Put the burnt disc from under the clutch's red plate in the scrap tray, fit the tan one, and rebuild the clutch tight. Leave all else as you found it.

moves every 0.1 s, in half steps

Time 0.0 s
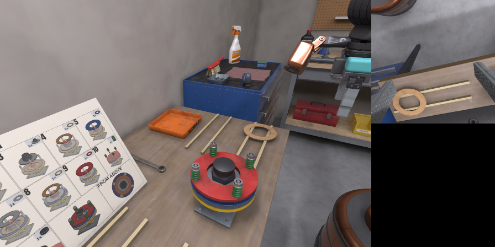C530 R601555368500600500447500415110

R502498501
B502503500
B508512500
B517525500
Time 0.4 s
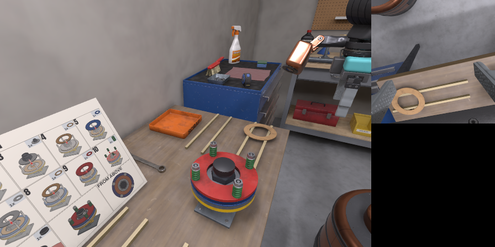C530 R598555366500600500447500415110

B525537500
B531545500
B534550500
R503496497 B535551500
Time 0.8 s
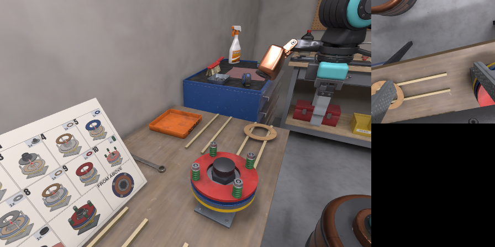C530 R577556357500600500447500415110

B533549500
B530544500
B524535500
B516524500
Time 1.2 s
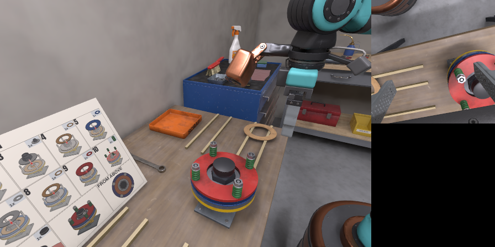C530 R558556348501600500447500415110

hold
hold
hold
hold
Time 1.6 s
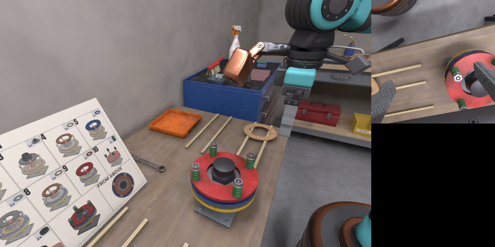C530 R557555348500600500447500415110

hold
hold
hold
R488484489
R469472474
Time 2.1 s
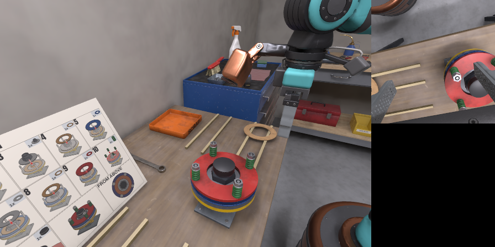C530 R557555348500600500447500415110

R445458456
R429452442500498500500
R418452433
R413460430
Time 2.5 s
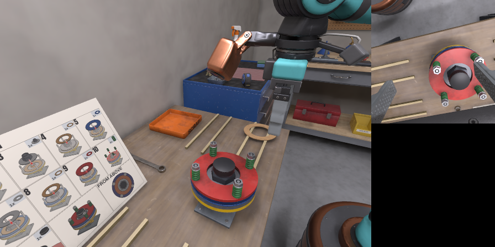C530 R548549341500600500448500415110

R420472434
R434482445
R458490464499498502500
hold
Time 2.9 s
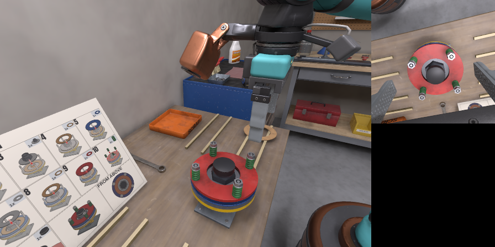C530 R534545330500600500448500414110

hold
R502496499500500500500
hold
hold
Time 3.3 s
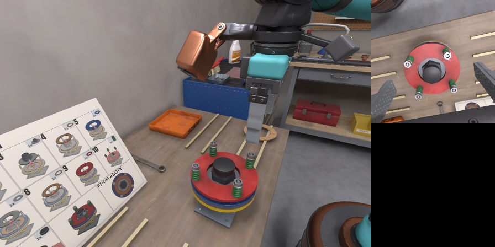C530 R534545329500600500449500414110

hold
hold
hold
R506494500
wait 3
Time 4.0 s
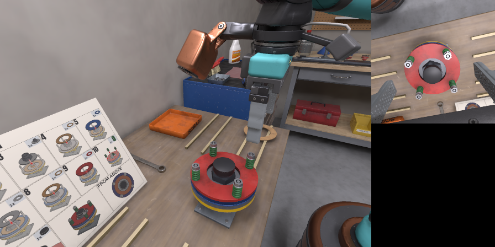C530 R534544329500600500449500414110

hold
R497514497500542500460
R489530493500584500460
R483544491500620500460
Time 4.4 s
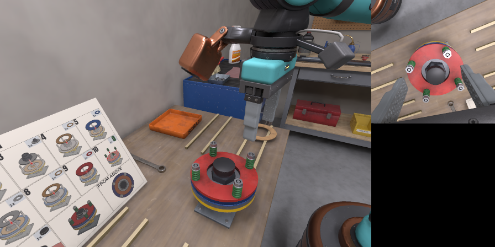C530 R533547328500600500428500430065

R480548489500632500460
R480550489500634500476
R482550489500636500500
R482550489500636500500
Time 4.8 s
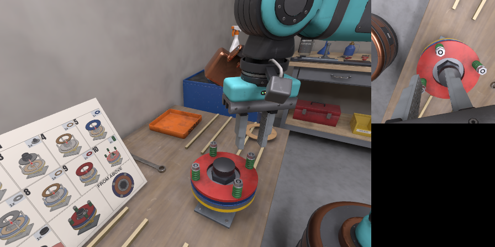C530 R529556326500600500400500498033

R484550488500636500500
R485550490500636500500
R489552493500632500500
R493554496500614500500
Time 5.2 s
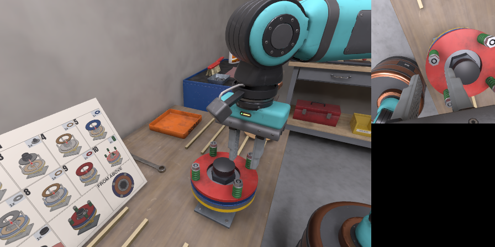C530 R526564325500600500426500567033

R497552497500590500500
R499538498500556500500
hold
R502504501
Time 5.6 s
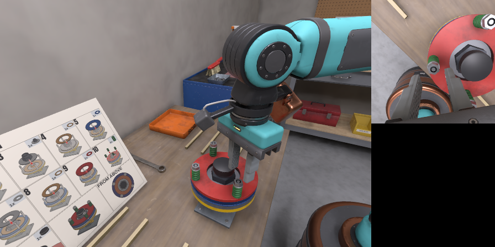C530 R526571324500600500450500587033

hold
hold
hold
R502512501
R502528501
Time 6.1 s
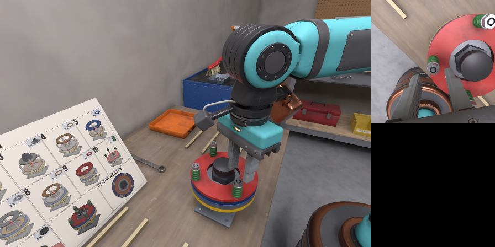C530 R526572324500600500451500587033

R502540501
R502538501
R502526499
hold
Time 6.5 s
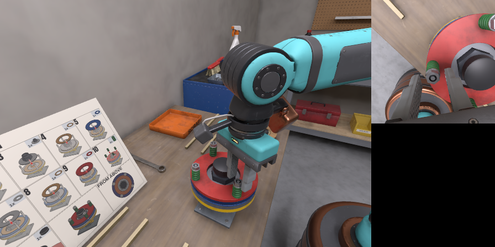C530 R526577325500600500451500587033

hold
hold
hold
R502496501500500500467
hold
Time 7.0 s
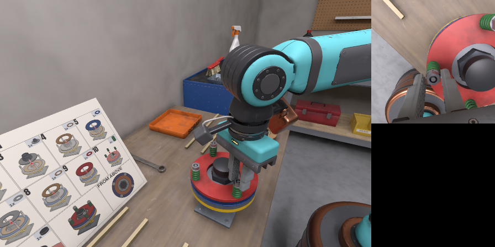C530 R526578324500600500451500587016

hold
hold
R504498501500482500500
R504498501500448500500
R504498501500434500500
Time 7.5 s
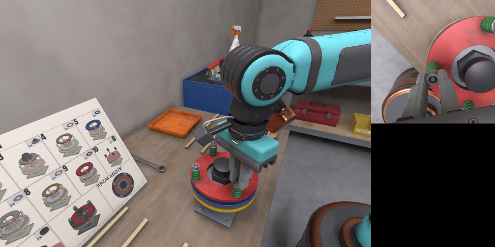C530 R526578324500600500444500583016

R504498501500448500500
hold
hold
hold
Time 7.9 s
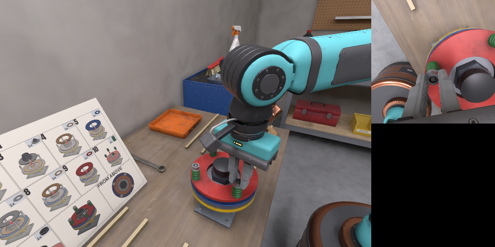C530 R526578325500600500427500568016

hold
R504498501500452500500
R504496501500406500500
R504496501500368500500
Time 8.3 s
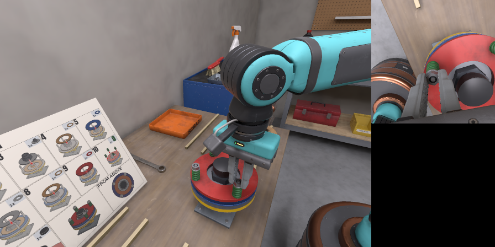C530 R526578325500600500415500553016

R504496501500354500500
R504496499500350500500
R504496499500350500500
R504496499500350500500
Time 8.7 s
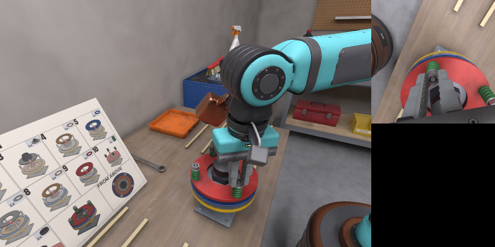C530 R525578325500600500403500474016

R504496501500350500500
R504496501498348501500
R504496501498348501500
R506496500498348501500
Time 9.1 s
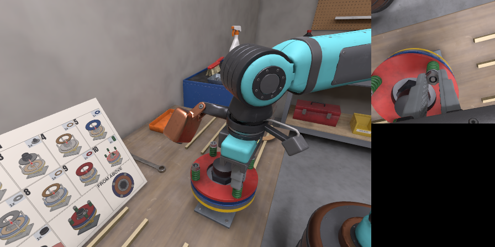C530 R525578324500600500455500411016

R506496500500350500500
R506496500500350500500
R506496500499350498500
R506496500499350498500
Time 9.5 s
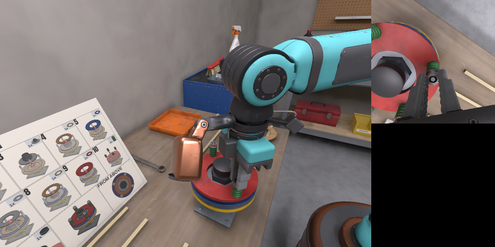C530 R525578324499600500536500407016

R506496500499350498500
R504496501499350498500
R505496503499348498500
R505496503501348498500
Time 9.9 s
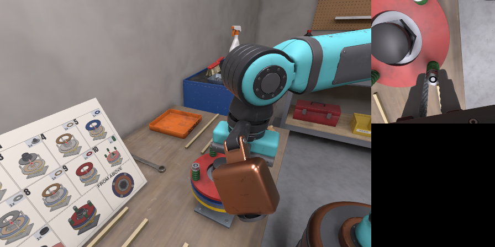C530 R525578324500600500593500464016

R505496503502348499500
R505496503502350499500
R505496503502350499500
R505496503502350499500
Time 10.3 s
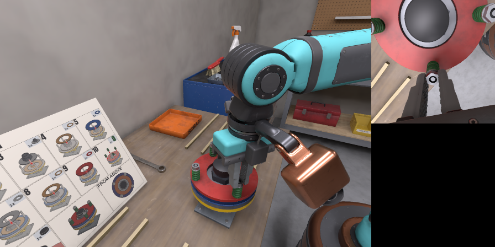C530 R526578324500600499589501546016

R504496501502350499500
R504496501502350499500
R504496501502358499500
R502496501502396499500
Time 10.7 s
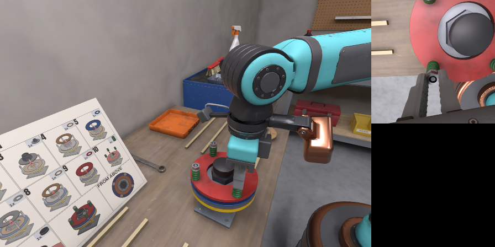C530 R526578324500600499526501597016

R502498501502442499500
hold
hold
hold
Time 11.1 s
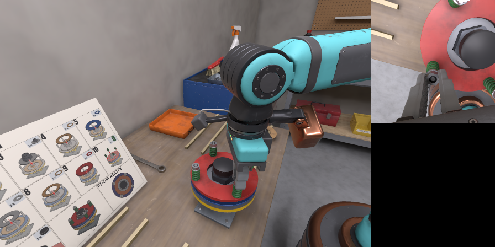C530 R526578324500600500501500600016

hold
R502498501500498500512
hold
hold
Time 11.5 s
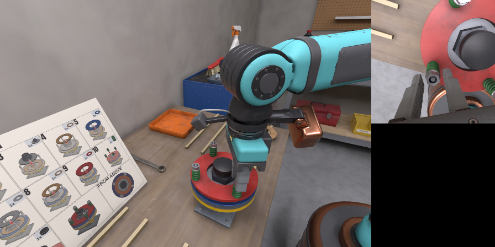C530 R526578324501600500500500600028

R504496501
R504496501501526502500
R504496501501570502500
R502496501500612500500
R502496499500636500500
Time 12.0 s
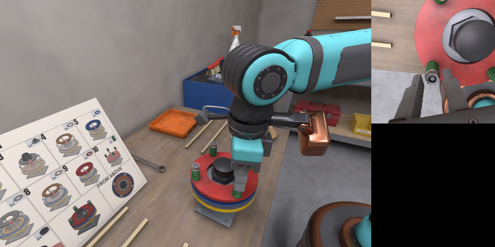C530 R526578324500600500529500596028

R502498499500646500500
R502498501500648500500
R504498501500650500500
R502496501498648501500
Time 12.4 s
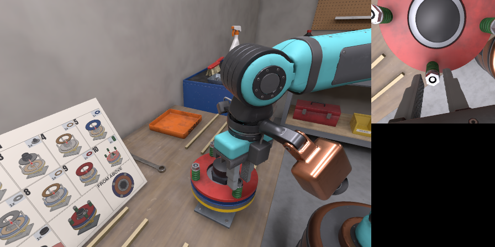C530 R526578324501600501590499544028

R502496501499648502500
R502496501499648502500
R504498501501650502500
R504498499500650500500
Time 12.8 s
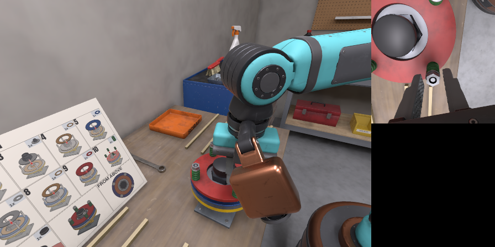C530 R526578325500600500593500463028

R502498499500648500500
R502496499500648500500
R502496501501648502500
R504496501501648502500
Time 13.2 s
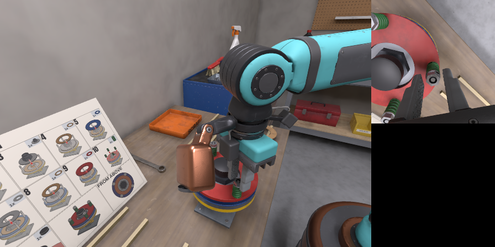C530 R526578324501600500535500406028

R504498501501648502500
R502498501501648502500
R502498501501650502500
R502496499500650500500
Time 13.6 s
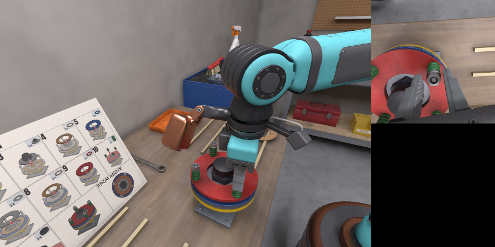C530 R526578325500600500454500411028

R502496499500650500500
R502496499500648500500
R502498501502648499500
R502498501500642500500
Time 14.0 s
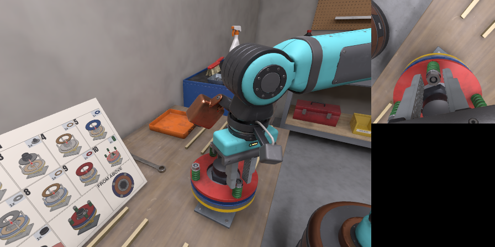C530 R526578324500600500403500475028

R502496501500628500500
R502496501500606500500
R504496501500582500500
R504498499500556500472
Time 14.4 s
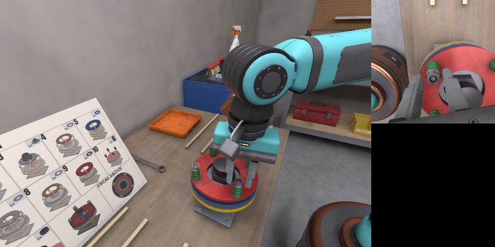C530 R526578325499600500408499538028

hold
hold
R504496501499504498500
R504496501499480498500
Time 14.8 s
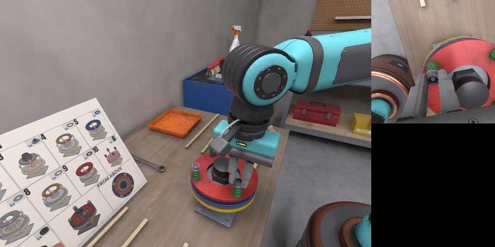C530 R526578325499600500414499551016

R504496501500436500500
R504496501500392500500
R504496501500364500500
R504496501500354500500
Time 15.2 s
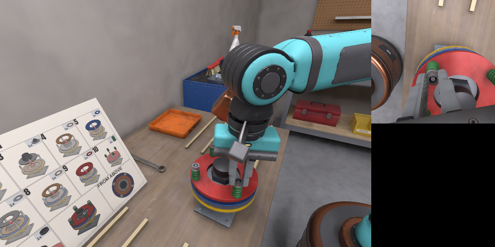C530 R526578325500600500400500507016

R504496501500352500500
R504496501500350500500
R504496501500350500500
R504496501500350500500
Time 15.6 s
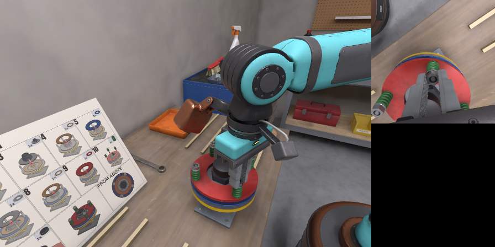C530 R525578324500600500427500431016

R504496501500350500500
R506496500500350500500
R506496500500350500500
R506496500500350500500
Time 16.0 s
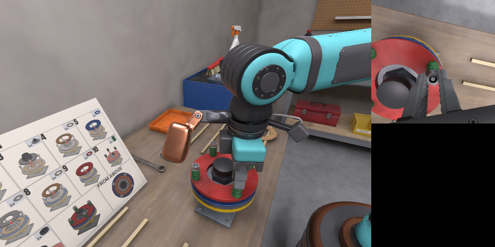C530 R525577324500600500501500400016

R506496500500350500500
R506496500500350500500
R504496501499350498500
R504496501499350498500
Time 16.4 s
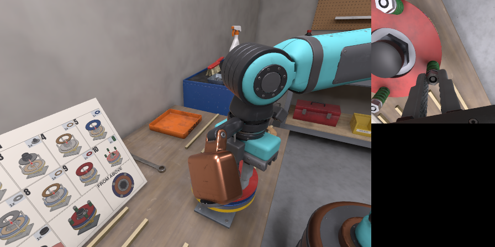C530 R525577324499600500568500426016

R505496503501350498500
R505496503501350498500
R505496503502350499500
R505496503502350499500
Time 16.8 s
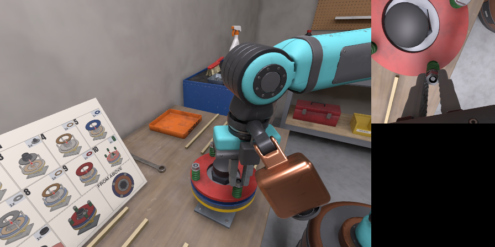C530 R526577324500600500599500511016

R505496503502352499500
R505496503502352499500
R504496501502352499500
R504496501502350499500
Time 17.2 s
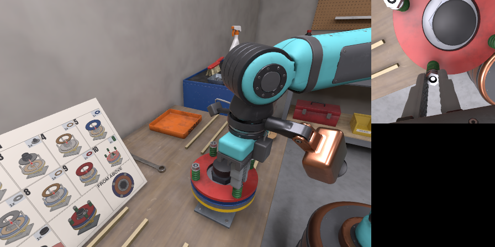C530 R526577324500600499559501581016

R504496501502364499500
R504496501502406499500
R502498501502450499500
hold
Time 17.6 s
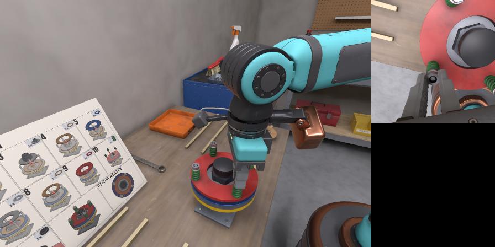C530 R526577324500600499504501600016

hold
hold
R504498501502498499512
hold
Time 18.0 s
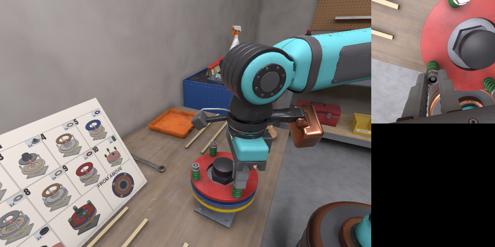C530 R526577324500600500501500600024

hold
R502496501
R502496501500502500500
R502496501500534500500
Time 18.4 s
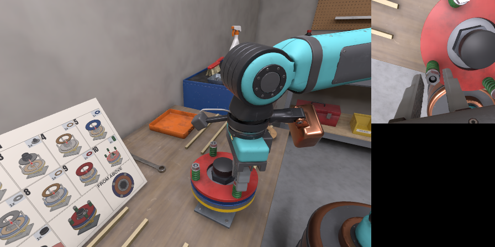C530 R526577324501600500501500600028

R502496501500578500500
R502496501501618502500
R502498499501640502500
R502498499499648502500
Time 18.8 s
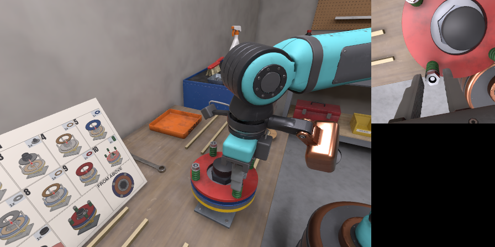C530 R526577324500600501559499580028

R502498501498648501500
R502496501498648501500
R504496501498648501500
R504496501500650500500
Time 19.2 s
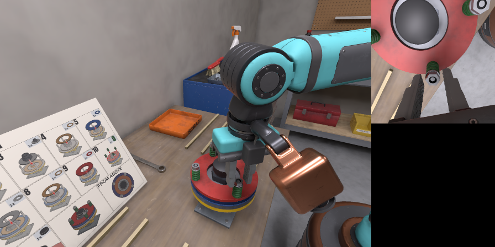C530 R526577324501600500599499510028

R504498501500650500500
R502498501500648500500
R502498499501648502500
R502496499501648502500
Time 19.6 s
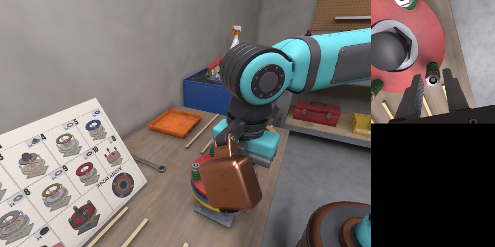C530 R526577324501600500574499433028

R502496499501648502500
R502496501501648502500
R502498501501648502500
R504498501501650502500
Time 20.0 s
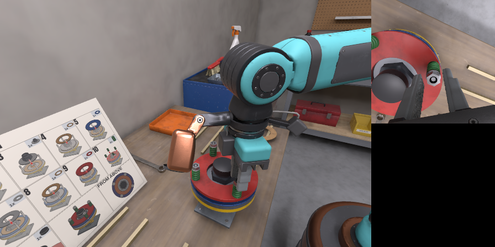C530 R526577324500600500500500400028

R504498501501650502500
R504496501500650500500
R502496499500648500500
R502496499500648500500
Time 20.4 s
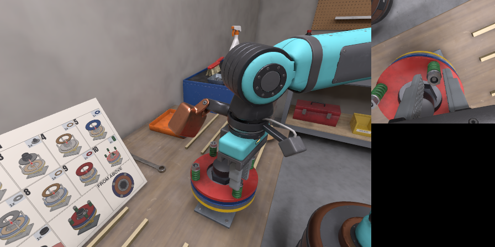C530 R526577324500600499426500433028

R502498499500648500500
R502498501500648500500
R502498501502640499500
R502496501502624499500
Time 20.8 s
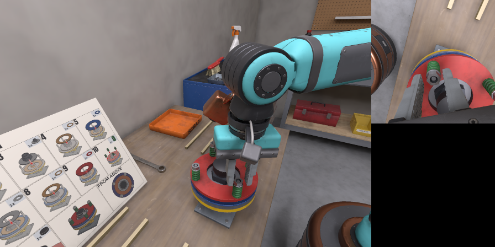C530 R526577325500600500400500508028

R502496499500602500500
R502496499500578500472
R502498501500550500500
R502498501500526500500
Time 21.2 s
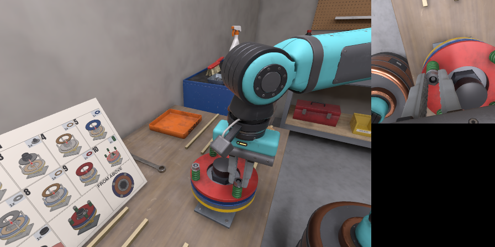C530 R526577324500600500413499549016

hold
hold
R504498501500472500500
R504498501500426500500
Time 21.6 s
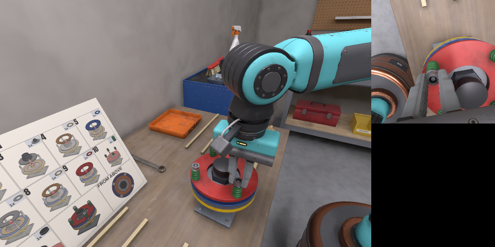C530 R526577324500600500411499545016

R504498501500386500500
R504498501500362500500
R504498501500354500500
R504498501500350500500
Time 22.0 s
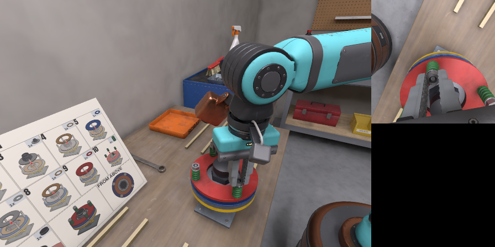C530 R525577324500600500404500473016

R504498501500350500500
R504498501500350500500
R504498501500350500500
R504498501500350500500
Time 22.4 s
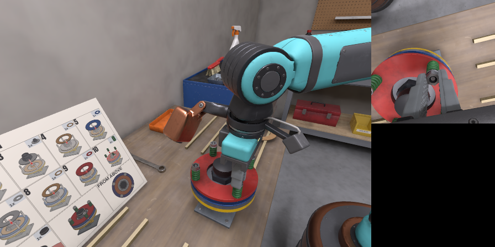C530 R525577324500600500456500410016

R504498501500350500500
R504498501500350500500
R504498501500350500500
R504498501500352500500
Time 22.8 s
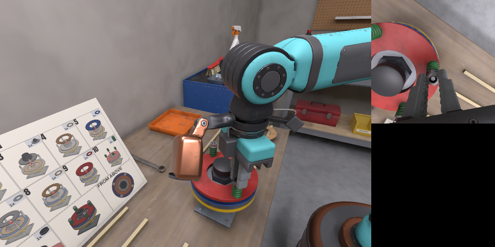C530 R525577324500600500536500407016

R504498501500352500500
R504498501500350500500
R504498501500350500500
R504498501502350499500
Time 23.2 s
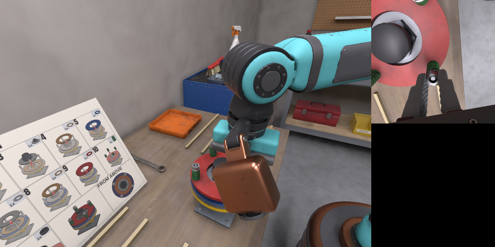C530 R525577324499600500593500464016

R504498501502350499500
R504498501502350499500
R504498501501350498500
R504498501501352498500
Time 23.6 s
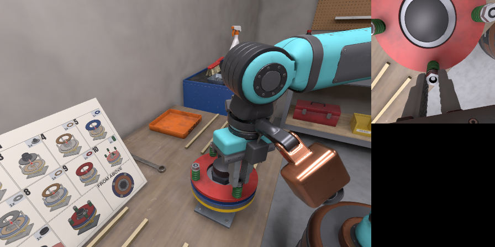C530 R526577324500600500594501535016

R504498501502352499500
R504498501502352499500
R504498501502352499500
R504498501502372499500
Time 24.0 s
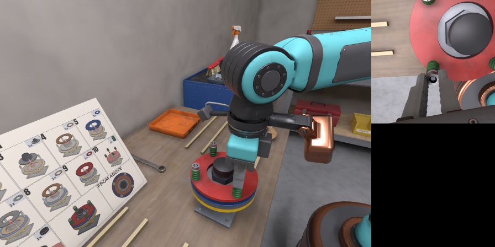C530 R526577324500600500527500596016

R504498501502416499500
hold
hold
hold
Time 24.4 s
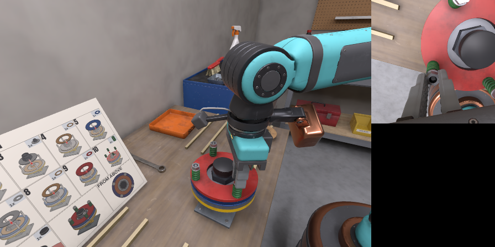C530 R526577324500600500501500600016

hold
R504498501500500500512
hold
hold
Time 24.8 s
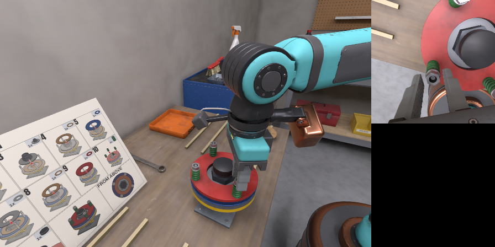C530 R526577324500600500501500600028

hold
R502496501500506500500
R502496501500542500500
R502496501500586500500
R502498501500624500500
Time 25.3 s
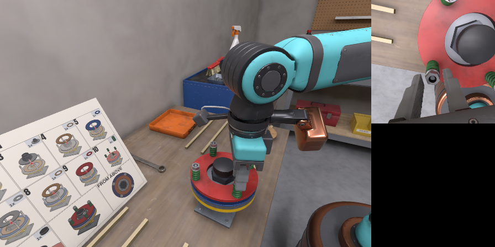C530 R526577324500600500519500598028

R502498499500642500500
R502498499500648500500
R502496501500648500500
R502496501498648501500
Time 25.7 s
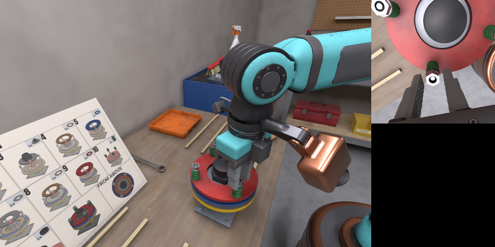C530 R526577324500600501584499555028

R504496501498648501500
R504496501498650501500
R504498501500650500500
R502498501501648502500
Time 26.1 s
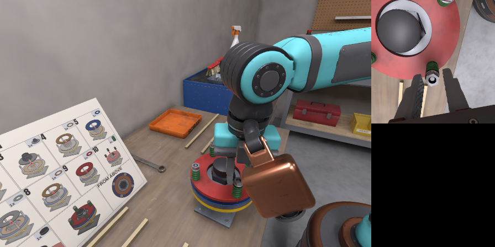C530 R526577324501600500599499485028

R502498499501648502500
R502496499501648502500
R502496499501648502500
R502496501500648500500
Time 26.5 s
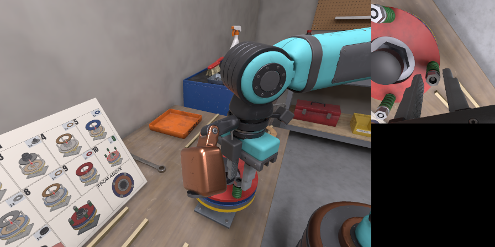C530 R526577324500600500546500411028

R502498501501648502500
R504498501501650502500
R504498501501650502500
R504496499500650500500
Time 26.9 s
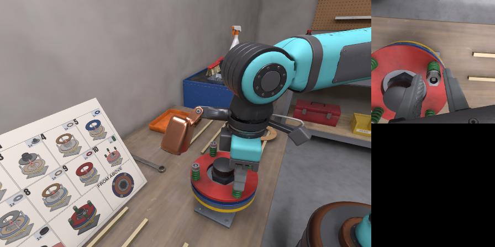C530 R526577324500600500475500403028

R502496499500648500500
R502496499500648500500
R502498501500648500500
R502498501500648500500
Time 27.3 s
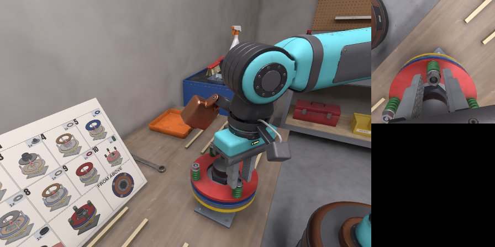C530 R526577324500600500412500453028

R502498501500636500500
R502496501502622499500
R502496501502596499500
R502496501500572500472
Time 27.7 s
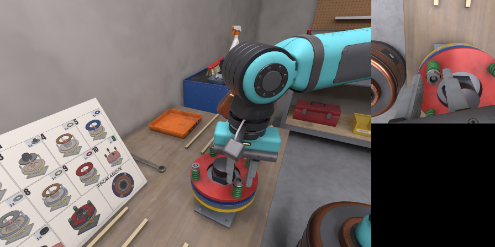C530 R526577325500600500404499527028

R502498499500544500500
hold
hold
R504498499500500500500
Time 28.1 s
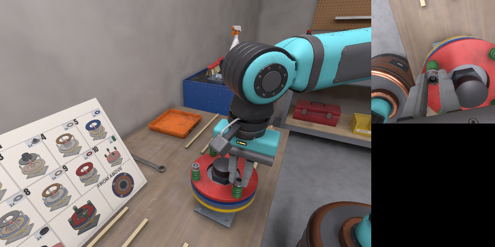C530 R526577325500600501414499550016

R504498499500464500500
R504498499499418498500
R504496499499378498500
R504496499500358500500
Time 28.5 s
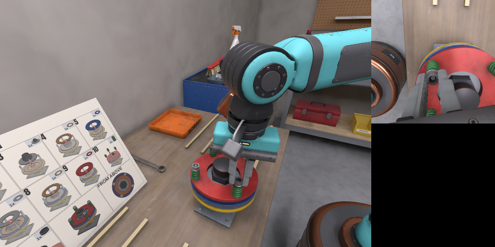C530 R526577325500600501402500519016

R504496499500352500500
R504496499500350500500
R504496499500350500500
R504496501500350500500
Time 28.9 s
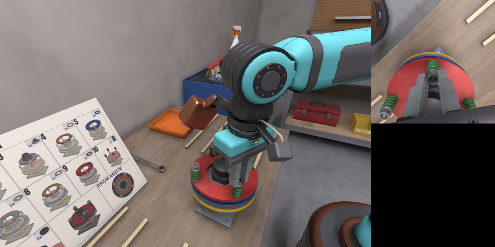C530 R525577325500600501419500441016

R506496500499350498500
R506496500499350498500
R506496500499350498500
R506496500499350498500
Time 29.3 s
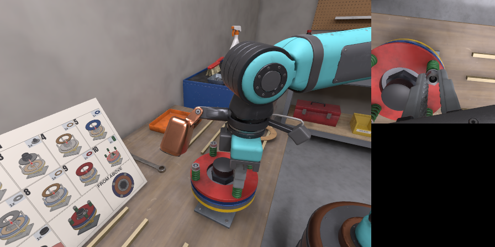C530 R525577324499600500489500401016

R506496500499350498500
R506496500499350498500
R506496500499350498500
R506496500499350498500
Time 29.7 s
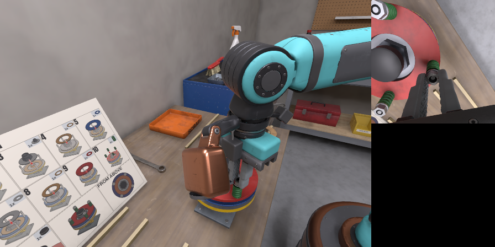C530 R525577324499600500566500425016

R507496502499350498500
R505496503501350498500
R505498503502350499500
R505498503502350499500
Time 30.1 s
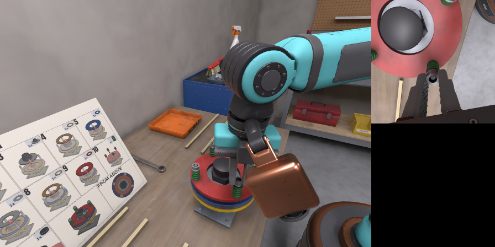C530 R525577324500600500599500488016

R505498503502350499500
R505496503502350499500
R505496503502350499500
R505498503502350499500
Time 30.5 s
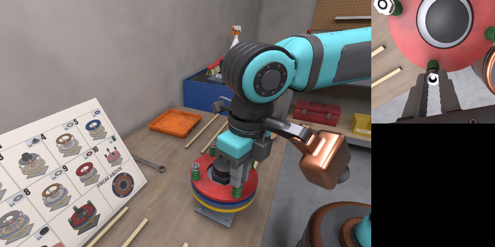C530 R526577324500600499568501573016

R503498503502352499500
R502498501502380499500
R502498501502424499500
hold
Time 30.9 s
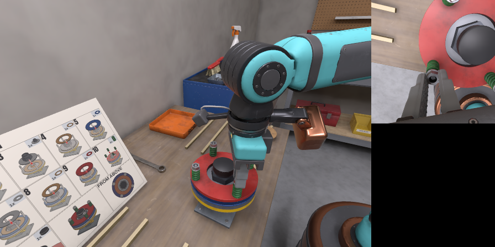C530 R526577324500600500510500600016

hold
hold
hold
R502498501500500500512
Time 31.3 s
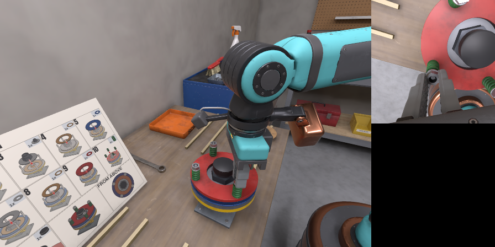C530 R526577324500600500501500600016

hold
hold
hold
R504496501502510501500
R504496501501550502500
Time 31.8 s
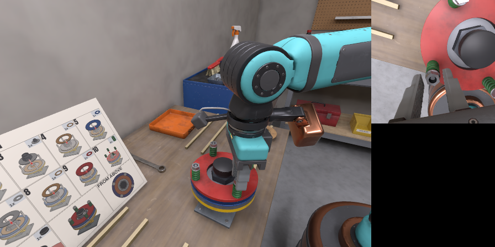C530 R526577324500600500502500600028

R504496501500594500500
R502496501500630500500
R502498501500644500500
R502498499500648500500
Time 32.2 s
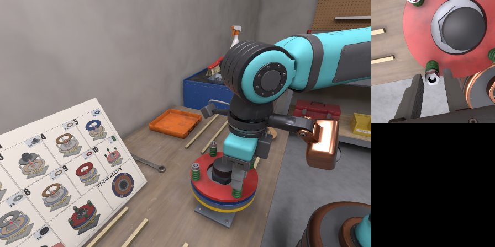C530 R526577325500600500558499581028

R502496499498648501500
R502496499498648501500
R502496501498648501500
R502498501500648500500
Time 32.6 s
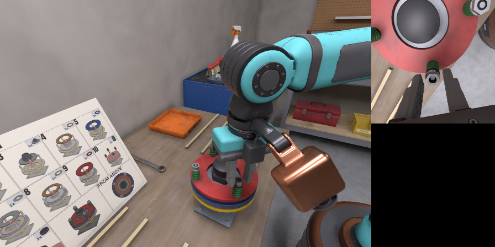C530 R526577324501600500599499512028

R504498501501650502500
R502498501501650502500
R504496501501650502500
R502496501501648502500
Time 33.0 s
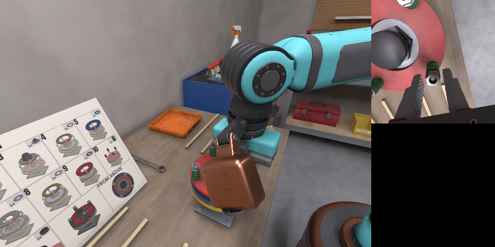C530 R526577324500600500575500434028

R502496499500648500500
R502496499501648502500
R502498499501648502500
R504498501501648502500
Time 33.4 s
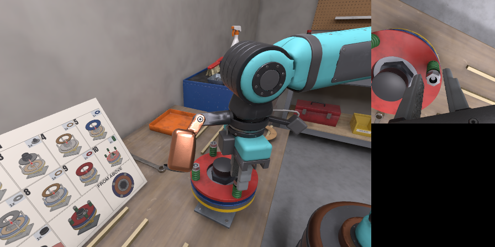C530 R526577324500600500502500400028

R504498501500648500500
R504496501500648500500
R502496501500648500500
R502496501500650500500
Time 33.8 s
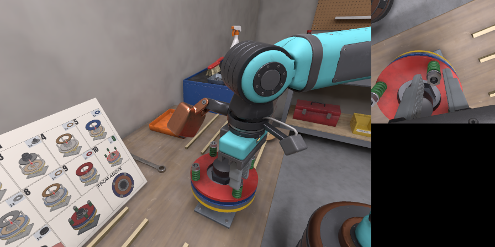C530 R526577324500600500427500431028

R502498501500650500500
R502498499502646499500
R502498499502634499500
R502496499502616499500
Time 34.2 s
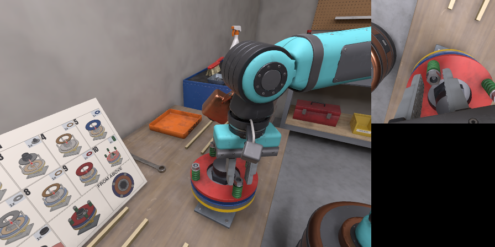C530 R526577324500600500400500506028

R502496501500592500500
R502496501500566500472
R502498501500540500500
hold
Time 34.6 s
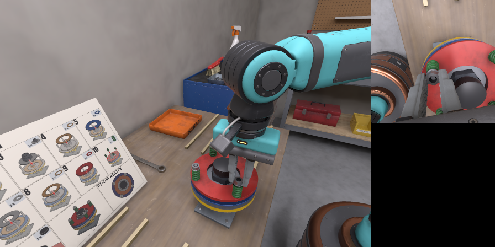C530 R526577325500600500412500548016

hold
R504498499500494500500
R504498499500454500500
R504498499500410500500
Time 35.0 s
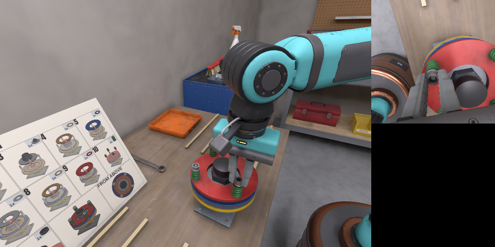C530 R526577325500600500411500546016

R504498499500374500500
R504498501500358500500
R504498501500352500500
R504498501500350500500
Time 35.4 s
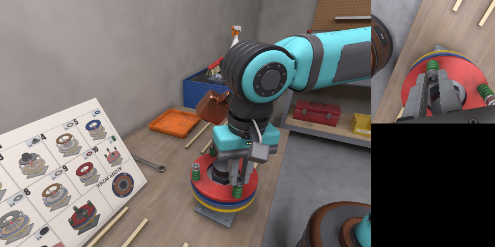C530 R525577325500600500401500485016

R504498501500350500500
R504498501500350500500
R506498500500350500500
R506498500500350500500
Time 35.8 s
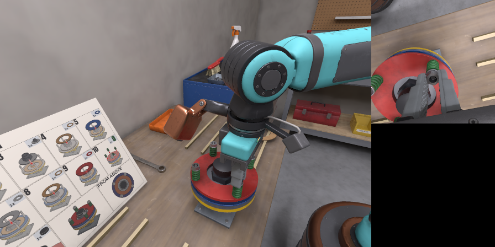C530 R525577324499600500454500411016

R506498500499350498500
R506498500499350498500
R506498500499350498500
R506498500499350498500
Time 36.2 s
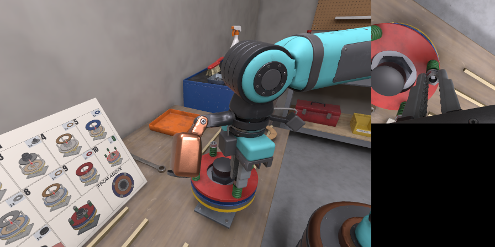C530 R525576324499600500534500406016

R506498500499350498500
R507498502499350498500
R505498503501350498500
R505498503502350499500
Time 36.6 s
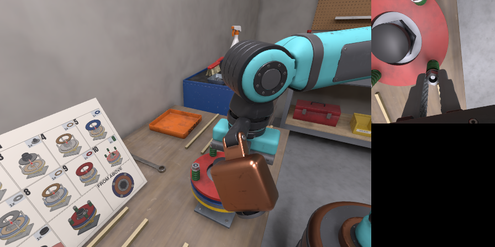C530 R525576324500600500593500462016

R505498503502352499500
R505498503502352499500
R505498503502350499500
R505498503502350499500
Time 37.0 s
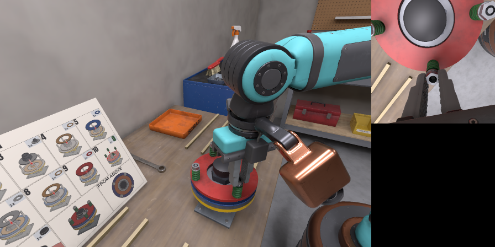C530 R526576324500600499591500542016

R505498503502350499500
R505498503502350499500
R502498501502354499500
R502498501502388499500
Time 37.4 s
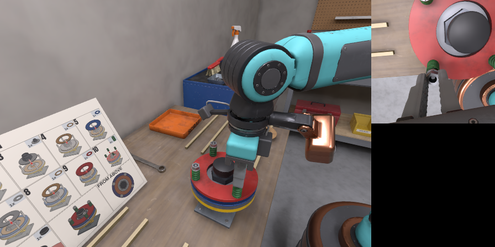C530 R526576324500600500530500595016

R502498501502432499500
hold
hold
hold
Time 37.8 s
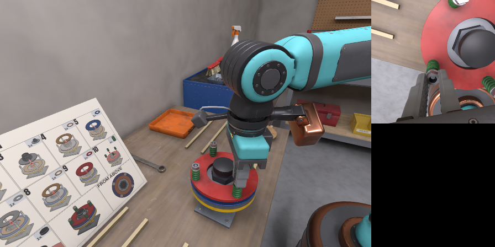C530 R526576324500600500501500600016

hold
R502498501500500500512
hold
hold
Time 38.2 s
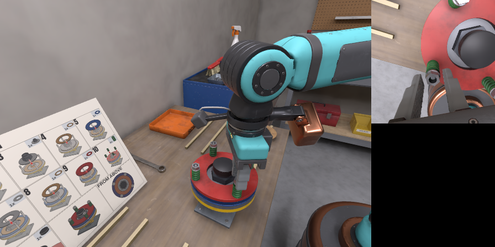C530 R526576324501600500501500600028

hold
R504496501501518502500
R504496501501560502500
R504496501500604500500
R502496501500634500500
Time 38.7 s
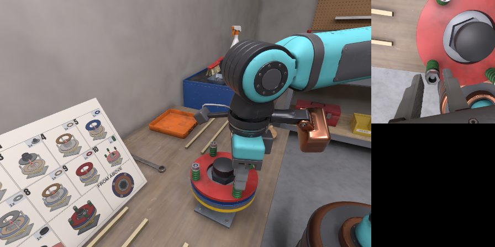C530 R526576324500600500526500597028

R502498499500644500500
R502498499500648500500
R502498499500648500500
R502496501498648501500
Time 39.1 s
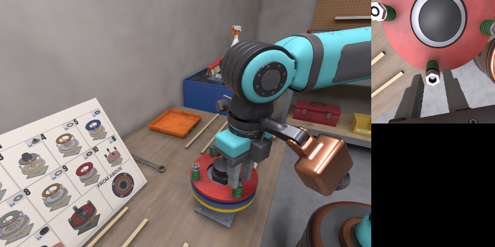C530 R526576324501600501588499548028

R502496501498648501500
R504496501499650502500
R504498501501650502500
R502498501501650502500
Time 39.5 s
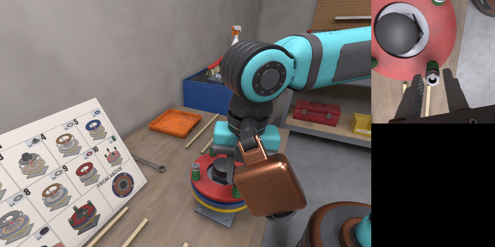C530 R526576324501600500594499466028

R502498501500648500500
R502496501500648500500
R502496499501648502500
R502496499501648502500
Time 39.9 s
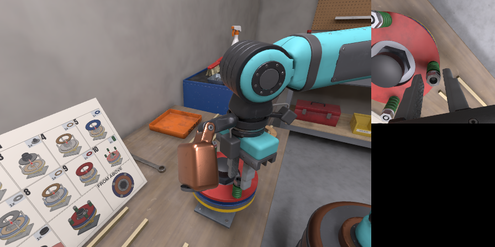C530 R526576325501600500538499408028

R504496499501648502500
R504498501501648502500
R504498501500648500500
R502498501500648500500
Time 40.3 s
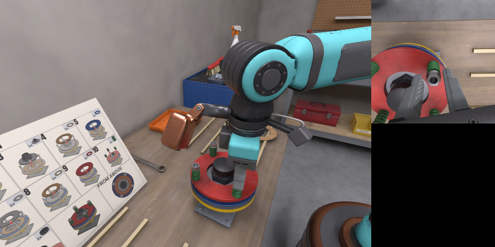C530 R526576324500600500458500409028

R502496501500650500500
R502496501500650500500
R502496501502650499500
R502498499502644499500
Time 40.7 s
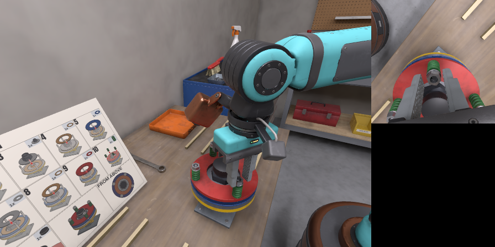C530 R526576325500600500404500471028

R502498499502630499500
R502498499500612500500
R504496501500586500500
R504496501500562500472
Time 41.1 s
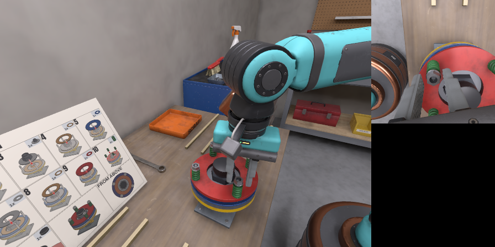C530 R526576324500600500407500537028

R502496501500536500500
hold
hold
R504498501500486500500
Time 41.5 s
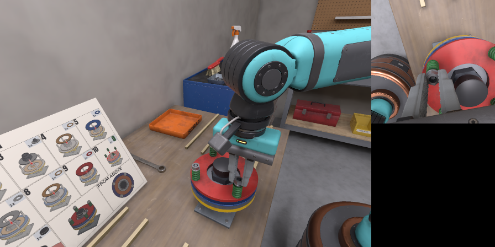C530 R526576325500600500414500551016

R504498501500444500500
R504498501500402500500
R504498501500372500500
R504498499500360500500
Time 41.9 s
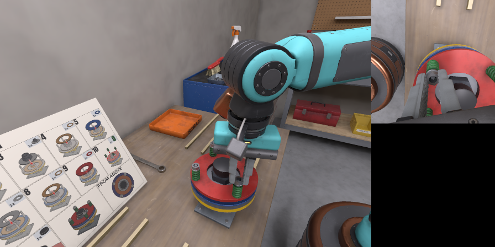C530 R526576325500600500401500512016

R504498499500354500500
R504498501500354500500
R504498501500354500500
R504498501500354500500
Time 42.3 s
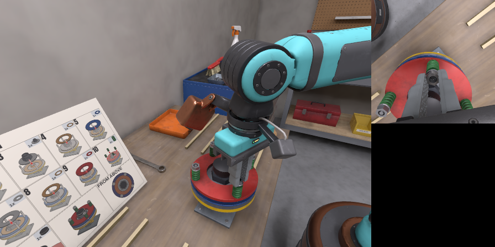C530 R525576325500600500423500437016

R504498501500352500500
R506498500500352500500
R506498500500352500500
R506498500500354500500
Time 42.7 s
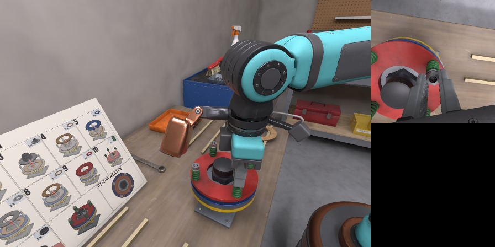C530 R525576324500600500494500400016

R506498500500354500500
R506498500500354500500
R506498500500354500500
R504498501501352498500
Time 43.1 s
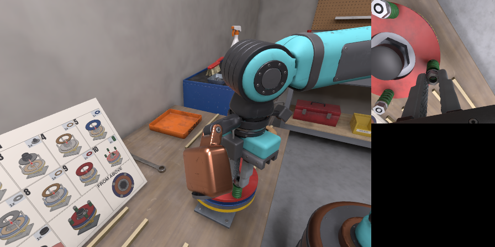C530 R525576324499600500568500427016

R505498503501352498500
R505498503501352498500
R505498503499354498500
R505498503502354499500
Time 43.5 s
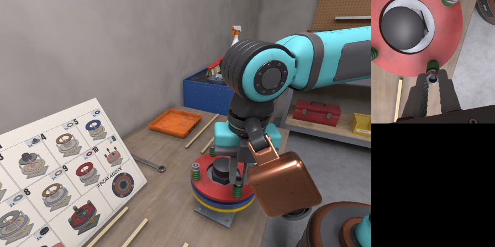C530 R525576324500600500599500490016

R505498503502354499500
R505498503502354499500
R504496501502354499500
R504494501502352499500
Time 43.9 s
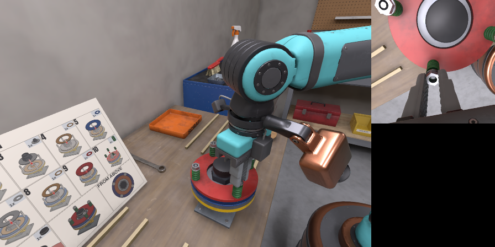C530 R526576324500600499576501565016

R504490501502360499500
R504490501502398499500
R502492501502444499500
hold
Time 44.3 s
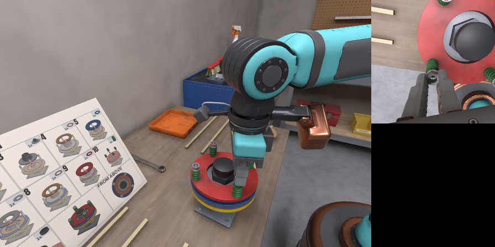C530 R526575324500600500515500599016

R502496501500494500500
hold
hold
hold
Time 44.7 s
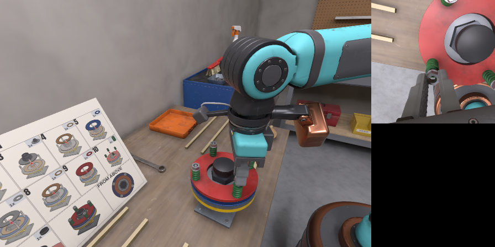C530 R526575325500600500510500599016

R502476508500518500500
R504456520500540500500
R506454550500574500500
R512468582500604500500
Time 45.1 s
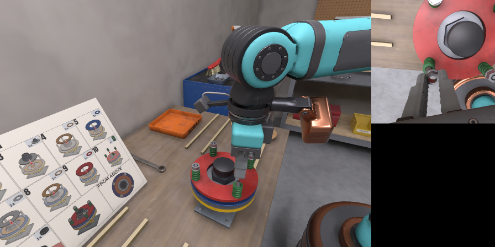C530 R526571326501600500522500598016

R513484609501628502500
R515492623501640502500
R516496627501646502500
R517498628500648500500
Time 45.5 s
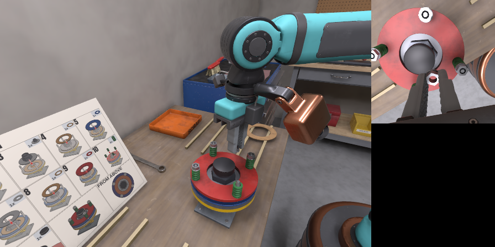C530 R528569345500600500585500552016

R518498630500650500500
R516496631500650500500
R516498631501652502500
R515506629502652501500
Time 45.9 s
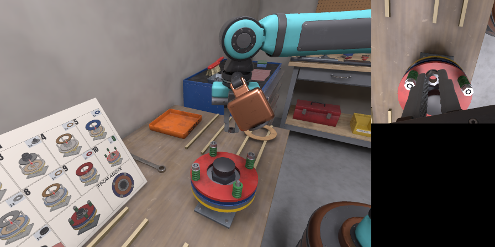C530 R529569366501600499596499471016

R515524623502652501500
R514548611502650499500
R513578586502650499500
R509602560502650499500
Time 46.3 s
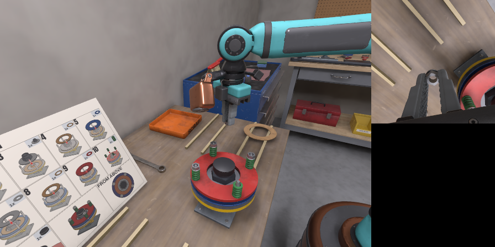C530 R531576384501600499541499409016

R505614532502648501500
R504620513502642501500
R503626503502612501500
R504632499501574502500
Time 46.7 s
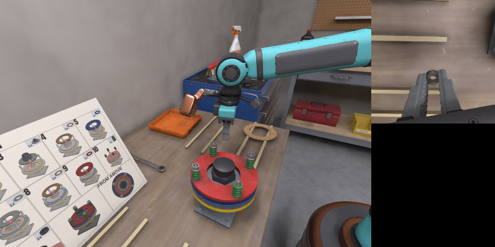C530 R532595389500600500464500407016

R502618499501538502500
R502594499
R502556499
hold
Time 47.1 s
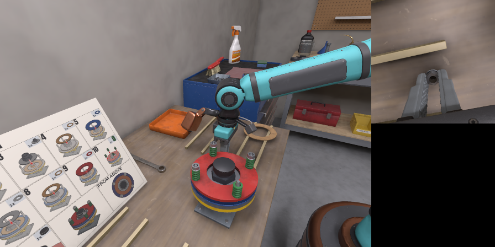C530 R532611389500600500449500414016

R504508499
hold
R502498499500500500500
hold
R502498499500500500517
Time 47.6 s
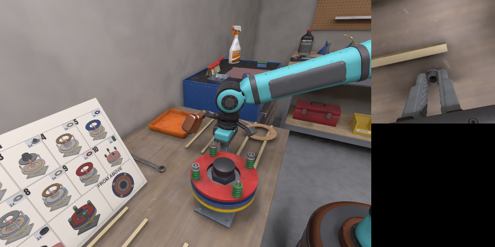C530 R532613389500600500449500414016

hold
hold
hold
R502482501
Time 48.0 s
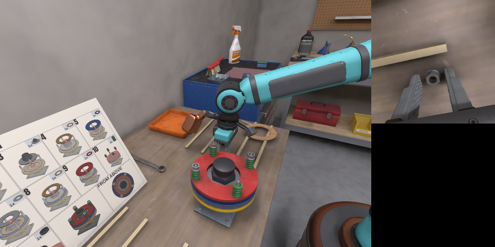C530 R532613388500600500449500414033

R502452501
R502414501500508500500
R502378499500522500500
R502360499500548500500
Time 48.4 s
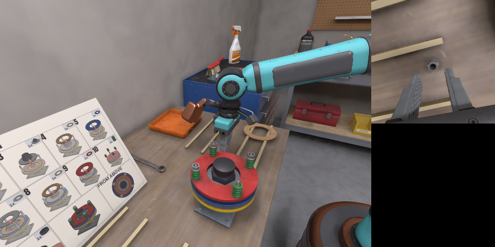C530 R532600389500600500443500418033

R502356499500584500500
R500362494500614500500
R492372479500630500500
R483386463500634500500
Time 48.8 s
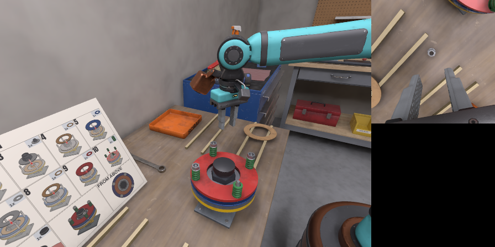C530 R531578387499600500407499465033

R470412440500632500500
R460438422499630498500
R451464406499626498500
R447482399498626499500
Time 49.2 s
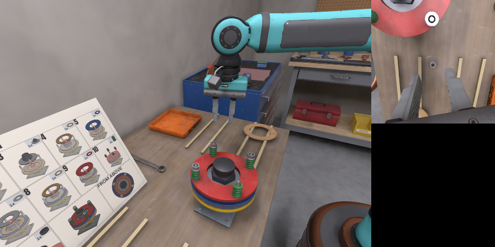C530 R524568375500600501407500536033

R450498402498622501500
R458518414498614501500
R471540438500592500500
R483558463500558500500
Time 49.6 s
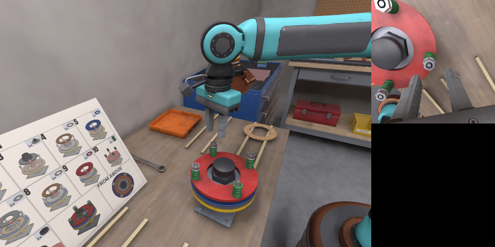C530 R518571361500600501444499583033

R493556483
R501538496
hold
hold
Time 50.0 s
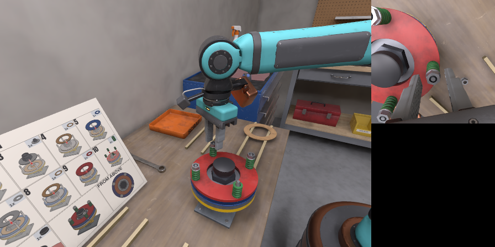C530 R517578360500600501450499586033

hold
hold
R502498501498500501467
hold
hold
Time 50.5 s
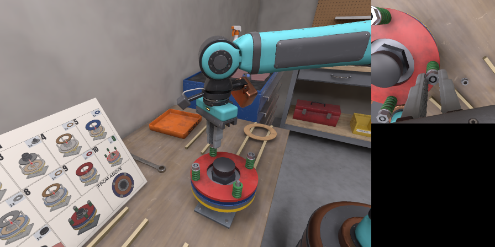C530 R517578360500600500450500586016

R502498499
R502498499500484500500
R502498499500452500500
R502498499500434500500
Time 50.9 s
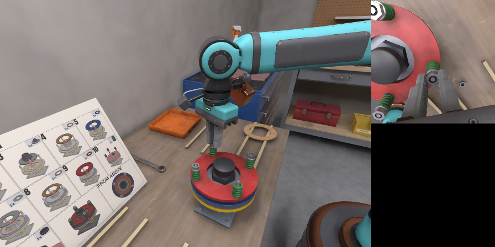C530 R517578360500600500443500582016

R502498499500446500500
hold
hold
hold
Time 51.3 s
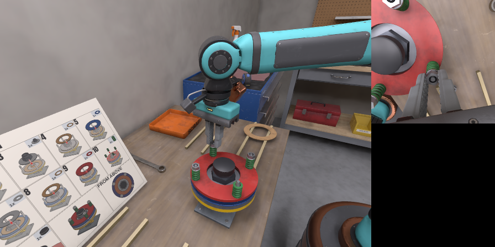C530 R517578360500600500426500567016

R502498499500498500500
hold
hold
R502498499500454500500
R502498499500408500500
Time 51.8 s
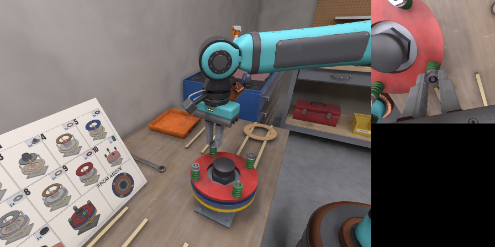C530 R517578360500600500423500563016

R502498499500370500500
R502498499500356500500
R504498499500352500500
R504498499500352500500
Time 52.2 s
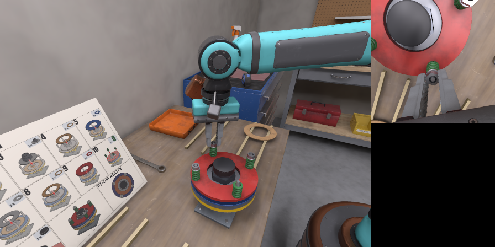C530 R517578360500600500400500494016

R504498499500352500500
R504498499498352501500
R504498499498352501500
R504498499498352501500
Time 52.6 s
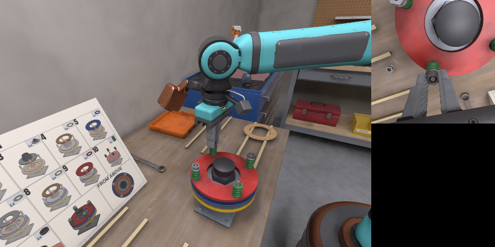C530 R517578360500600501437500422016

R504498499498352501500
R504498501500352500500
R504498501499352498500
R504498501499352498500
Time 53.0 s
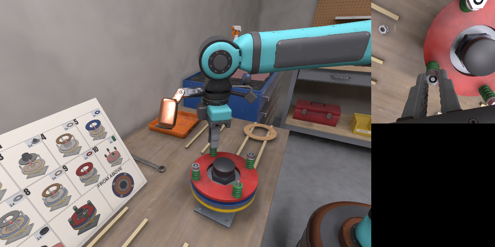C530 R517578360499600500515500401016

R504498501499352498500
R504498501499352498500
R504498501499352498500
R504498501499352498500
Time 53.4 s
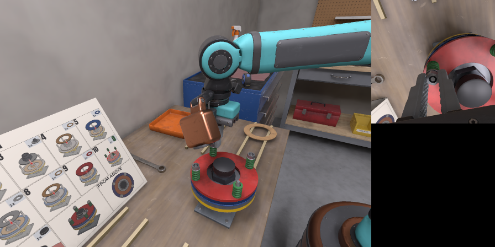C530 R517578360499600500588500453016

R505498503499352498500
R505498503499352498500
R505498503502352499500
R503498503502354499500
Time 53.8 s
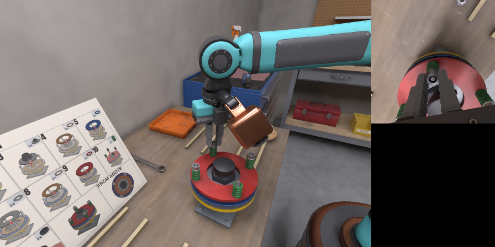C530 R517578360500600500594500533016

R503498503502354499500
R502498501502352499500
R502498501502356499500
R502498501502390499500
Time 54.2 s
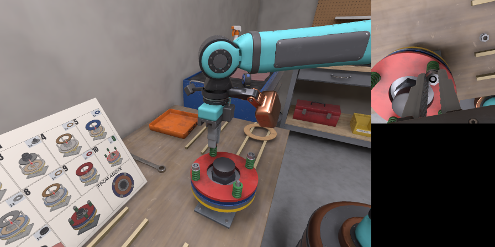C530 R517578360500600499540501591016

R502498501502434499500
hold
hold
hold
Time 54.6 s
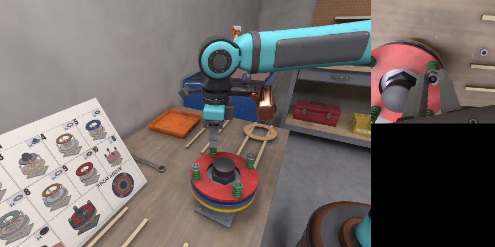C530 R517578360500600500522500598016

hold
R502498501500500500512
hold
hold
hold
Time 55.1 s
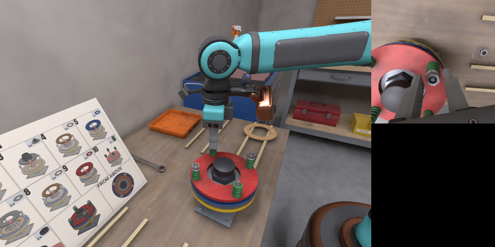C530 R517578360501600500522500598028

R502496501501518502500
R502496501501560502500
R502496501500604500500
R502496499500634500500
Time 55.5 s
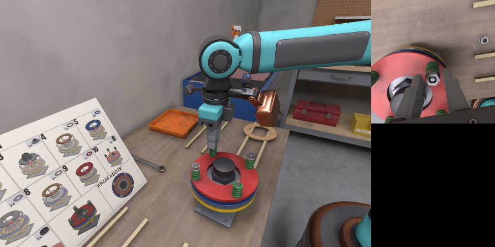C530 R517578360500600500546500589028

R502498499500644500500
R502498499500648500500
R504498501500648500500
R504496501498648501500
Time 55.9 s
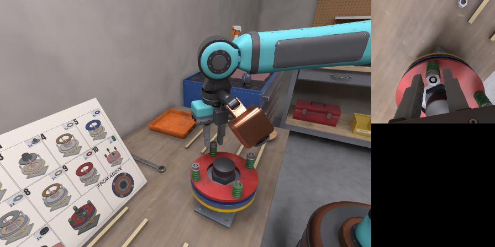C530 R517578360501600500596499527028

R504496501499648502500
R502496501501650502500
R502498501501650502500
R502498501500650500500
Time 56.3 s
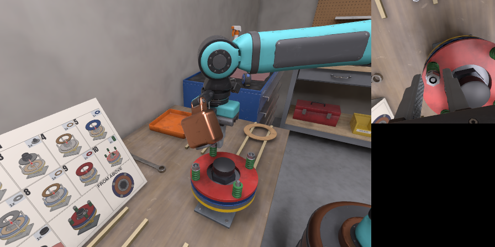C530 R517578360501600500579500438028

R502498501501648502500
R502496501501648502500
R502496499501648502500
R504496499501648502500
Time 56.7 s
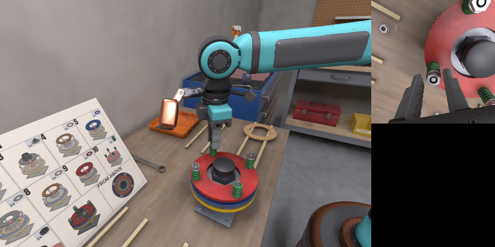C530 R517578360500600500507500400028

R504496499500648500500
R504498501500648500500
R502498501500648500500
R502498501501648502500
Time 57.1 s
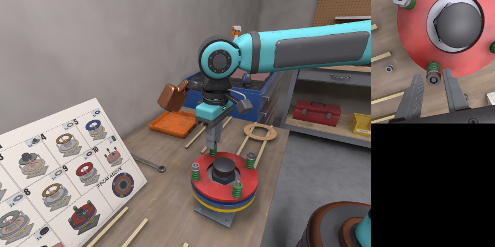C530 R517578360500600500431500427028

R502496499501650502500
R502496499500650500500
R502496499500650500500
R502498501499644498500
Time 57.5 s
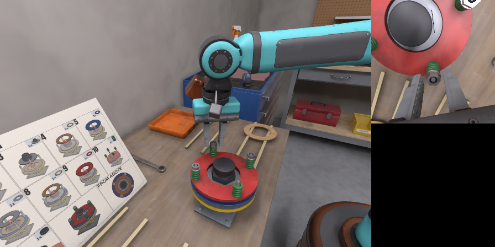C530 R517578360499600500400499492028

R502498501500630500500
R502498501500612500500
R502496501500586500500
R502496501499562498472
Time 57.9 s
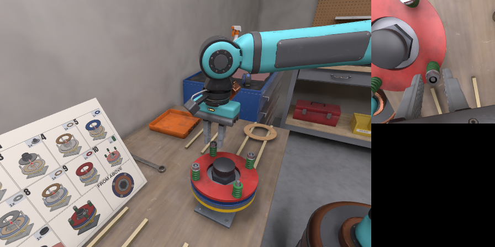C530 R517578360499600500420499560028

R502496501499536498500
hold
hold
R502498499500486500500
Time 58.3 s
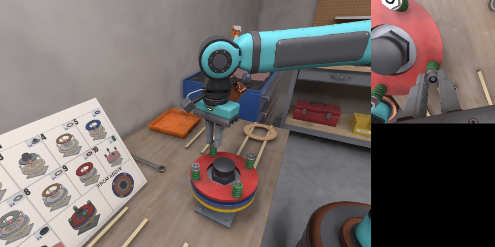C530 R517578360500600500427500568016

R502498499500444500500
R502498499500400500500
R502498499500370500500
R502498499501356502500
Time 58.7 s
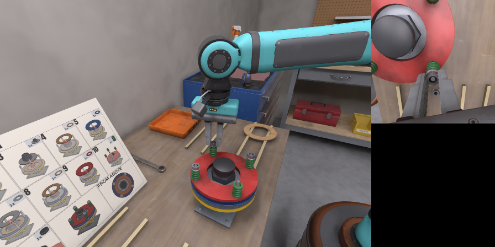C530 R517578360501600500402501522016

R504498499501354502500
R504498499501352502500
R504498499500352500500
R504498501498352501500
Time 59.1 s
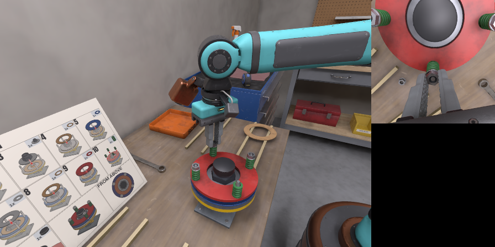C530 R517578360500600501418501443016

R504498501498352501500
R504498501498352501500
R504498501498352501500
R504498501498352501500
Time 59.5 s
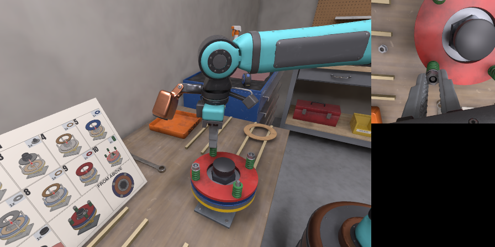C530 R517577360500600500477500403016

R504498501500352500500
R504498501500352500500
R504498501500352500500
R504498501499352498500
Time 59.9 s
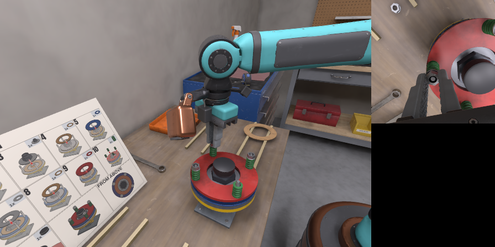C530 R517577360500600500556500417016

R504498501499352498500
R504498501499352498500
R504498501499352498500
R504498501500352500500
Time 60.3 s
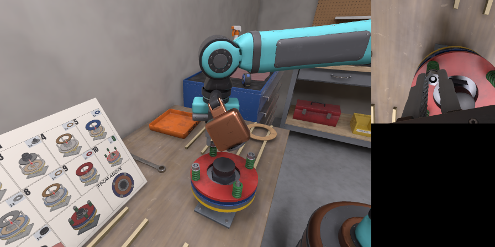C530 R517577360500600500600500496016

R504498501502352499500
R503498503502352499500
R502498501502352499500
R502498501502352499500
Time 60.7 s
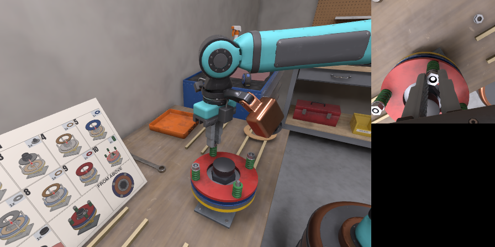C530 R517577360500600499570501571016

R502498501502360499500
R502498501502398499500
R502498501502442499500
hold
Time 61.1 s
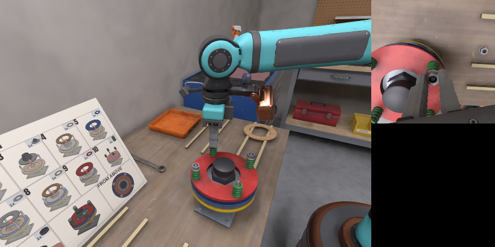C530 R517577360500600499523500597016

hold
hold
hold
R502498501500500500512
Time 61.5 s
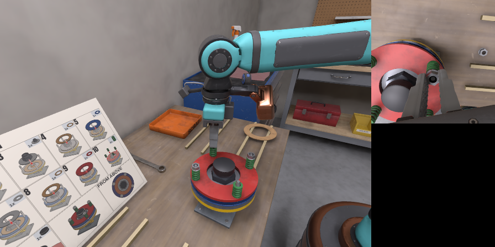C530 R517577360500600500522500598017

hold
hold
hold
R504496501502526499500
R502496501500570500500
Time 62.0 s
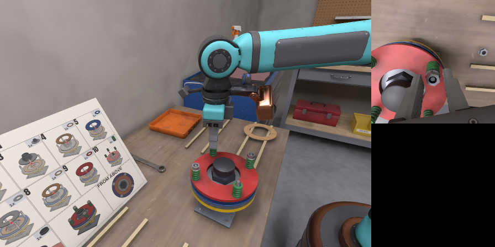C530 R517577360500600500524500597028

R502496499500612500500
R502498499501636502500
R502498501500646500500
R504498501500648500500
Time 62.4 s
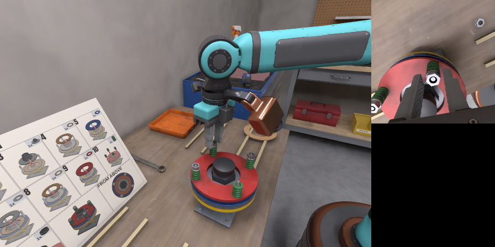C530 R517577360500600500579500561028

R502496501500648500500
R502496501501648502500
R502496499501648502500
R504498501499650502500
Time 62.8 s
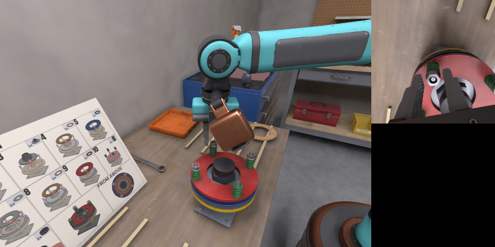C530 R517577360501600500600499493028

R504498501499650502500
R502498501499650502500
R502496499500648500500
R502496499500648500500
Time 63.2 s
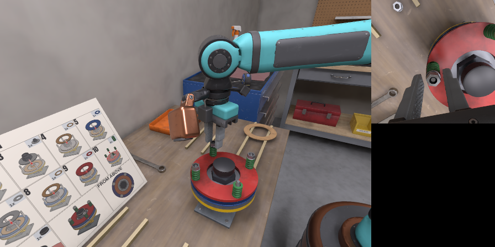C530 R517577360500600500561500421028

R502496499500648500500
R504498501501648502500
R504498501501648502500
R504498501501648502500
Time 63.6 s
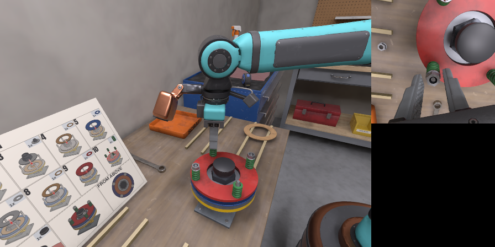C530 R517578360500600499472500404028

R502496501500648500500
R502496501500648500500
R502496501500650500500
R502496499502650499500
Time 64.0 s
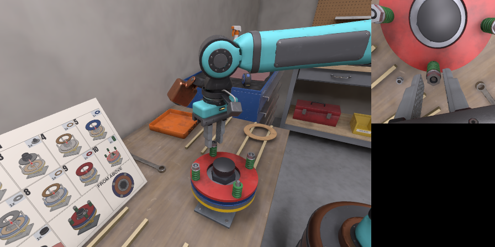C530 R517577360500600499410499456028

R502496499502650499500
R502498499499642498500
R502498501500628500500
R502498501500606500500
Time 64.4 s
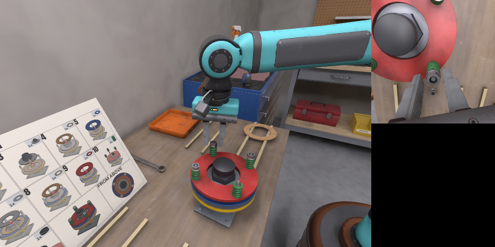C530 R517577360500600500406500534028

R502496501500582500500
R502496499500556500472
hold
hold
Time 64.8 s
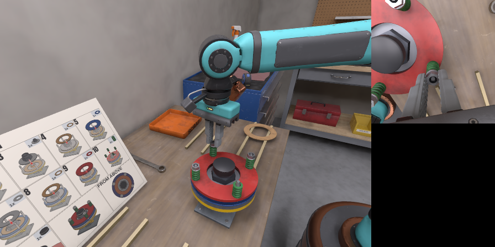C530 R517577360500600500426500567016

hold
R502498501500480500500
R502498501500436500500
R502498501500394500500
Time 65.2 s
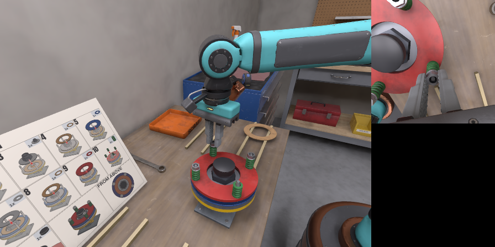C530 R517577360500600500420500560016

R502498501500366500500
R504498501500356500500
R504498501500352500500
R504498501500352500500
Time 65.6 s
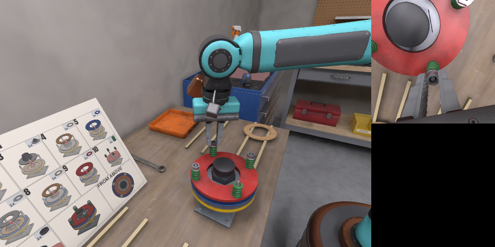C530 R517577360500600500401500487016

R504498501500352500500
R504498501500352500500
R504498501500352500500
R504498501500352500500
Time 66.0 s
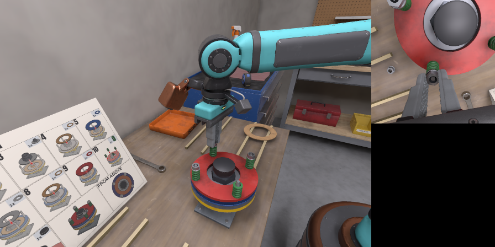C530 R517577360500600500443500418016

R504498501500352500500
R504498501500352500500
R504498501500352500500
R504498501500352500500
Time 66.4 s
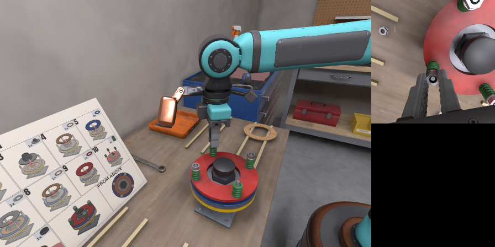C530 R517577360500600500522500402016

R504498501500352500500
R504498501500352500500
R504498501500352500500
R504498501499352498500
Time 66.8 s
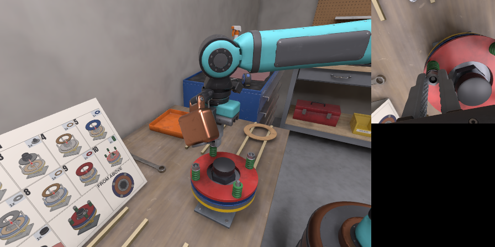C530 R517577360499600500587500451016

R504498501501352498500
R504498501502352499500
R504498501502352499500
R504498501502352499500
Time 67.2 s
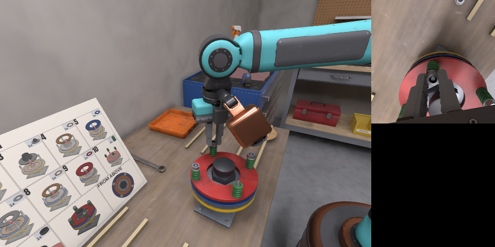C530 R517577360500600500595500531016

R502498501502352499500
R502498501502352499500
R502498501502366499500
R502498501502408499500
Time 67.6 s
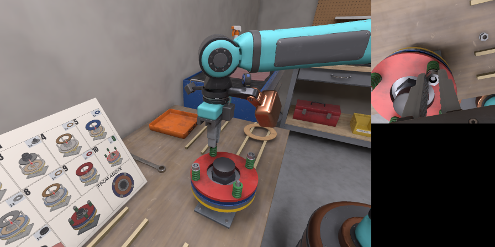C530 R517577360500600500542500591016

R502498501502452499500
hold
hold
hold
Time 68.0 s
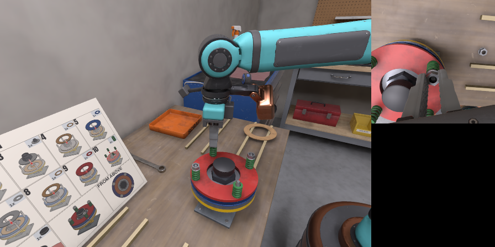C530 R517577360500600500523500597016

R502498501500498500512
hold
hold
hold
R504496501500502500500
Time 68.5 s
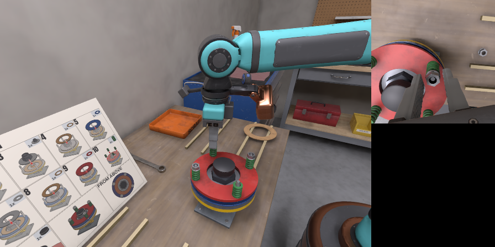C530 R517577360500600500522500598028

R504496501500534500500
R504496501500580500500
R502496499500620500500
R502498499500640500500
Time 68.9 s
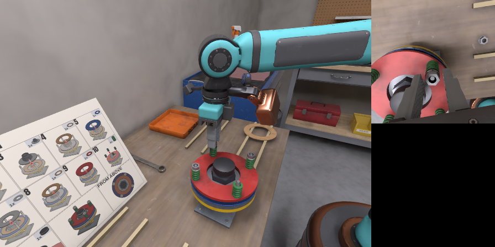C530 R517577360500600500553500585028

R502498499500646500500
R502498501500648500500
R502496501501648502500
R502496501501648502500
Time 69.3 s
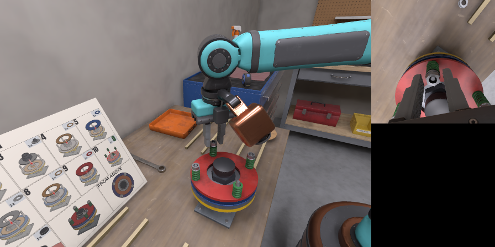C530 R517577360501600500598499519028

R502496501501648502500
R504498501498648501500
R504498501499650502500
R504498501501650502500
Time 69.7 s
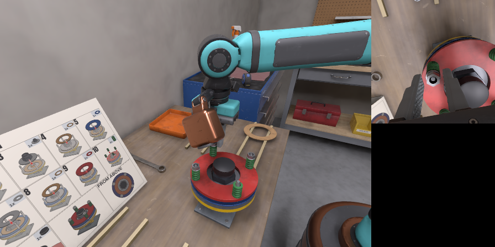C530 R517577360501600500580499440028

R502496499501648502500
R502496499500648500500
R502496499500648500500
R502498501500648500500
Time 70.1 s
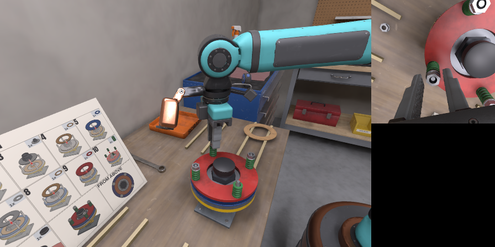C530 R517577360501600500510500400028

R502498501501648502500
R502498501501648502500
R504496501501650502500
R504496499500650500500
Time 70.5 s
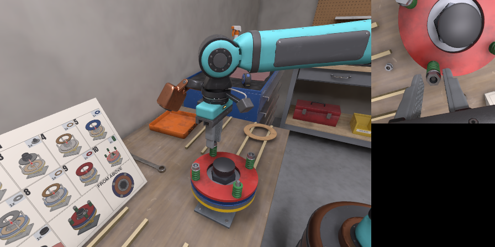C530 R517577360500600499433499426028

R502496499500650500500
R502498499500648500500
R502498501502648499500
R502498501499638498500
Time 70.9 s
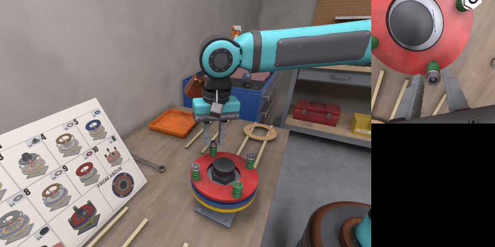C530 R517577360499600500400499500028

R502496501499624498500
R502496501500602500500
R502496501500578500472
R504498499500550500500
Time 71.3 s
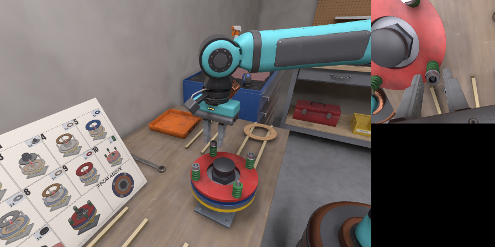C530 R517577360500600500419500559026

R502498499500526500500
hold
hold
R502498499500472500500
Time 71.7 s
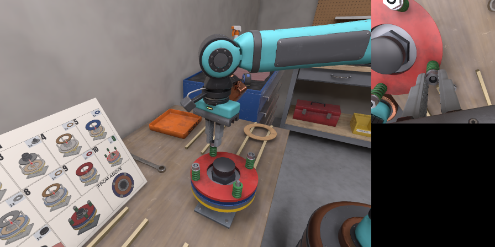C530 R517577360500600500427500568016

R502498501500426500500
R502498501500386500500
R502498501500362500500
R502498499500354500500
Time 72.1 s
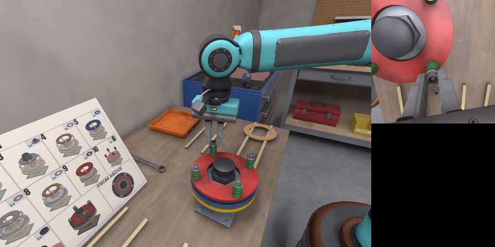C530 R517577360500600500403500524016

R504498499500352500500
R504498499500352500500
R504498499500352500500
R504498499500352500500
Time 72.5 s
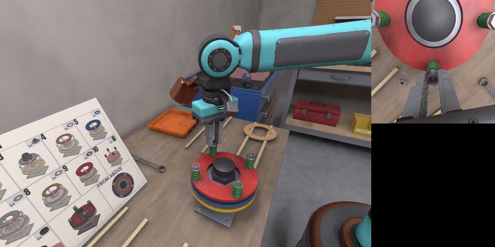C530 R517577360500600500417500444016

R504498501500352500500
R504498501500352500500
R504498501500352500500
R504498501500352500500
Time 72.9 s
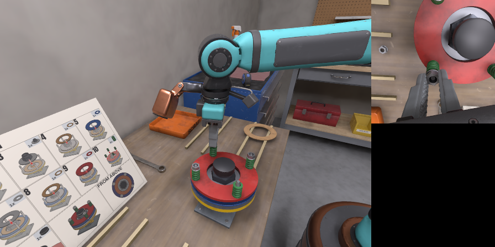C530 R517577360500600500485500401016

R504498501500352500500
R504498501500352500500
R504498501500352500500
R504498501499352498500
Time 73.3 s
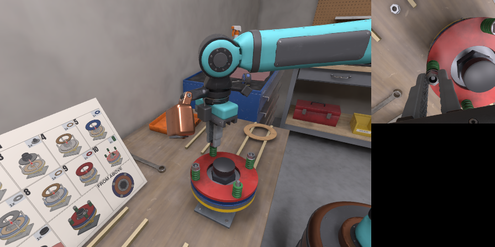C530 R517577360500600500563500422016

R504498501499352498500
R504498501499352498500
R504498501500352500500
R504498501502352499500
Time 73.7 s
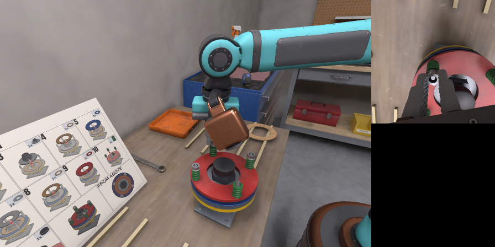C530 R517577360500600500600500494016

R504498501502352499500
R502498501502352499500
R502498501502352499500
R502498501502352499500
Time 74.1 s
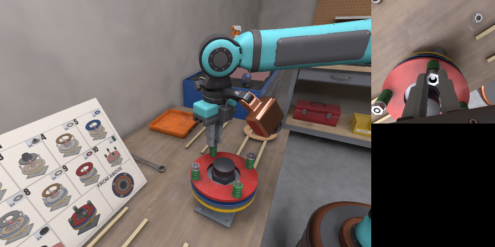C530 R517577360500600500572500570016

R502498501502374499500
R502498501502416499500
hold
hold
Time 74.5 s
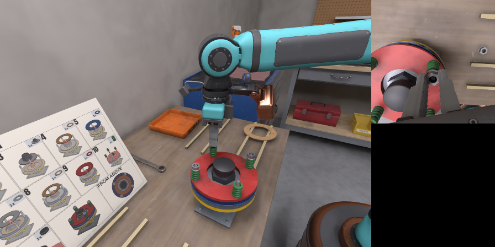C530 R517577360500600500524500597016

hold
hold
R502498501500500500512
hold
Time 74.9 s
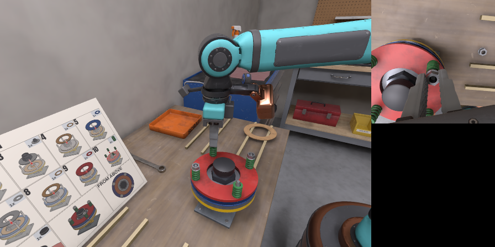C530 R517577360500600500522500597026

hold
hold
R504496501500506500500
R502496501500542500500
R502496501500586500500
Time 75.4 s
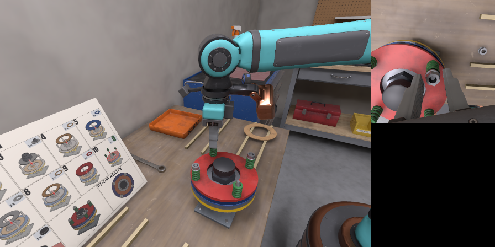C530 R517577360501600500527500596028

R502498501500624500500
R502498499500642500500
R504498499500648500500
R502496499501648502500
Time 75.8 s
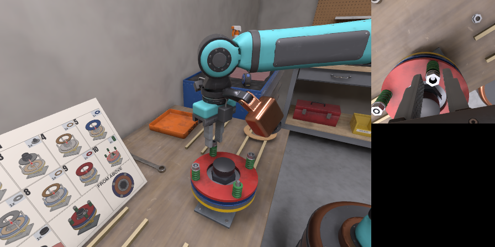C530 R517577360501600500584499554028

R502496501501648502500
R502496501501648502500
R504498501498648501500
R504498501498648501500
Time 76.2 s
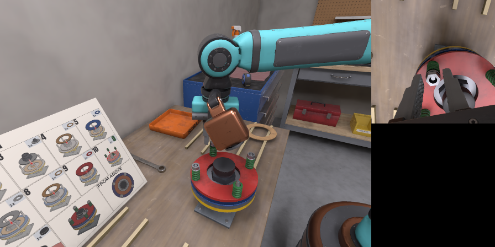C530 R517577360501600500597500474028

R504498501501650502500
R502496501501650502500
R502496499501650502500
R502496499501648502500
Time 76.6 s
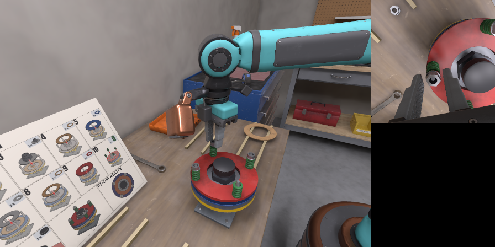C530 R517577360500600500545500411028

R502496499500648500500
R502498501500648500500
R502498501500648500500
R502498501501648502500
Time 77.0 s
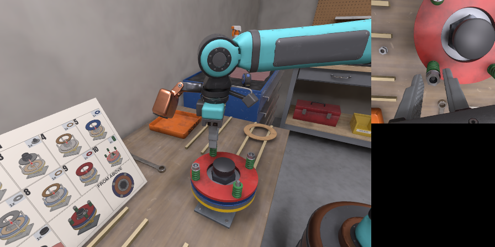C530 R517577360500600500474500403028

R504496501501648502500
R504496499500648500500
R504496499500648500500
R502498499500650500500
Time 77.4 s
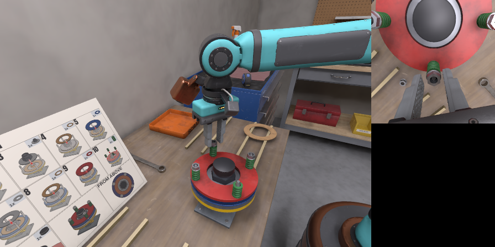C530 R517577360500600499407499463028

R502498501502648499500
R502498501500638500500
R502496501499622498500
R502496501499596498500
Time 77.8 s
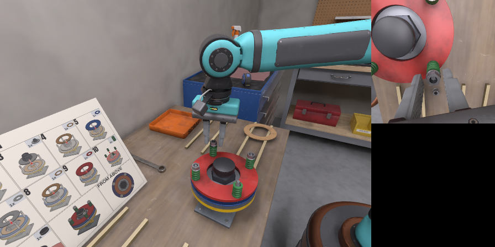C530 R517577360499600500408499540028

R502496501499572498472
R502498501500544500500
hold
R502498499500508500500
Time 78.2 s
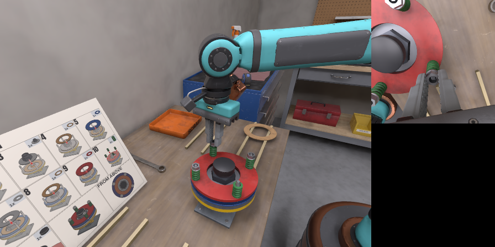C530 R517577360500600500425500567016

R502498499500500500500
R502498499500464500500
R502498499500418500500
R502498499500378500500
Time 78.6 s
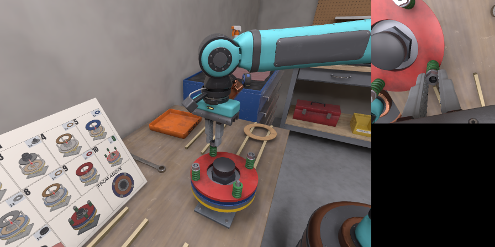C530 R517577360500600500417500555016

R502498499500360500500
R502498499500354500500
R504498499500352500500
R504498499498352501500
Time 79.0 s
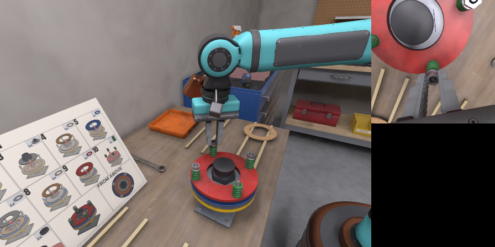C530 R517577360500600500401501489016

R504498499498352501500
R504498501498352501500
R504498501498352501500
R504498501498352501500
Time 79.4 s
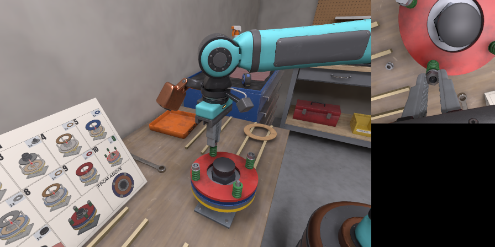C530 R517577360500600500450500414016

R504498501500352500500
R504498501500352500500
R504498501499352498500
R504498501499352498500
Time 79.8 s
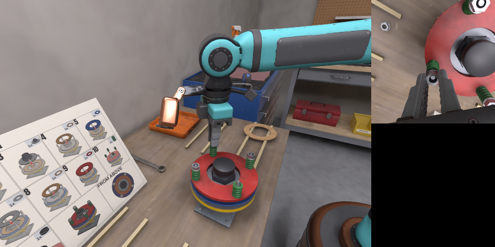C530 R517577360499600500520500402016

R504498501499352498500
R504498501500352500500
R504498501499352498500
R504498501500352500500
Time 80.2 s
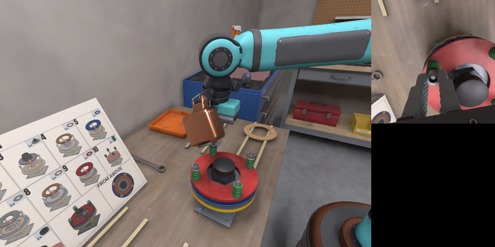C530 R517577360499600500586500449016

R504498501502352499500
R504498501502352499500
R504498501502352499500
R502498501502352499500
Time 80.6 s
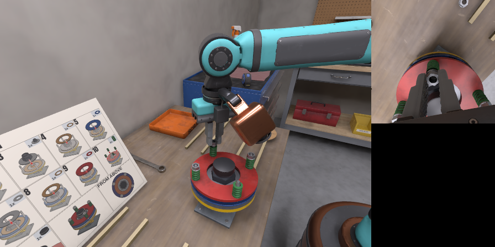C530 R517576360500600500596500529016

R502498501502352499500
R502498501502352499500
R502498501502380499500
R502498501502426499500
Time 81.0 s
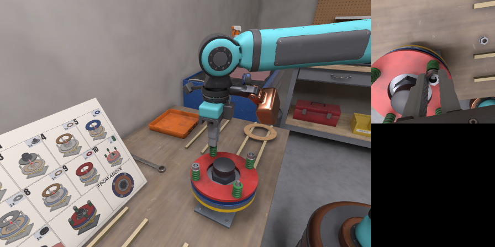C530 R517576360500600500536500593016

hold
hold
hold
R502498501500498500500
hold
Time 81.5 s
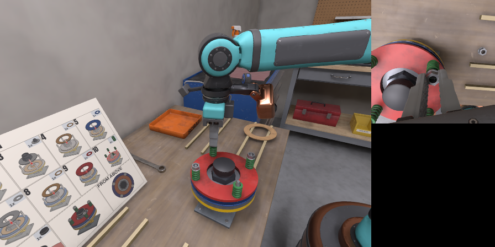C530 R517576360500600500523500597016

hold
hold
R502498501500500500512
hold
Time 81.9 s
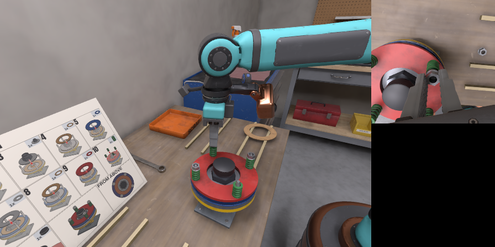C530 R517576360500600500522500598027

hold
hold
R504496501501510502500
R502496501500552500500
R502496499500596500500
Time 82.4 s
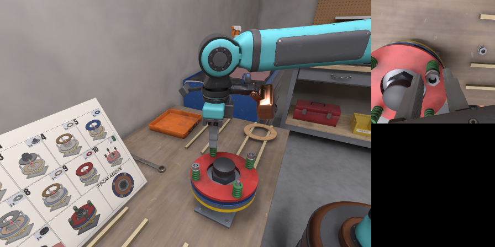C530 R517577360500600500529500596028

R502496499500630500500
R502498499500644500500
R504498501500648500500
R504498501500648500500
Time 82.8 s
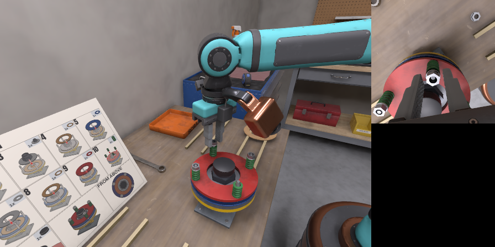C530 R517577360501600500587499550028

R502498501501648502500
R502496501501648502500
R502496501499648502500
R502496501499648502500
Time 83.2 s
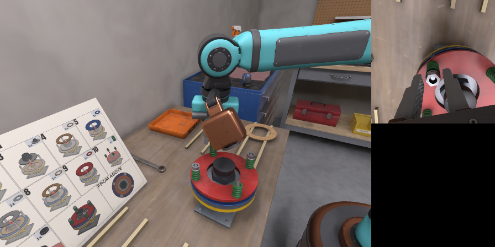C530 R517577360501600500595500470028

R504496501499648502500
R504498499500650500500
R504498499500650500500
R502498499500648500500
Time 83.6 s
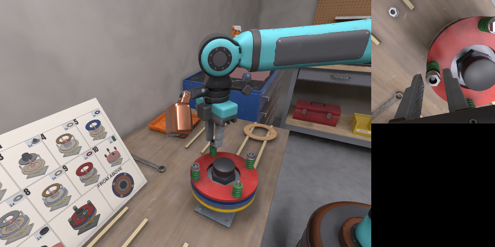C530 R517577360501600500541499409028

R502496501501648502500
R502496501501648502500
R502496501501648502500
R502498499500648500500
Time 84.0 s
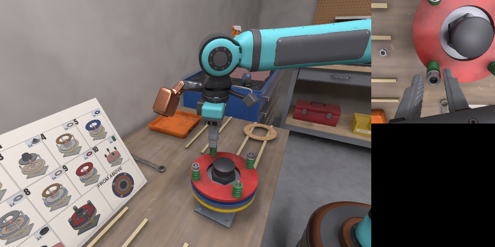C530 R517576360500600499461499408028

R502498499500648500500
R502498501500650500500
R504496501502650499500
R504496501502650499500
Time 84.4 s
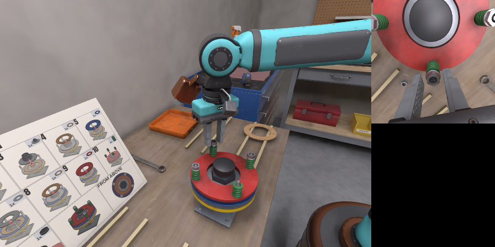C530 R517577360500600500405499468028

R504496499500646500500
R502498499500634500500
R502498501500616500500
R502498501499590498500
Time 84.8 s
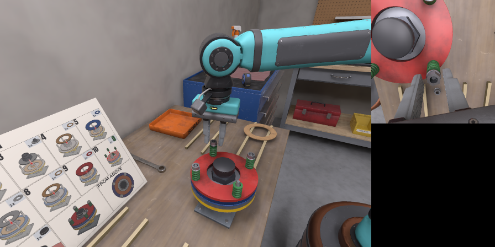C530 R517577360499600500410499543028

R502496501499566498472
R502496501500540500500
R502496501500520500500
hold
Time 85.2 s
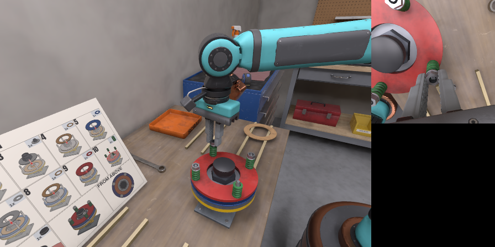C530 R517577360500600500426500568016

R502498499500494500500
R502496499500454500500
R502496499500408500500
R502496499500374500500
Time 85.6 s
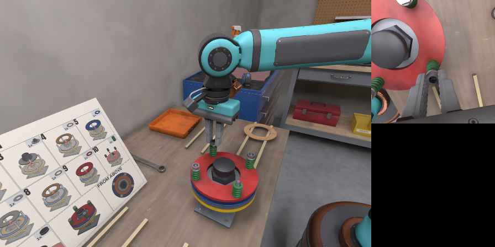C530 R517576360500600500419500559016

R502496499500358500500
R504496499500354500500
R504496499500352500500
R504496499498352501500
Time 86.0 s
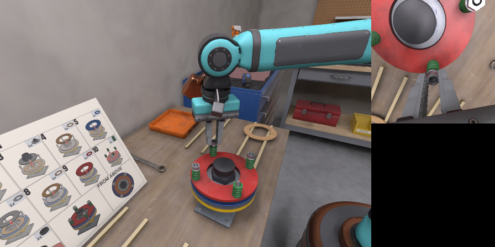C530 R517576360500600501403500475016

R504496501498352501500
R504496501498352501500
R504496501498352501500
R504496501498352501500
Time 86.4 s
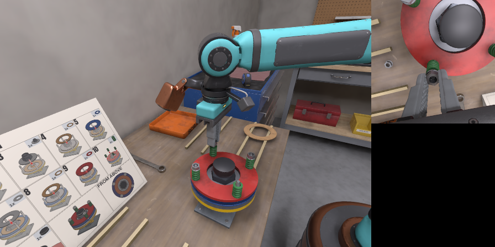C530 R517576360500600500454500411016

R504496501500352500500
R504496501500352500500
R504496501499352498500
R504496501499352498500
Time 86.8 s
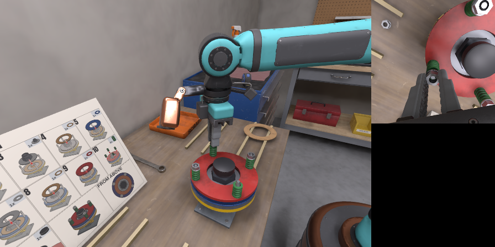C530 R517576360500600500524500403016

R504496501499352498500
R504496501499352498500
R504496501499352498500
R504496501500352500500
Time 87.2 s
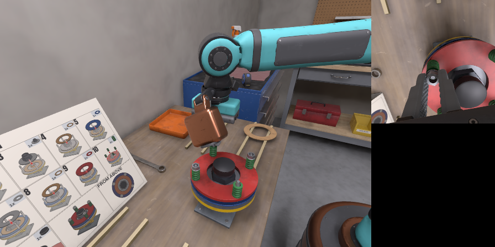C530 R517576360500600500592500462016

R504496501500352500500
R504496501502352499500
R504496501502352499500
R502496501502352499500
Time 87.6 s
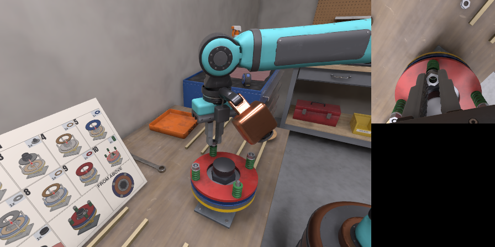C530 R517576360500600500591500543016

R502496501502352499500
R502496501502356499500
R502496501502390499500
R502498501502434499500
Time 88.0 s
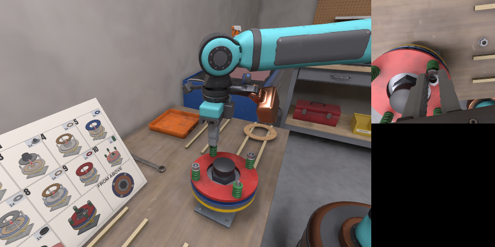C530 R517576360500600500534500594016

R502498501
hold
hold
hold
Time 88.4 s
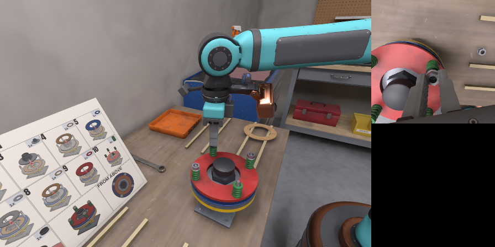C530 R517576360500600500522499598016

R502498501500500500512
hold
hold
hold
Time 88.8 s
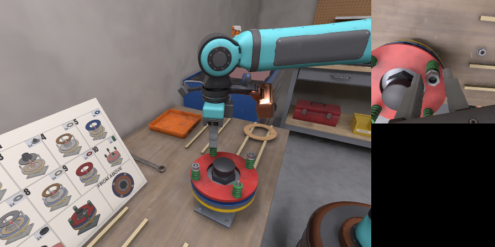C530 R517576360501600500522499598028

R504496499498514501500
R504496499498552501500
R504496501500588500500
R502496501500614500500
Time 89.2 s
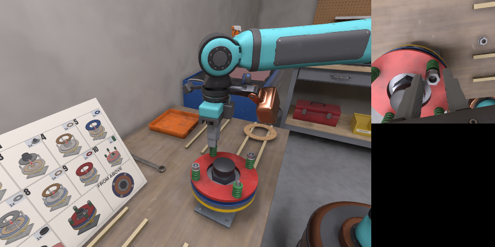C530 R517576360501600500543500591028

R502498501500618500500
R502498499501608502500
R502498501501590502500
R502496501501568502500
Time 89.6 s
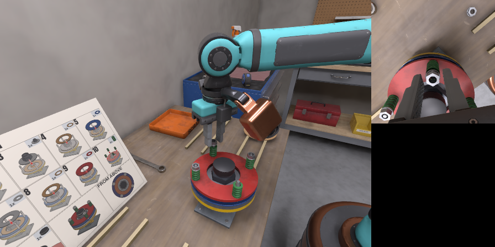C530 R517576360500600500587499549028

R502496501498548501472
hold
R502498499500512500500
hold
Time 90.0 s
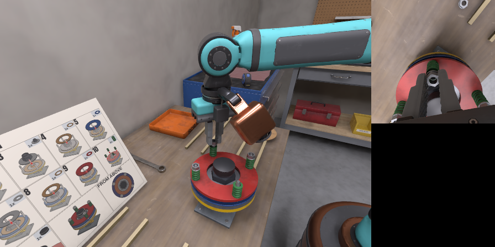C530 R517576360500600500595500530016

R504496499500494500500
R504492501500480500500
R504490501498470501500
hold
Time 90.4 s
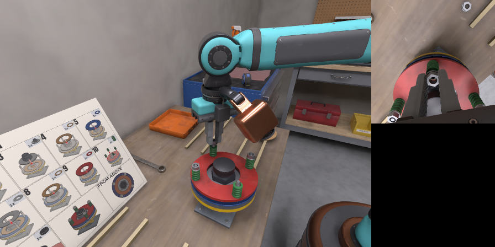C530 R517576360500600500593500537016

R504492499500486500500
hold
hold
R502498501
R502496501
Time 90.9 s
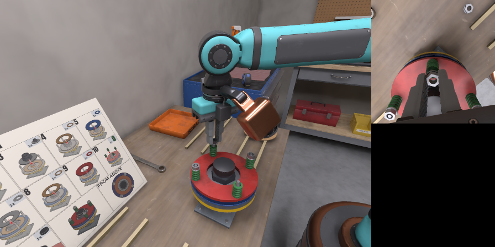C530 R517575360500600500590500543016

R506480507500512500500
R510458514500530500500
R523454537500560500500
R537464562500586500500
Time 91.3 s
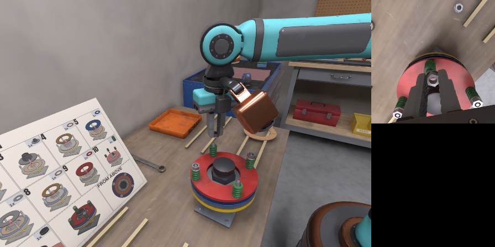C530 R519570363501600500597499524016

R551482589500612500500
R560492605501628502500
R565496614501638502500
R568502618501642502500
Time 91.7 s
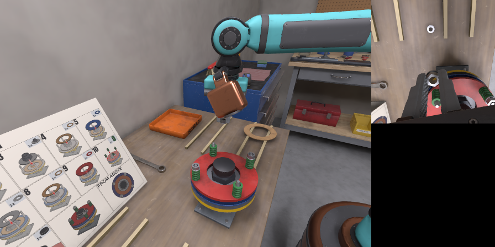C530 R527569380500600499589499455016

R564520612500644500500
R560542605502644499500
R548574584502646499500
R536600558502644499500
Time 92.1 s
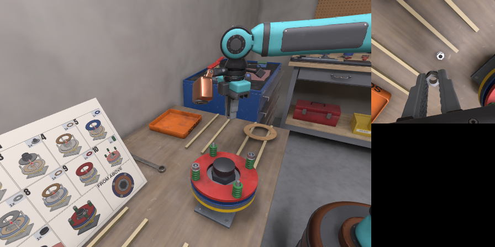C530 R536577396500600499529499404016

R522618533502644501500
R511628516502642501500
R504634505502612501500
R502634499502572499500
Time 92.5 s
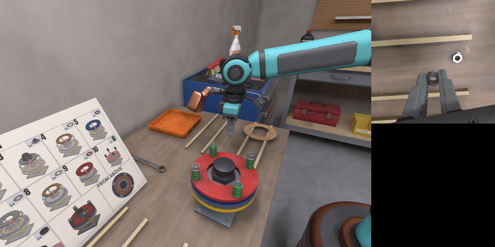C530 R538597399500600500457500410016

R501618498500534500500
R502592499500514500500
R502556499
R502528499
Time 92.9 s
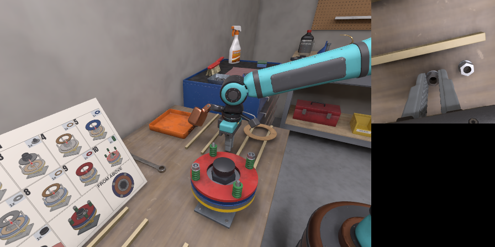C530 R538612399500600500449500414016

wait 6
R502498499
hold
hold
R502498499500500500517
hold
hold
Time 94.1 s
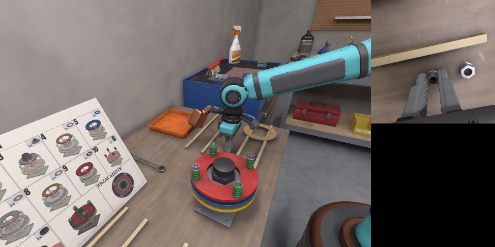C530 R538613398500600500449500414016

hold
hold
hold
R502486499
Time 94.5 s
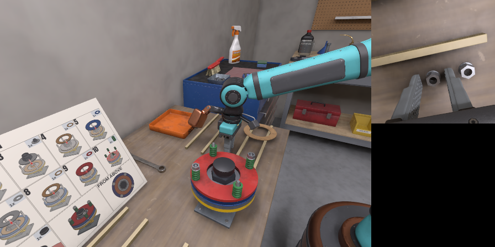C530 R538613398500600500449500414033

R502456499
R502418499501504502500
R502380499501516502500
R502354499501538502500
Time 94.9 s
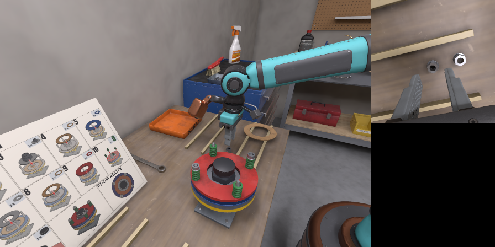C530 R537600398500600500445500417033

R503340495500574500500
R501340483500602500500
R502356458499618498500
R503382426500620500500
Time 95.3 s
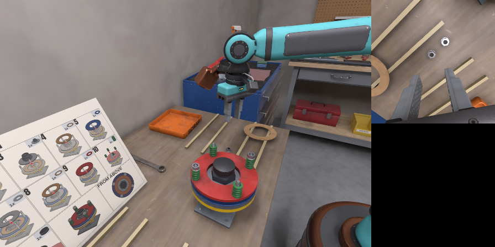C530 R537578396499600500414500449033

R506420392500620500500
R505450369500620500500
R506476358498618499500
R505490355498618499500
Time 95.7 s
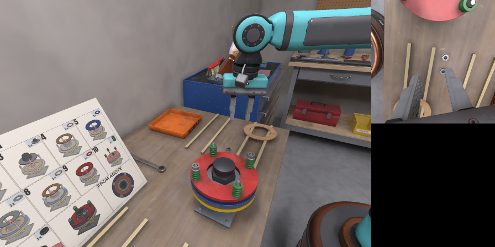C530 R538568375499600501402499522033

R504498353498618499500
R504500353498616501500
R506512371498606501500
R506530400498590501500
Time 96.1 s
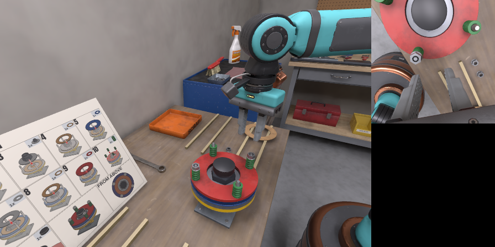C530 R539568352499600501434499576033

R505550438498560499500
R503562468498532499500
R502550487
R503530497
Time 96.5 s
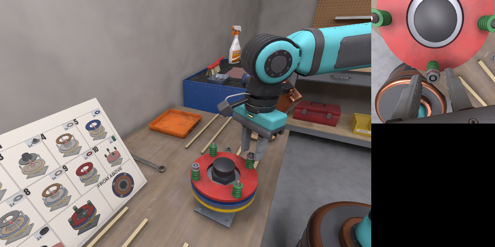C530 R539577347500600500451500587033

hold
R502502501500500500500
hold
hold
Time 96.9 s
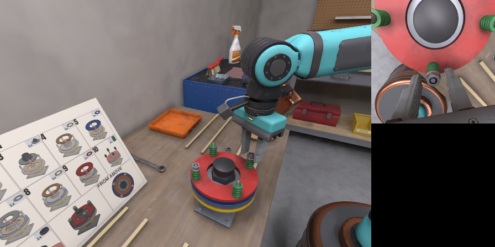C530 R539578347500600500451500587033

R502496499500500500467
hold
hold
hold
R502498501500488500500
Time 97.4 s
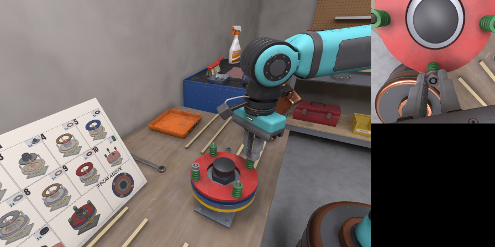C530 R539578347500600500451500587016

R502498501500456500500
R502498501500434500500
R502498501500442500500
hold
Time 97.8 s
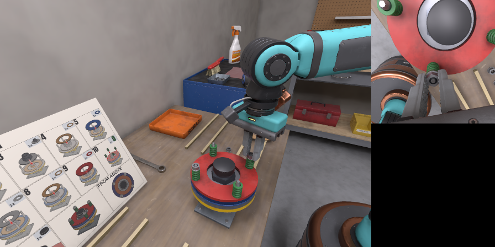C530 R539578346500600500430500572016

hold
hold
hold
R502498501500454500500
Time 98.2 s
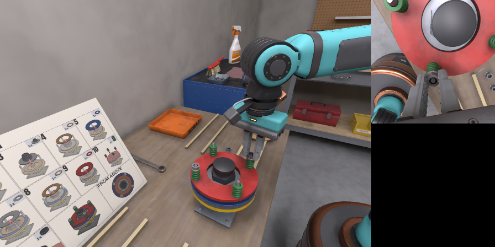C530 R539578346500600500427500568016

R502496501500408500500
R502496501500370500500
R502496501500358500500
R502496501500354500500
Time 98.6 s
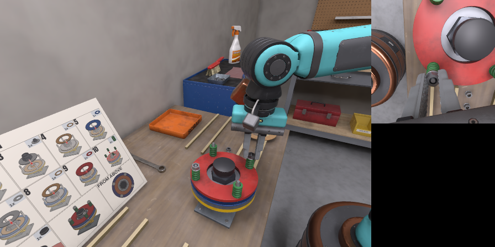C530 R539578346500600500401500517016

R502496501501354502500
R502496501501354502500
R502496501499354502500
R501496502498354501500
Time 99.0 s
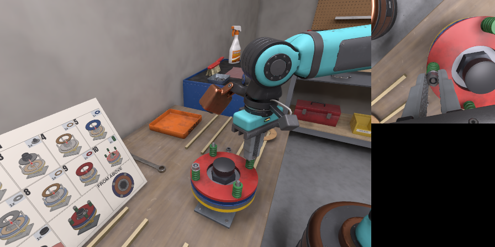C530 R539578346500600500420501440016

R501496502498354501500
R500496500498354501500
R500496500499354502500
R500496500499354502500
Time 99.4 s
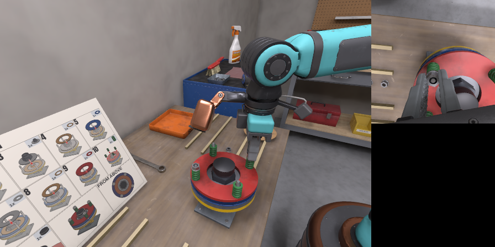C530 R539578347501600500489500401016

R500496500498354501500
R500496500498354501500
R500496500498354501500
R500496500498354501500
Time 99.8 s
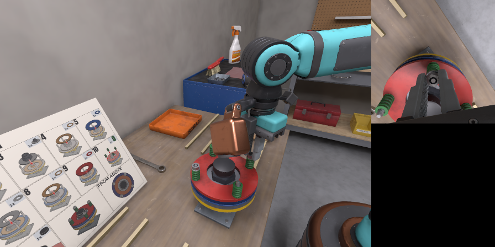C530 R539578347500600500557500418016

R502496499498354501500
R502496499498354501500
R502496499500354500500
R502496499500354500500
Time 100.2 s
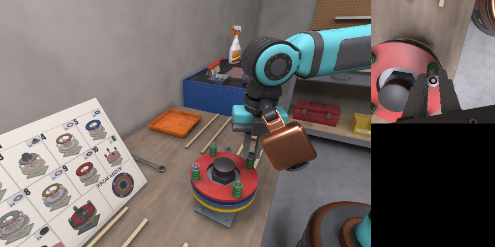C530 R539578347500600500600500496016

R502496499500354500500
R502496499499354498500
R502496499499354498500
R502496499500354500500
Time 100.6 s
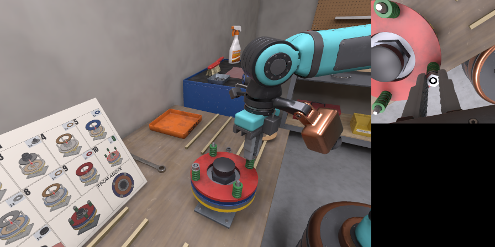C530 R539578347500600500578500563016

R502496499500362500500
R504496499502400499500
R504496499502444499500
hold
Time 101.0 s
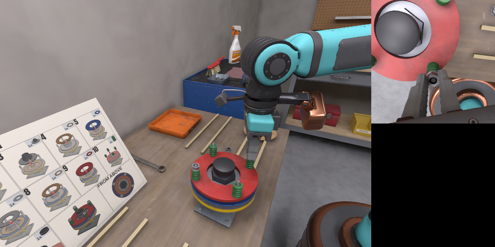C530 R539578347500600500519500598016

hold
hold
R504496499500500500500
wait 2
R504496499500500500512
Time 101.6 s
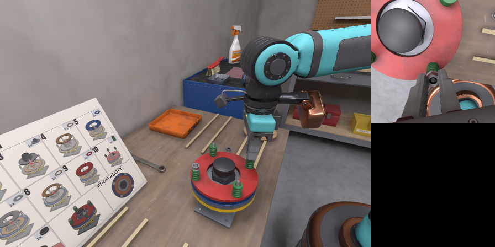C530 R539578347500600500513500599016

hold
hold
R502498501500502500500
R501498502500526500500
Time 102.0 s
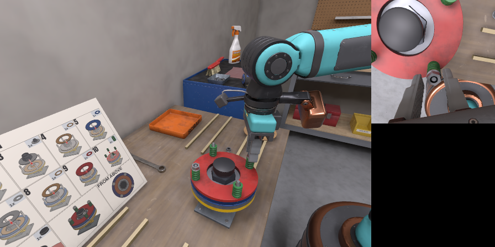C530 R539578346500600500513500599028

R502498501500570500500
R502498501500612500500
R502498501500638500500
R502498501500646500500
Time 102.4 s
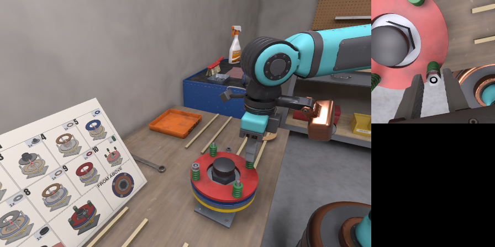C530 R539578346501600500559499581028

R502496501500648500500
R504496501501648502500
R504496501499648502500
R502498499499648502500
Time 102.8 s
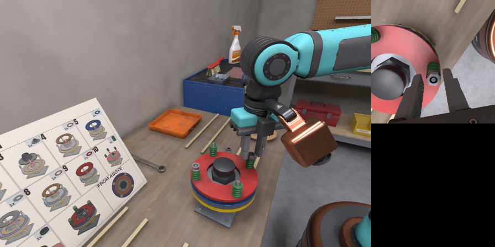C530 R539578347501600501598499522028

R502498499499650502500
R502498499500650500500
R502496501500648500500
R504496501500648500500
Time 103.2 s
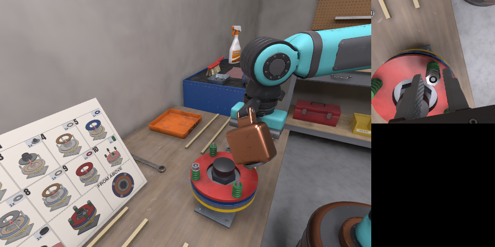C530 R539578346501600500575499434028

R502496501501648502500
R504498501501648502500
R502498499501648502500
R502498499501648502500
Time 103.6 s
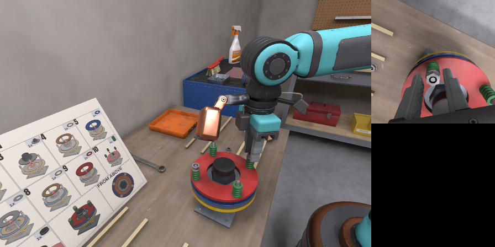C530 R539578347500600500502500400028

R502498499500650500500
R502496501500650500500
R504496501500650500500
R502496501502648499500
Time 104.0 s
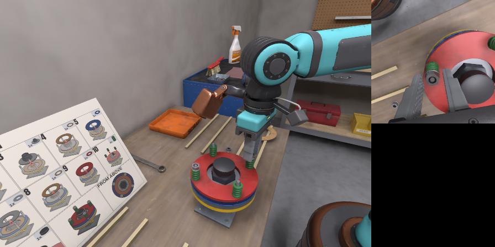C530 R539578347500600499427500432028

R504498501502648499500
R502498499502648499500
R502498499500642500500
R502498499500628500500
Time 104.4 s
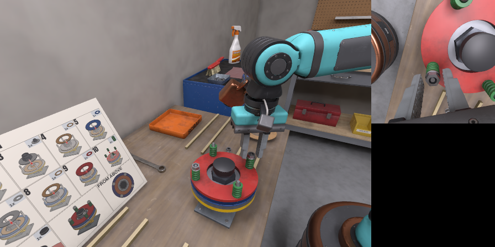C530 R539578346500600500400500508028

R502498501500606500500
R502498501500582500500
R502496501500556500472
R502496501500532500500
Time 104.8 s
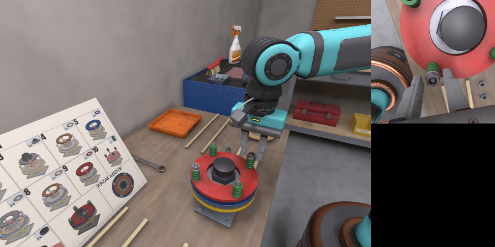C530 R539578347500600500418500557021

hold
hold
R502496501500478500500
R502496501500434500500
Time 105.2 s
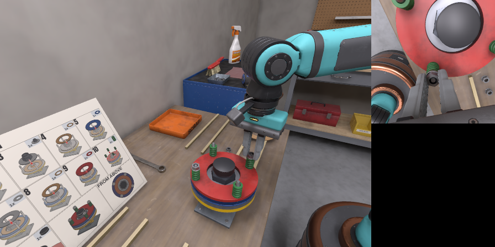C530 R539578346500600500420500560016

R502496501500392500500
R502496501500366500500
R502496501500356500500
R502496501500352500500
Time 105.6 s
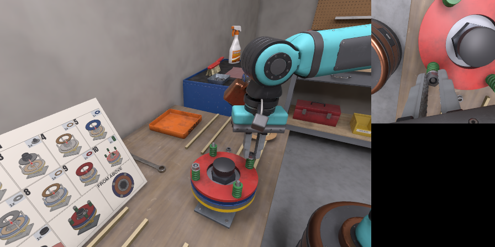C530 R539578346500600500400500500016

R502496501500352500500
R502496501501352502500
R501496502501352502500
R500496500501350502500
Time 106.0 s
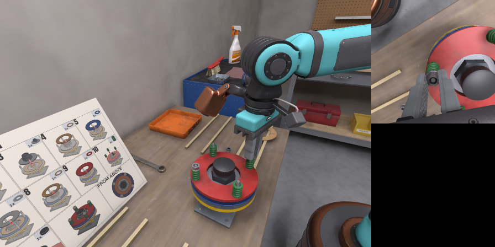C530 R539578346500600500433500426016

R500496500500352500500
R500496500498352501500
R500496500498352501500
R500496500498352501500
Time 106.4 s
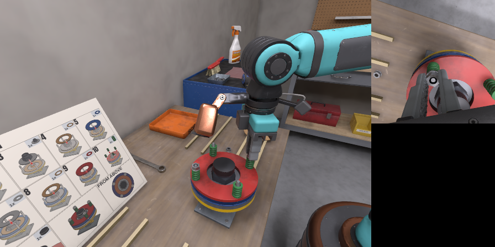C530 R539578347501600501499501400016

R500496500498352501500
R500496500498352501500
R500496500498352501500
R502496499498352501500
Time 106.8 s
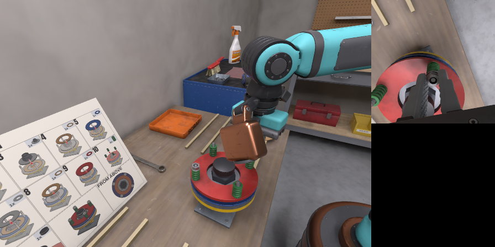C530 R539578347500600501580500440016

R502496499498352501500
R502496499499350498500
R502496499499350498500
R502496499499352498500
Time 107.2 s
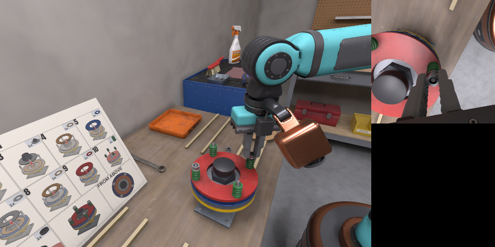C530 R539578347500600500598500519016

R502496499499352498500
R502496499500352500500
R502496499500352500500
R502496499500366500500
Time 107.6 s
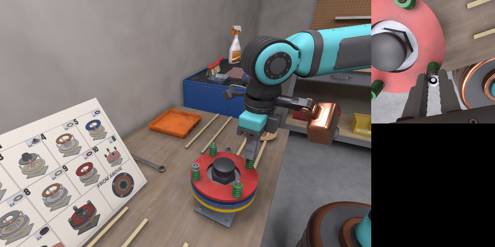C530 R539578347500600500552500585016

R504496499502408499500
R504498499502450499500
hold
hold
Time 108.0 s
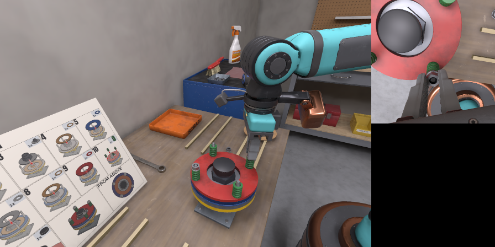C530 R539578347500600500514500599016

R504498499500500500500
hold
R504498499500502500512
hold
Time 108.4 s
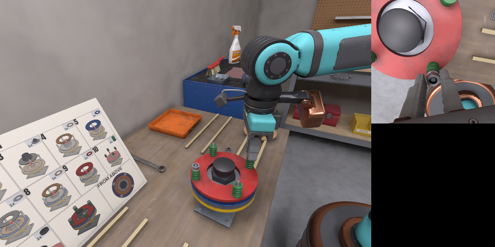C530 R539578346500600500513500599028

R502496501
R502496501500534500500
R502496501500578500500
R502498501500620500500
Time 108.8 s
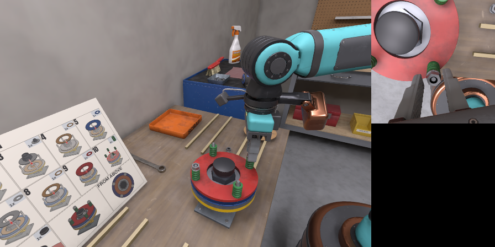C530 R539577346500600500528500596028

R502498501500640500500
R502498501500648500500
R502496501500648500500
R502496501499648502500
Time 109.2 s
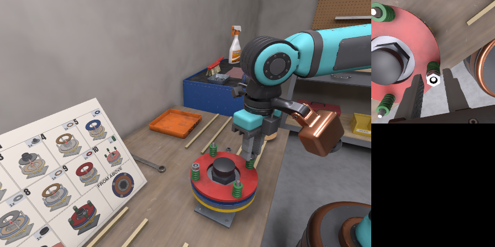C530 R539578347501600500588499547028

R502496501499648502500
R504498499499648502500
R504498499500650500500
R502498499500650500500
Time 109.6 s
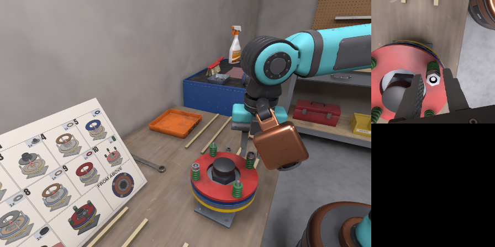C530 R539578346500600500594500466028

R502498501500648500500
R502496501501648502500
R504496501501648502500
R504496501501648502500
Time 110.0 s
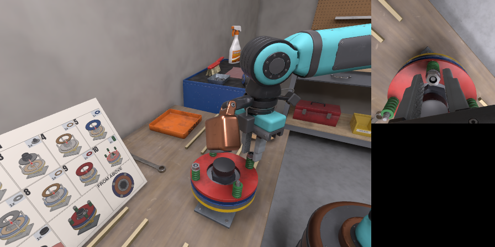C530 R539577347501600500538500408028

R502498499501648502500
R502498499501648502500
R502498499500650500500
R502498501500650500500
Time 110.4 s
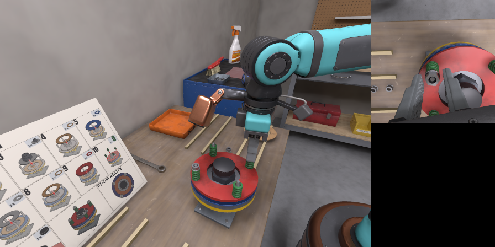C530 R539578346500600500457500410028

R502496501500650500500
R502496501502648499500
R504496501502648499500
R502498499500648500500
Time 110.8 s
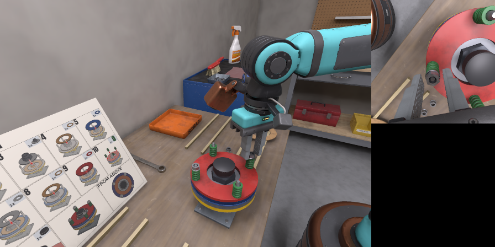C530 R539577347500600500404500471028

R502498499500640500500
R502498499500624500500
R502498501500600500500
R502498501500576500472
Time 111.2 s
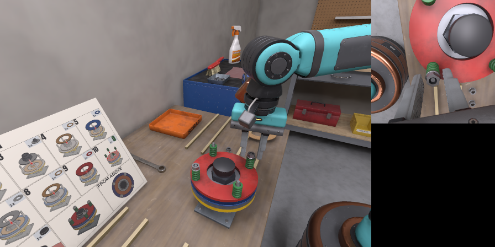C530 R539578346500600500409500542028

R502498501500550500500
R504496501499528498500
hold
hold
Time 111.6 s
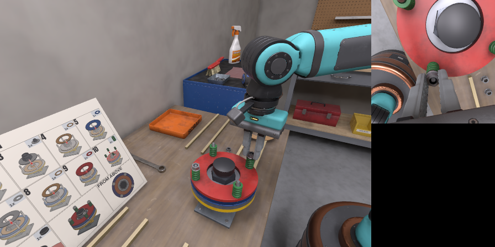C530 R539578346500600500421500561016

R502496501500472500500
R502496501500426500500
R502496501500384500500
R502496501500362500500
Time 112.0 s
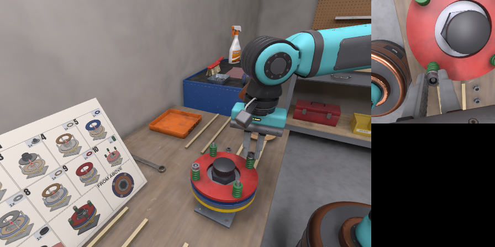C530 R539578346500600500410500543016

R502496501500356500500
R502496501500354500500
R502496501501352502500
R501496502501352502500
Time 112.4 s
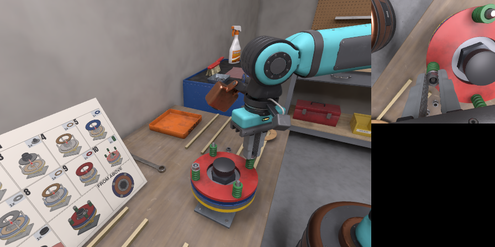C530 R539577346500600500411500455016

R501496502501352502500
R500496500500352500500
R500496500498352501500
R500496500498352501500
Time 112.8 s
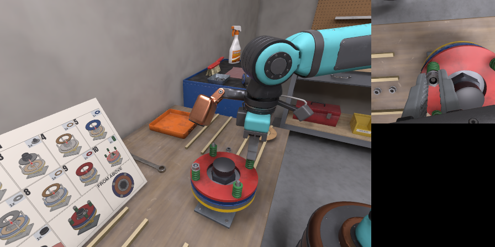C530 R539577347501600500473501404016

R500496500498352501500
R500496500498352501500
R500496500498352501500
R500496500498352501500
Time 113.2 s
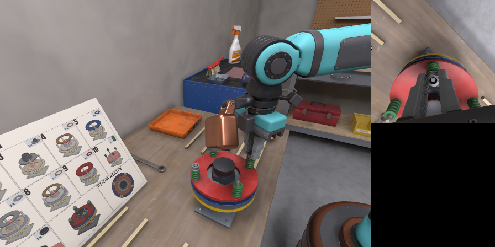C530 R539577347500600501543500410016

R500496500498352501500
R502496499498352501500
R502496499498352501500
R501496498500352500500
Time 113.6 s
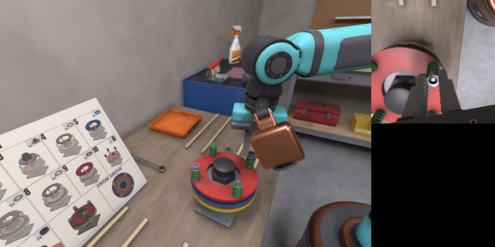C530 R539577347500600500598500481016

R501496498499352498500
R501496498499352498500
R502496499499352498500
R502496499500352500500
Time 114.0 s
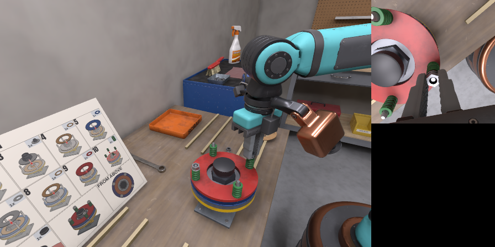C530 R539577347500600500580500560016

R502496499500352500500
R502496499500372500500
R504496499500416500500
R504496499500458500500
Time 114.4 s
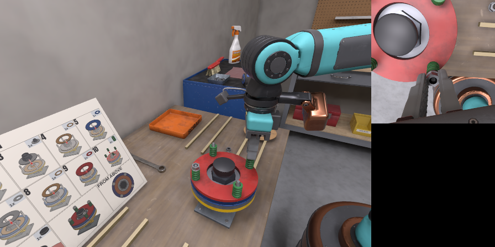C530 R539577347500600500520500598016

hold
hold
hold
R504498499500500500512
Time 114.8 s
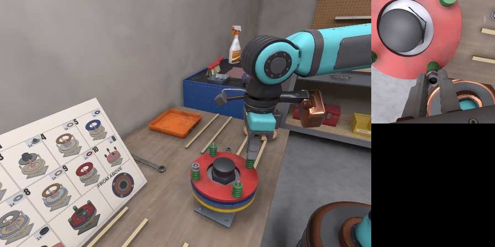C530 R539577347500600500513500599016

hold
hold
hold
R502496501500506500500
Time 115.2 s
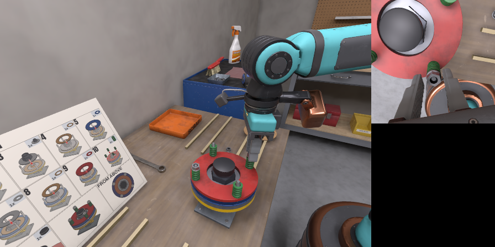C530 R539577346500600500513500599028

R502496501500542500500
R502496501500588500500
R502498501500624500500
R502498501500642500500
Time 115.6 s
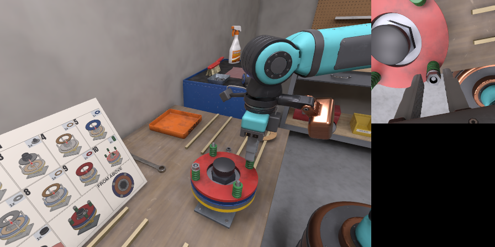C530 R539577346500600500548500588028

R502498501500648500500
R502496501498650501500
R502496499498650501500
R502496499499648502500
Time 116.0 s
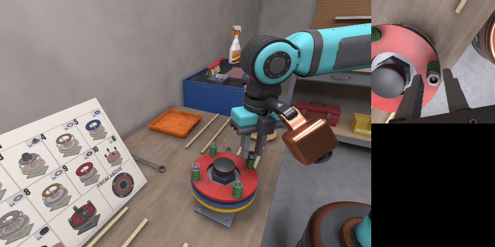C530 R539577347501600500597499523028

R502498499501648502500
R504498501501648502500
R504498501500648500500
R504496501498648501500
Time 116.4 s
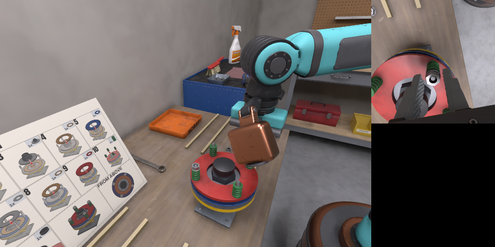C530 R539577346500600500583500444028

R502496501500648500500
R502496501501648502500
R502498501501650502500
R502498499501650502500
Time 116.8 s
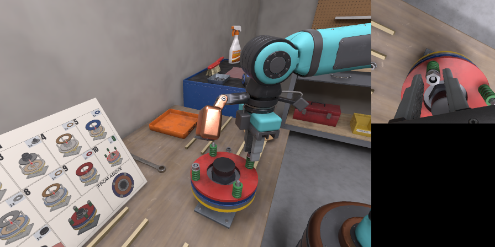C530 R539577347500600500514500401028

R502498499501650502500
R502498499500648500500
R504498501500648500500
R504496501500648500500
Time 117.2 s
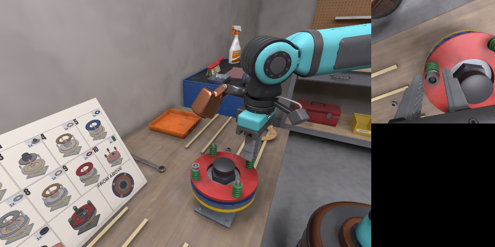C530 R539577347500600499428500430028

R502496501502648499500
R502496499502648499500
R502498499500648500500
R502498499500636500500
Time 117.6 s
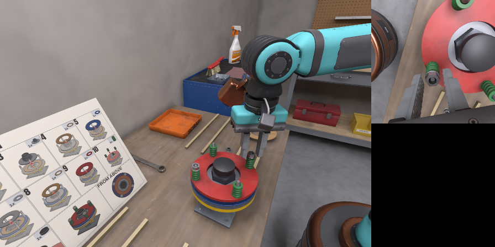C530 R539577346500600500400500506028

R502498501500622500500
R502498501500596500500
R502498501500572500472
R504496501500544500500
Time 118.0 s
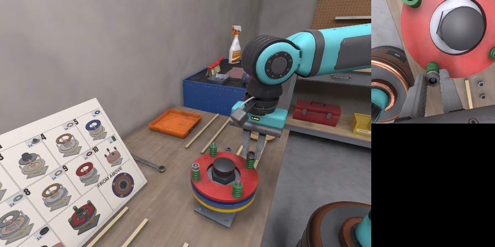C530 R539577346499600500417499556017

hold
R502496501499508498500
R502496501500500500500
R502496501500464500500
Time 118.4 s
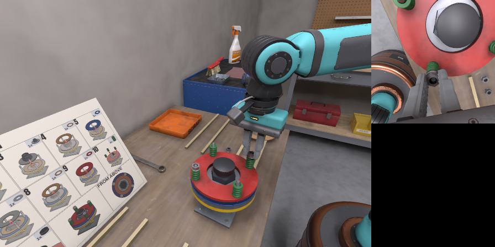C530 R539577346500600500421500561016

R502496501500418500500
R502496501500378500500
R502496501500360500500
R502496501500354500500
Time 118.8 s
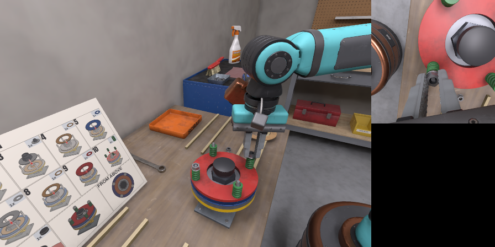C530 R539577346500600500401500511016

R502496501500352500500
R502496501500352500500
R501496502500352500500
R501496502501352502500
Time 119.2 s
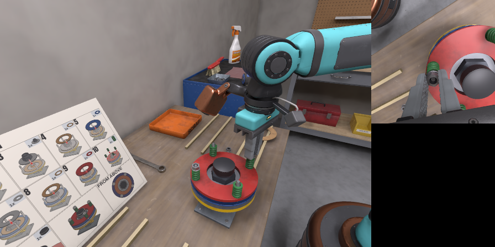C530 R539577346500600500425500434016

R500496500501352502500
R500496500499352502500
R500496500498352501500
R500496500498352501500
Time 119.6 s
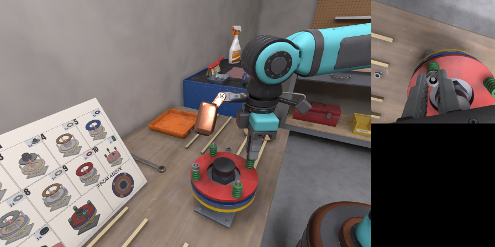C530 R539577347500600500508500400016

R500496500498352501500
R500496500498352501500
R500496500498352501500
R500496500498352501500
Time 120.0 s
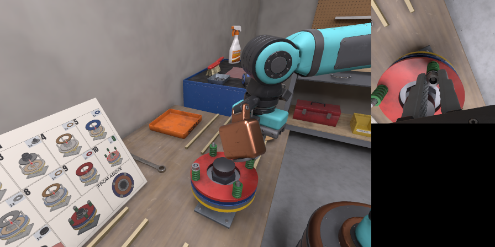C530 R539577347500600500579500439016

R502496499500352500500
R502496499500352500500
R501496498500352500500
R501496498500352500500
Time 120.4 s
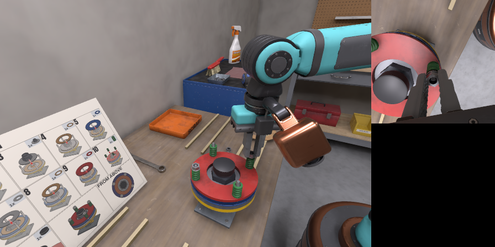C530 R539577347500600500599500517016

R502496499500352500500
R502496499499352498500
R502496499499352498500
R502496499500352500500
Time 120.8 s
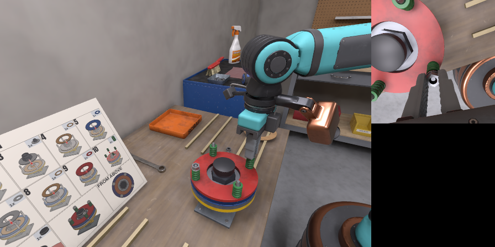C530 R539577347500600500554500584016

R502496499500380500500
R504496499500426500500
hold
R504498499500490500500
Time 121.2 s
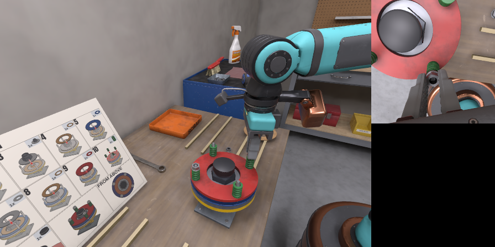C530 R539577347500600500515500599016

hold
hold
hold
R504498499500500500512
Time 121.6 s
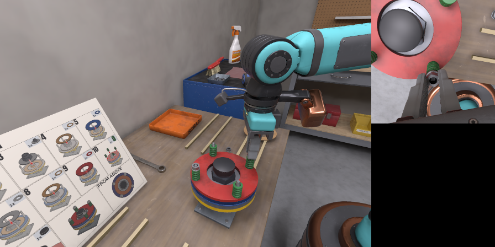C530 R539577347500600500513500599020

hold
R502496501
hold
R502496501500512500500
R502498501500552500500
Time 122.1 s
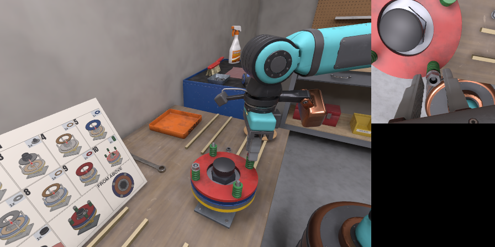C530 R539577347500600500514500599028

R502498499500596500500
R502498499500630500500
R502498499500644500500
R502496501500648500500
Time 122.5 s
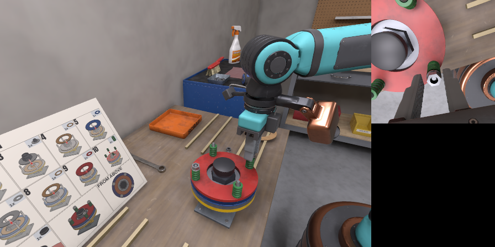C530 R539577346500600500568499573028

R504496501500648500500
R504496501499648502500
R504498501499648502500
R502498501499648502500
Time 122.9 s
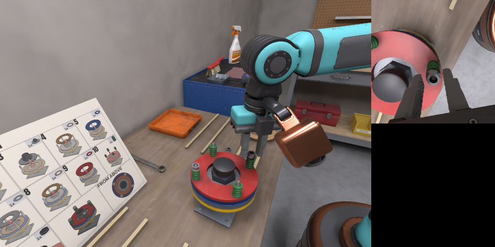C530 R539577346501600500600499509028

R502498501500648500500
R502498501500648500500
R502496501500650500500
R502496501501650502500
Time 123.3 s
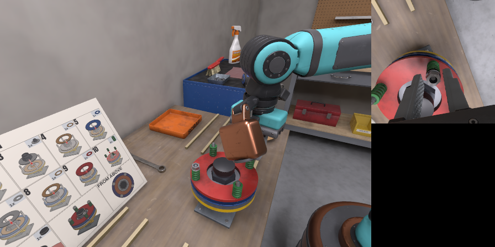C530 R539577347501600500566499425028

R502496499501648502500
R504498499501648502500
R504498499501648502500
R504498501501648502500
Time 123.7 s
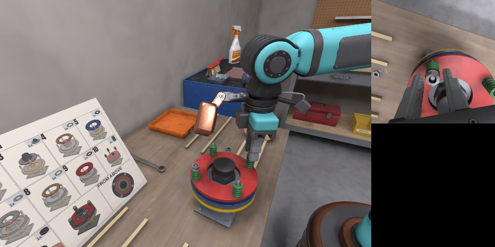C530 R539577346500600500489500401028

R502496501500648500500
R502496501500648500500
R502496499500650500500
R502498499500650500500
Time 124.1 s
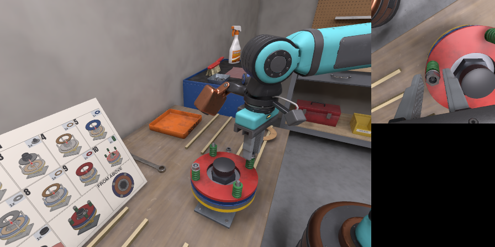C530 R539577347500600499419500441028

R502498499502648499500
R502498501500646500500
R502498501500634500500
R502496501500618500500
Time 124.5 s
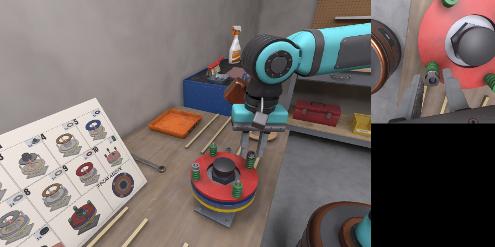C530 R539577347499600500402499519028

R502496501499592498500
R502498499499566498472
R502498499500540500500
hold
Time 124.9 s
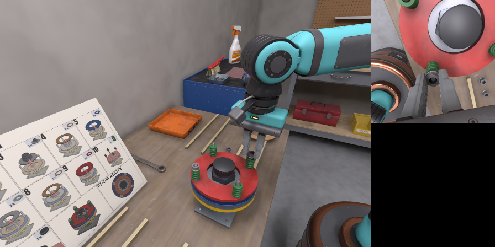C530 R539577346500600500419500559016

hold
R502498501500494500500
R502498501500454500500
R502498501500408500500
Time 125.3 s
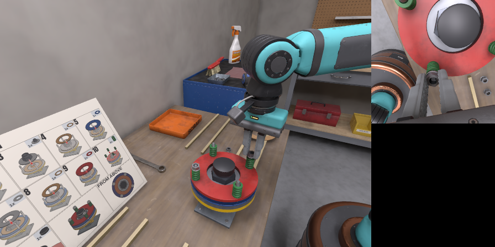C530 R539577346500600500418500557016

R502496501500372500500
R502496501500358500500
R502496501500354500500
R502496501501354502500
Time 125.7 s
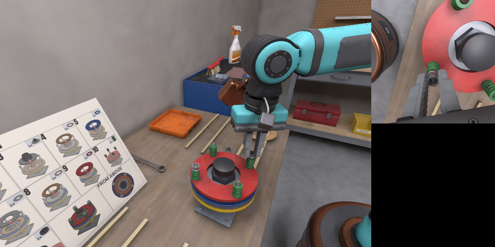C530 R539577346500600500401500487016

R502496501501352502500
R501496502501352502500
R501496502500352500500
R501496502500352500500
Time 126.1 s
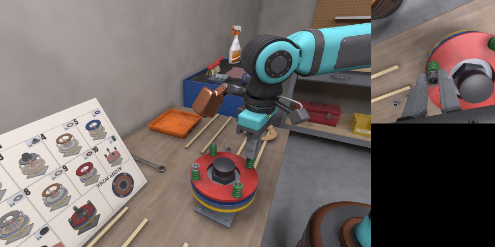C530 R539577346500600500443500418016

R500496500498352501500
R500496500498352501500
R500496500498352501500
R500496500498352501500
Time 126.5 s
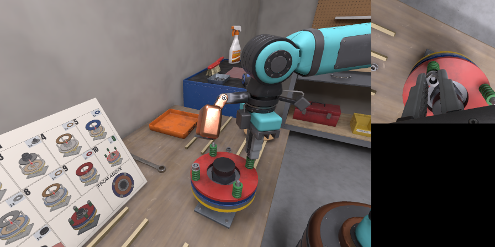C530 R539577347501600500522500402016

R500496500498352501500
R500496500498352501500
R500496500498352501500
R501496498498352501500
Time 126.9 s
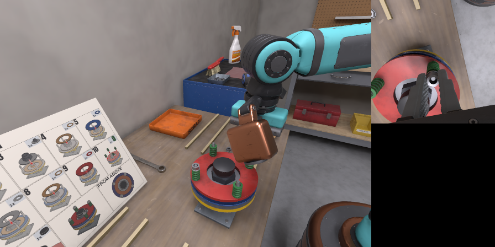C530 R539577347500600500581500442016

R501498498498352501500
R501498498500352500500
R501498498500352500500
R502498499500352500500
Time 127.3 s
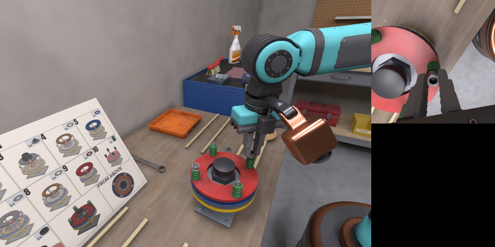C530 R539577347500600500595500531016

R502498499499352498500
R502498499499352498500
R504498499500354500500
R504498499500388500500
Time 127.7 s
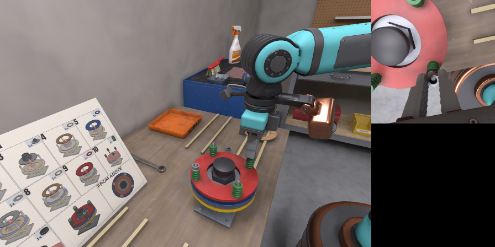C530 R539577347500600500542500591016

R504498499500434500500
hold
hold
hold
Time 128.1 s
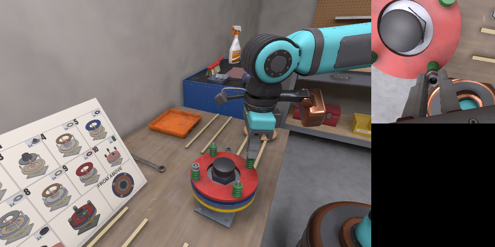C530 R539577347500600500514500599016

hold
R504498499500500500512
hold
hold
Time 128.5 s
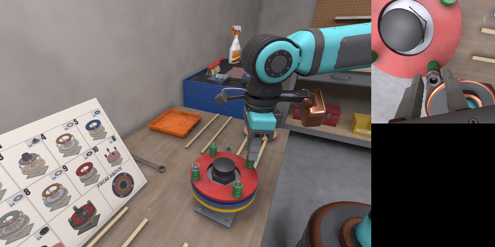C530 R539577346500600500513500599028

hold
R502496501500518500500
R502496501500560500500
R502496501500604500500
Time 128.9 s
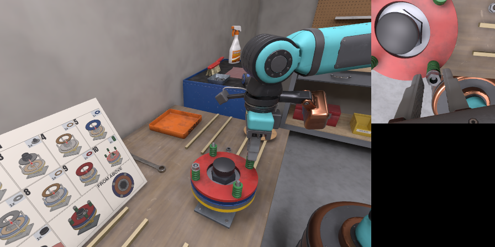C530 R539577346500600500530500595028

R502498501500634500500
R502498501500644500500
R502498501500648500500
R502496501498648501500
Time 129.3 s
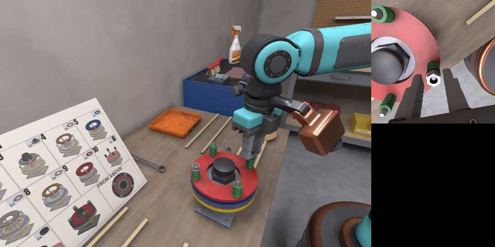C530 R539577347501600501589499545028

R502496499499650502500
R504496501499650502500
R504498499501648502500
R504498501500648500500
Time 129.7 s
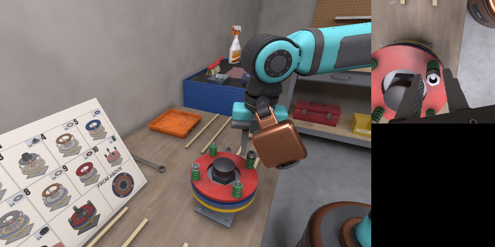C530 R539577347500600500593500464028

R502498499500648500500
R502496501500648500500
R502496501501648502500
R502496501501648502500
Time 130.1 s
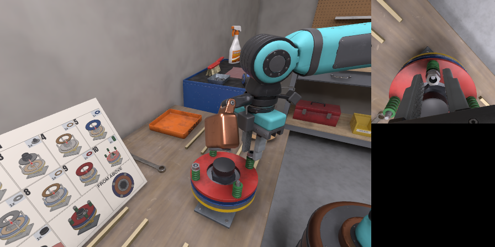C530 R539577347501600500536500407028

R504498501501650502500
R502498499501650502500
R502498499501648502500
R502496499501648502500
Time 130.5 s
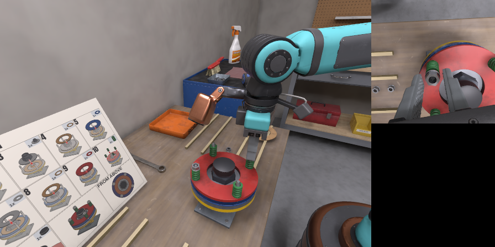C530 R539577347500600500464500407028

R502496501500648500500
R504496501500648500500
R502498501500648500500
R502498499500648500500
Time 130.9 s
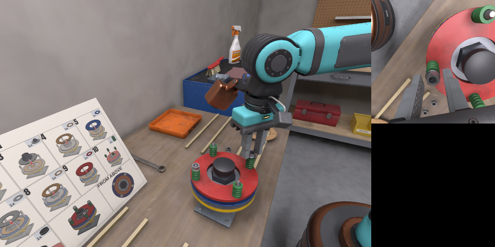C530 R539577347500600500404500473028

R502498499500644500500
R502498499500632500500
R502498501499612498500
R502498501499588498500
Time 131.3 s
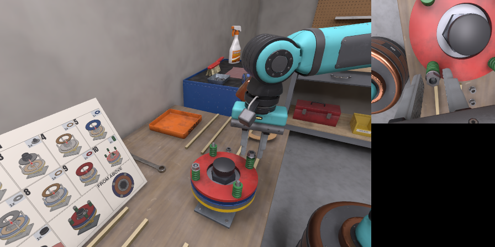C530 R539577346499600500407499537028

R502498501499562498472
R502496501500536500500
R504496501
hold
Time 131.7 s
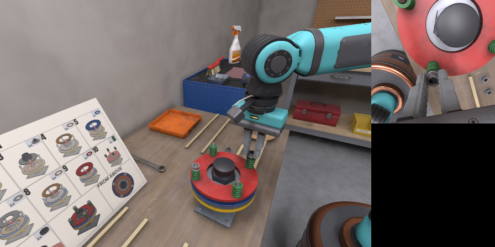C530 R539577346500600500421500562016

R502496501500486500500
R502496501500444500500
R502496501500400500500
R502496501501370502500
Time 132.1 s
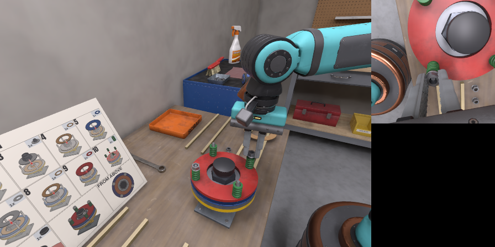C530 R539577346500600500405500532016

R502496501501358502500
R502496501501354502500
R502496501501352502500
R502496501501352502500
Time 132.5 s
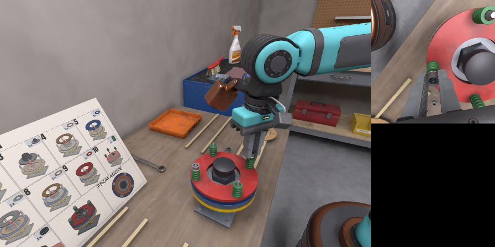C530 R539577346500600500412500453016

R502496501501352502500
R500496500501352502500
R500496500500352500500
R500496500500352500500
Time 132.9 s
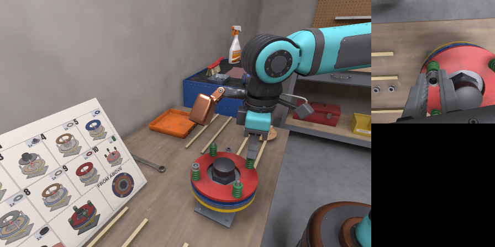C530 R539577347501600500475500403016

R500496500498352501500
R500496500498352501500
R500496500498352501500
R500496500498352501500
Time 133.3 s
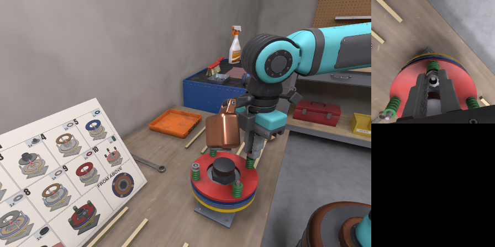C530 R539577347500600501554500416016

R500496500498352501500
R502496499498352501500
R502496499498352501500
R502496499500352500500
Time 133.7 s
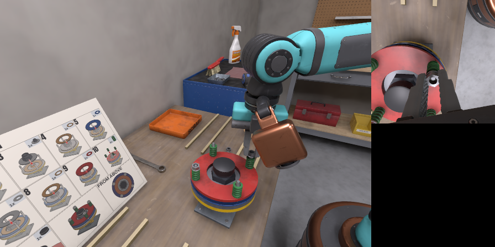C530 R539577347500600500599500484016

R502496499500352500500
R502496499499352498500
R502496499499352498500
R502496499500352500500
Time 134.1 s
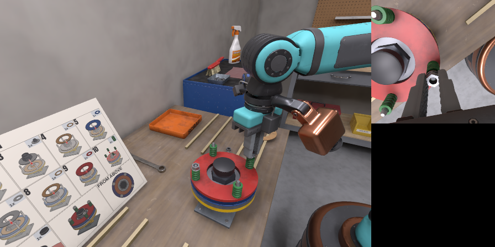C530 R539576347500600500579500562016

R502496499500352500500
R502496499500360500500
R502496499500398500500
R502496499500442500500
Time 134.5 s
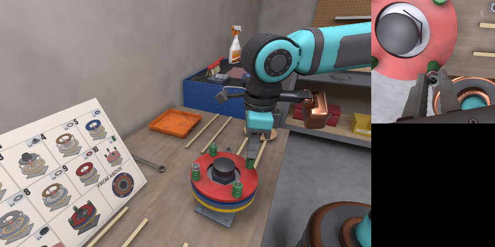C530 R539576347500600500519500598016

hold
hold
hold
hold
R504498501500500500512
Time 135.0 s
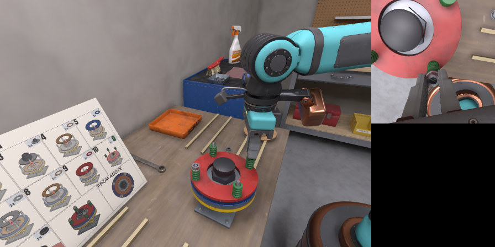C530 R539576347500600500514500599016

hold
hold
hold
R502496499500522500500
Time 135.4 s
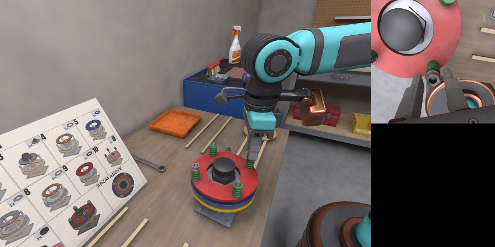C530 R539576347500600500514500599028

R502496499500560500500
R502496499500594500500
R502498501500616500500
R502498501500616500500
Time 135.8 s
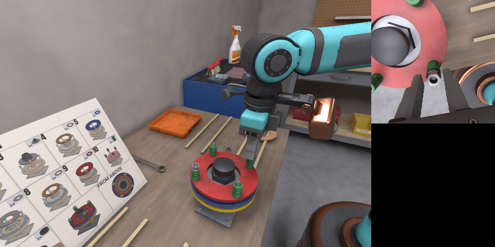C530 R539576346501600500552500585028

R502498501500606500500
R502498501501586502500
R504496501501564502500
R504496501499542502472
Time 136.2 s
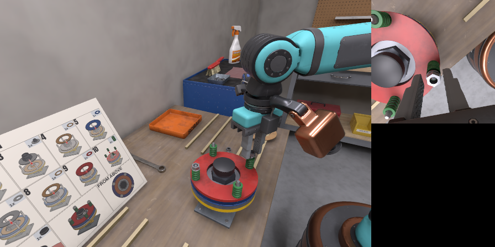C530 R539576347500600501588499547028

R504496501498524501500
hold
R502498499
R502496499500498500500
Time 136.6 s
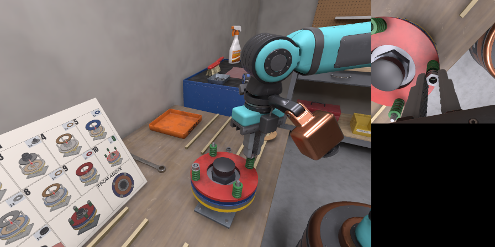C530 R539576347500600500593500537016

R502492499500492500500
R502490501
R502490501500494500500
R502494501
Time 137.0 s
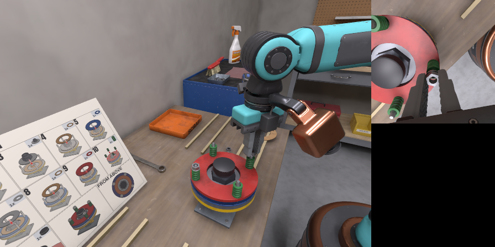C530 R539575347500600500591500540016

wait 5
R504496501
hold
hold
R504476507500510500500
R505458517500524500500
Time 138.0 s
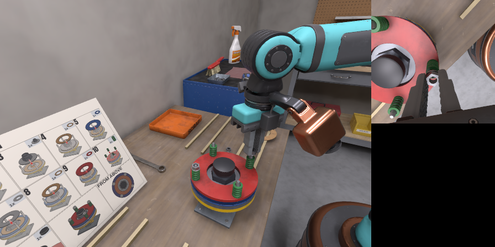C530 R539574347501600500592499539016

R507454544501548502500
R509468572501570502500
R511484607500594500500
R512492634500612500500
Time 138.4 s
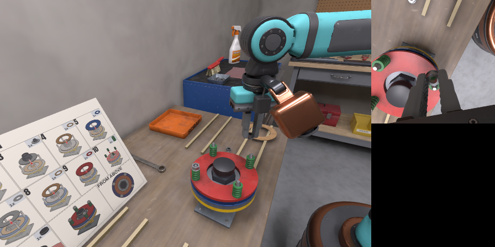C530 R540569359500600499600500499016

R515496650500624500500
R517498656502630501500
R517498658502632501500
R517502658502632501500
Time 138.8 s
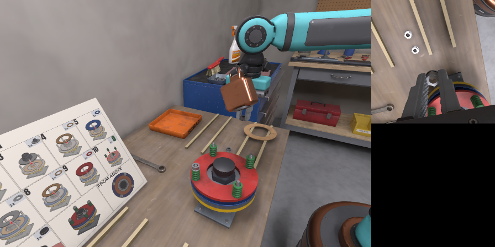C530 R542569384500600499575499433016

R515518650502628499500
R514538638502624499500
R511574609502624499500
R509604579502624499500
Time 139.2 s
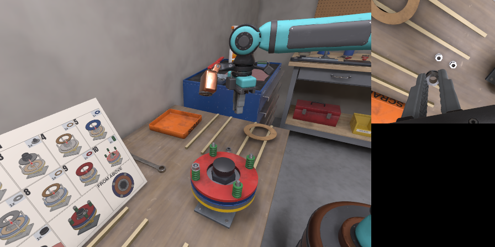C530 R543576405500600499513499401016

R507632544502626499500
R504644520502622501500
R504646507502590501500
R502636501502552501500
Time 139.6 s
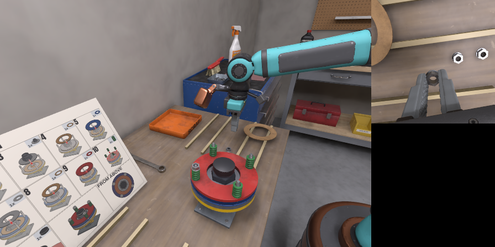C530 R544599409500600499453499412016

R502612499
R501584498
R501548498
hold
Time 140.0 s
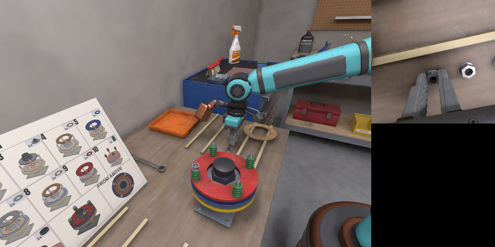C530 R544613409500600500449500414016

R502506499
hold
hold
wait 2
R502498499500500500517
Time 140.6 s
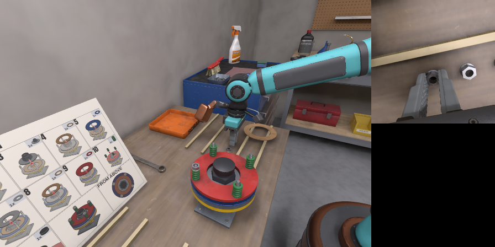C530 R544613409500600500449500414016

hold
hold
hold
R502492499
R502464499
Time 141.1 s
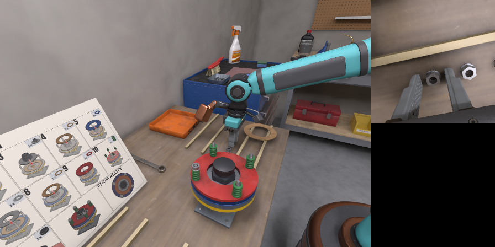C530 R544613409500600500449500414033

R502430499500502500500
R502386499500510500500
R502358499500524500500
R501340496500548500500
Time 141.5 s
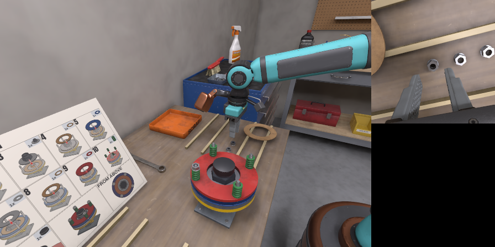C530 R544599409500600500445500417033

R497336488500570500500
R483348465500584500500
R468372441500588500500
R447412405500592500500
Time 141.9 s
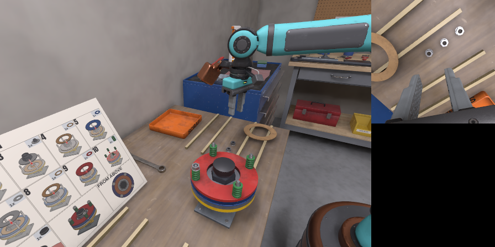C530 R541574405499600500416499446033

R431446379499594498500
R421474361499596498500
R417490353499596498500
R417496352498598501500
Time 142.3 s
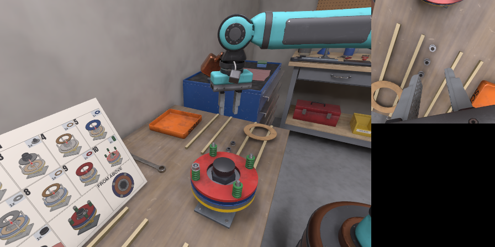C530 R530568384500600501400500496033

R416498350498598501500
R416498350498598501500
R417498352498596501500
R420500355498594501500
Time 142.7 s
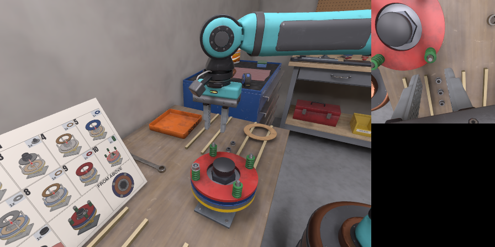C530 R518567363500600501410500543033

R424504364498588501500
R438518389498578501500
R452534416498564501500
R473552452498542501500
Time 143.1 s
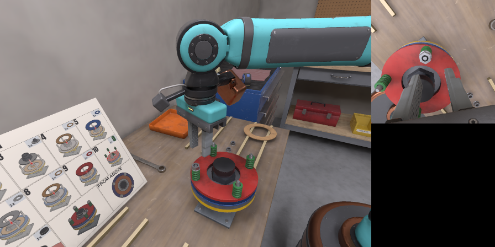C530 R505570341500600501443500582033

R489558476
R498546492
hold
hold
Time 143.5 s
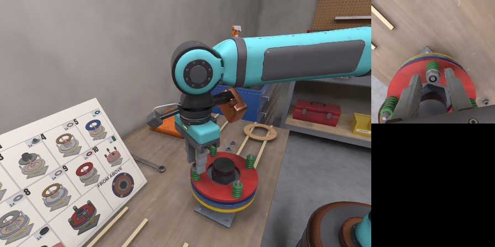C530 R503578338500600500451500587033

hold
hold
R502498501500500500467
hold
hold
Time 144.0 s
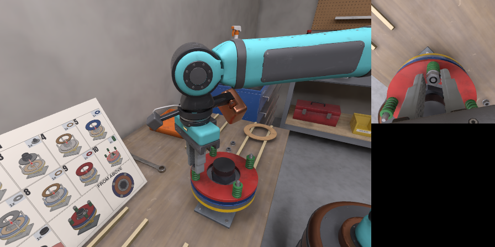C530 R503578338500600500451500587022

hold
R502496499500494500500
R502496499500464500500
R502496499500436500500
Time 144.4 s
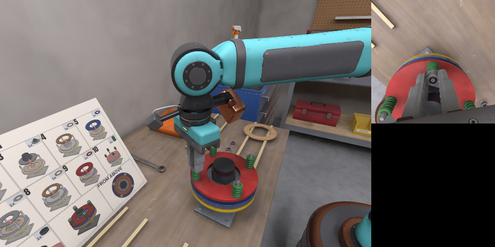C530 R503578338500600500449500586016

R502496501500436500500
hold
hold
R504496501501492502500
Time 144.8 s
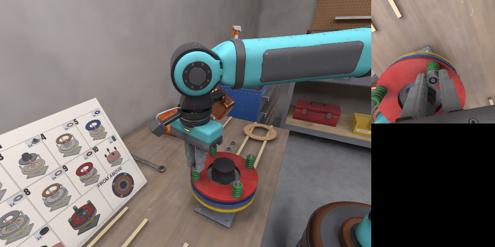C530 R503578338501600500428500569018

hold
hold
hold
R502496501500498500515
hold
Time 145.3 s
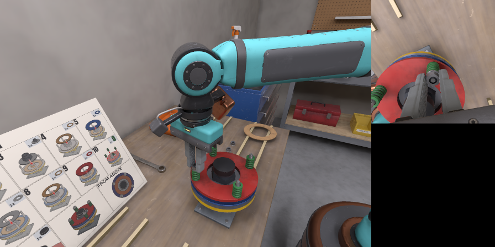C530 R503578338500600500427500568026

hold
R502498499
R502484501500496500500
R502456501500488500500
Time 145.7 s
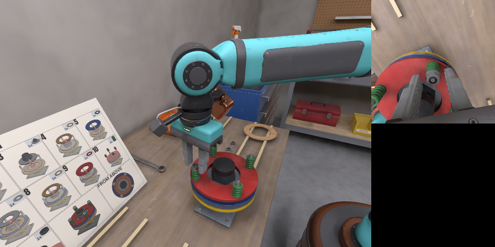C530 R503578338500600500427500568033

R497438511500462500500
R489438526500424500500
R481454543500390500500
R475474555500372500500
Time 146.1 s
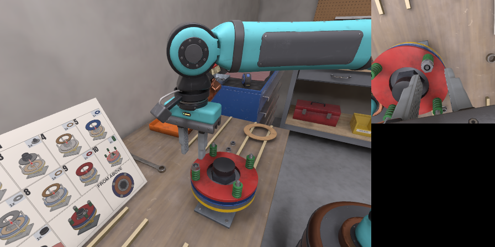C530 R502569341501600500408500540033

R473488562501368502500
R471496563501366502500
R471498565501366502540
R471498565500366500540
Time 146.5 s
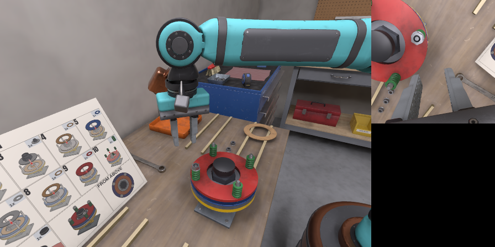C530 R496568351500600500406500467037

R471498565500366500540
R469500565500366500531
R469500565499366502500
R469498565499366502500
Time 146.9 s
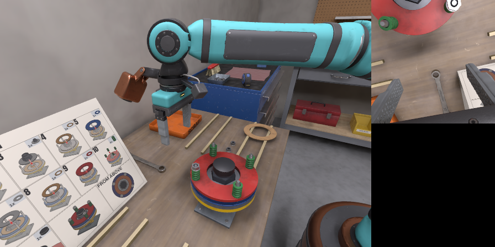C530 R492568360501600500446501416089

R469498565500364500500
R468498568500362500500
R468500568500360500500
R466504568500360500500
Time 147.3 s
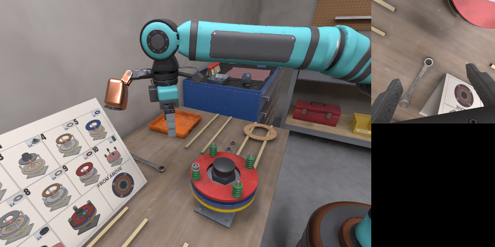C530 R485569372500600500529500404089

R465504565500360500500
R462508561500360500500
R457512559500360500500
R453518553500360500500
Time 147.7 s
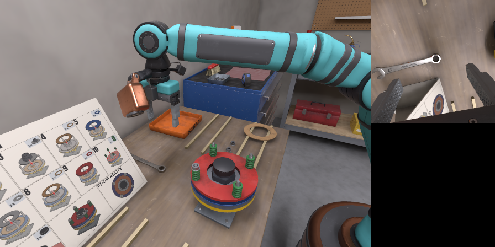C530 R479570382500600500588500453089

R452522550500362500500
R448526544500362500500
R449530538500360500500
R445534533500362500500
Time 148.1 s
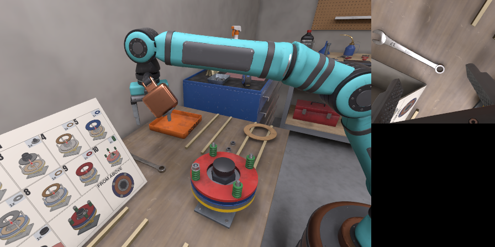C530 R470574389500600500596500528089

R440542530502368499500
R431550529502382499500
R415564529502418499500
R402574529
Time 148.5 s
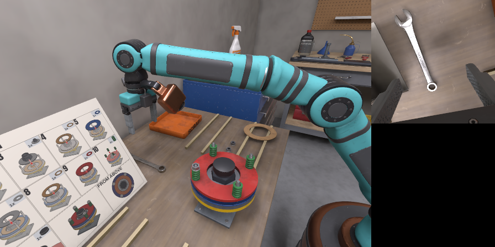C530 R459582394500600500557500582089

R404574526500484500500
R421562521
R452538514
R479516506
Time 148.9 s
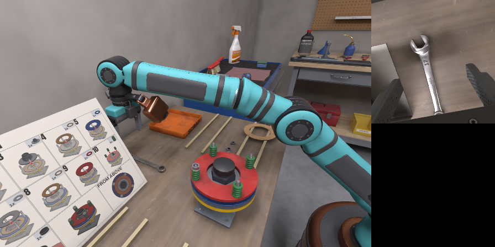C530 R446593397501600500551500586089

hold
hold
hold
R518508484500500500460
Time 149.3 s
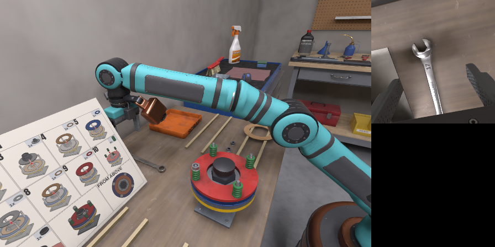C530 R444594397500600500551500586089

R537520468500500500460
R558534449500502500460
R567546443501502502462
R556564450
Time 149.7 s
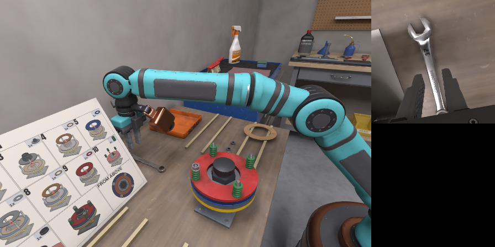C530 R452600390500600500552500586026

R541576463
R522574481
R510564493
R506538498
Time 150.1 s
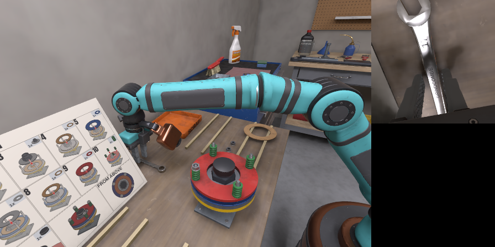C530 R455612387500600500552500586026

hold
R504504501
hold
hold
R502498501500500500474
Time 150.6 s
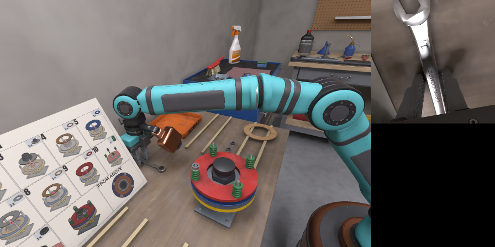C530 R456614386500600500552500586026

hold
hold
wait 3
R502466501
R502430499
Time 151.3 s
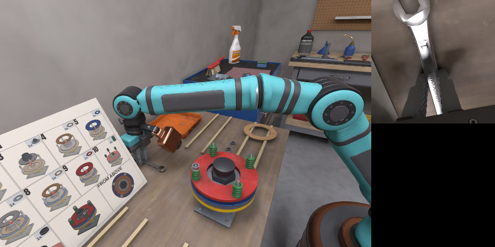C530 R456613387500600500552500586017

R502384499
R504354499
R502338501
R504334499500502500500
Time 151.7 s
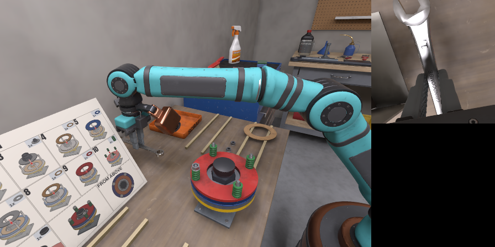C530 R456593386500600500552500586017

R508348491500514500500
R515370475500526500500
R531408443500542500500
R547442411500554500500
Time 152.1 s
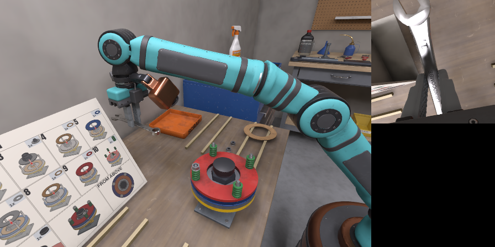C530 R456574384500600500559500581017

R560470380500564500500
R570484363498568501500
R573492353498572501500
R575494351498574501500
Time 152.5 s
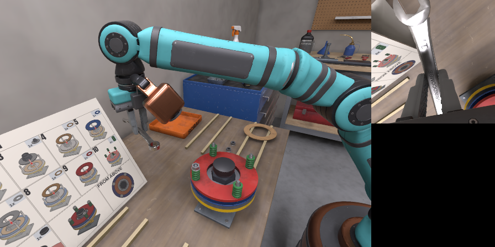C530 R466569366500600501583499556017

R576496348498574501500
R574496349498574501500
R576496348498574501500
R574496349498574501500
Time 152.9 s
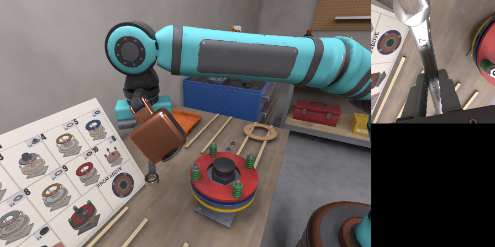C530 R479569339500600500599500511017

R573496353498572501500
R568498363498568501500
R556510387498560501500
R542526417498548501500
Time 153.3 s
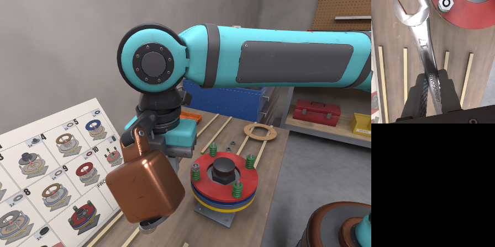C530 R490569316500600500596500473017

R525544451500534500500
R514550475500520500500
R506538492500510500500
R504520499
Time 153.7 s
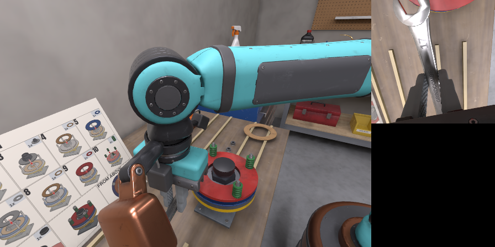C530 R492577310501600500591500458017

R504504501
hold
hold
hold
R502494508
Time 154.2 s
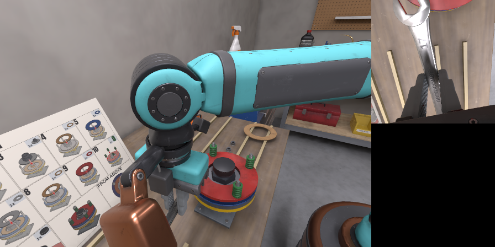C530 R493578310500600500591500458017

R502494514
R503494518
R503496516
R503496512
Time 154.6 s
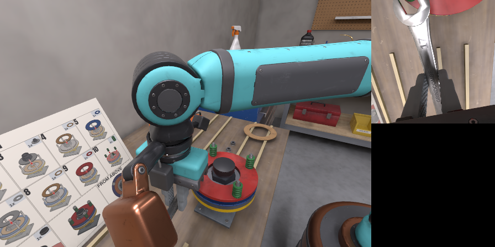C530 R493578312500600500591499457017

hold
hold
hold
R507496502501496502500
R513496500501494502500
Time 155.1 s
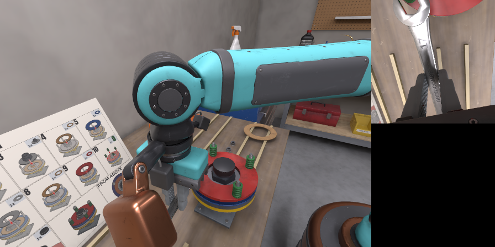C530 R493578312500600500590500457017

R520496498501490502500
R524496497500488500500
R524496497500486500500
R520496498500488500500
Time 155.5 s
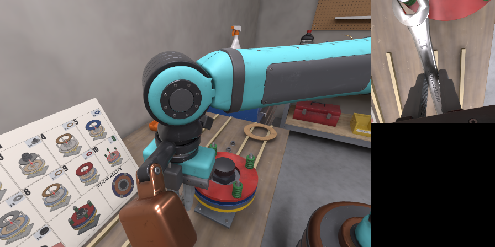C530 R496578312499600500594500465017

R518496499500492500500
R515496502499494498500
R513496502501496498500
R510496505501496498500
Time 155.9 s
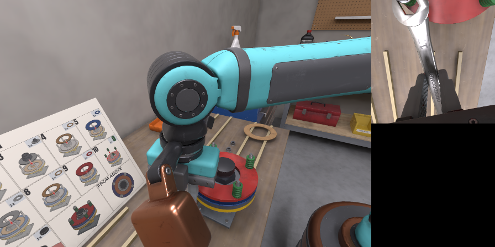C530 R497578312500600500595500470017

R508494506
R506494507500498500500
hold
hold
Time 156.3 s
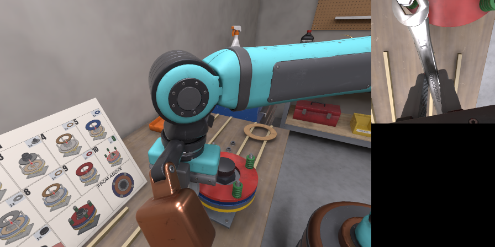C530 R498577313500600500596500472017

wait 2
R502496506
R501496512500500500500
R503496516
R503498516
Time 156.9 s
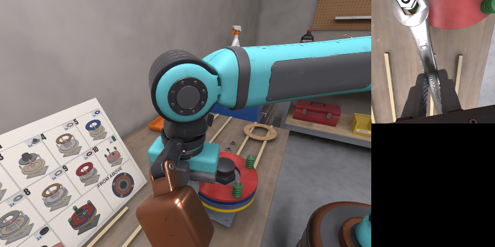C530 R498578314500600500596500472017

R503498512
R504500507500498500500
R511500501500488500500
R520500498500476500500
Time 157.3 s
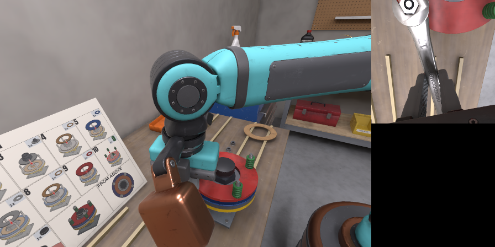C530 R498578315500600500596500472017

R529498498500468500500
R532498497500462500500
R535498498500462500500
R535496500500462500500
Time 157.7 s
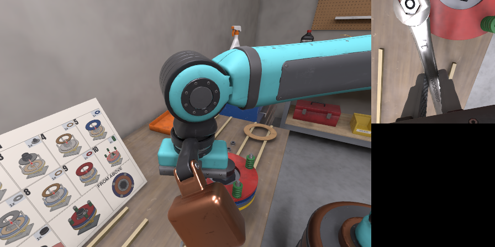C530 R502578315500600500600500491017

R534496502500462500500
R532496503500466500500
R520496503499480498500
R506496500500496500500
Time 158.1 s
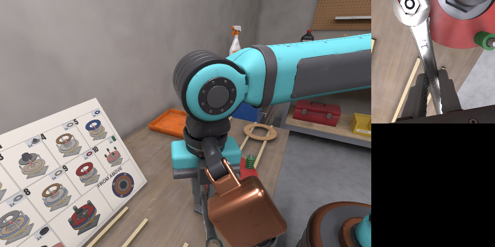C530 R506578315500600500599500511017

R499496498500506500500
R499496498500506500500
R502496499
hold
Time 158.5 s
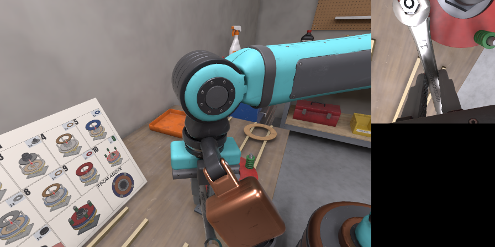C530 R506578315500600500600500508017

hold
R502468501500496500500
R501442504500492500500
R491430519500486500500
R478440538500480500500
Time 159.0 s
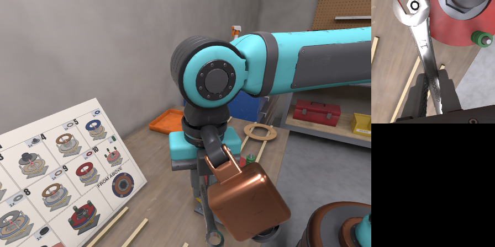C530 R506572315500600500599500512017

R456462569500472500500
R438480595500466500500
R424492618500462500500
R418496631502458499500
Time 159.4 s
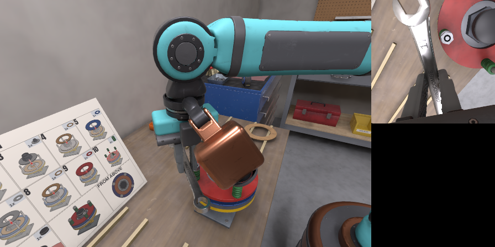C530 R498568326500600499596500526017

R415498636502458501500
R414496638502456501500
R414496638502456501500
R414496638501456502500
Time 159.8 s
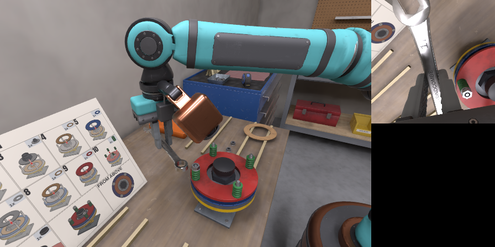C530 R482567350500600499586500552017

R413498636501456502500
R413498636500456500500
R414498634502456499500
R419504628502458501500
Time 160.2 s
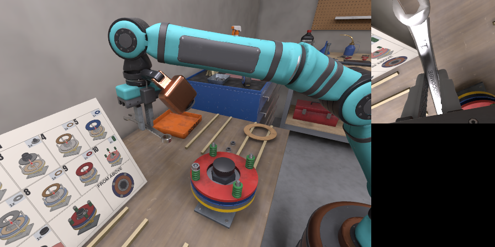C530 R468567371500600499570500571017

R432522610502464501500
R450546584502468501500
R470582553502476499500
R485614527502484499500
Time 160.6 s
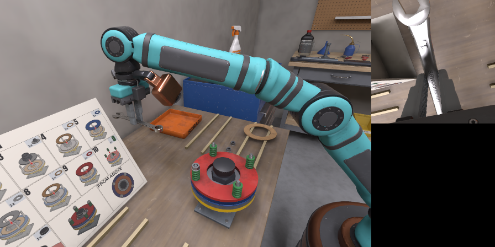C530 R457574387500600500555500583017

R495638512
R501648504501496502500
R502646499
R504634499
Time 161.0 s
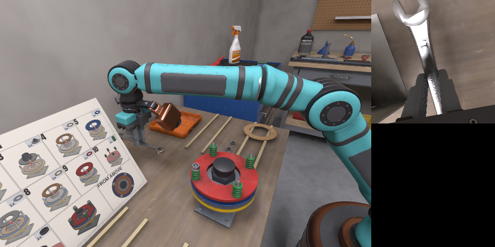C530 R456595388500600500552500585017

R504606499
R504578501
R504544501
hold
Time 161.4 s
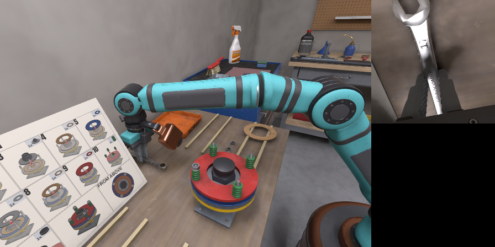C530 R457613388500600500552500586017

hold
hold
R502498499500500500510
R502498499500500500509
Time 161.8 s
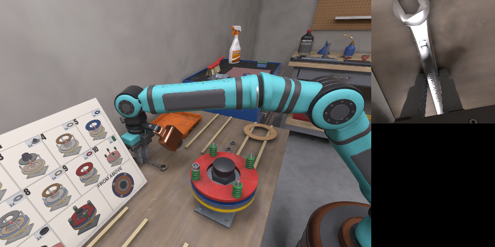C530 R457614388500600500552500586027

hold
hold
R502492501
R502464501
R502430501500502500500
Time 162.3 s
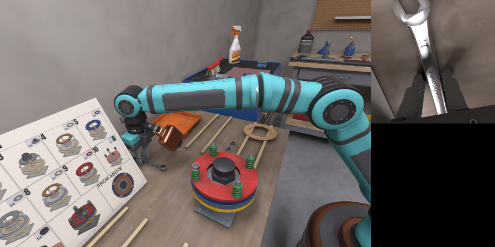C530 R457614388500600500552500586026

R502392501500516500500
R502372499500536500500
R502374499500572500500
R504384499500604500500
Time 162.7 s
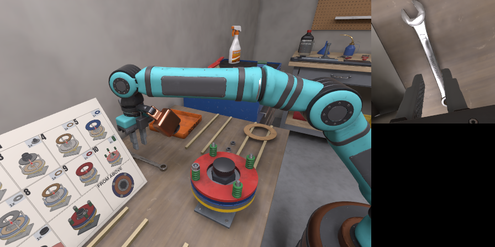C530 R456598388501600500561500579026

R504394499501628502500
R506398498501640502507
R514402490501644502500
R522408481498644501500
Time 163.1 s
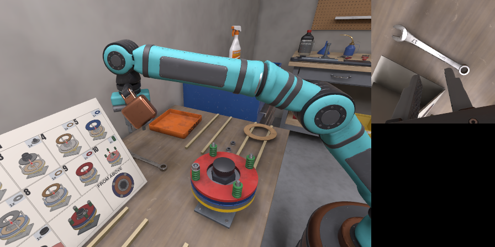C530 R457579387500600500599500512033

R533418469498642501500
R544430458499640502500
R553448447501638502500
R561466438500638500500
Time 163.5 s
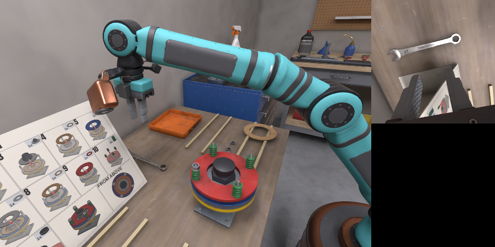C530 R463567381500600500578500438033

R564480435500638500500
R564490433500638500500
R566494433501636502500
R566494433501636502500
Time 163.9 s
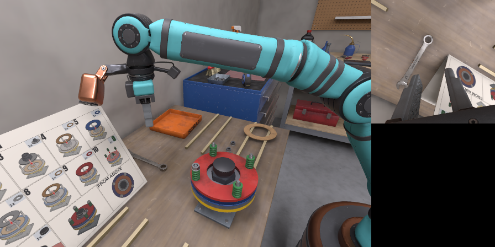C530 R472565371501600500513500401033

R566496433501636502500
R566496433500636500500
R566496433500636500500
R566496433500638500500
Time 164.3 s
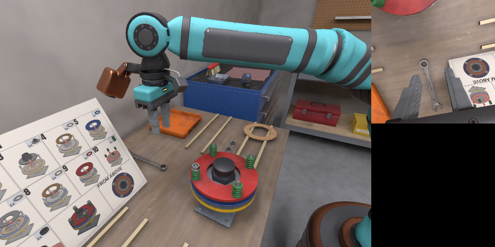C530 R483565360500600500441500420033

R566496433500638500500
R566496433500638500500
R564496433500636500500
R566496433500636500500
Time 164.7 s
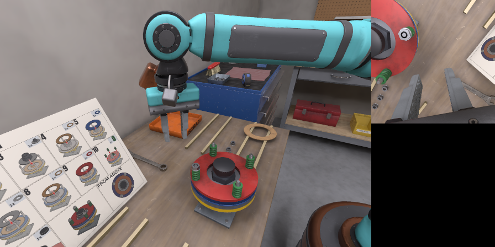C530 R491565351500600500403500475033

R566498433500636500500
R559508439500626500500
R543526456500598500500
R526538474499566498500
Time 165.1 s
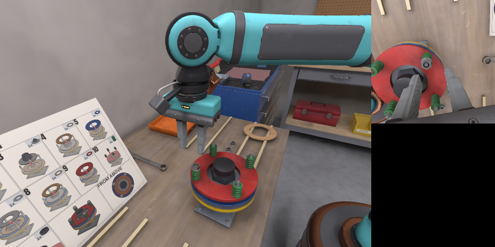C530 R501566340500600500411499546033

R514530490
hold
hold
hold
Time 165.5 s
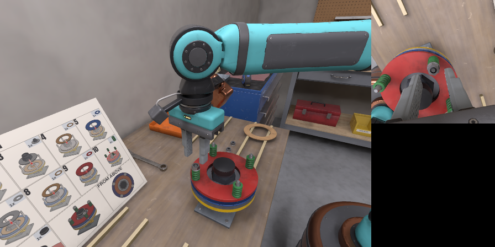C530 R504571338500600500423500564033

hold
R502514499500502500500
R502528501500504500500
R502538501
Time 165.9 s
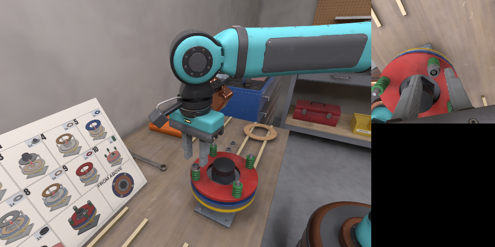C530 R503574338501600500424500565033

R502536501
R502524501
R502512499
hold
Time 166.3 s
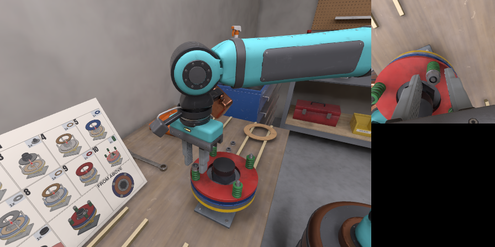C530 R503578338501600500424500565033

hold
hold
R502498501501500502467
hold
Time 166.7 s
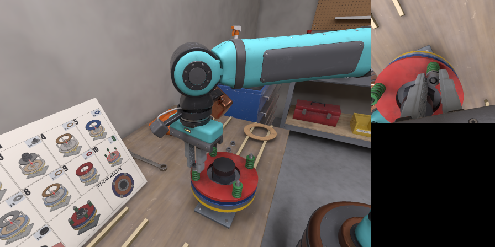C530 R503578338500600500424500565016

hold
hold
R504496501500494500500
R504496501500466500500
R504496501500438500500
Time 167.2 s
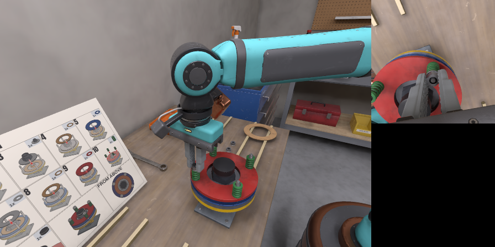C530 R503578338500600500419500558016

R504496501500440500500
R504496501500460500500
hold
hold
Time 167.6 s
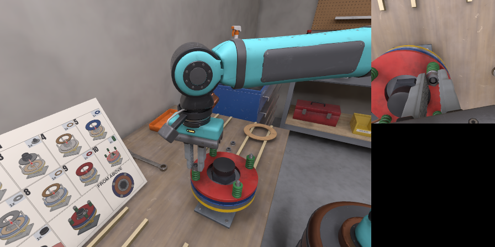C530 R503578338500600500408500539016

hold
hold
R502496501500454500500
R502496501500408500500
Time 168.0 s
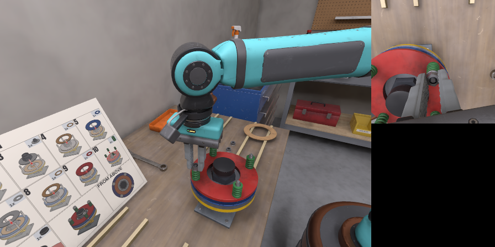C530 R503578338500600500404500529016

R502496501500368500500
R502496501500356500500
R502496501500352500500
R502496501500352500500
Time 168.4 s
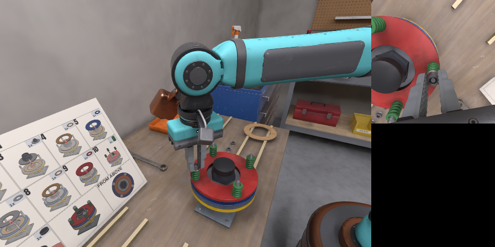C530 R503578338500600500413500452016

R502496501500352500500
R502496501500352500500
R502496501500352500500
R502496501500350500500
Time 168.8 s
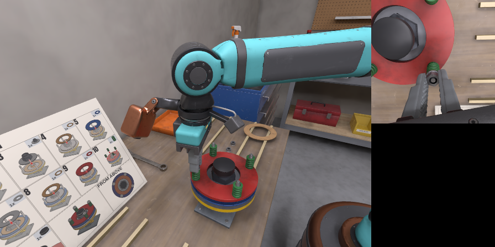C530 R503578338500600500467500406016

R502496501500350500500
R502496501500350500500
R502496499500352500500
R502496499500352500500
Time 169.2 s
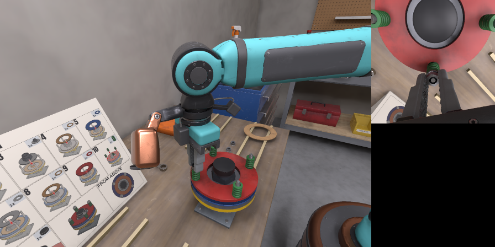C530 R503578338500600500548500412016

R502496499500352500500
R502496499499352498500
R502496499499352498500
R502496499499352498500
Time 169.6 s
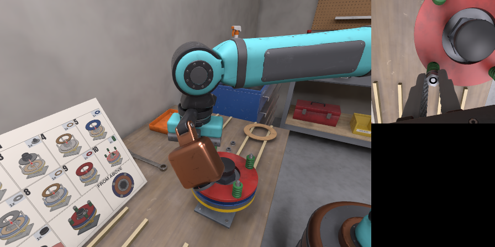C530 R503578338500600500599500487016

R502496499499350498500
R504496499500350500500
R504496499500350500500
R504496499500352500500
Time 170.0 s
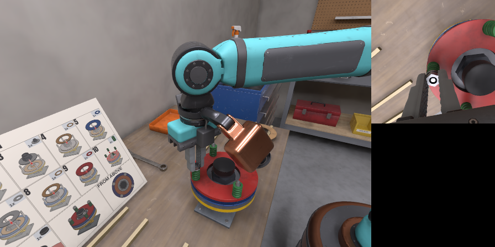C530 R503578338500600500576500565016

R504496499502352499500
R504496501502360499500
R504496501502398499500
R504496501502442499500
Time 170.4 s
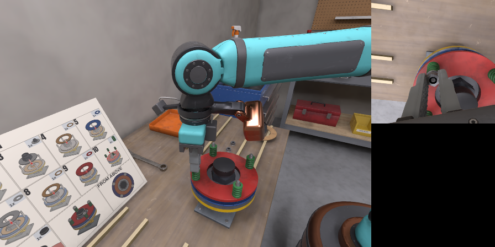C530 R503578338500600500515500599016

hold
hold
hold
hold
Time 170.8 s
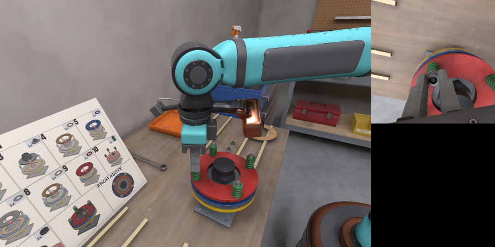C530 R503578338500600500510500600016

R504496499500502500512
hold
hold
R502498501
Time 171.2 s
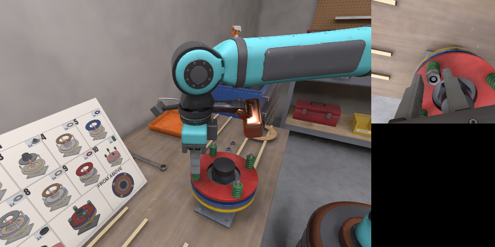C530 R503578338500600500510500599028

R502498501500524500500
R502498501500568500500
R502496501500612500500
R502496501500638500500
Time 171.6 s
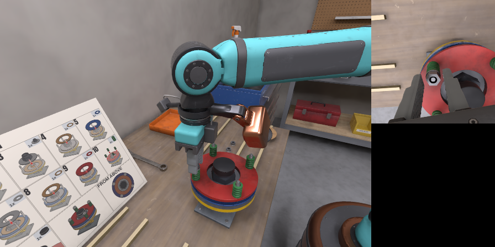C530 R503578338500600500547500588028

R502496501500646500500
R502498501500648500500
R504498501498648501500
R504498501498648501500
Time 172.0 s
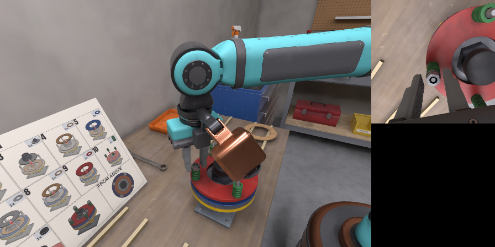C530 R503578338500600500597499525028

R504496501498648501500
R502496499500648500500
R502496499501650502500
R502498499501650502500
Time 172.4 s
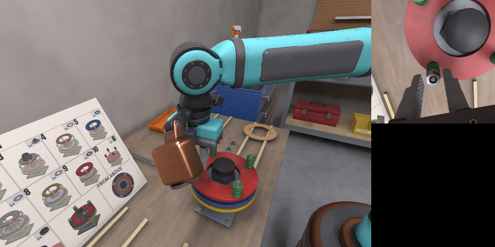C530 R503578338501600500589499454028

R504496501501650502500
R504496501501648502500
R502496501501648502500
R502498501501648502500
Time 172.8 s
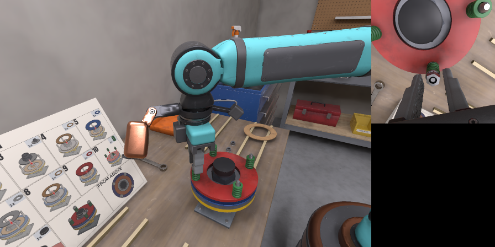C530 R503578338500600500515500401028

R502498501500648500500
R502498501500648500500
R502496499500648500500
R502496499501648502500
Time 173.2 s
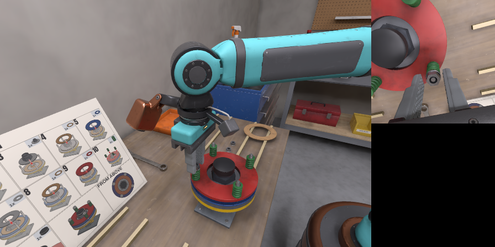C530 R503578338500600500437500422028

R504496499501648502500
R504496501500650500500
R502496501500650500500
R502498501500642500500
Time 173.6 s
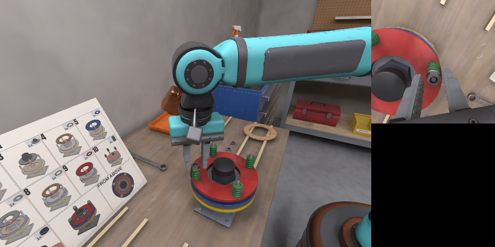C530 R503578338500600500400500495028

R502498499500628500500
R502498499499606498500
R502496499499582498500
R502496501499556498472
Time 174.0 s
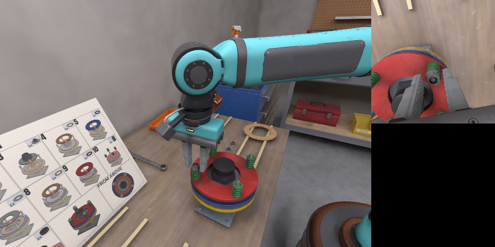C530 R503578338500600500412500547028

hold
R502496501500514500500
hold
R504496501500480500500
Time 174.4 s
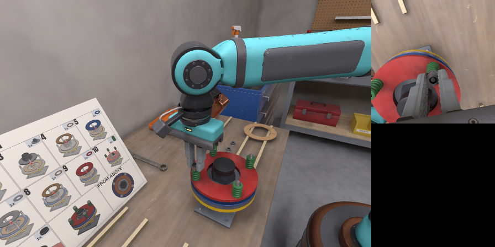C530 R503578338500600500419500559016

R504496501500436500500
R504496501500392500500
R504496501500366500500
R502496501500354500500
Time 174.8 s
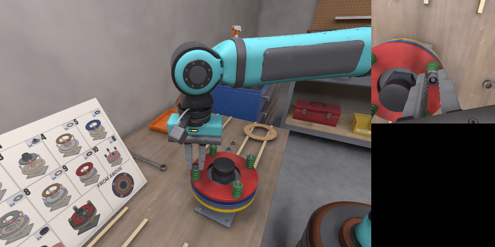C530 R503578338500600500401500516016

R502496501500352500500
R502496501501352502500
R502496501501352502500
R502496501501352502500
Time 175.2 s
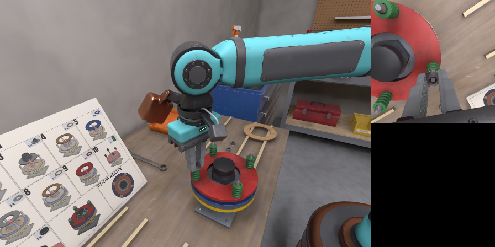C530 R503578338500600500428500430016

R502496501501352502500
R502496501500352500500
R502496501500352500500
R502496499500352500500
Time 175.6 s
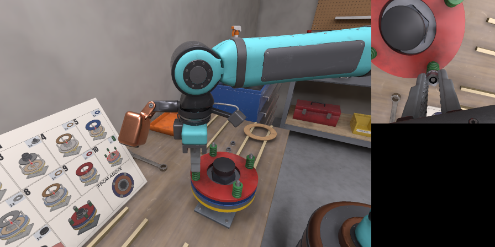C530 R503578338500600500493500400016

R502496499498352501500
R502496499498352501500
R502496501500352500500
R502496501500352500500
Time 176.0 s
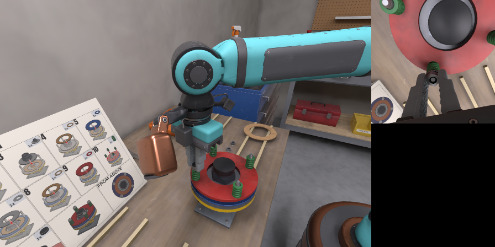C530 R503578338500600500576500435016

R502496501500352500500
R502496499499352498500
R502496499499352498500
R504496499499352498500
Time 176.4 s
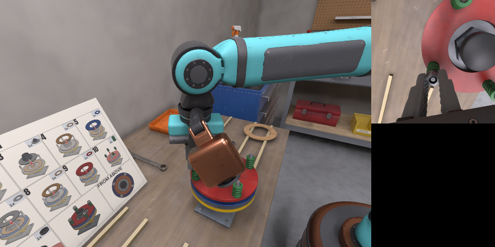C530 R503578338500600500599500512016

R504496499500352500500
R504496501500352500500
R504496501500352500500
R504496501502352499500
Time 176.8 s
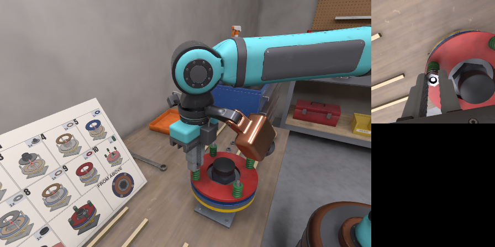C530 R503577338500600500558500582016

R504496501502366499500
R504496499502406499500
hold
hold
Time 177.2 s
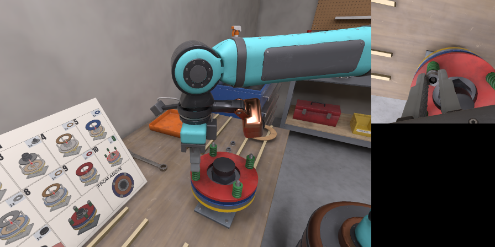C530 R503577338500600500511500599016

hold
hold
R504496501500500500512
hold
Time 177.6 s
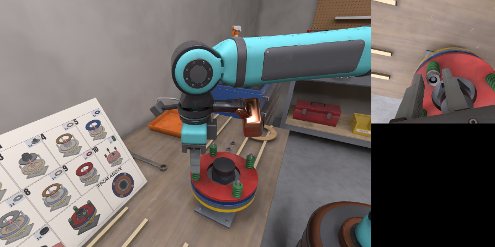C530 R503577338500600500510500600028

R502498501500502500500
R502498501500534500500
R502498501500580500500
R502496501500620500500
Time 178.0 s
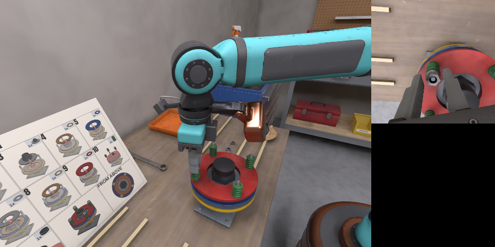C530 R503577338500600500533500594028

R502496501500640500500
R502498499500646500500
R502498499500648500500
R504498499498648501500
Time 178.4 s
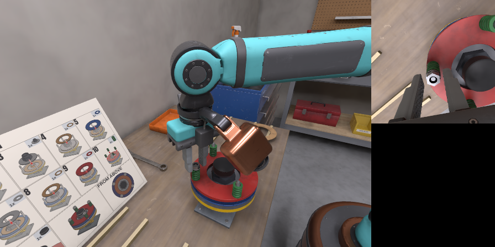C530 R503577338500600501591499541028

R502496501498648501500
R504496501499648502500
R502496501501650502500
R502498501500650500500
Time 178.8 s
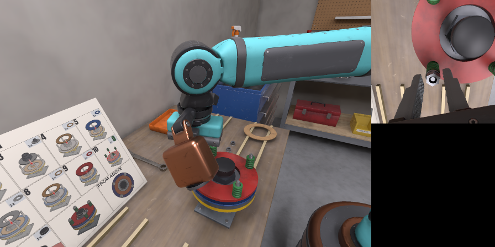C530 R503577338500600500592500460028

R502496501500650500500
R502498501500648500500
R504496501501648502500
R504496499501648502500
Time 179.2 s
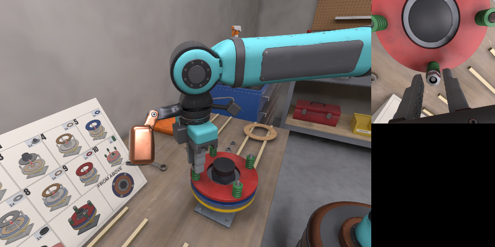C530 R503578338501600500532500405028

R504496499501648502500
R502496499501648502500
R502498501500648500500
R502498501500648500500
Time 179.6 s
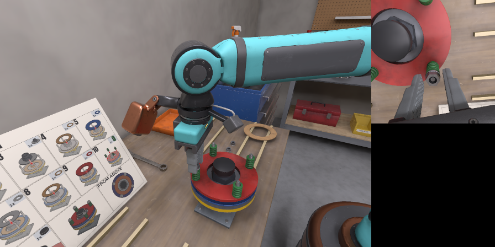C530 R503577338500600500451500413028

R502498501500648500500
R502496501502650499500
R502496501502650499500
R502496499502648499500
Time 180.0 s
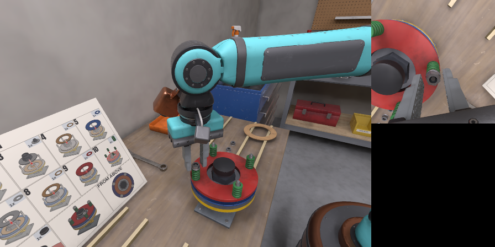C530 R503577338500600500405500468028

R502498499500638500500
R504498499500624500500
R504496501500602500500
R504496501500578500472
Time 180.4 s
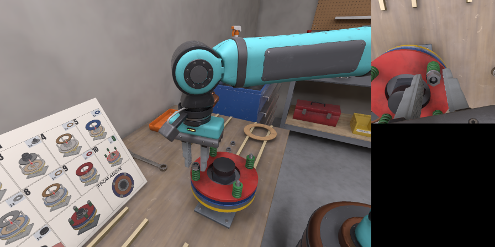C530 R503577338500600500410500544028

R502496501500550500500
R502498501500526500500
hold
hold
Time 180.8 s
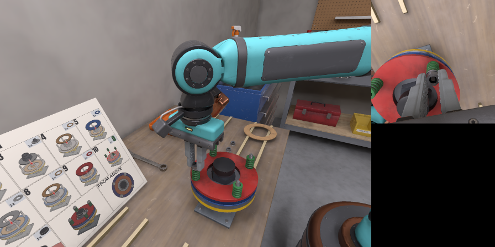C530 R503577338500600500419500558016

R502498499500472500500
R502498499500428500500
R502498499500386500500
R502498499500362500500
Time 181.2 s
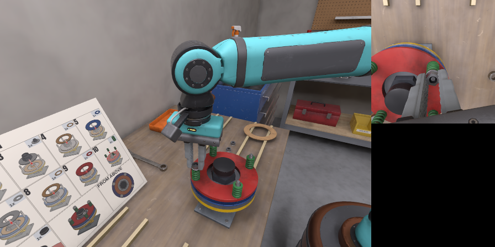C530 R503577338500600500402500522016

R502498499500354500500
R502498501500352500500
R504498501500352500500
R504498501500352500500
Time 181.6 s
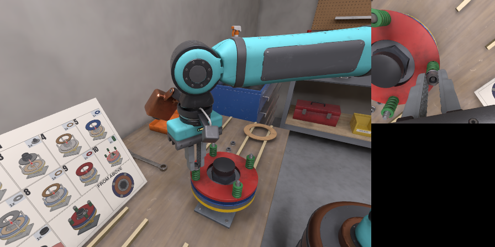C530 R503577338500600500412500452016

R504498501500352500500
R504498499500352500500
R504498499500352500500
R504498499498352501500
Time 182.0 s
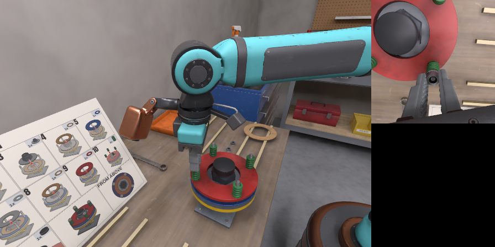C530 R503577338500600501487501401016

R504498501500352500500
R504498501499352498500
R504498501499352498500
R504498501499352498500
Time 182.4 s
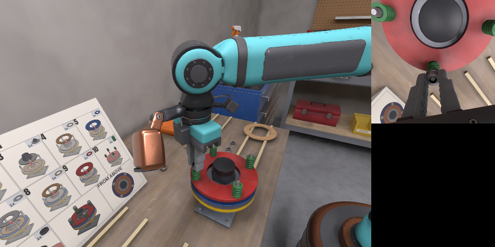C530 R503577338500600500564500423016

R504498501499352498500
R504498501499352498500
R504498501499352498500
R502498501499352498500
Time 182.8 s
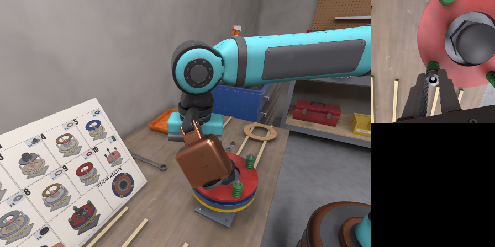C530 R503577338500600500600500496016

R502498501502352499500
R502498501502352499500
R502498501502352499500
R502498501502352499500
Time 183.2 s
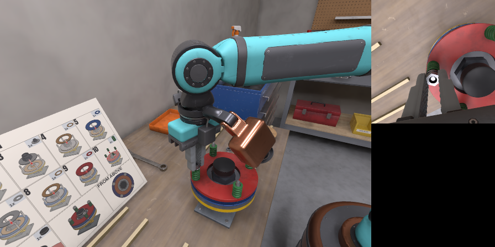C530 R503577338500600500570500571016

R502498501502352499500
R502498501502374499500
R502498501502416499500
hold
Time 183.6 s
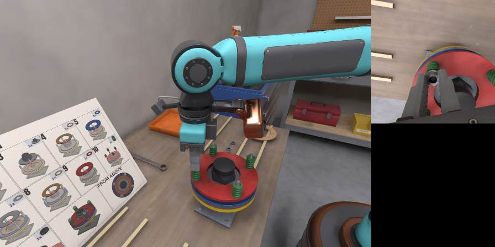C530 R503577338500600500513500599016

hold
hold
hold
R502498501500500500512
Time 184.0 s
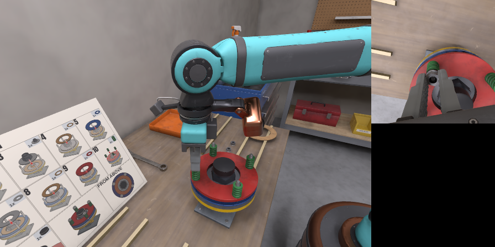C530 R503577338500600500510500599016

hold
hold
R504496499
R504496499500504500500
R504496499500542500500
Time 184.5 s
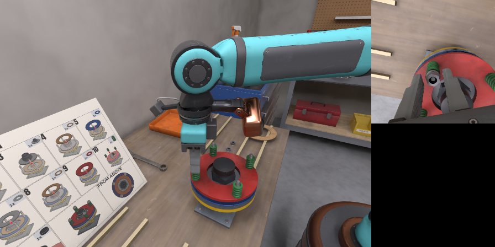C530 R503577338500600500511500599028

R502496501500586500500
R502496501500624500500
R502496501500642500500
R502496501500648500500
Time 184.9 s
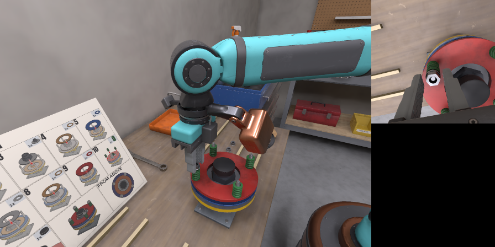C530 R503577338500600500562500578028

R502498501500650500500
R502498501501648502500
R504498501501648502500
R504496499501648502500
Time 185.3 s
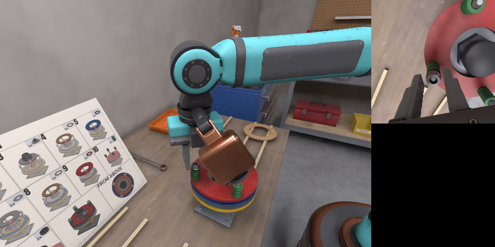C530 R503577338500600500600500507028

R504496499499648502500
R502496499499648502500
R502496501499650502500
R502496501500650500500
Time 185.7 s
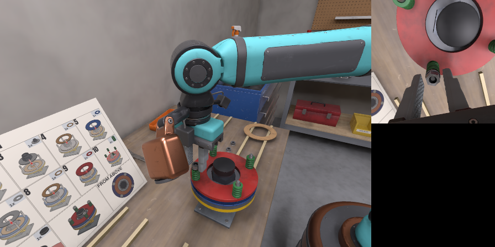C530 R503577338500600500572500431028

R502496501500650500500
R502498501500648500500
R504498501501648502500
R504496501501648502500
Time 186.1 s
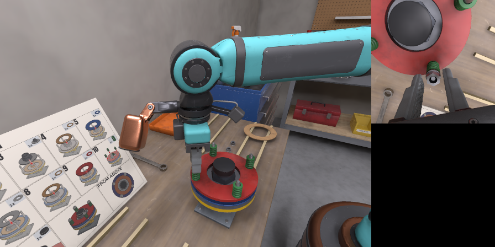C530 R503577338500600500497500400028

R504496499501648502500
R502496499500648500500
R502498499500648500500
R502498501500648500500
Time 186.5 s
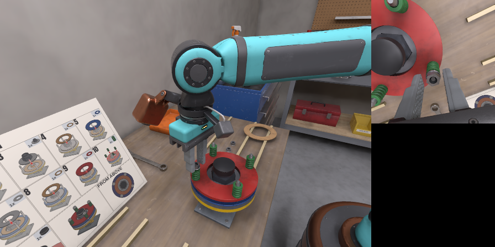C530 R503577338500600500424500435028

R502498501500648500500
R502496501500648500500
R502496499500638500500
R502496499500622500500
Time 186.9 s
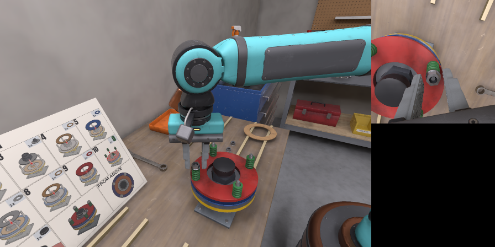C530 R503577338499600500401499512028

R502496499499596498500
R502498501499572498472
R502498501499544498500
R504498501500524500500
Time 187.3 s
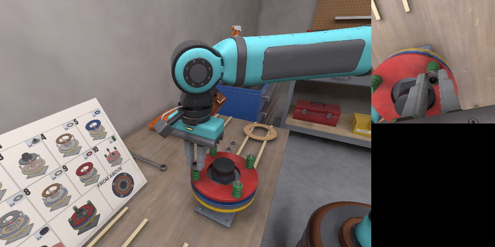C530 R503577338500600500417500555016

hold
R504498501500500500500
R504498501500462500500
R504498501502416499500
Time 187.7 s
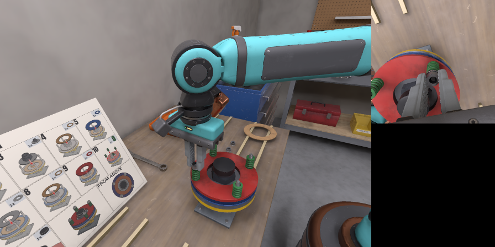C530 R503577338500600500417500556016

R504498501502378499500
R502498501502358499500
R502498501500352500500
R502498501500350500500
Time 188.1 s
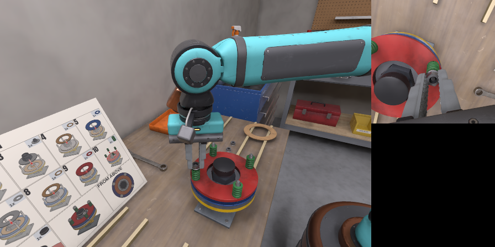C530 R503577338500600500401500487016

R502498501500352500500
R502498501500352500500
R502498501500352500500
R502498501500352500500
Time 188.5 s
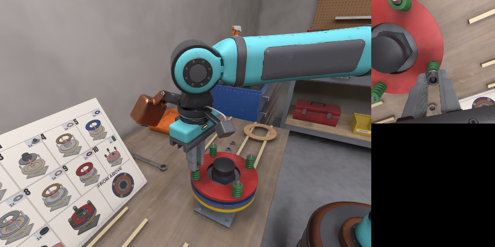C530 R503577338500600500443500418016

R502498501500352500500
R502498501498352501500
R502498501500352500500
R502498499500352500500
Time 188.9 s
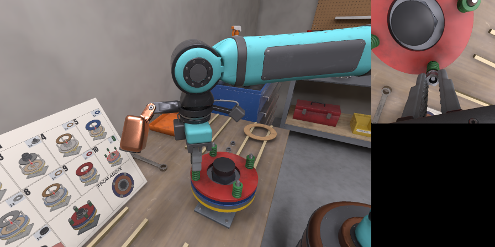C530 R503577338500600500512500401016

R502498499500352500500
R502498499500352500500
R502498499500352500500
R502498499500352500500
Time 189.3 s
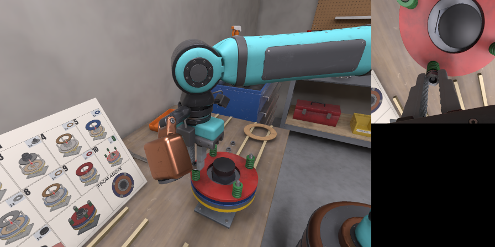C530 R503577338500600500581500442016

R502498499499352498500
R502498501499352498500
R504498501499352498500
R504498499500352500500
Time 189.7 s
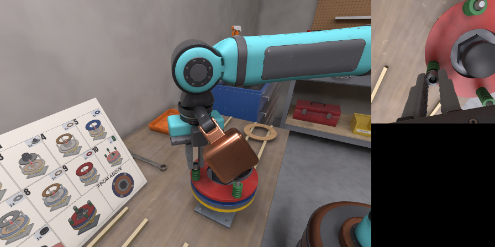C530 R503577338500600500595500531016

R504498499500352500500
R504498499502352499500
R504498499502352499500
R504498501502380499500
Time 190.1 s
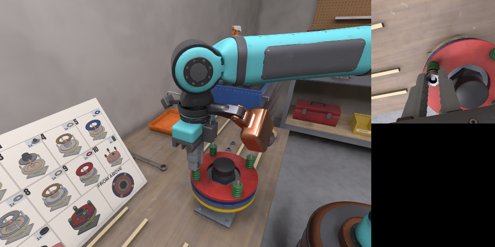C530 R503577338500600500542500591016

R504498501502426499500
hold
R504498501500490500500
hold
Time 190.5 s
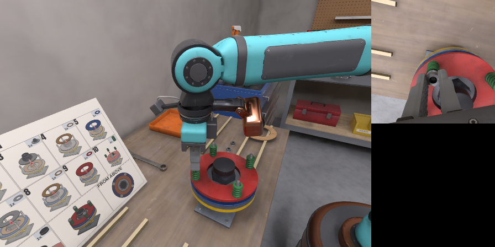C530 R503577338500600500511500599016

hold
hold
R504498501500500500512
hold
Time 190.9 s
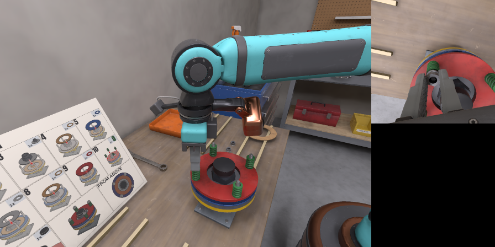C530 R503577338500600500510500600017

hold
hold
R502496499500512500500
R502496499500552500500
R502496499500596500500
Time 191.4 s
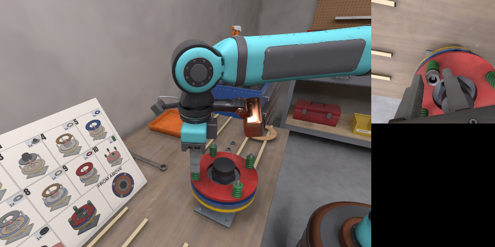C530 R503577338500600500517500599028

R502496501500630500500
R502498501500644500500
R502498501500648500500
R502498501498648501500
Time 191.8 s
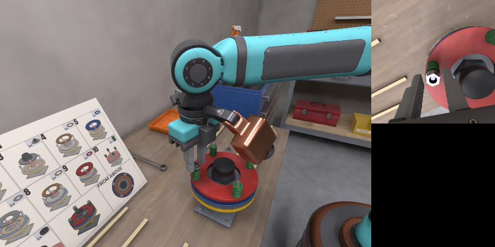C530 R503577338500600501580499561028

R502496501498648501500
R504496501498648501500
R504496499500648500500
R504496499501650502500
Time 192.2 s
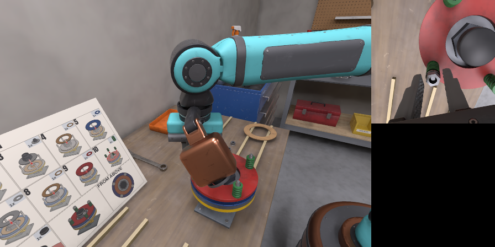C530 R503577338501600500598499482028

R502496499501650502500
R502496501501650502500
R502498501501648502500
R502498501501648502500
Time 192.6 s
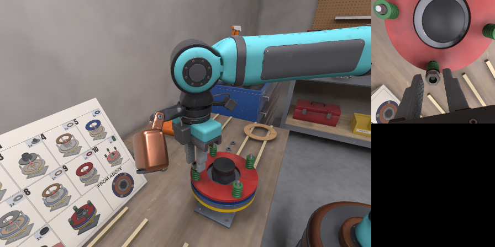C530 R503577338500600500561500421028

R502498501501648502500
R504496501501648502500
R504496501500648500500
R504496499500648500500
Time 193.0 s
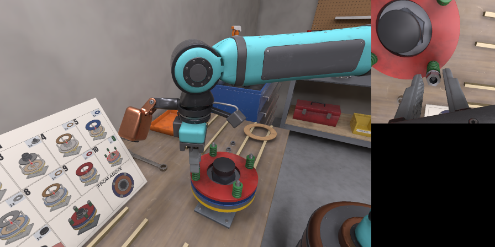C530 R503577338500600500482500402028

R502496499500648500500
R502498499500648500500
R502498501500650500500
R502498501500650500500
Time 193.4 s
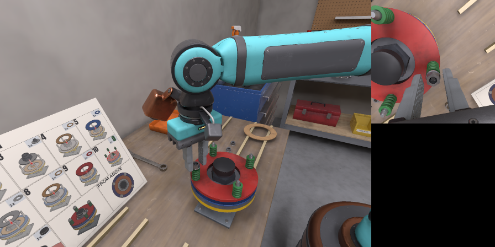C530 R503577338500600499410500456028

R502496501502646499500
R502496499502634499500
R502496499502616499500
R502498499500592500500
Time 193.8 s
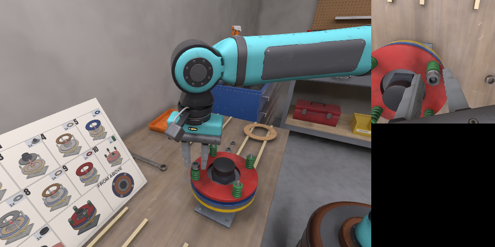C530 R503577338500600500405500531028

R502498501500568500472
R502498501500540500500
hold
R504496501
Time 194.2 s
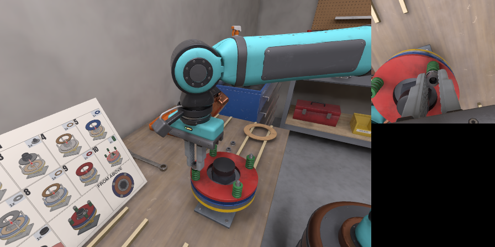C530 R503577338500600500418500558016

R504496501500494500500
R504496501500454500500
R504496501500410500500
R504496501500374500500
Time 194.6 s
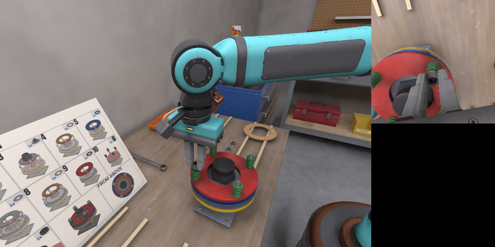C530 R503577338500600500409500542016

R504496501500358500500
R502496501500352500500
R502496501500350500500
R502496501500350500500
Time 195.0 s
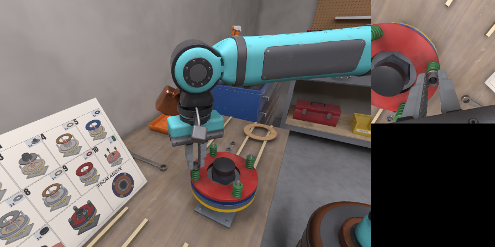C530 R503577338500600500407500463016

R502496501500352500500
R502496501500352500500
R502496501500352500500
R502496501500352500500
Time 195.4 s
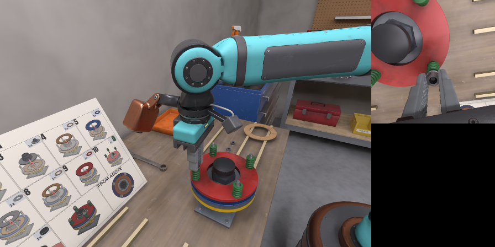C530 R503577338500600500464500407016

R502496501500352500500
R502496501500352500500
R502496499500352500500
R502496499500352500500
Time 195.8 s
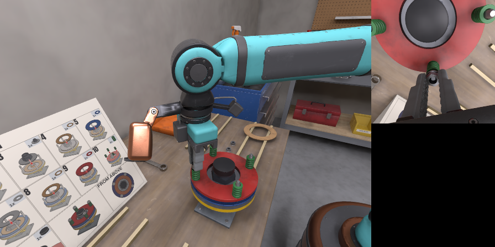C530 R503577338500600500545500411016

R502496499500352500500
R502496499500352500500
R502496499499352498500
R502496499499352498500
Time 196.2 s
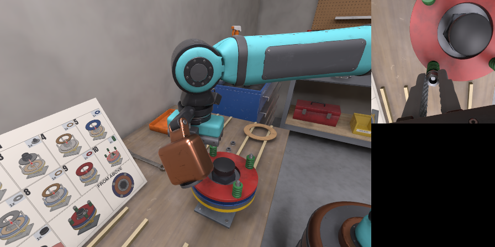C530 R503577338500600500596500473016

R502496499499352498500
R504496499500352500500
R504496499500352500500
R504496499500352500500
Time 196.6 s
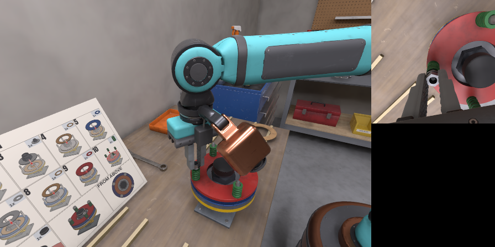C530 R503577338500600500590500544016

R504496499500352500500
R504496499500354500500
R504496501502388499500
R504496501502434499500
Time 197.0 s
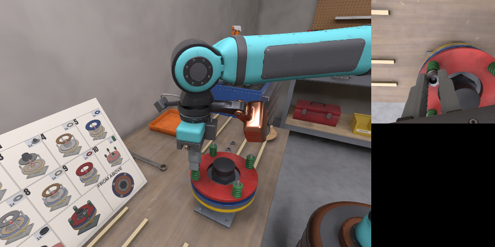C530 R503577338500600500522500598016

hold
hold
hold
hold
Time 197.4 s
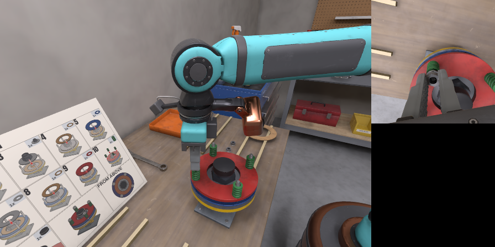C530 R503577338500600500510500600016

R504496499500500500512
hold
hold
R502498501
R502498501500518500500
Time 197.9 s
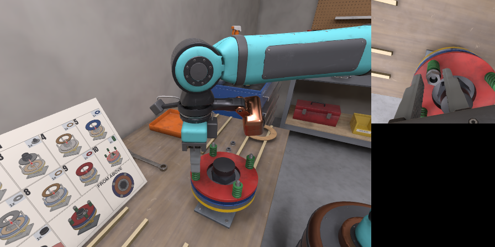C530 R503576338500600500510500600028

R502498501500560500500
R502496501500604500500
R502496501500634500500
R502496501500646500500
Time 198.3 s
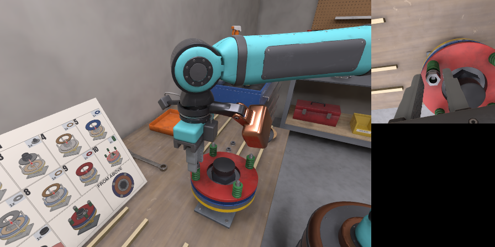C530 R503576338500600500543500590028

R502498501498648501500
R504498501498648501500
R504498501498648501500
R504496499500648500500
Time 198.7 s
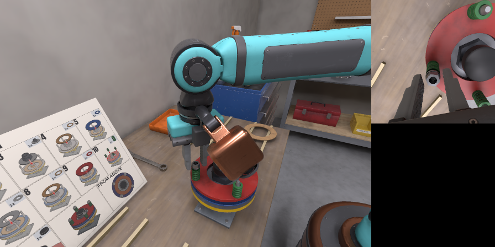C530 R503577338500600500598500519028

R502496499500650500500
R502496499501650502500
R502496501501650502500
R502496501501648502500
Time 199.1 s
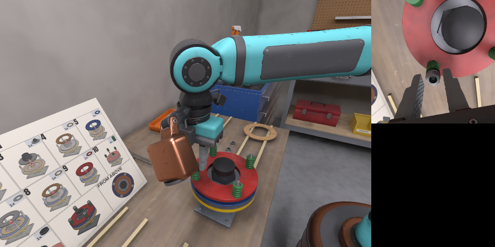C530 R503577338501600500580500440028

R502498501501648502500
R502498501501648502500
R504498501501648502500
R504496501501648502500
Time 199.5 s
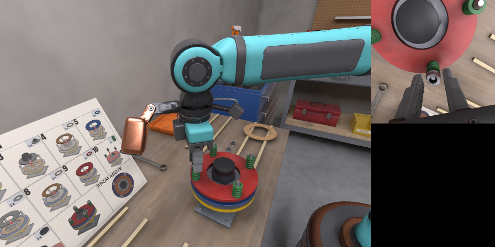C530 R503577338500600500509500400028

R504496499500648500500
R502496499500648500500
R502498499500648500500
R502498501500650500500
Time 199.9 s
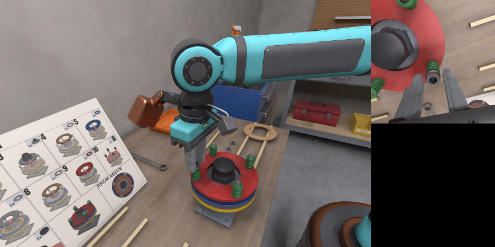C530 R503577338500600500433500426028

R502496501500650500500
R502496501500650500500
R502496501502644499500
R502498499502630499500
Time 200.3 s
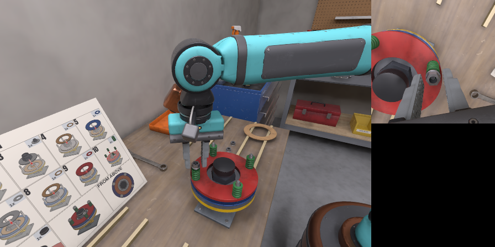C530 R503576338500600500400500501028

R504498499502612499500
R502498499500586500500
R504496501500562500472
R502496501
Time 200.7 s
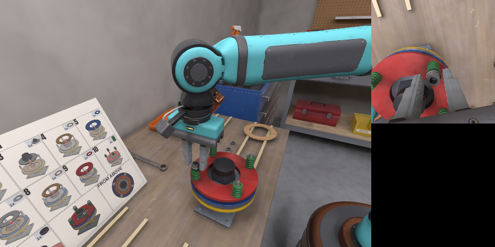C530 R503577338500600500415500553024

R502496501500516500500
hold
R502496501500488500500
R504496501500446500500
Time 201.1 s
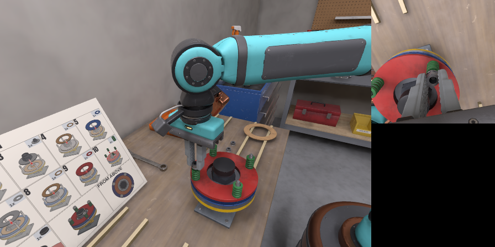C530 R503577338500600500418500558016

R504496501500402500500
R504496501500370500500
R502496501500356500500
R502496501500352500500
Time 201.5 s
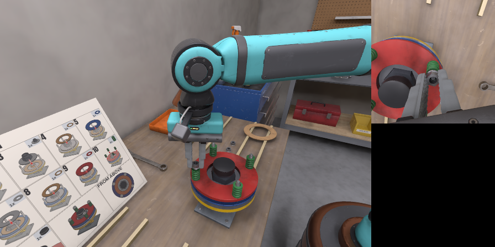C530 R503577338500600500401500510016

R502496501500352500500
R502496501500352500500
R502496501500352500500
R502496501500352500500
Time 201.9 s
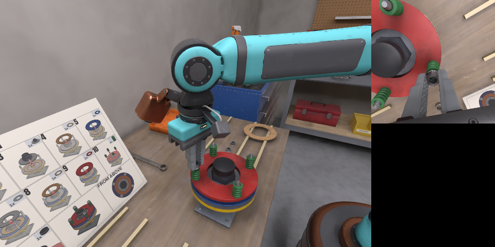C530 R503576338500600500433500426016

R502496501500354500500
R502496501500354500500
R502496499500354500500
R502496499500352500500
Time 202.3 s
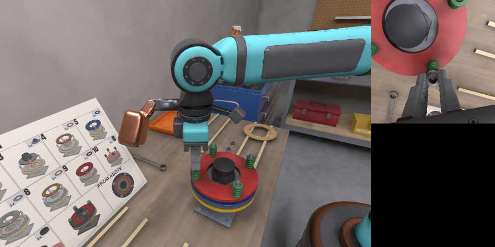C530 R503576338500600500508500400016

R502496499500352500500
R502496501500352500500
R502496501500352500500
R502496501500352500500
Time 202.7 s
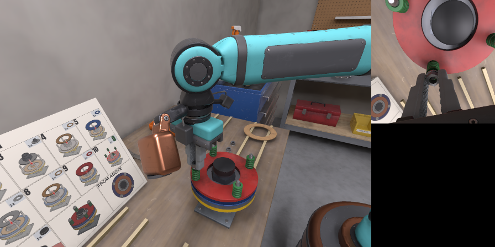C530 R503576338500600500579500439016

R502496501500352500500
R502496501500352500500
R504496499500352500500
R504496499499352498500
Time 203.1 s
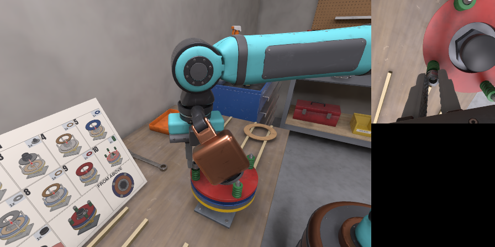C530 R503576338500600500598500517016

R504496499499354498500
R504496501500354500500
R502492501500352500500
R502490501502360499500
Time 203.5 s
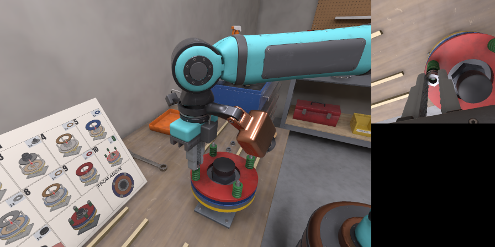C530 R503576338500600500563500578016

R502488501502398499500
R502492501502442499500
R502496499500478500500
hold
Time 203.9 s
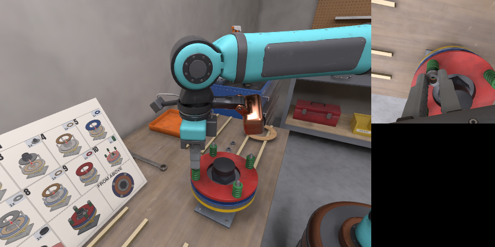C530 R503575338500600500512500599016

hold
hold
R506474507500514500500
R513456517500528500500
R527452542500554500500
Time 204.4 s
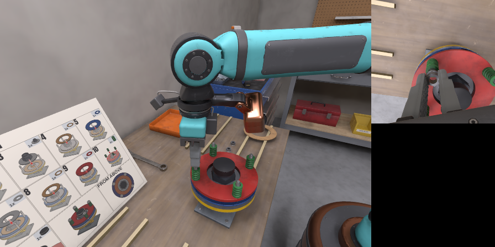C530 R503574338500600500515500599016

R544466570500576500500
R561484601500604500500
R576492622500622500500
R583494634500634500500
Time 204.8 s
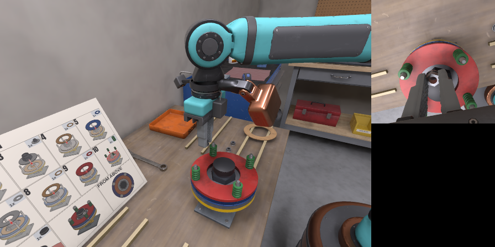C530 R511569352500600500563500577016

R585496640500638500500
R586498642500642500500
R586498642502642499500
R586496643502642499500
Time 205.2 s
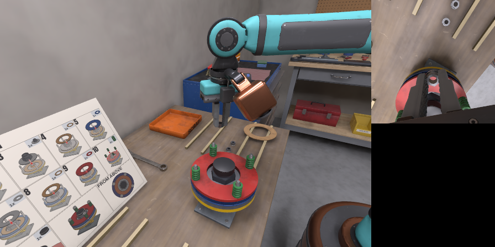C530 R523569372500600499598500520016

R586496642502642499500
R586496642502642499500
R586500642502642499500
R582512636502640501500
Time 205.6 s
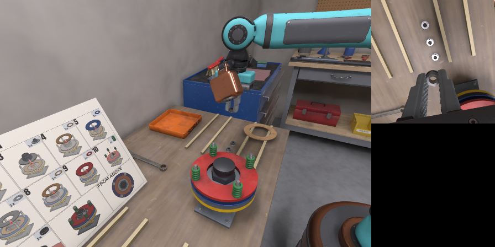C530 R536569395501600499583499444016

R577532627502636501500
R564566604502634501500
R548600578502632499500
R528630546502634499500
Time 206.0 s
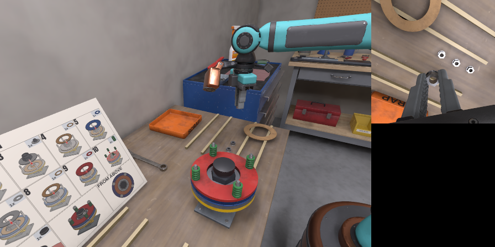C530 R548578416500600499511499401016

R513648521502630499500
R506650507502600499500
R502642499502560499500
R501616498501526502500
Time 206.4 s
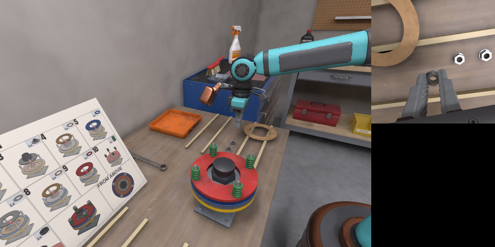C530 R550601419501600500452500412016

R501586498501510502500
R501550498
R502524499
hold
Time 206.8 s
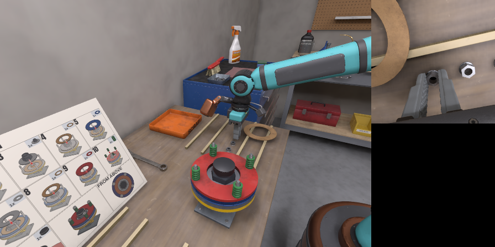C530 R550612419500600500448500414016

hold
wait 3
R499498498
hold
hold
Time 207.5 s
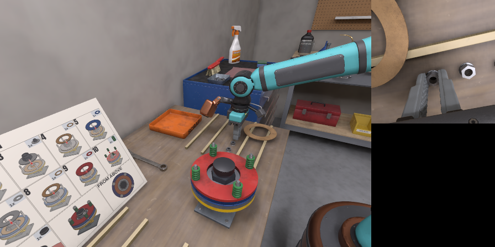C530 R550613419500600500449500414016

hold
R502498499500500500517
hold
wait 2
R502492499
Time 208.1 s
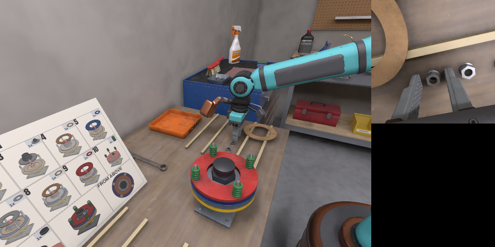C530 R550613419500600500449500414033

R502466499
R502434499
R502394499
R501366498
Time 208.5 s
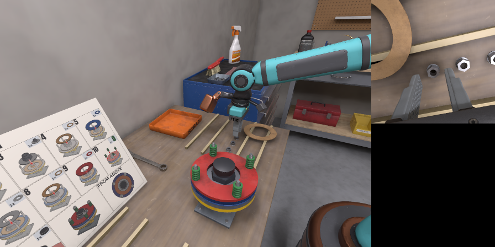C530 R550605419500600500449500414033

R501348496
R499342490
R494352473
R489370447500500500503
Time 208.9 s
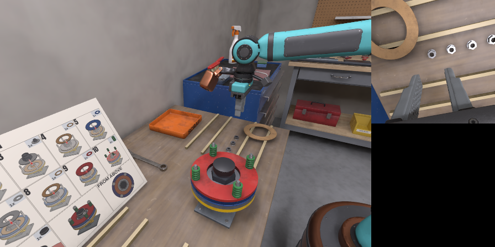C530 R549581417500600500449500414033

R478404411
R471436381
R464464358
R463482348
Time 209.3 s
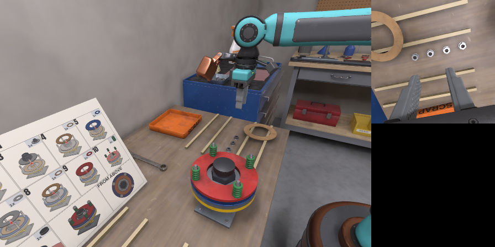C530 R545568401500600500449500414036

R462492344
R460498343
R460498343
R459500341
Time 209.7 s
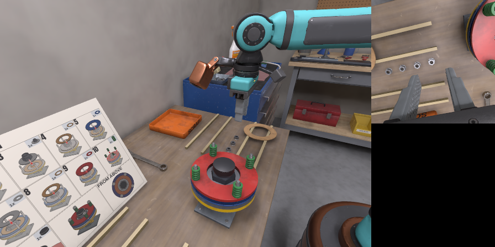C530 R538567376500600501449501414036

R461500340
R462500342
R460500343
R460500345
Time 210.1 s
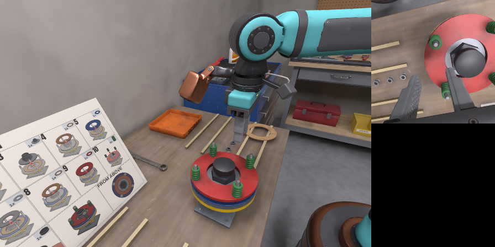C530 R533568354500600501449501414036

R463504353
R467514368
R477538400
R484564432
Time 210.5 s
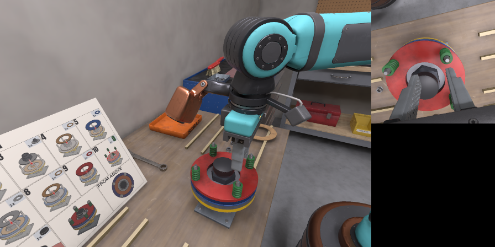C530 R526570329500600501449501414036

R494578464
R499576484
R503552495
hold
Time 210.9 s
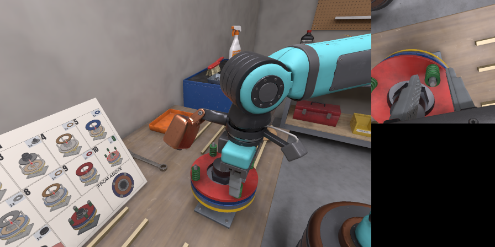C530 R525582324500600500449500414036

hold
hold
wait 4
R503496503
hold
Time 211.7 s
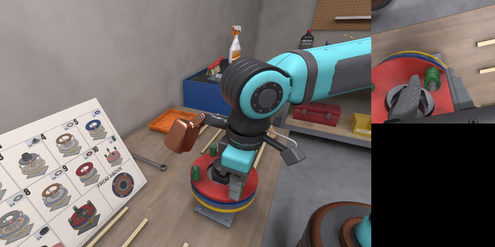C530 R525583324500600500449500414036

hold
hold
hold
R502498499500500500464
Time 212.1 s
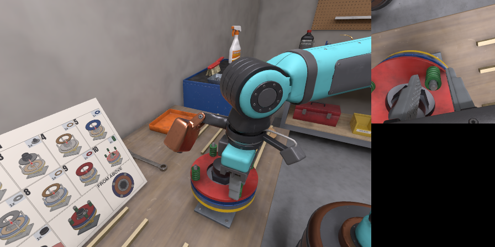C530 R525583324500600500449500414035

hold
hold
hold
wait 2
R502464501
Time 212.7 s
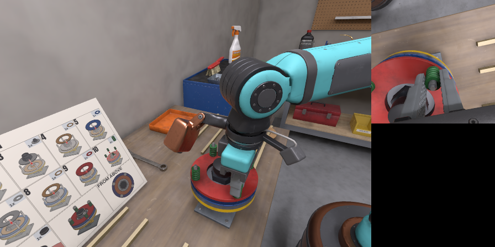C530 R525583324500600500449500414020

R502432501
R504398507
R503388518
R502408548
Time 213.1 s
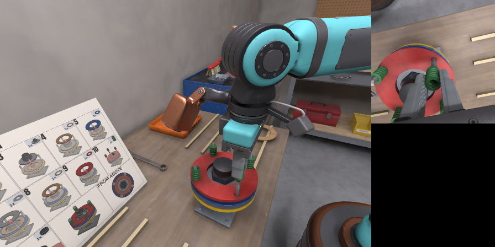C530 R525568326500600500449500414020

R500436584
R500466621
R499484646
R500492663
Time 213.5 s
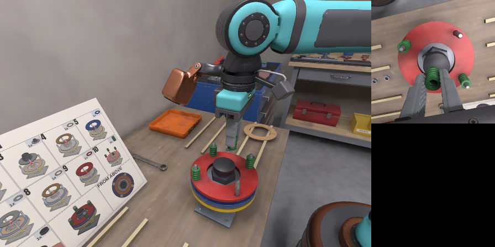C530 R525563344500600499449500414020

R498496670
R498498671
R498502670
R499516665
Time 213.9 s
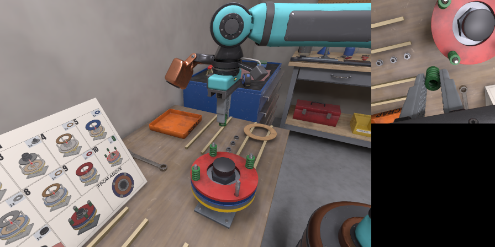C530 R524563371500600499449499414020

R500538654
R500576627
R501610594
R500638556
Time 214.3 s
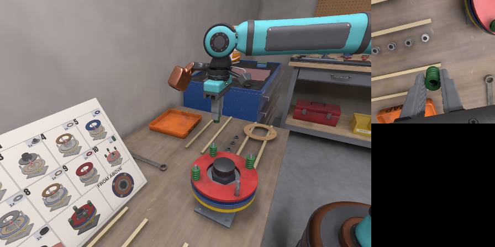C530 R523575391500600499448500414020

R500654529
R503656512
R503650503
R504622501
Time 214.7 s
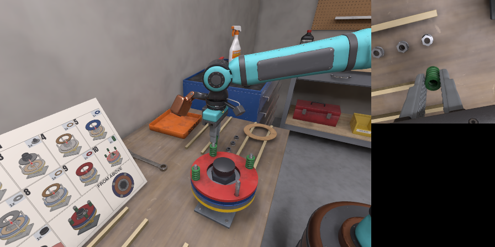C530 R523600394500600500449500414020

R502592499
R502554499
hold
hold
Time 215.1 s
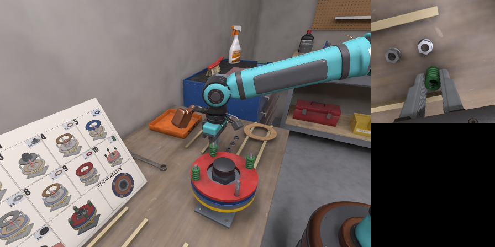C530 R523610394500600500449500414020

hold
R502498501500500500516
hold
hold
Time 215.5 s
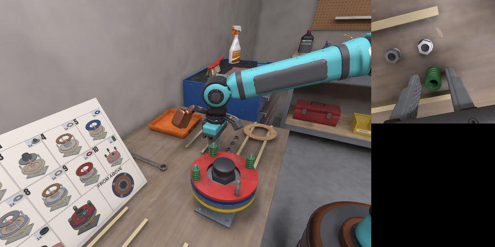C530 R523610394500600500449500414036

hold
R502492499
R502466499
R502434499
R502396499
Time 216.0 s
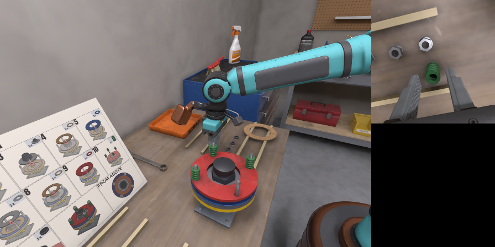C530 R523606394500600500449500414036

R504368499
R503350495
R500346487
R496360466
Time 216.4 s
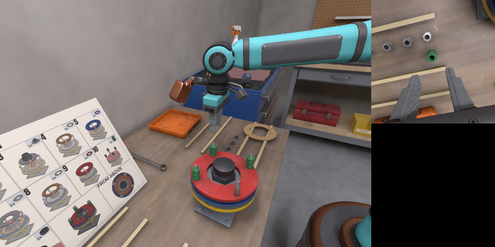C530 R523581392500600500449500414036

R490382438
R483416401
R477448373
R476480363
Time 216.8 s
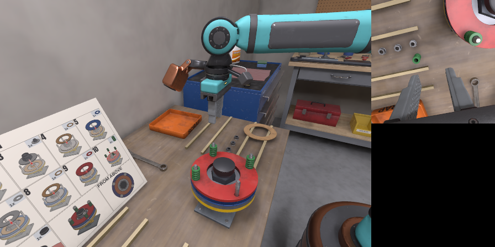C530 R520569380500600500449500414036

R479504371
R485536400
R490562432
R496578464
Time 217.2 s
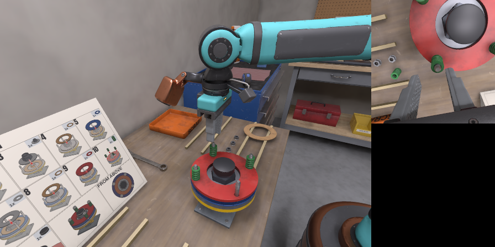C530 R517574361500600501449501414036

R499574484
R501552496
hold
hold
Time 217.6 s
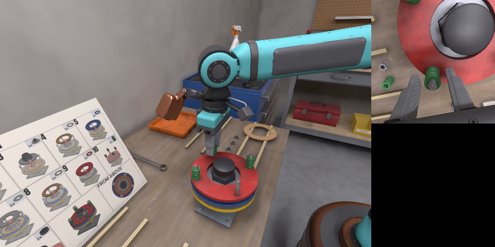C530 R517583360500600500449500414036

hold
hold
R504498501500500500464
hold
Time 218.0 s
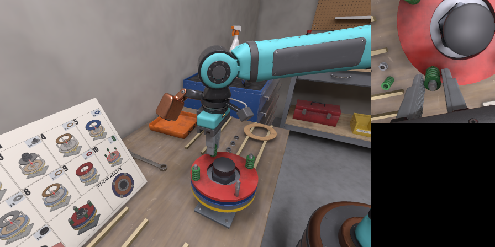C530 R517583360500600500449500414020

hold
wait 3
R502468499
R502436501
R503404503
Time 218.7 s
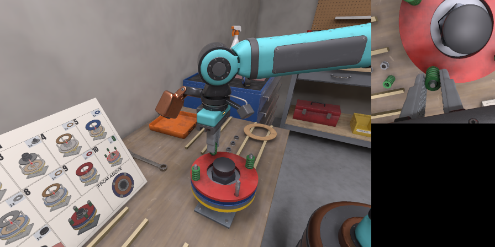C530 R517580360500600500449500414020

R506394513
R512408534
R520432561
R530460595
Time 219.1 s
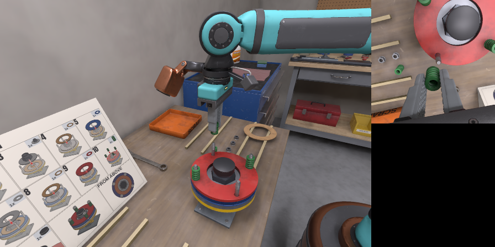C530 R518565364500600500449500414020

R538480620
R543494639
R545506645
R543528638
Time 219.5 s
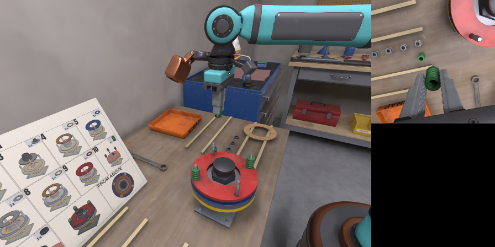C530 R523563385500600499449500414020

R538554622
R532590593
R521618565
R515638535
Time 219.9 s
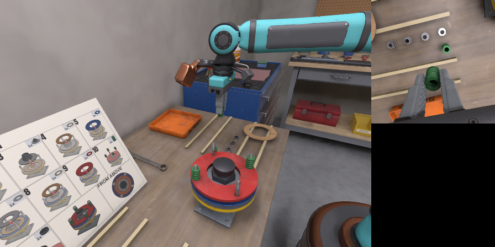C530 R528575402500600500448500414020

R507648517
R504644505
R502634501
R502608499
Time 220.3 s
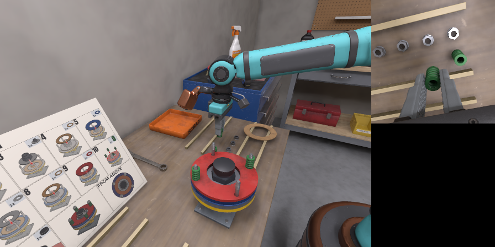C530 R529599404501600500449500414020

R504580499
R504546499
hold
hold
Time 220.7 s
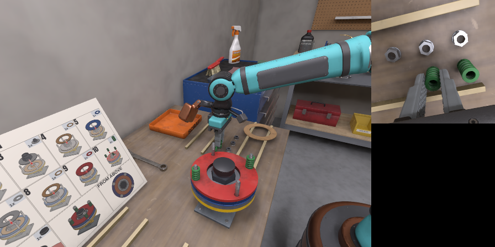C530 R529609404500600500449500414020

hold
hold
R502498499500500500516
hold
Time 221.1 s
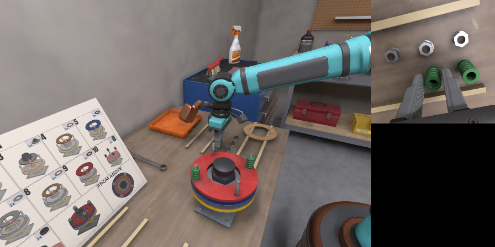C530 R529610404500600500449500414035

hold
hold
R502492501
R502468501
R502436501
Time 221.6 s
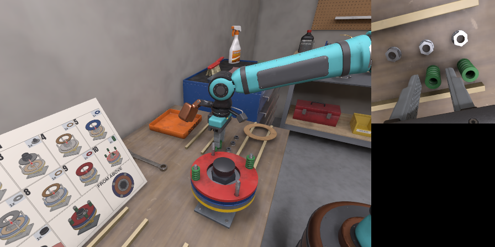C530 R529608404500600500449500414036

R502398499
R502370499
R503352495
R505348488
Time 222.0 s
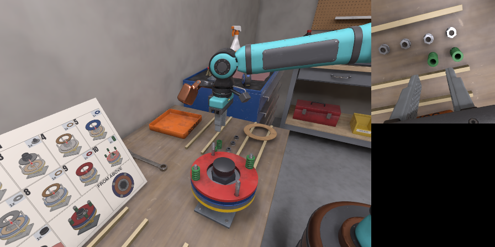C530 R529591404500600500449500414036

R509362466
R513382440
R520414404
R523444374
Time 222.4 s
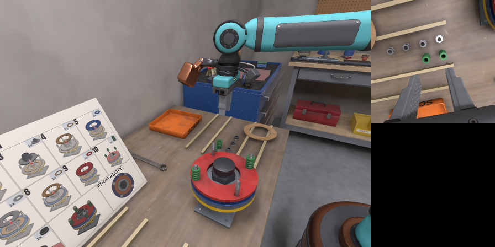C530 R530571396500600500449500414036

R526470357
R526488348
R527494346498500501500
R528498348
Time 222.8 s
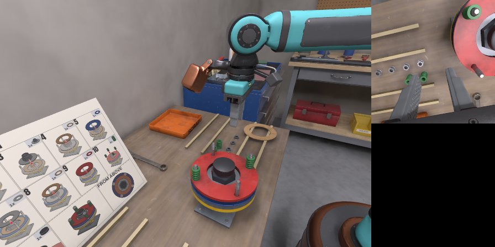C530 R534568372500600501449501414036

R526504357
R525514374
R520542404
R514566435
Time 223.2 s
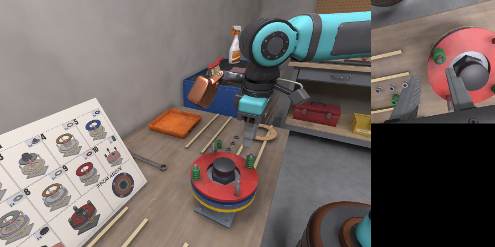C530 R538570351500600501449501414036

R509578466
R504574484
R503550495
hold
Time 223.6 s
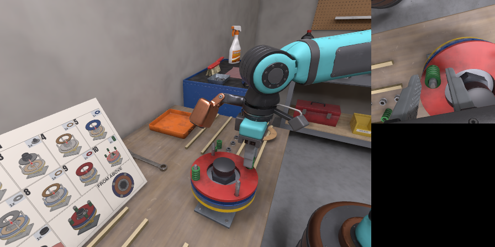C530 R539582347500600500449500414036

hold
hold
hold
R504498501500500500464
hold
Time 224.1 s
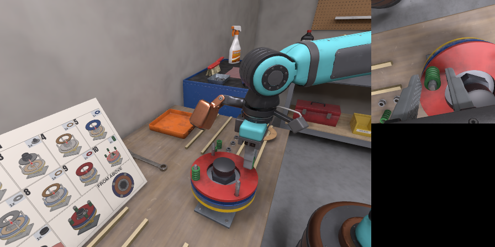C530 R539583347500600500449500414025

hold
hold
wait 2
R502466501
R502432501
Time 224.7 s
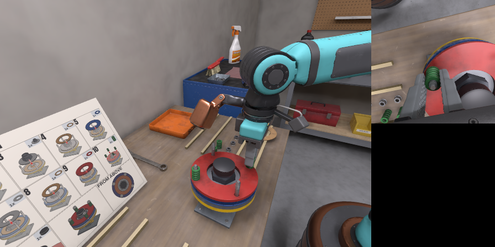C530 R539581347500600500449500414020

R502400506
R501390516
R499408546
R498436578
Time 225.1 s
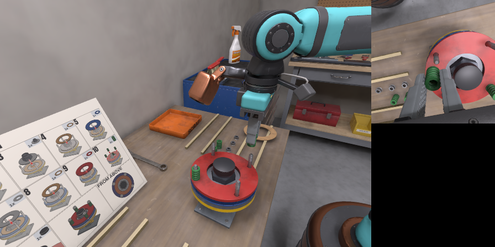C530 R539567349500600500449500414020

R497464616
R496484643
R495492660
R495498666
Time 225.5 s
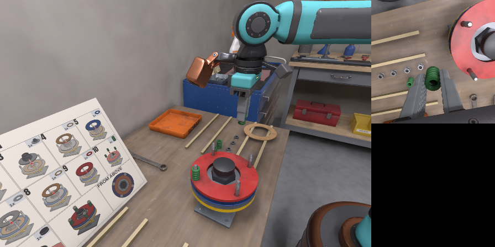C530 R537563372500600499449499414020

R495498668
R495502668
R496518662
R497542651
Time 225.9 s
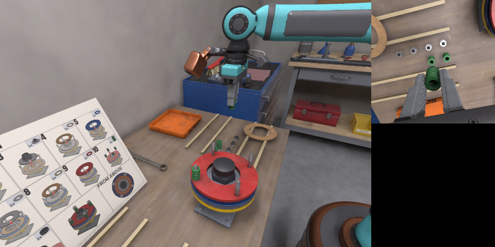C530 R536564399500600499448499414020

R496580622
R499612590
R499640554
R502654527
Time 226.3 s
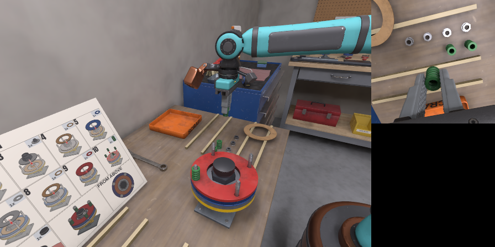C530 R535582413500600499448500414020

R503656510
R502646501
R504620499
R501590498
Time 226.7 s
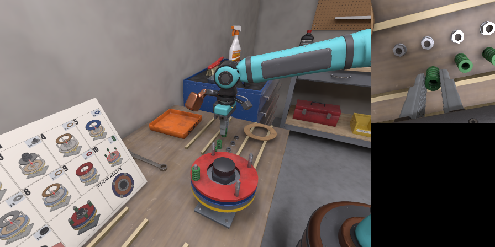C530 R535605414500600500449500414020

R501554498
hold
hold
hold
hold
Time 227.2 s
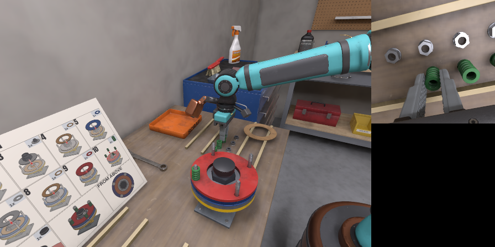C530 R535610414500600500449500414020

R502498501500500500516
hold
hold
hold
R502492499
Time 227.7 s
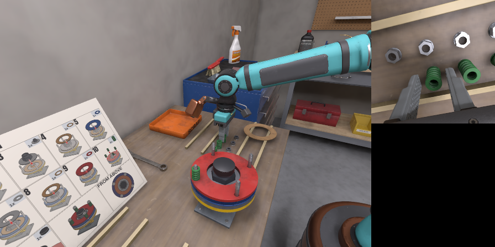C530 R535610414500600500449500414036

R502464499
R502428499
R502386499
R501358498
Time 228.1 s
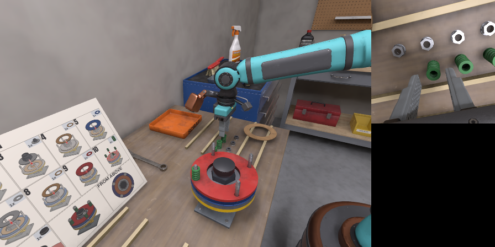C530 R535601414500600500449500414036

R499342490
R494340479
R481358451
R468388420
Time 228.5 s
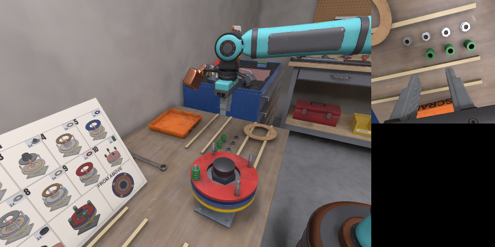C530 R534577411500600500449500414036

R454428386
R444460360
R438482347
R435492342
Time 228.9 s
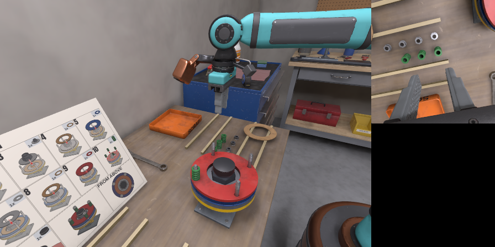C530 R526568391500600500449501414036

R435498342
R435500342
R435498342
R435500344
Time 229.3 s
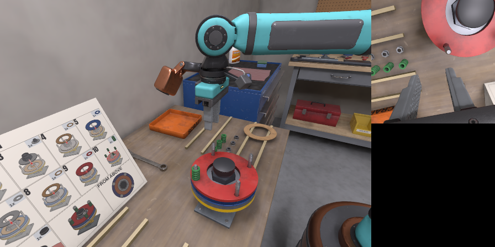C530 R516567369501600501449501414036

R439502349
R445512362
R458536392
R469562424
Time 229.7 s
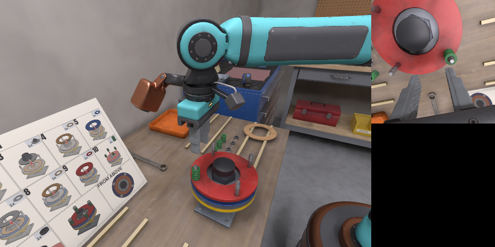C530 R505569343500600501449501414036

R484578459
R494578481
R500554494
R504528499
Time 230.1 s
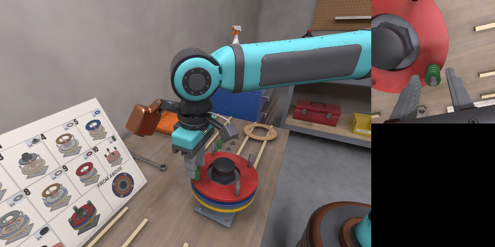C530 R503582338501600500449501414036

hold
hold
hold
R502496501501500502464
hold
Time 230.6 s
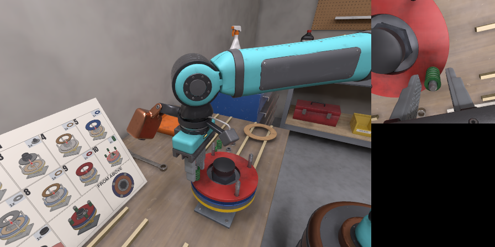C530 R503583338500600500449500414036

hold
R502498499500500500500
hold
hold
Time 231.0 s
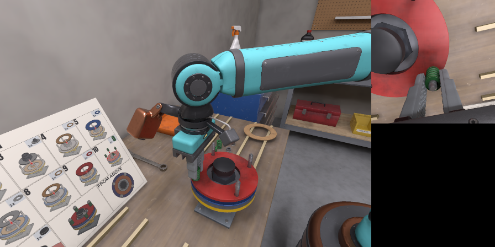C530 R503583338500600500449500414019

hold
R502464501
R502432501
R506398507
R511390516
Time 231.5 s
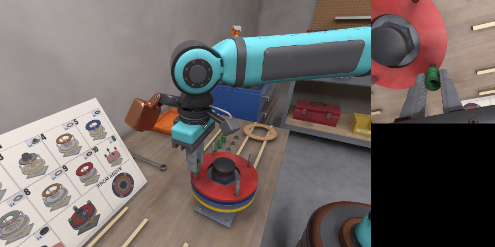C530 R503575338500600500449500414019

R521408542
R534436571
R550466606
R561482630
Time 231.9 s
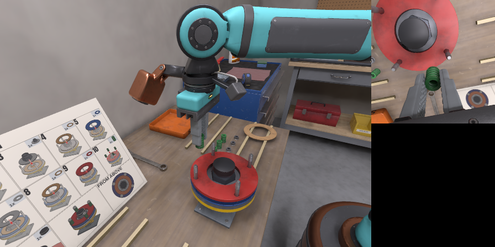C530 R507563347500600500449500414019

R570492646
R572496652
R572498652
R572498652
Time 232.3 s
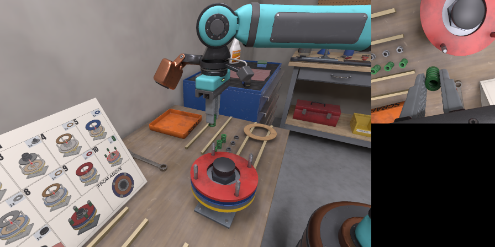C530 R518563371500600499448500414019

R572496652
R573498654
R571496654
R571502654
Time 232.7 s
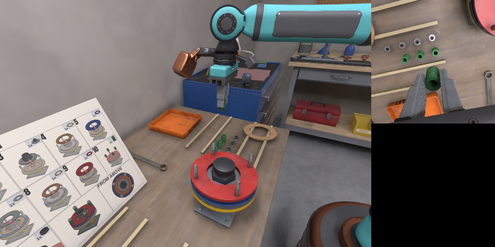C530 R529563395500600499449499414019

R568518647
R565542635
R553580609
R538612580
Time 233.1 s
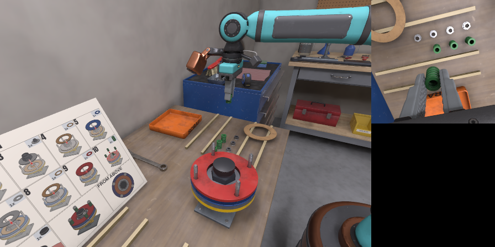C530 R538568418500600499448499414019

R522640548
R511654524
R505654509
R502646501
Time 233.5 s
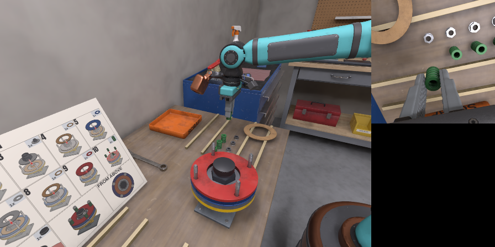C530 R541592424500600500449500414019

R504618499
R504588499
R504550499
R502524499
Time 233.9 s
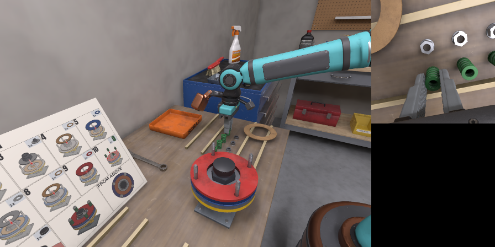C530 R541609424500600500449500414019

hold
hold
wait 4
R499498498
hold
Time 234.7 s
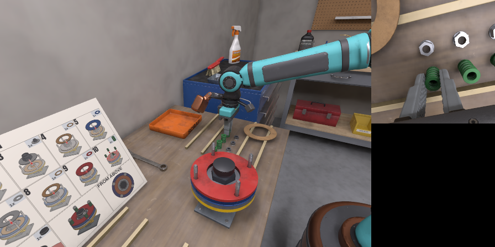C530 R541610424500600500449500414019

hold
R502498499
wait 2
R502498499500500500517
hold
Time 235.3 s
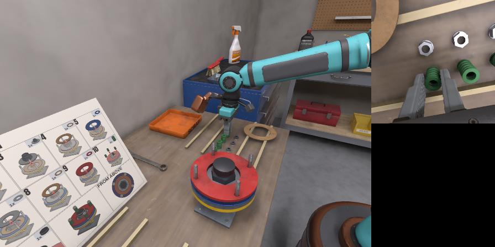C530 R541610424500600500449500414021

hold
hold
R502480499
R502448499
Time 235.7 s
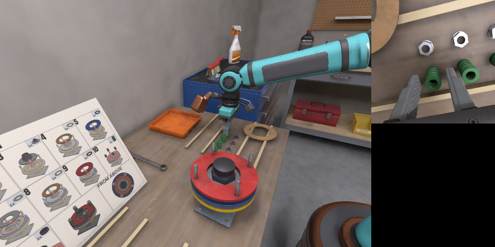C530 R541610424500600500449500414036

R502408499
R502372499
R501348496
R499338488500502500500
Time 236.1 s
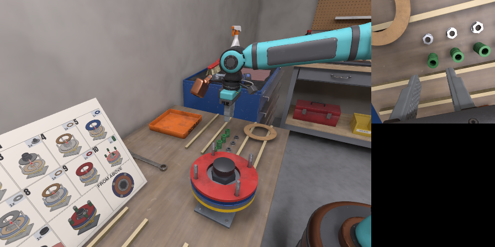C530 R541589424500600500449500414036

R494348464
R486372433500504500500
R476408397500504500523
R469444367
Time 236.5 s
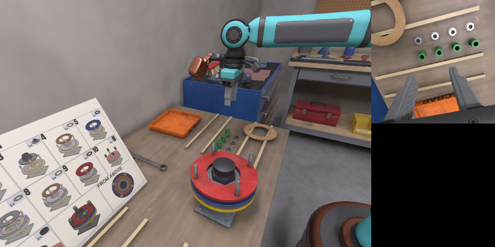C530 R539571415500600500447500415045

R463472346
R461488339498502501500
R461496334498504501500
R461498334
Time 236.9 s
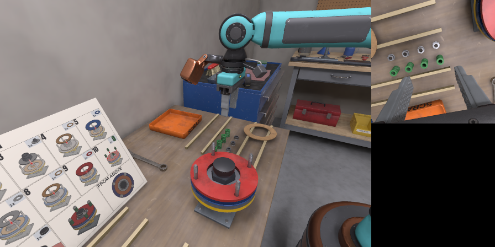C530 R532568387500600501446500416059

R461498334498504501500
R461498334
R462500336498504501500
R464500342
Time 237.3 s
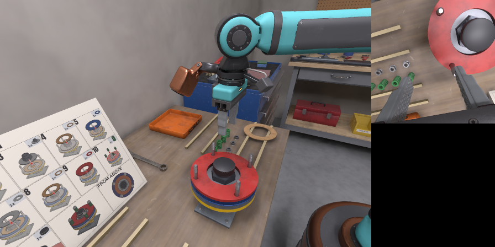C530 R526567364500600501444500417059

R467508360
R473522389498502501500
R484540423
R492556459
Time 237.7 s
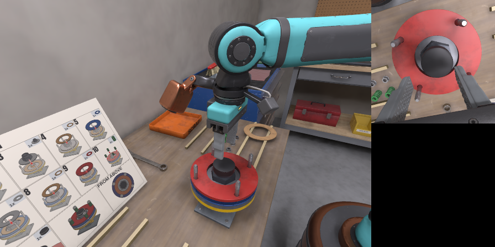C530 R521572343500600501443500418059

R499554482
R503536495
hold
hold
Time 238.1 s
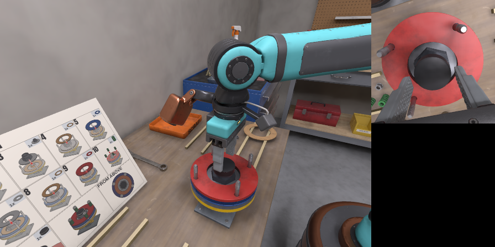C530 R521578342500600500443500418059

hold
hold
R500512500
R502528501
R502544501
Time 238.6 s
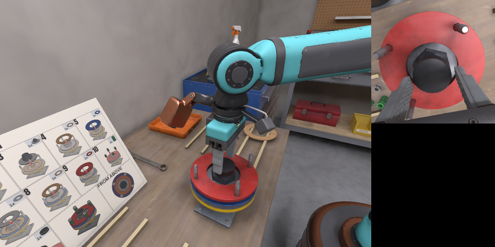C530 R521579342500600500443500418059

R502552501
R502550501
R502542501
R502526501
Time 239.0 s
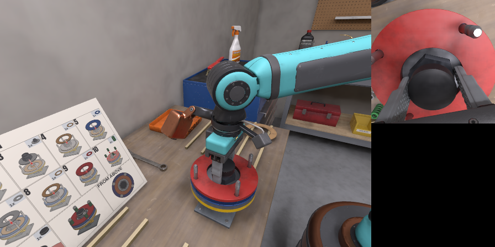C530 R521589342500600500443500418059

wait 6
R504498501
hold
hold
R504498501500500500506
hold
hold
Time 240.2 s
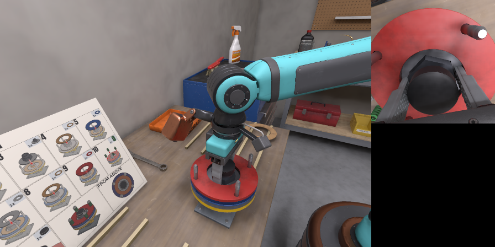C530 R521590342500600500443500418059

hold
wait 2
R502494499
R504488499
R504484499500494500500
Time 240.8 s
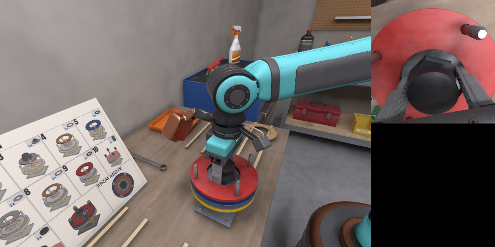C530 R521590342500600500443500418062

R504484499500484500500
R504484501500474500500
R504486501500468500500
R504490501500470500500
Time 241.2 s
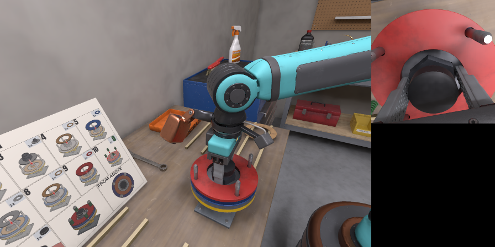C530 R521589342500600500453500412062

R502498501
R502502501
R502502499500494500500
R502502499500496500500
R502502499500496500497
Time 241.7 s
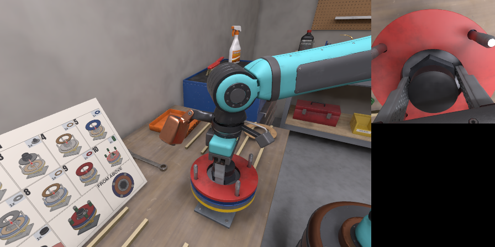C530 R521589342500600500457500410062

hold
hold
hold
R502496501498506501500
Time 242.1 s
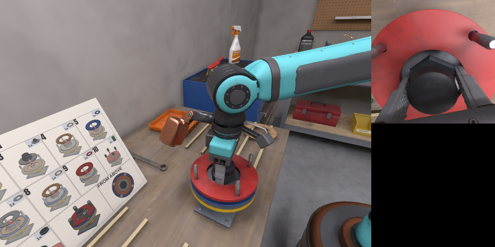C530 R521589342500600500458500409059

R502492501498518501500
R502490501500522500500
hold
hold
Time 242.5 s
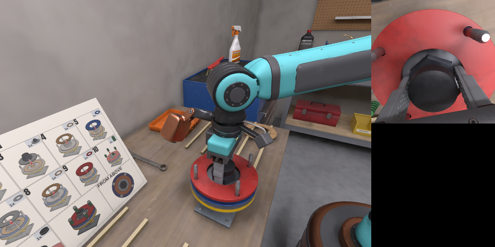C530 R521588342500600500449500414059

hold
hold
R504496501500500500516
hold
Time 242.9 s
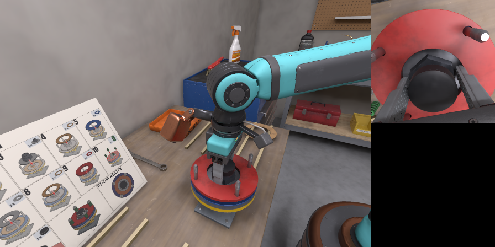C530 R521589342500600500449501414063

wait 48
R502492499
R502478499
R502460499
R504436501
R504418501
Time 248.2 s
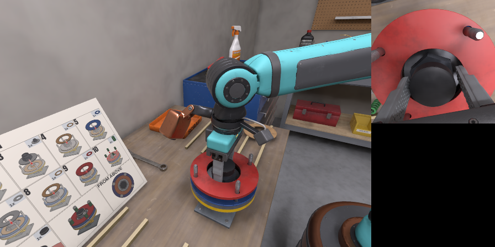C530 R521585342501600500449501414063

R504414501
R502418501
R502440501
hold
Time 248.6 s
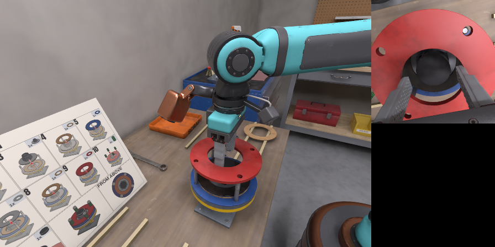C530 R521573342501600500449501414063

R502482499
hold
hold
hold
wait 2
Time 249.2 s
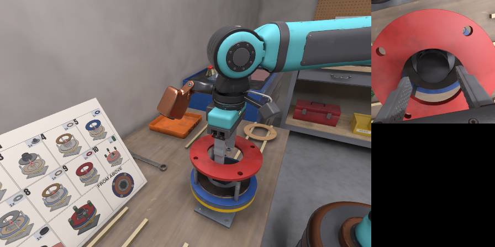C530 R521572342501600500449501414063

R488490474
R474490447
R458490414
R448490394
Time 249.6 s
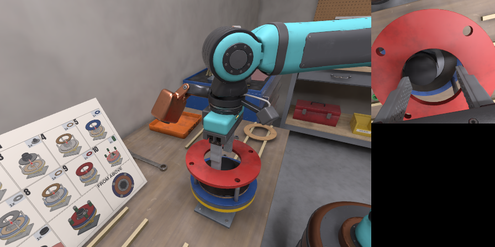C530 R518572336501600500449501414063

R443488385
R440488380
R440488380
R440490380
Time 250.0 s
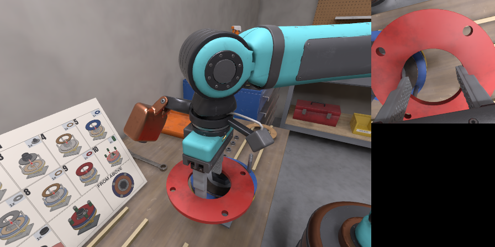C530 R509572319501600501449501414063

R440488380
R440492382
R444506387
R449526398
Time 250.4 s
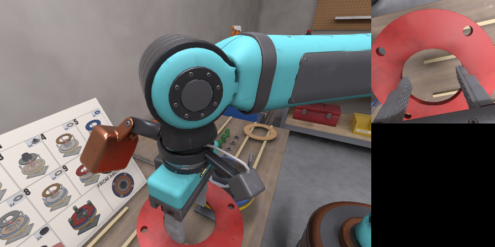C530 R498572297501600501449501414063

R463558423
R477586450498502501500
R490608474
R497620490
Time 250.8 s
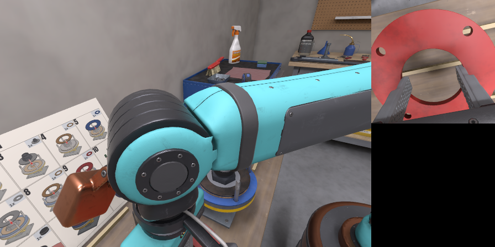C530 R493582287500600500449501414063

R502620499
R503614503
R503592503
R505568503
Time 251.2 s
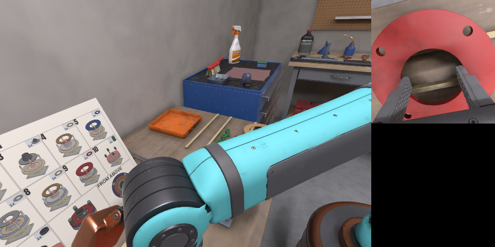C530 R492605286500600500448500414063

R505538503
hold
hold
hold
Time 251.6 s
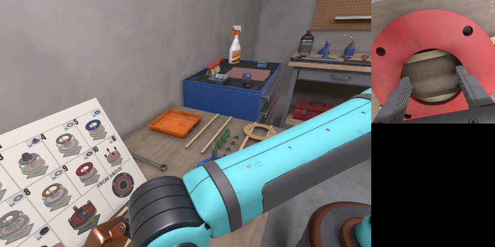C530 R493610286500600500448500414063

hold
hold
R502492501501500502495
hold
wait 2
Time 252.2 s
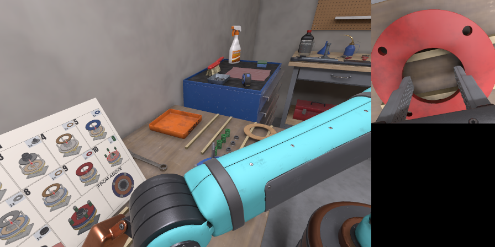C530 R493609287500600500448500414058

R500484500
R502454499
R502414499
R504380501
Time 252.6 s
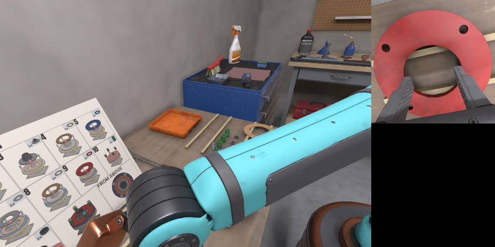C530 R492604286500600500448500414058

R503358503
R507346508
R513352523
R526368546
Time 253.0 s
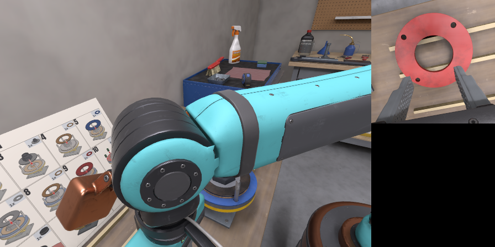C530 R493581287500600500448500414058

R544400577
R558432606
R570460625
R576480636
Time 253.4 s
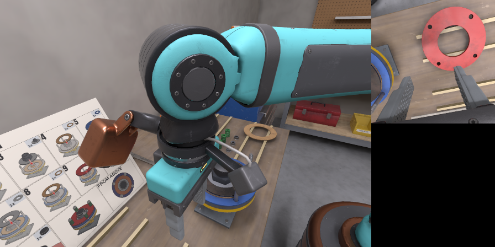C530 R500568302500600500448500414058

R577492640
R577496640500498500500
R576498638
R572498631
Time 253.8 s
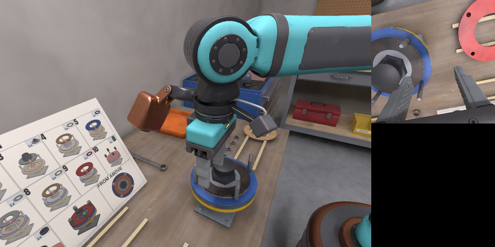C530 R512568325500600500449500414058

R563506613
R549522588
R534540559
R520554532
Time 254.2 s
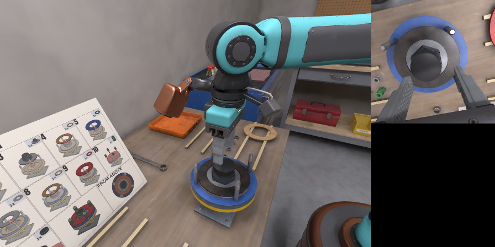C530 R520571340500600500449499414058

R510550514
R506532505
hold
hold
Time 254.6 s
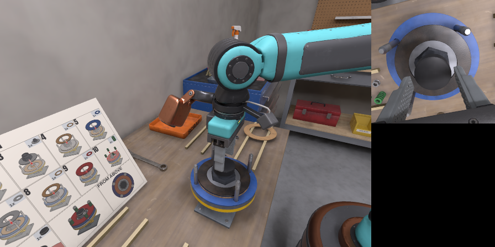C530 R521578342500600500449500414058

hold
R502512501
R502528501
R502544501
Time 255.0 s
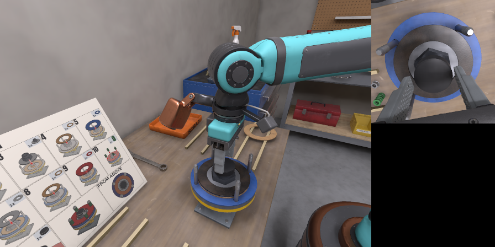C530 R521580342500600500449500414058

R502552499
R502550499
R502542499
R502526501
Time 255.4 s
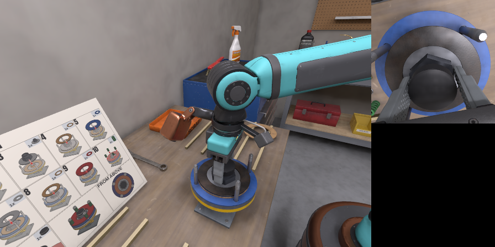C530 R521588342500600500449500414058

R502512501
hold
hold
hold
R502498501500500500510
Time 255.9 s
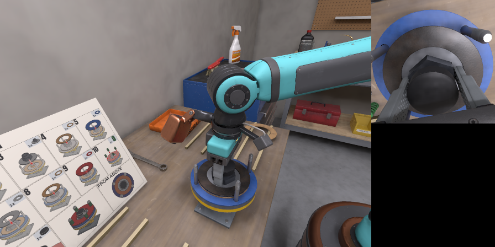C530 R521590342500600500449500414058

hold
hold
hold
R504490499
R504474499
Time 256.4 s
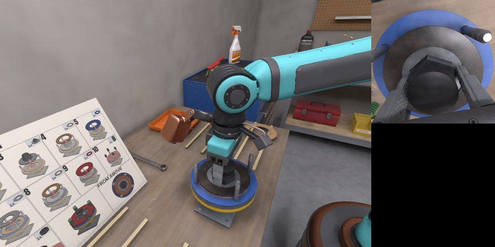C530 R521589342500600500449500414064

R504452499
R502430501
R502420501
R502420501
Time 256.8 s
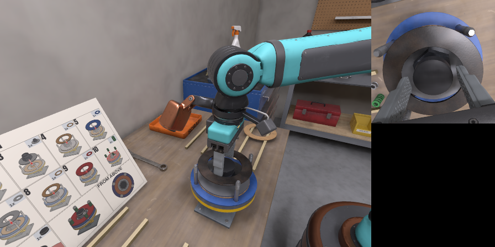C530 R521579342500600500449500414064

R504436501
R502458499
hold
R502492499
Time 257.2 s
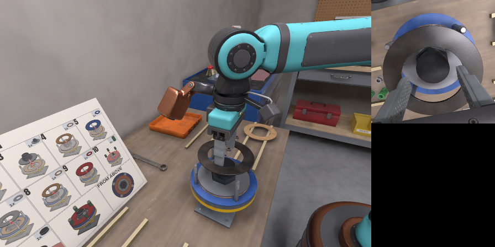C530 R521573342500600500449500414064

hold
hold
R494496529500512500500
R483494561500524500500
R469494601500540500500
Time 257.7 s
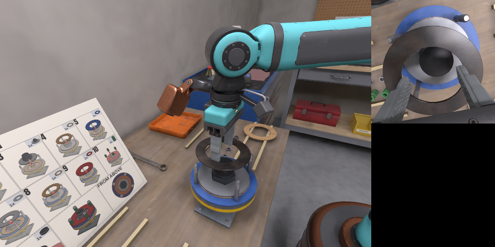C530 R519573347500600500443500418064

R462494626500550500500
R456496642500556500500
R454498649500558500500
R453504652500558500500
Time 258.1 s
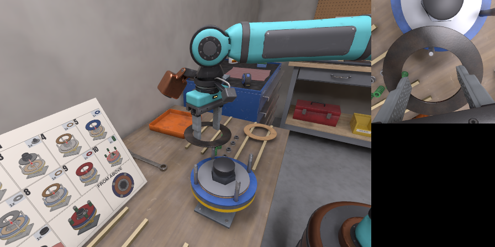C530 R512572369500600499421500439064

R453508652502560499500
R453514652502560501500
R453520652502560501500
R453526652502560501500
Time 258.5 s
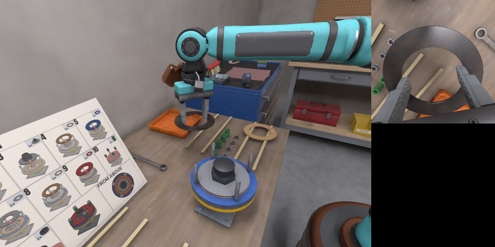C530 R505575390500600500406500465064

R453530652502560499500
R452532650500560500500
R454534649500560500500
R454534649500560500500
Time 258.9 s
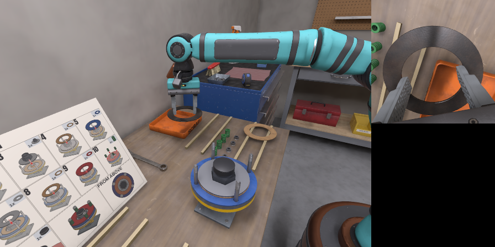C530 R495581417500600499400500502064

R454534649502560499500
R454534647502554499500
R456538642502546499500
R463554623502532501500
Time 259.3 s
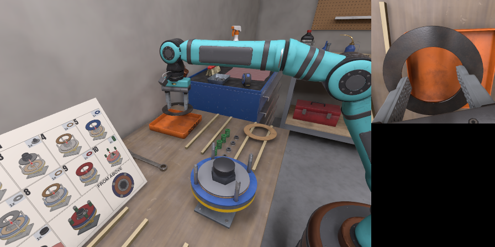C530 R487587441500600500405501531064

R471570598
R483578561
R491574532
R497552511500500500500
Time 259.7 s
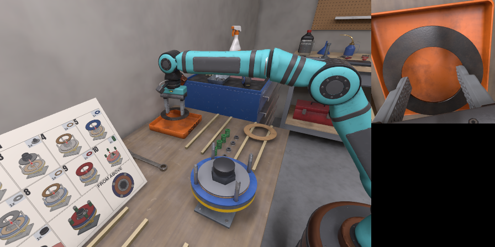C530 R484599451500600500407500536064

hold
R502508501
hold
hold
hold
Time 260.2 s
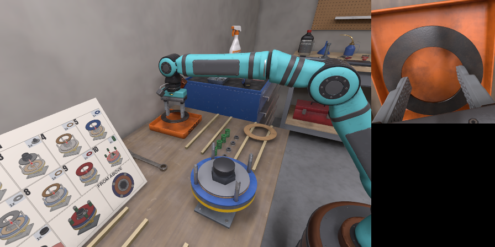C530 R484602451500600500407500536064

R502522499
R502546499
R502562499
R502560499
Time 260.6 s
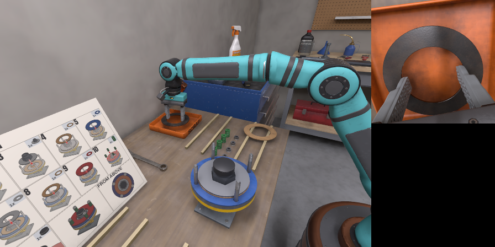C530 R484607451500600500407500536064

R502538499
R502520499
hold
hold
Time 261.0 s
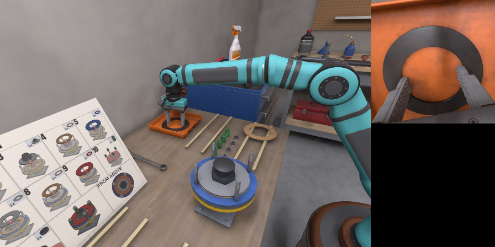C530 R484613451500600500407500536064

hold
R502498499500500500493
hold
hold
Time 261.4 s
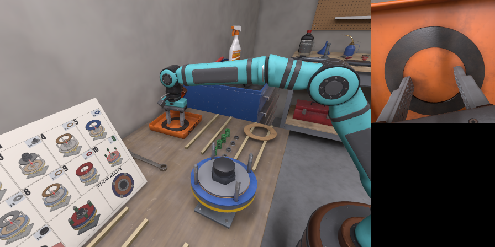C530 R484613451500600500407500536057

hold
R502478499
R502448499
R508410498
R519382494
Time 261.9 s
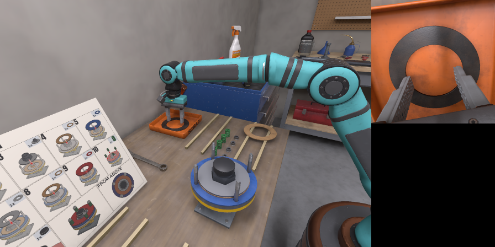C530 R484609451500600500407500536057

R546380486
R581396478
R616420468500488500500
R643438460500466500500
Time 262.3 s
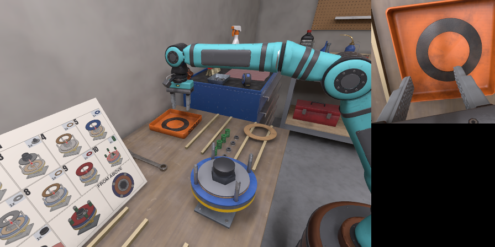C530 R494590448500600500406500535057

R655452454500442500500
R661460452500426500500
R662470450500418500500
R665480451500414500500
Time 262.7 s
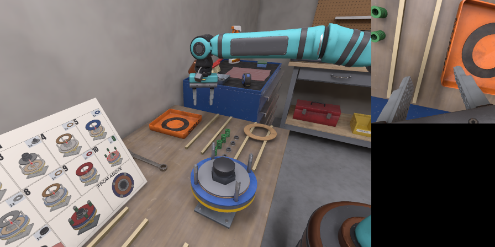C530 R519583441500600500400500500057

R667490451500414500500
R667502451500414500500
R665514451499414498500
R663524452499414498500
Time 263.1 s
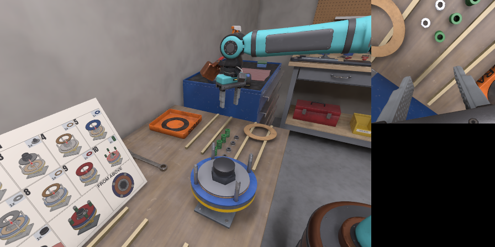C530 R546583434500600500412500453057

R661530452500416500500
R659534453500418500500
R643532456500432500500
R621528464
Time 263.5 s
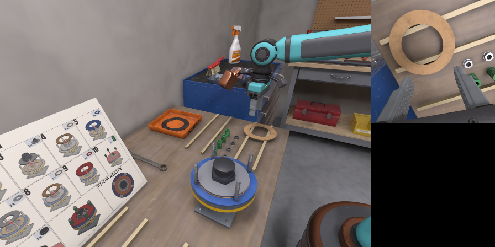C530 R571589426500600500441500419057

R586520473
hold
R523504493
hold
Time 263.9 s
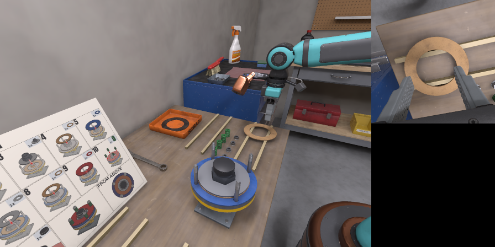C530 R582591423500600500448500414057

R504498499
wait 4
R499498498
hold
R499498498500498500500
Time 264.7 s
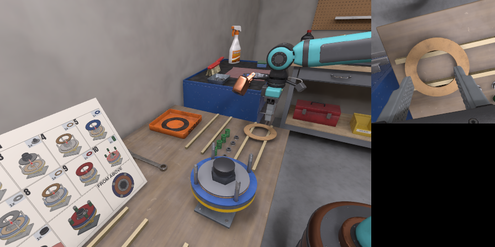C530 R582591423500600500448500415057

hold
hold
hold
R489520505
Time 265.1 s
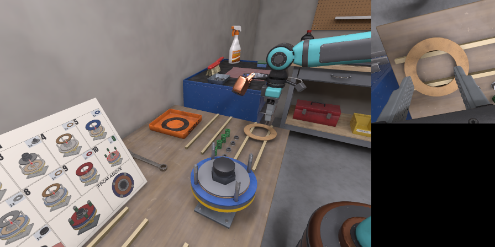C530 R582592423500600500449500414057

R476546511
R469576513
R470592513
R483586507
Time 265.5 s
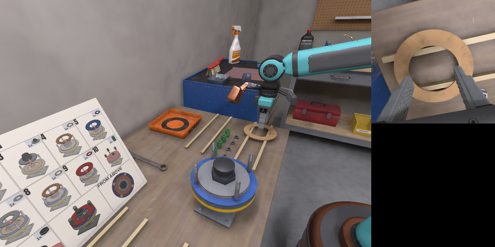C530 R577603425500600500449500414057

R493570504
R500542500
hold
hold
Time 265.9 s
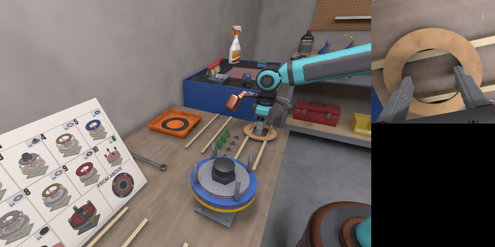C530 R576611425500600500449500414057

R500500500
hold
hold
hold
R502498499500500500510
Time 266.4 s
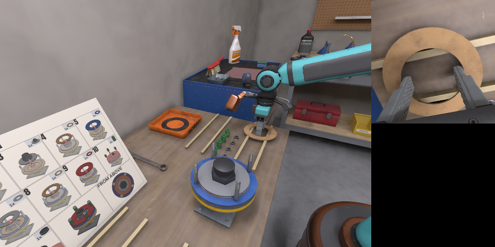C530 R576611426500600500449500414057

hold
hold
hold
R501492498
R501470498
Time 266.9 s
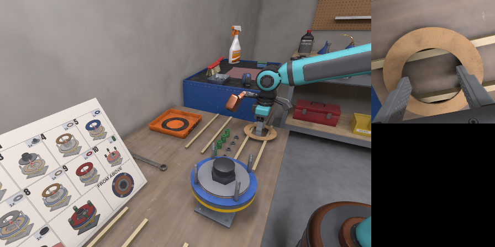C530 R576611426500600500449500414064

R501440498
R502404499
R502376499
R502358499
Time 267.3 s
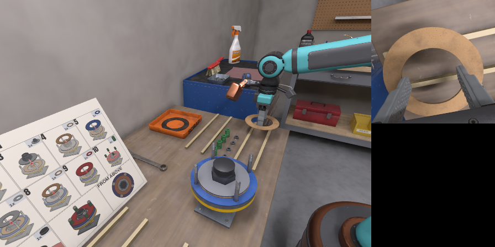C530 R576596426500600500449500414064

R499352496
R491362482
R479378463
R457410433
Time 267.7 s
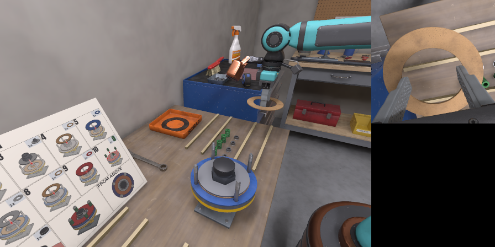C530 R574574422500600500449500414064

R439442405
R425472387500500500500
R420488378
R419496374
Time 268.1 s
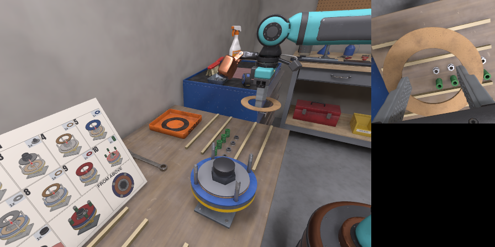C530 R562569405500600500449501414064

R418500372
R418500372
R416498372
R416500372
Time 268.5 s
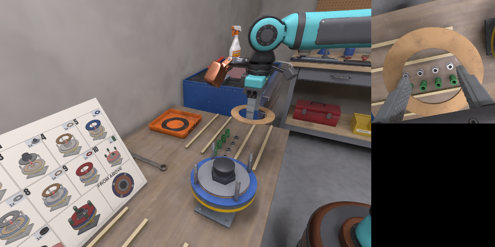C530 R549569385501600501449501414064

R416500372
R416500372
R416500372
R416498372
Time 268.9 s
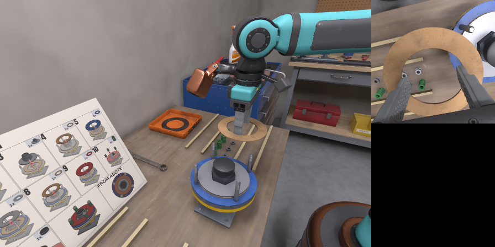C530 R536569364501600501449501414064

R419498374
R426502384
R435508398
R454522428
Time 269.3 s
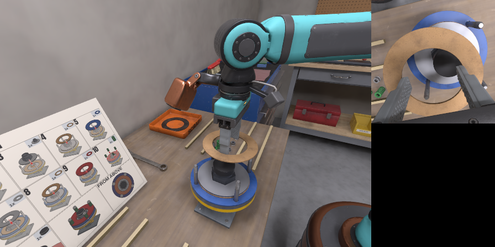C530 R524570346501600501449501414064

R472536454
R487532479
hold
hold
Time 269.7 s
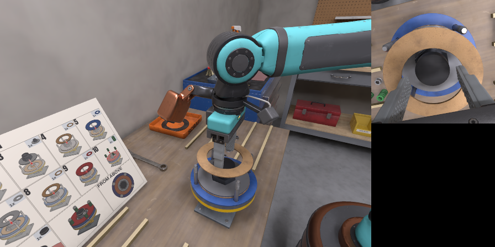C530 R521575342500600500449500414064

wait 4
R505498503
hold
hold
R502496501
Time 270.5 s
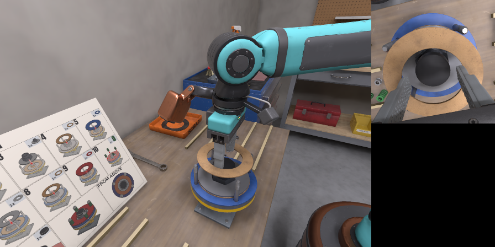C530 R521575342500600500449500414064

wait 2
R502502501
R502506501
R502512501
R502518501
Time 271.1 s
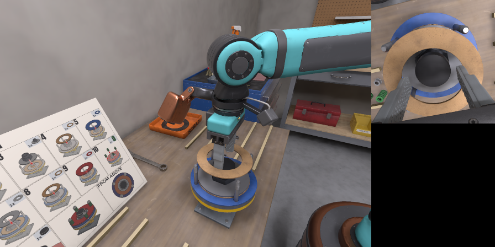C530 R521576342500600500449500414064

R504526501
R504536501
R504544499
R502550499
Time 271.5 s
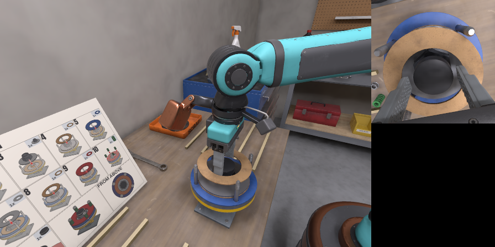C530 R521582342500600500449500414064

R502548499
R502540501
R502526501
hold
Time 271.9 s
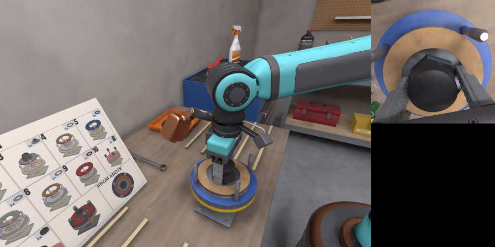C530 R521589342500600500449500414064

hold
hold
hold
R504498501500500500494
hold
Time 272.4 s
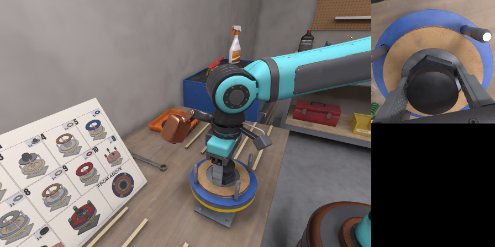C530 R521590342500600500449500414064

hold
hold
R502480499
R502450499
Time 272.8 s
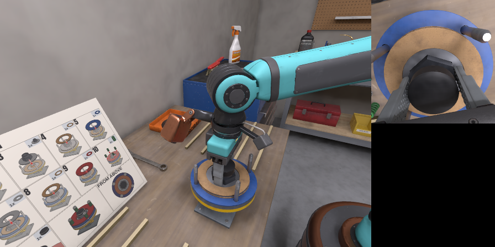C530 R521589342500600500449500414058

R501414496
R497388488
R488390466
R476412434
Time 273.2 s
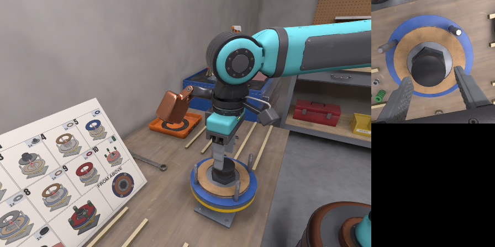C530 R520574340500600500449500414058

R462444401
R450470373
R443488356
R440494347
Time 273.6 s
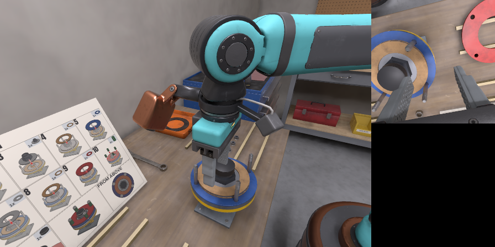C530 R512568319500600500449501414058

R441498344
R441498344
R444510354
R449530371
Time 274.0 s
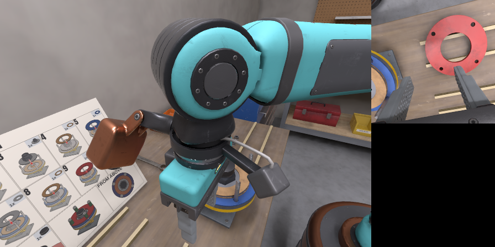C530 R502568295500600501449501414058

R462560399
R476594432
R489610464
R497608484
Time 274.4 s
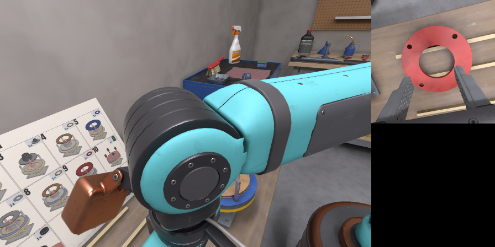C530 R498583284501600500449501414058

R501580496
R502546499
hold
hold
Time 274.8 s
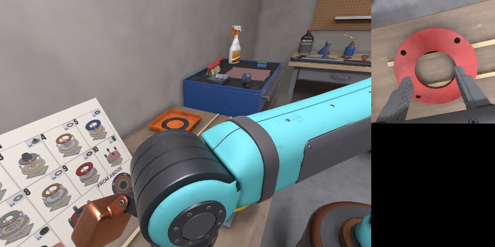C530 R498591283500600500449500414058

hold
hold
R490518509
R479544514
R472574519
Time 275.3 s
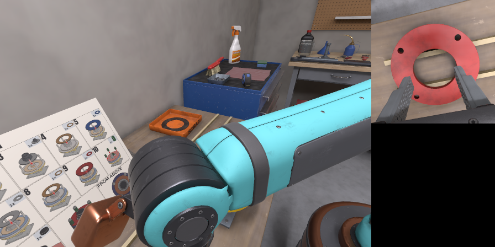C530 R495596285500600500449500414058

R476588518500498500500
R485582513
R494566508
R499540504
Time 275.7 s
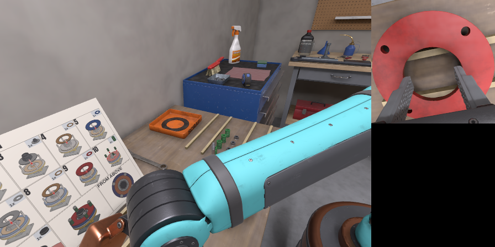C530 R493608286501600500449500414058

hold
hold
hold
hold
R502496499500500500517
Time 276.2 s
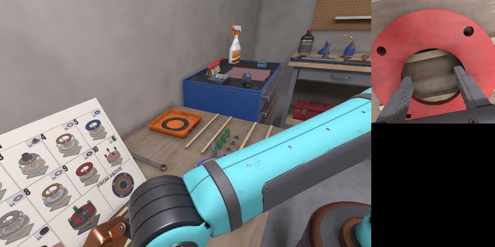C530 R493610287500600500449500414058

hold
hold
hold
hold
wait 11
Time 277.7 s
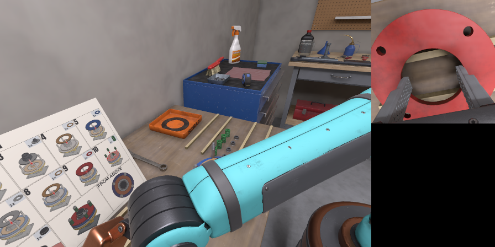C530 R493610286500600500449500414063

hold
hold
hold
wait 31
R502482501
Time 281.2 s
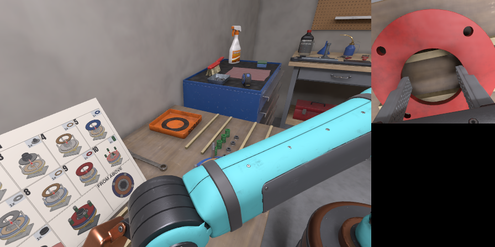C530 R493610286500600500450500414063

R502456501
R502418501
R504378501
R504356501
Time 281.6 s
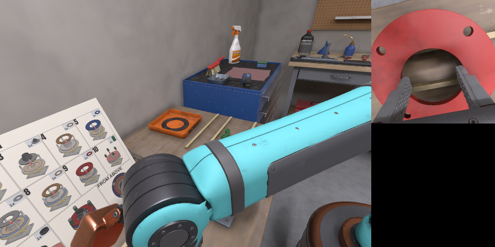C530 R493599287501600500449500414063

R502346501
R507348508
R513356523
R529382550
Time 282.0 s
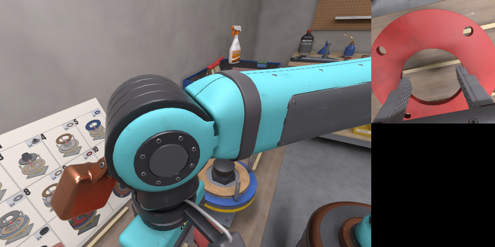C530 R493576288501600500449501414063

R545414581
R559448608
R568470624501502502500
R572482631
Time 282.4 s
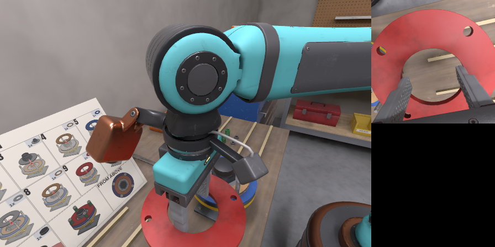C530 R502569305500600500449500414063

R573488633
R573488633
R573490633500500500500
R571492627
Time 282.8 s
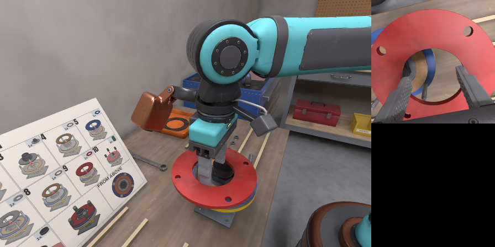C530 R513569327500600500449500414063

R564494617
R552506593
R535522563
R520528534
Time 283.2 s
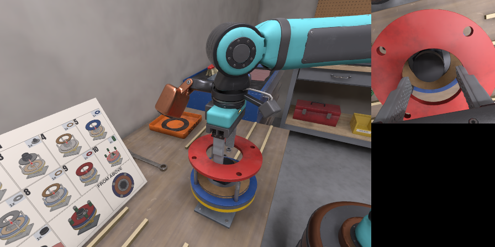C530 R521572341500600500449500414063

R509518516
R506504507
hold
hold
hold
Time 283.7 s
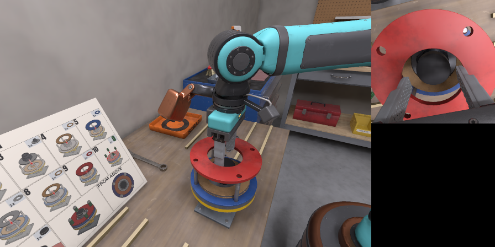C530 R521574342500600500449500414063

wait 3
R502496499
R502502499
R502508499
R502512501
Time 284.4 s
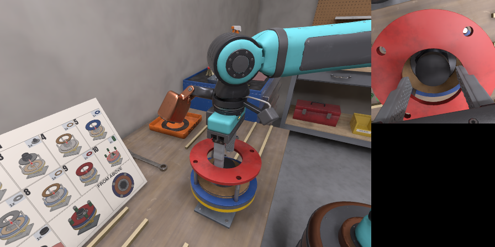C530 R521575342500600500449500414063

R502520501
R502528501
R502538501
R504540499
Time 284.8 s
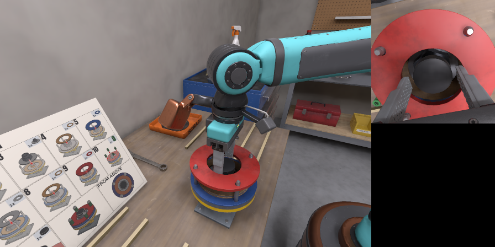C530 R521581342500600500449500414063

R504540499
R504532499
R502518501
R502504501
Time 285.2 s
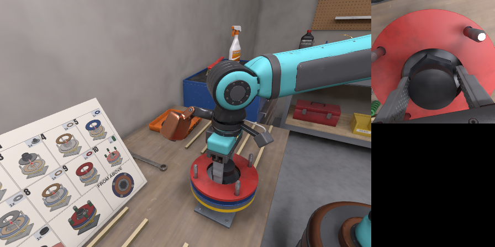C530 R521588342500600500449500414063

hold
hold
hold
R502492501500500500497
hold
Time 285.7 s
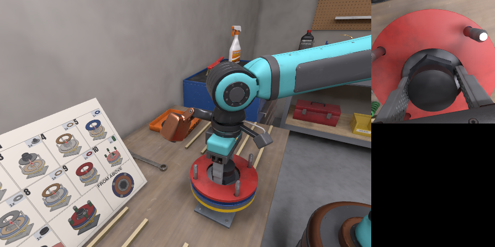C530 R521588342500600500449500414060

hold
R502478499
R502446499
R504412507
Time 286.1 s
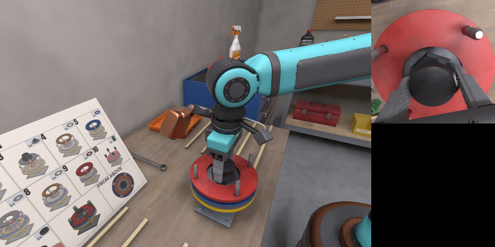C530 R521585342500600500449500414060

R504392522
R505402553
R506428590
R508458627
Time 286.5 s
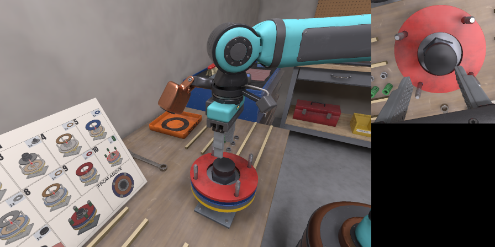C530 R521570349500600500449500414060

R510480653500500500476
R511492666
R511502670
R511526657
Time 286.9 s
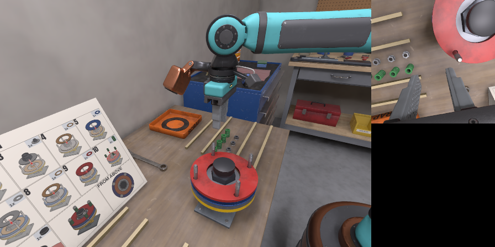C530 R522568370500600499449499414036

R509556637
R509592600
R506624563
R505632530
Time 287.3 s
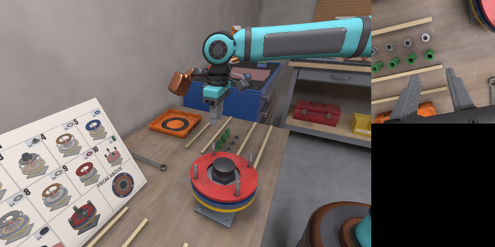C530 R523580392500600499449499414036

R503620512
R503586503
hold
hold
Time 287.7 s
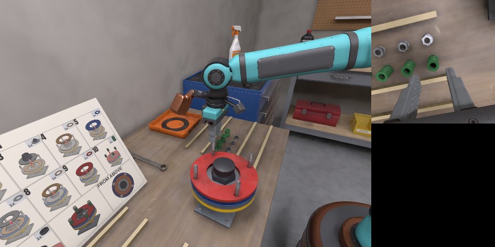C530 R523596394501600500449500414036

hold
R502500501
hold
hold
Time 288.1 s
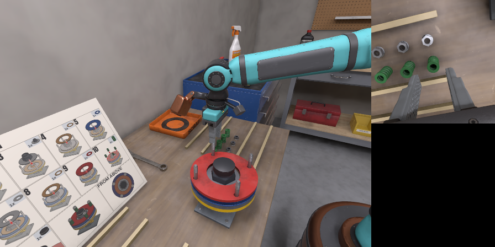C530 R523597394500600500449500414036

R502502499
R504524499
R504550499
R504568501
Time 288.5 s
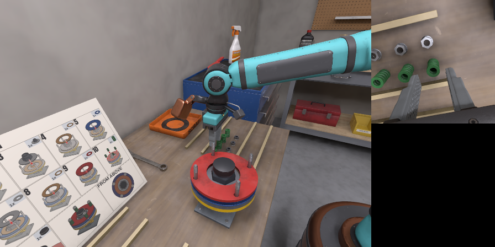C530 R523602393500600500449500414036

R502568501
R502548501
hold
hold
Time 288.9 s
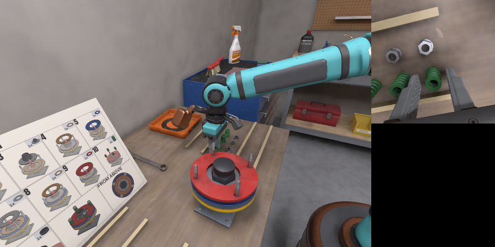C530 R523610394501600500449500414036

hold
hold
R502496499501500502464
hold
hold
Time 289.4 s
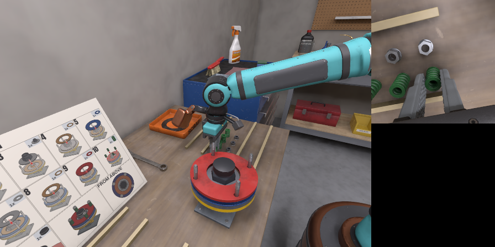C530 R523610394500600500449500414021

hold
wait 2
R502468501
R502434501
R502392501
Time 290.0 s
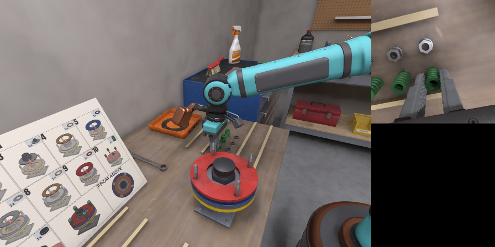C530 R523608394500600500449500414020

R504368499
R503350497
R503346491
R504354470
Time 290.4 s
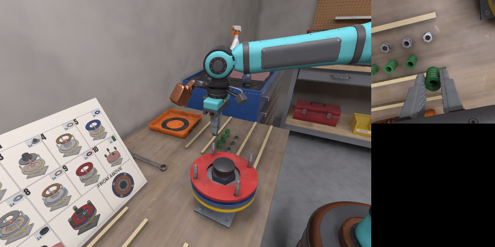C530 R523584393499600500449500414020

R504374443
R506406407
R505438376
R508466356
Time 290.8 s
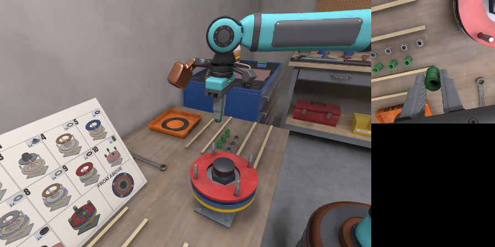C530 R523567381499600501449500414020

R507484346
R507494341
R507498339
R507498339
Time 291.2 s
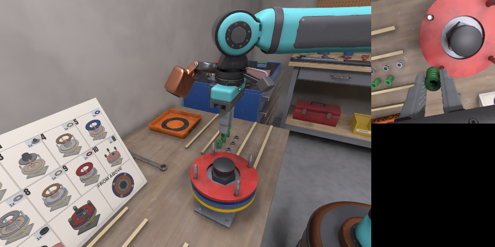C530 R524566356500600501449501414020

R508498343
R508500356
R507504375
R506518408
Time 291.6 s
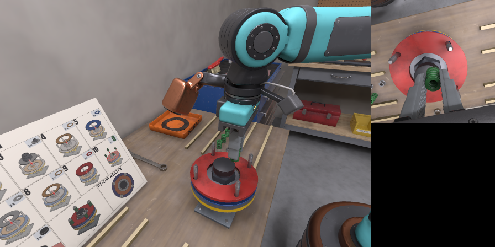C530 R525566332500600501449501414020

R503532441
R504530470
hold
hold
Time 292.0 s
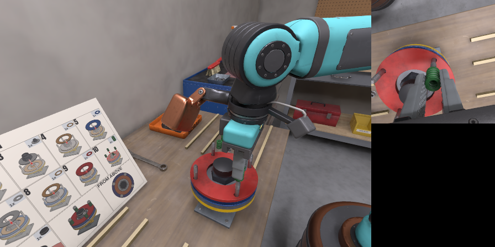C530 R525571324500600500449500414020

hold
hold
R502502499
R502508501
R502514501
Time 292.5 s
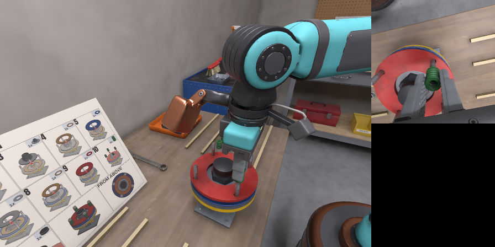C530 R525571324500600500449500414020

R502520501
R502530501
R502540499
R502548499
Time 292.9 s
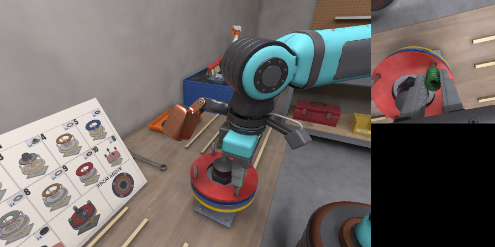C530 R525576324500600500449500414020

R504548501
R504534501
hold
hold
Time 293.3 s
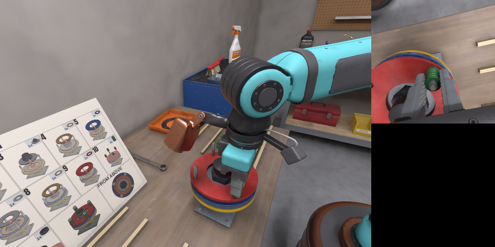C530 R526583324500600500449500414020

hold
hold
R502498499500502500516
hold
hold
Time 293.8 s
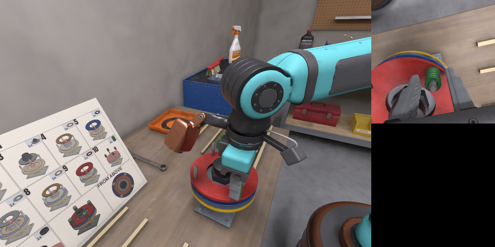C530 R526583324500600500448500414036

hold
R502480501
R502448501
R503422512
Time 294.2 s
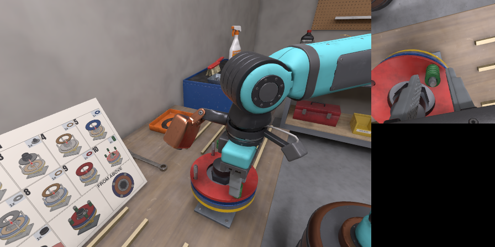C530 R525579324500600500448500415036

R504410528
R505424559
R508450598
R509474631
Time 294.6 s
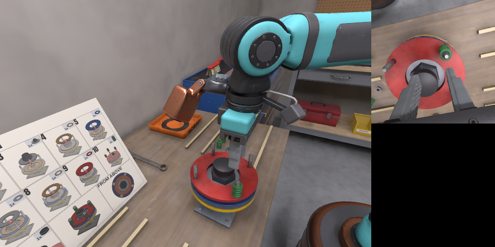C530 R526568334500600500448500415036

R512490653
R513496663
R512498669
R513498671
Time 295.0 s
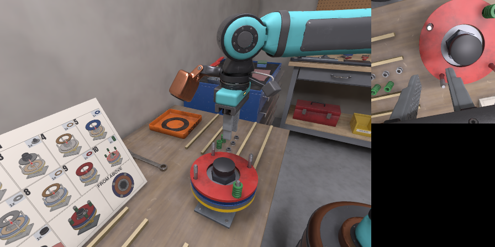C530 R527568357500600499448499415036

R511498672
R512500669
R512506669
R511526657
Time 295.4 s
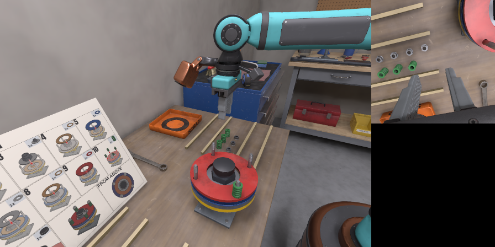C530 R528568384500600499448499415036

R511554635
R508590598
R505620561
R503632530
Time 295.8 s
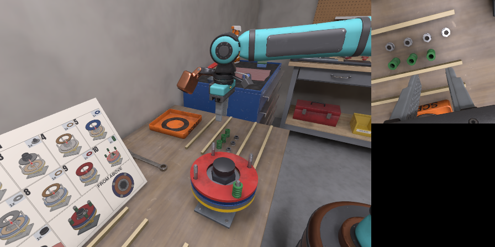C530 R529583403500600499448499415036

R501620512
R503588503
R504550499
hold
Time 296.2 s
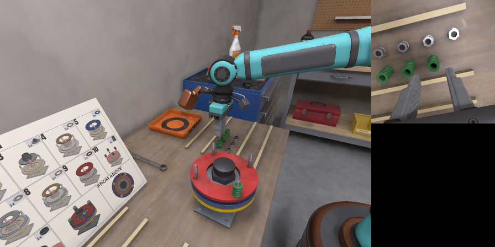C530 R529596404500600500448500415036

hold
hold
hold
R502524499
R502552499
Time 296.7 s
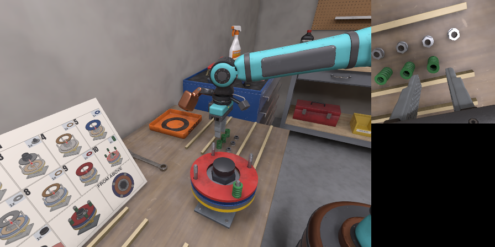C530 R529598404500600500448500415036

R502570499
R502568501
R504546501
hold
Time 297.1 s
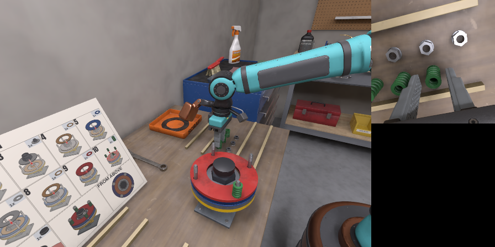C530 R529609404500600500448500415036

hold
R502500499
hold
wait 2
R502496499500500500464
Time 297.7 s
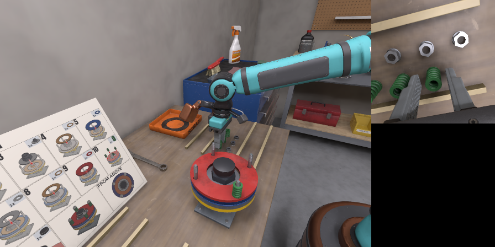C530 R529610404500600500448500415036

hold
hold
hold
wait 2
R502468501
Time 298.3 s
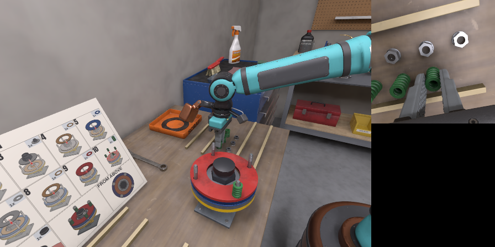C530 R529610403500600500448500415020

R502434501
R502390499
R502364499
R501346496
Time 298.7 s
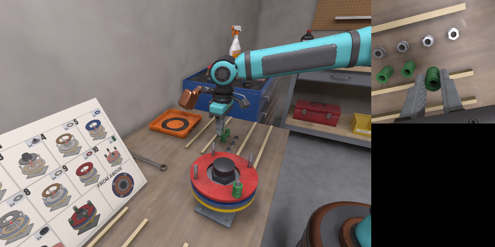C530 R529593404500600500448500415020

R499344490
R492356467
R487376441
R474410405
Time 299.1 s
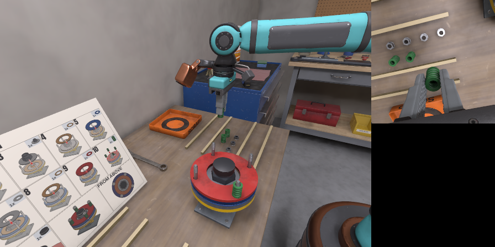C530 R528571398500600500448500415020

R466442377
R460470357
R458488350
R462496359
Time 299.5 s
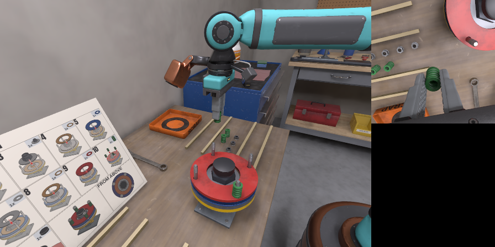C530 R521566376500600501448501415020

R467502374
R477518409
R484532440
R493532471
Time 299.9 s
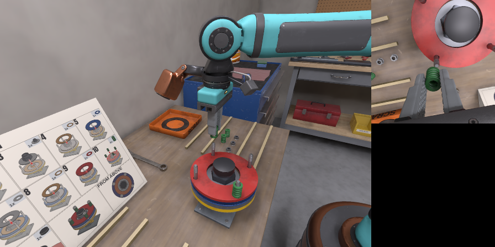C530 R517569361500600501448501415020

hold
hold
hold
hold
R502502499
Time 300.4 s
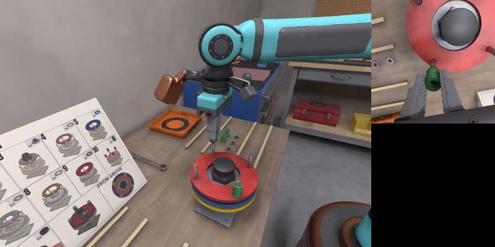C530 R517571360500600500448500415020

R502508499
R502514499
R502520499
R502530501
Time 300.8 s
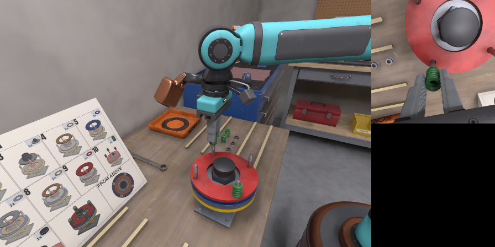C530 R517573360500600500448500415020

R502540501
R502548501
R502548499
R502534499
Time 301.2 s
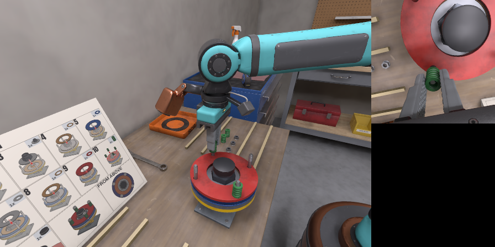C530 R517580360500600500448500415020

hold
R502504501
hold
hold
R502498501500498500516
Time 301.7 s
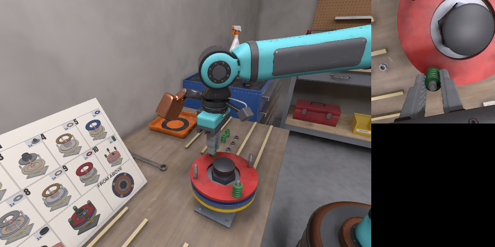C530 R517583360500600500448500415020

hold
hold
hold
R504492499
R504468499
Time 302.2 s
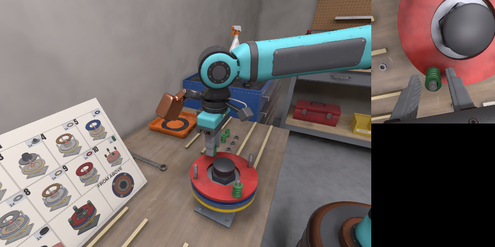C530 R517583360500600500449500414036

R502440501
R506418513
R513416530
R524434562
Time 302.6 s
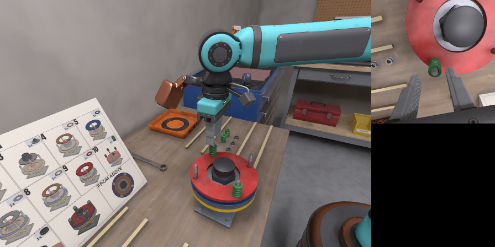C530 R517573361500600500449500414036

R535458592
R543480619
R550490635
R555494644
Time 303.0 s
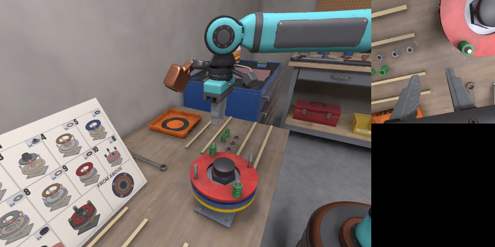C530 R522568375500600500449500414036

R556498648
R554508647
R552520639
R545550616
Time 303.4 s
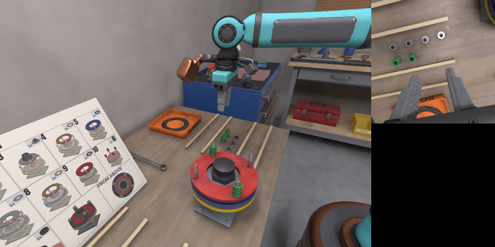C530 R530568399500600499449499414036

R535580590
R523608558
R513624530
R508616512
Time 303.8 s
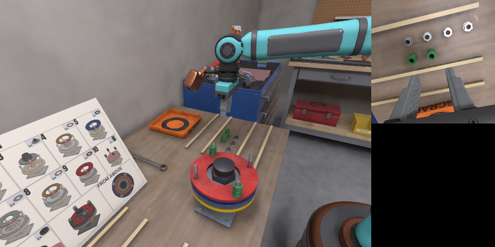C530 R535584413500600500449500414036

R503596503
R502560501
hold
hold
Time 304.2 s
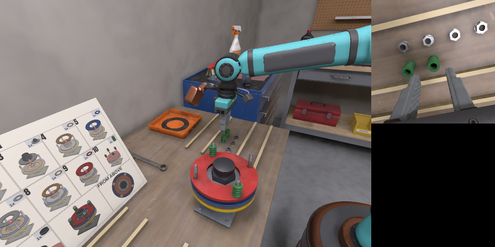C530 R535597414500600500449500414036

hold
hold
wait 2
R502526499
R501552498
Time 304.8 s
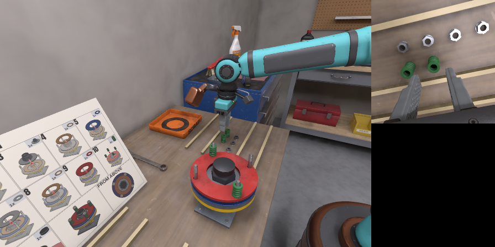C530 R535599414500600500449500414036

R501572498
R501568498
R504546499
R504524499
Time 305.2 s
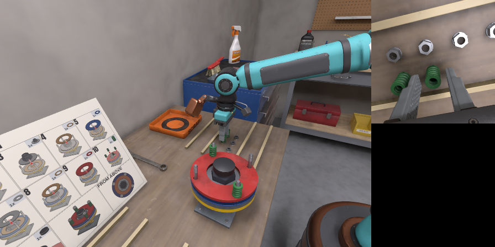C530 R535609414500600500449500414036

hold
hold
hold
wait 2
R502498499500500500464
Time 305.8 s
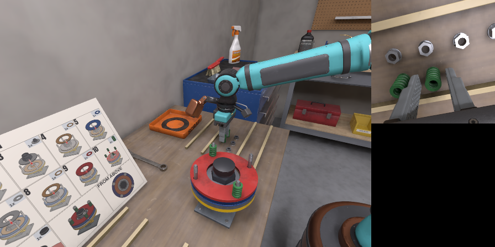C530 R535610414500600500449500414036

hold
hold
hold
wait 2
R502468501
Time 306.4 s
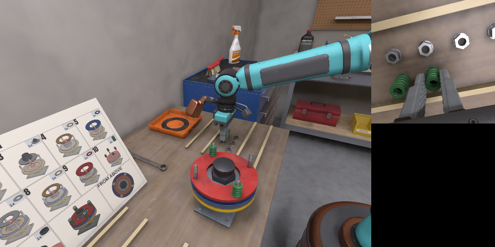C530 R535610414500600500449500414020

R502436501
R502396499
R502370499
R501352498
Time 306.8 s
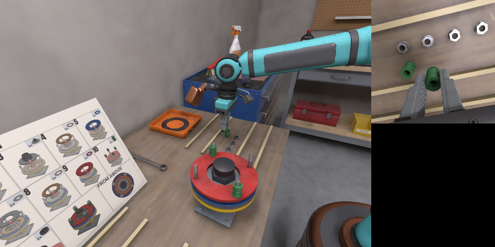C530 R535597414500600500449500414020

R502346491
R504354472
R505372446
R507404410
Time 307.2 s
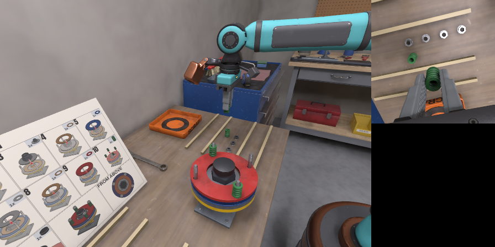C530 R535574410500600500449500414020

R509436383
R509466360
R510484349
R510492345
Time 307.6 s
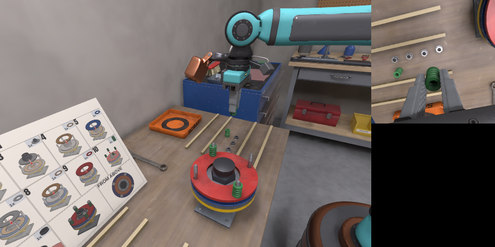C530 R537566387500600501449501414020

R510496343
R512498342
R510500345
R511502359
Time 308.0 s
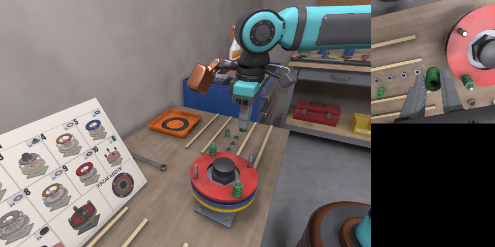C530 R538566362500600501449501414020

R508504379
R507518412
R506532442
R504530472
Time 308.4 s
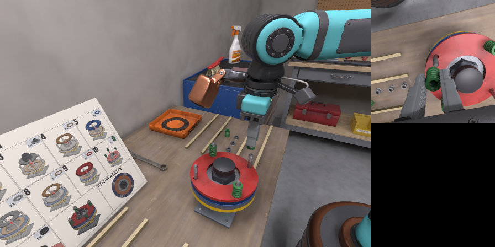C530 R539569347500600501449501414020

hold
R503504497
hold
hold
R502502501
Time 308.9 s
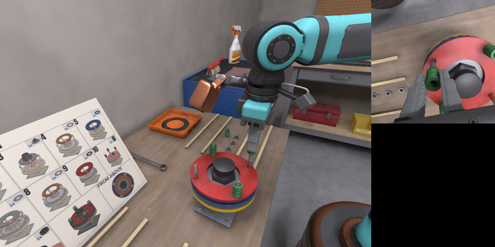C530 R539571347500600500449500414020

R502508501
R504514501
R504520501
R504530499
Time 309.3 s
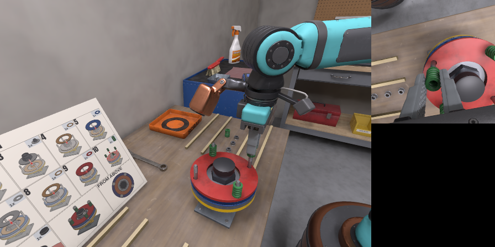C530 R539574347500600500449500414020

R502542499
R502548499
R502548501
R502534501
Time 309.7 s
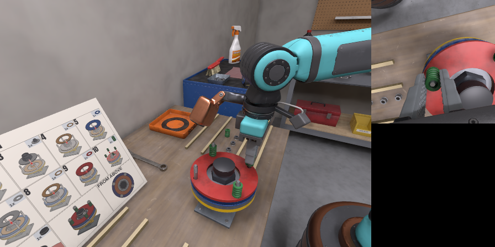C530 R539580346500600500449500414020

hold
hold
hold
R502498501500500500516
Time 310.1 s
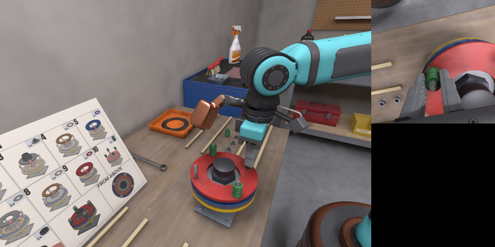C530 R539583347500600500449500414022

hold
hold
hold
R504492501
R504466501
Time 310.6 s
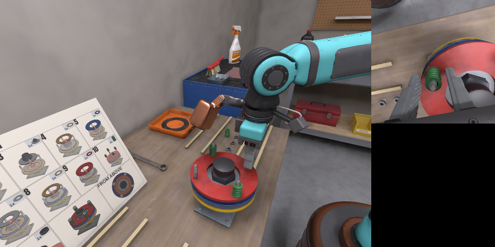C530 R539583347500600500449500414036

R503436503
R503416516
R503414537
R506436576
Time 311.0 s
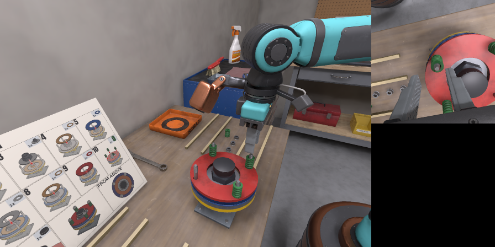C530 R539571350500600500449500414036

R506462611
R508484641
R509494656
R509496664
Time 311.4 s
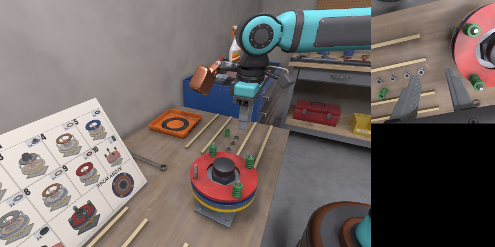C530 R540568371500600499449500414036

R509496666
R508496669
R510500668
R510506668
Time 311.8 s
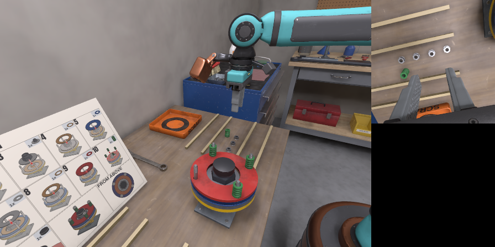C530 R540567395500600499449499414036

R508516662
R508542641
R506574613
R505608574
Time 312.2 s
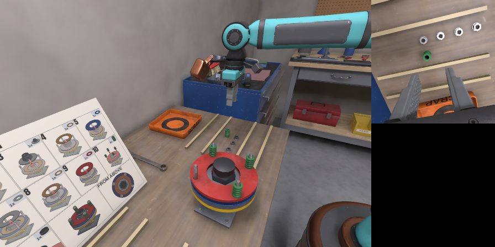C530 R541575420500600499449499414036

R504628541
R503624518
R502604506
R502566501
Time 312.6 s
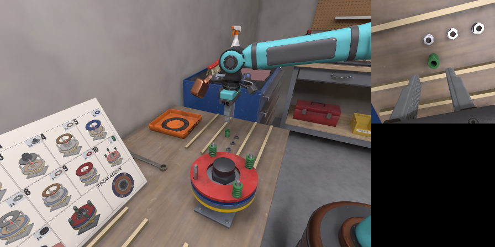C530 R541594424500600500449500414036

hold
hold
R502500499
hold
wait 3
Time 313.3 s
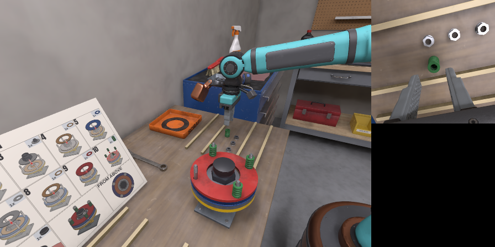C530 R541597424500600500449500414036

R501498498
hold
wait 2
R502526499
R502552499
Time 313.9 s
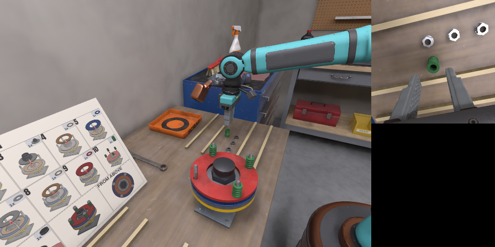C530 R541598424500600500449500414036

R502572499
R502568499
R501546498
hold
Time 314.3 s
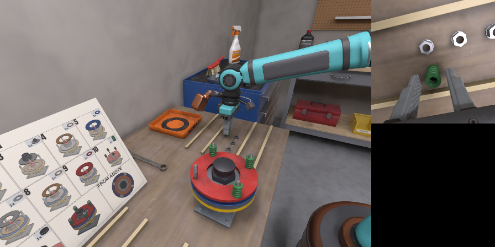C530 R541609424500600500449500414036

hold
R502500499
hold
hold
R502498499500502500464
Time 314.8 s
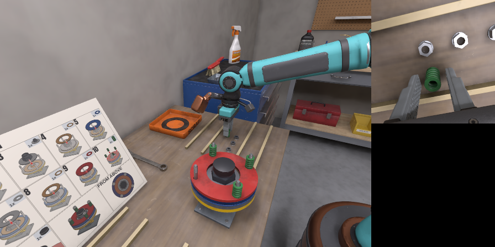C530 R541610423500600500449500414036

hold
hold
hold
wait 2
R502464499
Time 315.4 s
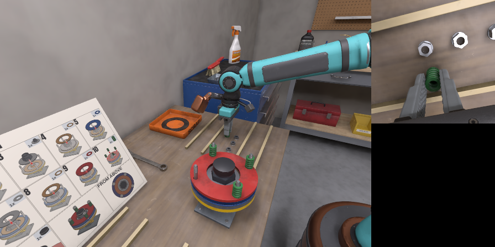C530 R541610423500600500448500415019

R502428499
R502382499
R502354499
R500336494
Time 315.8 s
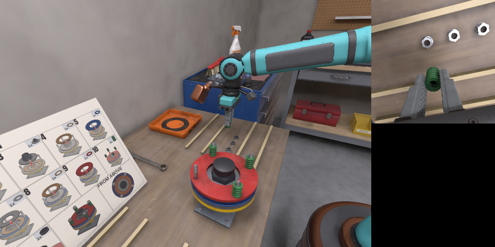C530 R541595424500600500448500415019

R495334483
R483354455
R467382424
R451422389
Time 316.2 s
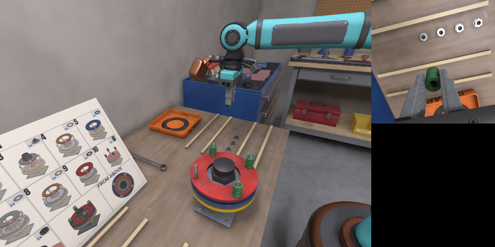C530 R539573420500600500448500415019

R441456363
R434480348
R433492343
R430496341
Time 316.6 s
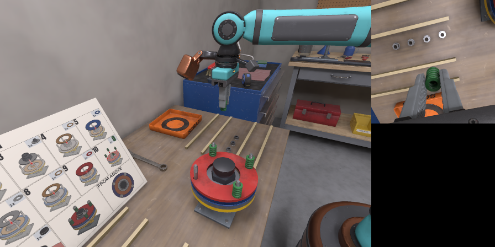C530 R529566396501600501448501415019

R430498341
R430500339
R432498339
R432498341
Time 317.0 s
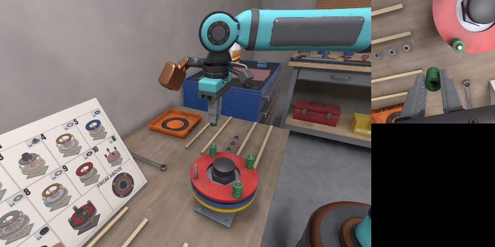C530 R517566370501600501448501415019

R433500343
R438500354
R445504370
R459518404
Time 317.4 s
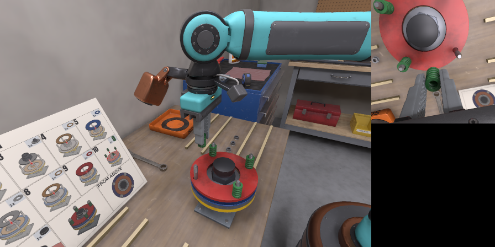C530 R507566346501600501448501415019

R473532435
R488532466
hold
hold
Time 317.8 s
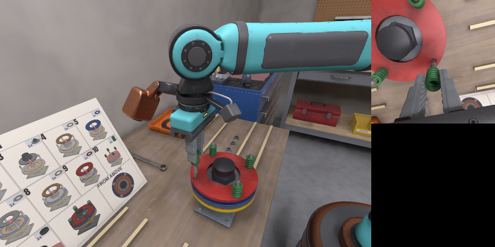C530 R503571338501600500448501415019

hold
hold
R502502501
R502508501
R502514501
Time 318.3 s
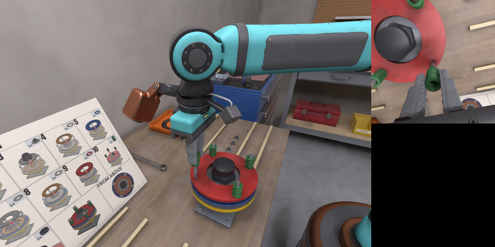C530 R503572338501600500448500415019

R502520501
R502530501
R502540501
R502548501
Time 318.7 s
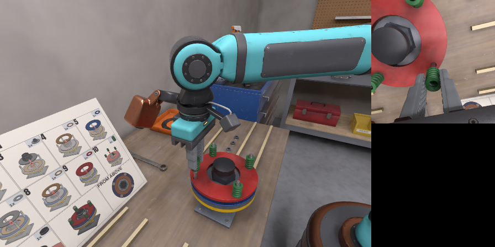C530 R503576338501600500448500415019

R502548499
R502534499
hold
R502504501
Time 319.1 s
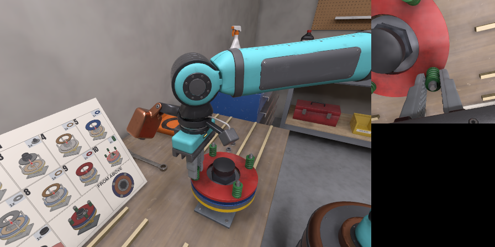C530 R503583338501600500448500415019

hold
hold
R502498501501500502517
hold
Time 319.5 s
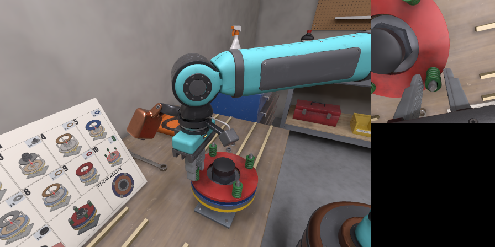C530 R503583338500600500448500415030

hold
hold
R502480499
R502452499
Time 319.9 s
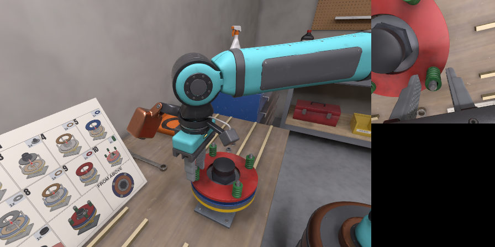C530 R503583338500600500448500415036

R506426507
R514414521
R528424546
R545448576
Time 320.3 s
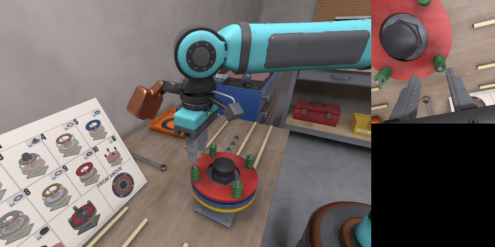C530 R505570342500600500448500415036

R562470603
R574486622
R579492633500500500497
R581496639
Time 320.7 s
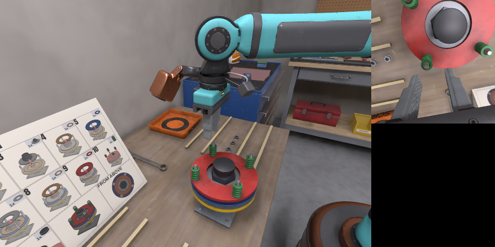C530 R516568361500600500448499415033

R581504639
R579518635
R571544619
R557578594
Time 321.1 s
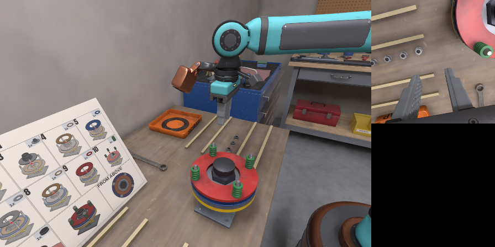C530 R528572382499600499448499415033

R540608563
R523630535
R511630517
R506614507
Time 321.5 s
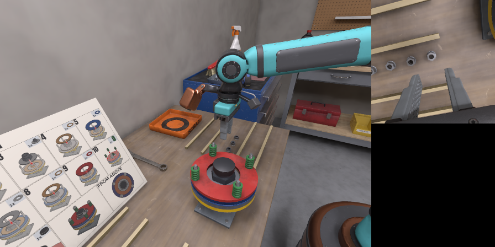C530 R531589388500600500448500415033

R504582501
hold
R504518499
hold
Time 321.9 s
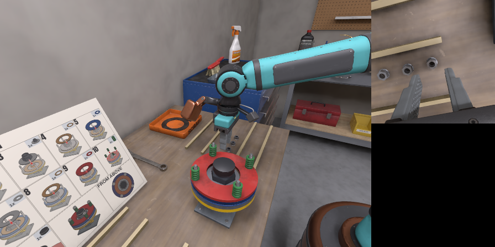C530 R531600388500600500448500415033

hold
hold
R502524501
R504552501500502500500
R504570501
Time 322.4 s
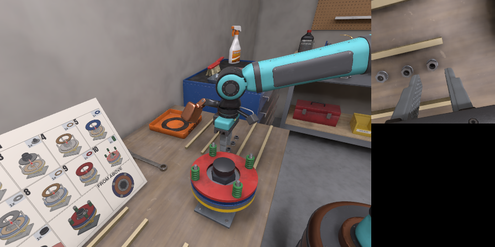C530 R532604388500600500448500415033

R504568499
R504546499
R504524499
hold
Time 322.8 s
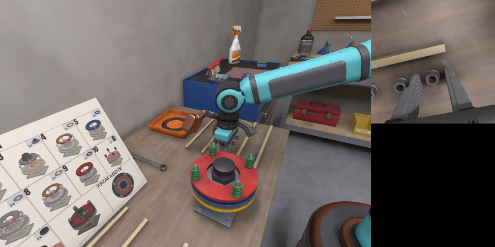C530 R532613388500600500447500415033

hold
hold
R502496501500500500467
hold
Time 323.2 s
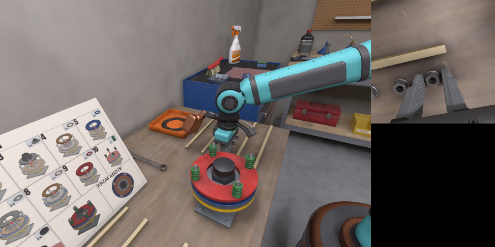C530 R532613388500600500447500415016

hold
hold
R502498499
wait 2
R502468499
R502436501
R502396501500490500500
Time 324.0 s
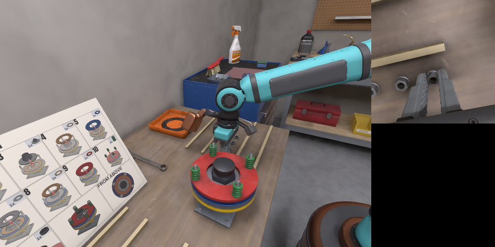C530 R532610388500600500447500415016

R504374501500476500500
R502368499500440500500
R501374498500404500500
R502380491500376500500
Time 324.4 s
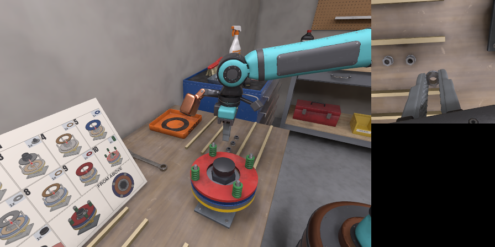C530 R532590388500600500472500404016

R501386481500364500500
R499396461500360500500
R496412438499358498500
R492436417499358498500
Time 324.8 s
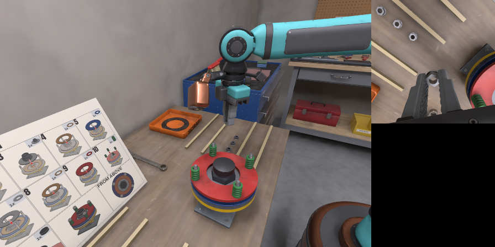C530 R531573383499600501547501412016

R491460400499358498500
R491478392498360499500
R490490388498360499500
R490496388498360499500
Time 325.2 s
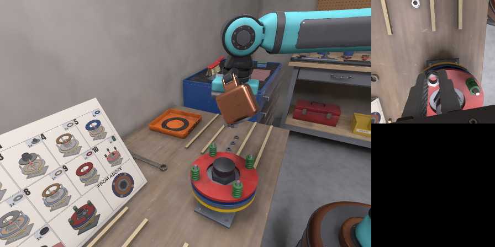C530 R530568369500600501592500462016

R489498386499358498500
R489500386500358500500
R491498386500358500500
R491498386498360501500
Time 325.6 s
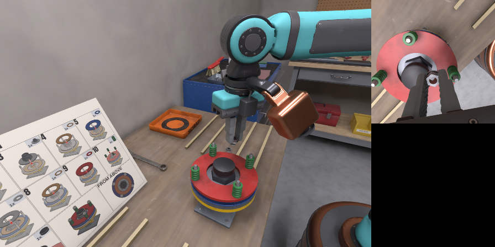C530 R528568348500600501588500548016

R490498388499360498500
R491502392499364498500
R491508400500374500500
R494524424500402500500
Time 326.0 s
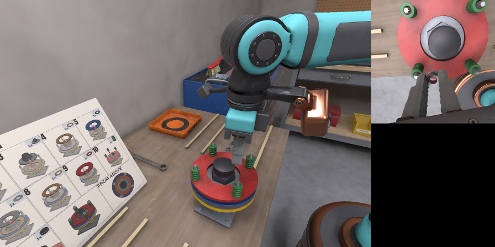C530 R526569331500600500530499595016

R498536451498436501500
R501534475500466500500
hold
hold
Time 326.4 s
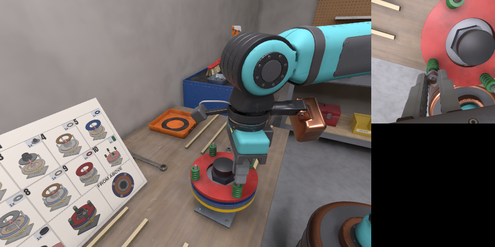C530 R525574324500600500501500600016

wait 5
R502496501
hold
hold
R502506501
R503512503
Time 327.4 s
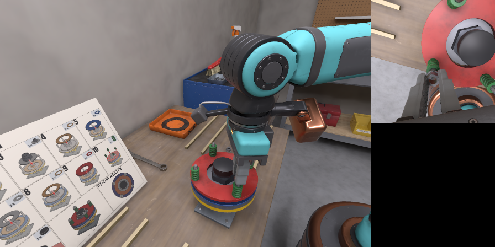C530 R525574324500600500501500600016

R503514503
R502510501498508501500
R502504501500544500500
R504500501500588500500
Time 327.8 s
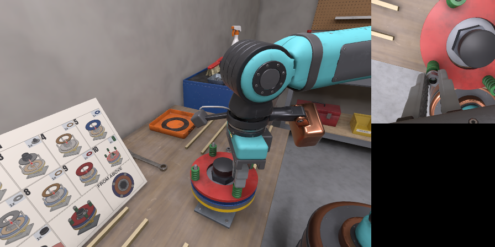C530 R525576324500600500507500600016

R504500501500622500500
R504502501500636500500
R504502501500642500500
R502502501500644500500
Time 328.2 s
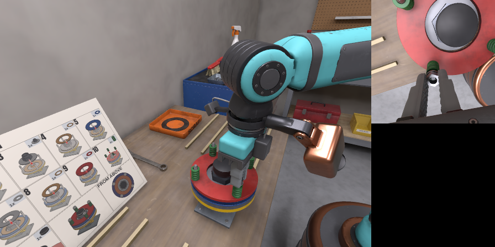C530 R525576324500600500569500572016

R502502501500644500500
R502502501500644500500
R502502501500644500500
R502502501501644502500
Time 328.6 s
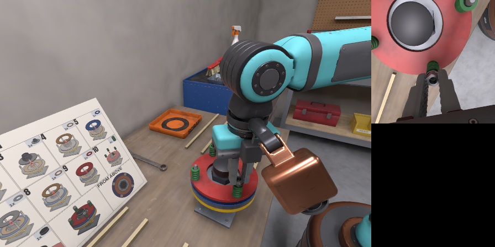C530 R526576325501600500600499500016

R502502501501644502500
R502502501501644502500
R502500499501644502500
R502500501501644502500
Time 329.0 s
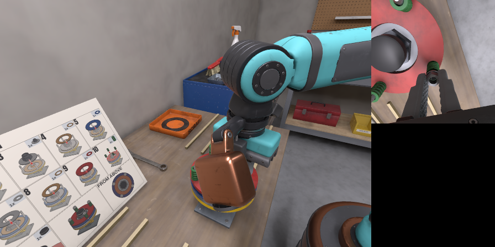C530 R526576324501600500570500428016

R502500501501644502500
R502500501501644502500
R501500502501644502500
R501500502500644500500
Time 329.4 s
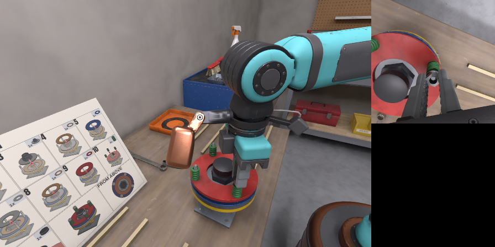C530 R526576324500600500497500400016

R501500502500644500500
R501500502500644500500
R501500502502644499500
R501500502502644499500
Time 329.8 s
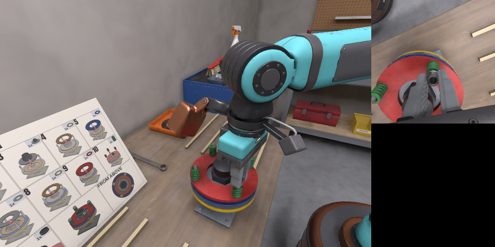C530 R526576324500600499426500432016

R501500502502644499500
R502500501502644499500
R503500503502644499500
R503500503502644499500
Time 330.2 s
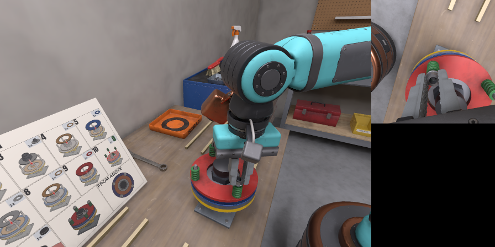C530 R525577324500600500400500506016

R503500503500644500500
R503498503500646500500
R503494503500646500500
R503492503500620500500
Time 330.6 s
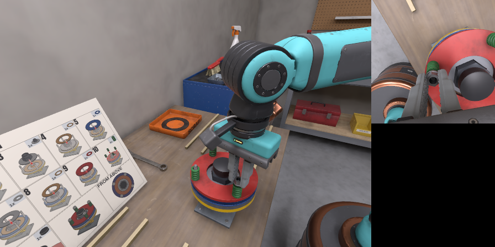C530 R525577324500600500428500569016

R503492503500576500500
hold
hold
hold
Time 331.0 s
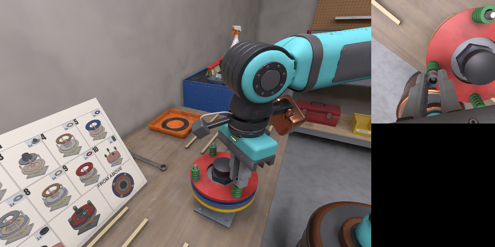C530 R525577324500600500463500593016

hold
R502492501500500500512
hold
hold
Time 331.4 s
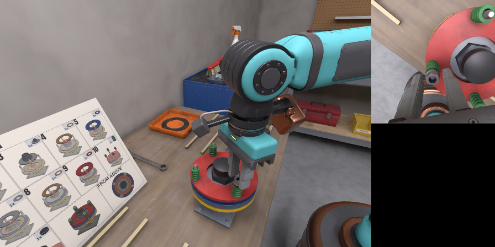C530 R525576325500600500463500593028

hold
R504498501500490500500
R504500501500450500500
R504502501500406500500
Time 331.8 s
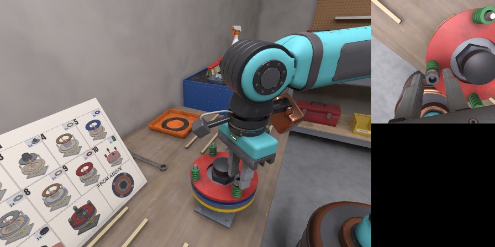C530 R525576325500600500457500590028

R502502501500370500500
R502500501500356500500
R502498501500352500500
R502496501501352502500
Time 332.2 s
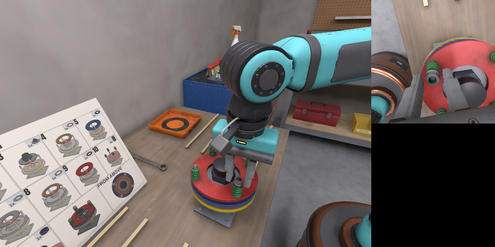C530 R525577325501600500407501537028

R502496499501352502500
R502496499501352502500
R504498499501352502500
R504498501501350502500
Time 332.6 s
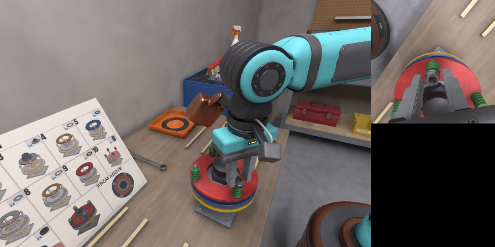C530 R525577324500600500410500456028

R504498501500350500500
R502496501500350500500
R502496501500352500500
R502496501498352501500
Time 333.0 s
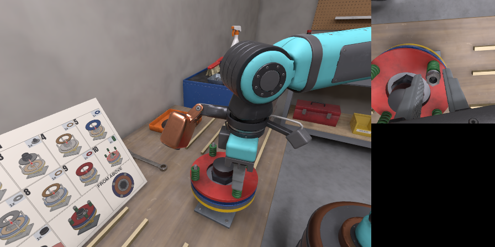C530 R525577324500600501473501404028

R502496501498352501500
R502498501498352501500
R502498501498352501500
R502498501500352500500
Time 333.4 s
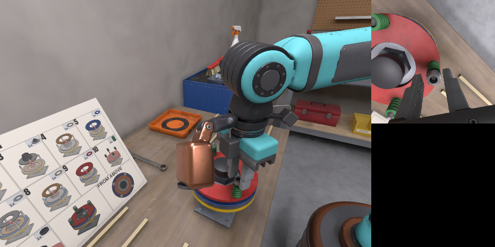C530 R525577325500600500553500415028

R502496501500352500500
R502496499500352500500
R504496499500350500500
R504498499500350500500
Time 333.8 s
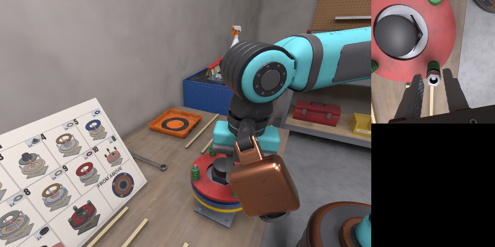C530 R525577325500600500596500472028

R504498501499354498500
R502498501499366498500
R502498501499384498500
R502496501500408500500
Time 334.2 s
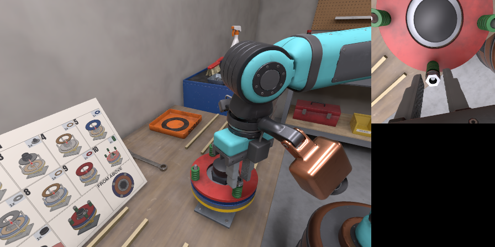C530 R526577325500600500587500549028

R502496501500434500472
R502496501500460500500
hold
hold
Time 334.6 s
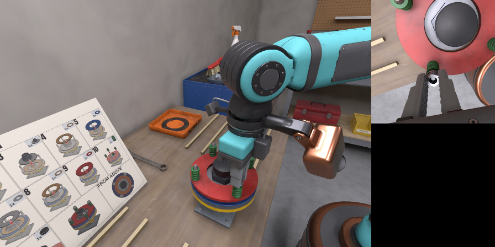C530 R525577324500600499563500577016

R502498501502506499500
R502498501502546499500
R502498501500590500500
R502498501500626500500
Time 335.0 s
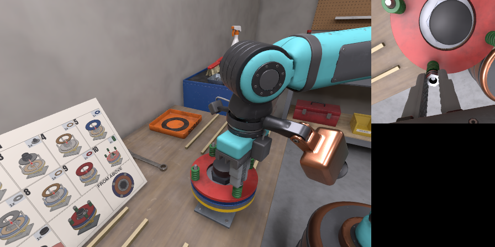C530 R525577324501600500577500564016

R502498501500642500500
R502498501500646500500
R502498501501648502500
R502498501501648502500
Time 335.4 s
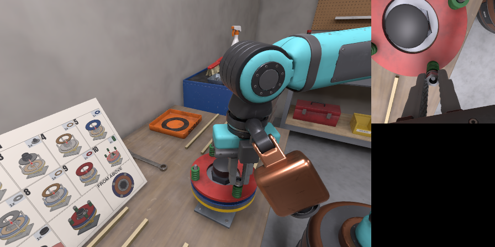C530 R526577325501600500599499490016

R502498501501648502500
R502498501501648502500
R502498501501648502500
R502498501501648502500
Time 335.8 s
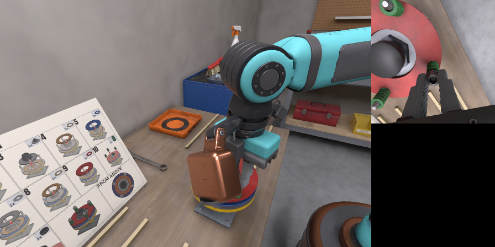C530 R526577324501600500559499420016

R502498501501648502500
R502498501501648502500
R501498502502648499500
R501498502502648499500
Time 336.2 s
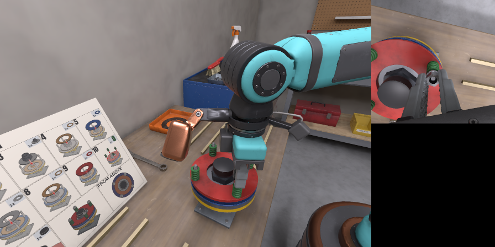C530 R526577324500600499481499402016

R501498502502648499500
R501498502502648501500
R501498502502648499500
R502498501502648499500
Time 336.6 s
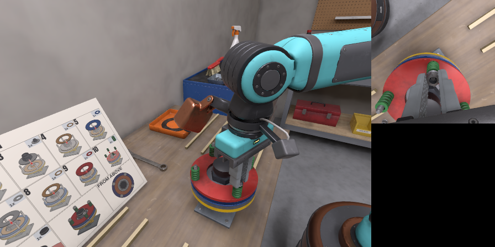C530 R526577324500600499414500448016

R502498501502648499500
R503498503502648499500
R503498503502648499500
R503498503500648500500
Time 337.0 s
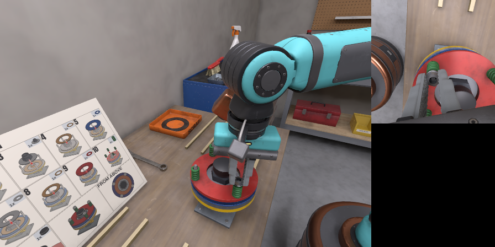C530 R525577324500600500404500528016

R503498503500648500500
R503498503499646498500
R503498503499612498500
R502498501499566498500
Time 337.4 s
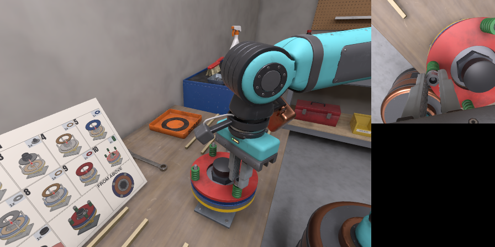C530 R525577324500600500453500588016

hold
hold
hold
hold
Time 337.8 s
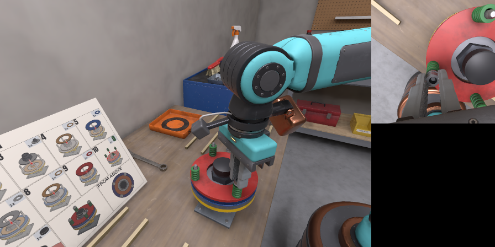C530 R525577324500600500464500593016

R503498503500500500512
hold
hold
hold
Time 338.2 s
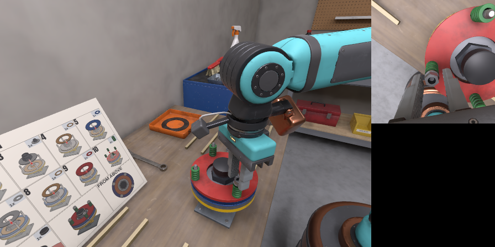C530 R525577325500600500464500593028

R504496499500482500500
R504496499500438500500
R504496499500396500500
R502498501500366500500
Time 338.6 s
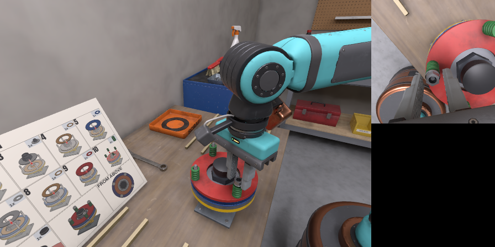C530 R526577325500600500441500581028

R502498501501356502500
R502498501501352502500
R502496499501352502500
R504496499500350500500
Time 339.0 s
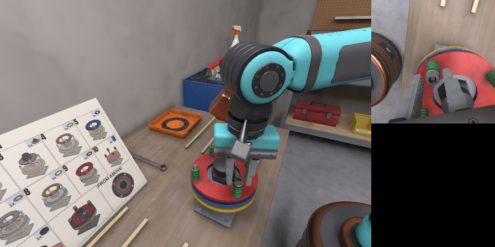C530 R525577325500600500400500503028

R502496499500350500500
R502498501500352500500
R502498501501352502500
R502498501499352502500
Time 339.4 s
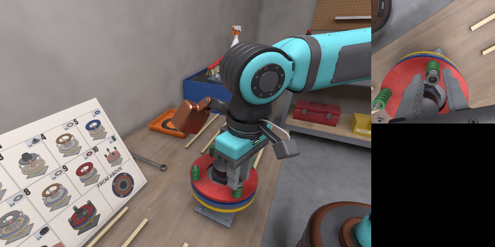C530 R525577324500600501431501428028

R504496501499352502500
R504496501498352501500
R504496501500352500500
R502498501500350500500
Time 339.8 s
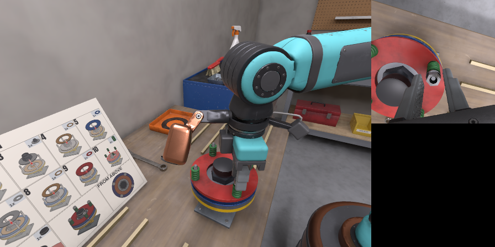C530 R526577324500600500507500400028

R502498501500350500500
R502498501498350501500
R502496501498352501500
R502496501500352500500
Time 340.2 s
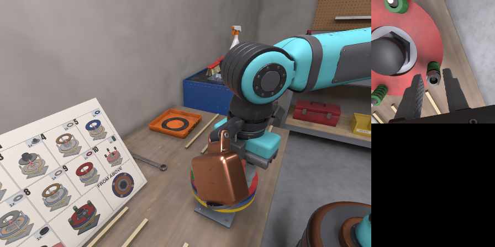C530 R525577325500600500579500439028

R502496501500352500500
R502498499500352500500
R502498499499352498500
R502498499499356498500
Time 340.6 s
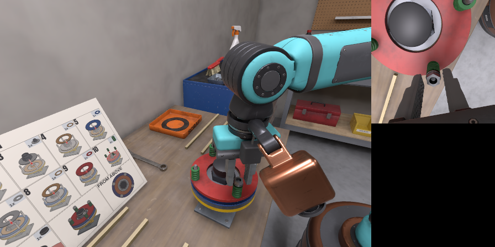C530 R525577324500600500599500517028

R502496501500368500500
R502496501500388500500
R504496501500414500500
R504498501502438499472
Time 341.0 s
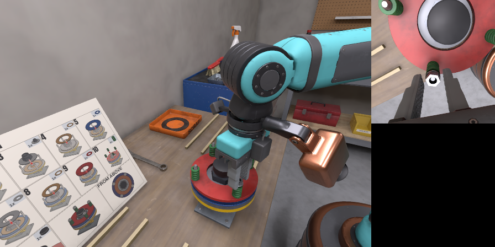C530 R525577325500600499571500571026

R502498499502464499500
hold
hold
R502498501500514500500
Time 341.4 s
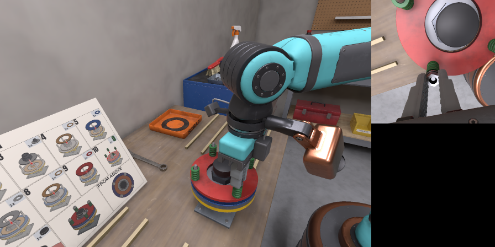C530 R525577324500600500562500578016

R502498501500556500500
R502498501500600500500
R502498501500630500500
R502498501500642500500
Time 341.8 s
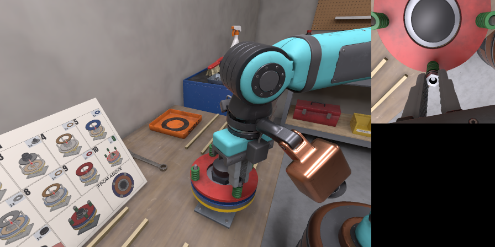C530 R525577324501600500593500536016

R502498501500646500500
R502498501501648502500
R502498501501648502500
R502498501501648502500
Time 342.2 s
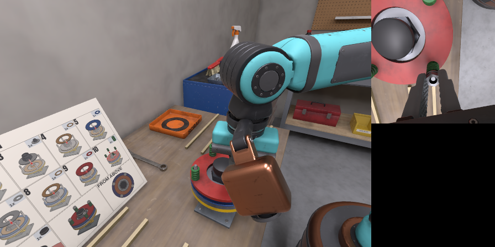C530 R526577324501600500590499456016

R502498501501648502500
R502498501501648502500
R502498501501648502500
R502498501500648500500
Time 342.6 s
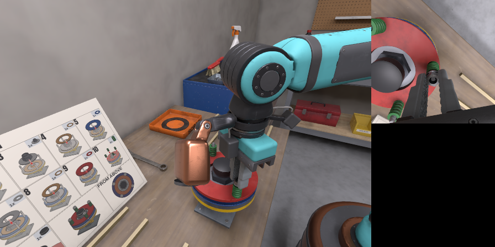C530 R526577324500600499528499404016

R502498501500648500500
R502498501502648499500
R501498502502648499500
R501498502502648499500
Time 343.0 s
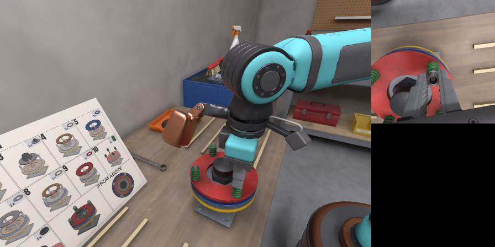C530 R526577324500600499448500415016

R501498502502648499500
R502498501502648499500
R502498501502648499500
R502498501502648499500
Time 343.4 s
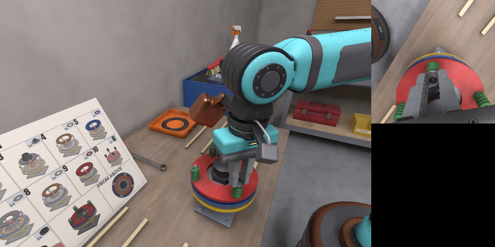C530 R526577324500600500402500481016

R503498503502648499500
R503498503500648500500
R503498503500648500500
R503498503500648500500
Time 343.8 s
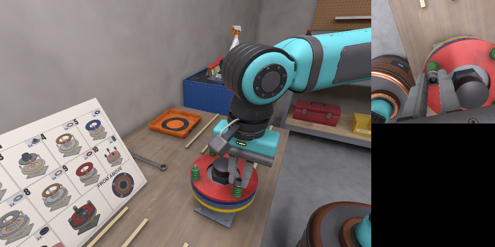C530 R525577324500600500420500560016

R503498503499640498500
R502498501499602498500
R502498501499558498500
hold
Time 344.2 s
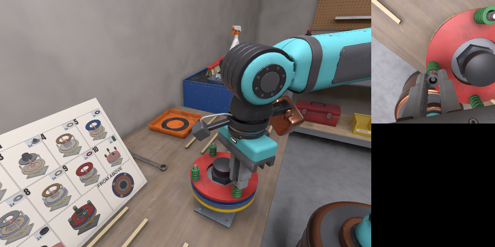C530 R525577324500600500462500593016

R502498501500506500500
hold
hold
R503498503500498500512
hold
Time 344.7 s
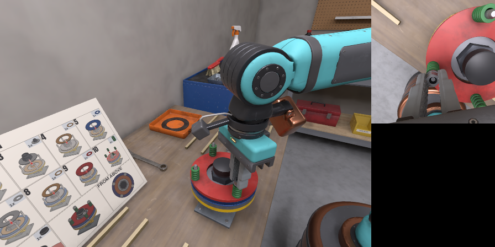C530 R525577324500600500464500593024

hold
R504496499
R504496499500476500500
R504496499500432500500
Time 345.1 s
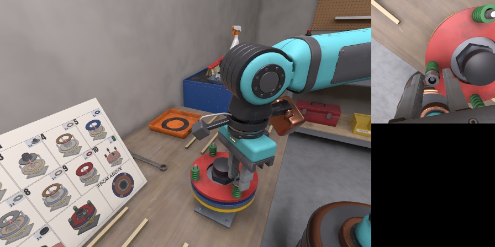C530 R525577325500600500463500593028

R502496501500388500500
R502496501500362500500
R502498501501354502500
R502498499501352502500
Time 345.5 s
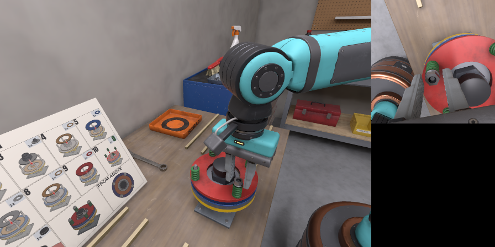C530 R525577325501600500418501557028

R504498499501352502500
R502496499500352500500
R502496501500352500500
R502496501500352500500
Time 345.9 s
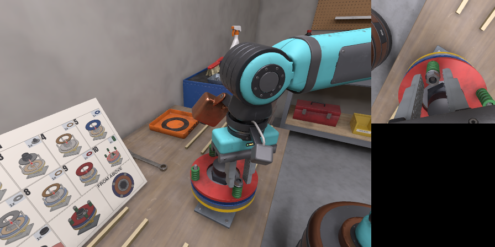C530 R525577324501600500405501468028

R504498501501352502500
R504498501499350502500
R504496501499350502500
R502496501498350501500
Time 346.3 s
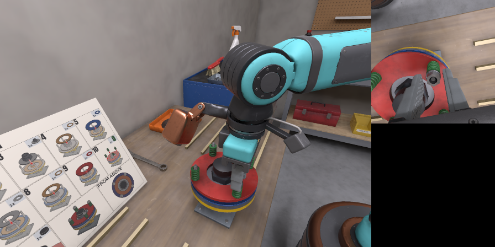C530 R526577324500600500461500408028

R502496501500352500500
R502498501500352500500
R502498501500352500500
R502498501500352500500
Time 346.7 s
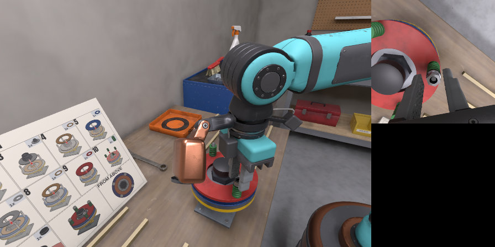C530 R526577325500600500542500409028

R502496499500352500500
R502496499500352500500
R502496499499352498500
R502498501499352498500
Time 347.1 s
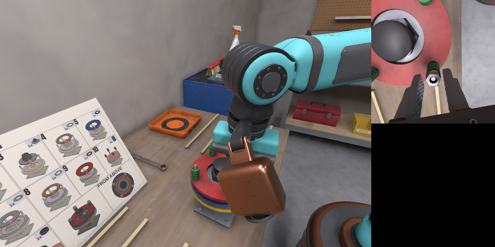C530 R525577324500600500595501470028

R502498501499350498500
R502498501500358500500
R504496501500372500500
R504496501500394500500
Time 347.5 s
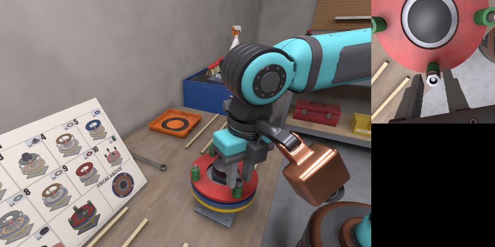C530 R525577325500600500588500547028

R502496501499418498500
R502498501499444498472
R502498499500468500500
hold
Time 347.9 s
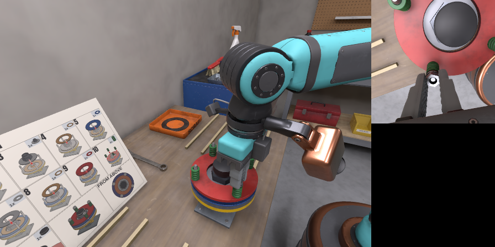C530 R525577325500600500564500577016

hold
R504498501500520500500
R504498501500566500500
R504498501500608500500
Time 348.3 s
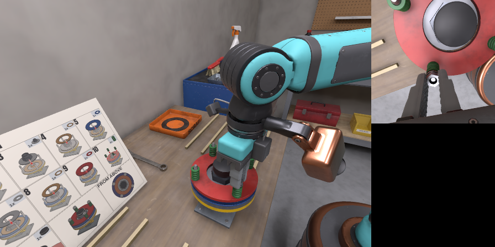C530 R525577325500600500570500572016

R504498501500636500500
R504498501500646500500
R502498499500650500500
R502498499500650500500
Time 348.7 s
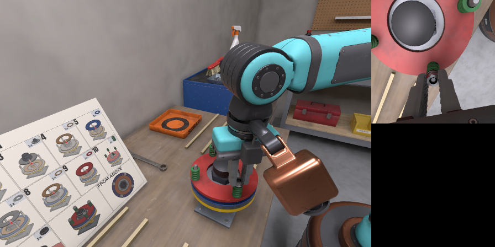C530 R526577325500600500600500502016

R502498499500648500500
R502498499501648502500
R502498499501648502500
R502498499501648502500
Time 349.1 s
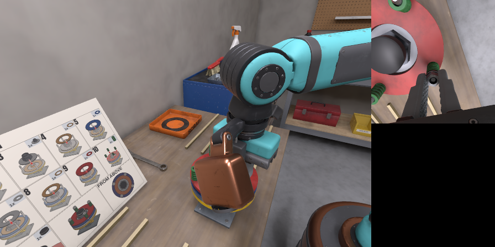C530 R526577325501600500569500427016

R502498499501648502500
R501498502501648502500
R501498502501648502500
R501498502501648502500
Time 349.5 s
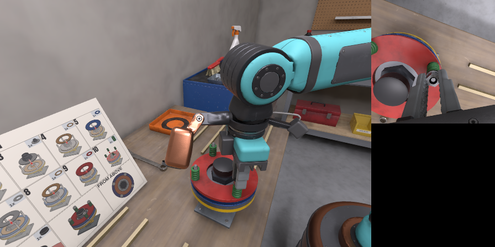C530 R526577324501600500503500400016

R501498502501648502500
R501498502501648502500
R501498502502648501500
R501498502502648499500
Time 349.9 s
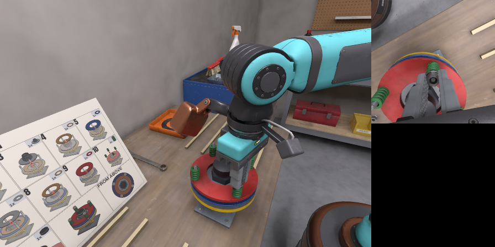C530 R526577324500600499422500438016

R501498502502648499500
R501498504502648499500
R503498503502648499500
R503498503500648500500
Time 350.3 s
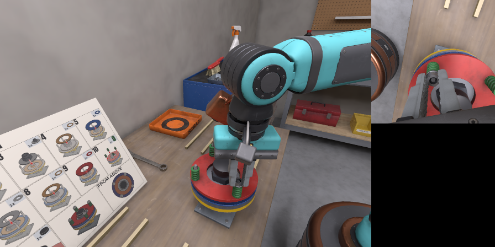C530 R525578324500600500401500516016

R503498503500648500500
R503498503500648500500
R503498503499634498500
R503498503499594498500
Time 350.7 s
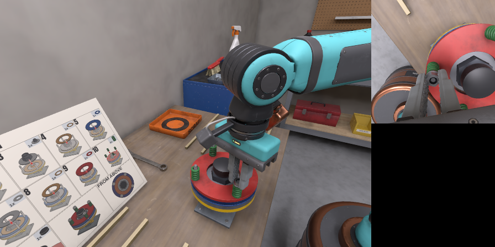C530 R525578324500600500444500583016

hold
hold
hold
hold
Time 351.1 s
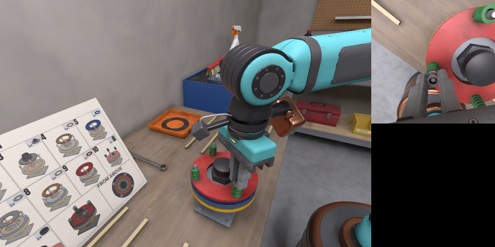C530 R525578324500600500464500593016

R505496503500500500512
hold
hold
R502498499
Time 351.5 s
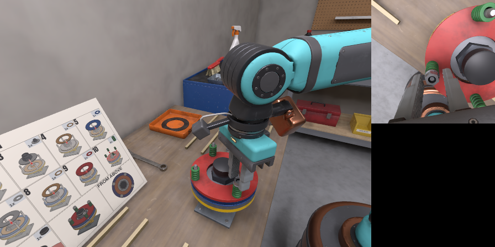C530 R526577325500600500464500593028

R502498499500498500500
R502498499500466500500
R502496501500422500500
R502496501500380500500
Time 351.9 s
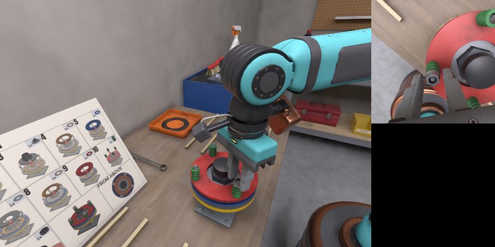C530 R526578325500600500450500587028

R502498501500360500500
R502498501501354502500
R502498499501352502500
R504496499501352502500
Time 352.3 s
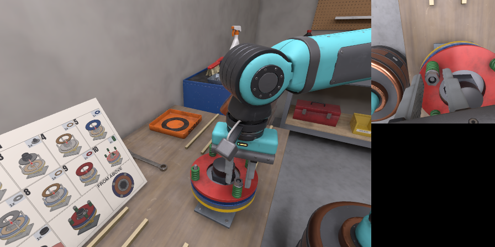C530 R525578325500600500403500525028

R504496499501350502500
R504496501501350502500
R502498501501352502500
R502498501500352500500
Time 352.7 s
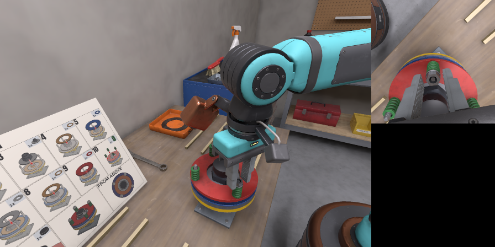C530 R526577324500600500417500445028

R502498501500352500500
R502496501500352500500
R502496501498352501500
R502496501498352501500
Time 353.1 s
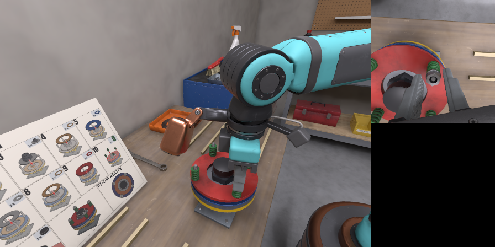C530 R525578325500600501474501403028

R502498501498350501500
R502498501500350500500
R504498501500350500500
R504496499500352500500
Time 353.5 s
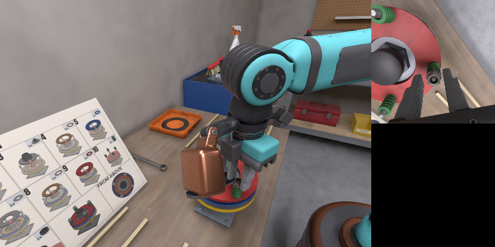C530 R525578325500600500563500422028

R502496499500352500500
R502496499500352500500
R502498501499352498500
R502498501499352498500
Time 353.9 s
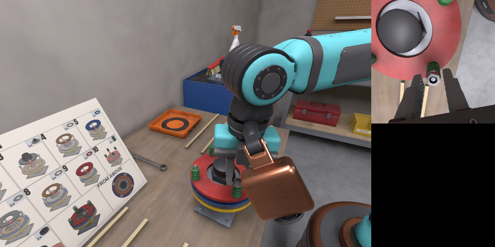C530 R525578324500600500600500494028

R502498501499360498500
R502496501500374500500
R502496501500398500500
R502496501500424500472
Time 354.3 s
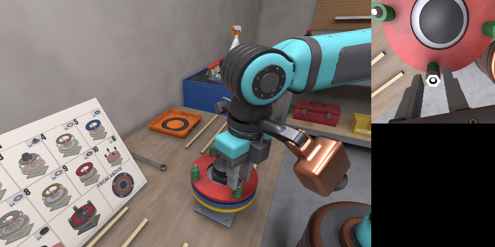C530 R525578325500600500582500557028

R502498499500450500500
hold
R504498501
hold
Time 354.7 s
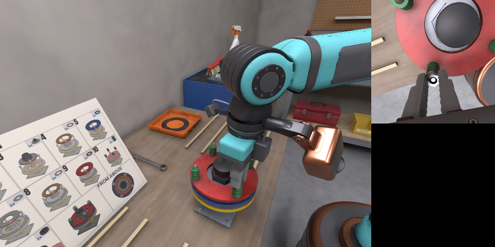C530 R525577325500600500563500578016

R504498501500528500500
R504498501500574500500
R504498501500616500500
R504498501500638500500
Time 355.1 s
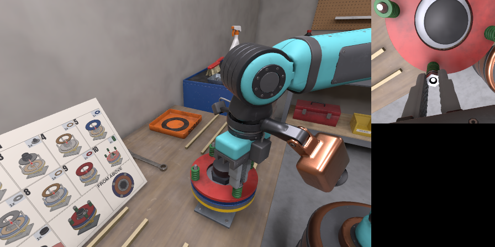C530 R525577325500600500577500563016

R504498501500646500500
R502498501500648500500
R502498499500648500500
R502498499500648500500
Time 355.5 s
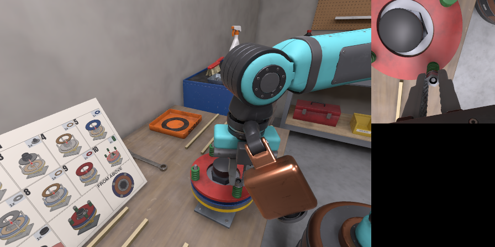C530 R526578325500600500599500488016

R502498499500648500500
R502498499500648500500
R502498499500648500500
R502498499501648502500
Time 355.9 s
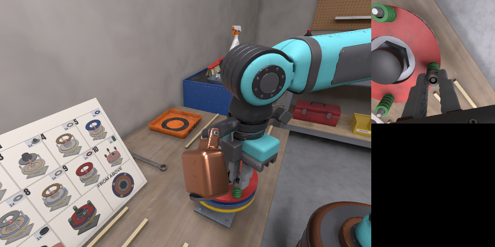C530 R526578324501600500549500413016

R501498502501648502500
R501498502501648502500
R501498502501648502500
R501498502501648502500
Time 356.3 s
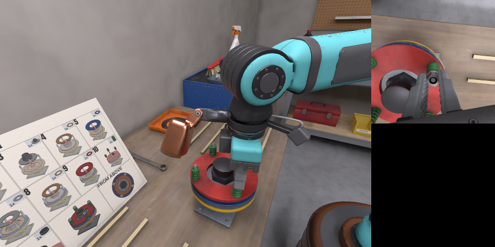C530 R526578324501600500469500405016

R501498502501648502500
R501498502501648502500
R501498502502648499500
R501498502502648499500
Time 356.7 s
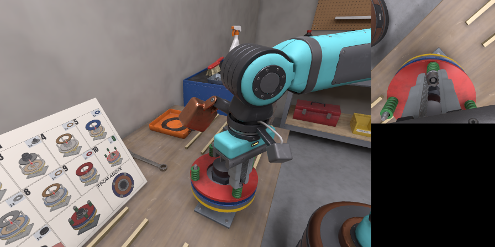C530 R526578324500600500409500459016

R501498504502648499500
R503498503502648499500
R503498503502648499500
R503498503500648500500
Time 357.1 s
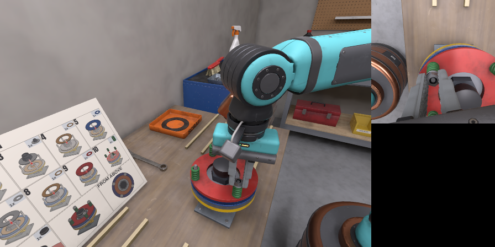C530 R525578324500600500408500540016

R503498503500648500500
R503498503500628500500
R503498503500584500500
R503498503500542500500
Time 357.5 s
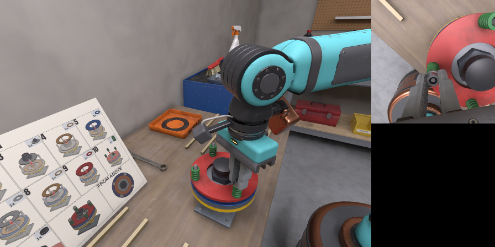C530 R525578324500600500458500591016

hold
hold
hold
R505498503500498500512
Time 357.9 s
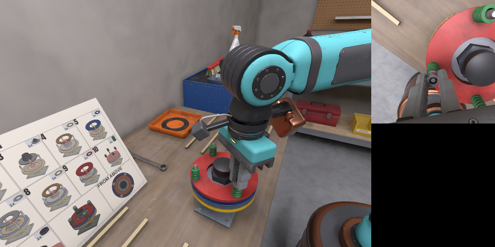C530 R525578324500600500464500593016

hold
hold
R502496499
R502496499500496500500
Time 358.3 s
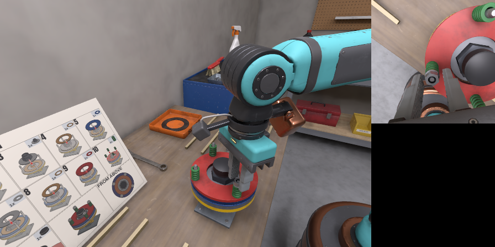C530 R526578325500600500463500593028

R502496499500458500500
R502498501500414500500
R502498501500376500500
R502498501500358500500
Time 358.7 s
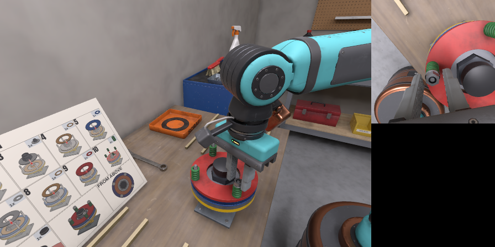C530 R525578325500600500433500574028

R502496499500352500500
R502496499501352502500
R504496501501352502500
R504498501501352502500
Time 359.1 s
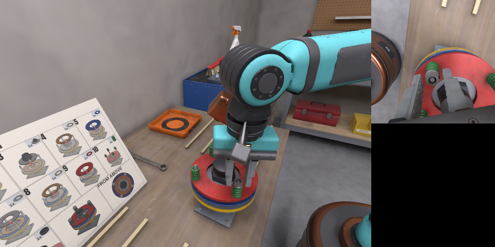C530 R525578324500600500400500501028

R504498501501350502500
R502498499501350502500
R502496501500350500500
R502496501500352500500
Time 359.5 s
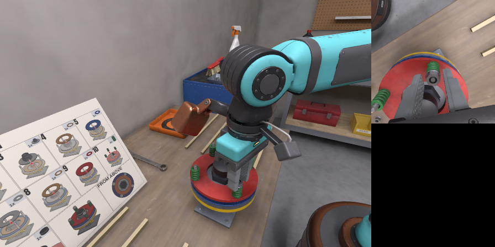C530 R525578324500600500433500426028

R502496501500352500500
R502498501498352501500
R502498501498352501500
R502498501498352501500
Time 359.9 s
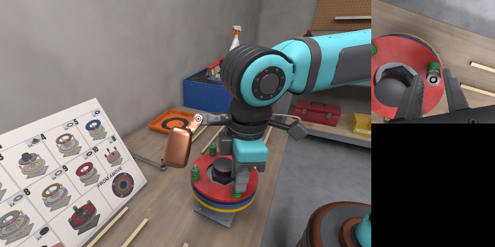C530 R525578325500600500499500400028

R502496501498352501500
R504496499500352500500
R504496499500352500500
R502498499500350500500
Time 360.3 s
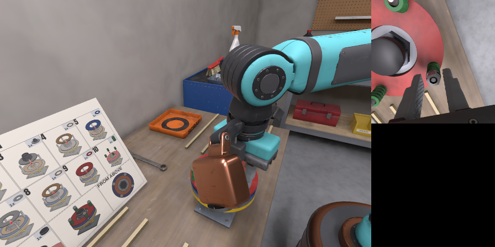C530 R526578324500600500580500440028

R502498501500350500500
R502498501500350500500
R502496501500352500500
R502496501499364498500
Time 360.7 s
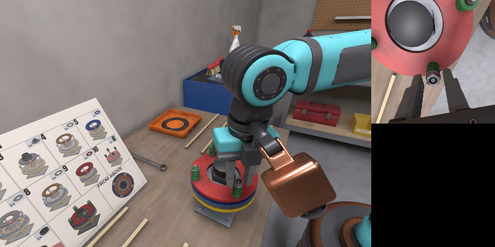C530 R526578324499600500598501520028

R502496501499380498500
R502498501499404498500
R502498501500428500472
R502498499500454500500
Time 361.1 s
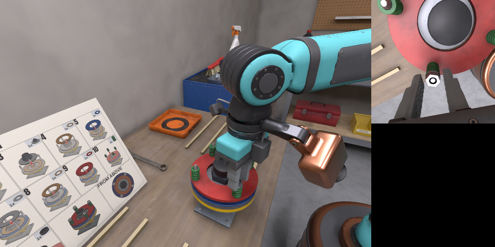C530 R525578325500600499570500572019

hold
R504496501
R504496501502502499500
R504496501502538499500
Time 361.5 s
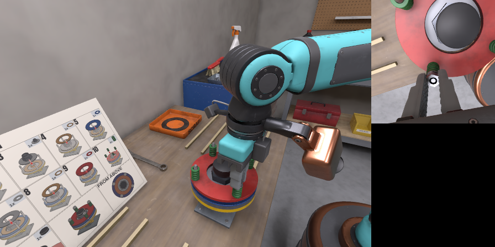C530 R525578325500600500562500578016

R504496501500582500500
R504496501500622500500
R504498501500640500500
R504498501500646500500
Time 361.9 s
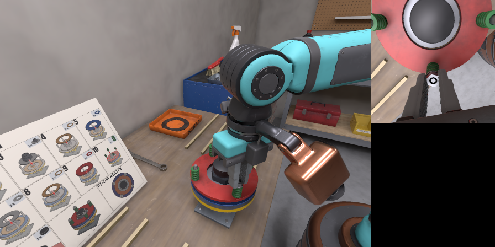C530 R525578325500600500590500544016

R502498499500648500500
R502498499500648500500
R502498499500648500500
R502498499501648502500
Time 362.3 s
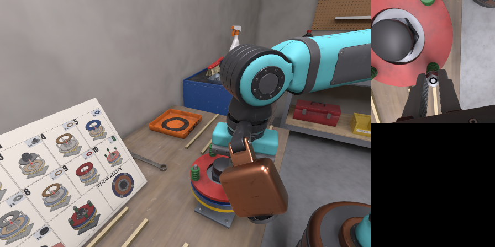C530 R526578325501600500589499454016

R502498499501648502500
R502498499501648502500
R501496502501648502500
R501496502501648502500
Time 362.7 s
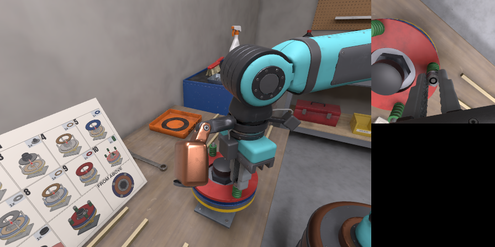C530 R526578324500600500536499407016

R501496502501648502500
R501496502501648502500
R501496502502648499500
R501496502502648499500
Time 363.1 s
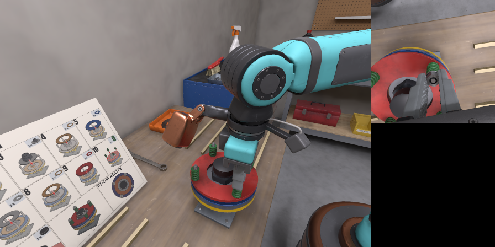C530 R526578324500600499446500416016

R501496502502648499500
R501496502502648499500
R501496504502648499500
R501496504502648499500
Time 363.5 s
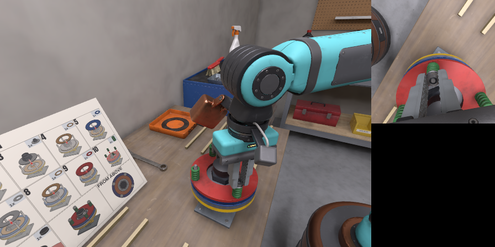C530 R526578324500600499402500483016

R503496503502650499500
R503496503502650499500
R503496503502650499500
R503496503500648500500
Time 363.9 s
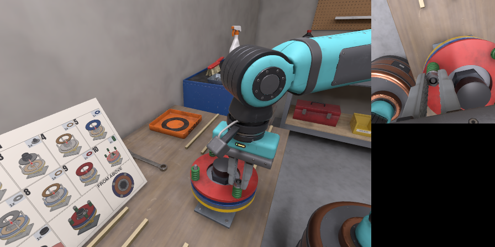C530 R525578324500600500415500553016

R503496503500620500500
R503496503500576500500
hold
hold
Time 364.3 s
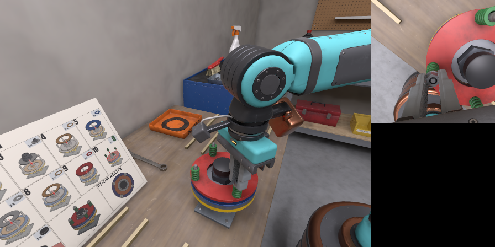C530 R525578324500600500461500592016

hold
hold
R503496503500502500517
hold
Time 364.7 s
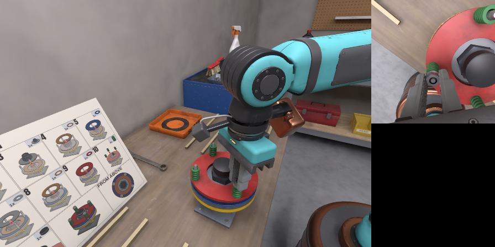C530 R525578325500600500463500593029

hold
hold
R504492499
R504466501500498500500
R504442507500490500500
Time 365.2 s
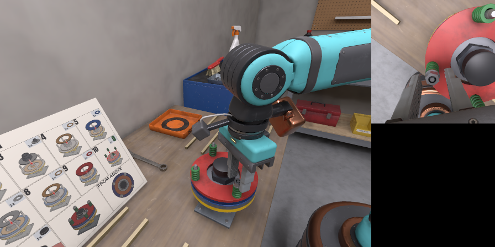C530 R525578325500600500463500593033

R508434527500472500500
R511444553500450500500
R518466590500424500500
R522482618500406500500
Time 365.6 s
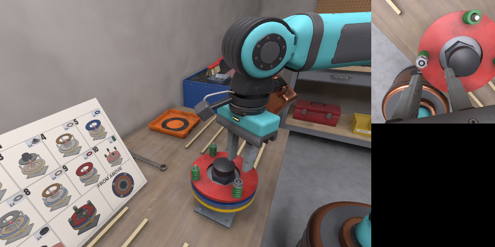C530 R527568331500600500443500582033

R527492640500394500500
R528496650502388499500
R529498654502386501500
R531498655502384501500
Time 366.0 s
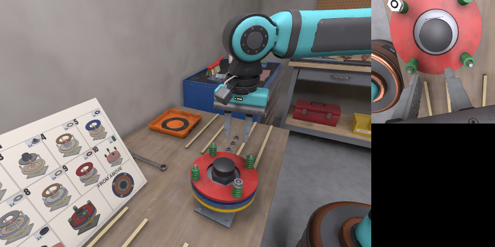C530 R530568354501600499406501535033

R531498654502384501500
R531498654502384501500
R528510652502384501500
R528524650501384502500
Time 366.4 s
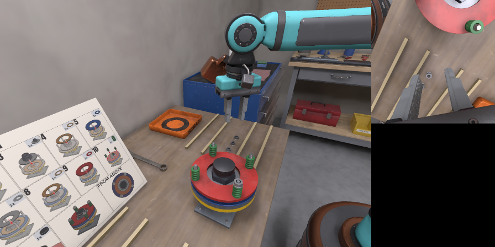C530 R534568379500600500404500471033

R525556628500386500500
R520588603502390499500
R515616564502414501500
R508634535502444501500
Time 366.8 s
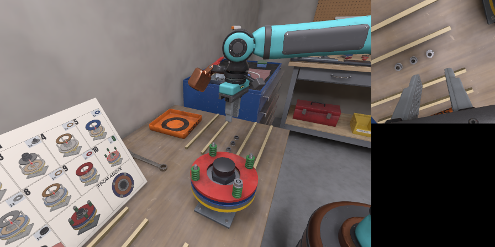C530 R537580397500600500438500421033

R506626513501472502500
R503608503
R502570501
R502536501
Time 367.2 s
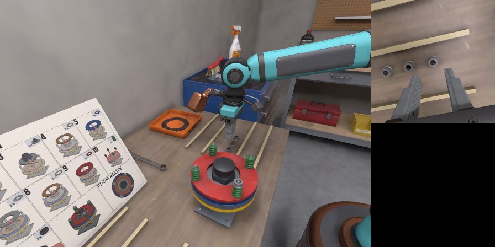C530 R538598399500600500449500414033

hold
hold
hold
R502526499500498500500
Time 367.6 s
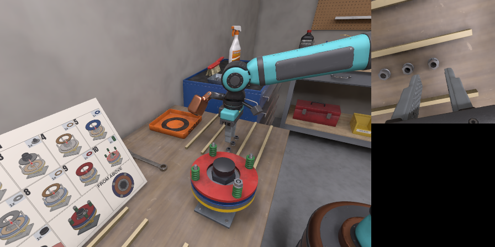C530 R538600399500600500448500414033

R502554499
R502572499500496500500
R502568499
R504546499
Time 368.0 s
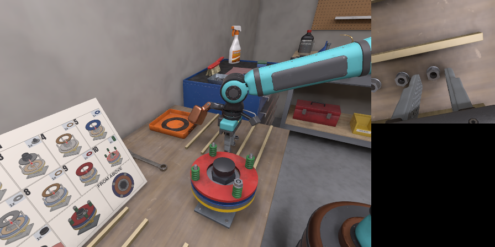C530 R538611399500600500450500413033

hold
hold
hold
hold
R502498501500500500467
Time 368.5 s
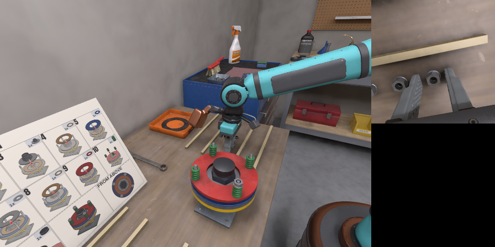C530 R538613399500600500450500413033

hold
hold
R500498500
hold
hold
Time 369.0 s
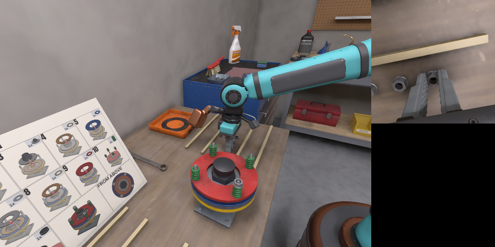C530 R538613399500600500450500413016

hold
R502466499
R502434499500498500500
R504396499500488500500
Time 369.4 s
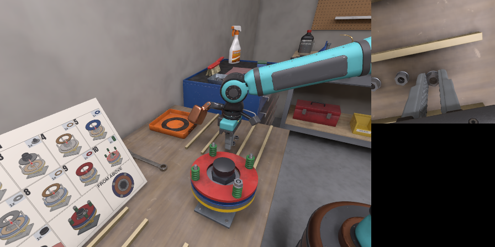C530 R537607399500600500451500413016

R504376499500472500500
R504376501500436500500
R502386499500400500500
R499398498500372500500
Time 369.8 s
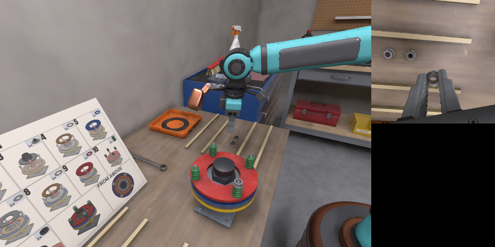C530 R538590399500600500477500403016

R498402492500360500500
R492408481500358500500
R487414469499356498500
R475428451499356498500
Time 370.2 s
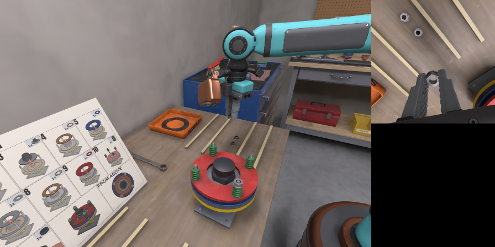C530 R536574395500600500561501421016

R467444439499356498500
R462462428499356498500
R460478420500356500500
R457488417500356500500
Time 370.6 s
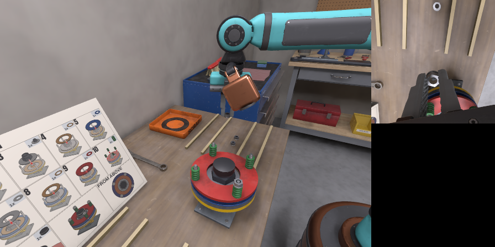C530 R530568384500600500599500490016

R457494417500356500500
R455496417499356498500
R457498417499356498500
R457500419499358498500
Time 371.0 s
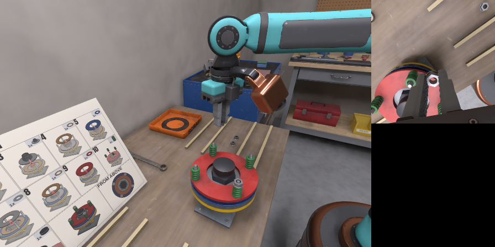C530 R522568370500600500576499565016

R460506422498364501500
R470524440498390501500
R480538460498424501500
R492534479500460500500
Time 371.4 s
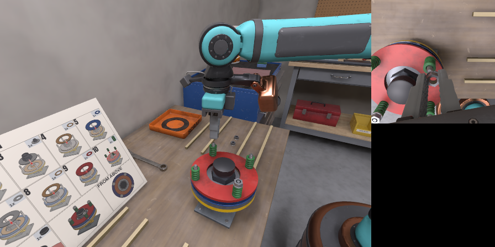C530 R517571361500600500530500595016

R497520490
hold
hold
hold
R502504501500498500500
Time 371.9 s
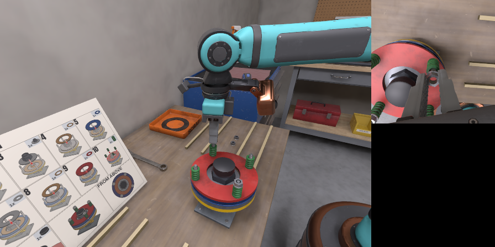C530 R517574360500600500523500597016

R502512501
R502514501
R504512501500508500500
R504504501501544502500
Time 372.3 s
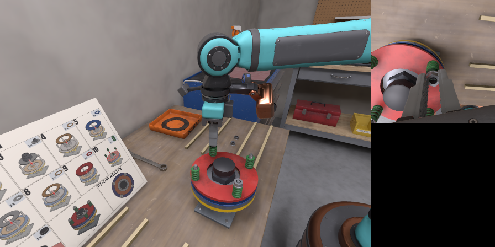C530 R516576360500600500524500597016

R504502501501588502500
R504502501500622500500
R504502499498638501500
R504502499498642501500
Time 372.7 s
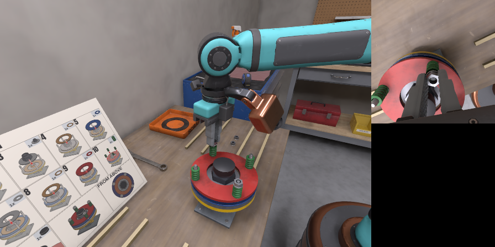C530 R517576360500600501571499570016

R504502499498644501500
R504502499498644501500
R504502499498644501500
R502502499498644501500
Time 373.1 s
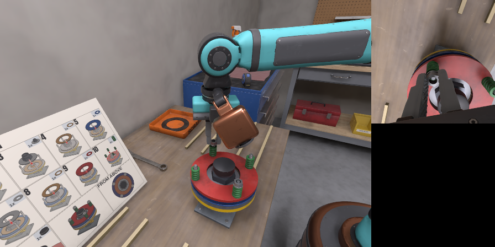C530 R517576360500600500599500488016

R502502499498644501500
R502502499501644502500
R502502499501644502500
R502502499501644502500
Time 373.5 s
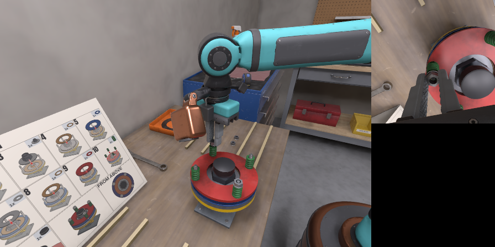C530 R517576360501600500568500427016

R502502499501644502500
R500502500501644502500
R500502500501644502500
R500502500501644502500
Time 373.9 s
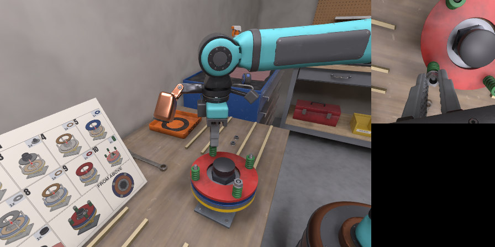C530 R517576360500600500485500401016

R500502500501644502500
R501502502501644502500
R501502502500644500500
R501502502502644499500
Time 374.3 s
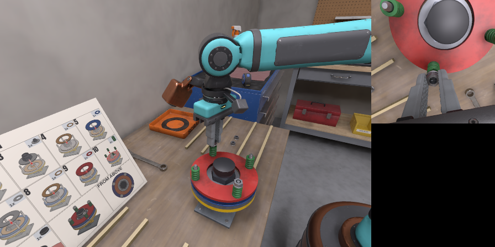C530 R517576360500600499419500441016

R501502502502644499500
R501502502502644499500
R501502502500644500500
R502502501500644500500
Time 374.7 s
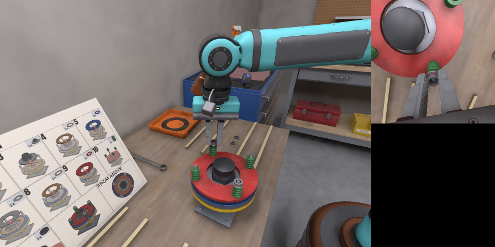C530 R517576360500600500402500517016

R503502503500644500500
R503502503500644500500
R503498503500646500500
R503494503499646498500
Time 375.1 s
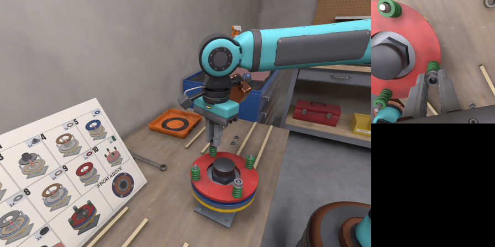C530 R517576360499600500444500583016

R504492501499620498500
R504492501499576498500
hold
hold
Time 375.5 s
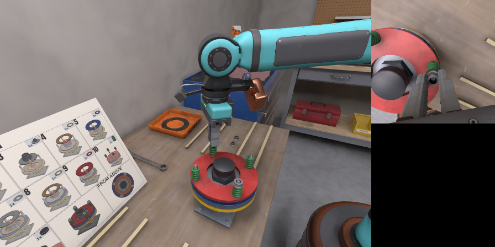C530 R516577360500600500484500599016

hold
hold
R504492501500500500512
hold
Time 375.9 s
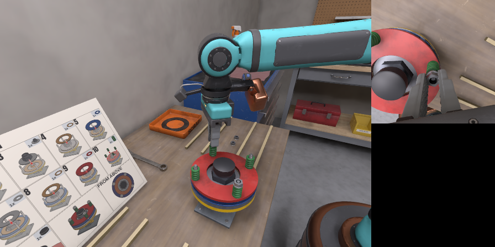C530 R517576360500600500484500599026

hold
hold
R501500502500490500500
R502502501500450500500
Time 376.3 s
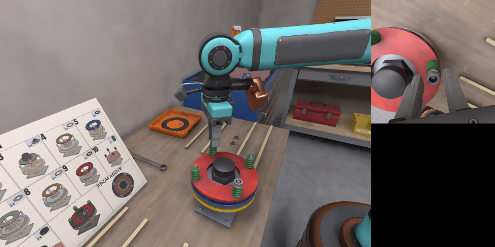C530 R517576360500600500482500598028

R502502501500404500500
R504502501500370500500
R502500501500356500500
R502498501500352500500
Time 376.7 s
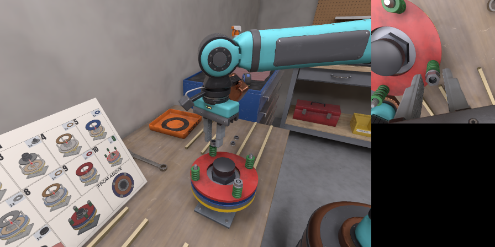C530 R517577360500600500423500564028

R502498499500352500500
R502498499501352502500
R504498499501352502500
R504496501501352502500
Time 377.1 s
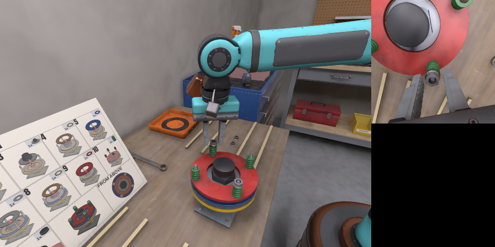C530 R517577360500600500401500486028

R504496501501352502500
R502496501500352500500
R502496501500350500500
R502498501500350500500
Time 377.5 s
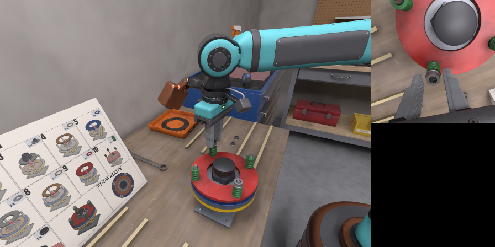C530 R517577360501600500444501417028

R502498501498350501500
R504498501498352501500
R502496501498352501500
R502496499498352501500
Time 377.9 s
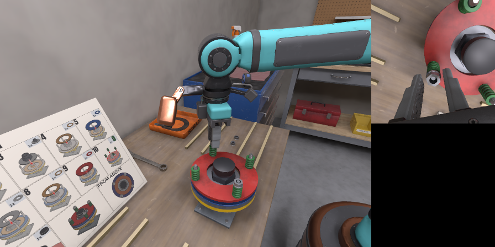C530 R517577360500600500523500403028

R502496499500352500500
R502498499500352500500
R502498501500352500500
R502498501500352500500
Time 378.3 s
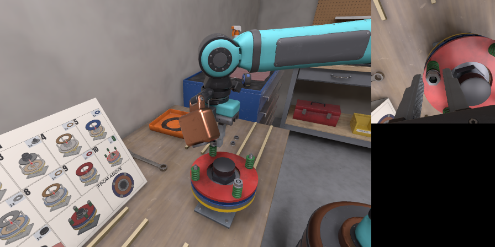C530 R517577360500600500588500452028

R502496501500352500500
R504496501499354498500
R504496501499366498500
R502498501499382498500
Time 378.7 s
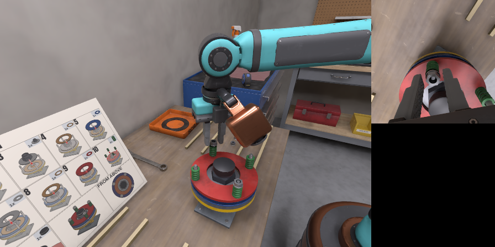C530 R517577360500600500598500521028

R502498501500408500500
R502498499500432500472
R502496499500460500500
hold
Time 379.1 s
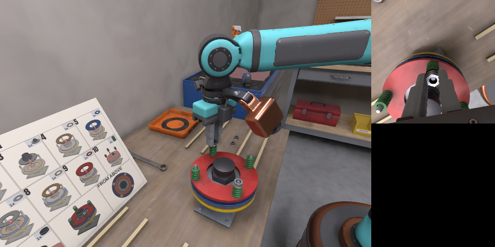C530 R517577360500600500578500562016

hold
R502496501500506500500
R502496501500546500500
R502496501500590500500
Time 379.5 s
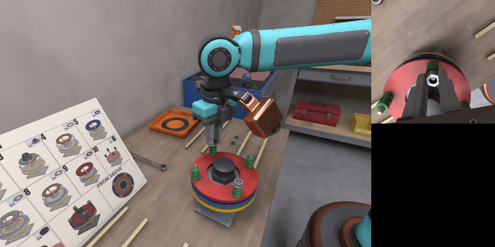C530 R517577360500600500585500553016

R502496499500626500500
R502496499500642500500
R502496499501646502500
R502498499501648502500
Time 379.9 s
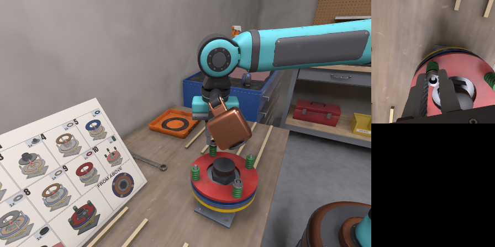C530 R517577360501600500598499479016

R502498499501648502500
R502498499501648502500
R502498499501648502500
R502498499501648502500
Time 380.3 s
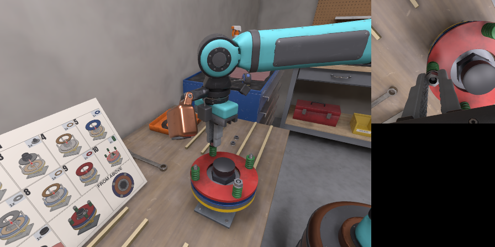C530 R517577360501600500550499413016

R502498499501648502500
R502498501501648502500
R502498501501648502500
R502498501501648502500
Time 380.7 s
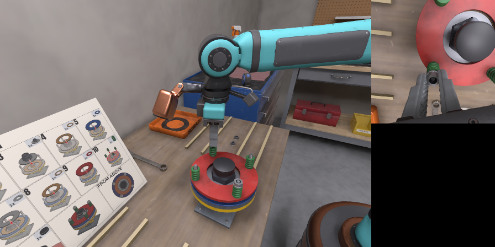C530 R517577360500600499470499405016

R502498501502648499500
R502498501502648499500
R502498501502648499500
R502498501502648499500
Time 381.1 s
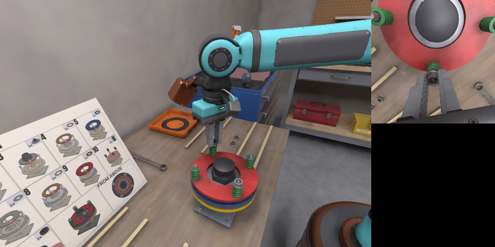C530 R517577360500600500409500458016

R502496501502648499500
R502496501502648499500
R502496501500648500500
R502496501500648500500
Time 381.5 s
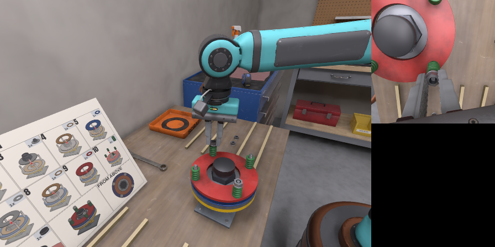C530 R517577360500600500408500539016

R502496501500648500500
R502496501500648500500
R502496501499646498500
R502496501500612500500
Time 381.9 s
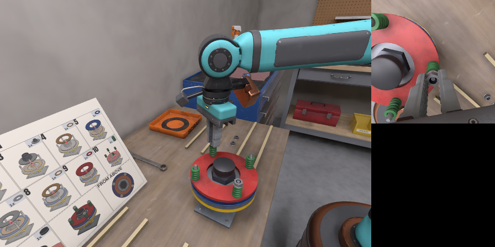C530 R517577360500600500466500594016

R502496501500566500500
hold
hold
hold
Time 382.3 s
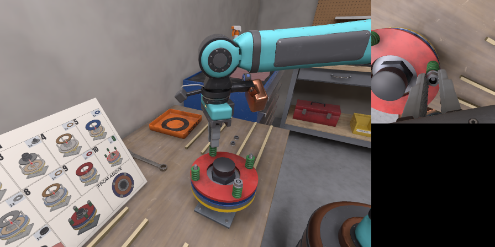C530 R517577360500600500484500599016

hold
R502496501500500500512
hold
hold
hold
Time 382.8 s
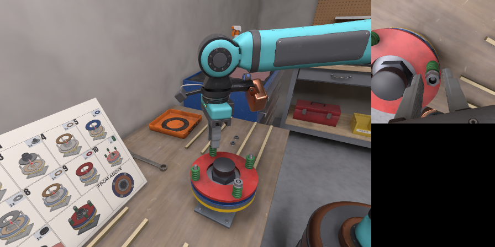C530 R517577360500600500484500599028

R504498499500482500500
R504498499500440500500
R504498501500396500500
R502498501500368500500
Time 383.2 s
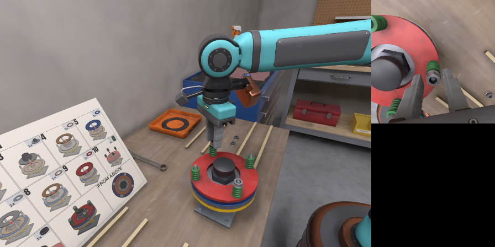C530 R517577360500600500451500587028

R502498501500356500500
R502496499500352500500
R502496499500352500500
R502496501501352502500
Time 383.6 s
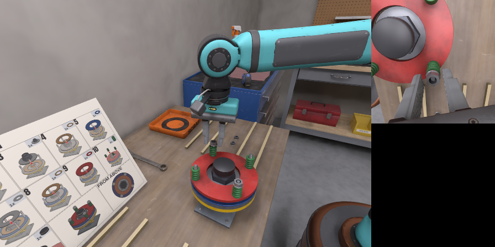C530 R517577360501600500403501524028

R502498501501352502500
R504498501501350502500
R504498501500350500500
R504496501500350500500
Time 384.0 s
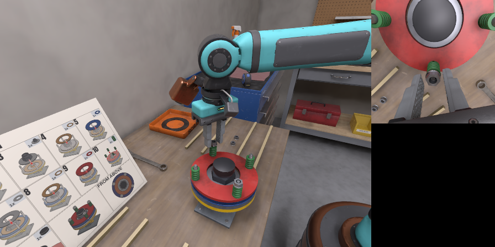C530 R517577360500600500417501444028

R502496501500352500500
R502496501498352501500
R502498499498352501500
R502498499498352501500
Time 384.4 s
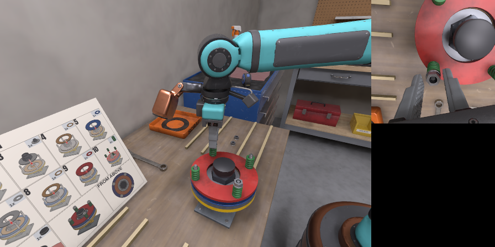C530 R517577360500600500486500401028

R502498499498352501500
R502496501498352501500
R502496501500352500500
R502496501500350500500
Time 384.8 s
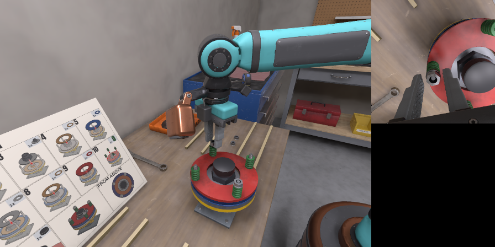C530 R517577360500600500555500417028

R504498501500350500500
R504498501500350500500
R502498501500352500500
R502496501499356498500
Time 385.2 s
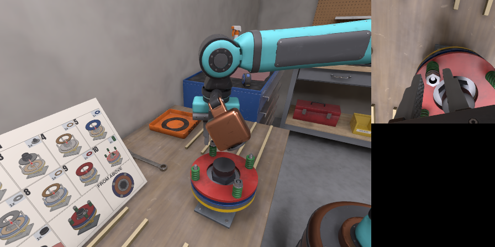C530 R517577360499600500600501496028

R502496501499370498500
R502496501499388498500
R502498499500414500500
R502498499500438500472
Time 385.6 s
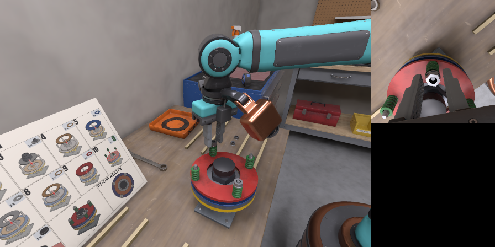C530 R517577360500600500584500554028

R502498499500464500500
hold
hold
R502496501500514500500
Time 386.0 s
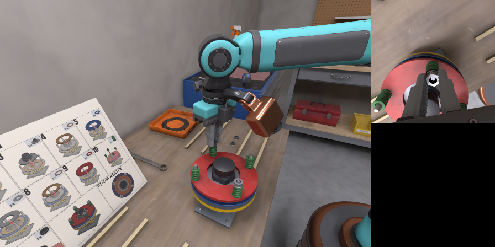C530 R517577360500600500577500563016

R502496501500556500500
R502496501500600500500
R502496501500632500500
R502496501500644500500
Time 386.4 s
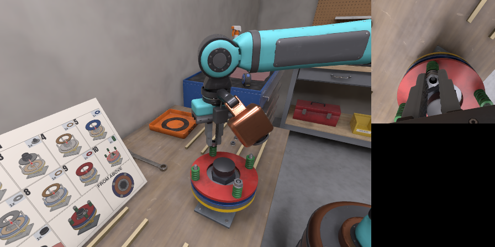C530 R517577360500600500599500515016

R502496499500646500500
R502496499500646500500
R502496499501648502500
R502496501501648502500
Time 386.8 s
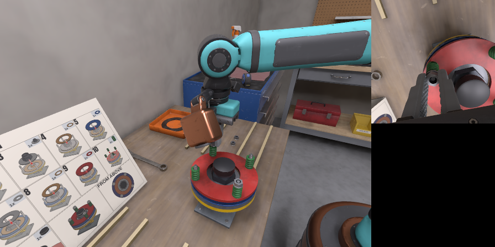C530 R517577360501600500584499446016

R502496501501648502500
R502496501501648502500
R502496501501648502500
R502496501501648502500
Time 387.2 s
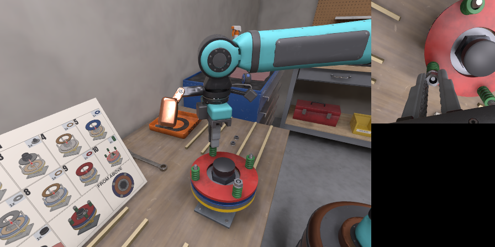C530 R517577360500600500507499400016

R502496501501648502500
R502496501500648500500
R502496501502648499500
R502496501502648499500
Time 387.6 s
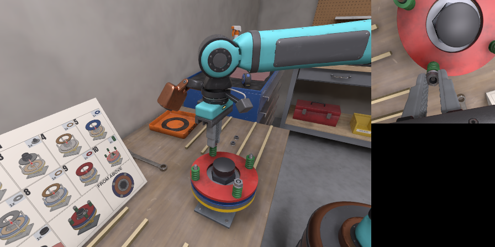C530 R517577360500600499431500428016

R502496501502648499500
R502496501502648499500
R502496501502648499500
R502496501500648500500
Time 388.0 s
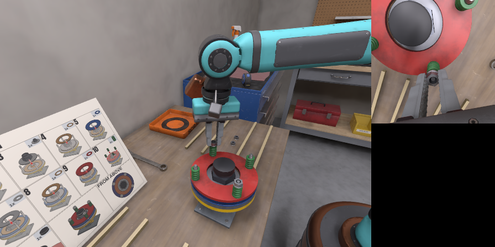C530 R517577360500600500400500502016

R502496501500648500500
R502496501500648500500
R502496501500648500500
R502496501499648498500
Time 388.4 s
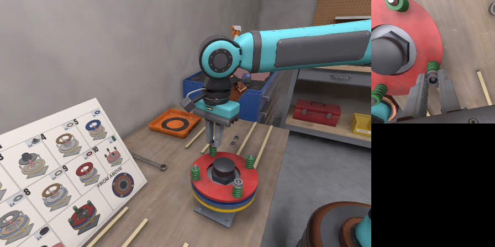C530 R517577360500600500434500576016

R502496501499640498500
R502496501499602498500
R502496501500558500500
hold
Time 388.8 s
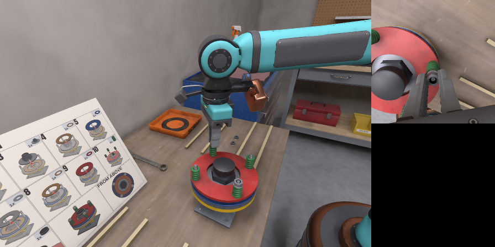C530 R517577360500600500482500598016

hold
hold
hold
R502496501500500500512
hold
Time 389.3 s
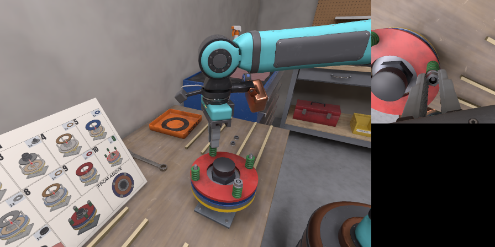C530 R517577360500600500485500599020

hold
hold
R504498499500474500500
R504498499500430500500
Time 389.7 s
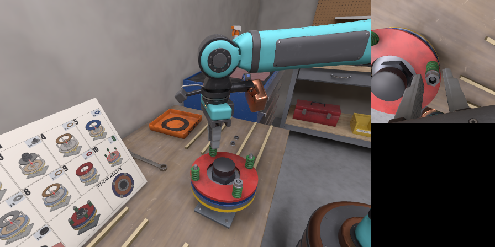C530 R517577360500600500483500598028

R502498499500388500500
R502498501500362500500
R502498501500354500500
R502496501500352500500
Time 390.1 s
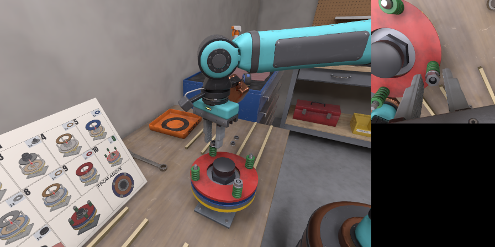C530 R517577360501600500425500566028

R502496501501352502500
R502496499501352502500
R504498499501350502500
R504498499500350500500
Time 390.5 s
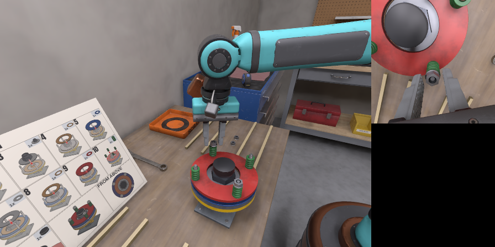C530 R517577360500600500401500489028

R504498501500352500500
R502496501500352500500
R502496501498352501500
R502496501498352501500
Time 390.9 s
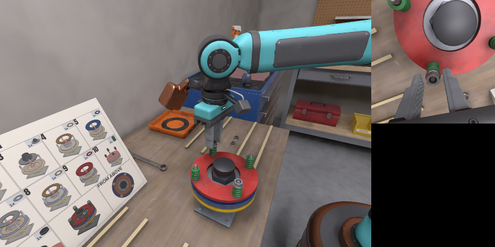C530 R517577360501600500442501419028

R502498501498352501500
R502498501499352502500
R502498501499350502500
R504496501500350500500
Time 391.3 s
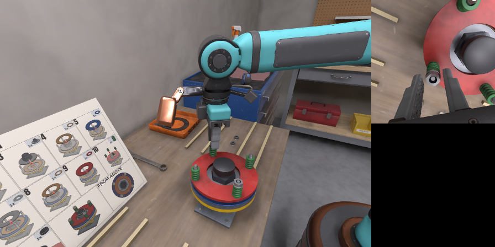C530 R517577360500600500521500402028

R504496501500352500500
R502496499500352500500
R502496501500352500500
R502498501500352500500
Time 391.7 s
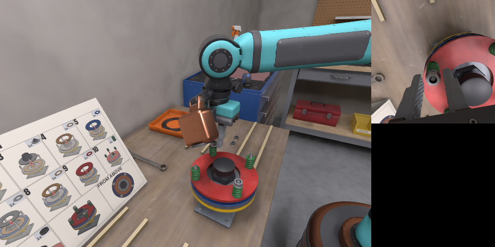C530 R517577360500600500581500441028

R502498501499352498500
R502498499499358498500
R502496499499372498500
R502496501500392500500
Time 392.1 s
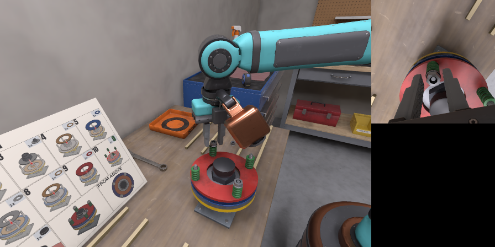C530 R517577360500600500596500527028

R502496501500418500500
R502498501500444500472
R502498499500470500500
hold
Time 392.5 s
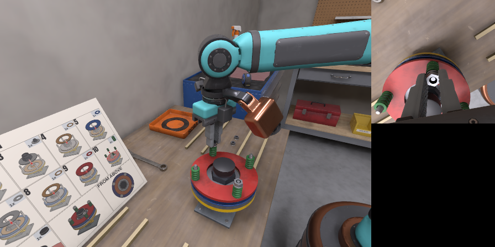C530 R517577360500600500579500562016

R502498499500496500500
R502498499500520500500
R502498501500564500500
R502498501500608500500
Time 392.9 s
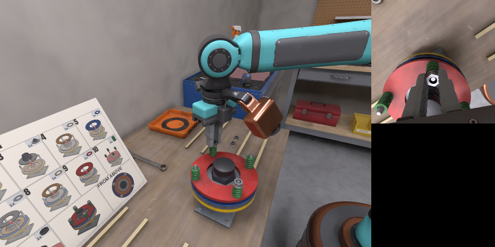C530 R517577360500600500581500559016

R502498499500634500500
R502498499500644500500
R502498499500646500500
R502498499500648500500
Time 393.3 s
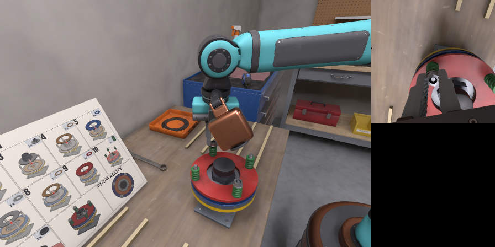C530 R517577360501600500598499481016

R502498499501648502500
R502498499501648502500
R502498499501648502500
R502498499501648502500
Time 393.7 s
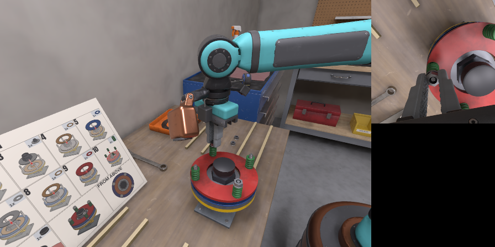C530 R517577360501600500552499414016

R502498499501648502500
R502498499501648502500
R502498501501648502500
R501498502501648502500
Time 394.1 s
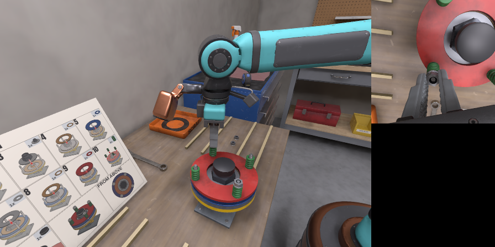C530 R517577360500600500472500404016

R501498502500648500500
R501498502500648500500
R502498501502648499500
R502498501502648499500
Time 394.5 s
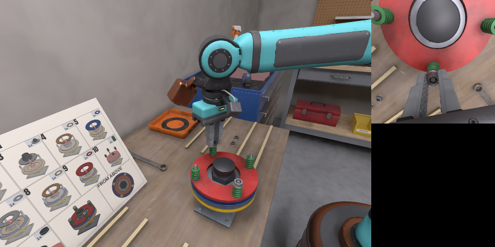C530 R517577360500600500410500456016

R502498501502648499500
R502498501500648500500
R502498501500648500500
R502498501500648500500
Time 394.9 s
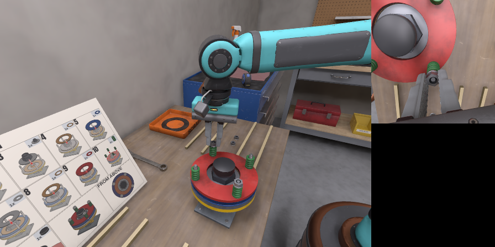C530 R517577360500600500407500537016

R502498501500648500500
R502498501500648500500
R502498501500634500500
R502498501500594500500
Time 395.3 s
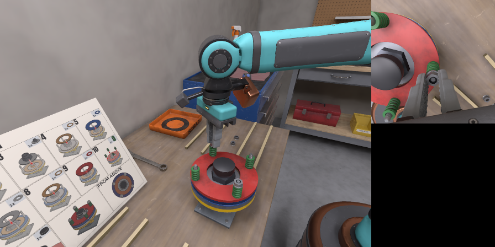C530 R517577360500600500455500589016

hold
hold
hold
hold
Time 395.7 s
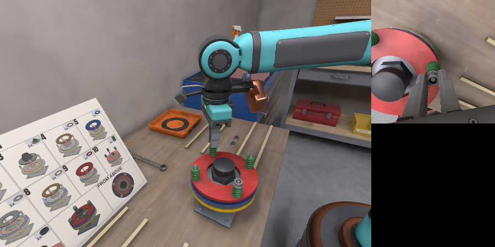C530 R517577360500600500484500599016

R504498501500500500512
hold
hold
hold
hold
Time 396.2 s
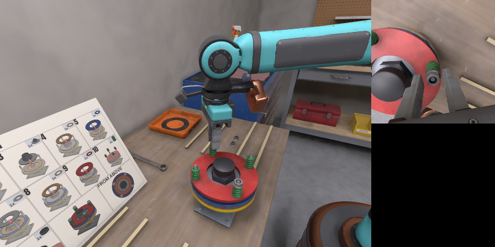C530 R517578360500600500484500599028

R502496501500468500500
R502496501500422500500
R502496501500380500500
R502498499500360500500
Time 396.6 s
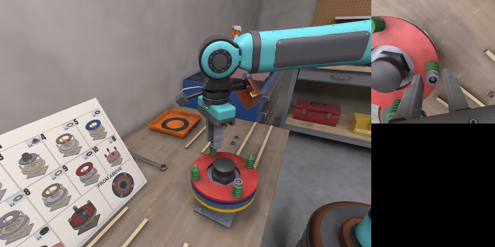C530 R517577360500600500453500588028

R502498499500354500500
R502498499500352500500
R502496501500352500500
R502496501501350502500
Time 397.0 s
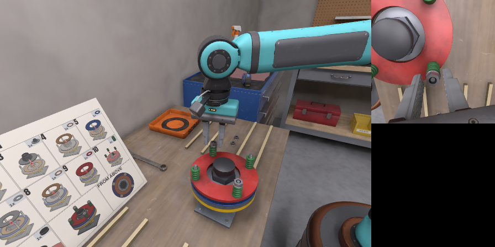C530 R517578360501600500403501526028

R502496501501350502500
R504498501501350502500
R504498501500352500500
R504498501500352500500
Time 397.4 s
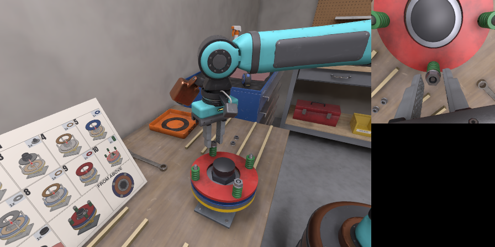C530 R517578360500600500416500445028

R502496499500352500500
R502496499498352501500
R502496499498352501500
R502498501498352501500
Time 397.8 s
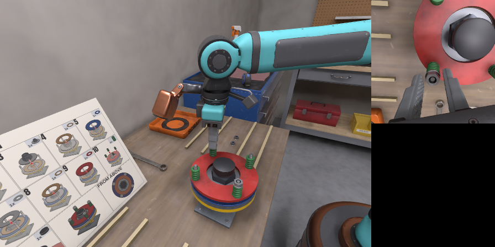C530 R517577360500600500484500401028

R502498501498352501500
R502498501498352501500
R502496501500350500500
R502496501500350500500
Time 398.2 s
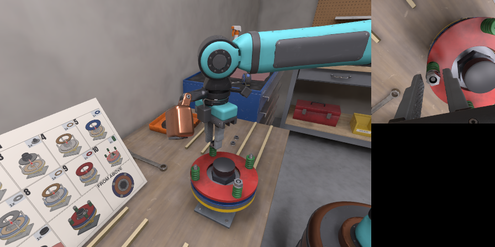C530 R517578360500600500562500422028

R504496501500350500500
R504498501500352500500
R502498501500352500500
R502498501500362500500
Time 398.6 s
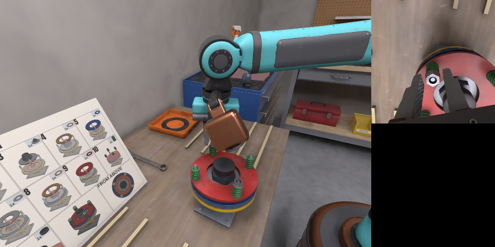C530 R517578360500600500600500494028

R502496499499376498500
R502496499499398498500
R502496499499422498472
R502498501500450500500
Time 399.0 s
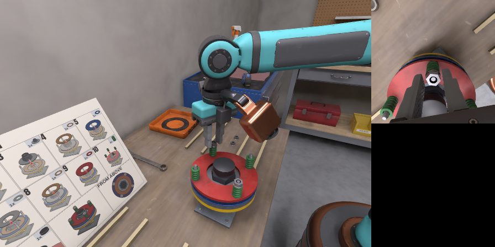C530 R517577360500600500584500554017

R502498501500474500500
hold
hold
R502498501500528500500
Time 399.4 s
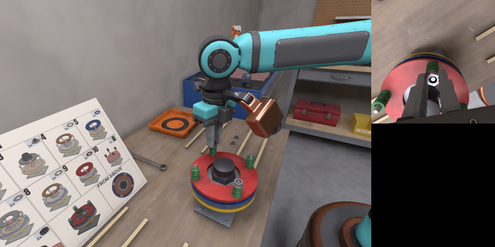C530 R517577360500600500578500563016

R502498501500574500500
R502498501500614500500
R502498501500638500500
R502498501501644502500
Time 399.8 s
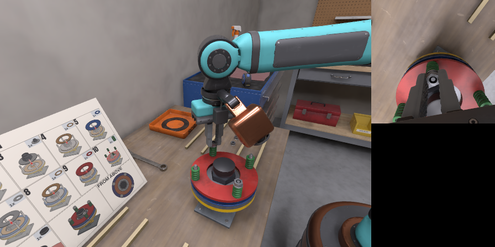C530 R517577360501600500598499517016

R502498501501648502500
R502498501501648502500
R502498501501648502500
R502498501500648500500
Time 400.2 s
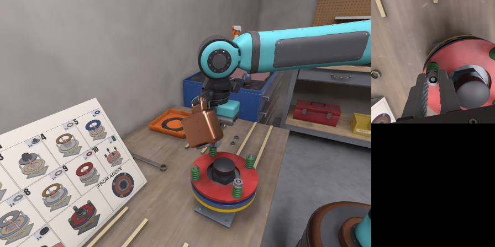C530 R517578360500600500579499439016

R502498501500648500500
R502498501500648500500
R502498501500648500500
R502498501500648500500
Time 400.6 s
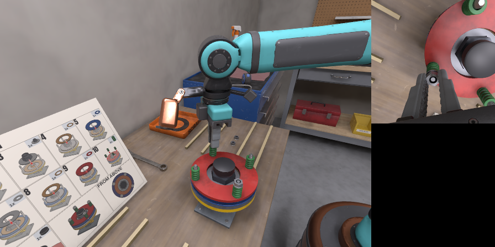C530 R517578360500600499509499400016

R502498501502648499500
R502498501502648499500
R502498501502648499500
R502498501502648499500
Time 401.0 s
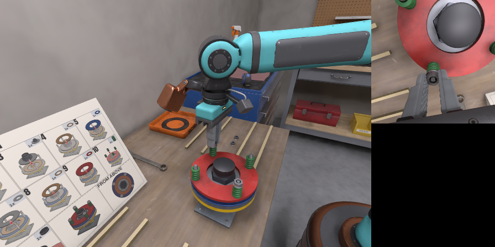C530 R517578360500600499440499420016

R502498501502648499500
R502498501502648499500
R502498501500648500500
R502498501500648500500
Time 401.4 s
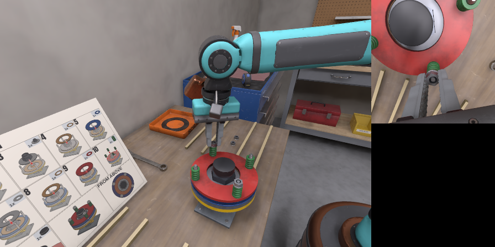C530 R517578360500600500400500501016

R502498501500648500500
R502498501500648500500
R502498501500648500500
R502498501500648500500
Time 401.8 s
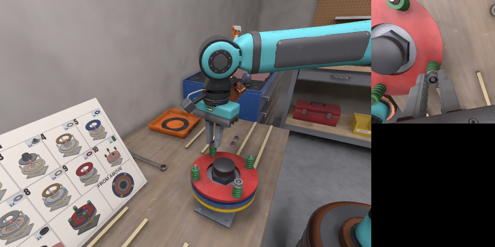C530 R517578360500600500426500567016

R502498501499628498500
R502498501499584498500
hold
hold
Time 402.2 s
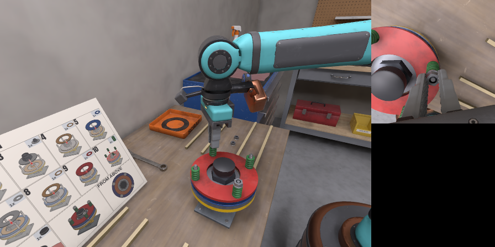C530 R517578360500600500481500598016

hold
hold
R502498501500500500512
hold
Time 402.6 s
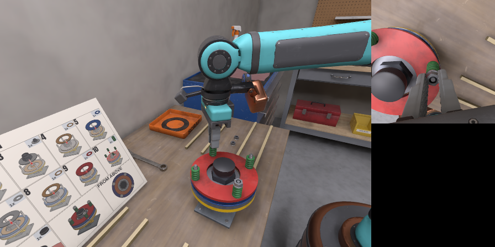C530 R517578360500600500485500599024

hold
hold
R504496499500494500500
R502496499500458500500
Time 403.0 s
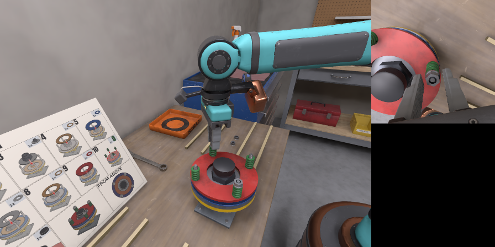C530 R517578360501600500484500599028

R502496499500412500500
R502498501500374500500
R502498501500358500500
R504498501501354502500
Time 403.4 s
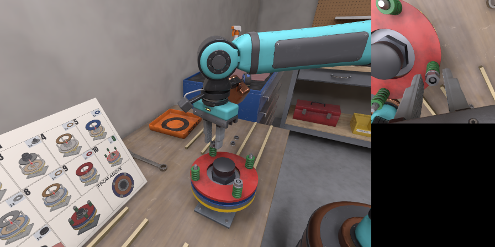C530 R517578360501600500433500575028

R502496499501352502500
R504496499501350502500
R502496499500350500500
R502498501500352500500
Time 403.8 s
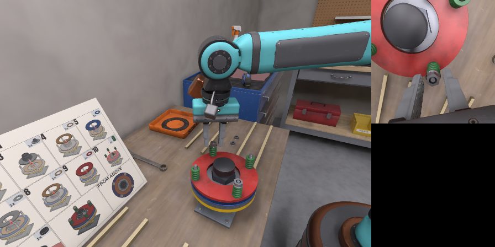C530 R517578360500600500400500490028

R502498501500352500500
R502498501500352500500
R504496501498352501500
R504496501498352501500
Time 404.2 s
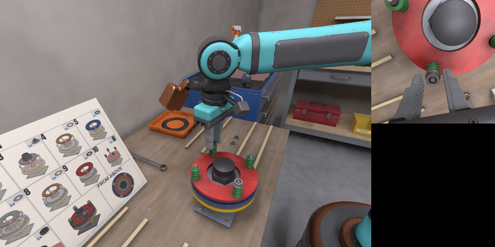C530 R517578360501600500440501420028

R502496501498352501500
R502496501499350502500
R502498499499350502500
R502498501500350500500
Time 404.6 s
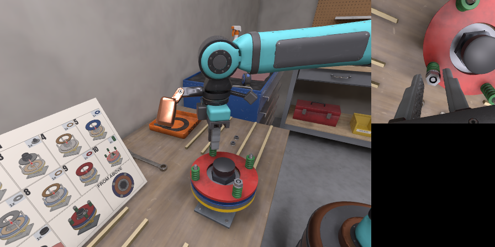C530 R517578360500600500509500400028

R504498501500352500500
R502496501500352500500
R502496501500352500500
R502496501500352500500
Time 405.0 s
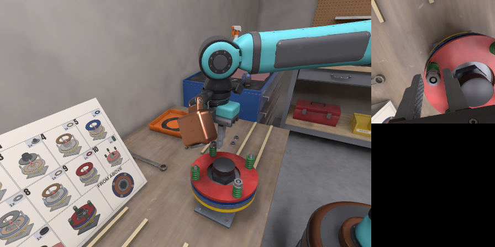C530 R517578360500600500586501448028

R502498499499352498500
R502498499499352498500
R502498499499364498500
R502496501500378500500
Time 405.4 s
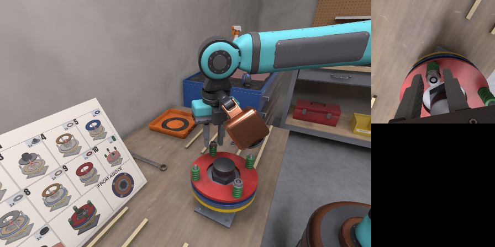C530 R517578360500600500597500526028

R504496501500404500500
R504496501500428500472
R502498501500456500500
R502498501500476500500
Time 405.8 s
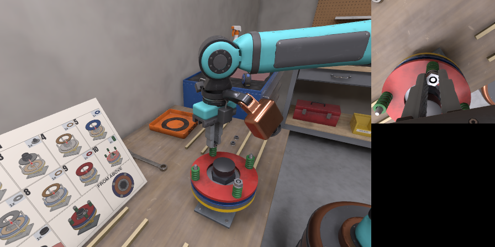C530 R517578360500600500579500561016

hold
R502498501500500500500
R502498501500538500500
R502498501500584500500
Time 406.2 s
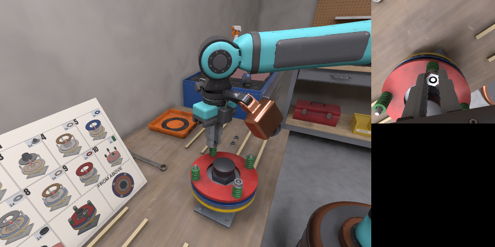C530 R517578360500600500583500556016

R502498501500622500500
R502498501500640500500
R502498501500646500500
R502498501500648500500
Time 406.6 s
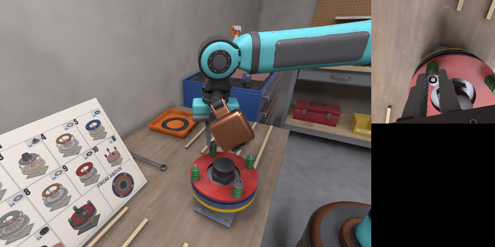C530 R517578360500600500600500493016

R502498501500648500500
R502498501500648500500
R502498501501648502500
R502498501501648502500
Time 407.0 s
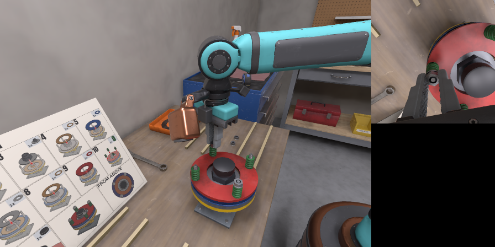C530 R517578360500600500553499415016

R502498501501648502500
R502498501500648500500
R502498501500648500500
R502498501502648499500
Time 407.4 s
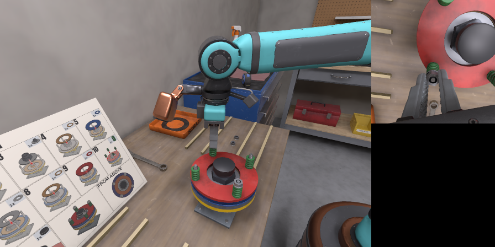C530 R517578360500600499474499404016

R502498501502648499500
R502498501502648499500
R502498501502648499500
R502498501502648499500
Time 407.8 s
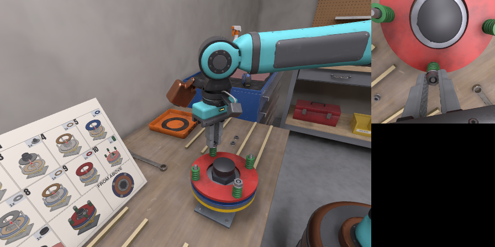C530 R517578360500600500411500454016

R502498501502650499500
R502498501500650500500
R502498501500650500500
R502498501500650500500
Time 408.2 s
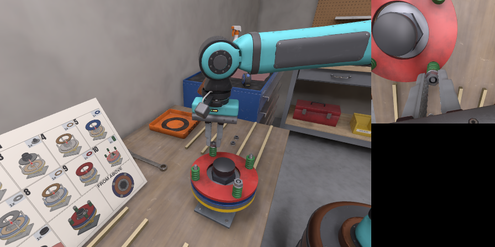C530 R517578360500600500406500534016

R502498501500650500500
R502498499500650500500
R502498499499650498500
R502498499499622498500
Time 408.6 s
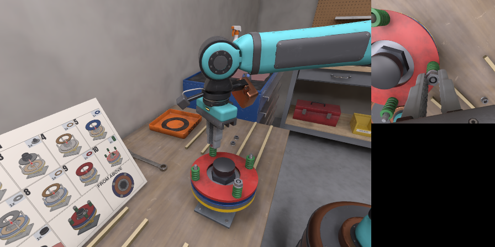C530 R517578360500600500461500592017

R502498501499578498500
R502498501500538500500
hold
hold
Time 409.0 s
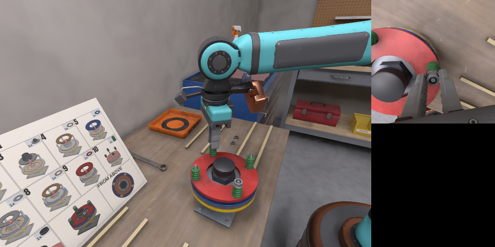C530 R517578360500600500483500599018

hold
R502498501500502500515
hold
hold
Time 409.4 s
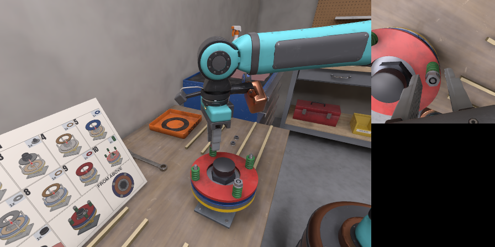C530 R517578360501600500484500599033

hold
R504490501
R504464501500494500500
R506440507498484501500
R516434525498458501500
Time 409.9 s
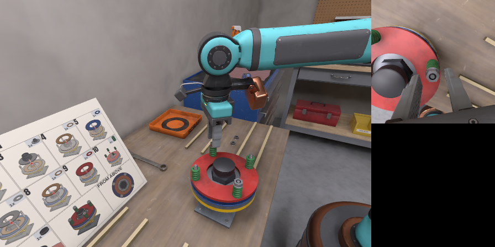C530 R517574360501600500482500598033

R529446548500430500500
R544466572501402502500
R554482590501386502500
R560492599501378502500
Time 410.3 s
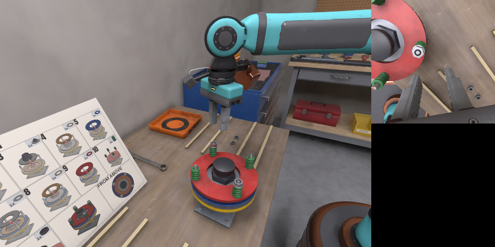C530 R522568370500600500439500580033

R562496603502374499500
R562498605502374499500
R562498605502374499500
R560500603500376500500
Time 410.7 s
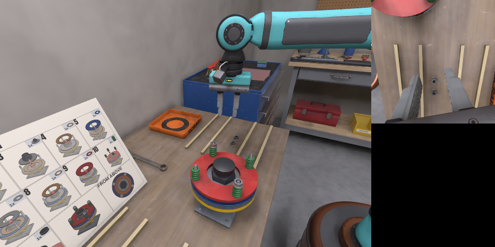C530 R531568387500600500402500521033

R559510601501376502500
R558524598501374502500
R552550585502370501500
R541576569502368501500
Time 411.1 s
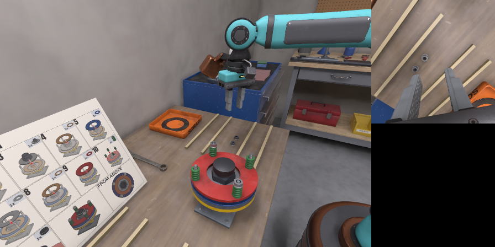C530 R539570401500600499408500461033

R529604548502390499500
R519624528500424500500
R510626514500458500500
R506612505
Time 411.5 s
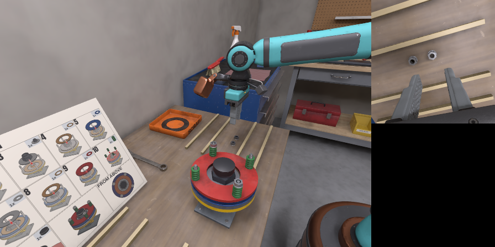C530 R543590409501600500446500416033

R504578501
R504544499
hold
hold
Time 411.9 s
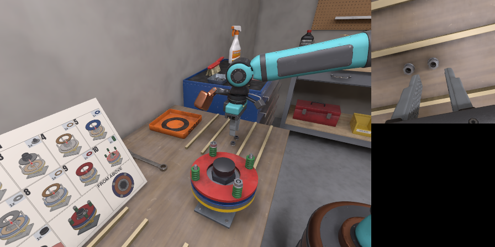C530 R544600409500600500448500414033

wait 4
R499498498
hold
hold
hold
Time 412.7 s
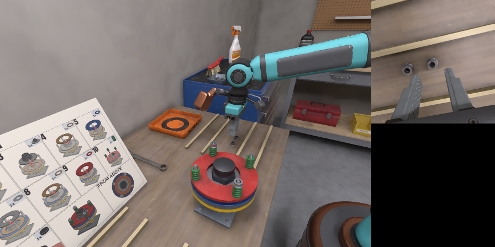C530 R543600408500600500448500414033

R502502499
R502524501501498502500
R504552501500496500500
R504568501500496500500
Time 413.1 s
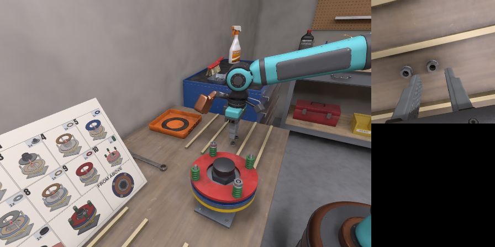C530 R543603409500600500449500414033

R504568499
R502546499
R502524499
hold
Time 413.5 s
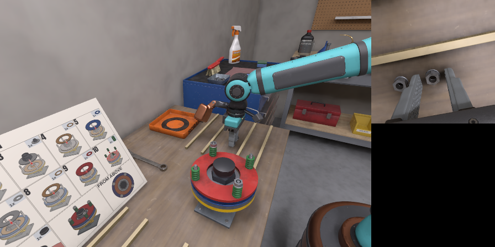C530 R544613409500600500450500413033

hold
hold
R502498499500500500467
hold
hold
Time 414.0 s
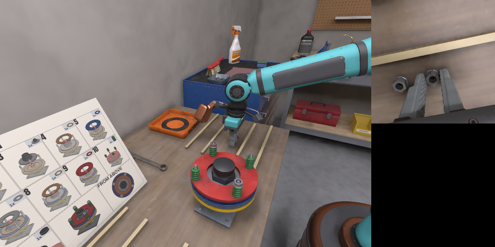C530 R544613409500600500450500413016

hold
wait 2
R502466499
R502430499501496502500
R502390499501484502500
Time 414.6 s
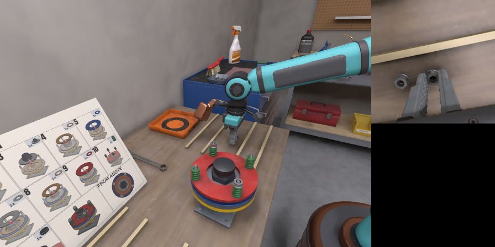C530 R543609409500600500450500413016

R504368499500466500500
R502362499500430500500
R503366497500394500500
R502374487500368500500
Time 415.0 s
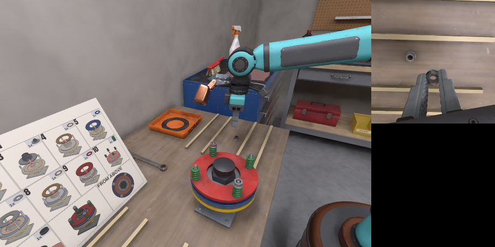C530 R544588408500600500480500402016

R500382471500356500500
R496400445499352498500
R495420420499352498500
R493448398499350498500
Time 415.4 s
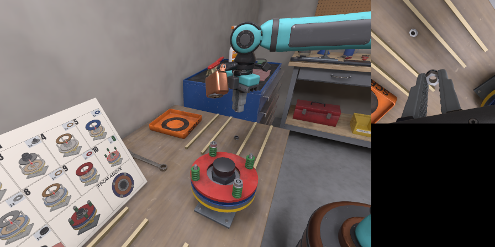C530 R543571401500600500558501418016

R493470385499350498500
R492486379499350498500
R491494378498352499500
R490498376498352499500
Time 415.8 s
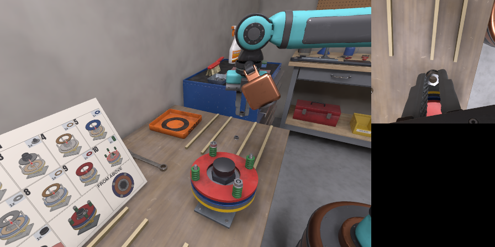C530 R542568383500600501599500488016

R490498376498352499500
R492500375500350500500
R493500377500352500500
R492502381500356500500
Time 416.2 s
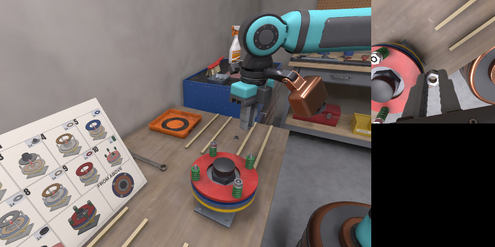C530 R540568363500600501575500566016

R492506390498366499500
R494524416498396499500
R498538444498428501500
R502534472500462500500
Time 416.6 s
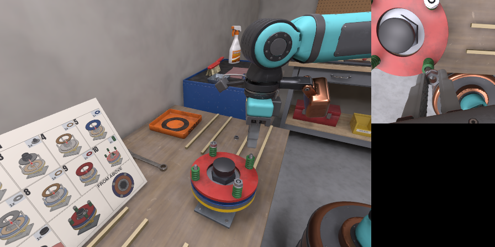C530 R539571348500600500521500598016

R504520486
hold
R502500499
hold
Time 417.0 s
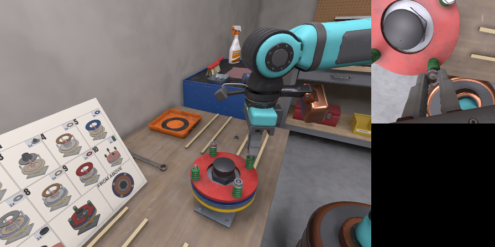C530 R539574346500600500514500599016

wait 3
R505498503
hold
hold
R502496501
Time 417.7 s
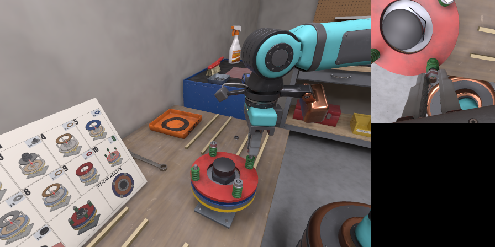C530 R539574347500600500514500599016

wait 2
R502506501
R502512501
R502514499
R502510499500506500500
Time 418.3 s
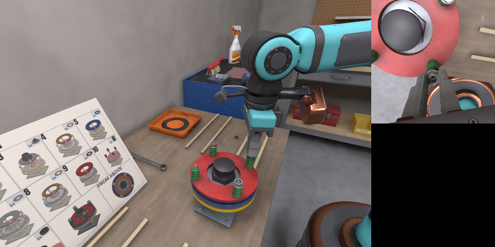C530 R539575347500600500514500599016

R502504499500544500500
R502502501500588500500
R502502501500622500500
R502502501501638502500
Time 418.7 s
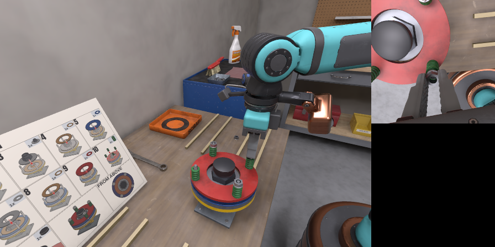C530 R539576347501600500540499592016

R502502501501642502500
R502502499501644502500
R502502499499644502500
R502502499499644502500
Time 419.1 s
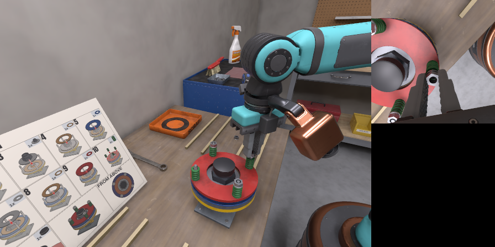C530 R539576347501600500593499536016

R502502499499644502500
R502502501501644502500
R502502501501644502500
R502502501501644502500
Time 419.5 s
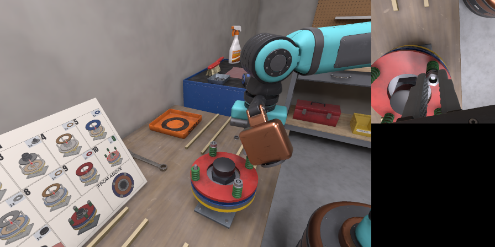C530 R539576347501600500586499449016

R502502499501644502500
R502502499501644502500
R502502499501644502500
R502502501501644502500
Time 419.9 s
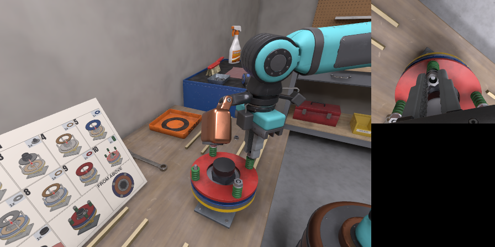C530 R539576347500600500524500403016

R502502501501644502500
R502502501500644500500
R502502501500644500500
R502502501502644499500
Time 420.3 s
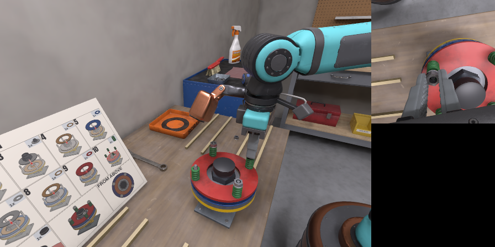C530 R539576347500600499455499410016

R502502501502644499500
R502502501502644499500
R502502501500644500500
R502502501500644500500
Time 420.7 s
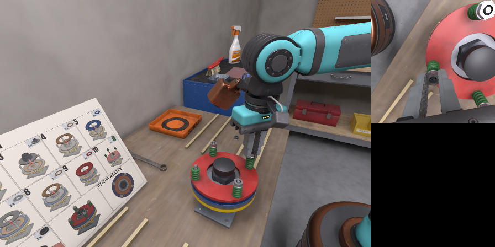C530 R539576347500600500402500479016

R502502501500644500500
R502502501499644498500
R502502501499644498500
R502498501499644498500
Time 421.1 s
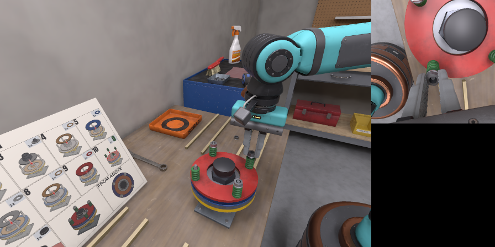C530 R539576347500600500417500556016

R502494501500646500500
R502492501500618500500
R502492501500576500500
hold
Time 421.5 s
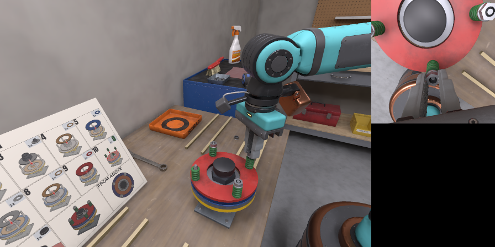C530 R539576347500600500471500596016

hold
hold
hold
R502492501500500500512
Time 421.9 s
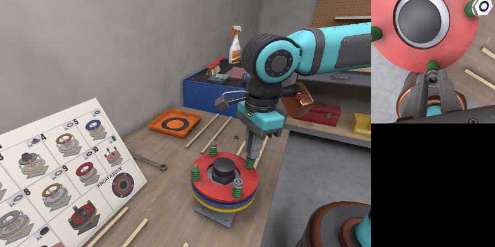C530 R539576347500600500476500597016

hold
hold
hold
R502498499500490500500
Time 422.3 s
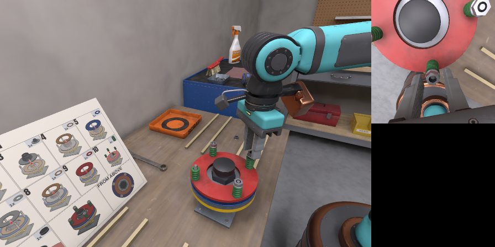C530 R539576347500600500476500597028

R502500499500450500500
R502502499500404500500
R502504501500370500500
R504502501500356500500
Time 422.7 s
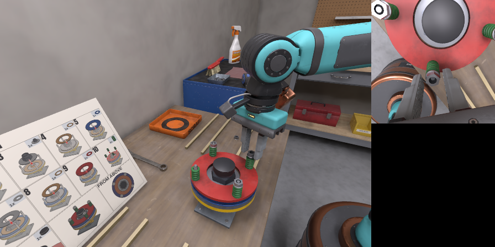C530 R539576347500600500439500579028

R504498501500352500500
R504496501500352500500
R502496501500352500500
R502498501501352502500
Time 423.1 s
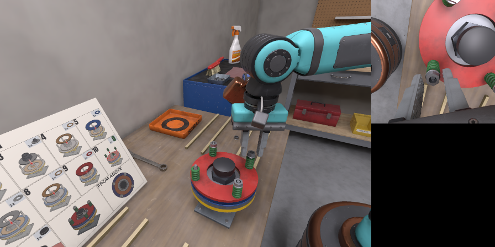C530 R539576347501600500400501499028

R502498499501352502500
R504498499501352502500
R502496499500352500500
R502498501500350500500
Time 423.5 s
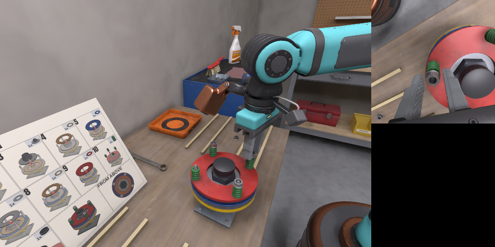C530 R539577346500600501434501425028

R502498501498350501500
R502498501498352501500
R504496501498352501500
R502496501500352500500
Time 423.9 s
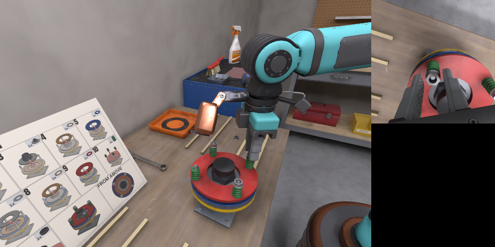C530 R539577347500600500511500401028

R502496501500352500500
R502498501500352500500
R502498501498352501500
R502498501498350501500
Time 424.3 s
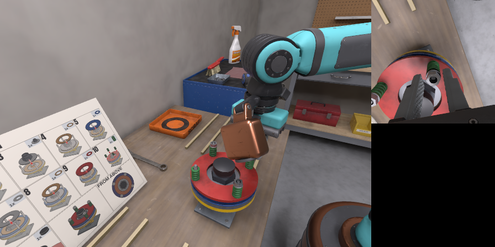C530 R539577347500600500581500441028

R502496501500350500500
R502498499500352500500
R502498499499354498500
R502498499499366498500
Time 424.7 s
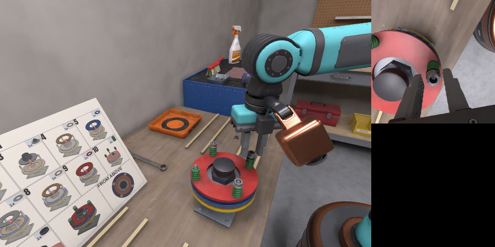C530 R539577347500600500598500520028

R502498501499382498500
R504496501500408500500
R504496501500434500472
R504496501502460499500
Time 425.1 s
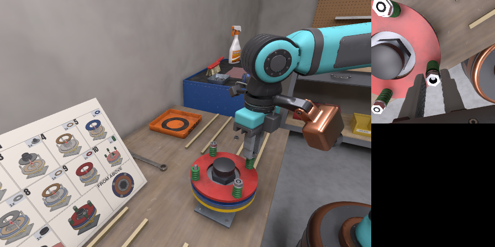C530 R539577347500600499575500566017

hold
hold
R502498501500506500500
R502498501500546500500
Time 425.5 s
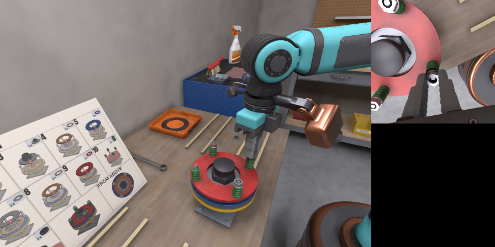C530 R539577347500600500573500568016

R502498501500592500500
R502498499500628500500
R502498499501642502500
R502498499501646502500
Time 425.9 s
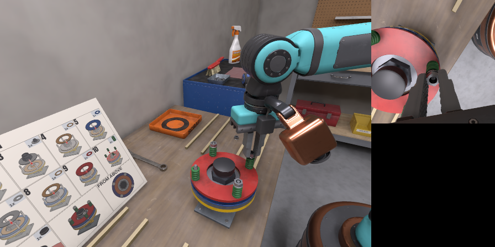C530 R539577347501600500600499507016

R502498499501646502500
R502498499501648502500
R502498501501648502500
R502498501501648502500
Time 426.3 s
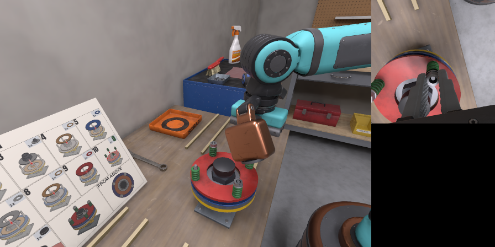C530 R539577347501600500573499432016

R502498501501648502500
R502498499501648502500
R502498499501648502500
R502498499501648502500
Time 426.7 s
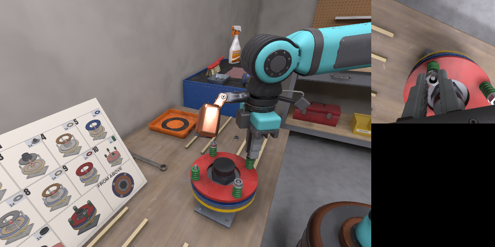C530 R539577347500600500499500400016

R502498501501648502500
R502498501500648500500
R502498501500648500500
R502498501502648499500
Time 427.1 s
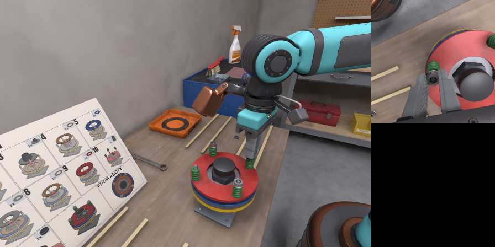C530 R539577347500600499425500434016

R502498501502648499500
R502498501502648499500
R502498501500648500500
R502498501500648500500
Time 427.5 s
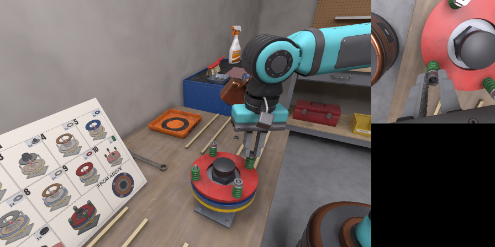C530 R539577347500600500401500510016

R502498501500648500500
R502498501499648498500
R502498501499648498500
R502498501499646498500
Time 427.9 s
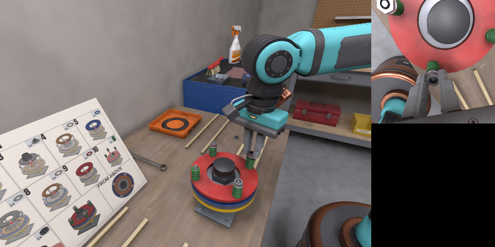C530 R539577347500600500441500580016

R502498501500612500500
R502498501500566500500
hold
hold
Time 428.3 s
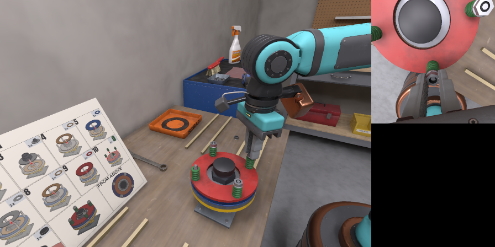C530 R539577347500600500476500597016

hold
hold
R502498501500500500512
hold
hold
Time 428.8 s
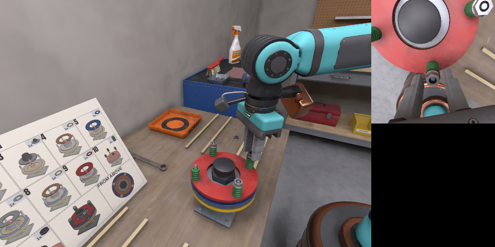C530 R539577347500600500476500597028

hold
R504496499500482500500
R502496499500440500500
R502496499500396500500
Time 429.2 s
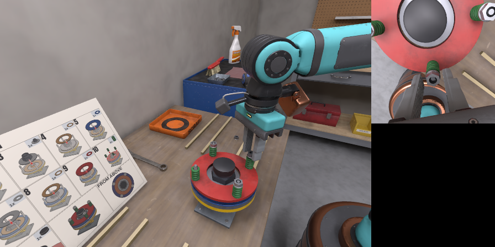C530 R539577347500600500460500592028

R502498501500368500500
R502498501500356500500
R504498501500352500500
R502496501500350500500
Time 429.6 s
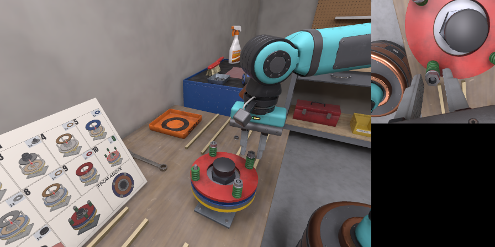C530 R539577347501600500406501535028

R502496501501350502500
R502496501501352502500
R504498499501352502500
R504498499500352500500
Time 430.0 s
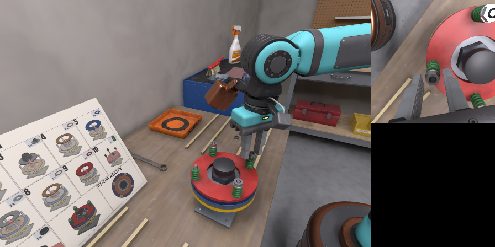C530 R539577347500600500411500454028

R502498499500352500500
R502496501498352501500
R502496501498352501500
R504496501498352501500
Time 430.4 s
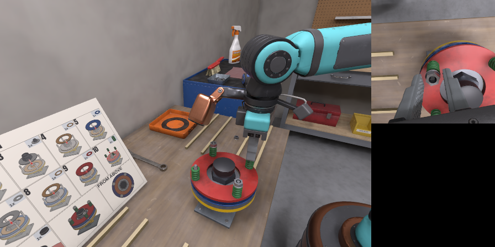C530 R539577347500600500474500403028

R502498501498350501500
R502498501500350500500
R502498501500352500500
R502498501500352500500
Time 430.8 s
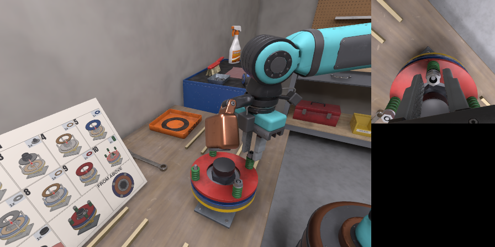C530 R539577347500600501554500416028

R502496501498352501500
R502496501498352501500
R502496501500352500500
R504498499500352500500
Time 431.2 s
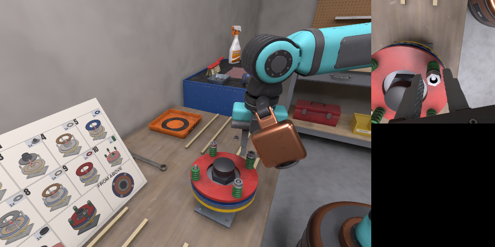C530 R539577347499600500599501483028

R502498499500356500500
R502498499499368498500
R502498501499388498500
R502498501502412499500
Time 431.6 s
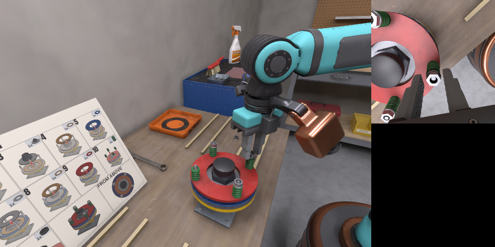C530 R539577347500600500585500553028

R502498501500438500472
R504496501500464500500
hold
hold
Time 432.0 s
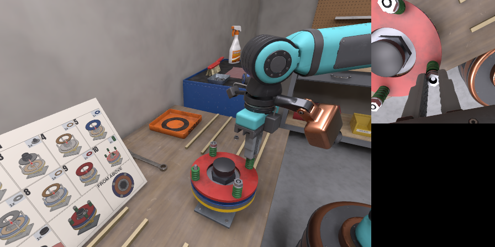C530 R539577347500600500572500570016

R502496499500514500500
R502496499500556500500
R502498499500600500500
R502498499500630500500
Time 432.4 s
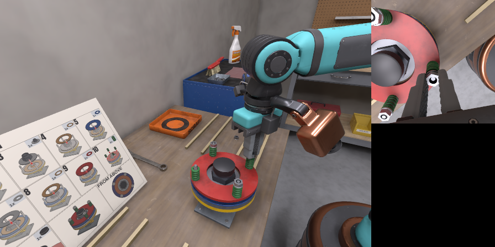C530 R539577347500600500591500542016

R502498499500642500500
R502498499500646500500
R502498499500648500500
R502498499500648500500
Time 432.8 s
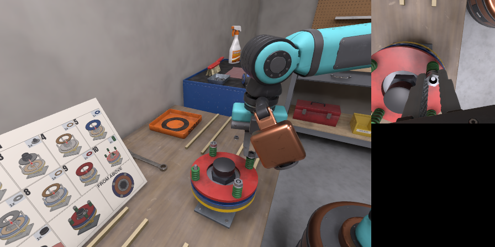C530 R539577347501600500593499463016

R502498499501648502500
R502498499501648502500
R502498499501648502500
R502498499501648502500
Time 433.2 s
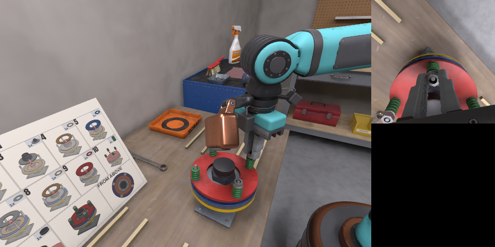C530 R539577347501600500535500406016

R502498499501648502500
R500498500501648502500
R501498502501648502500
R501498502501648502500
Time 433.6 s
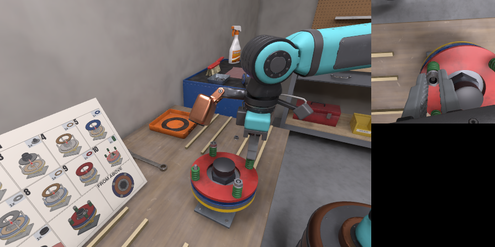C530 R539577347500600499455500411016

R501498502502648501500
R502498501502648499500
R502498501502648499500
R502498501502648499500
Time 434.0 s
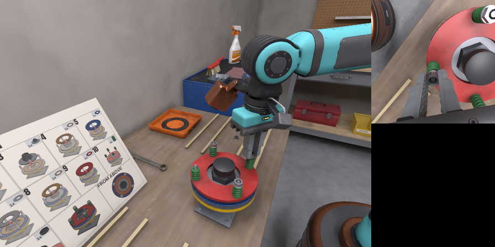C530 R539577347500600500404500473016

R502498501502648499500
R502498501500648500500
R502498501500648500500
R502498501500648500500
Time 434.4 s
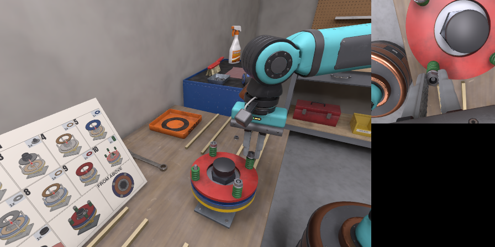C530 R539577347500600500415500553016

R502498501500648500500
R502498501500640500500
R502496501500602500500
R502496501499558498500
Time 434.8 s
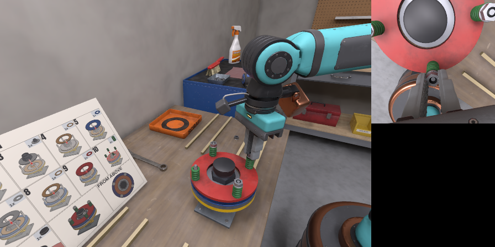C530 R539577347500600500471500596016

hold
hold
hold
hold
R502496501500500500512
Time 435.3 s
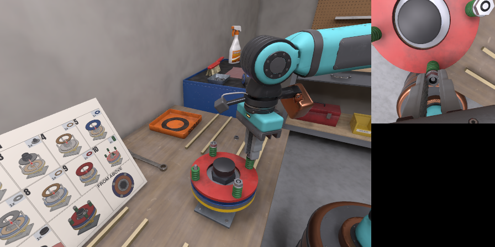C530 R539577347500600500476500597016

hold
hold
hold
R502498499500474500500
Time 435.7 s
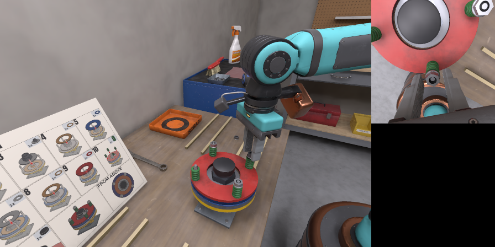C530 R539577347501600500476500597028

R504498499500430500500
R502498501500388500500
R504498501501364502500
R502498501501356502500
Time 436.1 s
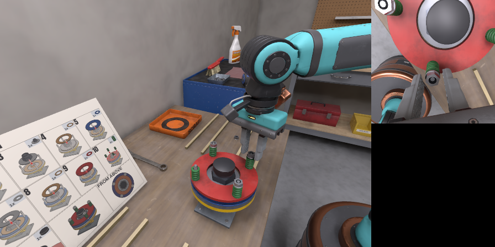C530 R539577347500600500426500567028

R504496499501352502500
R502496499500352500500
R502496501500350500500
R502498501500352500500
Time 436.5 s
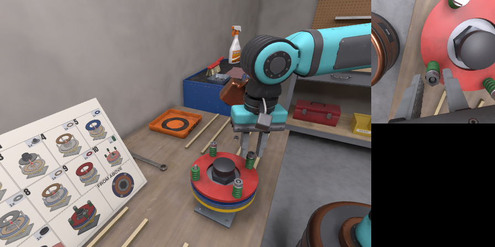C530 R539577347501600500400501501028

R502498501501352502500
R504498501501352502500
R504496501498350501500
R502496501500350500500
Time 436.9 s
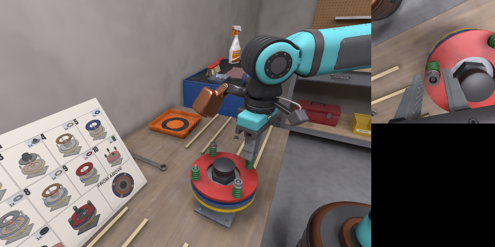C530 R539577347500600500440500420028

R502498501500352500500
R502498499498352501500
R504498501498352501500
R502496501498352501500
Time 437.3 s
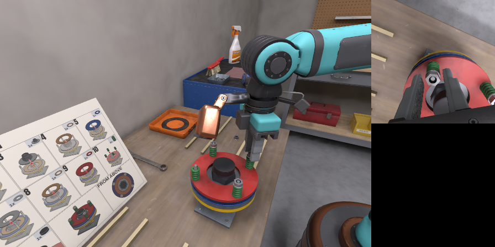C530 R539577347500600500519500402028

R502496501500352500500
R502498499500352500500
R502498499500350500500
R502498501500350500500
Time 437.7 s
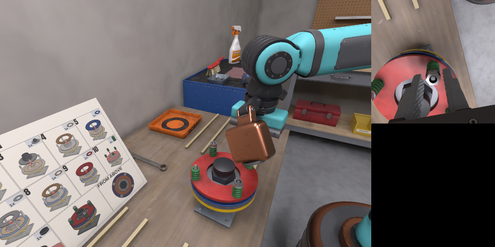C530 R539577346500600500586500449028

R502496501500350500500
R502498501499352498500
R502498501499358498500
R502498501499372498500
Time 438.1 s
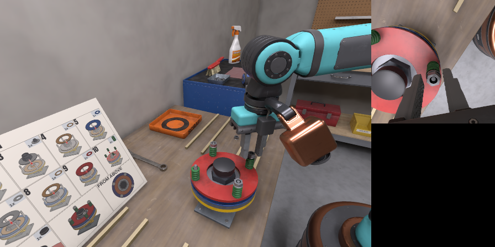C530 R539577347500600500596500528028

R502496501500394500500
R504496499500418500500
R504498499500444500472
hold
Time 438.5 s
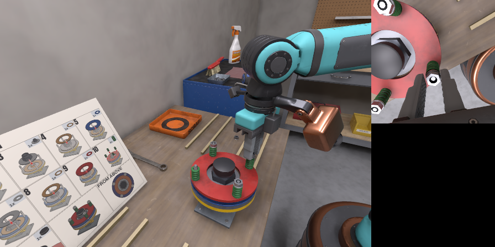C530 R539577347500600500574500567017

R502498501
R502498501500496500500
R502498501500520500500
R502498501500564500500
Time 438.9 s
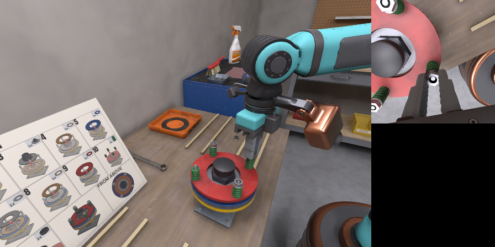C530 R539577347500600500575500566016

R502498501500608500500
R502498501500634500500
R502498501500644500500
R502498501500646500500
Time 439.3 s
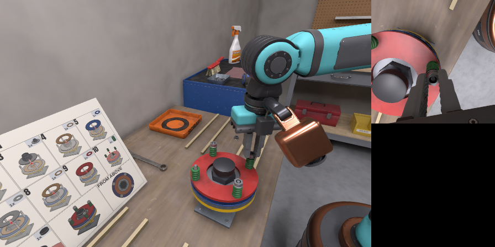C530 R539577347500600500600500510016

R502498501500648500500
R502498501500648500500
R502498501500648500500
R502498501500648500500
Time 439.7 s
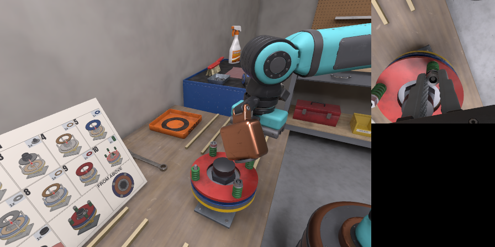C530 R539577347500600500567499426016

R502498501501648502500
R502498501501648502500
R502498501501648502500
R502498501500648500500
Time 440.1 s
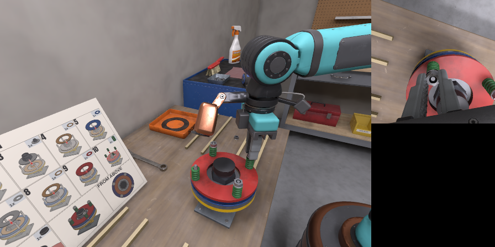C530 R539577347500600500501500400016

R502498501500648500500
R502498501500648500500
R502498501502648499500
R502498501502648499500
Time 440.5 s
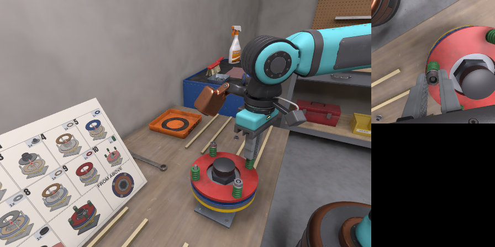C530 R539577347500600499420500440016

R502498501502648499500
R502498501502648499500
R502498499500648500500
R502498499500648500500
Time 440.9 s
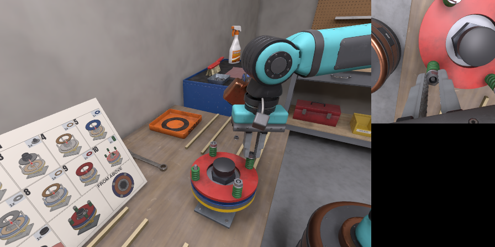C530 R539577347500600500402500519016

R502498499500648500500
R502498499500648500500
R502498501500648500500
R502498501500634500500
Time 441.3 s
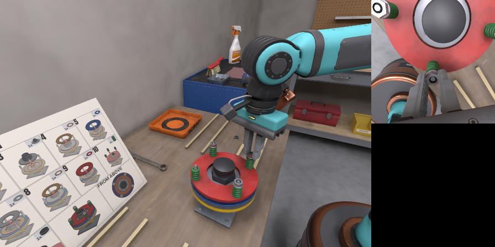C530 R539577347500600500439500579016

R502498501500594500500
hold
hold
hold
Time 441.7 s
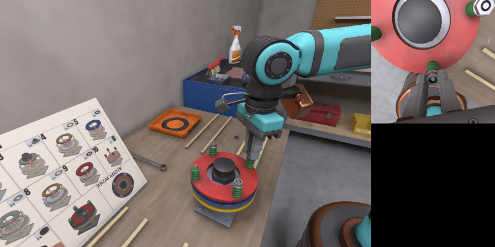C530 R539577347500600500476500597016

hold
R502498499500500500512
hold
hold
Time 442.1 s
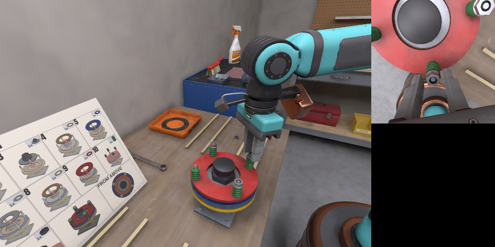C530 R539578347500600500476500597028

R502496501
R502496501500498500500
R502496501500466500500
R502498501500422500500
R502498501500382500500
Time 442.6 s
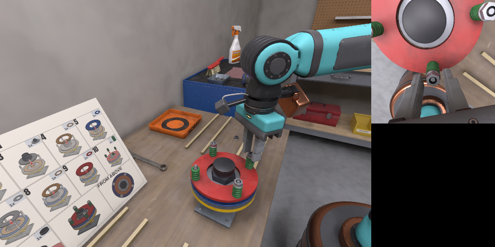C530 R539577347500600500461500592028

R502498501500362500500
R502496499500354500500
R504496499500352500500
R504496499501350502500
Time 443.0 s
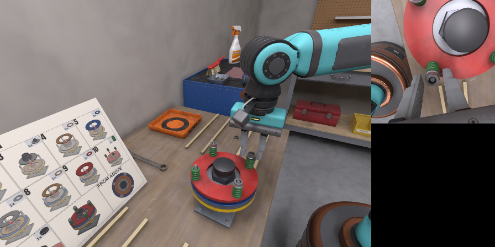C530 R539577347501600500407501538028

R504498501501350502500
R502498501501352502500
R502498501500352500500
R502498501500352500500
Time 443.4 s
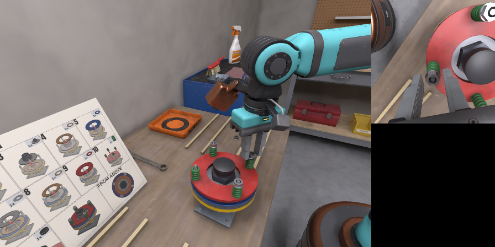C530 R539578347500600500410501456028

R502496501498352501500
R502496501498352501500
R502496501498352501500
R502498501498350501500
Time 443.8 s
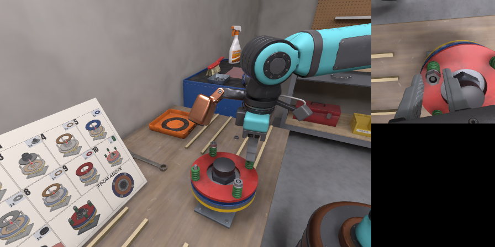C530 R539577347500600500462500408028

R504498501498350501500
R504498501498350501500
R504496499501352502500
R502496499500352500500
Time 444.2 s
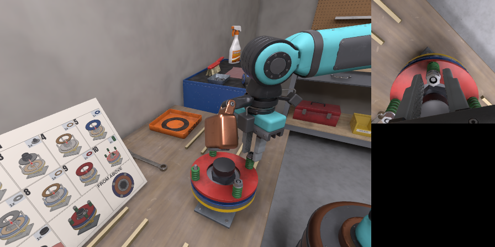C530 R539578347500600500553500415028

R502496499500352500500
R502498501500352500500
R502498501500352500500
R502498501500352500500
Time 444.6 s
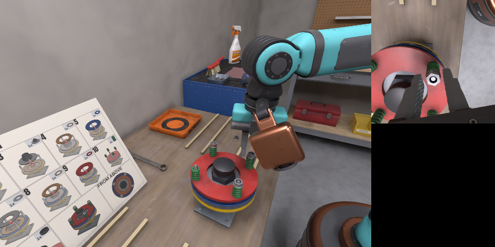C530 R539577347499600500598501481028

R502498501499360498500
R502498501499374498500
R502498501499398498500
R502496501500422500472
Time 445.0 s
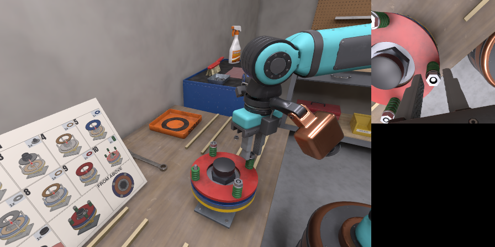C530 R539578347500600500585500552028

R502496499500450500500
hold
hold
hold
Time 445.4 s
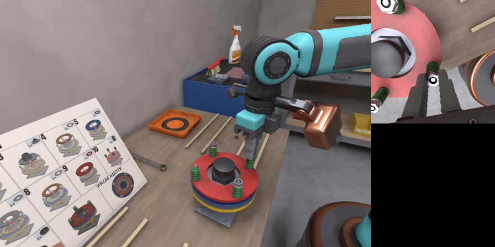C530 R539578347500600500572500569016

R502496499500528500500
R502498499500574500500
R502498499500616500500
R502498499500638500500
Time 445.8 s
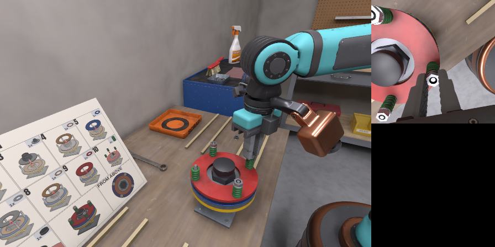C530 R539578347500600500589500545016

R502498499500646500500
R502498499500650500500
R502498499501650502500
R502498499501650502500
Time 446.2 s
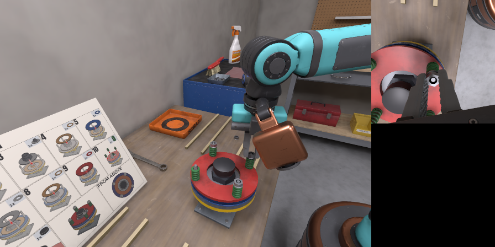C530 R539578347501600500594499466016

R502498499501650502500
R502498499501650502500
R502498499501650502500
R500498500501650502500
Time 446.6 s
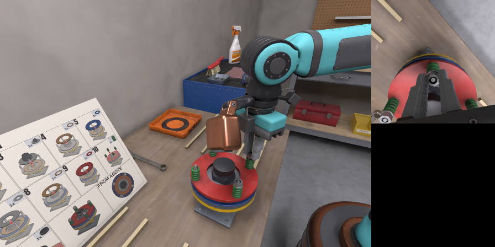C530 R539578347501600500548499412016

R500498500501650502500
R500498500501650502500
R500498500501650502500
R500498500501650502500
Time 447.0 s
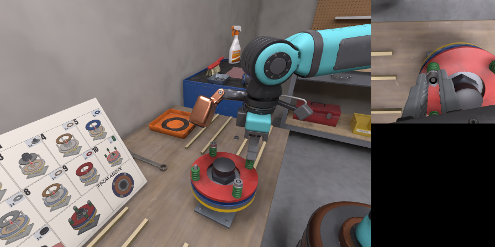C530 R539578347500600500458500409016

R501498502502650499500
R501498502502650499500
R501498502502650499500
R501498502502652499500
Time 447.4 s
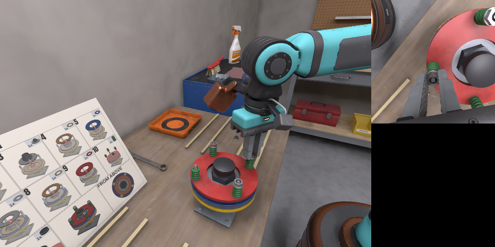C530 R539578346500600500405500470016

R502498501502652499500
R502498501502650499500
R502498501500650500500
R502498501500650500500
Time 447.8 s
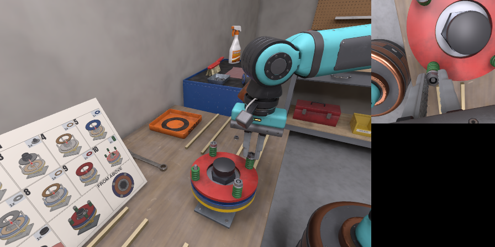C530 R539578346500600500409500542016

R502498501500650500500
R502498501500628500500
R502498501500584500500
hold
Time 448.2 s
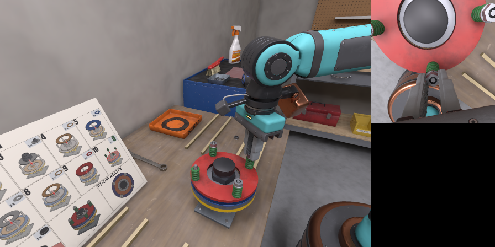C530 R539578347500600500466500594016

hold
hold
hold
R502496501500500500512
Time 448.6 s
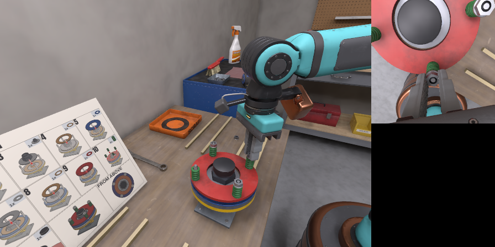C530 R539578347500600500476500597016

hold
hold
hold
R504498501500496500500
R504498501500458500500
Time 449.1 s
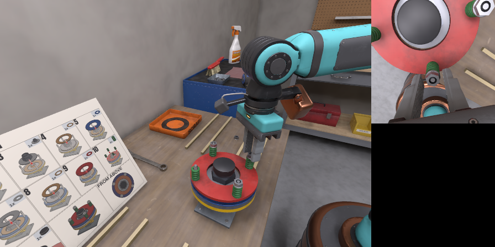C530 R539578347500600500475500597028

R504498501500414500500
R502498499500376500500
R502498499500358500500
R502498499500352500500
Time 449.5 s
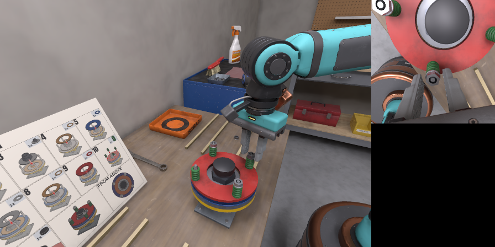C530 R539578347500600500427500569028

R502496501500352500500
R502496501501352502500
R502496501501352502500
R502496501501350502500
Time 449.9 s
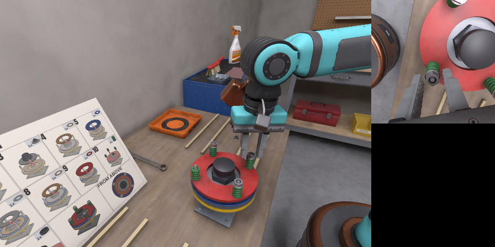C530 R539578347500600500400500503028

R504498501500350500500
R502498501500350500500
R502498499500352500500
R502496499498352501500
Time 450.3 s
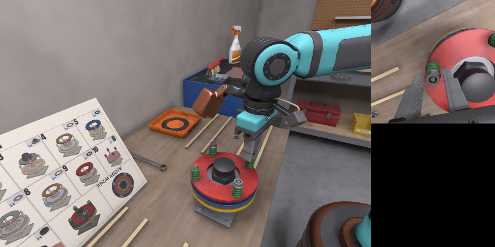C530 R539578347501600500439501421028

R504496499498352501500
R504496501498352501500
R502498501499352502500
R502498501498352501500
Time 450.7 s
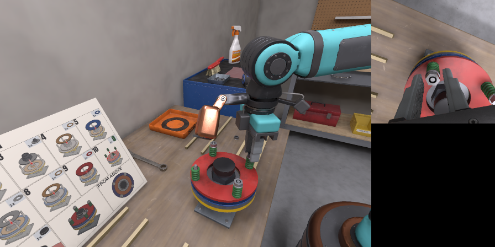C530 R539578346500600500507500400028

R502498501500352500500
R502498501500352500500
R502498501500350500500
R502496501500350500500
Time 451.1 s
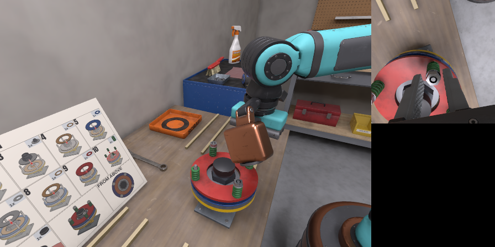C530 R539578347500600500585500447028

R502496501500350500500
R502496501499352498500
R504498501499364498500
R502498499499380498500
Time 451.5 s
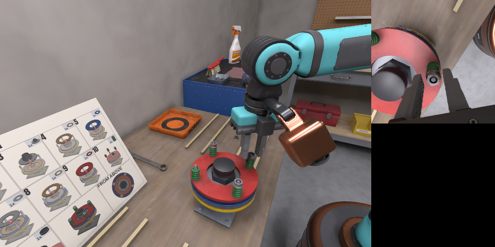C530 R539578347500600500597500526028

R502498499500404500500
R502498499500428500472
R502498501500454500500
hold
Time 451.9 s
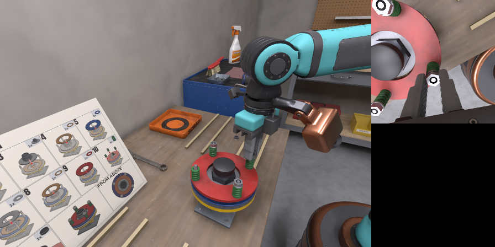C530 R539578347500600500574500567016

hold
R502496499500502500500
R502496499500538500500
R502496499500584500500
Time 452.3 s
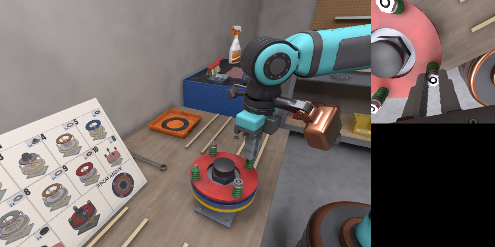C530 R539578347500600500574500567016

R502498499500622500500
R502498499500640500500
R502498499500646500500
R502498499500648500500
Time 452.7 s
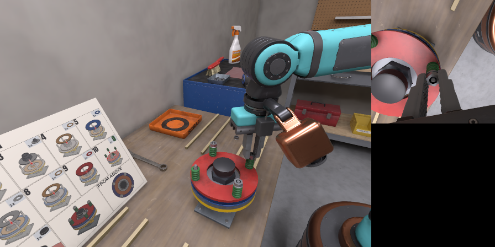C530 R539578347500600500600500502016

R502498499500650500500
R502498499501650502500
R502498499501650502500
R502498499501650502500
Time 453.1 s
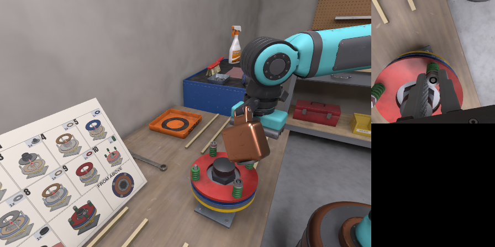C530 R539578347501600500569499428016

R502498499501650502500
R502496499501650502500
R500496500501650502500
R500496500501650502500
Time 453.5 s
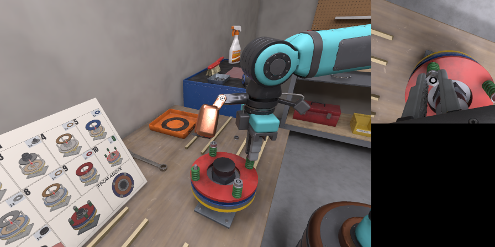C530 R539578347500600500493500400016

R501496502501650502500
R501496502502648499500
R502496501502648499500
R502496501500648500500
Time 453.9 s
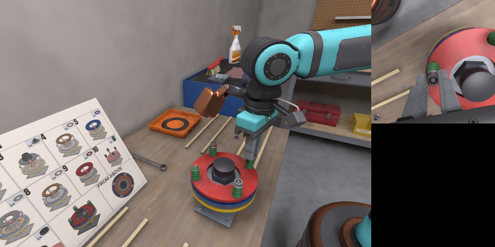C530 R539578347500600500422500438016

R502496501502650499500
R502496501502650499500
R502496501502650499500
R502496501500650500500
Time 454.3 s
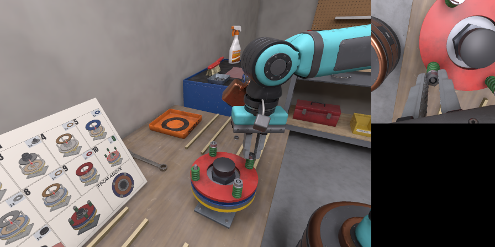C530 R539578347500600500400500506016

R502496501500648500500
R502496501500648500500
R502496501500648500500
R502496501500620500500
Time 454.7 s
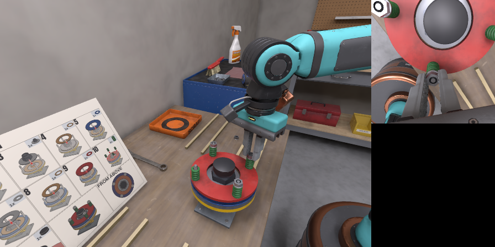C530 R539578347500600500437500578016

R502496501499576498500
hold
hold
hold
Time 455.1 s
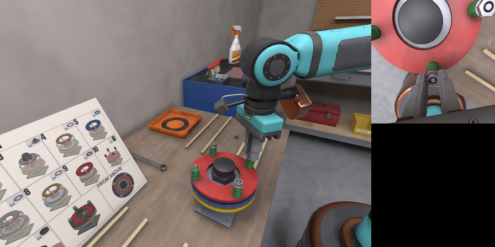C530 R539578347501600500474500597016

hold
R502496501501504502512
hold
hold
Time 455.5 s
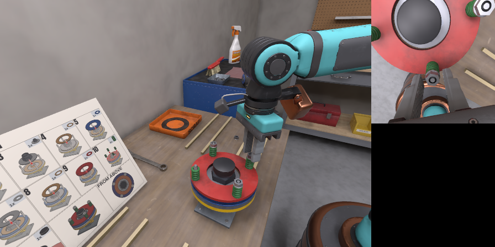C530 R539578347500600500475500597028

hold
R502498499500492500500
R502498499500456500500
R502498499500418500500
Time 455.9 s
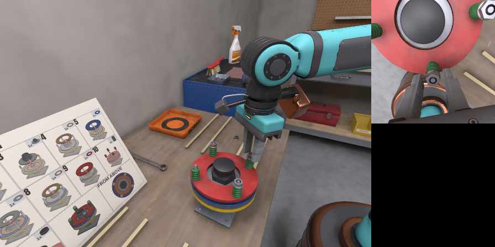C530 R539578347500600500465500594028

R502498501500390500500
R504498501500382500500
R504498501500390500500
R504496501500406500500
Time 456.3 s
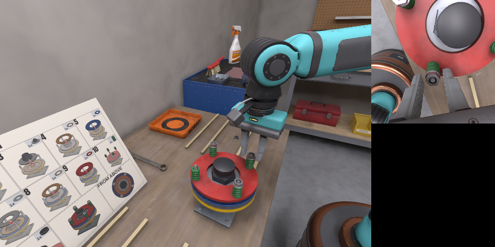C530 R539578347500600500416500555028

R502496501500428500500
R502496501501448502472
R502498499501470502500
hold
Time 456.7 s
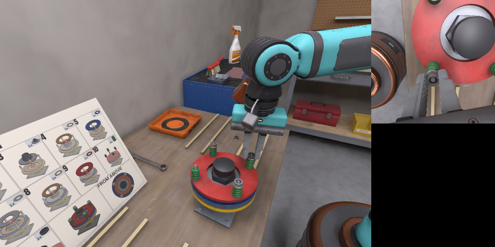C530 R539578347500600500404500528016

R502498501500496500500
R502498501500508500500
R502498501500538500500
R502498501500566500500
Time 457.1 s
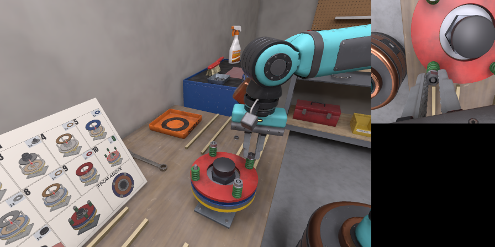C530 R539578347500600500406500535016

R502498501500562500500
R502498501500540500500
hold
hold
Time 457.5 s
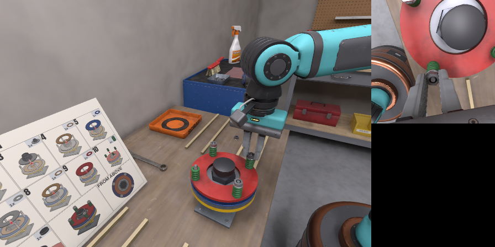C530 R539578347500600500416500554017

hold
R502498499500504500516
hold
hold
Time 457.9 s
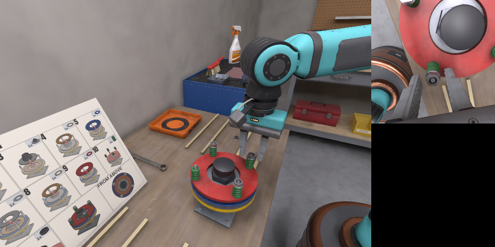C530 R539578347501600500417500555033

hold
R502496501
R502480501
R503452503501498502500
R505436517501486502500
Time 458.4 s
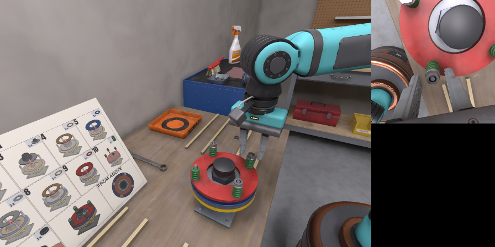C530 R539576347500600500417500556033

R509436537500472500500
R514456569500454500500
R517474601500438500500
R523488629500426500500
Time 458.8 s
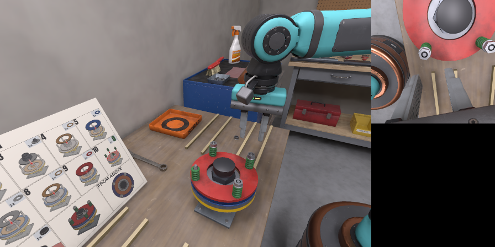C530 R540568355500600500407500537033

R527494646500418500500
R527498657500414500500
R529498660500412500500
R529498660501410502500
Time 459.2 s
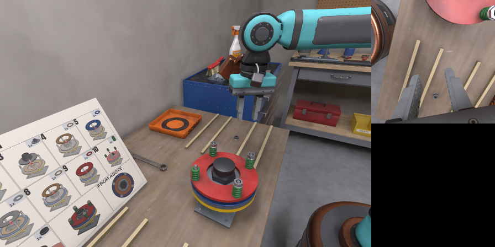C530 R544567379500600499400500491033

R529500660502410501500
R529508656502410501500
R528522650502412501500
R524550631502414499500
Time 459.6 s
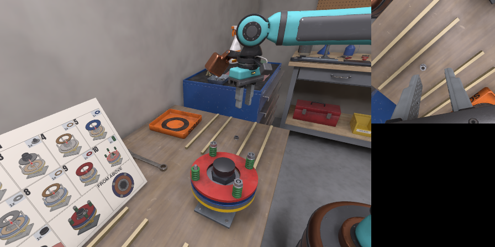C530 R548569404500600499417500444033

R518584603502418499500
R514614567502432499500
R507632538502456501500
R505628515
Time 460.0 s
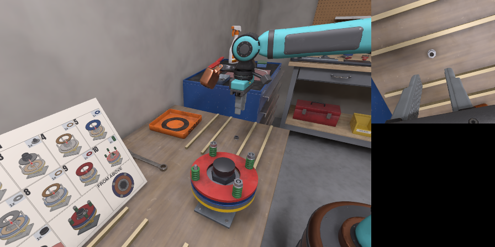C530 R550584418500600500446500416033

R503610503
R502576499500498500500
R502540499
hold
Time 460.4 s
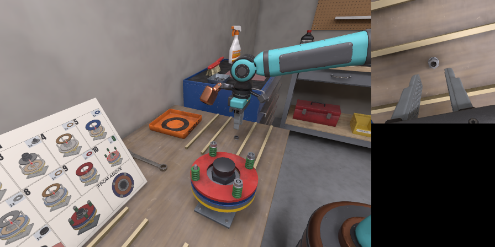C530 R550599419500600500448500414033

R502502499
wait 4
R501498498
hold
hold
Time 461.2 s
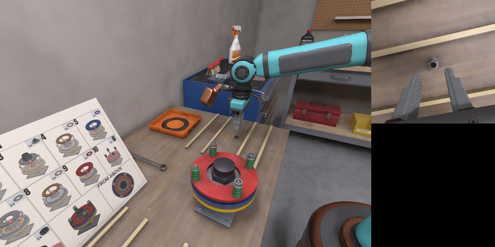C530 R550600419500600500448500414033

hold
R502526499500502500500
R502552499500506500500
R502572499
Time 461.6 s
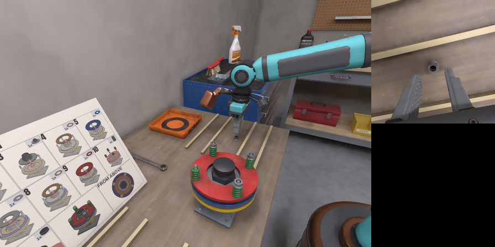C530 R550605419500600500447500415033

R500568500
R502548499501502502500
hold
hold
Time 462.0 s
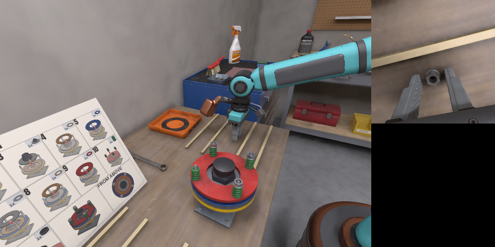C530 R550613419500600500446500416033

hold
hold
R502498499500500500467
hold
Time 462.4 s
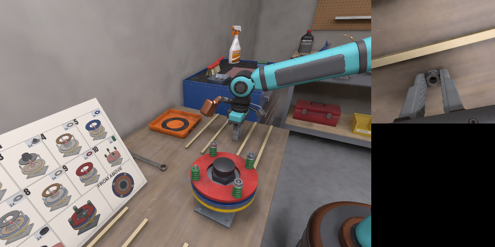C530 R550613419500600500446500416016

hold
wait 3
R502466499
R502432499500498500500
R502390499500490500500
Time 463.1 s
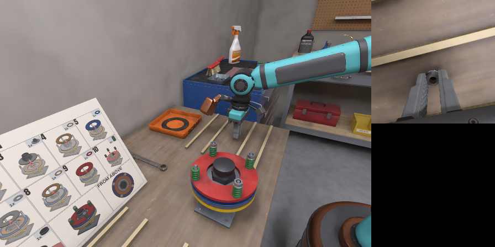C530 R550611419500600500446500416016

R501364498500474500500
R499348498500436500500
R498344492500400500500
R488356474500376500500
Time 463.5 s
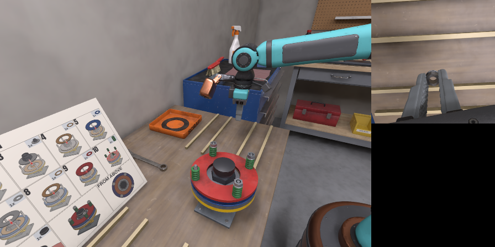C530 R549587418499600500472500404016

R475372451499370498500
R455404419499366498500
R440436395499362498500
R428468375499358498500
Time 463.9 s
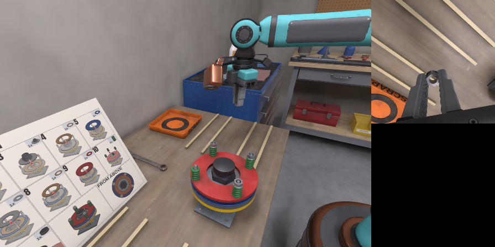C530 R545570410500600501535501406016

R425486366498358499500
R422494362498356501500
R421498361498356501500
R421500361498356501500
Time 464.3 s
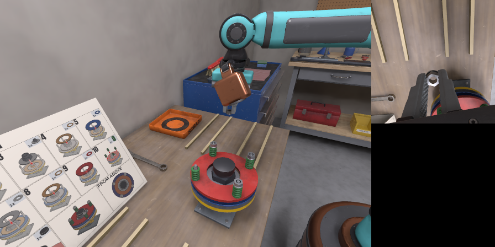C530 R531568387500600501595500469016

R421500361498356499500
R421500361499356498500
R421500361499356498500
R421500361500356500500
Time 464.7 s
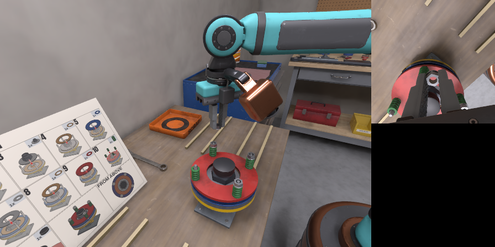C530 R520568367500600500592499538016

R422500364498360501500
R430502377498370501500
R442508394498388501500
R459524425500418500500
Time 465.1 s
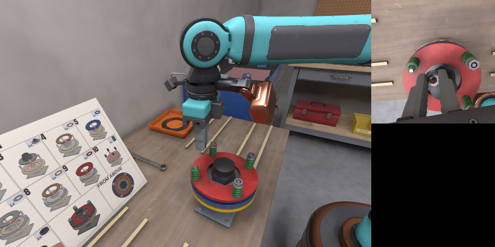C530 R506568344500600500533500594016

R476538453500448500500
R489534478
hold
hold
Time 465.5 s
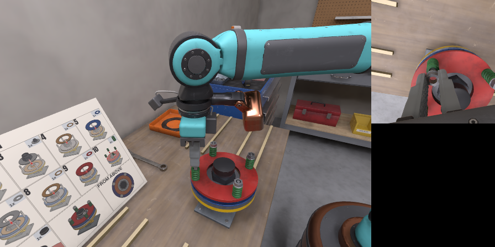C530 R503574338501600500511500599016

R504498499
hold
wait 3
R503496503
hold
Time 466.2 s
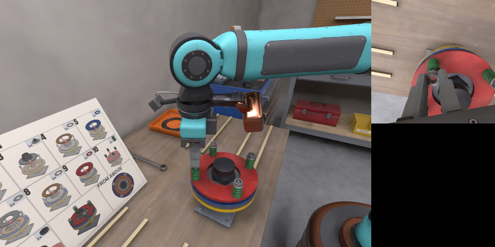C530 R503574338501600500511500599016

hold
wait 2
R504504501
R504512501
R504514501
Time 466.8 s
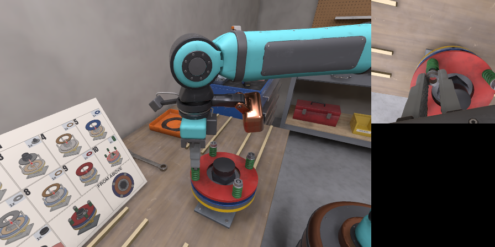C530 R503575338501600500511500599016

R502510499500506500500
R502504499500542500500
R504500501500586500500
R504500501500622500500
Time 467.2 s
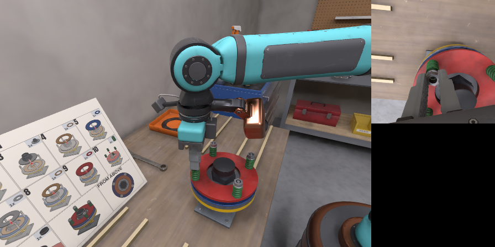C530 R503576338500600500529500596016

R504500501500638500500
R504500501500642500500
R504500501500642500500
R504500501500642500500
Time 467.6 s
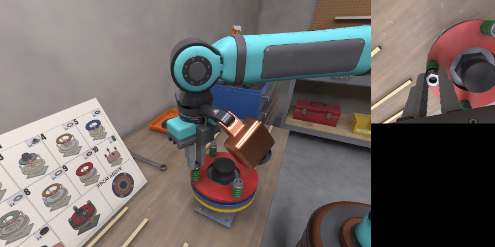C530 R503576338501600500587499549016

R504500501501644502500
R502500501501644502500
R502500501501644502500
R502500501501644502500
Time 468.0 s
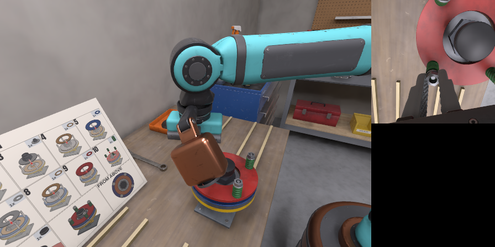C530 R503576338501600500596500471016

R502500501501644502500
R502500499501644502500
R502500501501644502500
R502500501501644502500
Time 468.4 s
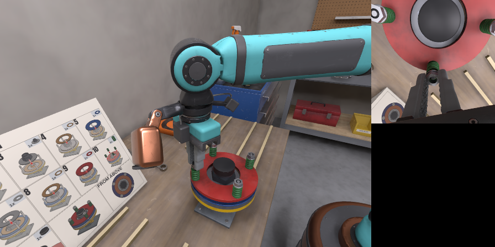C530 R503576338500600500546500411016

R502500501501644502500
R502500501500644500500
R502500501500644500500
R502500501500642500500
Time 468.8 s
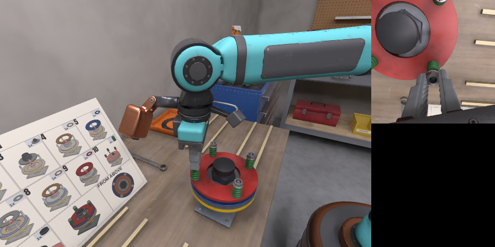C530 R503576338500600500468500405016

R502500501500642500500
R502500501502644499500
R502500501502644499500
R502500501502644499500
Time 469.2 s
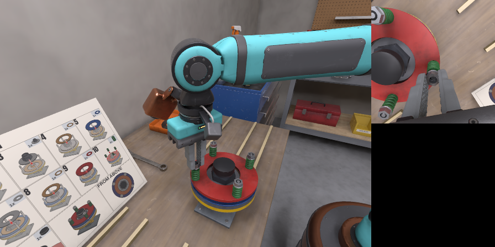C530 R503576338500600500410500457016

R504500501500644500500
R504500501500644500500
R504500501500644500500
R504500501499642498500
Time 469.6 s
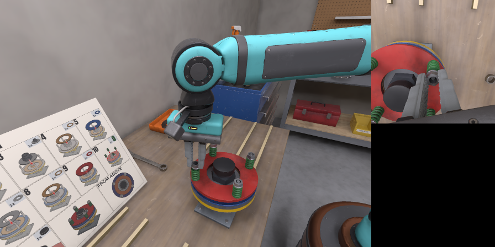C530 R503576338499600500406500535016

R502498501499644498500
R502494501499646498500
R504492501499618498500
R504492501500574500500
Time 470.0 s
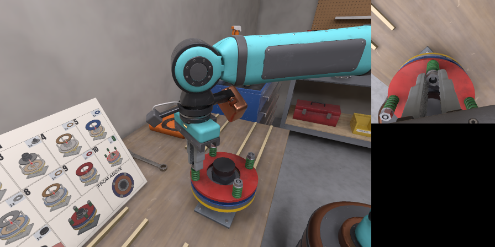C530 R503576338500600500459500591016

hold
hold
hold
hold
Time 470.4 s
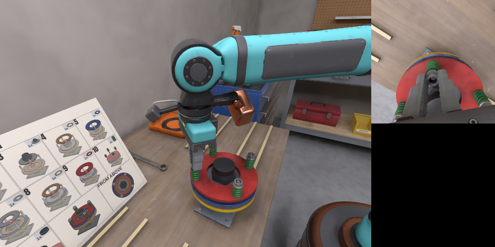C530 R503577338500600500472500596016

R504492501500500500512
hold
hold
R500498500
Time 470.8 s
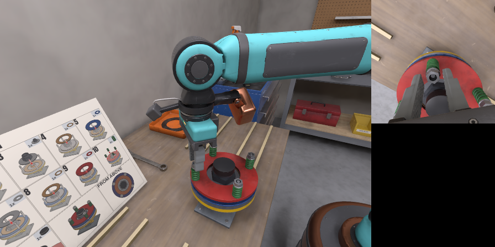C530 R504576338500600500472500596028

R500498500500490500500
R502500499500450500500
R502502501500404500500
R502502501500370500500
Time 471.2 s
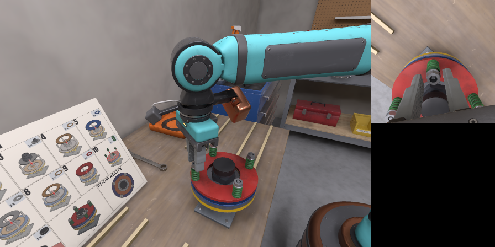C530 R503576338500600500452500588028

R502500501500356500500
R504498501500352500500
R504498501500352500500
R504496501501352502500
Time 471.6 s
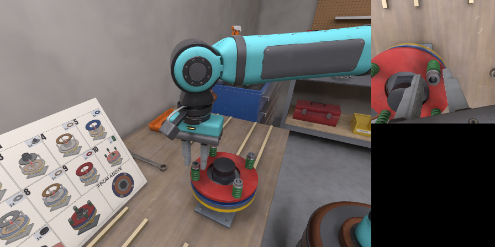C530 R503577338500600500407500536028

R502496499501352502500
R502496499501352502500
R502498499500352500500
R502498501500352500500
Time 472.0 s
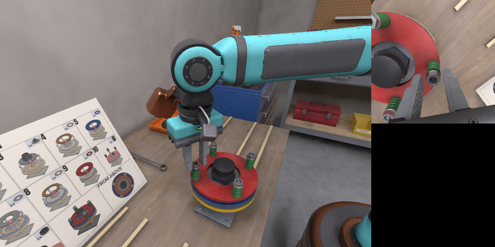C530 R503577338500600500416500446028

R502498501500350500500
R502496501498350501500
R504496501498350501500
R502496501498352501500
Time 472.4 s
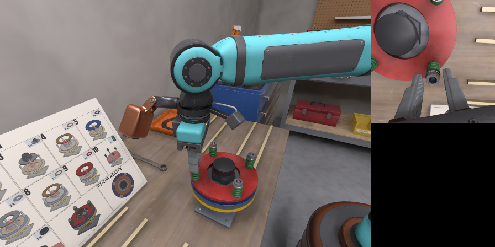C530 R503577338501600500484500401028

R502496501498352501500
R502496501498352501500
R502498501500352500500
R504498501500352500500
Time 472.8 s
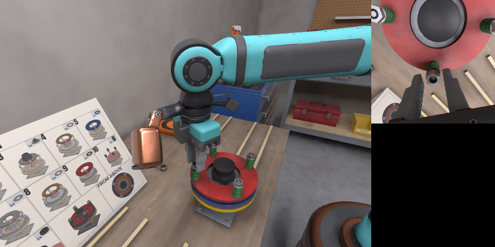C530 R503576338500600500554500416028

R504498499500352500500
R502496499500352500500
R502496501500350500500
R502496501500354500500
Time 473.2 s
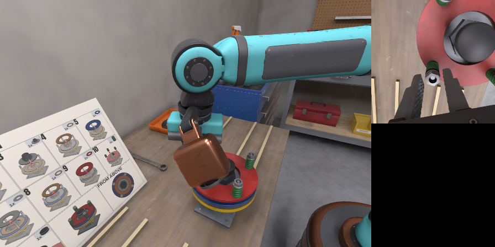C530 R503577338500600500599500483028

R502498501499366498500
R502498501499384498500
R502498499499408498500
R502496501500432500472
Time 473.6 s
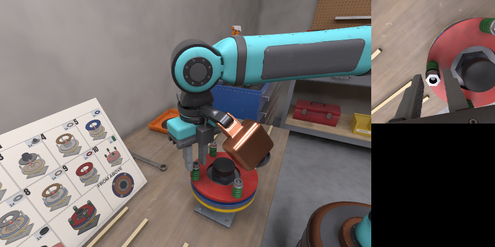C530 R503577338500600500581500559028

R504496501500460500500
hold
hold
R504496501500506500500
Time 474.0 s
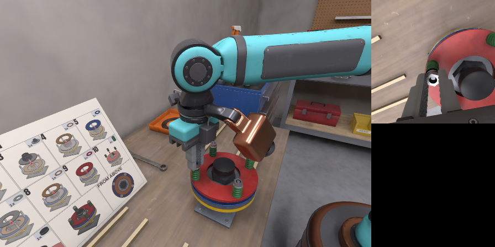C530 R503577338500600500569500572016

R502496501500546500500
R502496501500590500500
R502496501500626500500
R502496501500642500500
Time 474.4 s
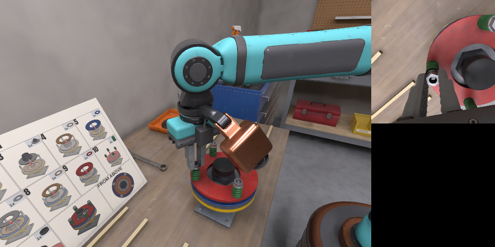C530 R503577338500600500591500541016

R502496501500648500500
R504496501500648500500
R504496501500648500500
R504496501500648500500
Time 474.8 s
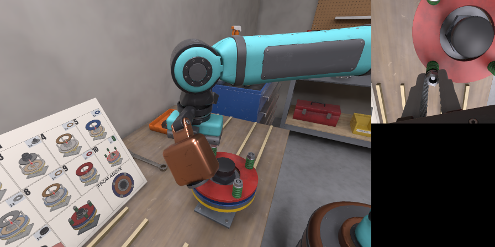C530 R503577338500600500592500461016

R504496501500648500500
R504496501500648500500
R504496501500648500500
R504496501500648500500
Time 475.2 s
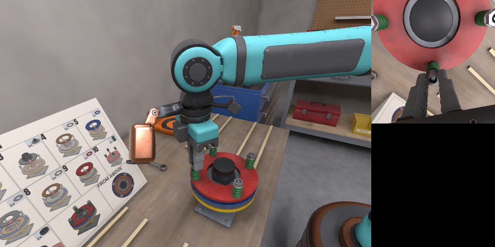C530 R503577338500600500542500409016

R504496501500648500500
R504496501502648499500
R504496501502648499500
R504496501502648499500
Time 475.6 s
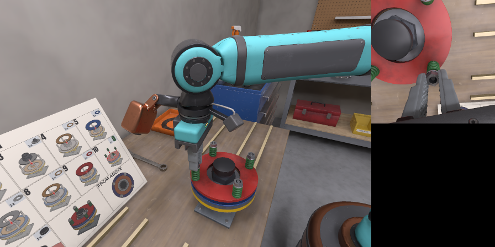C530 R503577338500600500452500412016

R504496501500648500500
R504496501500648500500
R504496501500648500500
R504496501500648500500
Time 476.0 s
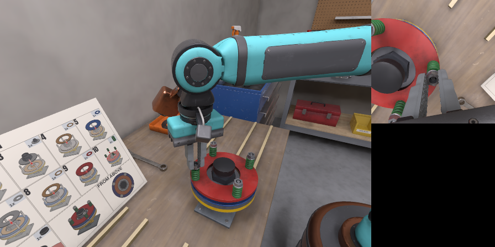C530 R503577338499600500403499476016

R504496501499648498500
R504496501499648498500
R504496501499648498500
R504496501499648498500
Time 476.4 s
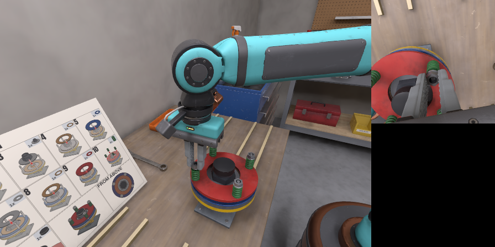C530 R503577338499600500417499556016

R504496501499644498500
R504496501499610498500
R502496501499566498500
hold
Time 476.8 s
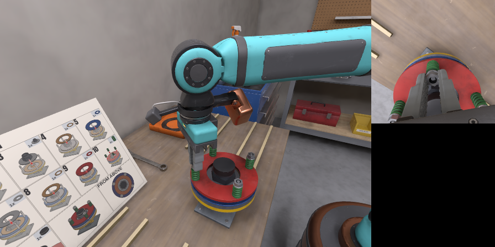C530 R503577338500600500466500594016

hold
hold
hold
R504496501500500500512
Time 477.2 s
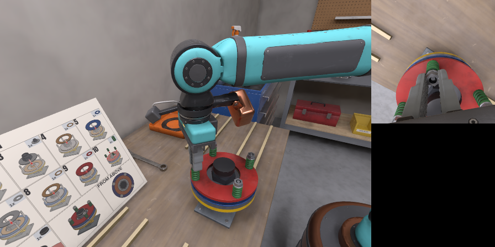C530 R503577338500600500472500596016

hold
hold
R502498499
R502498499500482500500
R502498499500440500500
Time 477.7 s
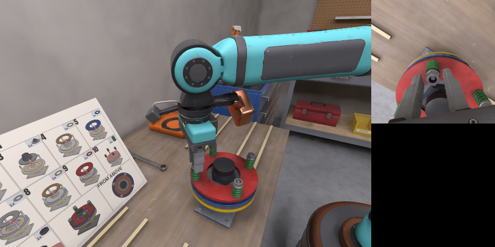C530 R503577338500600500472500596028

R502496499500396500500
R502496501500368500500
R502496501500356500500
R502498501500352500500
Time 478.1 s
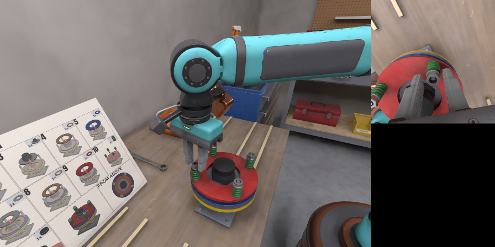C530 R503577338501600500420500560028

R504498501500350500500
R504498499499350502500
R504496499499352502500
R502496501499352502500
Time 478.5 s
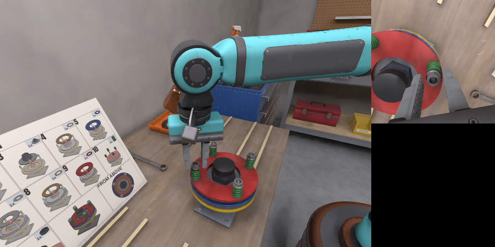C530 R503577338500600500402500480028

R502496501500352500500
R502496501500352500500
R502496501500352500500
R502496501499352502500
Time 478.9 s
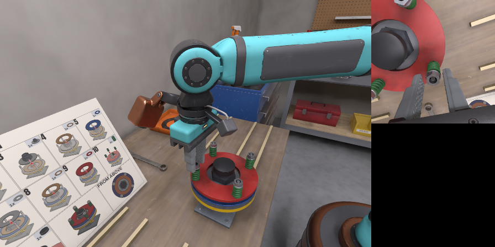C530 R503577338501600500440501420028

R502498501499350502500
R504498501498350501500
R504498499500352500500
R502496499500352500500
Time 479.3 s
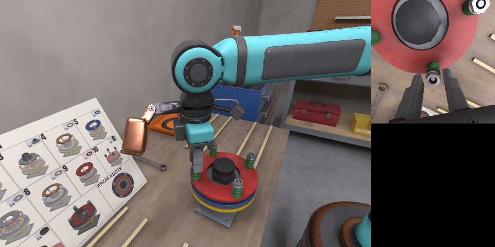C530 R503577338500600500529500404028

R502496499500352500500
R502496501500352500500
R502498501500352500500
R502498501500352500500
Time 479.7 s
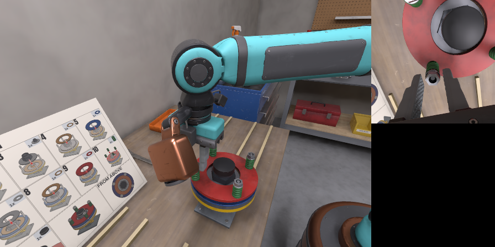C530 R503577338500600500590500457028

R502496501499350498500
R502496501499356498500
R502496501499368498500
R502498501500388500500
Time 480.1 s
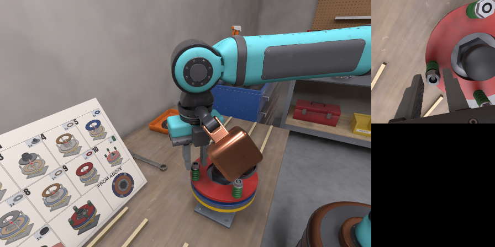C530 R503577338500600500593500536028

R504498501500414500500
R504498499500438500472
R504496499500464500500
R502496499
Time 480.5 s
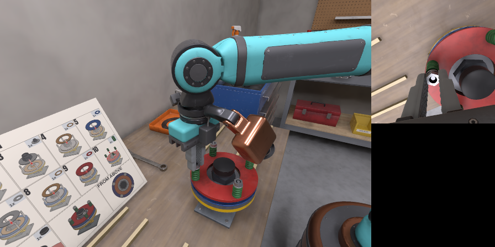C530 R503577338500600500571500571016

hold
R502496501500514500500
R502496501500556500500
R502496501500600500500
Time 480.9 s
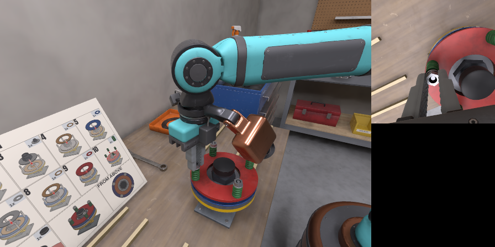C530 R503577338500600500572500570016

R502496501500630500500
R502496501500642500500
R502496501500646500500
R502496501500648500500
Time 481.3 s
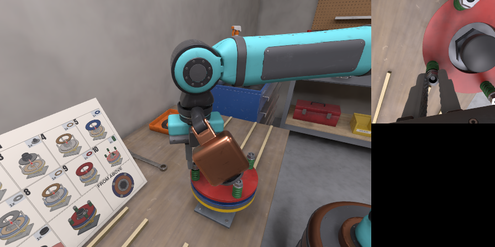C530 R503577338500600500600500497016

R502496501500648500500
R504496501500648500500
R504496501500648500500
R504496501500648500500
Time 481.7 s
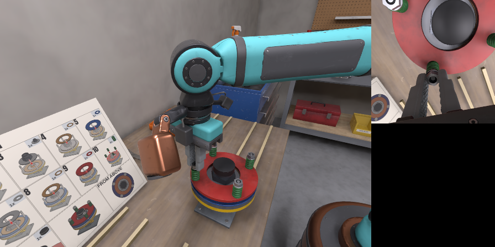C530 R503577338500600500565500424016

R504496501500648500500
R504496501500648500500
R504496501500648500500
R504496501500648500500
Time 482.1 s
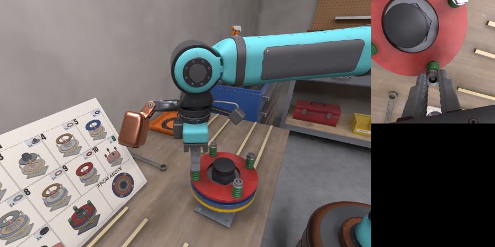C530 R503577338500600500488500401016

R504496501500648500500
R504496501500648500500
R504496501500648500500
R504496501500648500500
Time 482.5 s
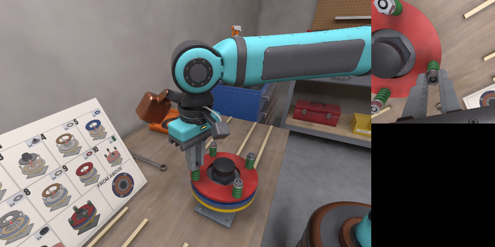C530 R503577338500600500419499442016

R504496499500648500500
R504496499500648500500
R504496499499648498500
R504496499499648498500
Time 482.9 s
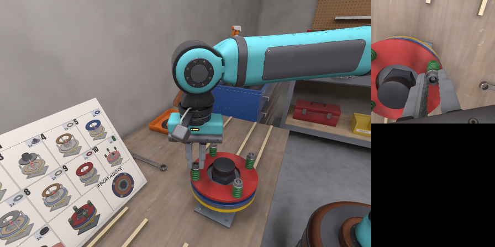C530 R503577338499600500402499521016

R504496499499648498500
R502496499500648500500
R502496499500640500500
R502496499498602501500
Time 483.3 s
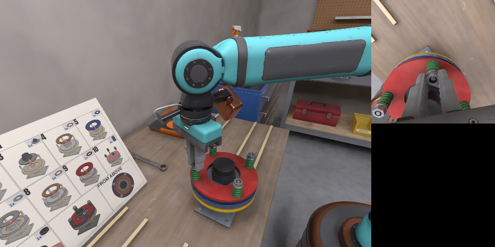C530 R503577338500600501449499586016

R502496499498558501500
hold
hold
hold
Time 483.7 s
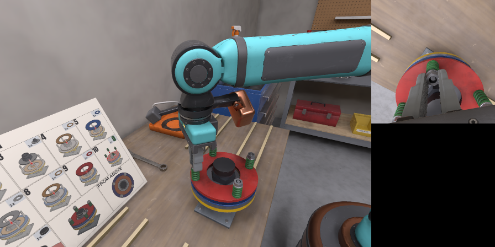C530 R503577338500600500473500596016

hold
R502496499500498500512
hold
hold
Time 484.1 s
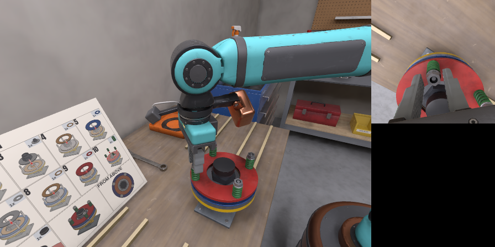C530 R503577338500600501472499596028

R502498501498500501500
R502498501498476501500
R504498501500432500500
R504496501500388500500
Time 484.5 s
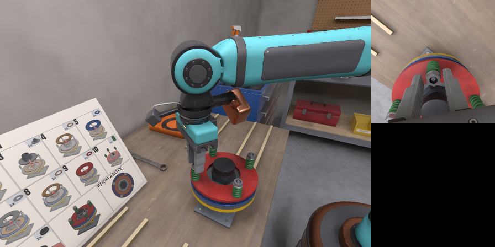C530 R503577338500600500454500589028

R504496501500362500500
R502496501500354500500
R502498501500352500500
R502498501501352502500
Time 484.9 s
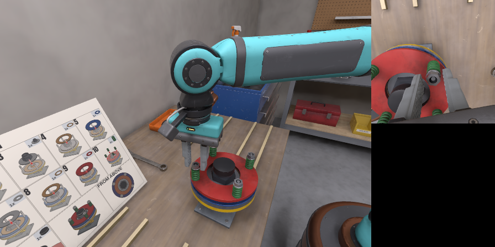C530 R503577338501600500407501538028

R502496501501352502500
R502496501501352502500
R502496499500350500500
R502498499500350500500
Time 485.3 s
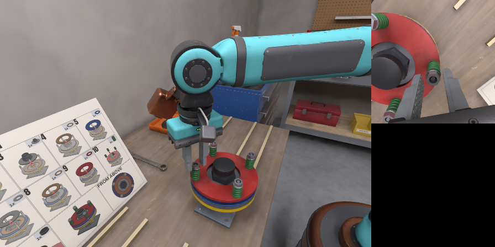C530 R503577338501600500415501447028

R504498499500350500500
R504496501498352501500
R504496501498352501500
R502496501498352501500
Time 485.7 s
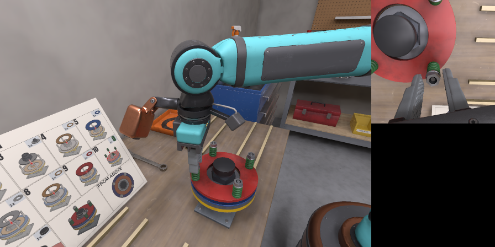C530 R503577338501600500482500402028

R502498501498352501500
R502496501498352501500
R502496501500352500500
R502496501500352500500
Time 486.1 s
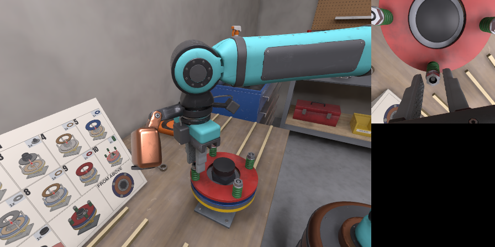C530 R503577338500600500552500414028

R502498501500352500500
R502498501498350501500
R502498501498350501500
R502496501500350500500
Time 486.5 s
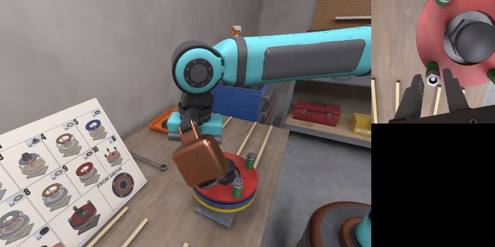C530 R503577338500600500600500492028

R502496499500358500500
R502496499502372499500
R502498499499394498500
R504498501502418499500
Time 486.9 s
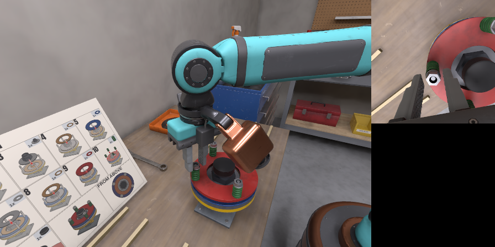C530 R503577338500600500581500558028

R504498501500444500472
R504496501
hold
hold
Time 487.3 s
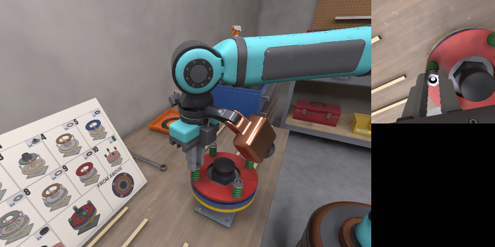C530 R503577338500600500569500572016

R502496501500520500500
R502496501500564500500
R502496501500606500500
R502496501500634500500
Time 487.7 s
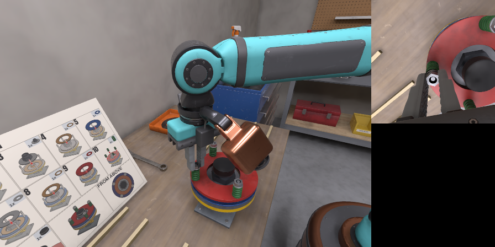C530 R503577338500600500591500542016

R502496501500644500500
R502496501500648500500
R502496501500648500500
R504496501500648500500
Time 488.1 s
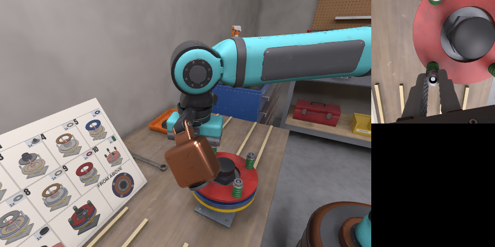C530 R503577338500600500593500462016

R504496501500648500500
R504496501500648500500
R504496501501648502500
R504496501501648502500
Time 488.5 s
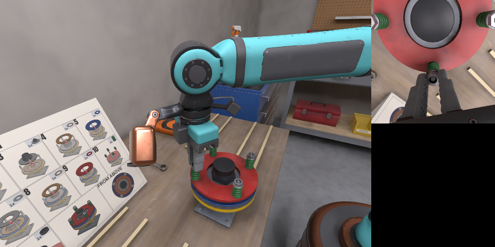C530 R503577338500600500535500406016

R504496501501648502500
R504496501500648500500
R504496501500648500500
R504496501500648500500
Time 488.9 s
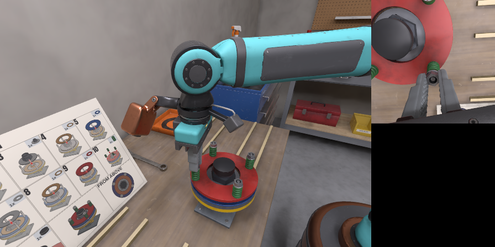C530 R503577338500600500464500407016

R504496501500648500500
R504496501500648500500
R504496501500648500500
R504496501500648500500
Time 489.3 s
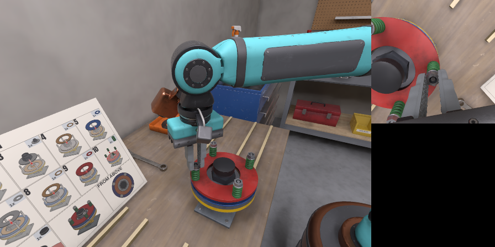C530 R503577338500600500403500474016

R504496501500648500500
R504496501500648500500
R504496499500648500500
R504496499499648498500
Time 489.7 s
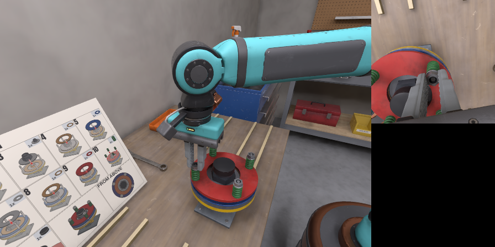C530 R503578338499600500411500545016

R502496499499648498500
R502496501499634498500
R502496501499592498500
R502496501499548498500
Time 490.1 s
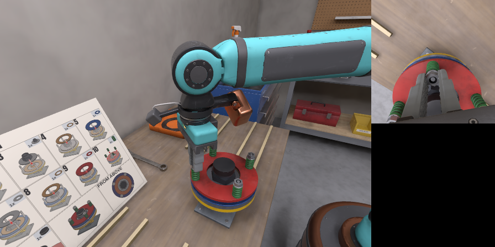C530 R503578338500600500468500595016

hold
R502496501500506500500
hold
hold
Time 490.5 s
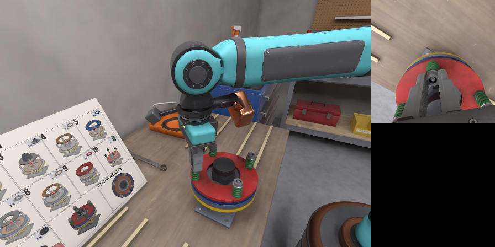C530 R503578338500600500472500596016

R502496499500500500512
hold
hold
hold
R504496501500498500500
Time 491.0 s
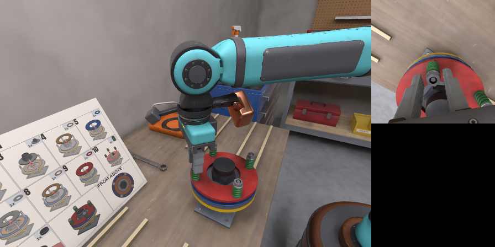C530 R503577338500600500472500596028

R504496501500466500500
R504496501500422500500
R502498501500382500500
R502498501500360500500
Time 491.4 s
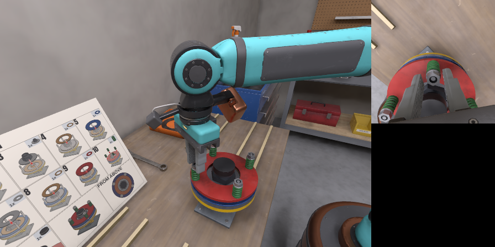C530 R503577338501600500451500587028

R502498501500354500500
R502496501501352502500
R502496499499352502500
R504496499499350502500
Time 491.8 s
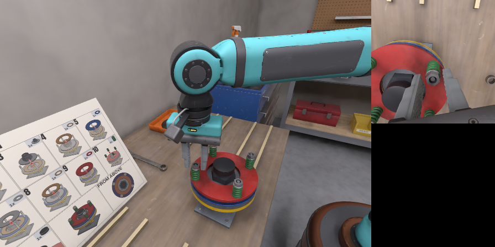C530 R503577338500600500401500514028

R504498501500350500500
R504498501500350500500
R502496501500352500500
R502496501501352502500
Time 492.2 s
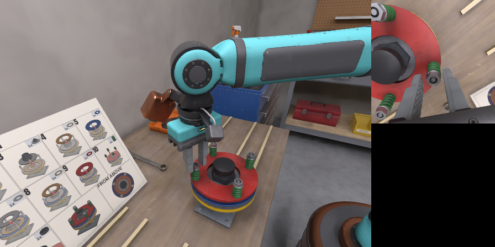C530 R503578338501600500424501435028

R502496501499352502500
R502496501498352501500
R502498501500352500500
R502498499500352500500
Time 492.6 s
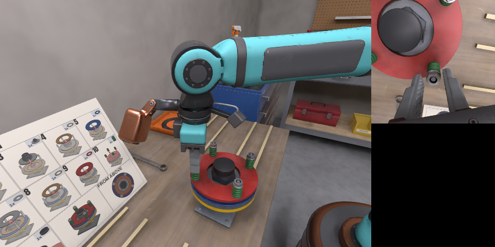C530 R503577338500600500496500400028

R504498499500352500500
R504496501498350501500
R502496501498350501500
R502496501500352500500
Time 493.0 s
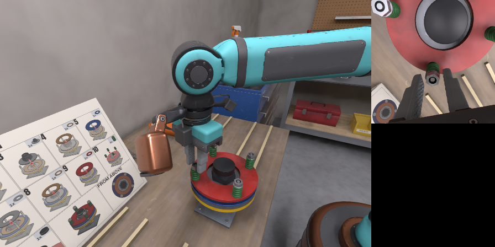C530 R503577338500600500564500423028

R502496501500352500500
R502498499500352500500
R502498501499352498500
R502498501499360498500
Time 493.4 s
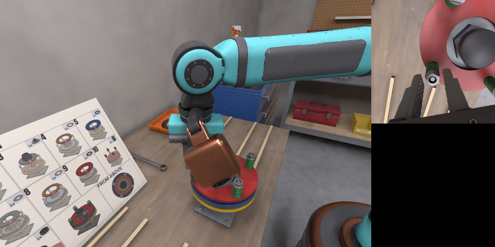C530 R503577338500600500600500506028

R502496501500374500500
R502496499500398500500
R502496499500422500472
R502498499502450499500
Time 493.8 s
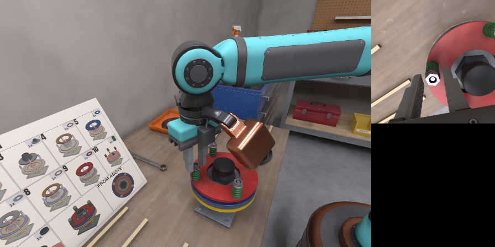C530 R503577338500600500577500564021

R502498501
hold
R502498501500498500500
R502498501500528500500
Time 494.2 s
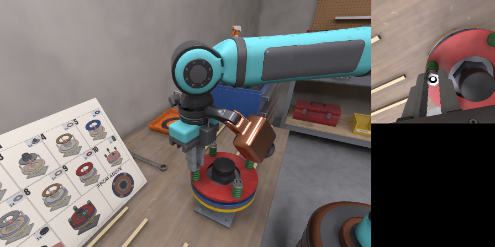C530 R503577338500600500569500572016

R502498501500574500500
R502498501500616500500
R502498501500638500500
R502498501500644500500
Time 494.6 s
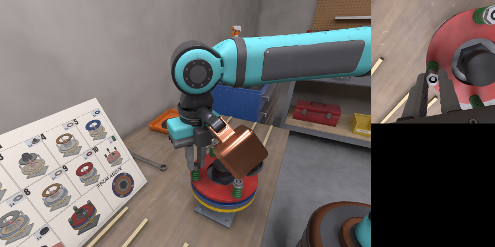C530 R503577338500600500596500529016

R502498501500646500500
R502498501500648500500
R502498501500648500500
R504498501500648500500
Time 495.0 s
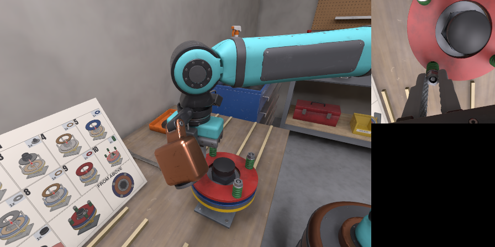C530 R503577338500600500591500459016

R504498501500648500500
R504498501501648502500
R504498501500648500500
R504498501500648500500
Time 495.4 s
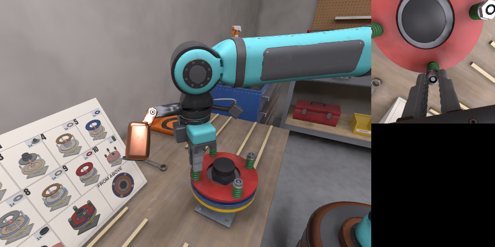C530 R503577338500600500521500402016

R504498501500648500500
R504498501500648500500
R504498501500648500500
R504498501502648499500
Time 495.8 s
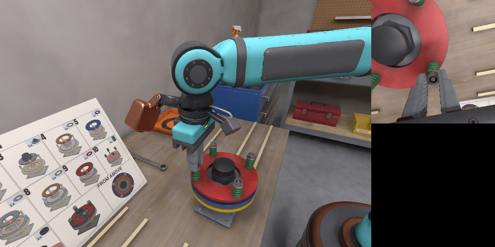C530 R503578338500600499442499419016

R504498501502648499500
R504498501500648500500
R504498501500648500500
R504498499499648498500
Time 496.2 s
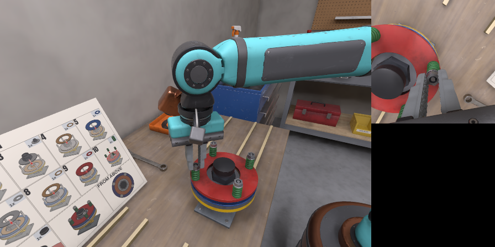C530 R503578338499600500401499488016

R504498499499648498500
R504498499499648498500
R504498499499648498500
R502498501500648500500
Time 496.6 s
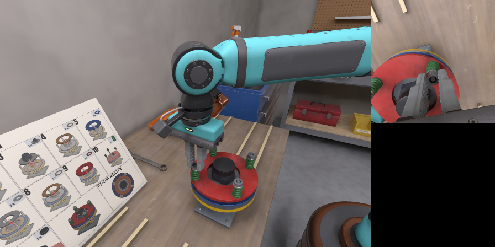C530 R503578338500600500424500565016

R502498501500626500500
R502498501498584501500
hold
hold
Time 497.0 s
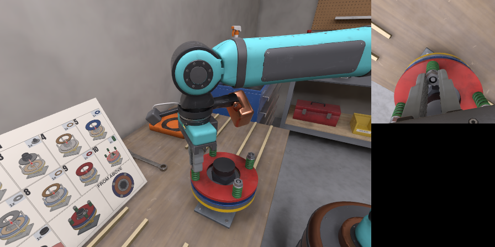C530 R503578338500600500471500596016

hold
hold
R502498499500500500512
hold
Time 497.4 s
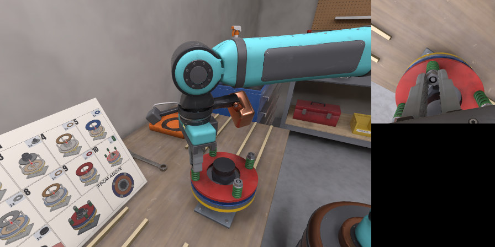C530 R503578338500600500472500596017

hold
R504496501
R504496501500496500500
R504496501500458500500
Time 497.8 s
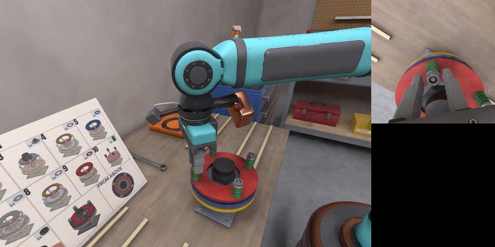C530 R503578338500600500471500596028

R502496501500414500500
R502496501500376500500
R502496501500358500500
R502498499500352500500
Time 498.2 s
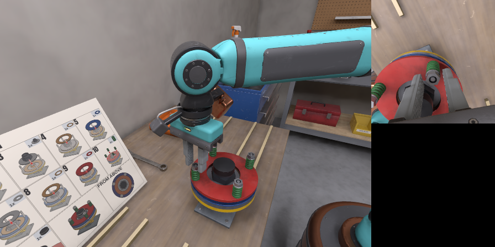C530 R503578338500600500418500558028

R502498499500350500500
R504498499500352500500
R504496501501352502500
R504496501501352502500
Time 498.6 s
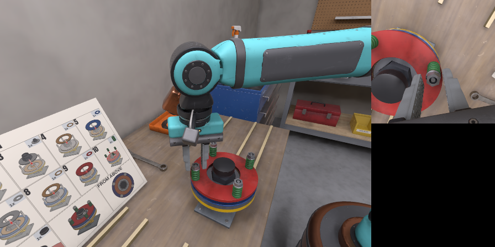C530 R503578338500600500402501478028

R502496501499352502500
R502496501500350500500
R502498501500352500500
R502496501500352500500
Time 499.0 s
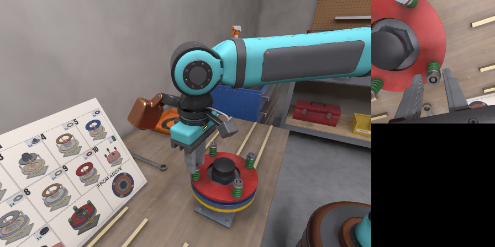C530 R503578338500600501442501419028

R502496501498352501500
R502496501498350501500
R502498501498350501500
R504498499500352500500
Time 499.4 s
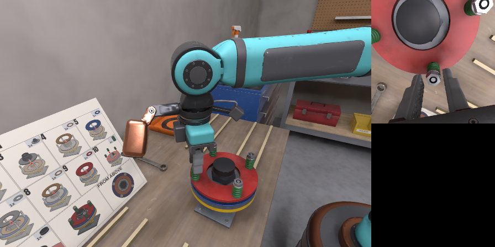C530 R503578338500600500531500405028

R504496499500352500500
R502496499500352500500
R502496501500352500500
R502498501500352500500
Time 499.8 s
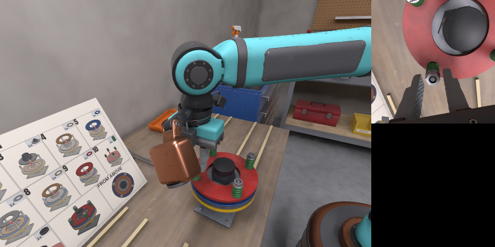C530 R503578338500600500591500459028

R502498501499352498500
R502496501499352498500
R502496501499362498500
R502496501500378500500
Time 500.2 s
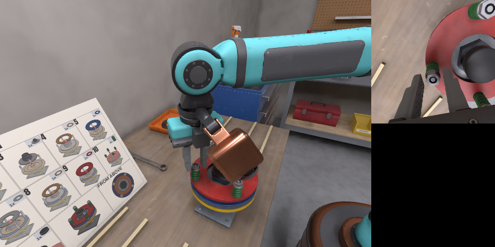C530 R503578338500600500593500538028

R504498501500404500500
R502498499500428500472
R502498499500456500500
R502496499500476500500
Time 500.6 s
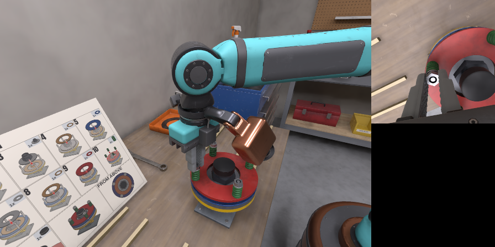C530 R503578338500600500571500571016

hold
R502496501500502500500
R502496501500538500500
R502496501500584500500
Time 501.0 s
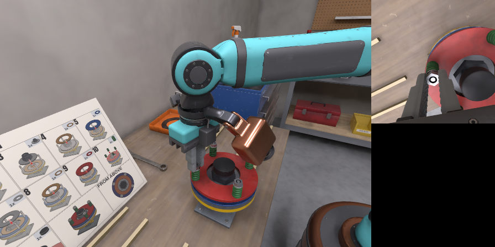C530 R503578338500600500576500565016

R502496501500622500500
R502496501500640500500
R502496501500644500500
R502496501500646500500
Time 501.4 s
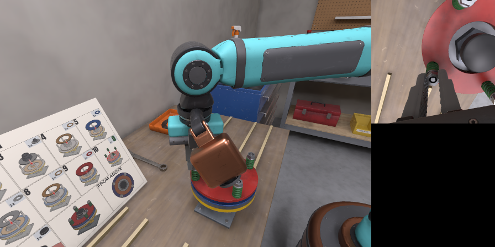C530 R503578338500600500600500495016

R502496501500648500500
R502496501501648502500
R504496501501648502500
R504496501501648502500
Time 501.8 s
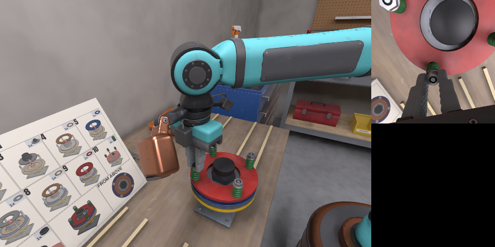C530 R503578338500600500564500423016

R504496501501648502500
R504496501500648500500
R504496501500648500500
R504496501500648500500
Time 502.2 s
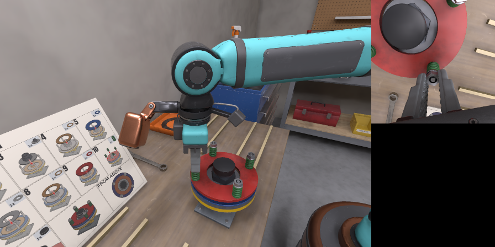C530 R503578338500600500486500401016

R504496501500648500500
R504496501500648500500
R504496501500648500500
R504496501500648500500
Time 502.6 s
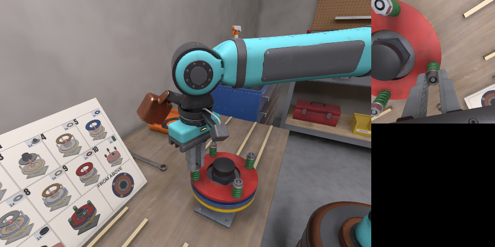C530 R503578338500600500424499436016

R504496501500648500500
R504496499499648498500
R504496499499648498500
R504496499499648498500
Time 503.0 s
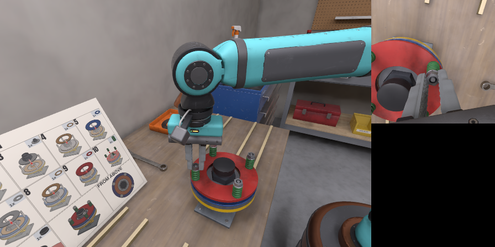C530 R503578338500600500403499523016

R504496499499648498500
R502496499499648498500
R502496501500648500500
R502496501500622500500
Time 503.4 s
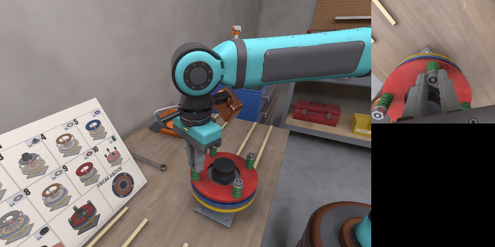C530 R503578338500600501450499586016

R502496501498578501500
hold
hold
R504496501500506500500
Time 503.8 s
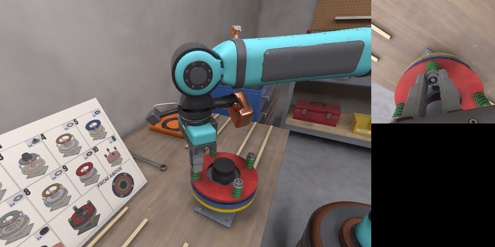C530 R503578338500600500471500596017

hold
hold
R502496499500504500516
hold
hold
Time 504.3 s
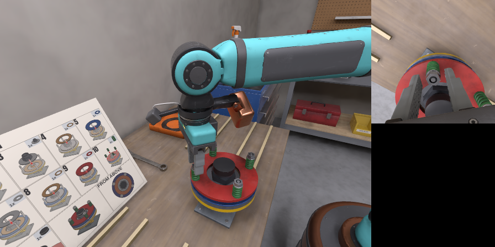C530 R503578338500600500472500596033

R502498501
R504492501500498500500
R506468500500488500500
R510446497500468500500
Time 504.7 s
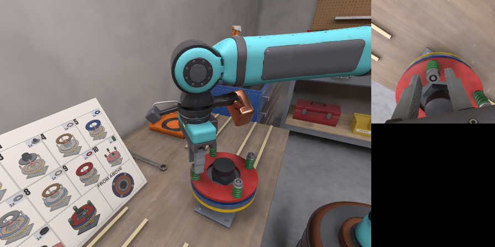C530 R503577338500600500471500596033

R522442489500430500500
R536452479500392500500
R550472471500366500500
R557484467500356500500
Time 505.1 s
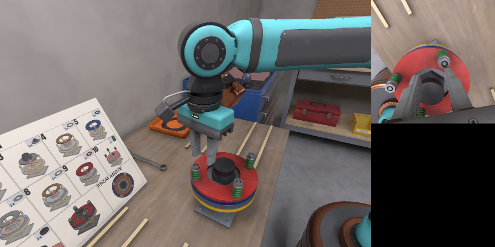C530 R508569335500600500429500570033

R561492465501352502500
R561496465501350502500
R563498465501350502500
R561500465500350500500
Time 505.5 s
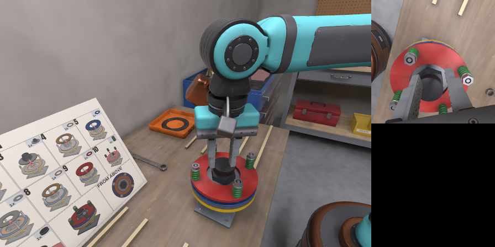C530 R517569330500600500400500494033

R555510469500352500500
R548526473500362500500
R534544482500398500500
R520552490498440501500
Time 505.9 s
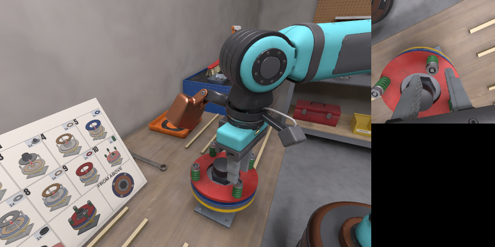C530 R525574325500600501436501423033

R508540498
R504522499
hold
hold
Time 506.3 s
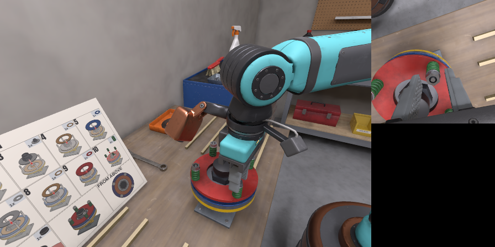C530 R525578324500600500441500419033

hold
R502496501500500500467
hold
hold
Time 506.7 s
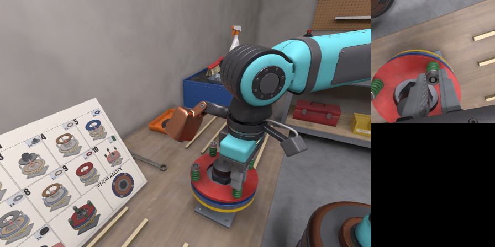C530 R526578324500600500441500419016

hold
hold
R502498501501522502500
R502498501500556500500
R502498501500566500500
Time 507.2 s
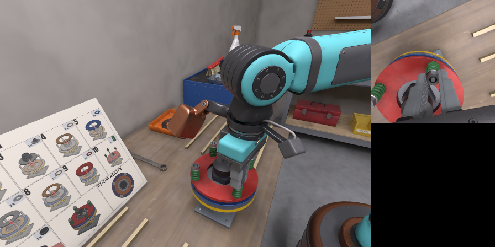C530 R526578324500600500430500429016

R502498501500552500500
hold
hold
hold
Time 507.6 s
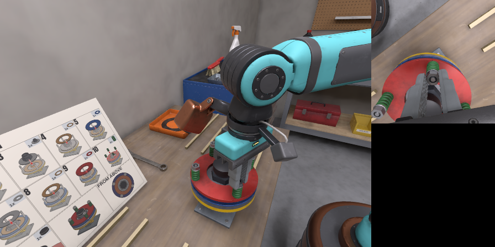C530 R525578324500600500420500441017

hold
R502498499500504500516
hold
hold
hold
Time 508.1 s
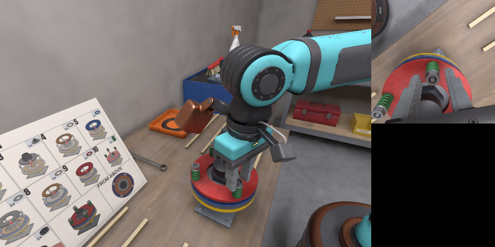C530 R525578324500600500419500442033

R504490501
R504466501500498500500
R505434503500492500500
R511396509500478500500
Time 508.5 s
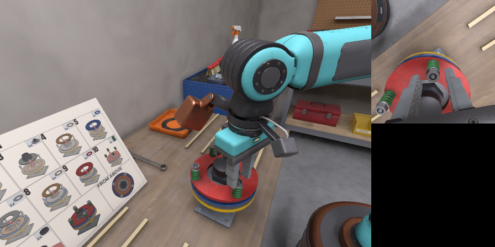C530 R526574324500600500419500441033

R518372520500462500500
R534366536500452500500
R543372548500448500540
R546394551500454500540
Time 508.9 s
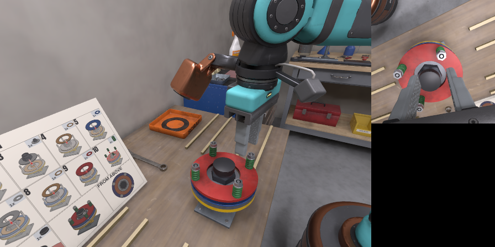C530 R528557328500600500432500427037

R540416543500464500540
R525450528500478500540
hold
hold
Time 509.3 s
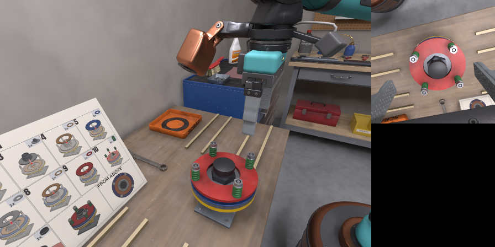C530 R534544334500600500448500415110

hold
hold
hold
hold
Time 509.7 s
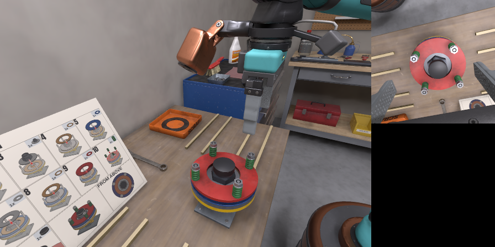C530 R534544335500600500448500414110

hold
hold
hold
hold
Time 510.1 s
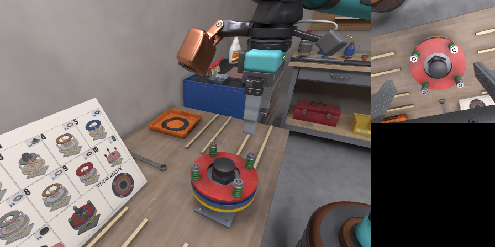C530 R534544335500600500448500414110

done
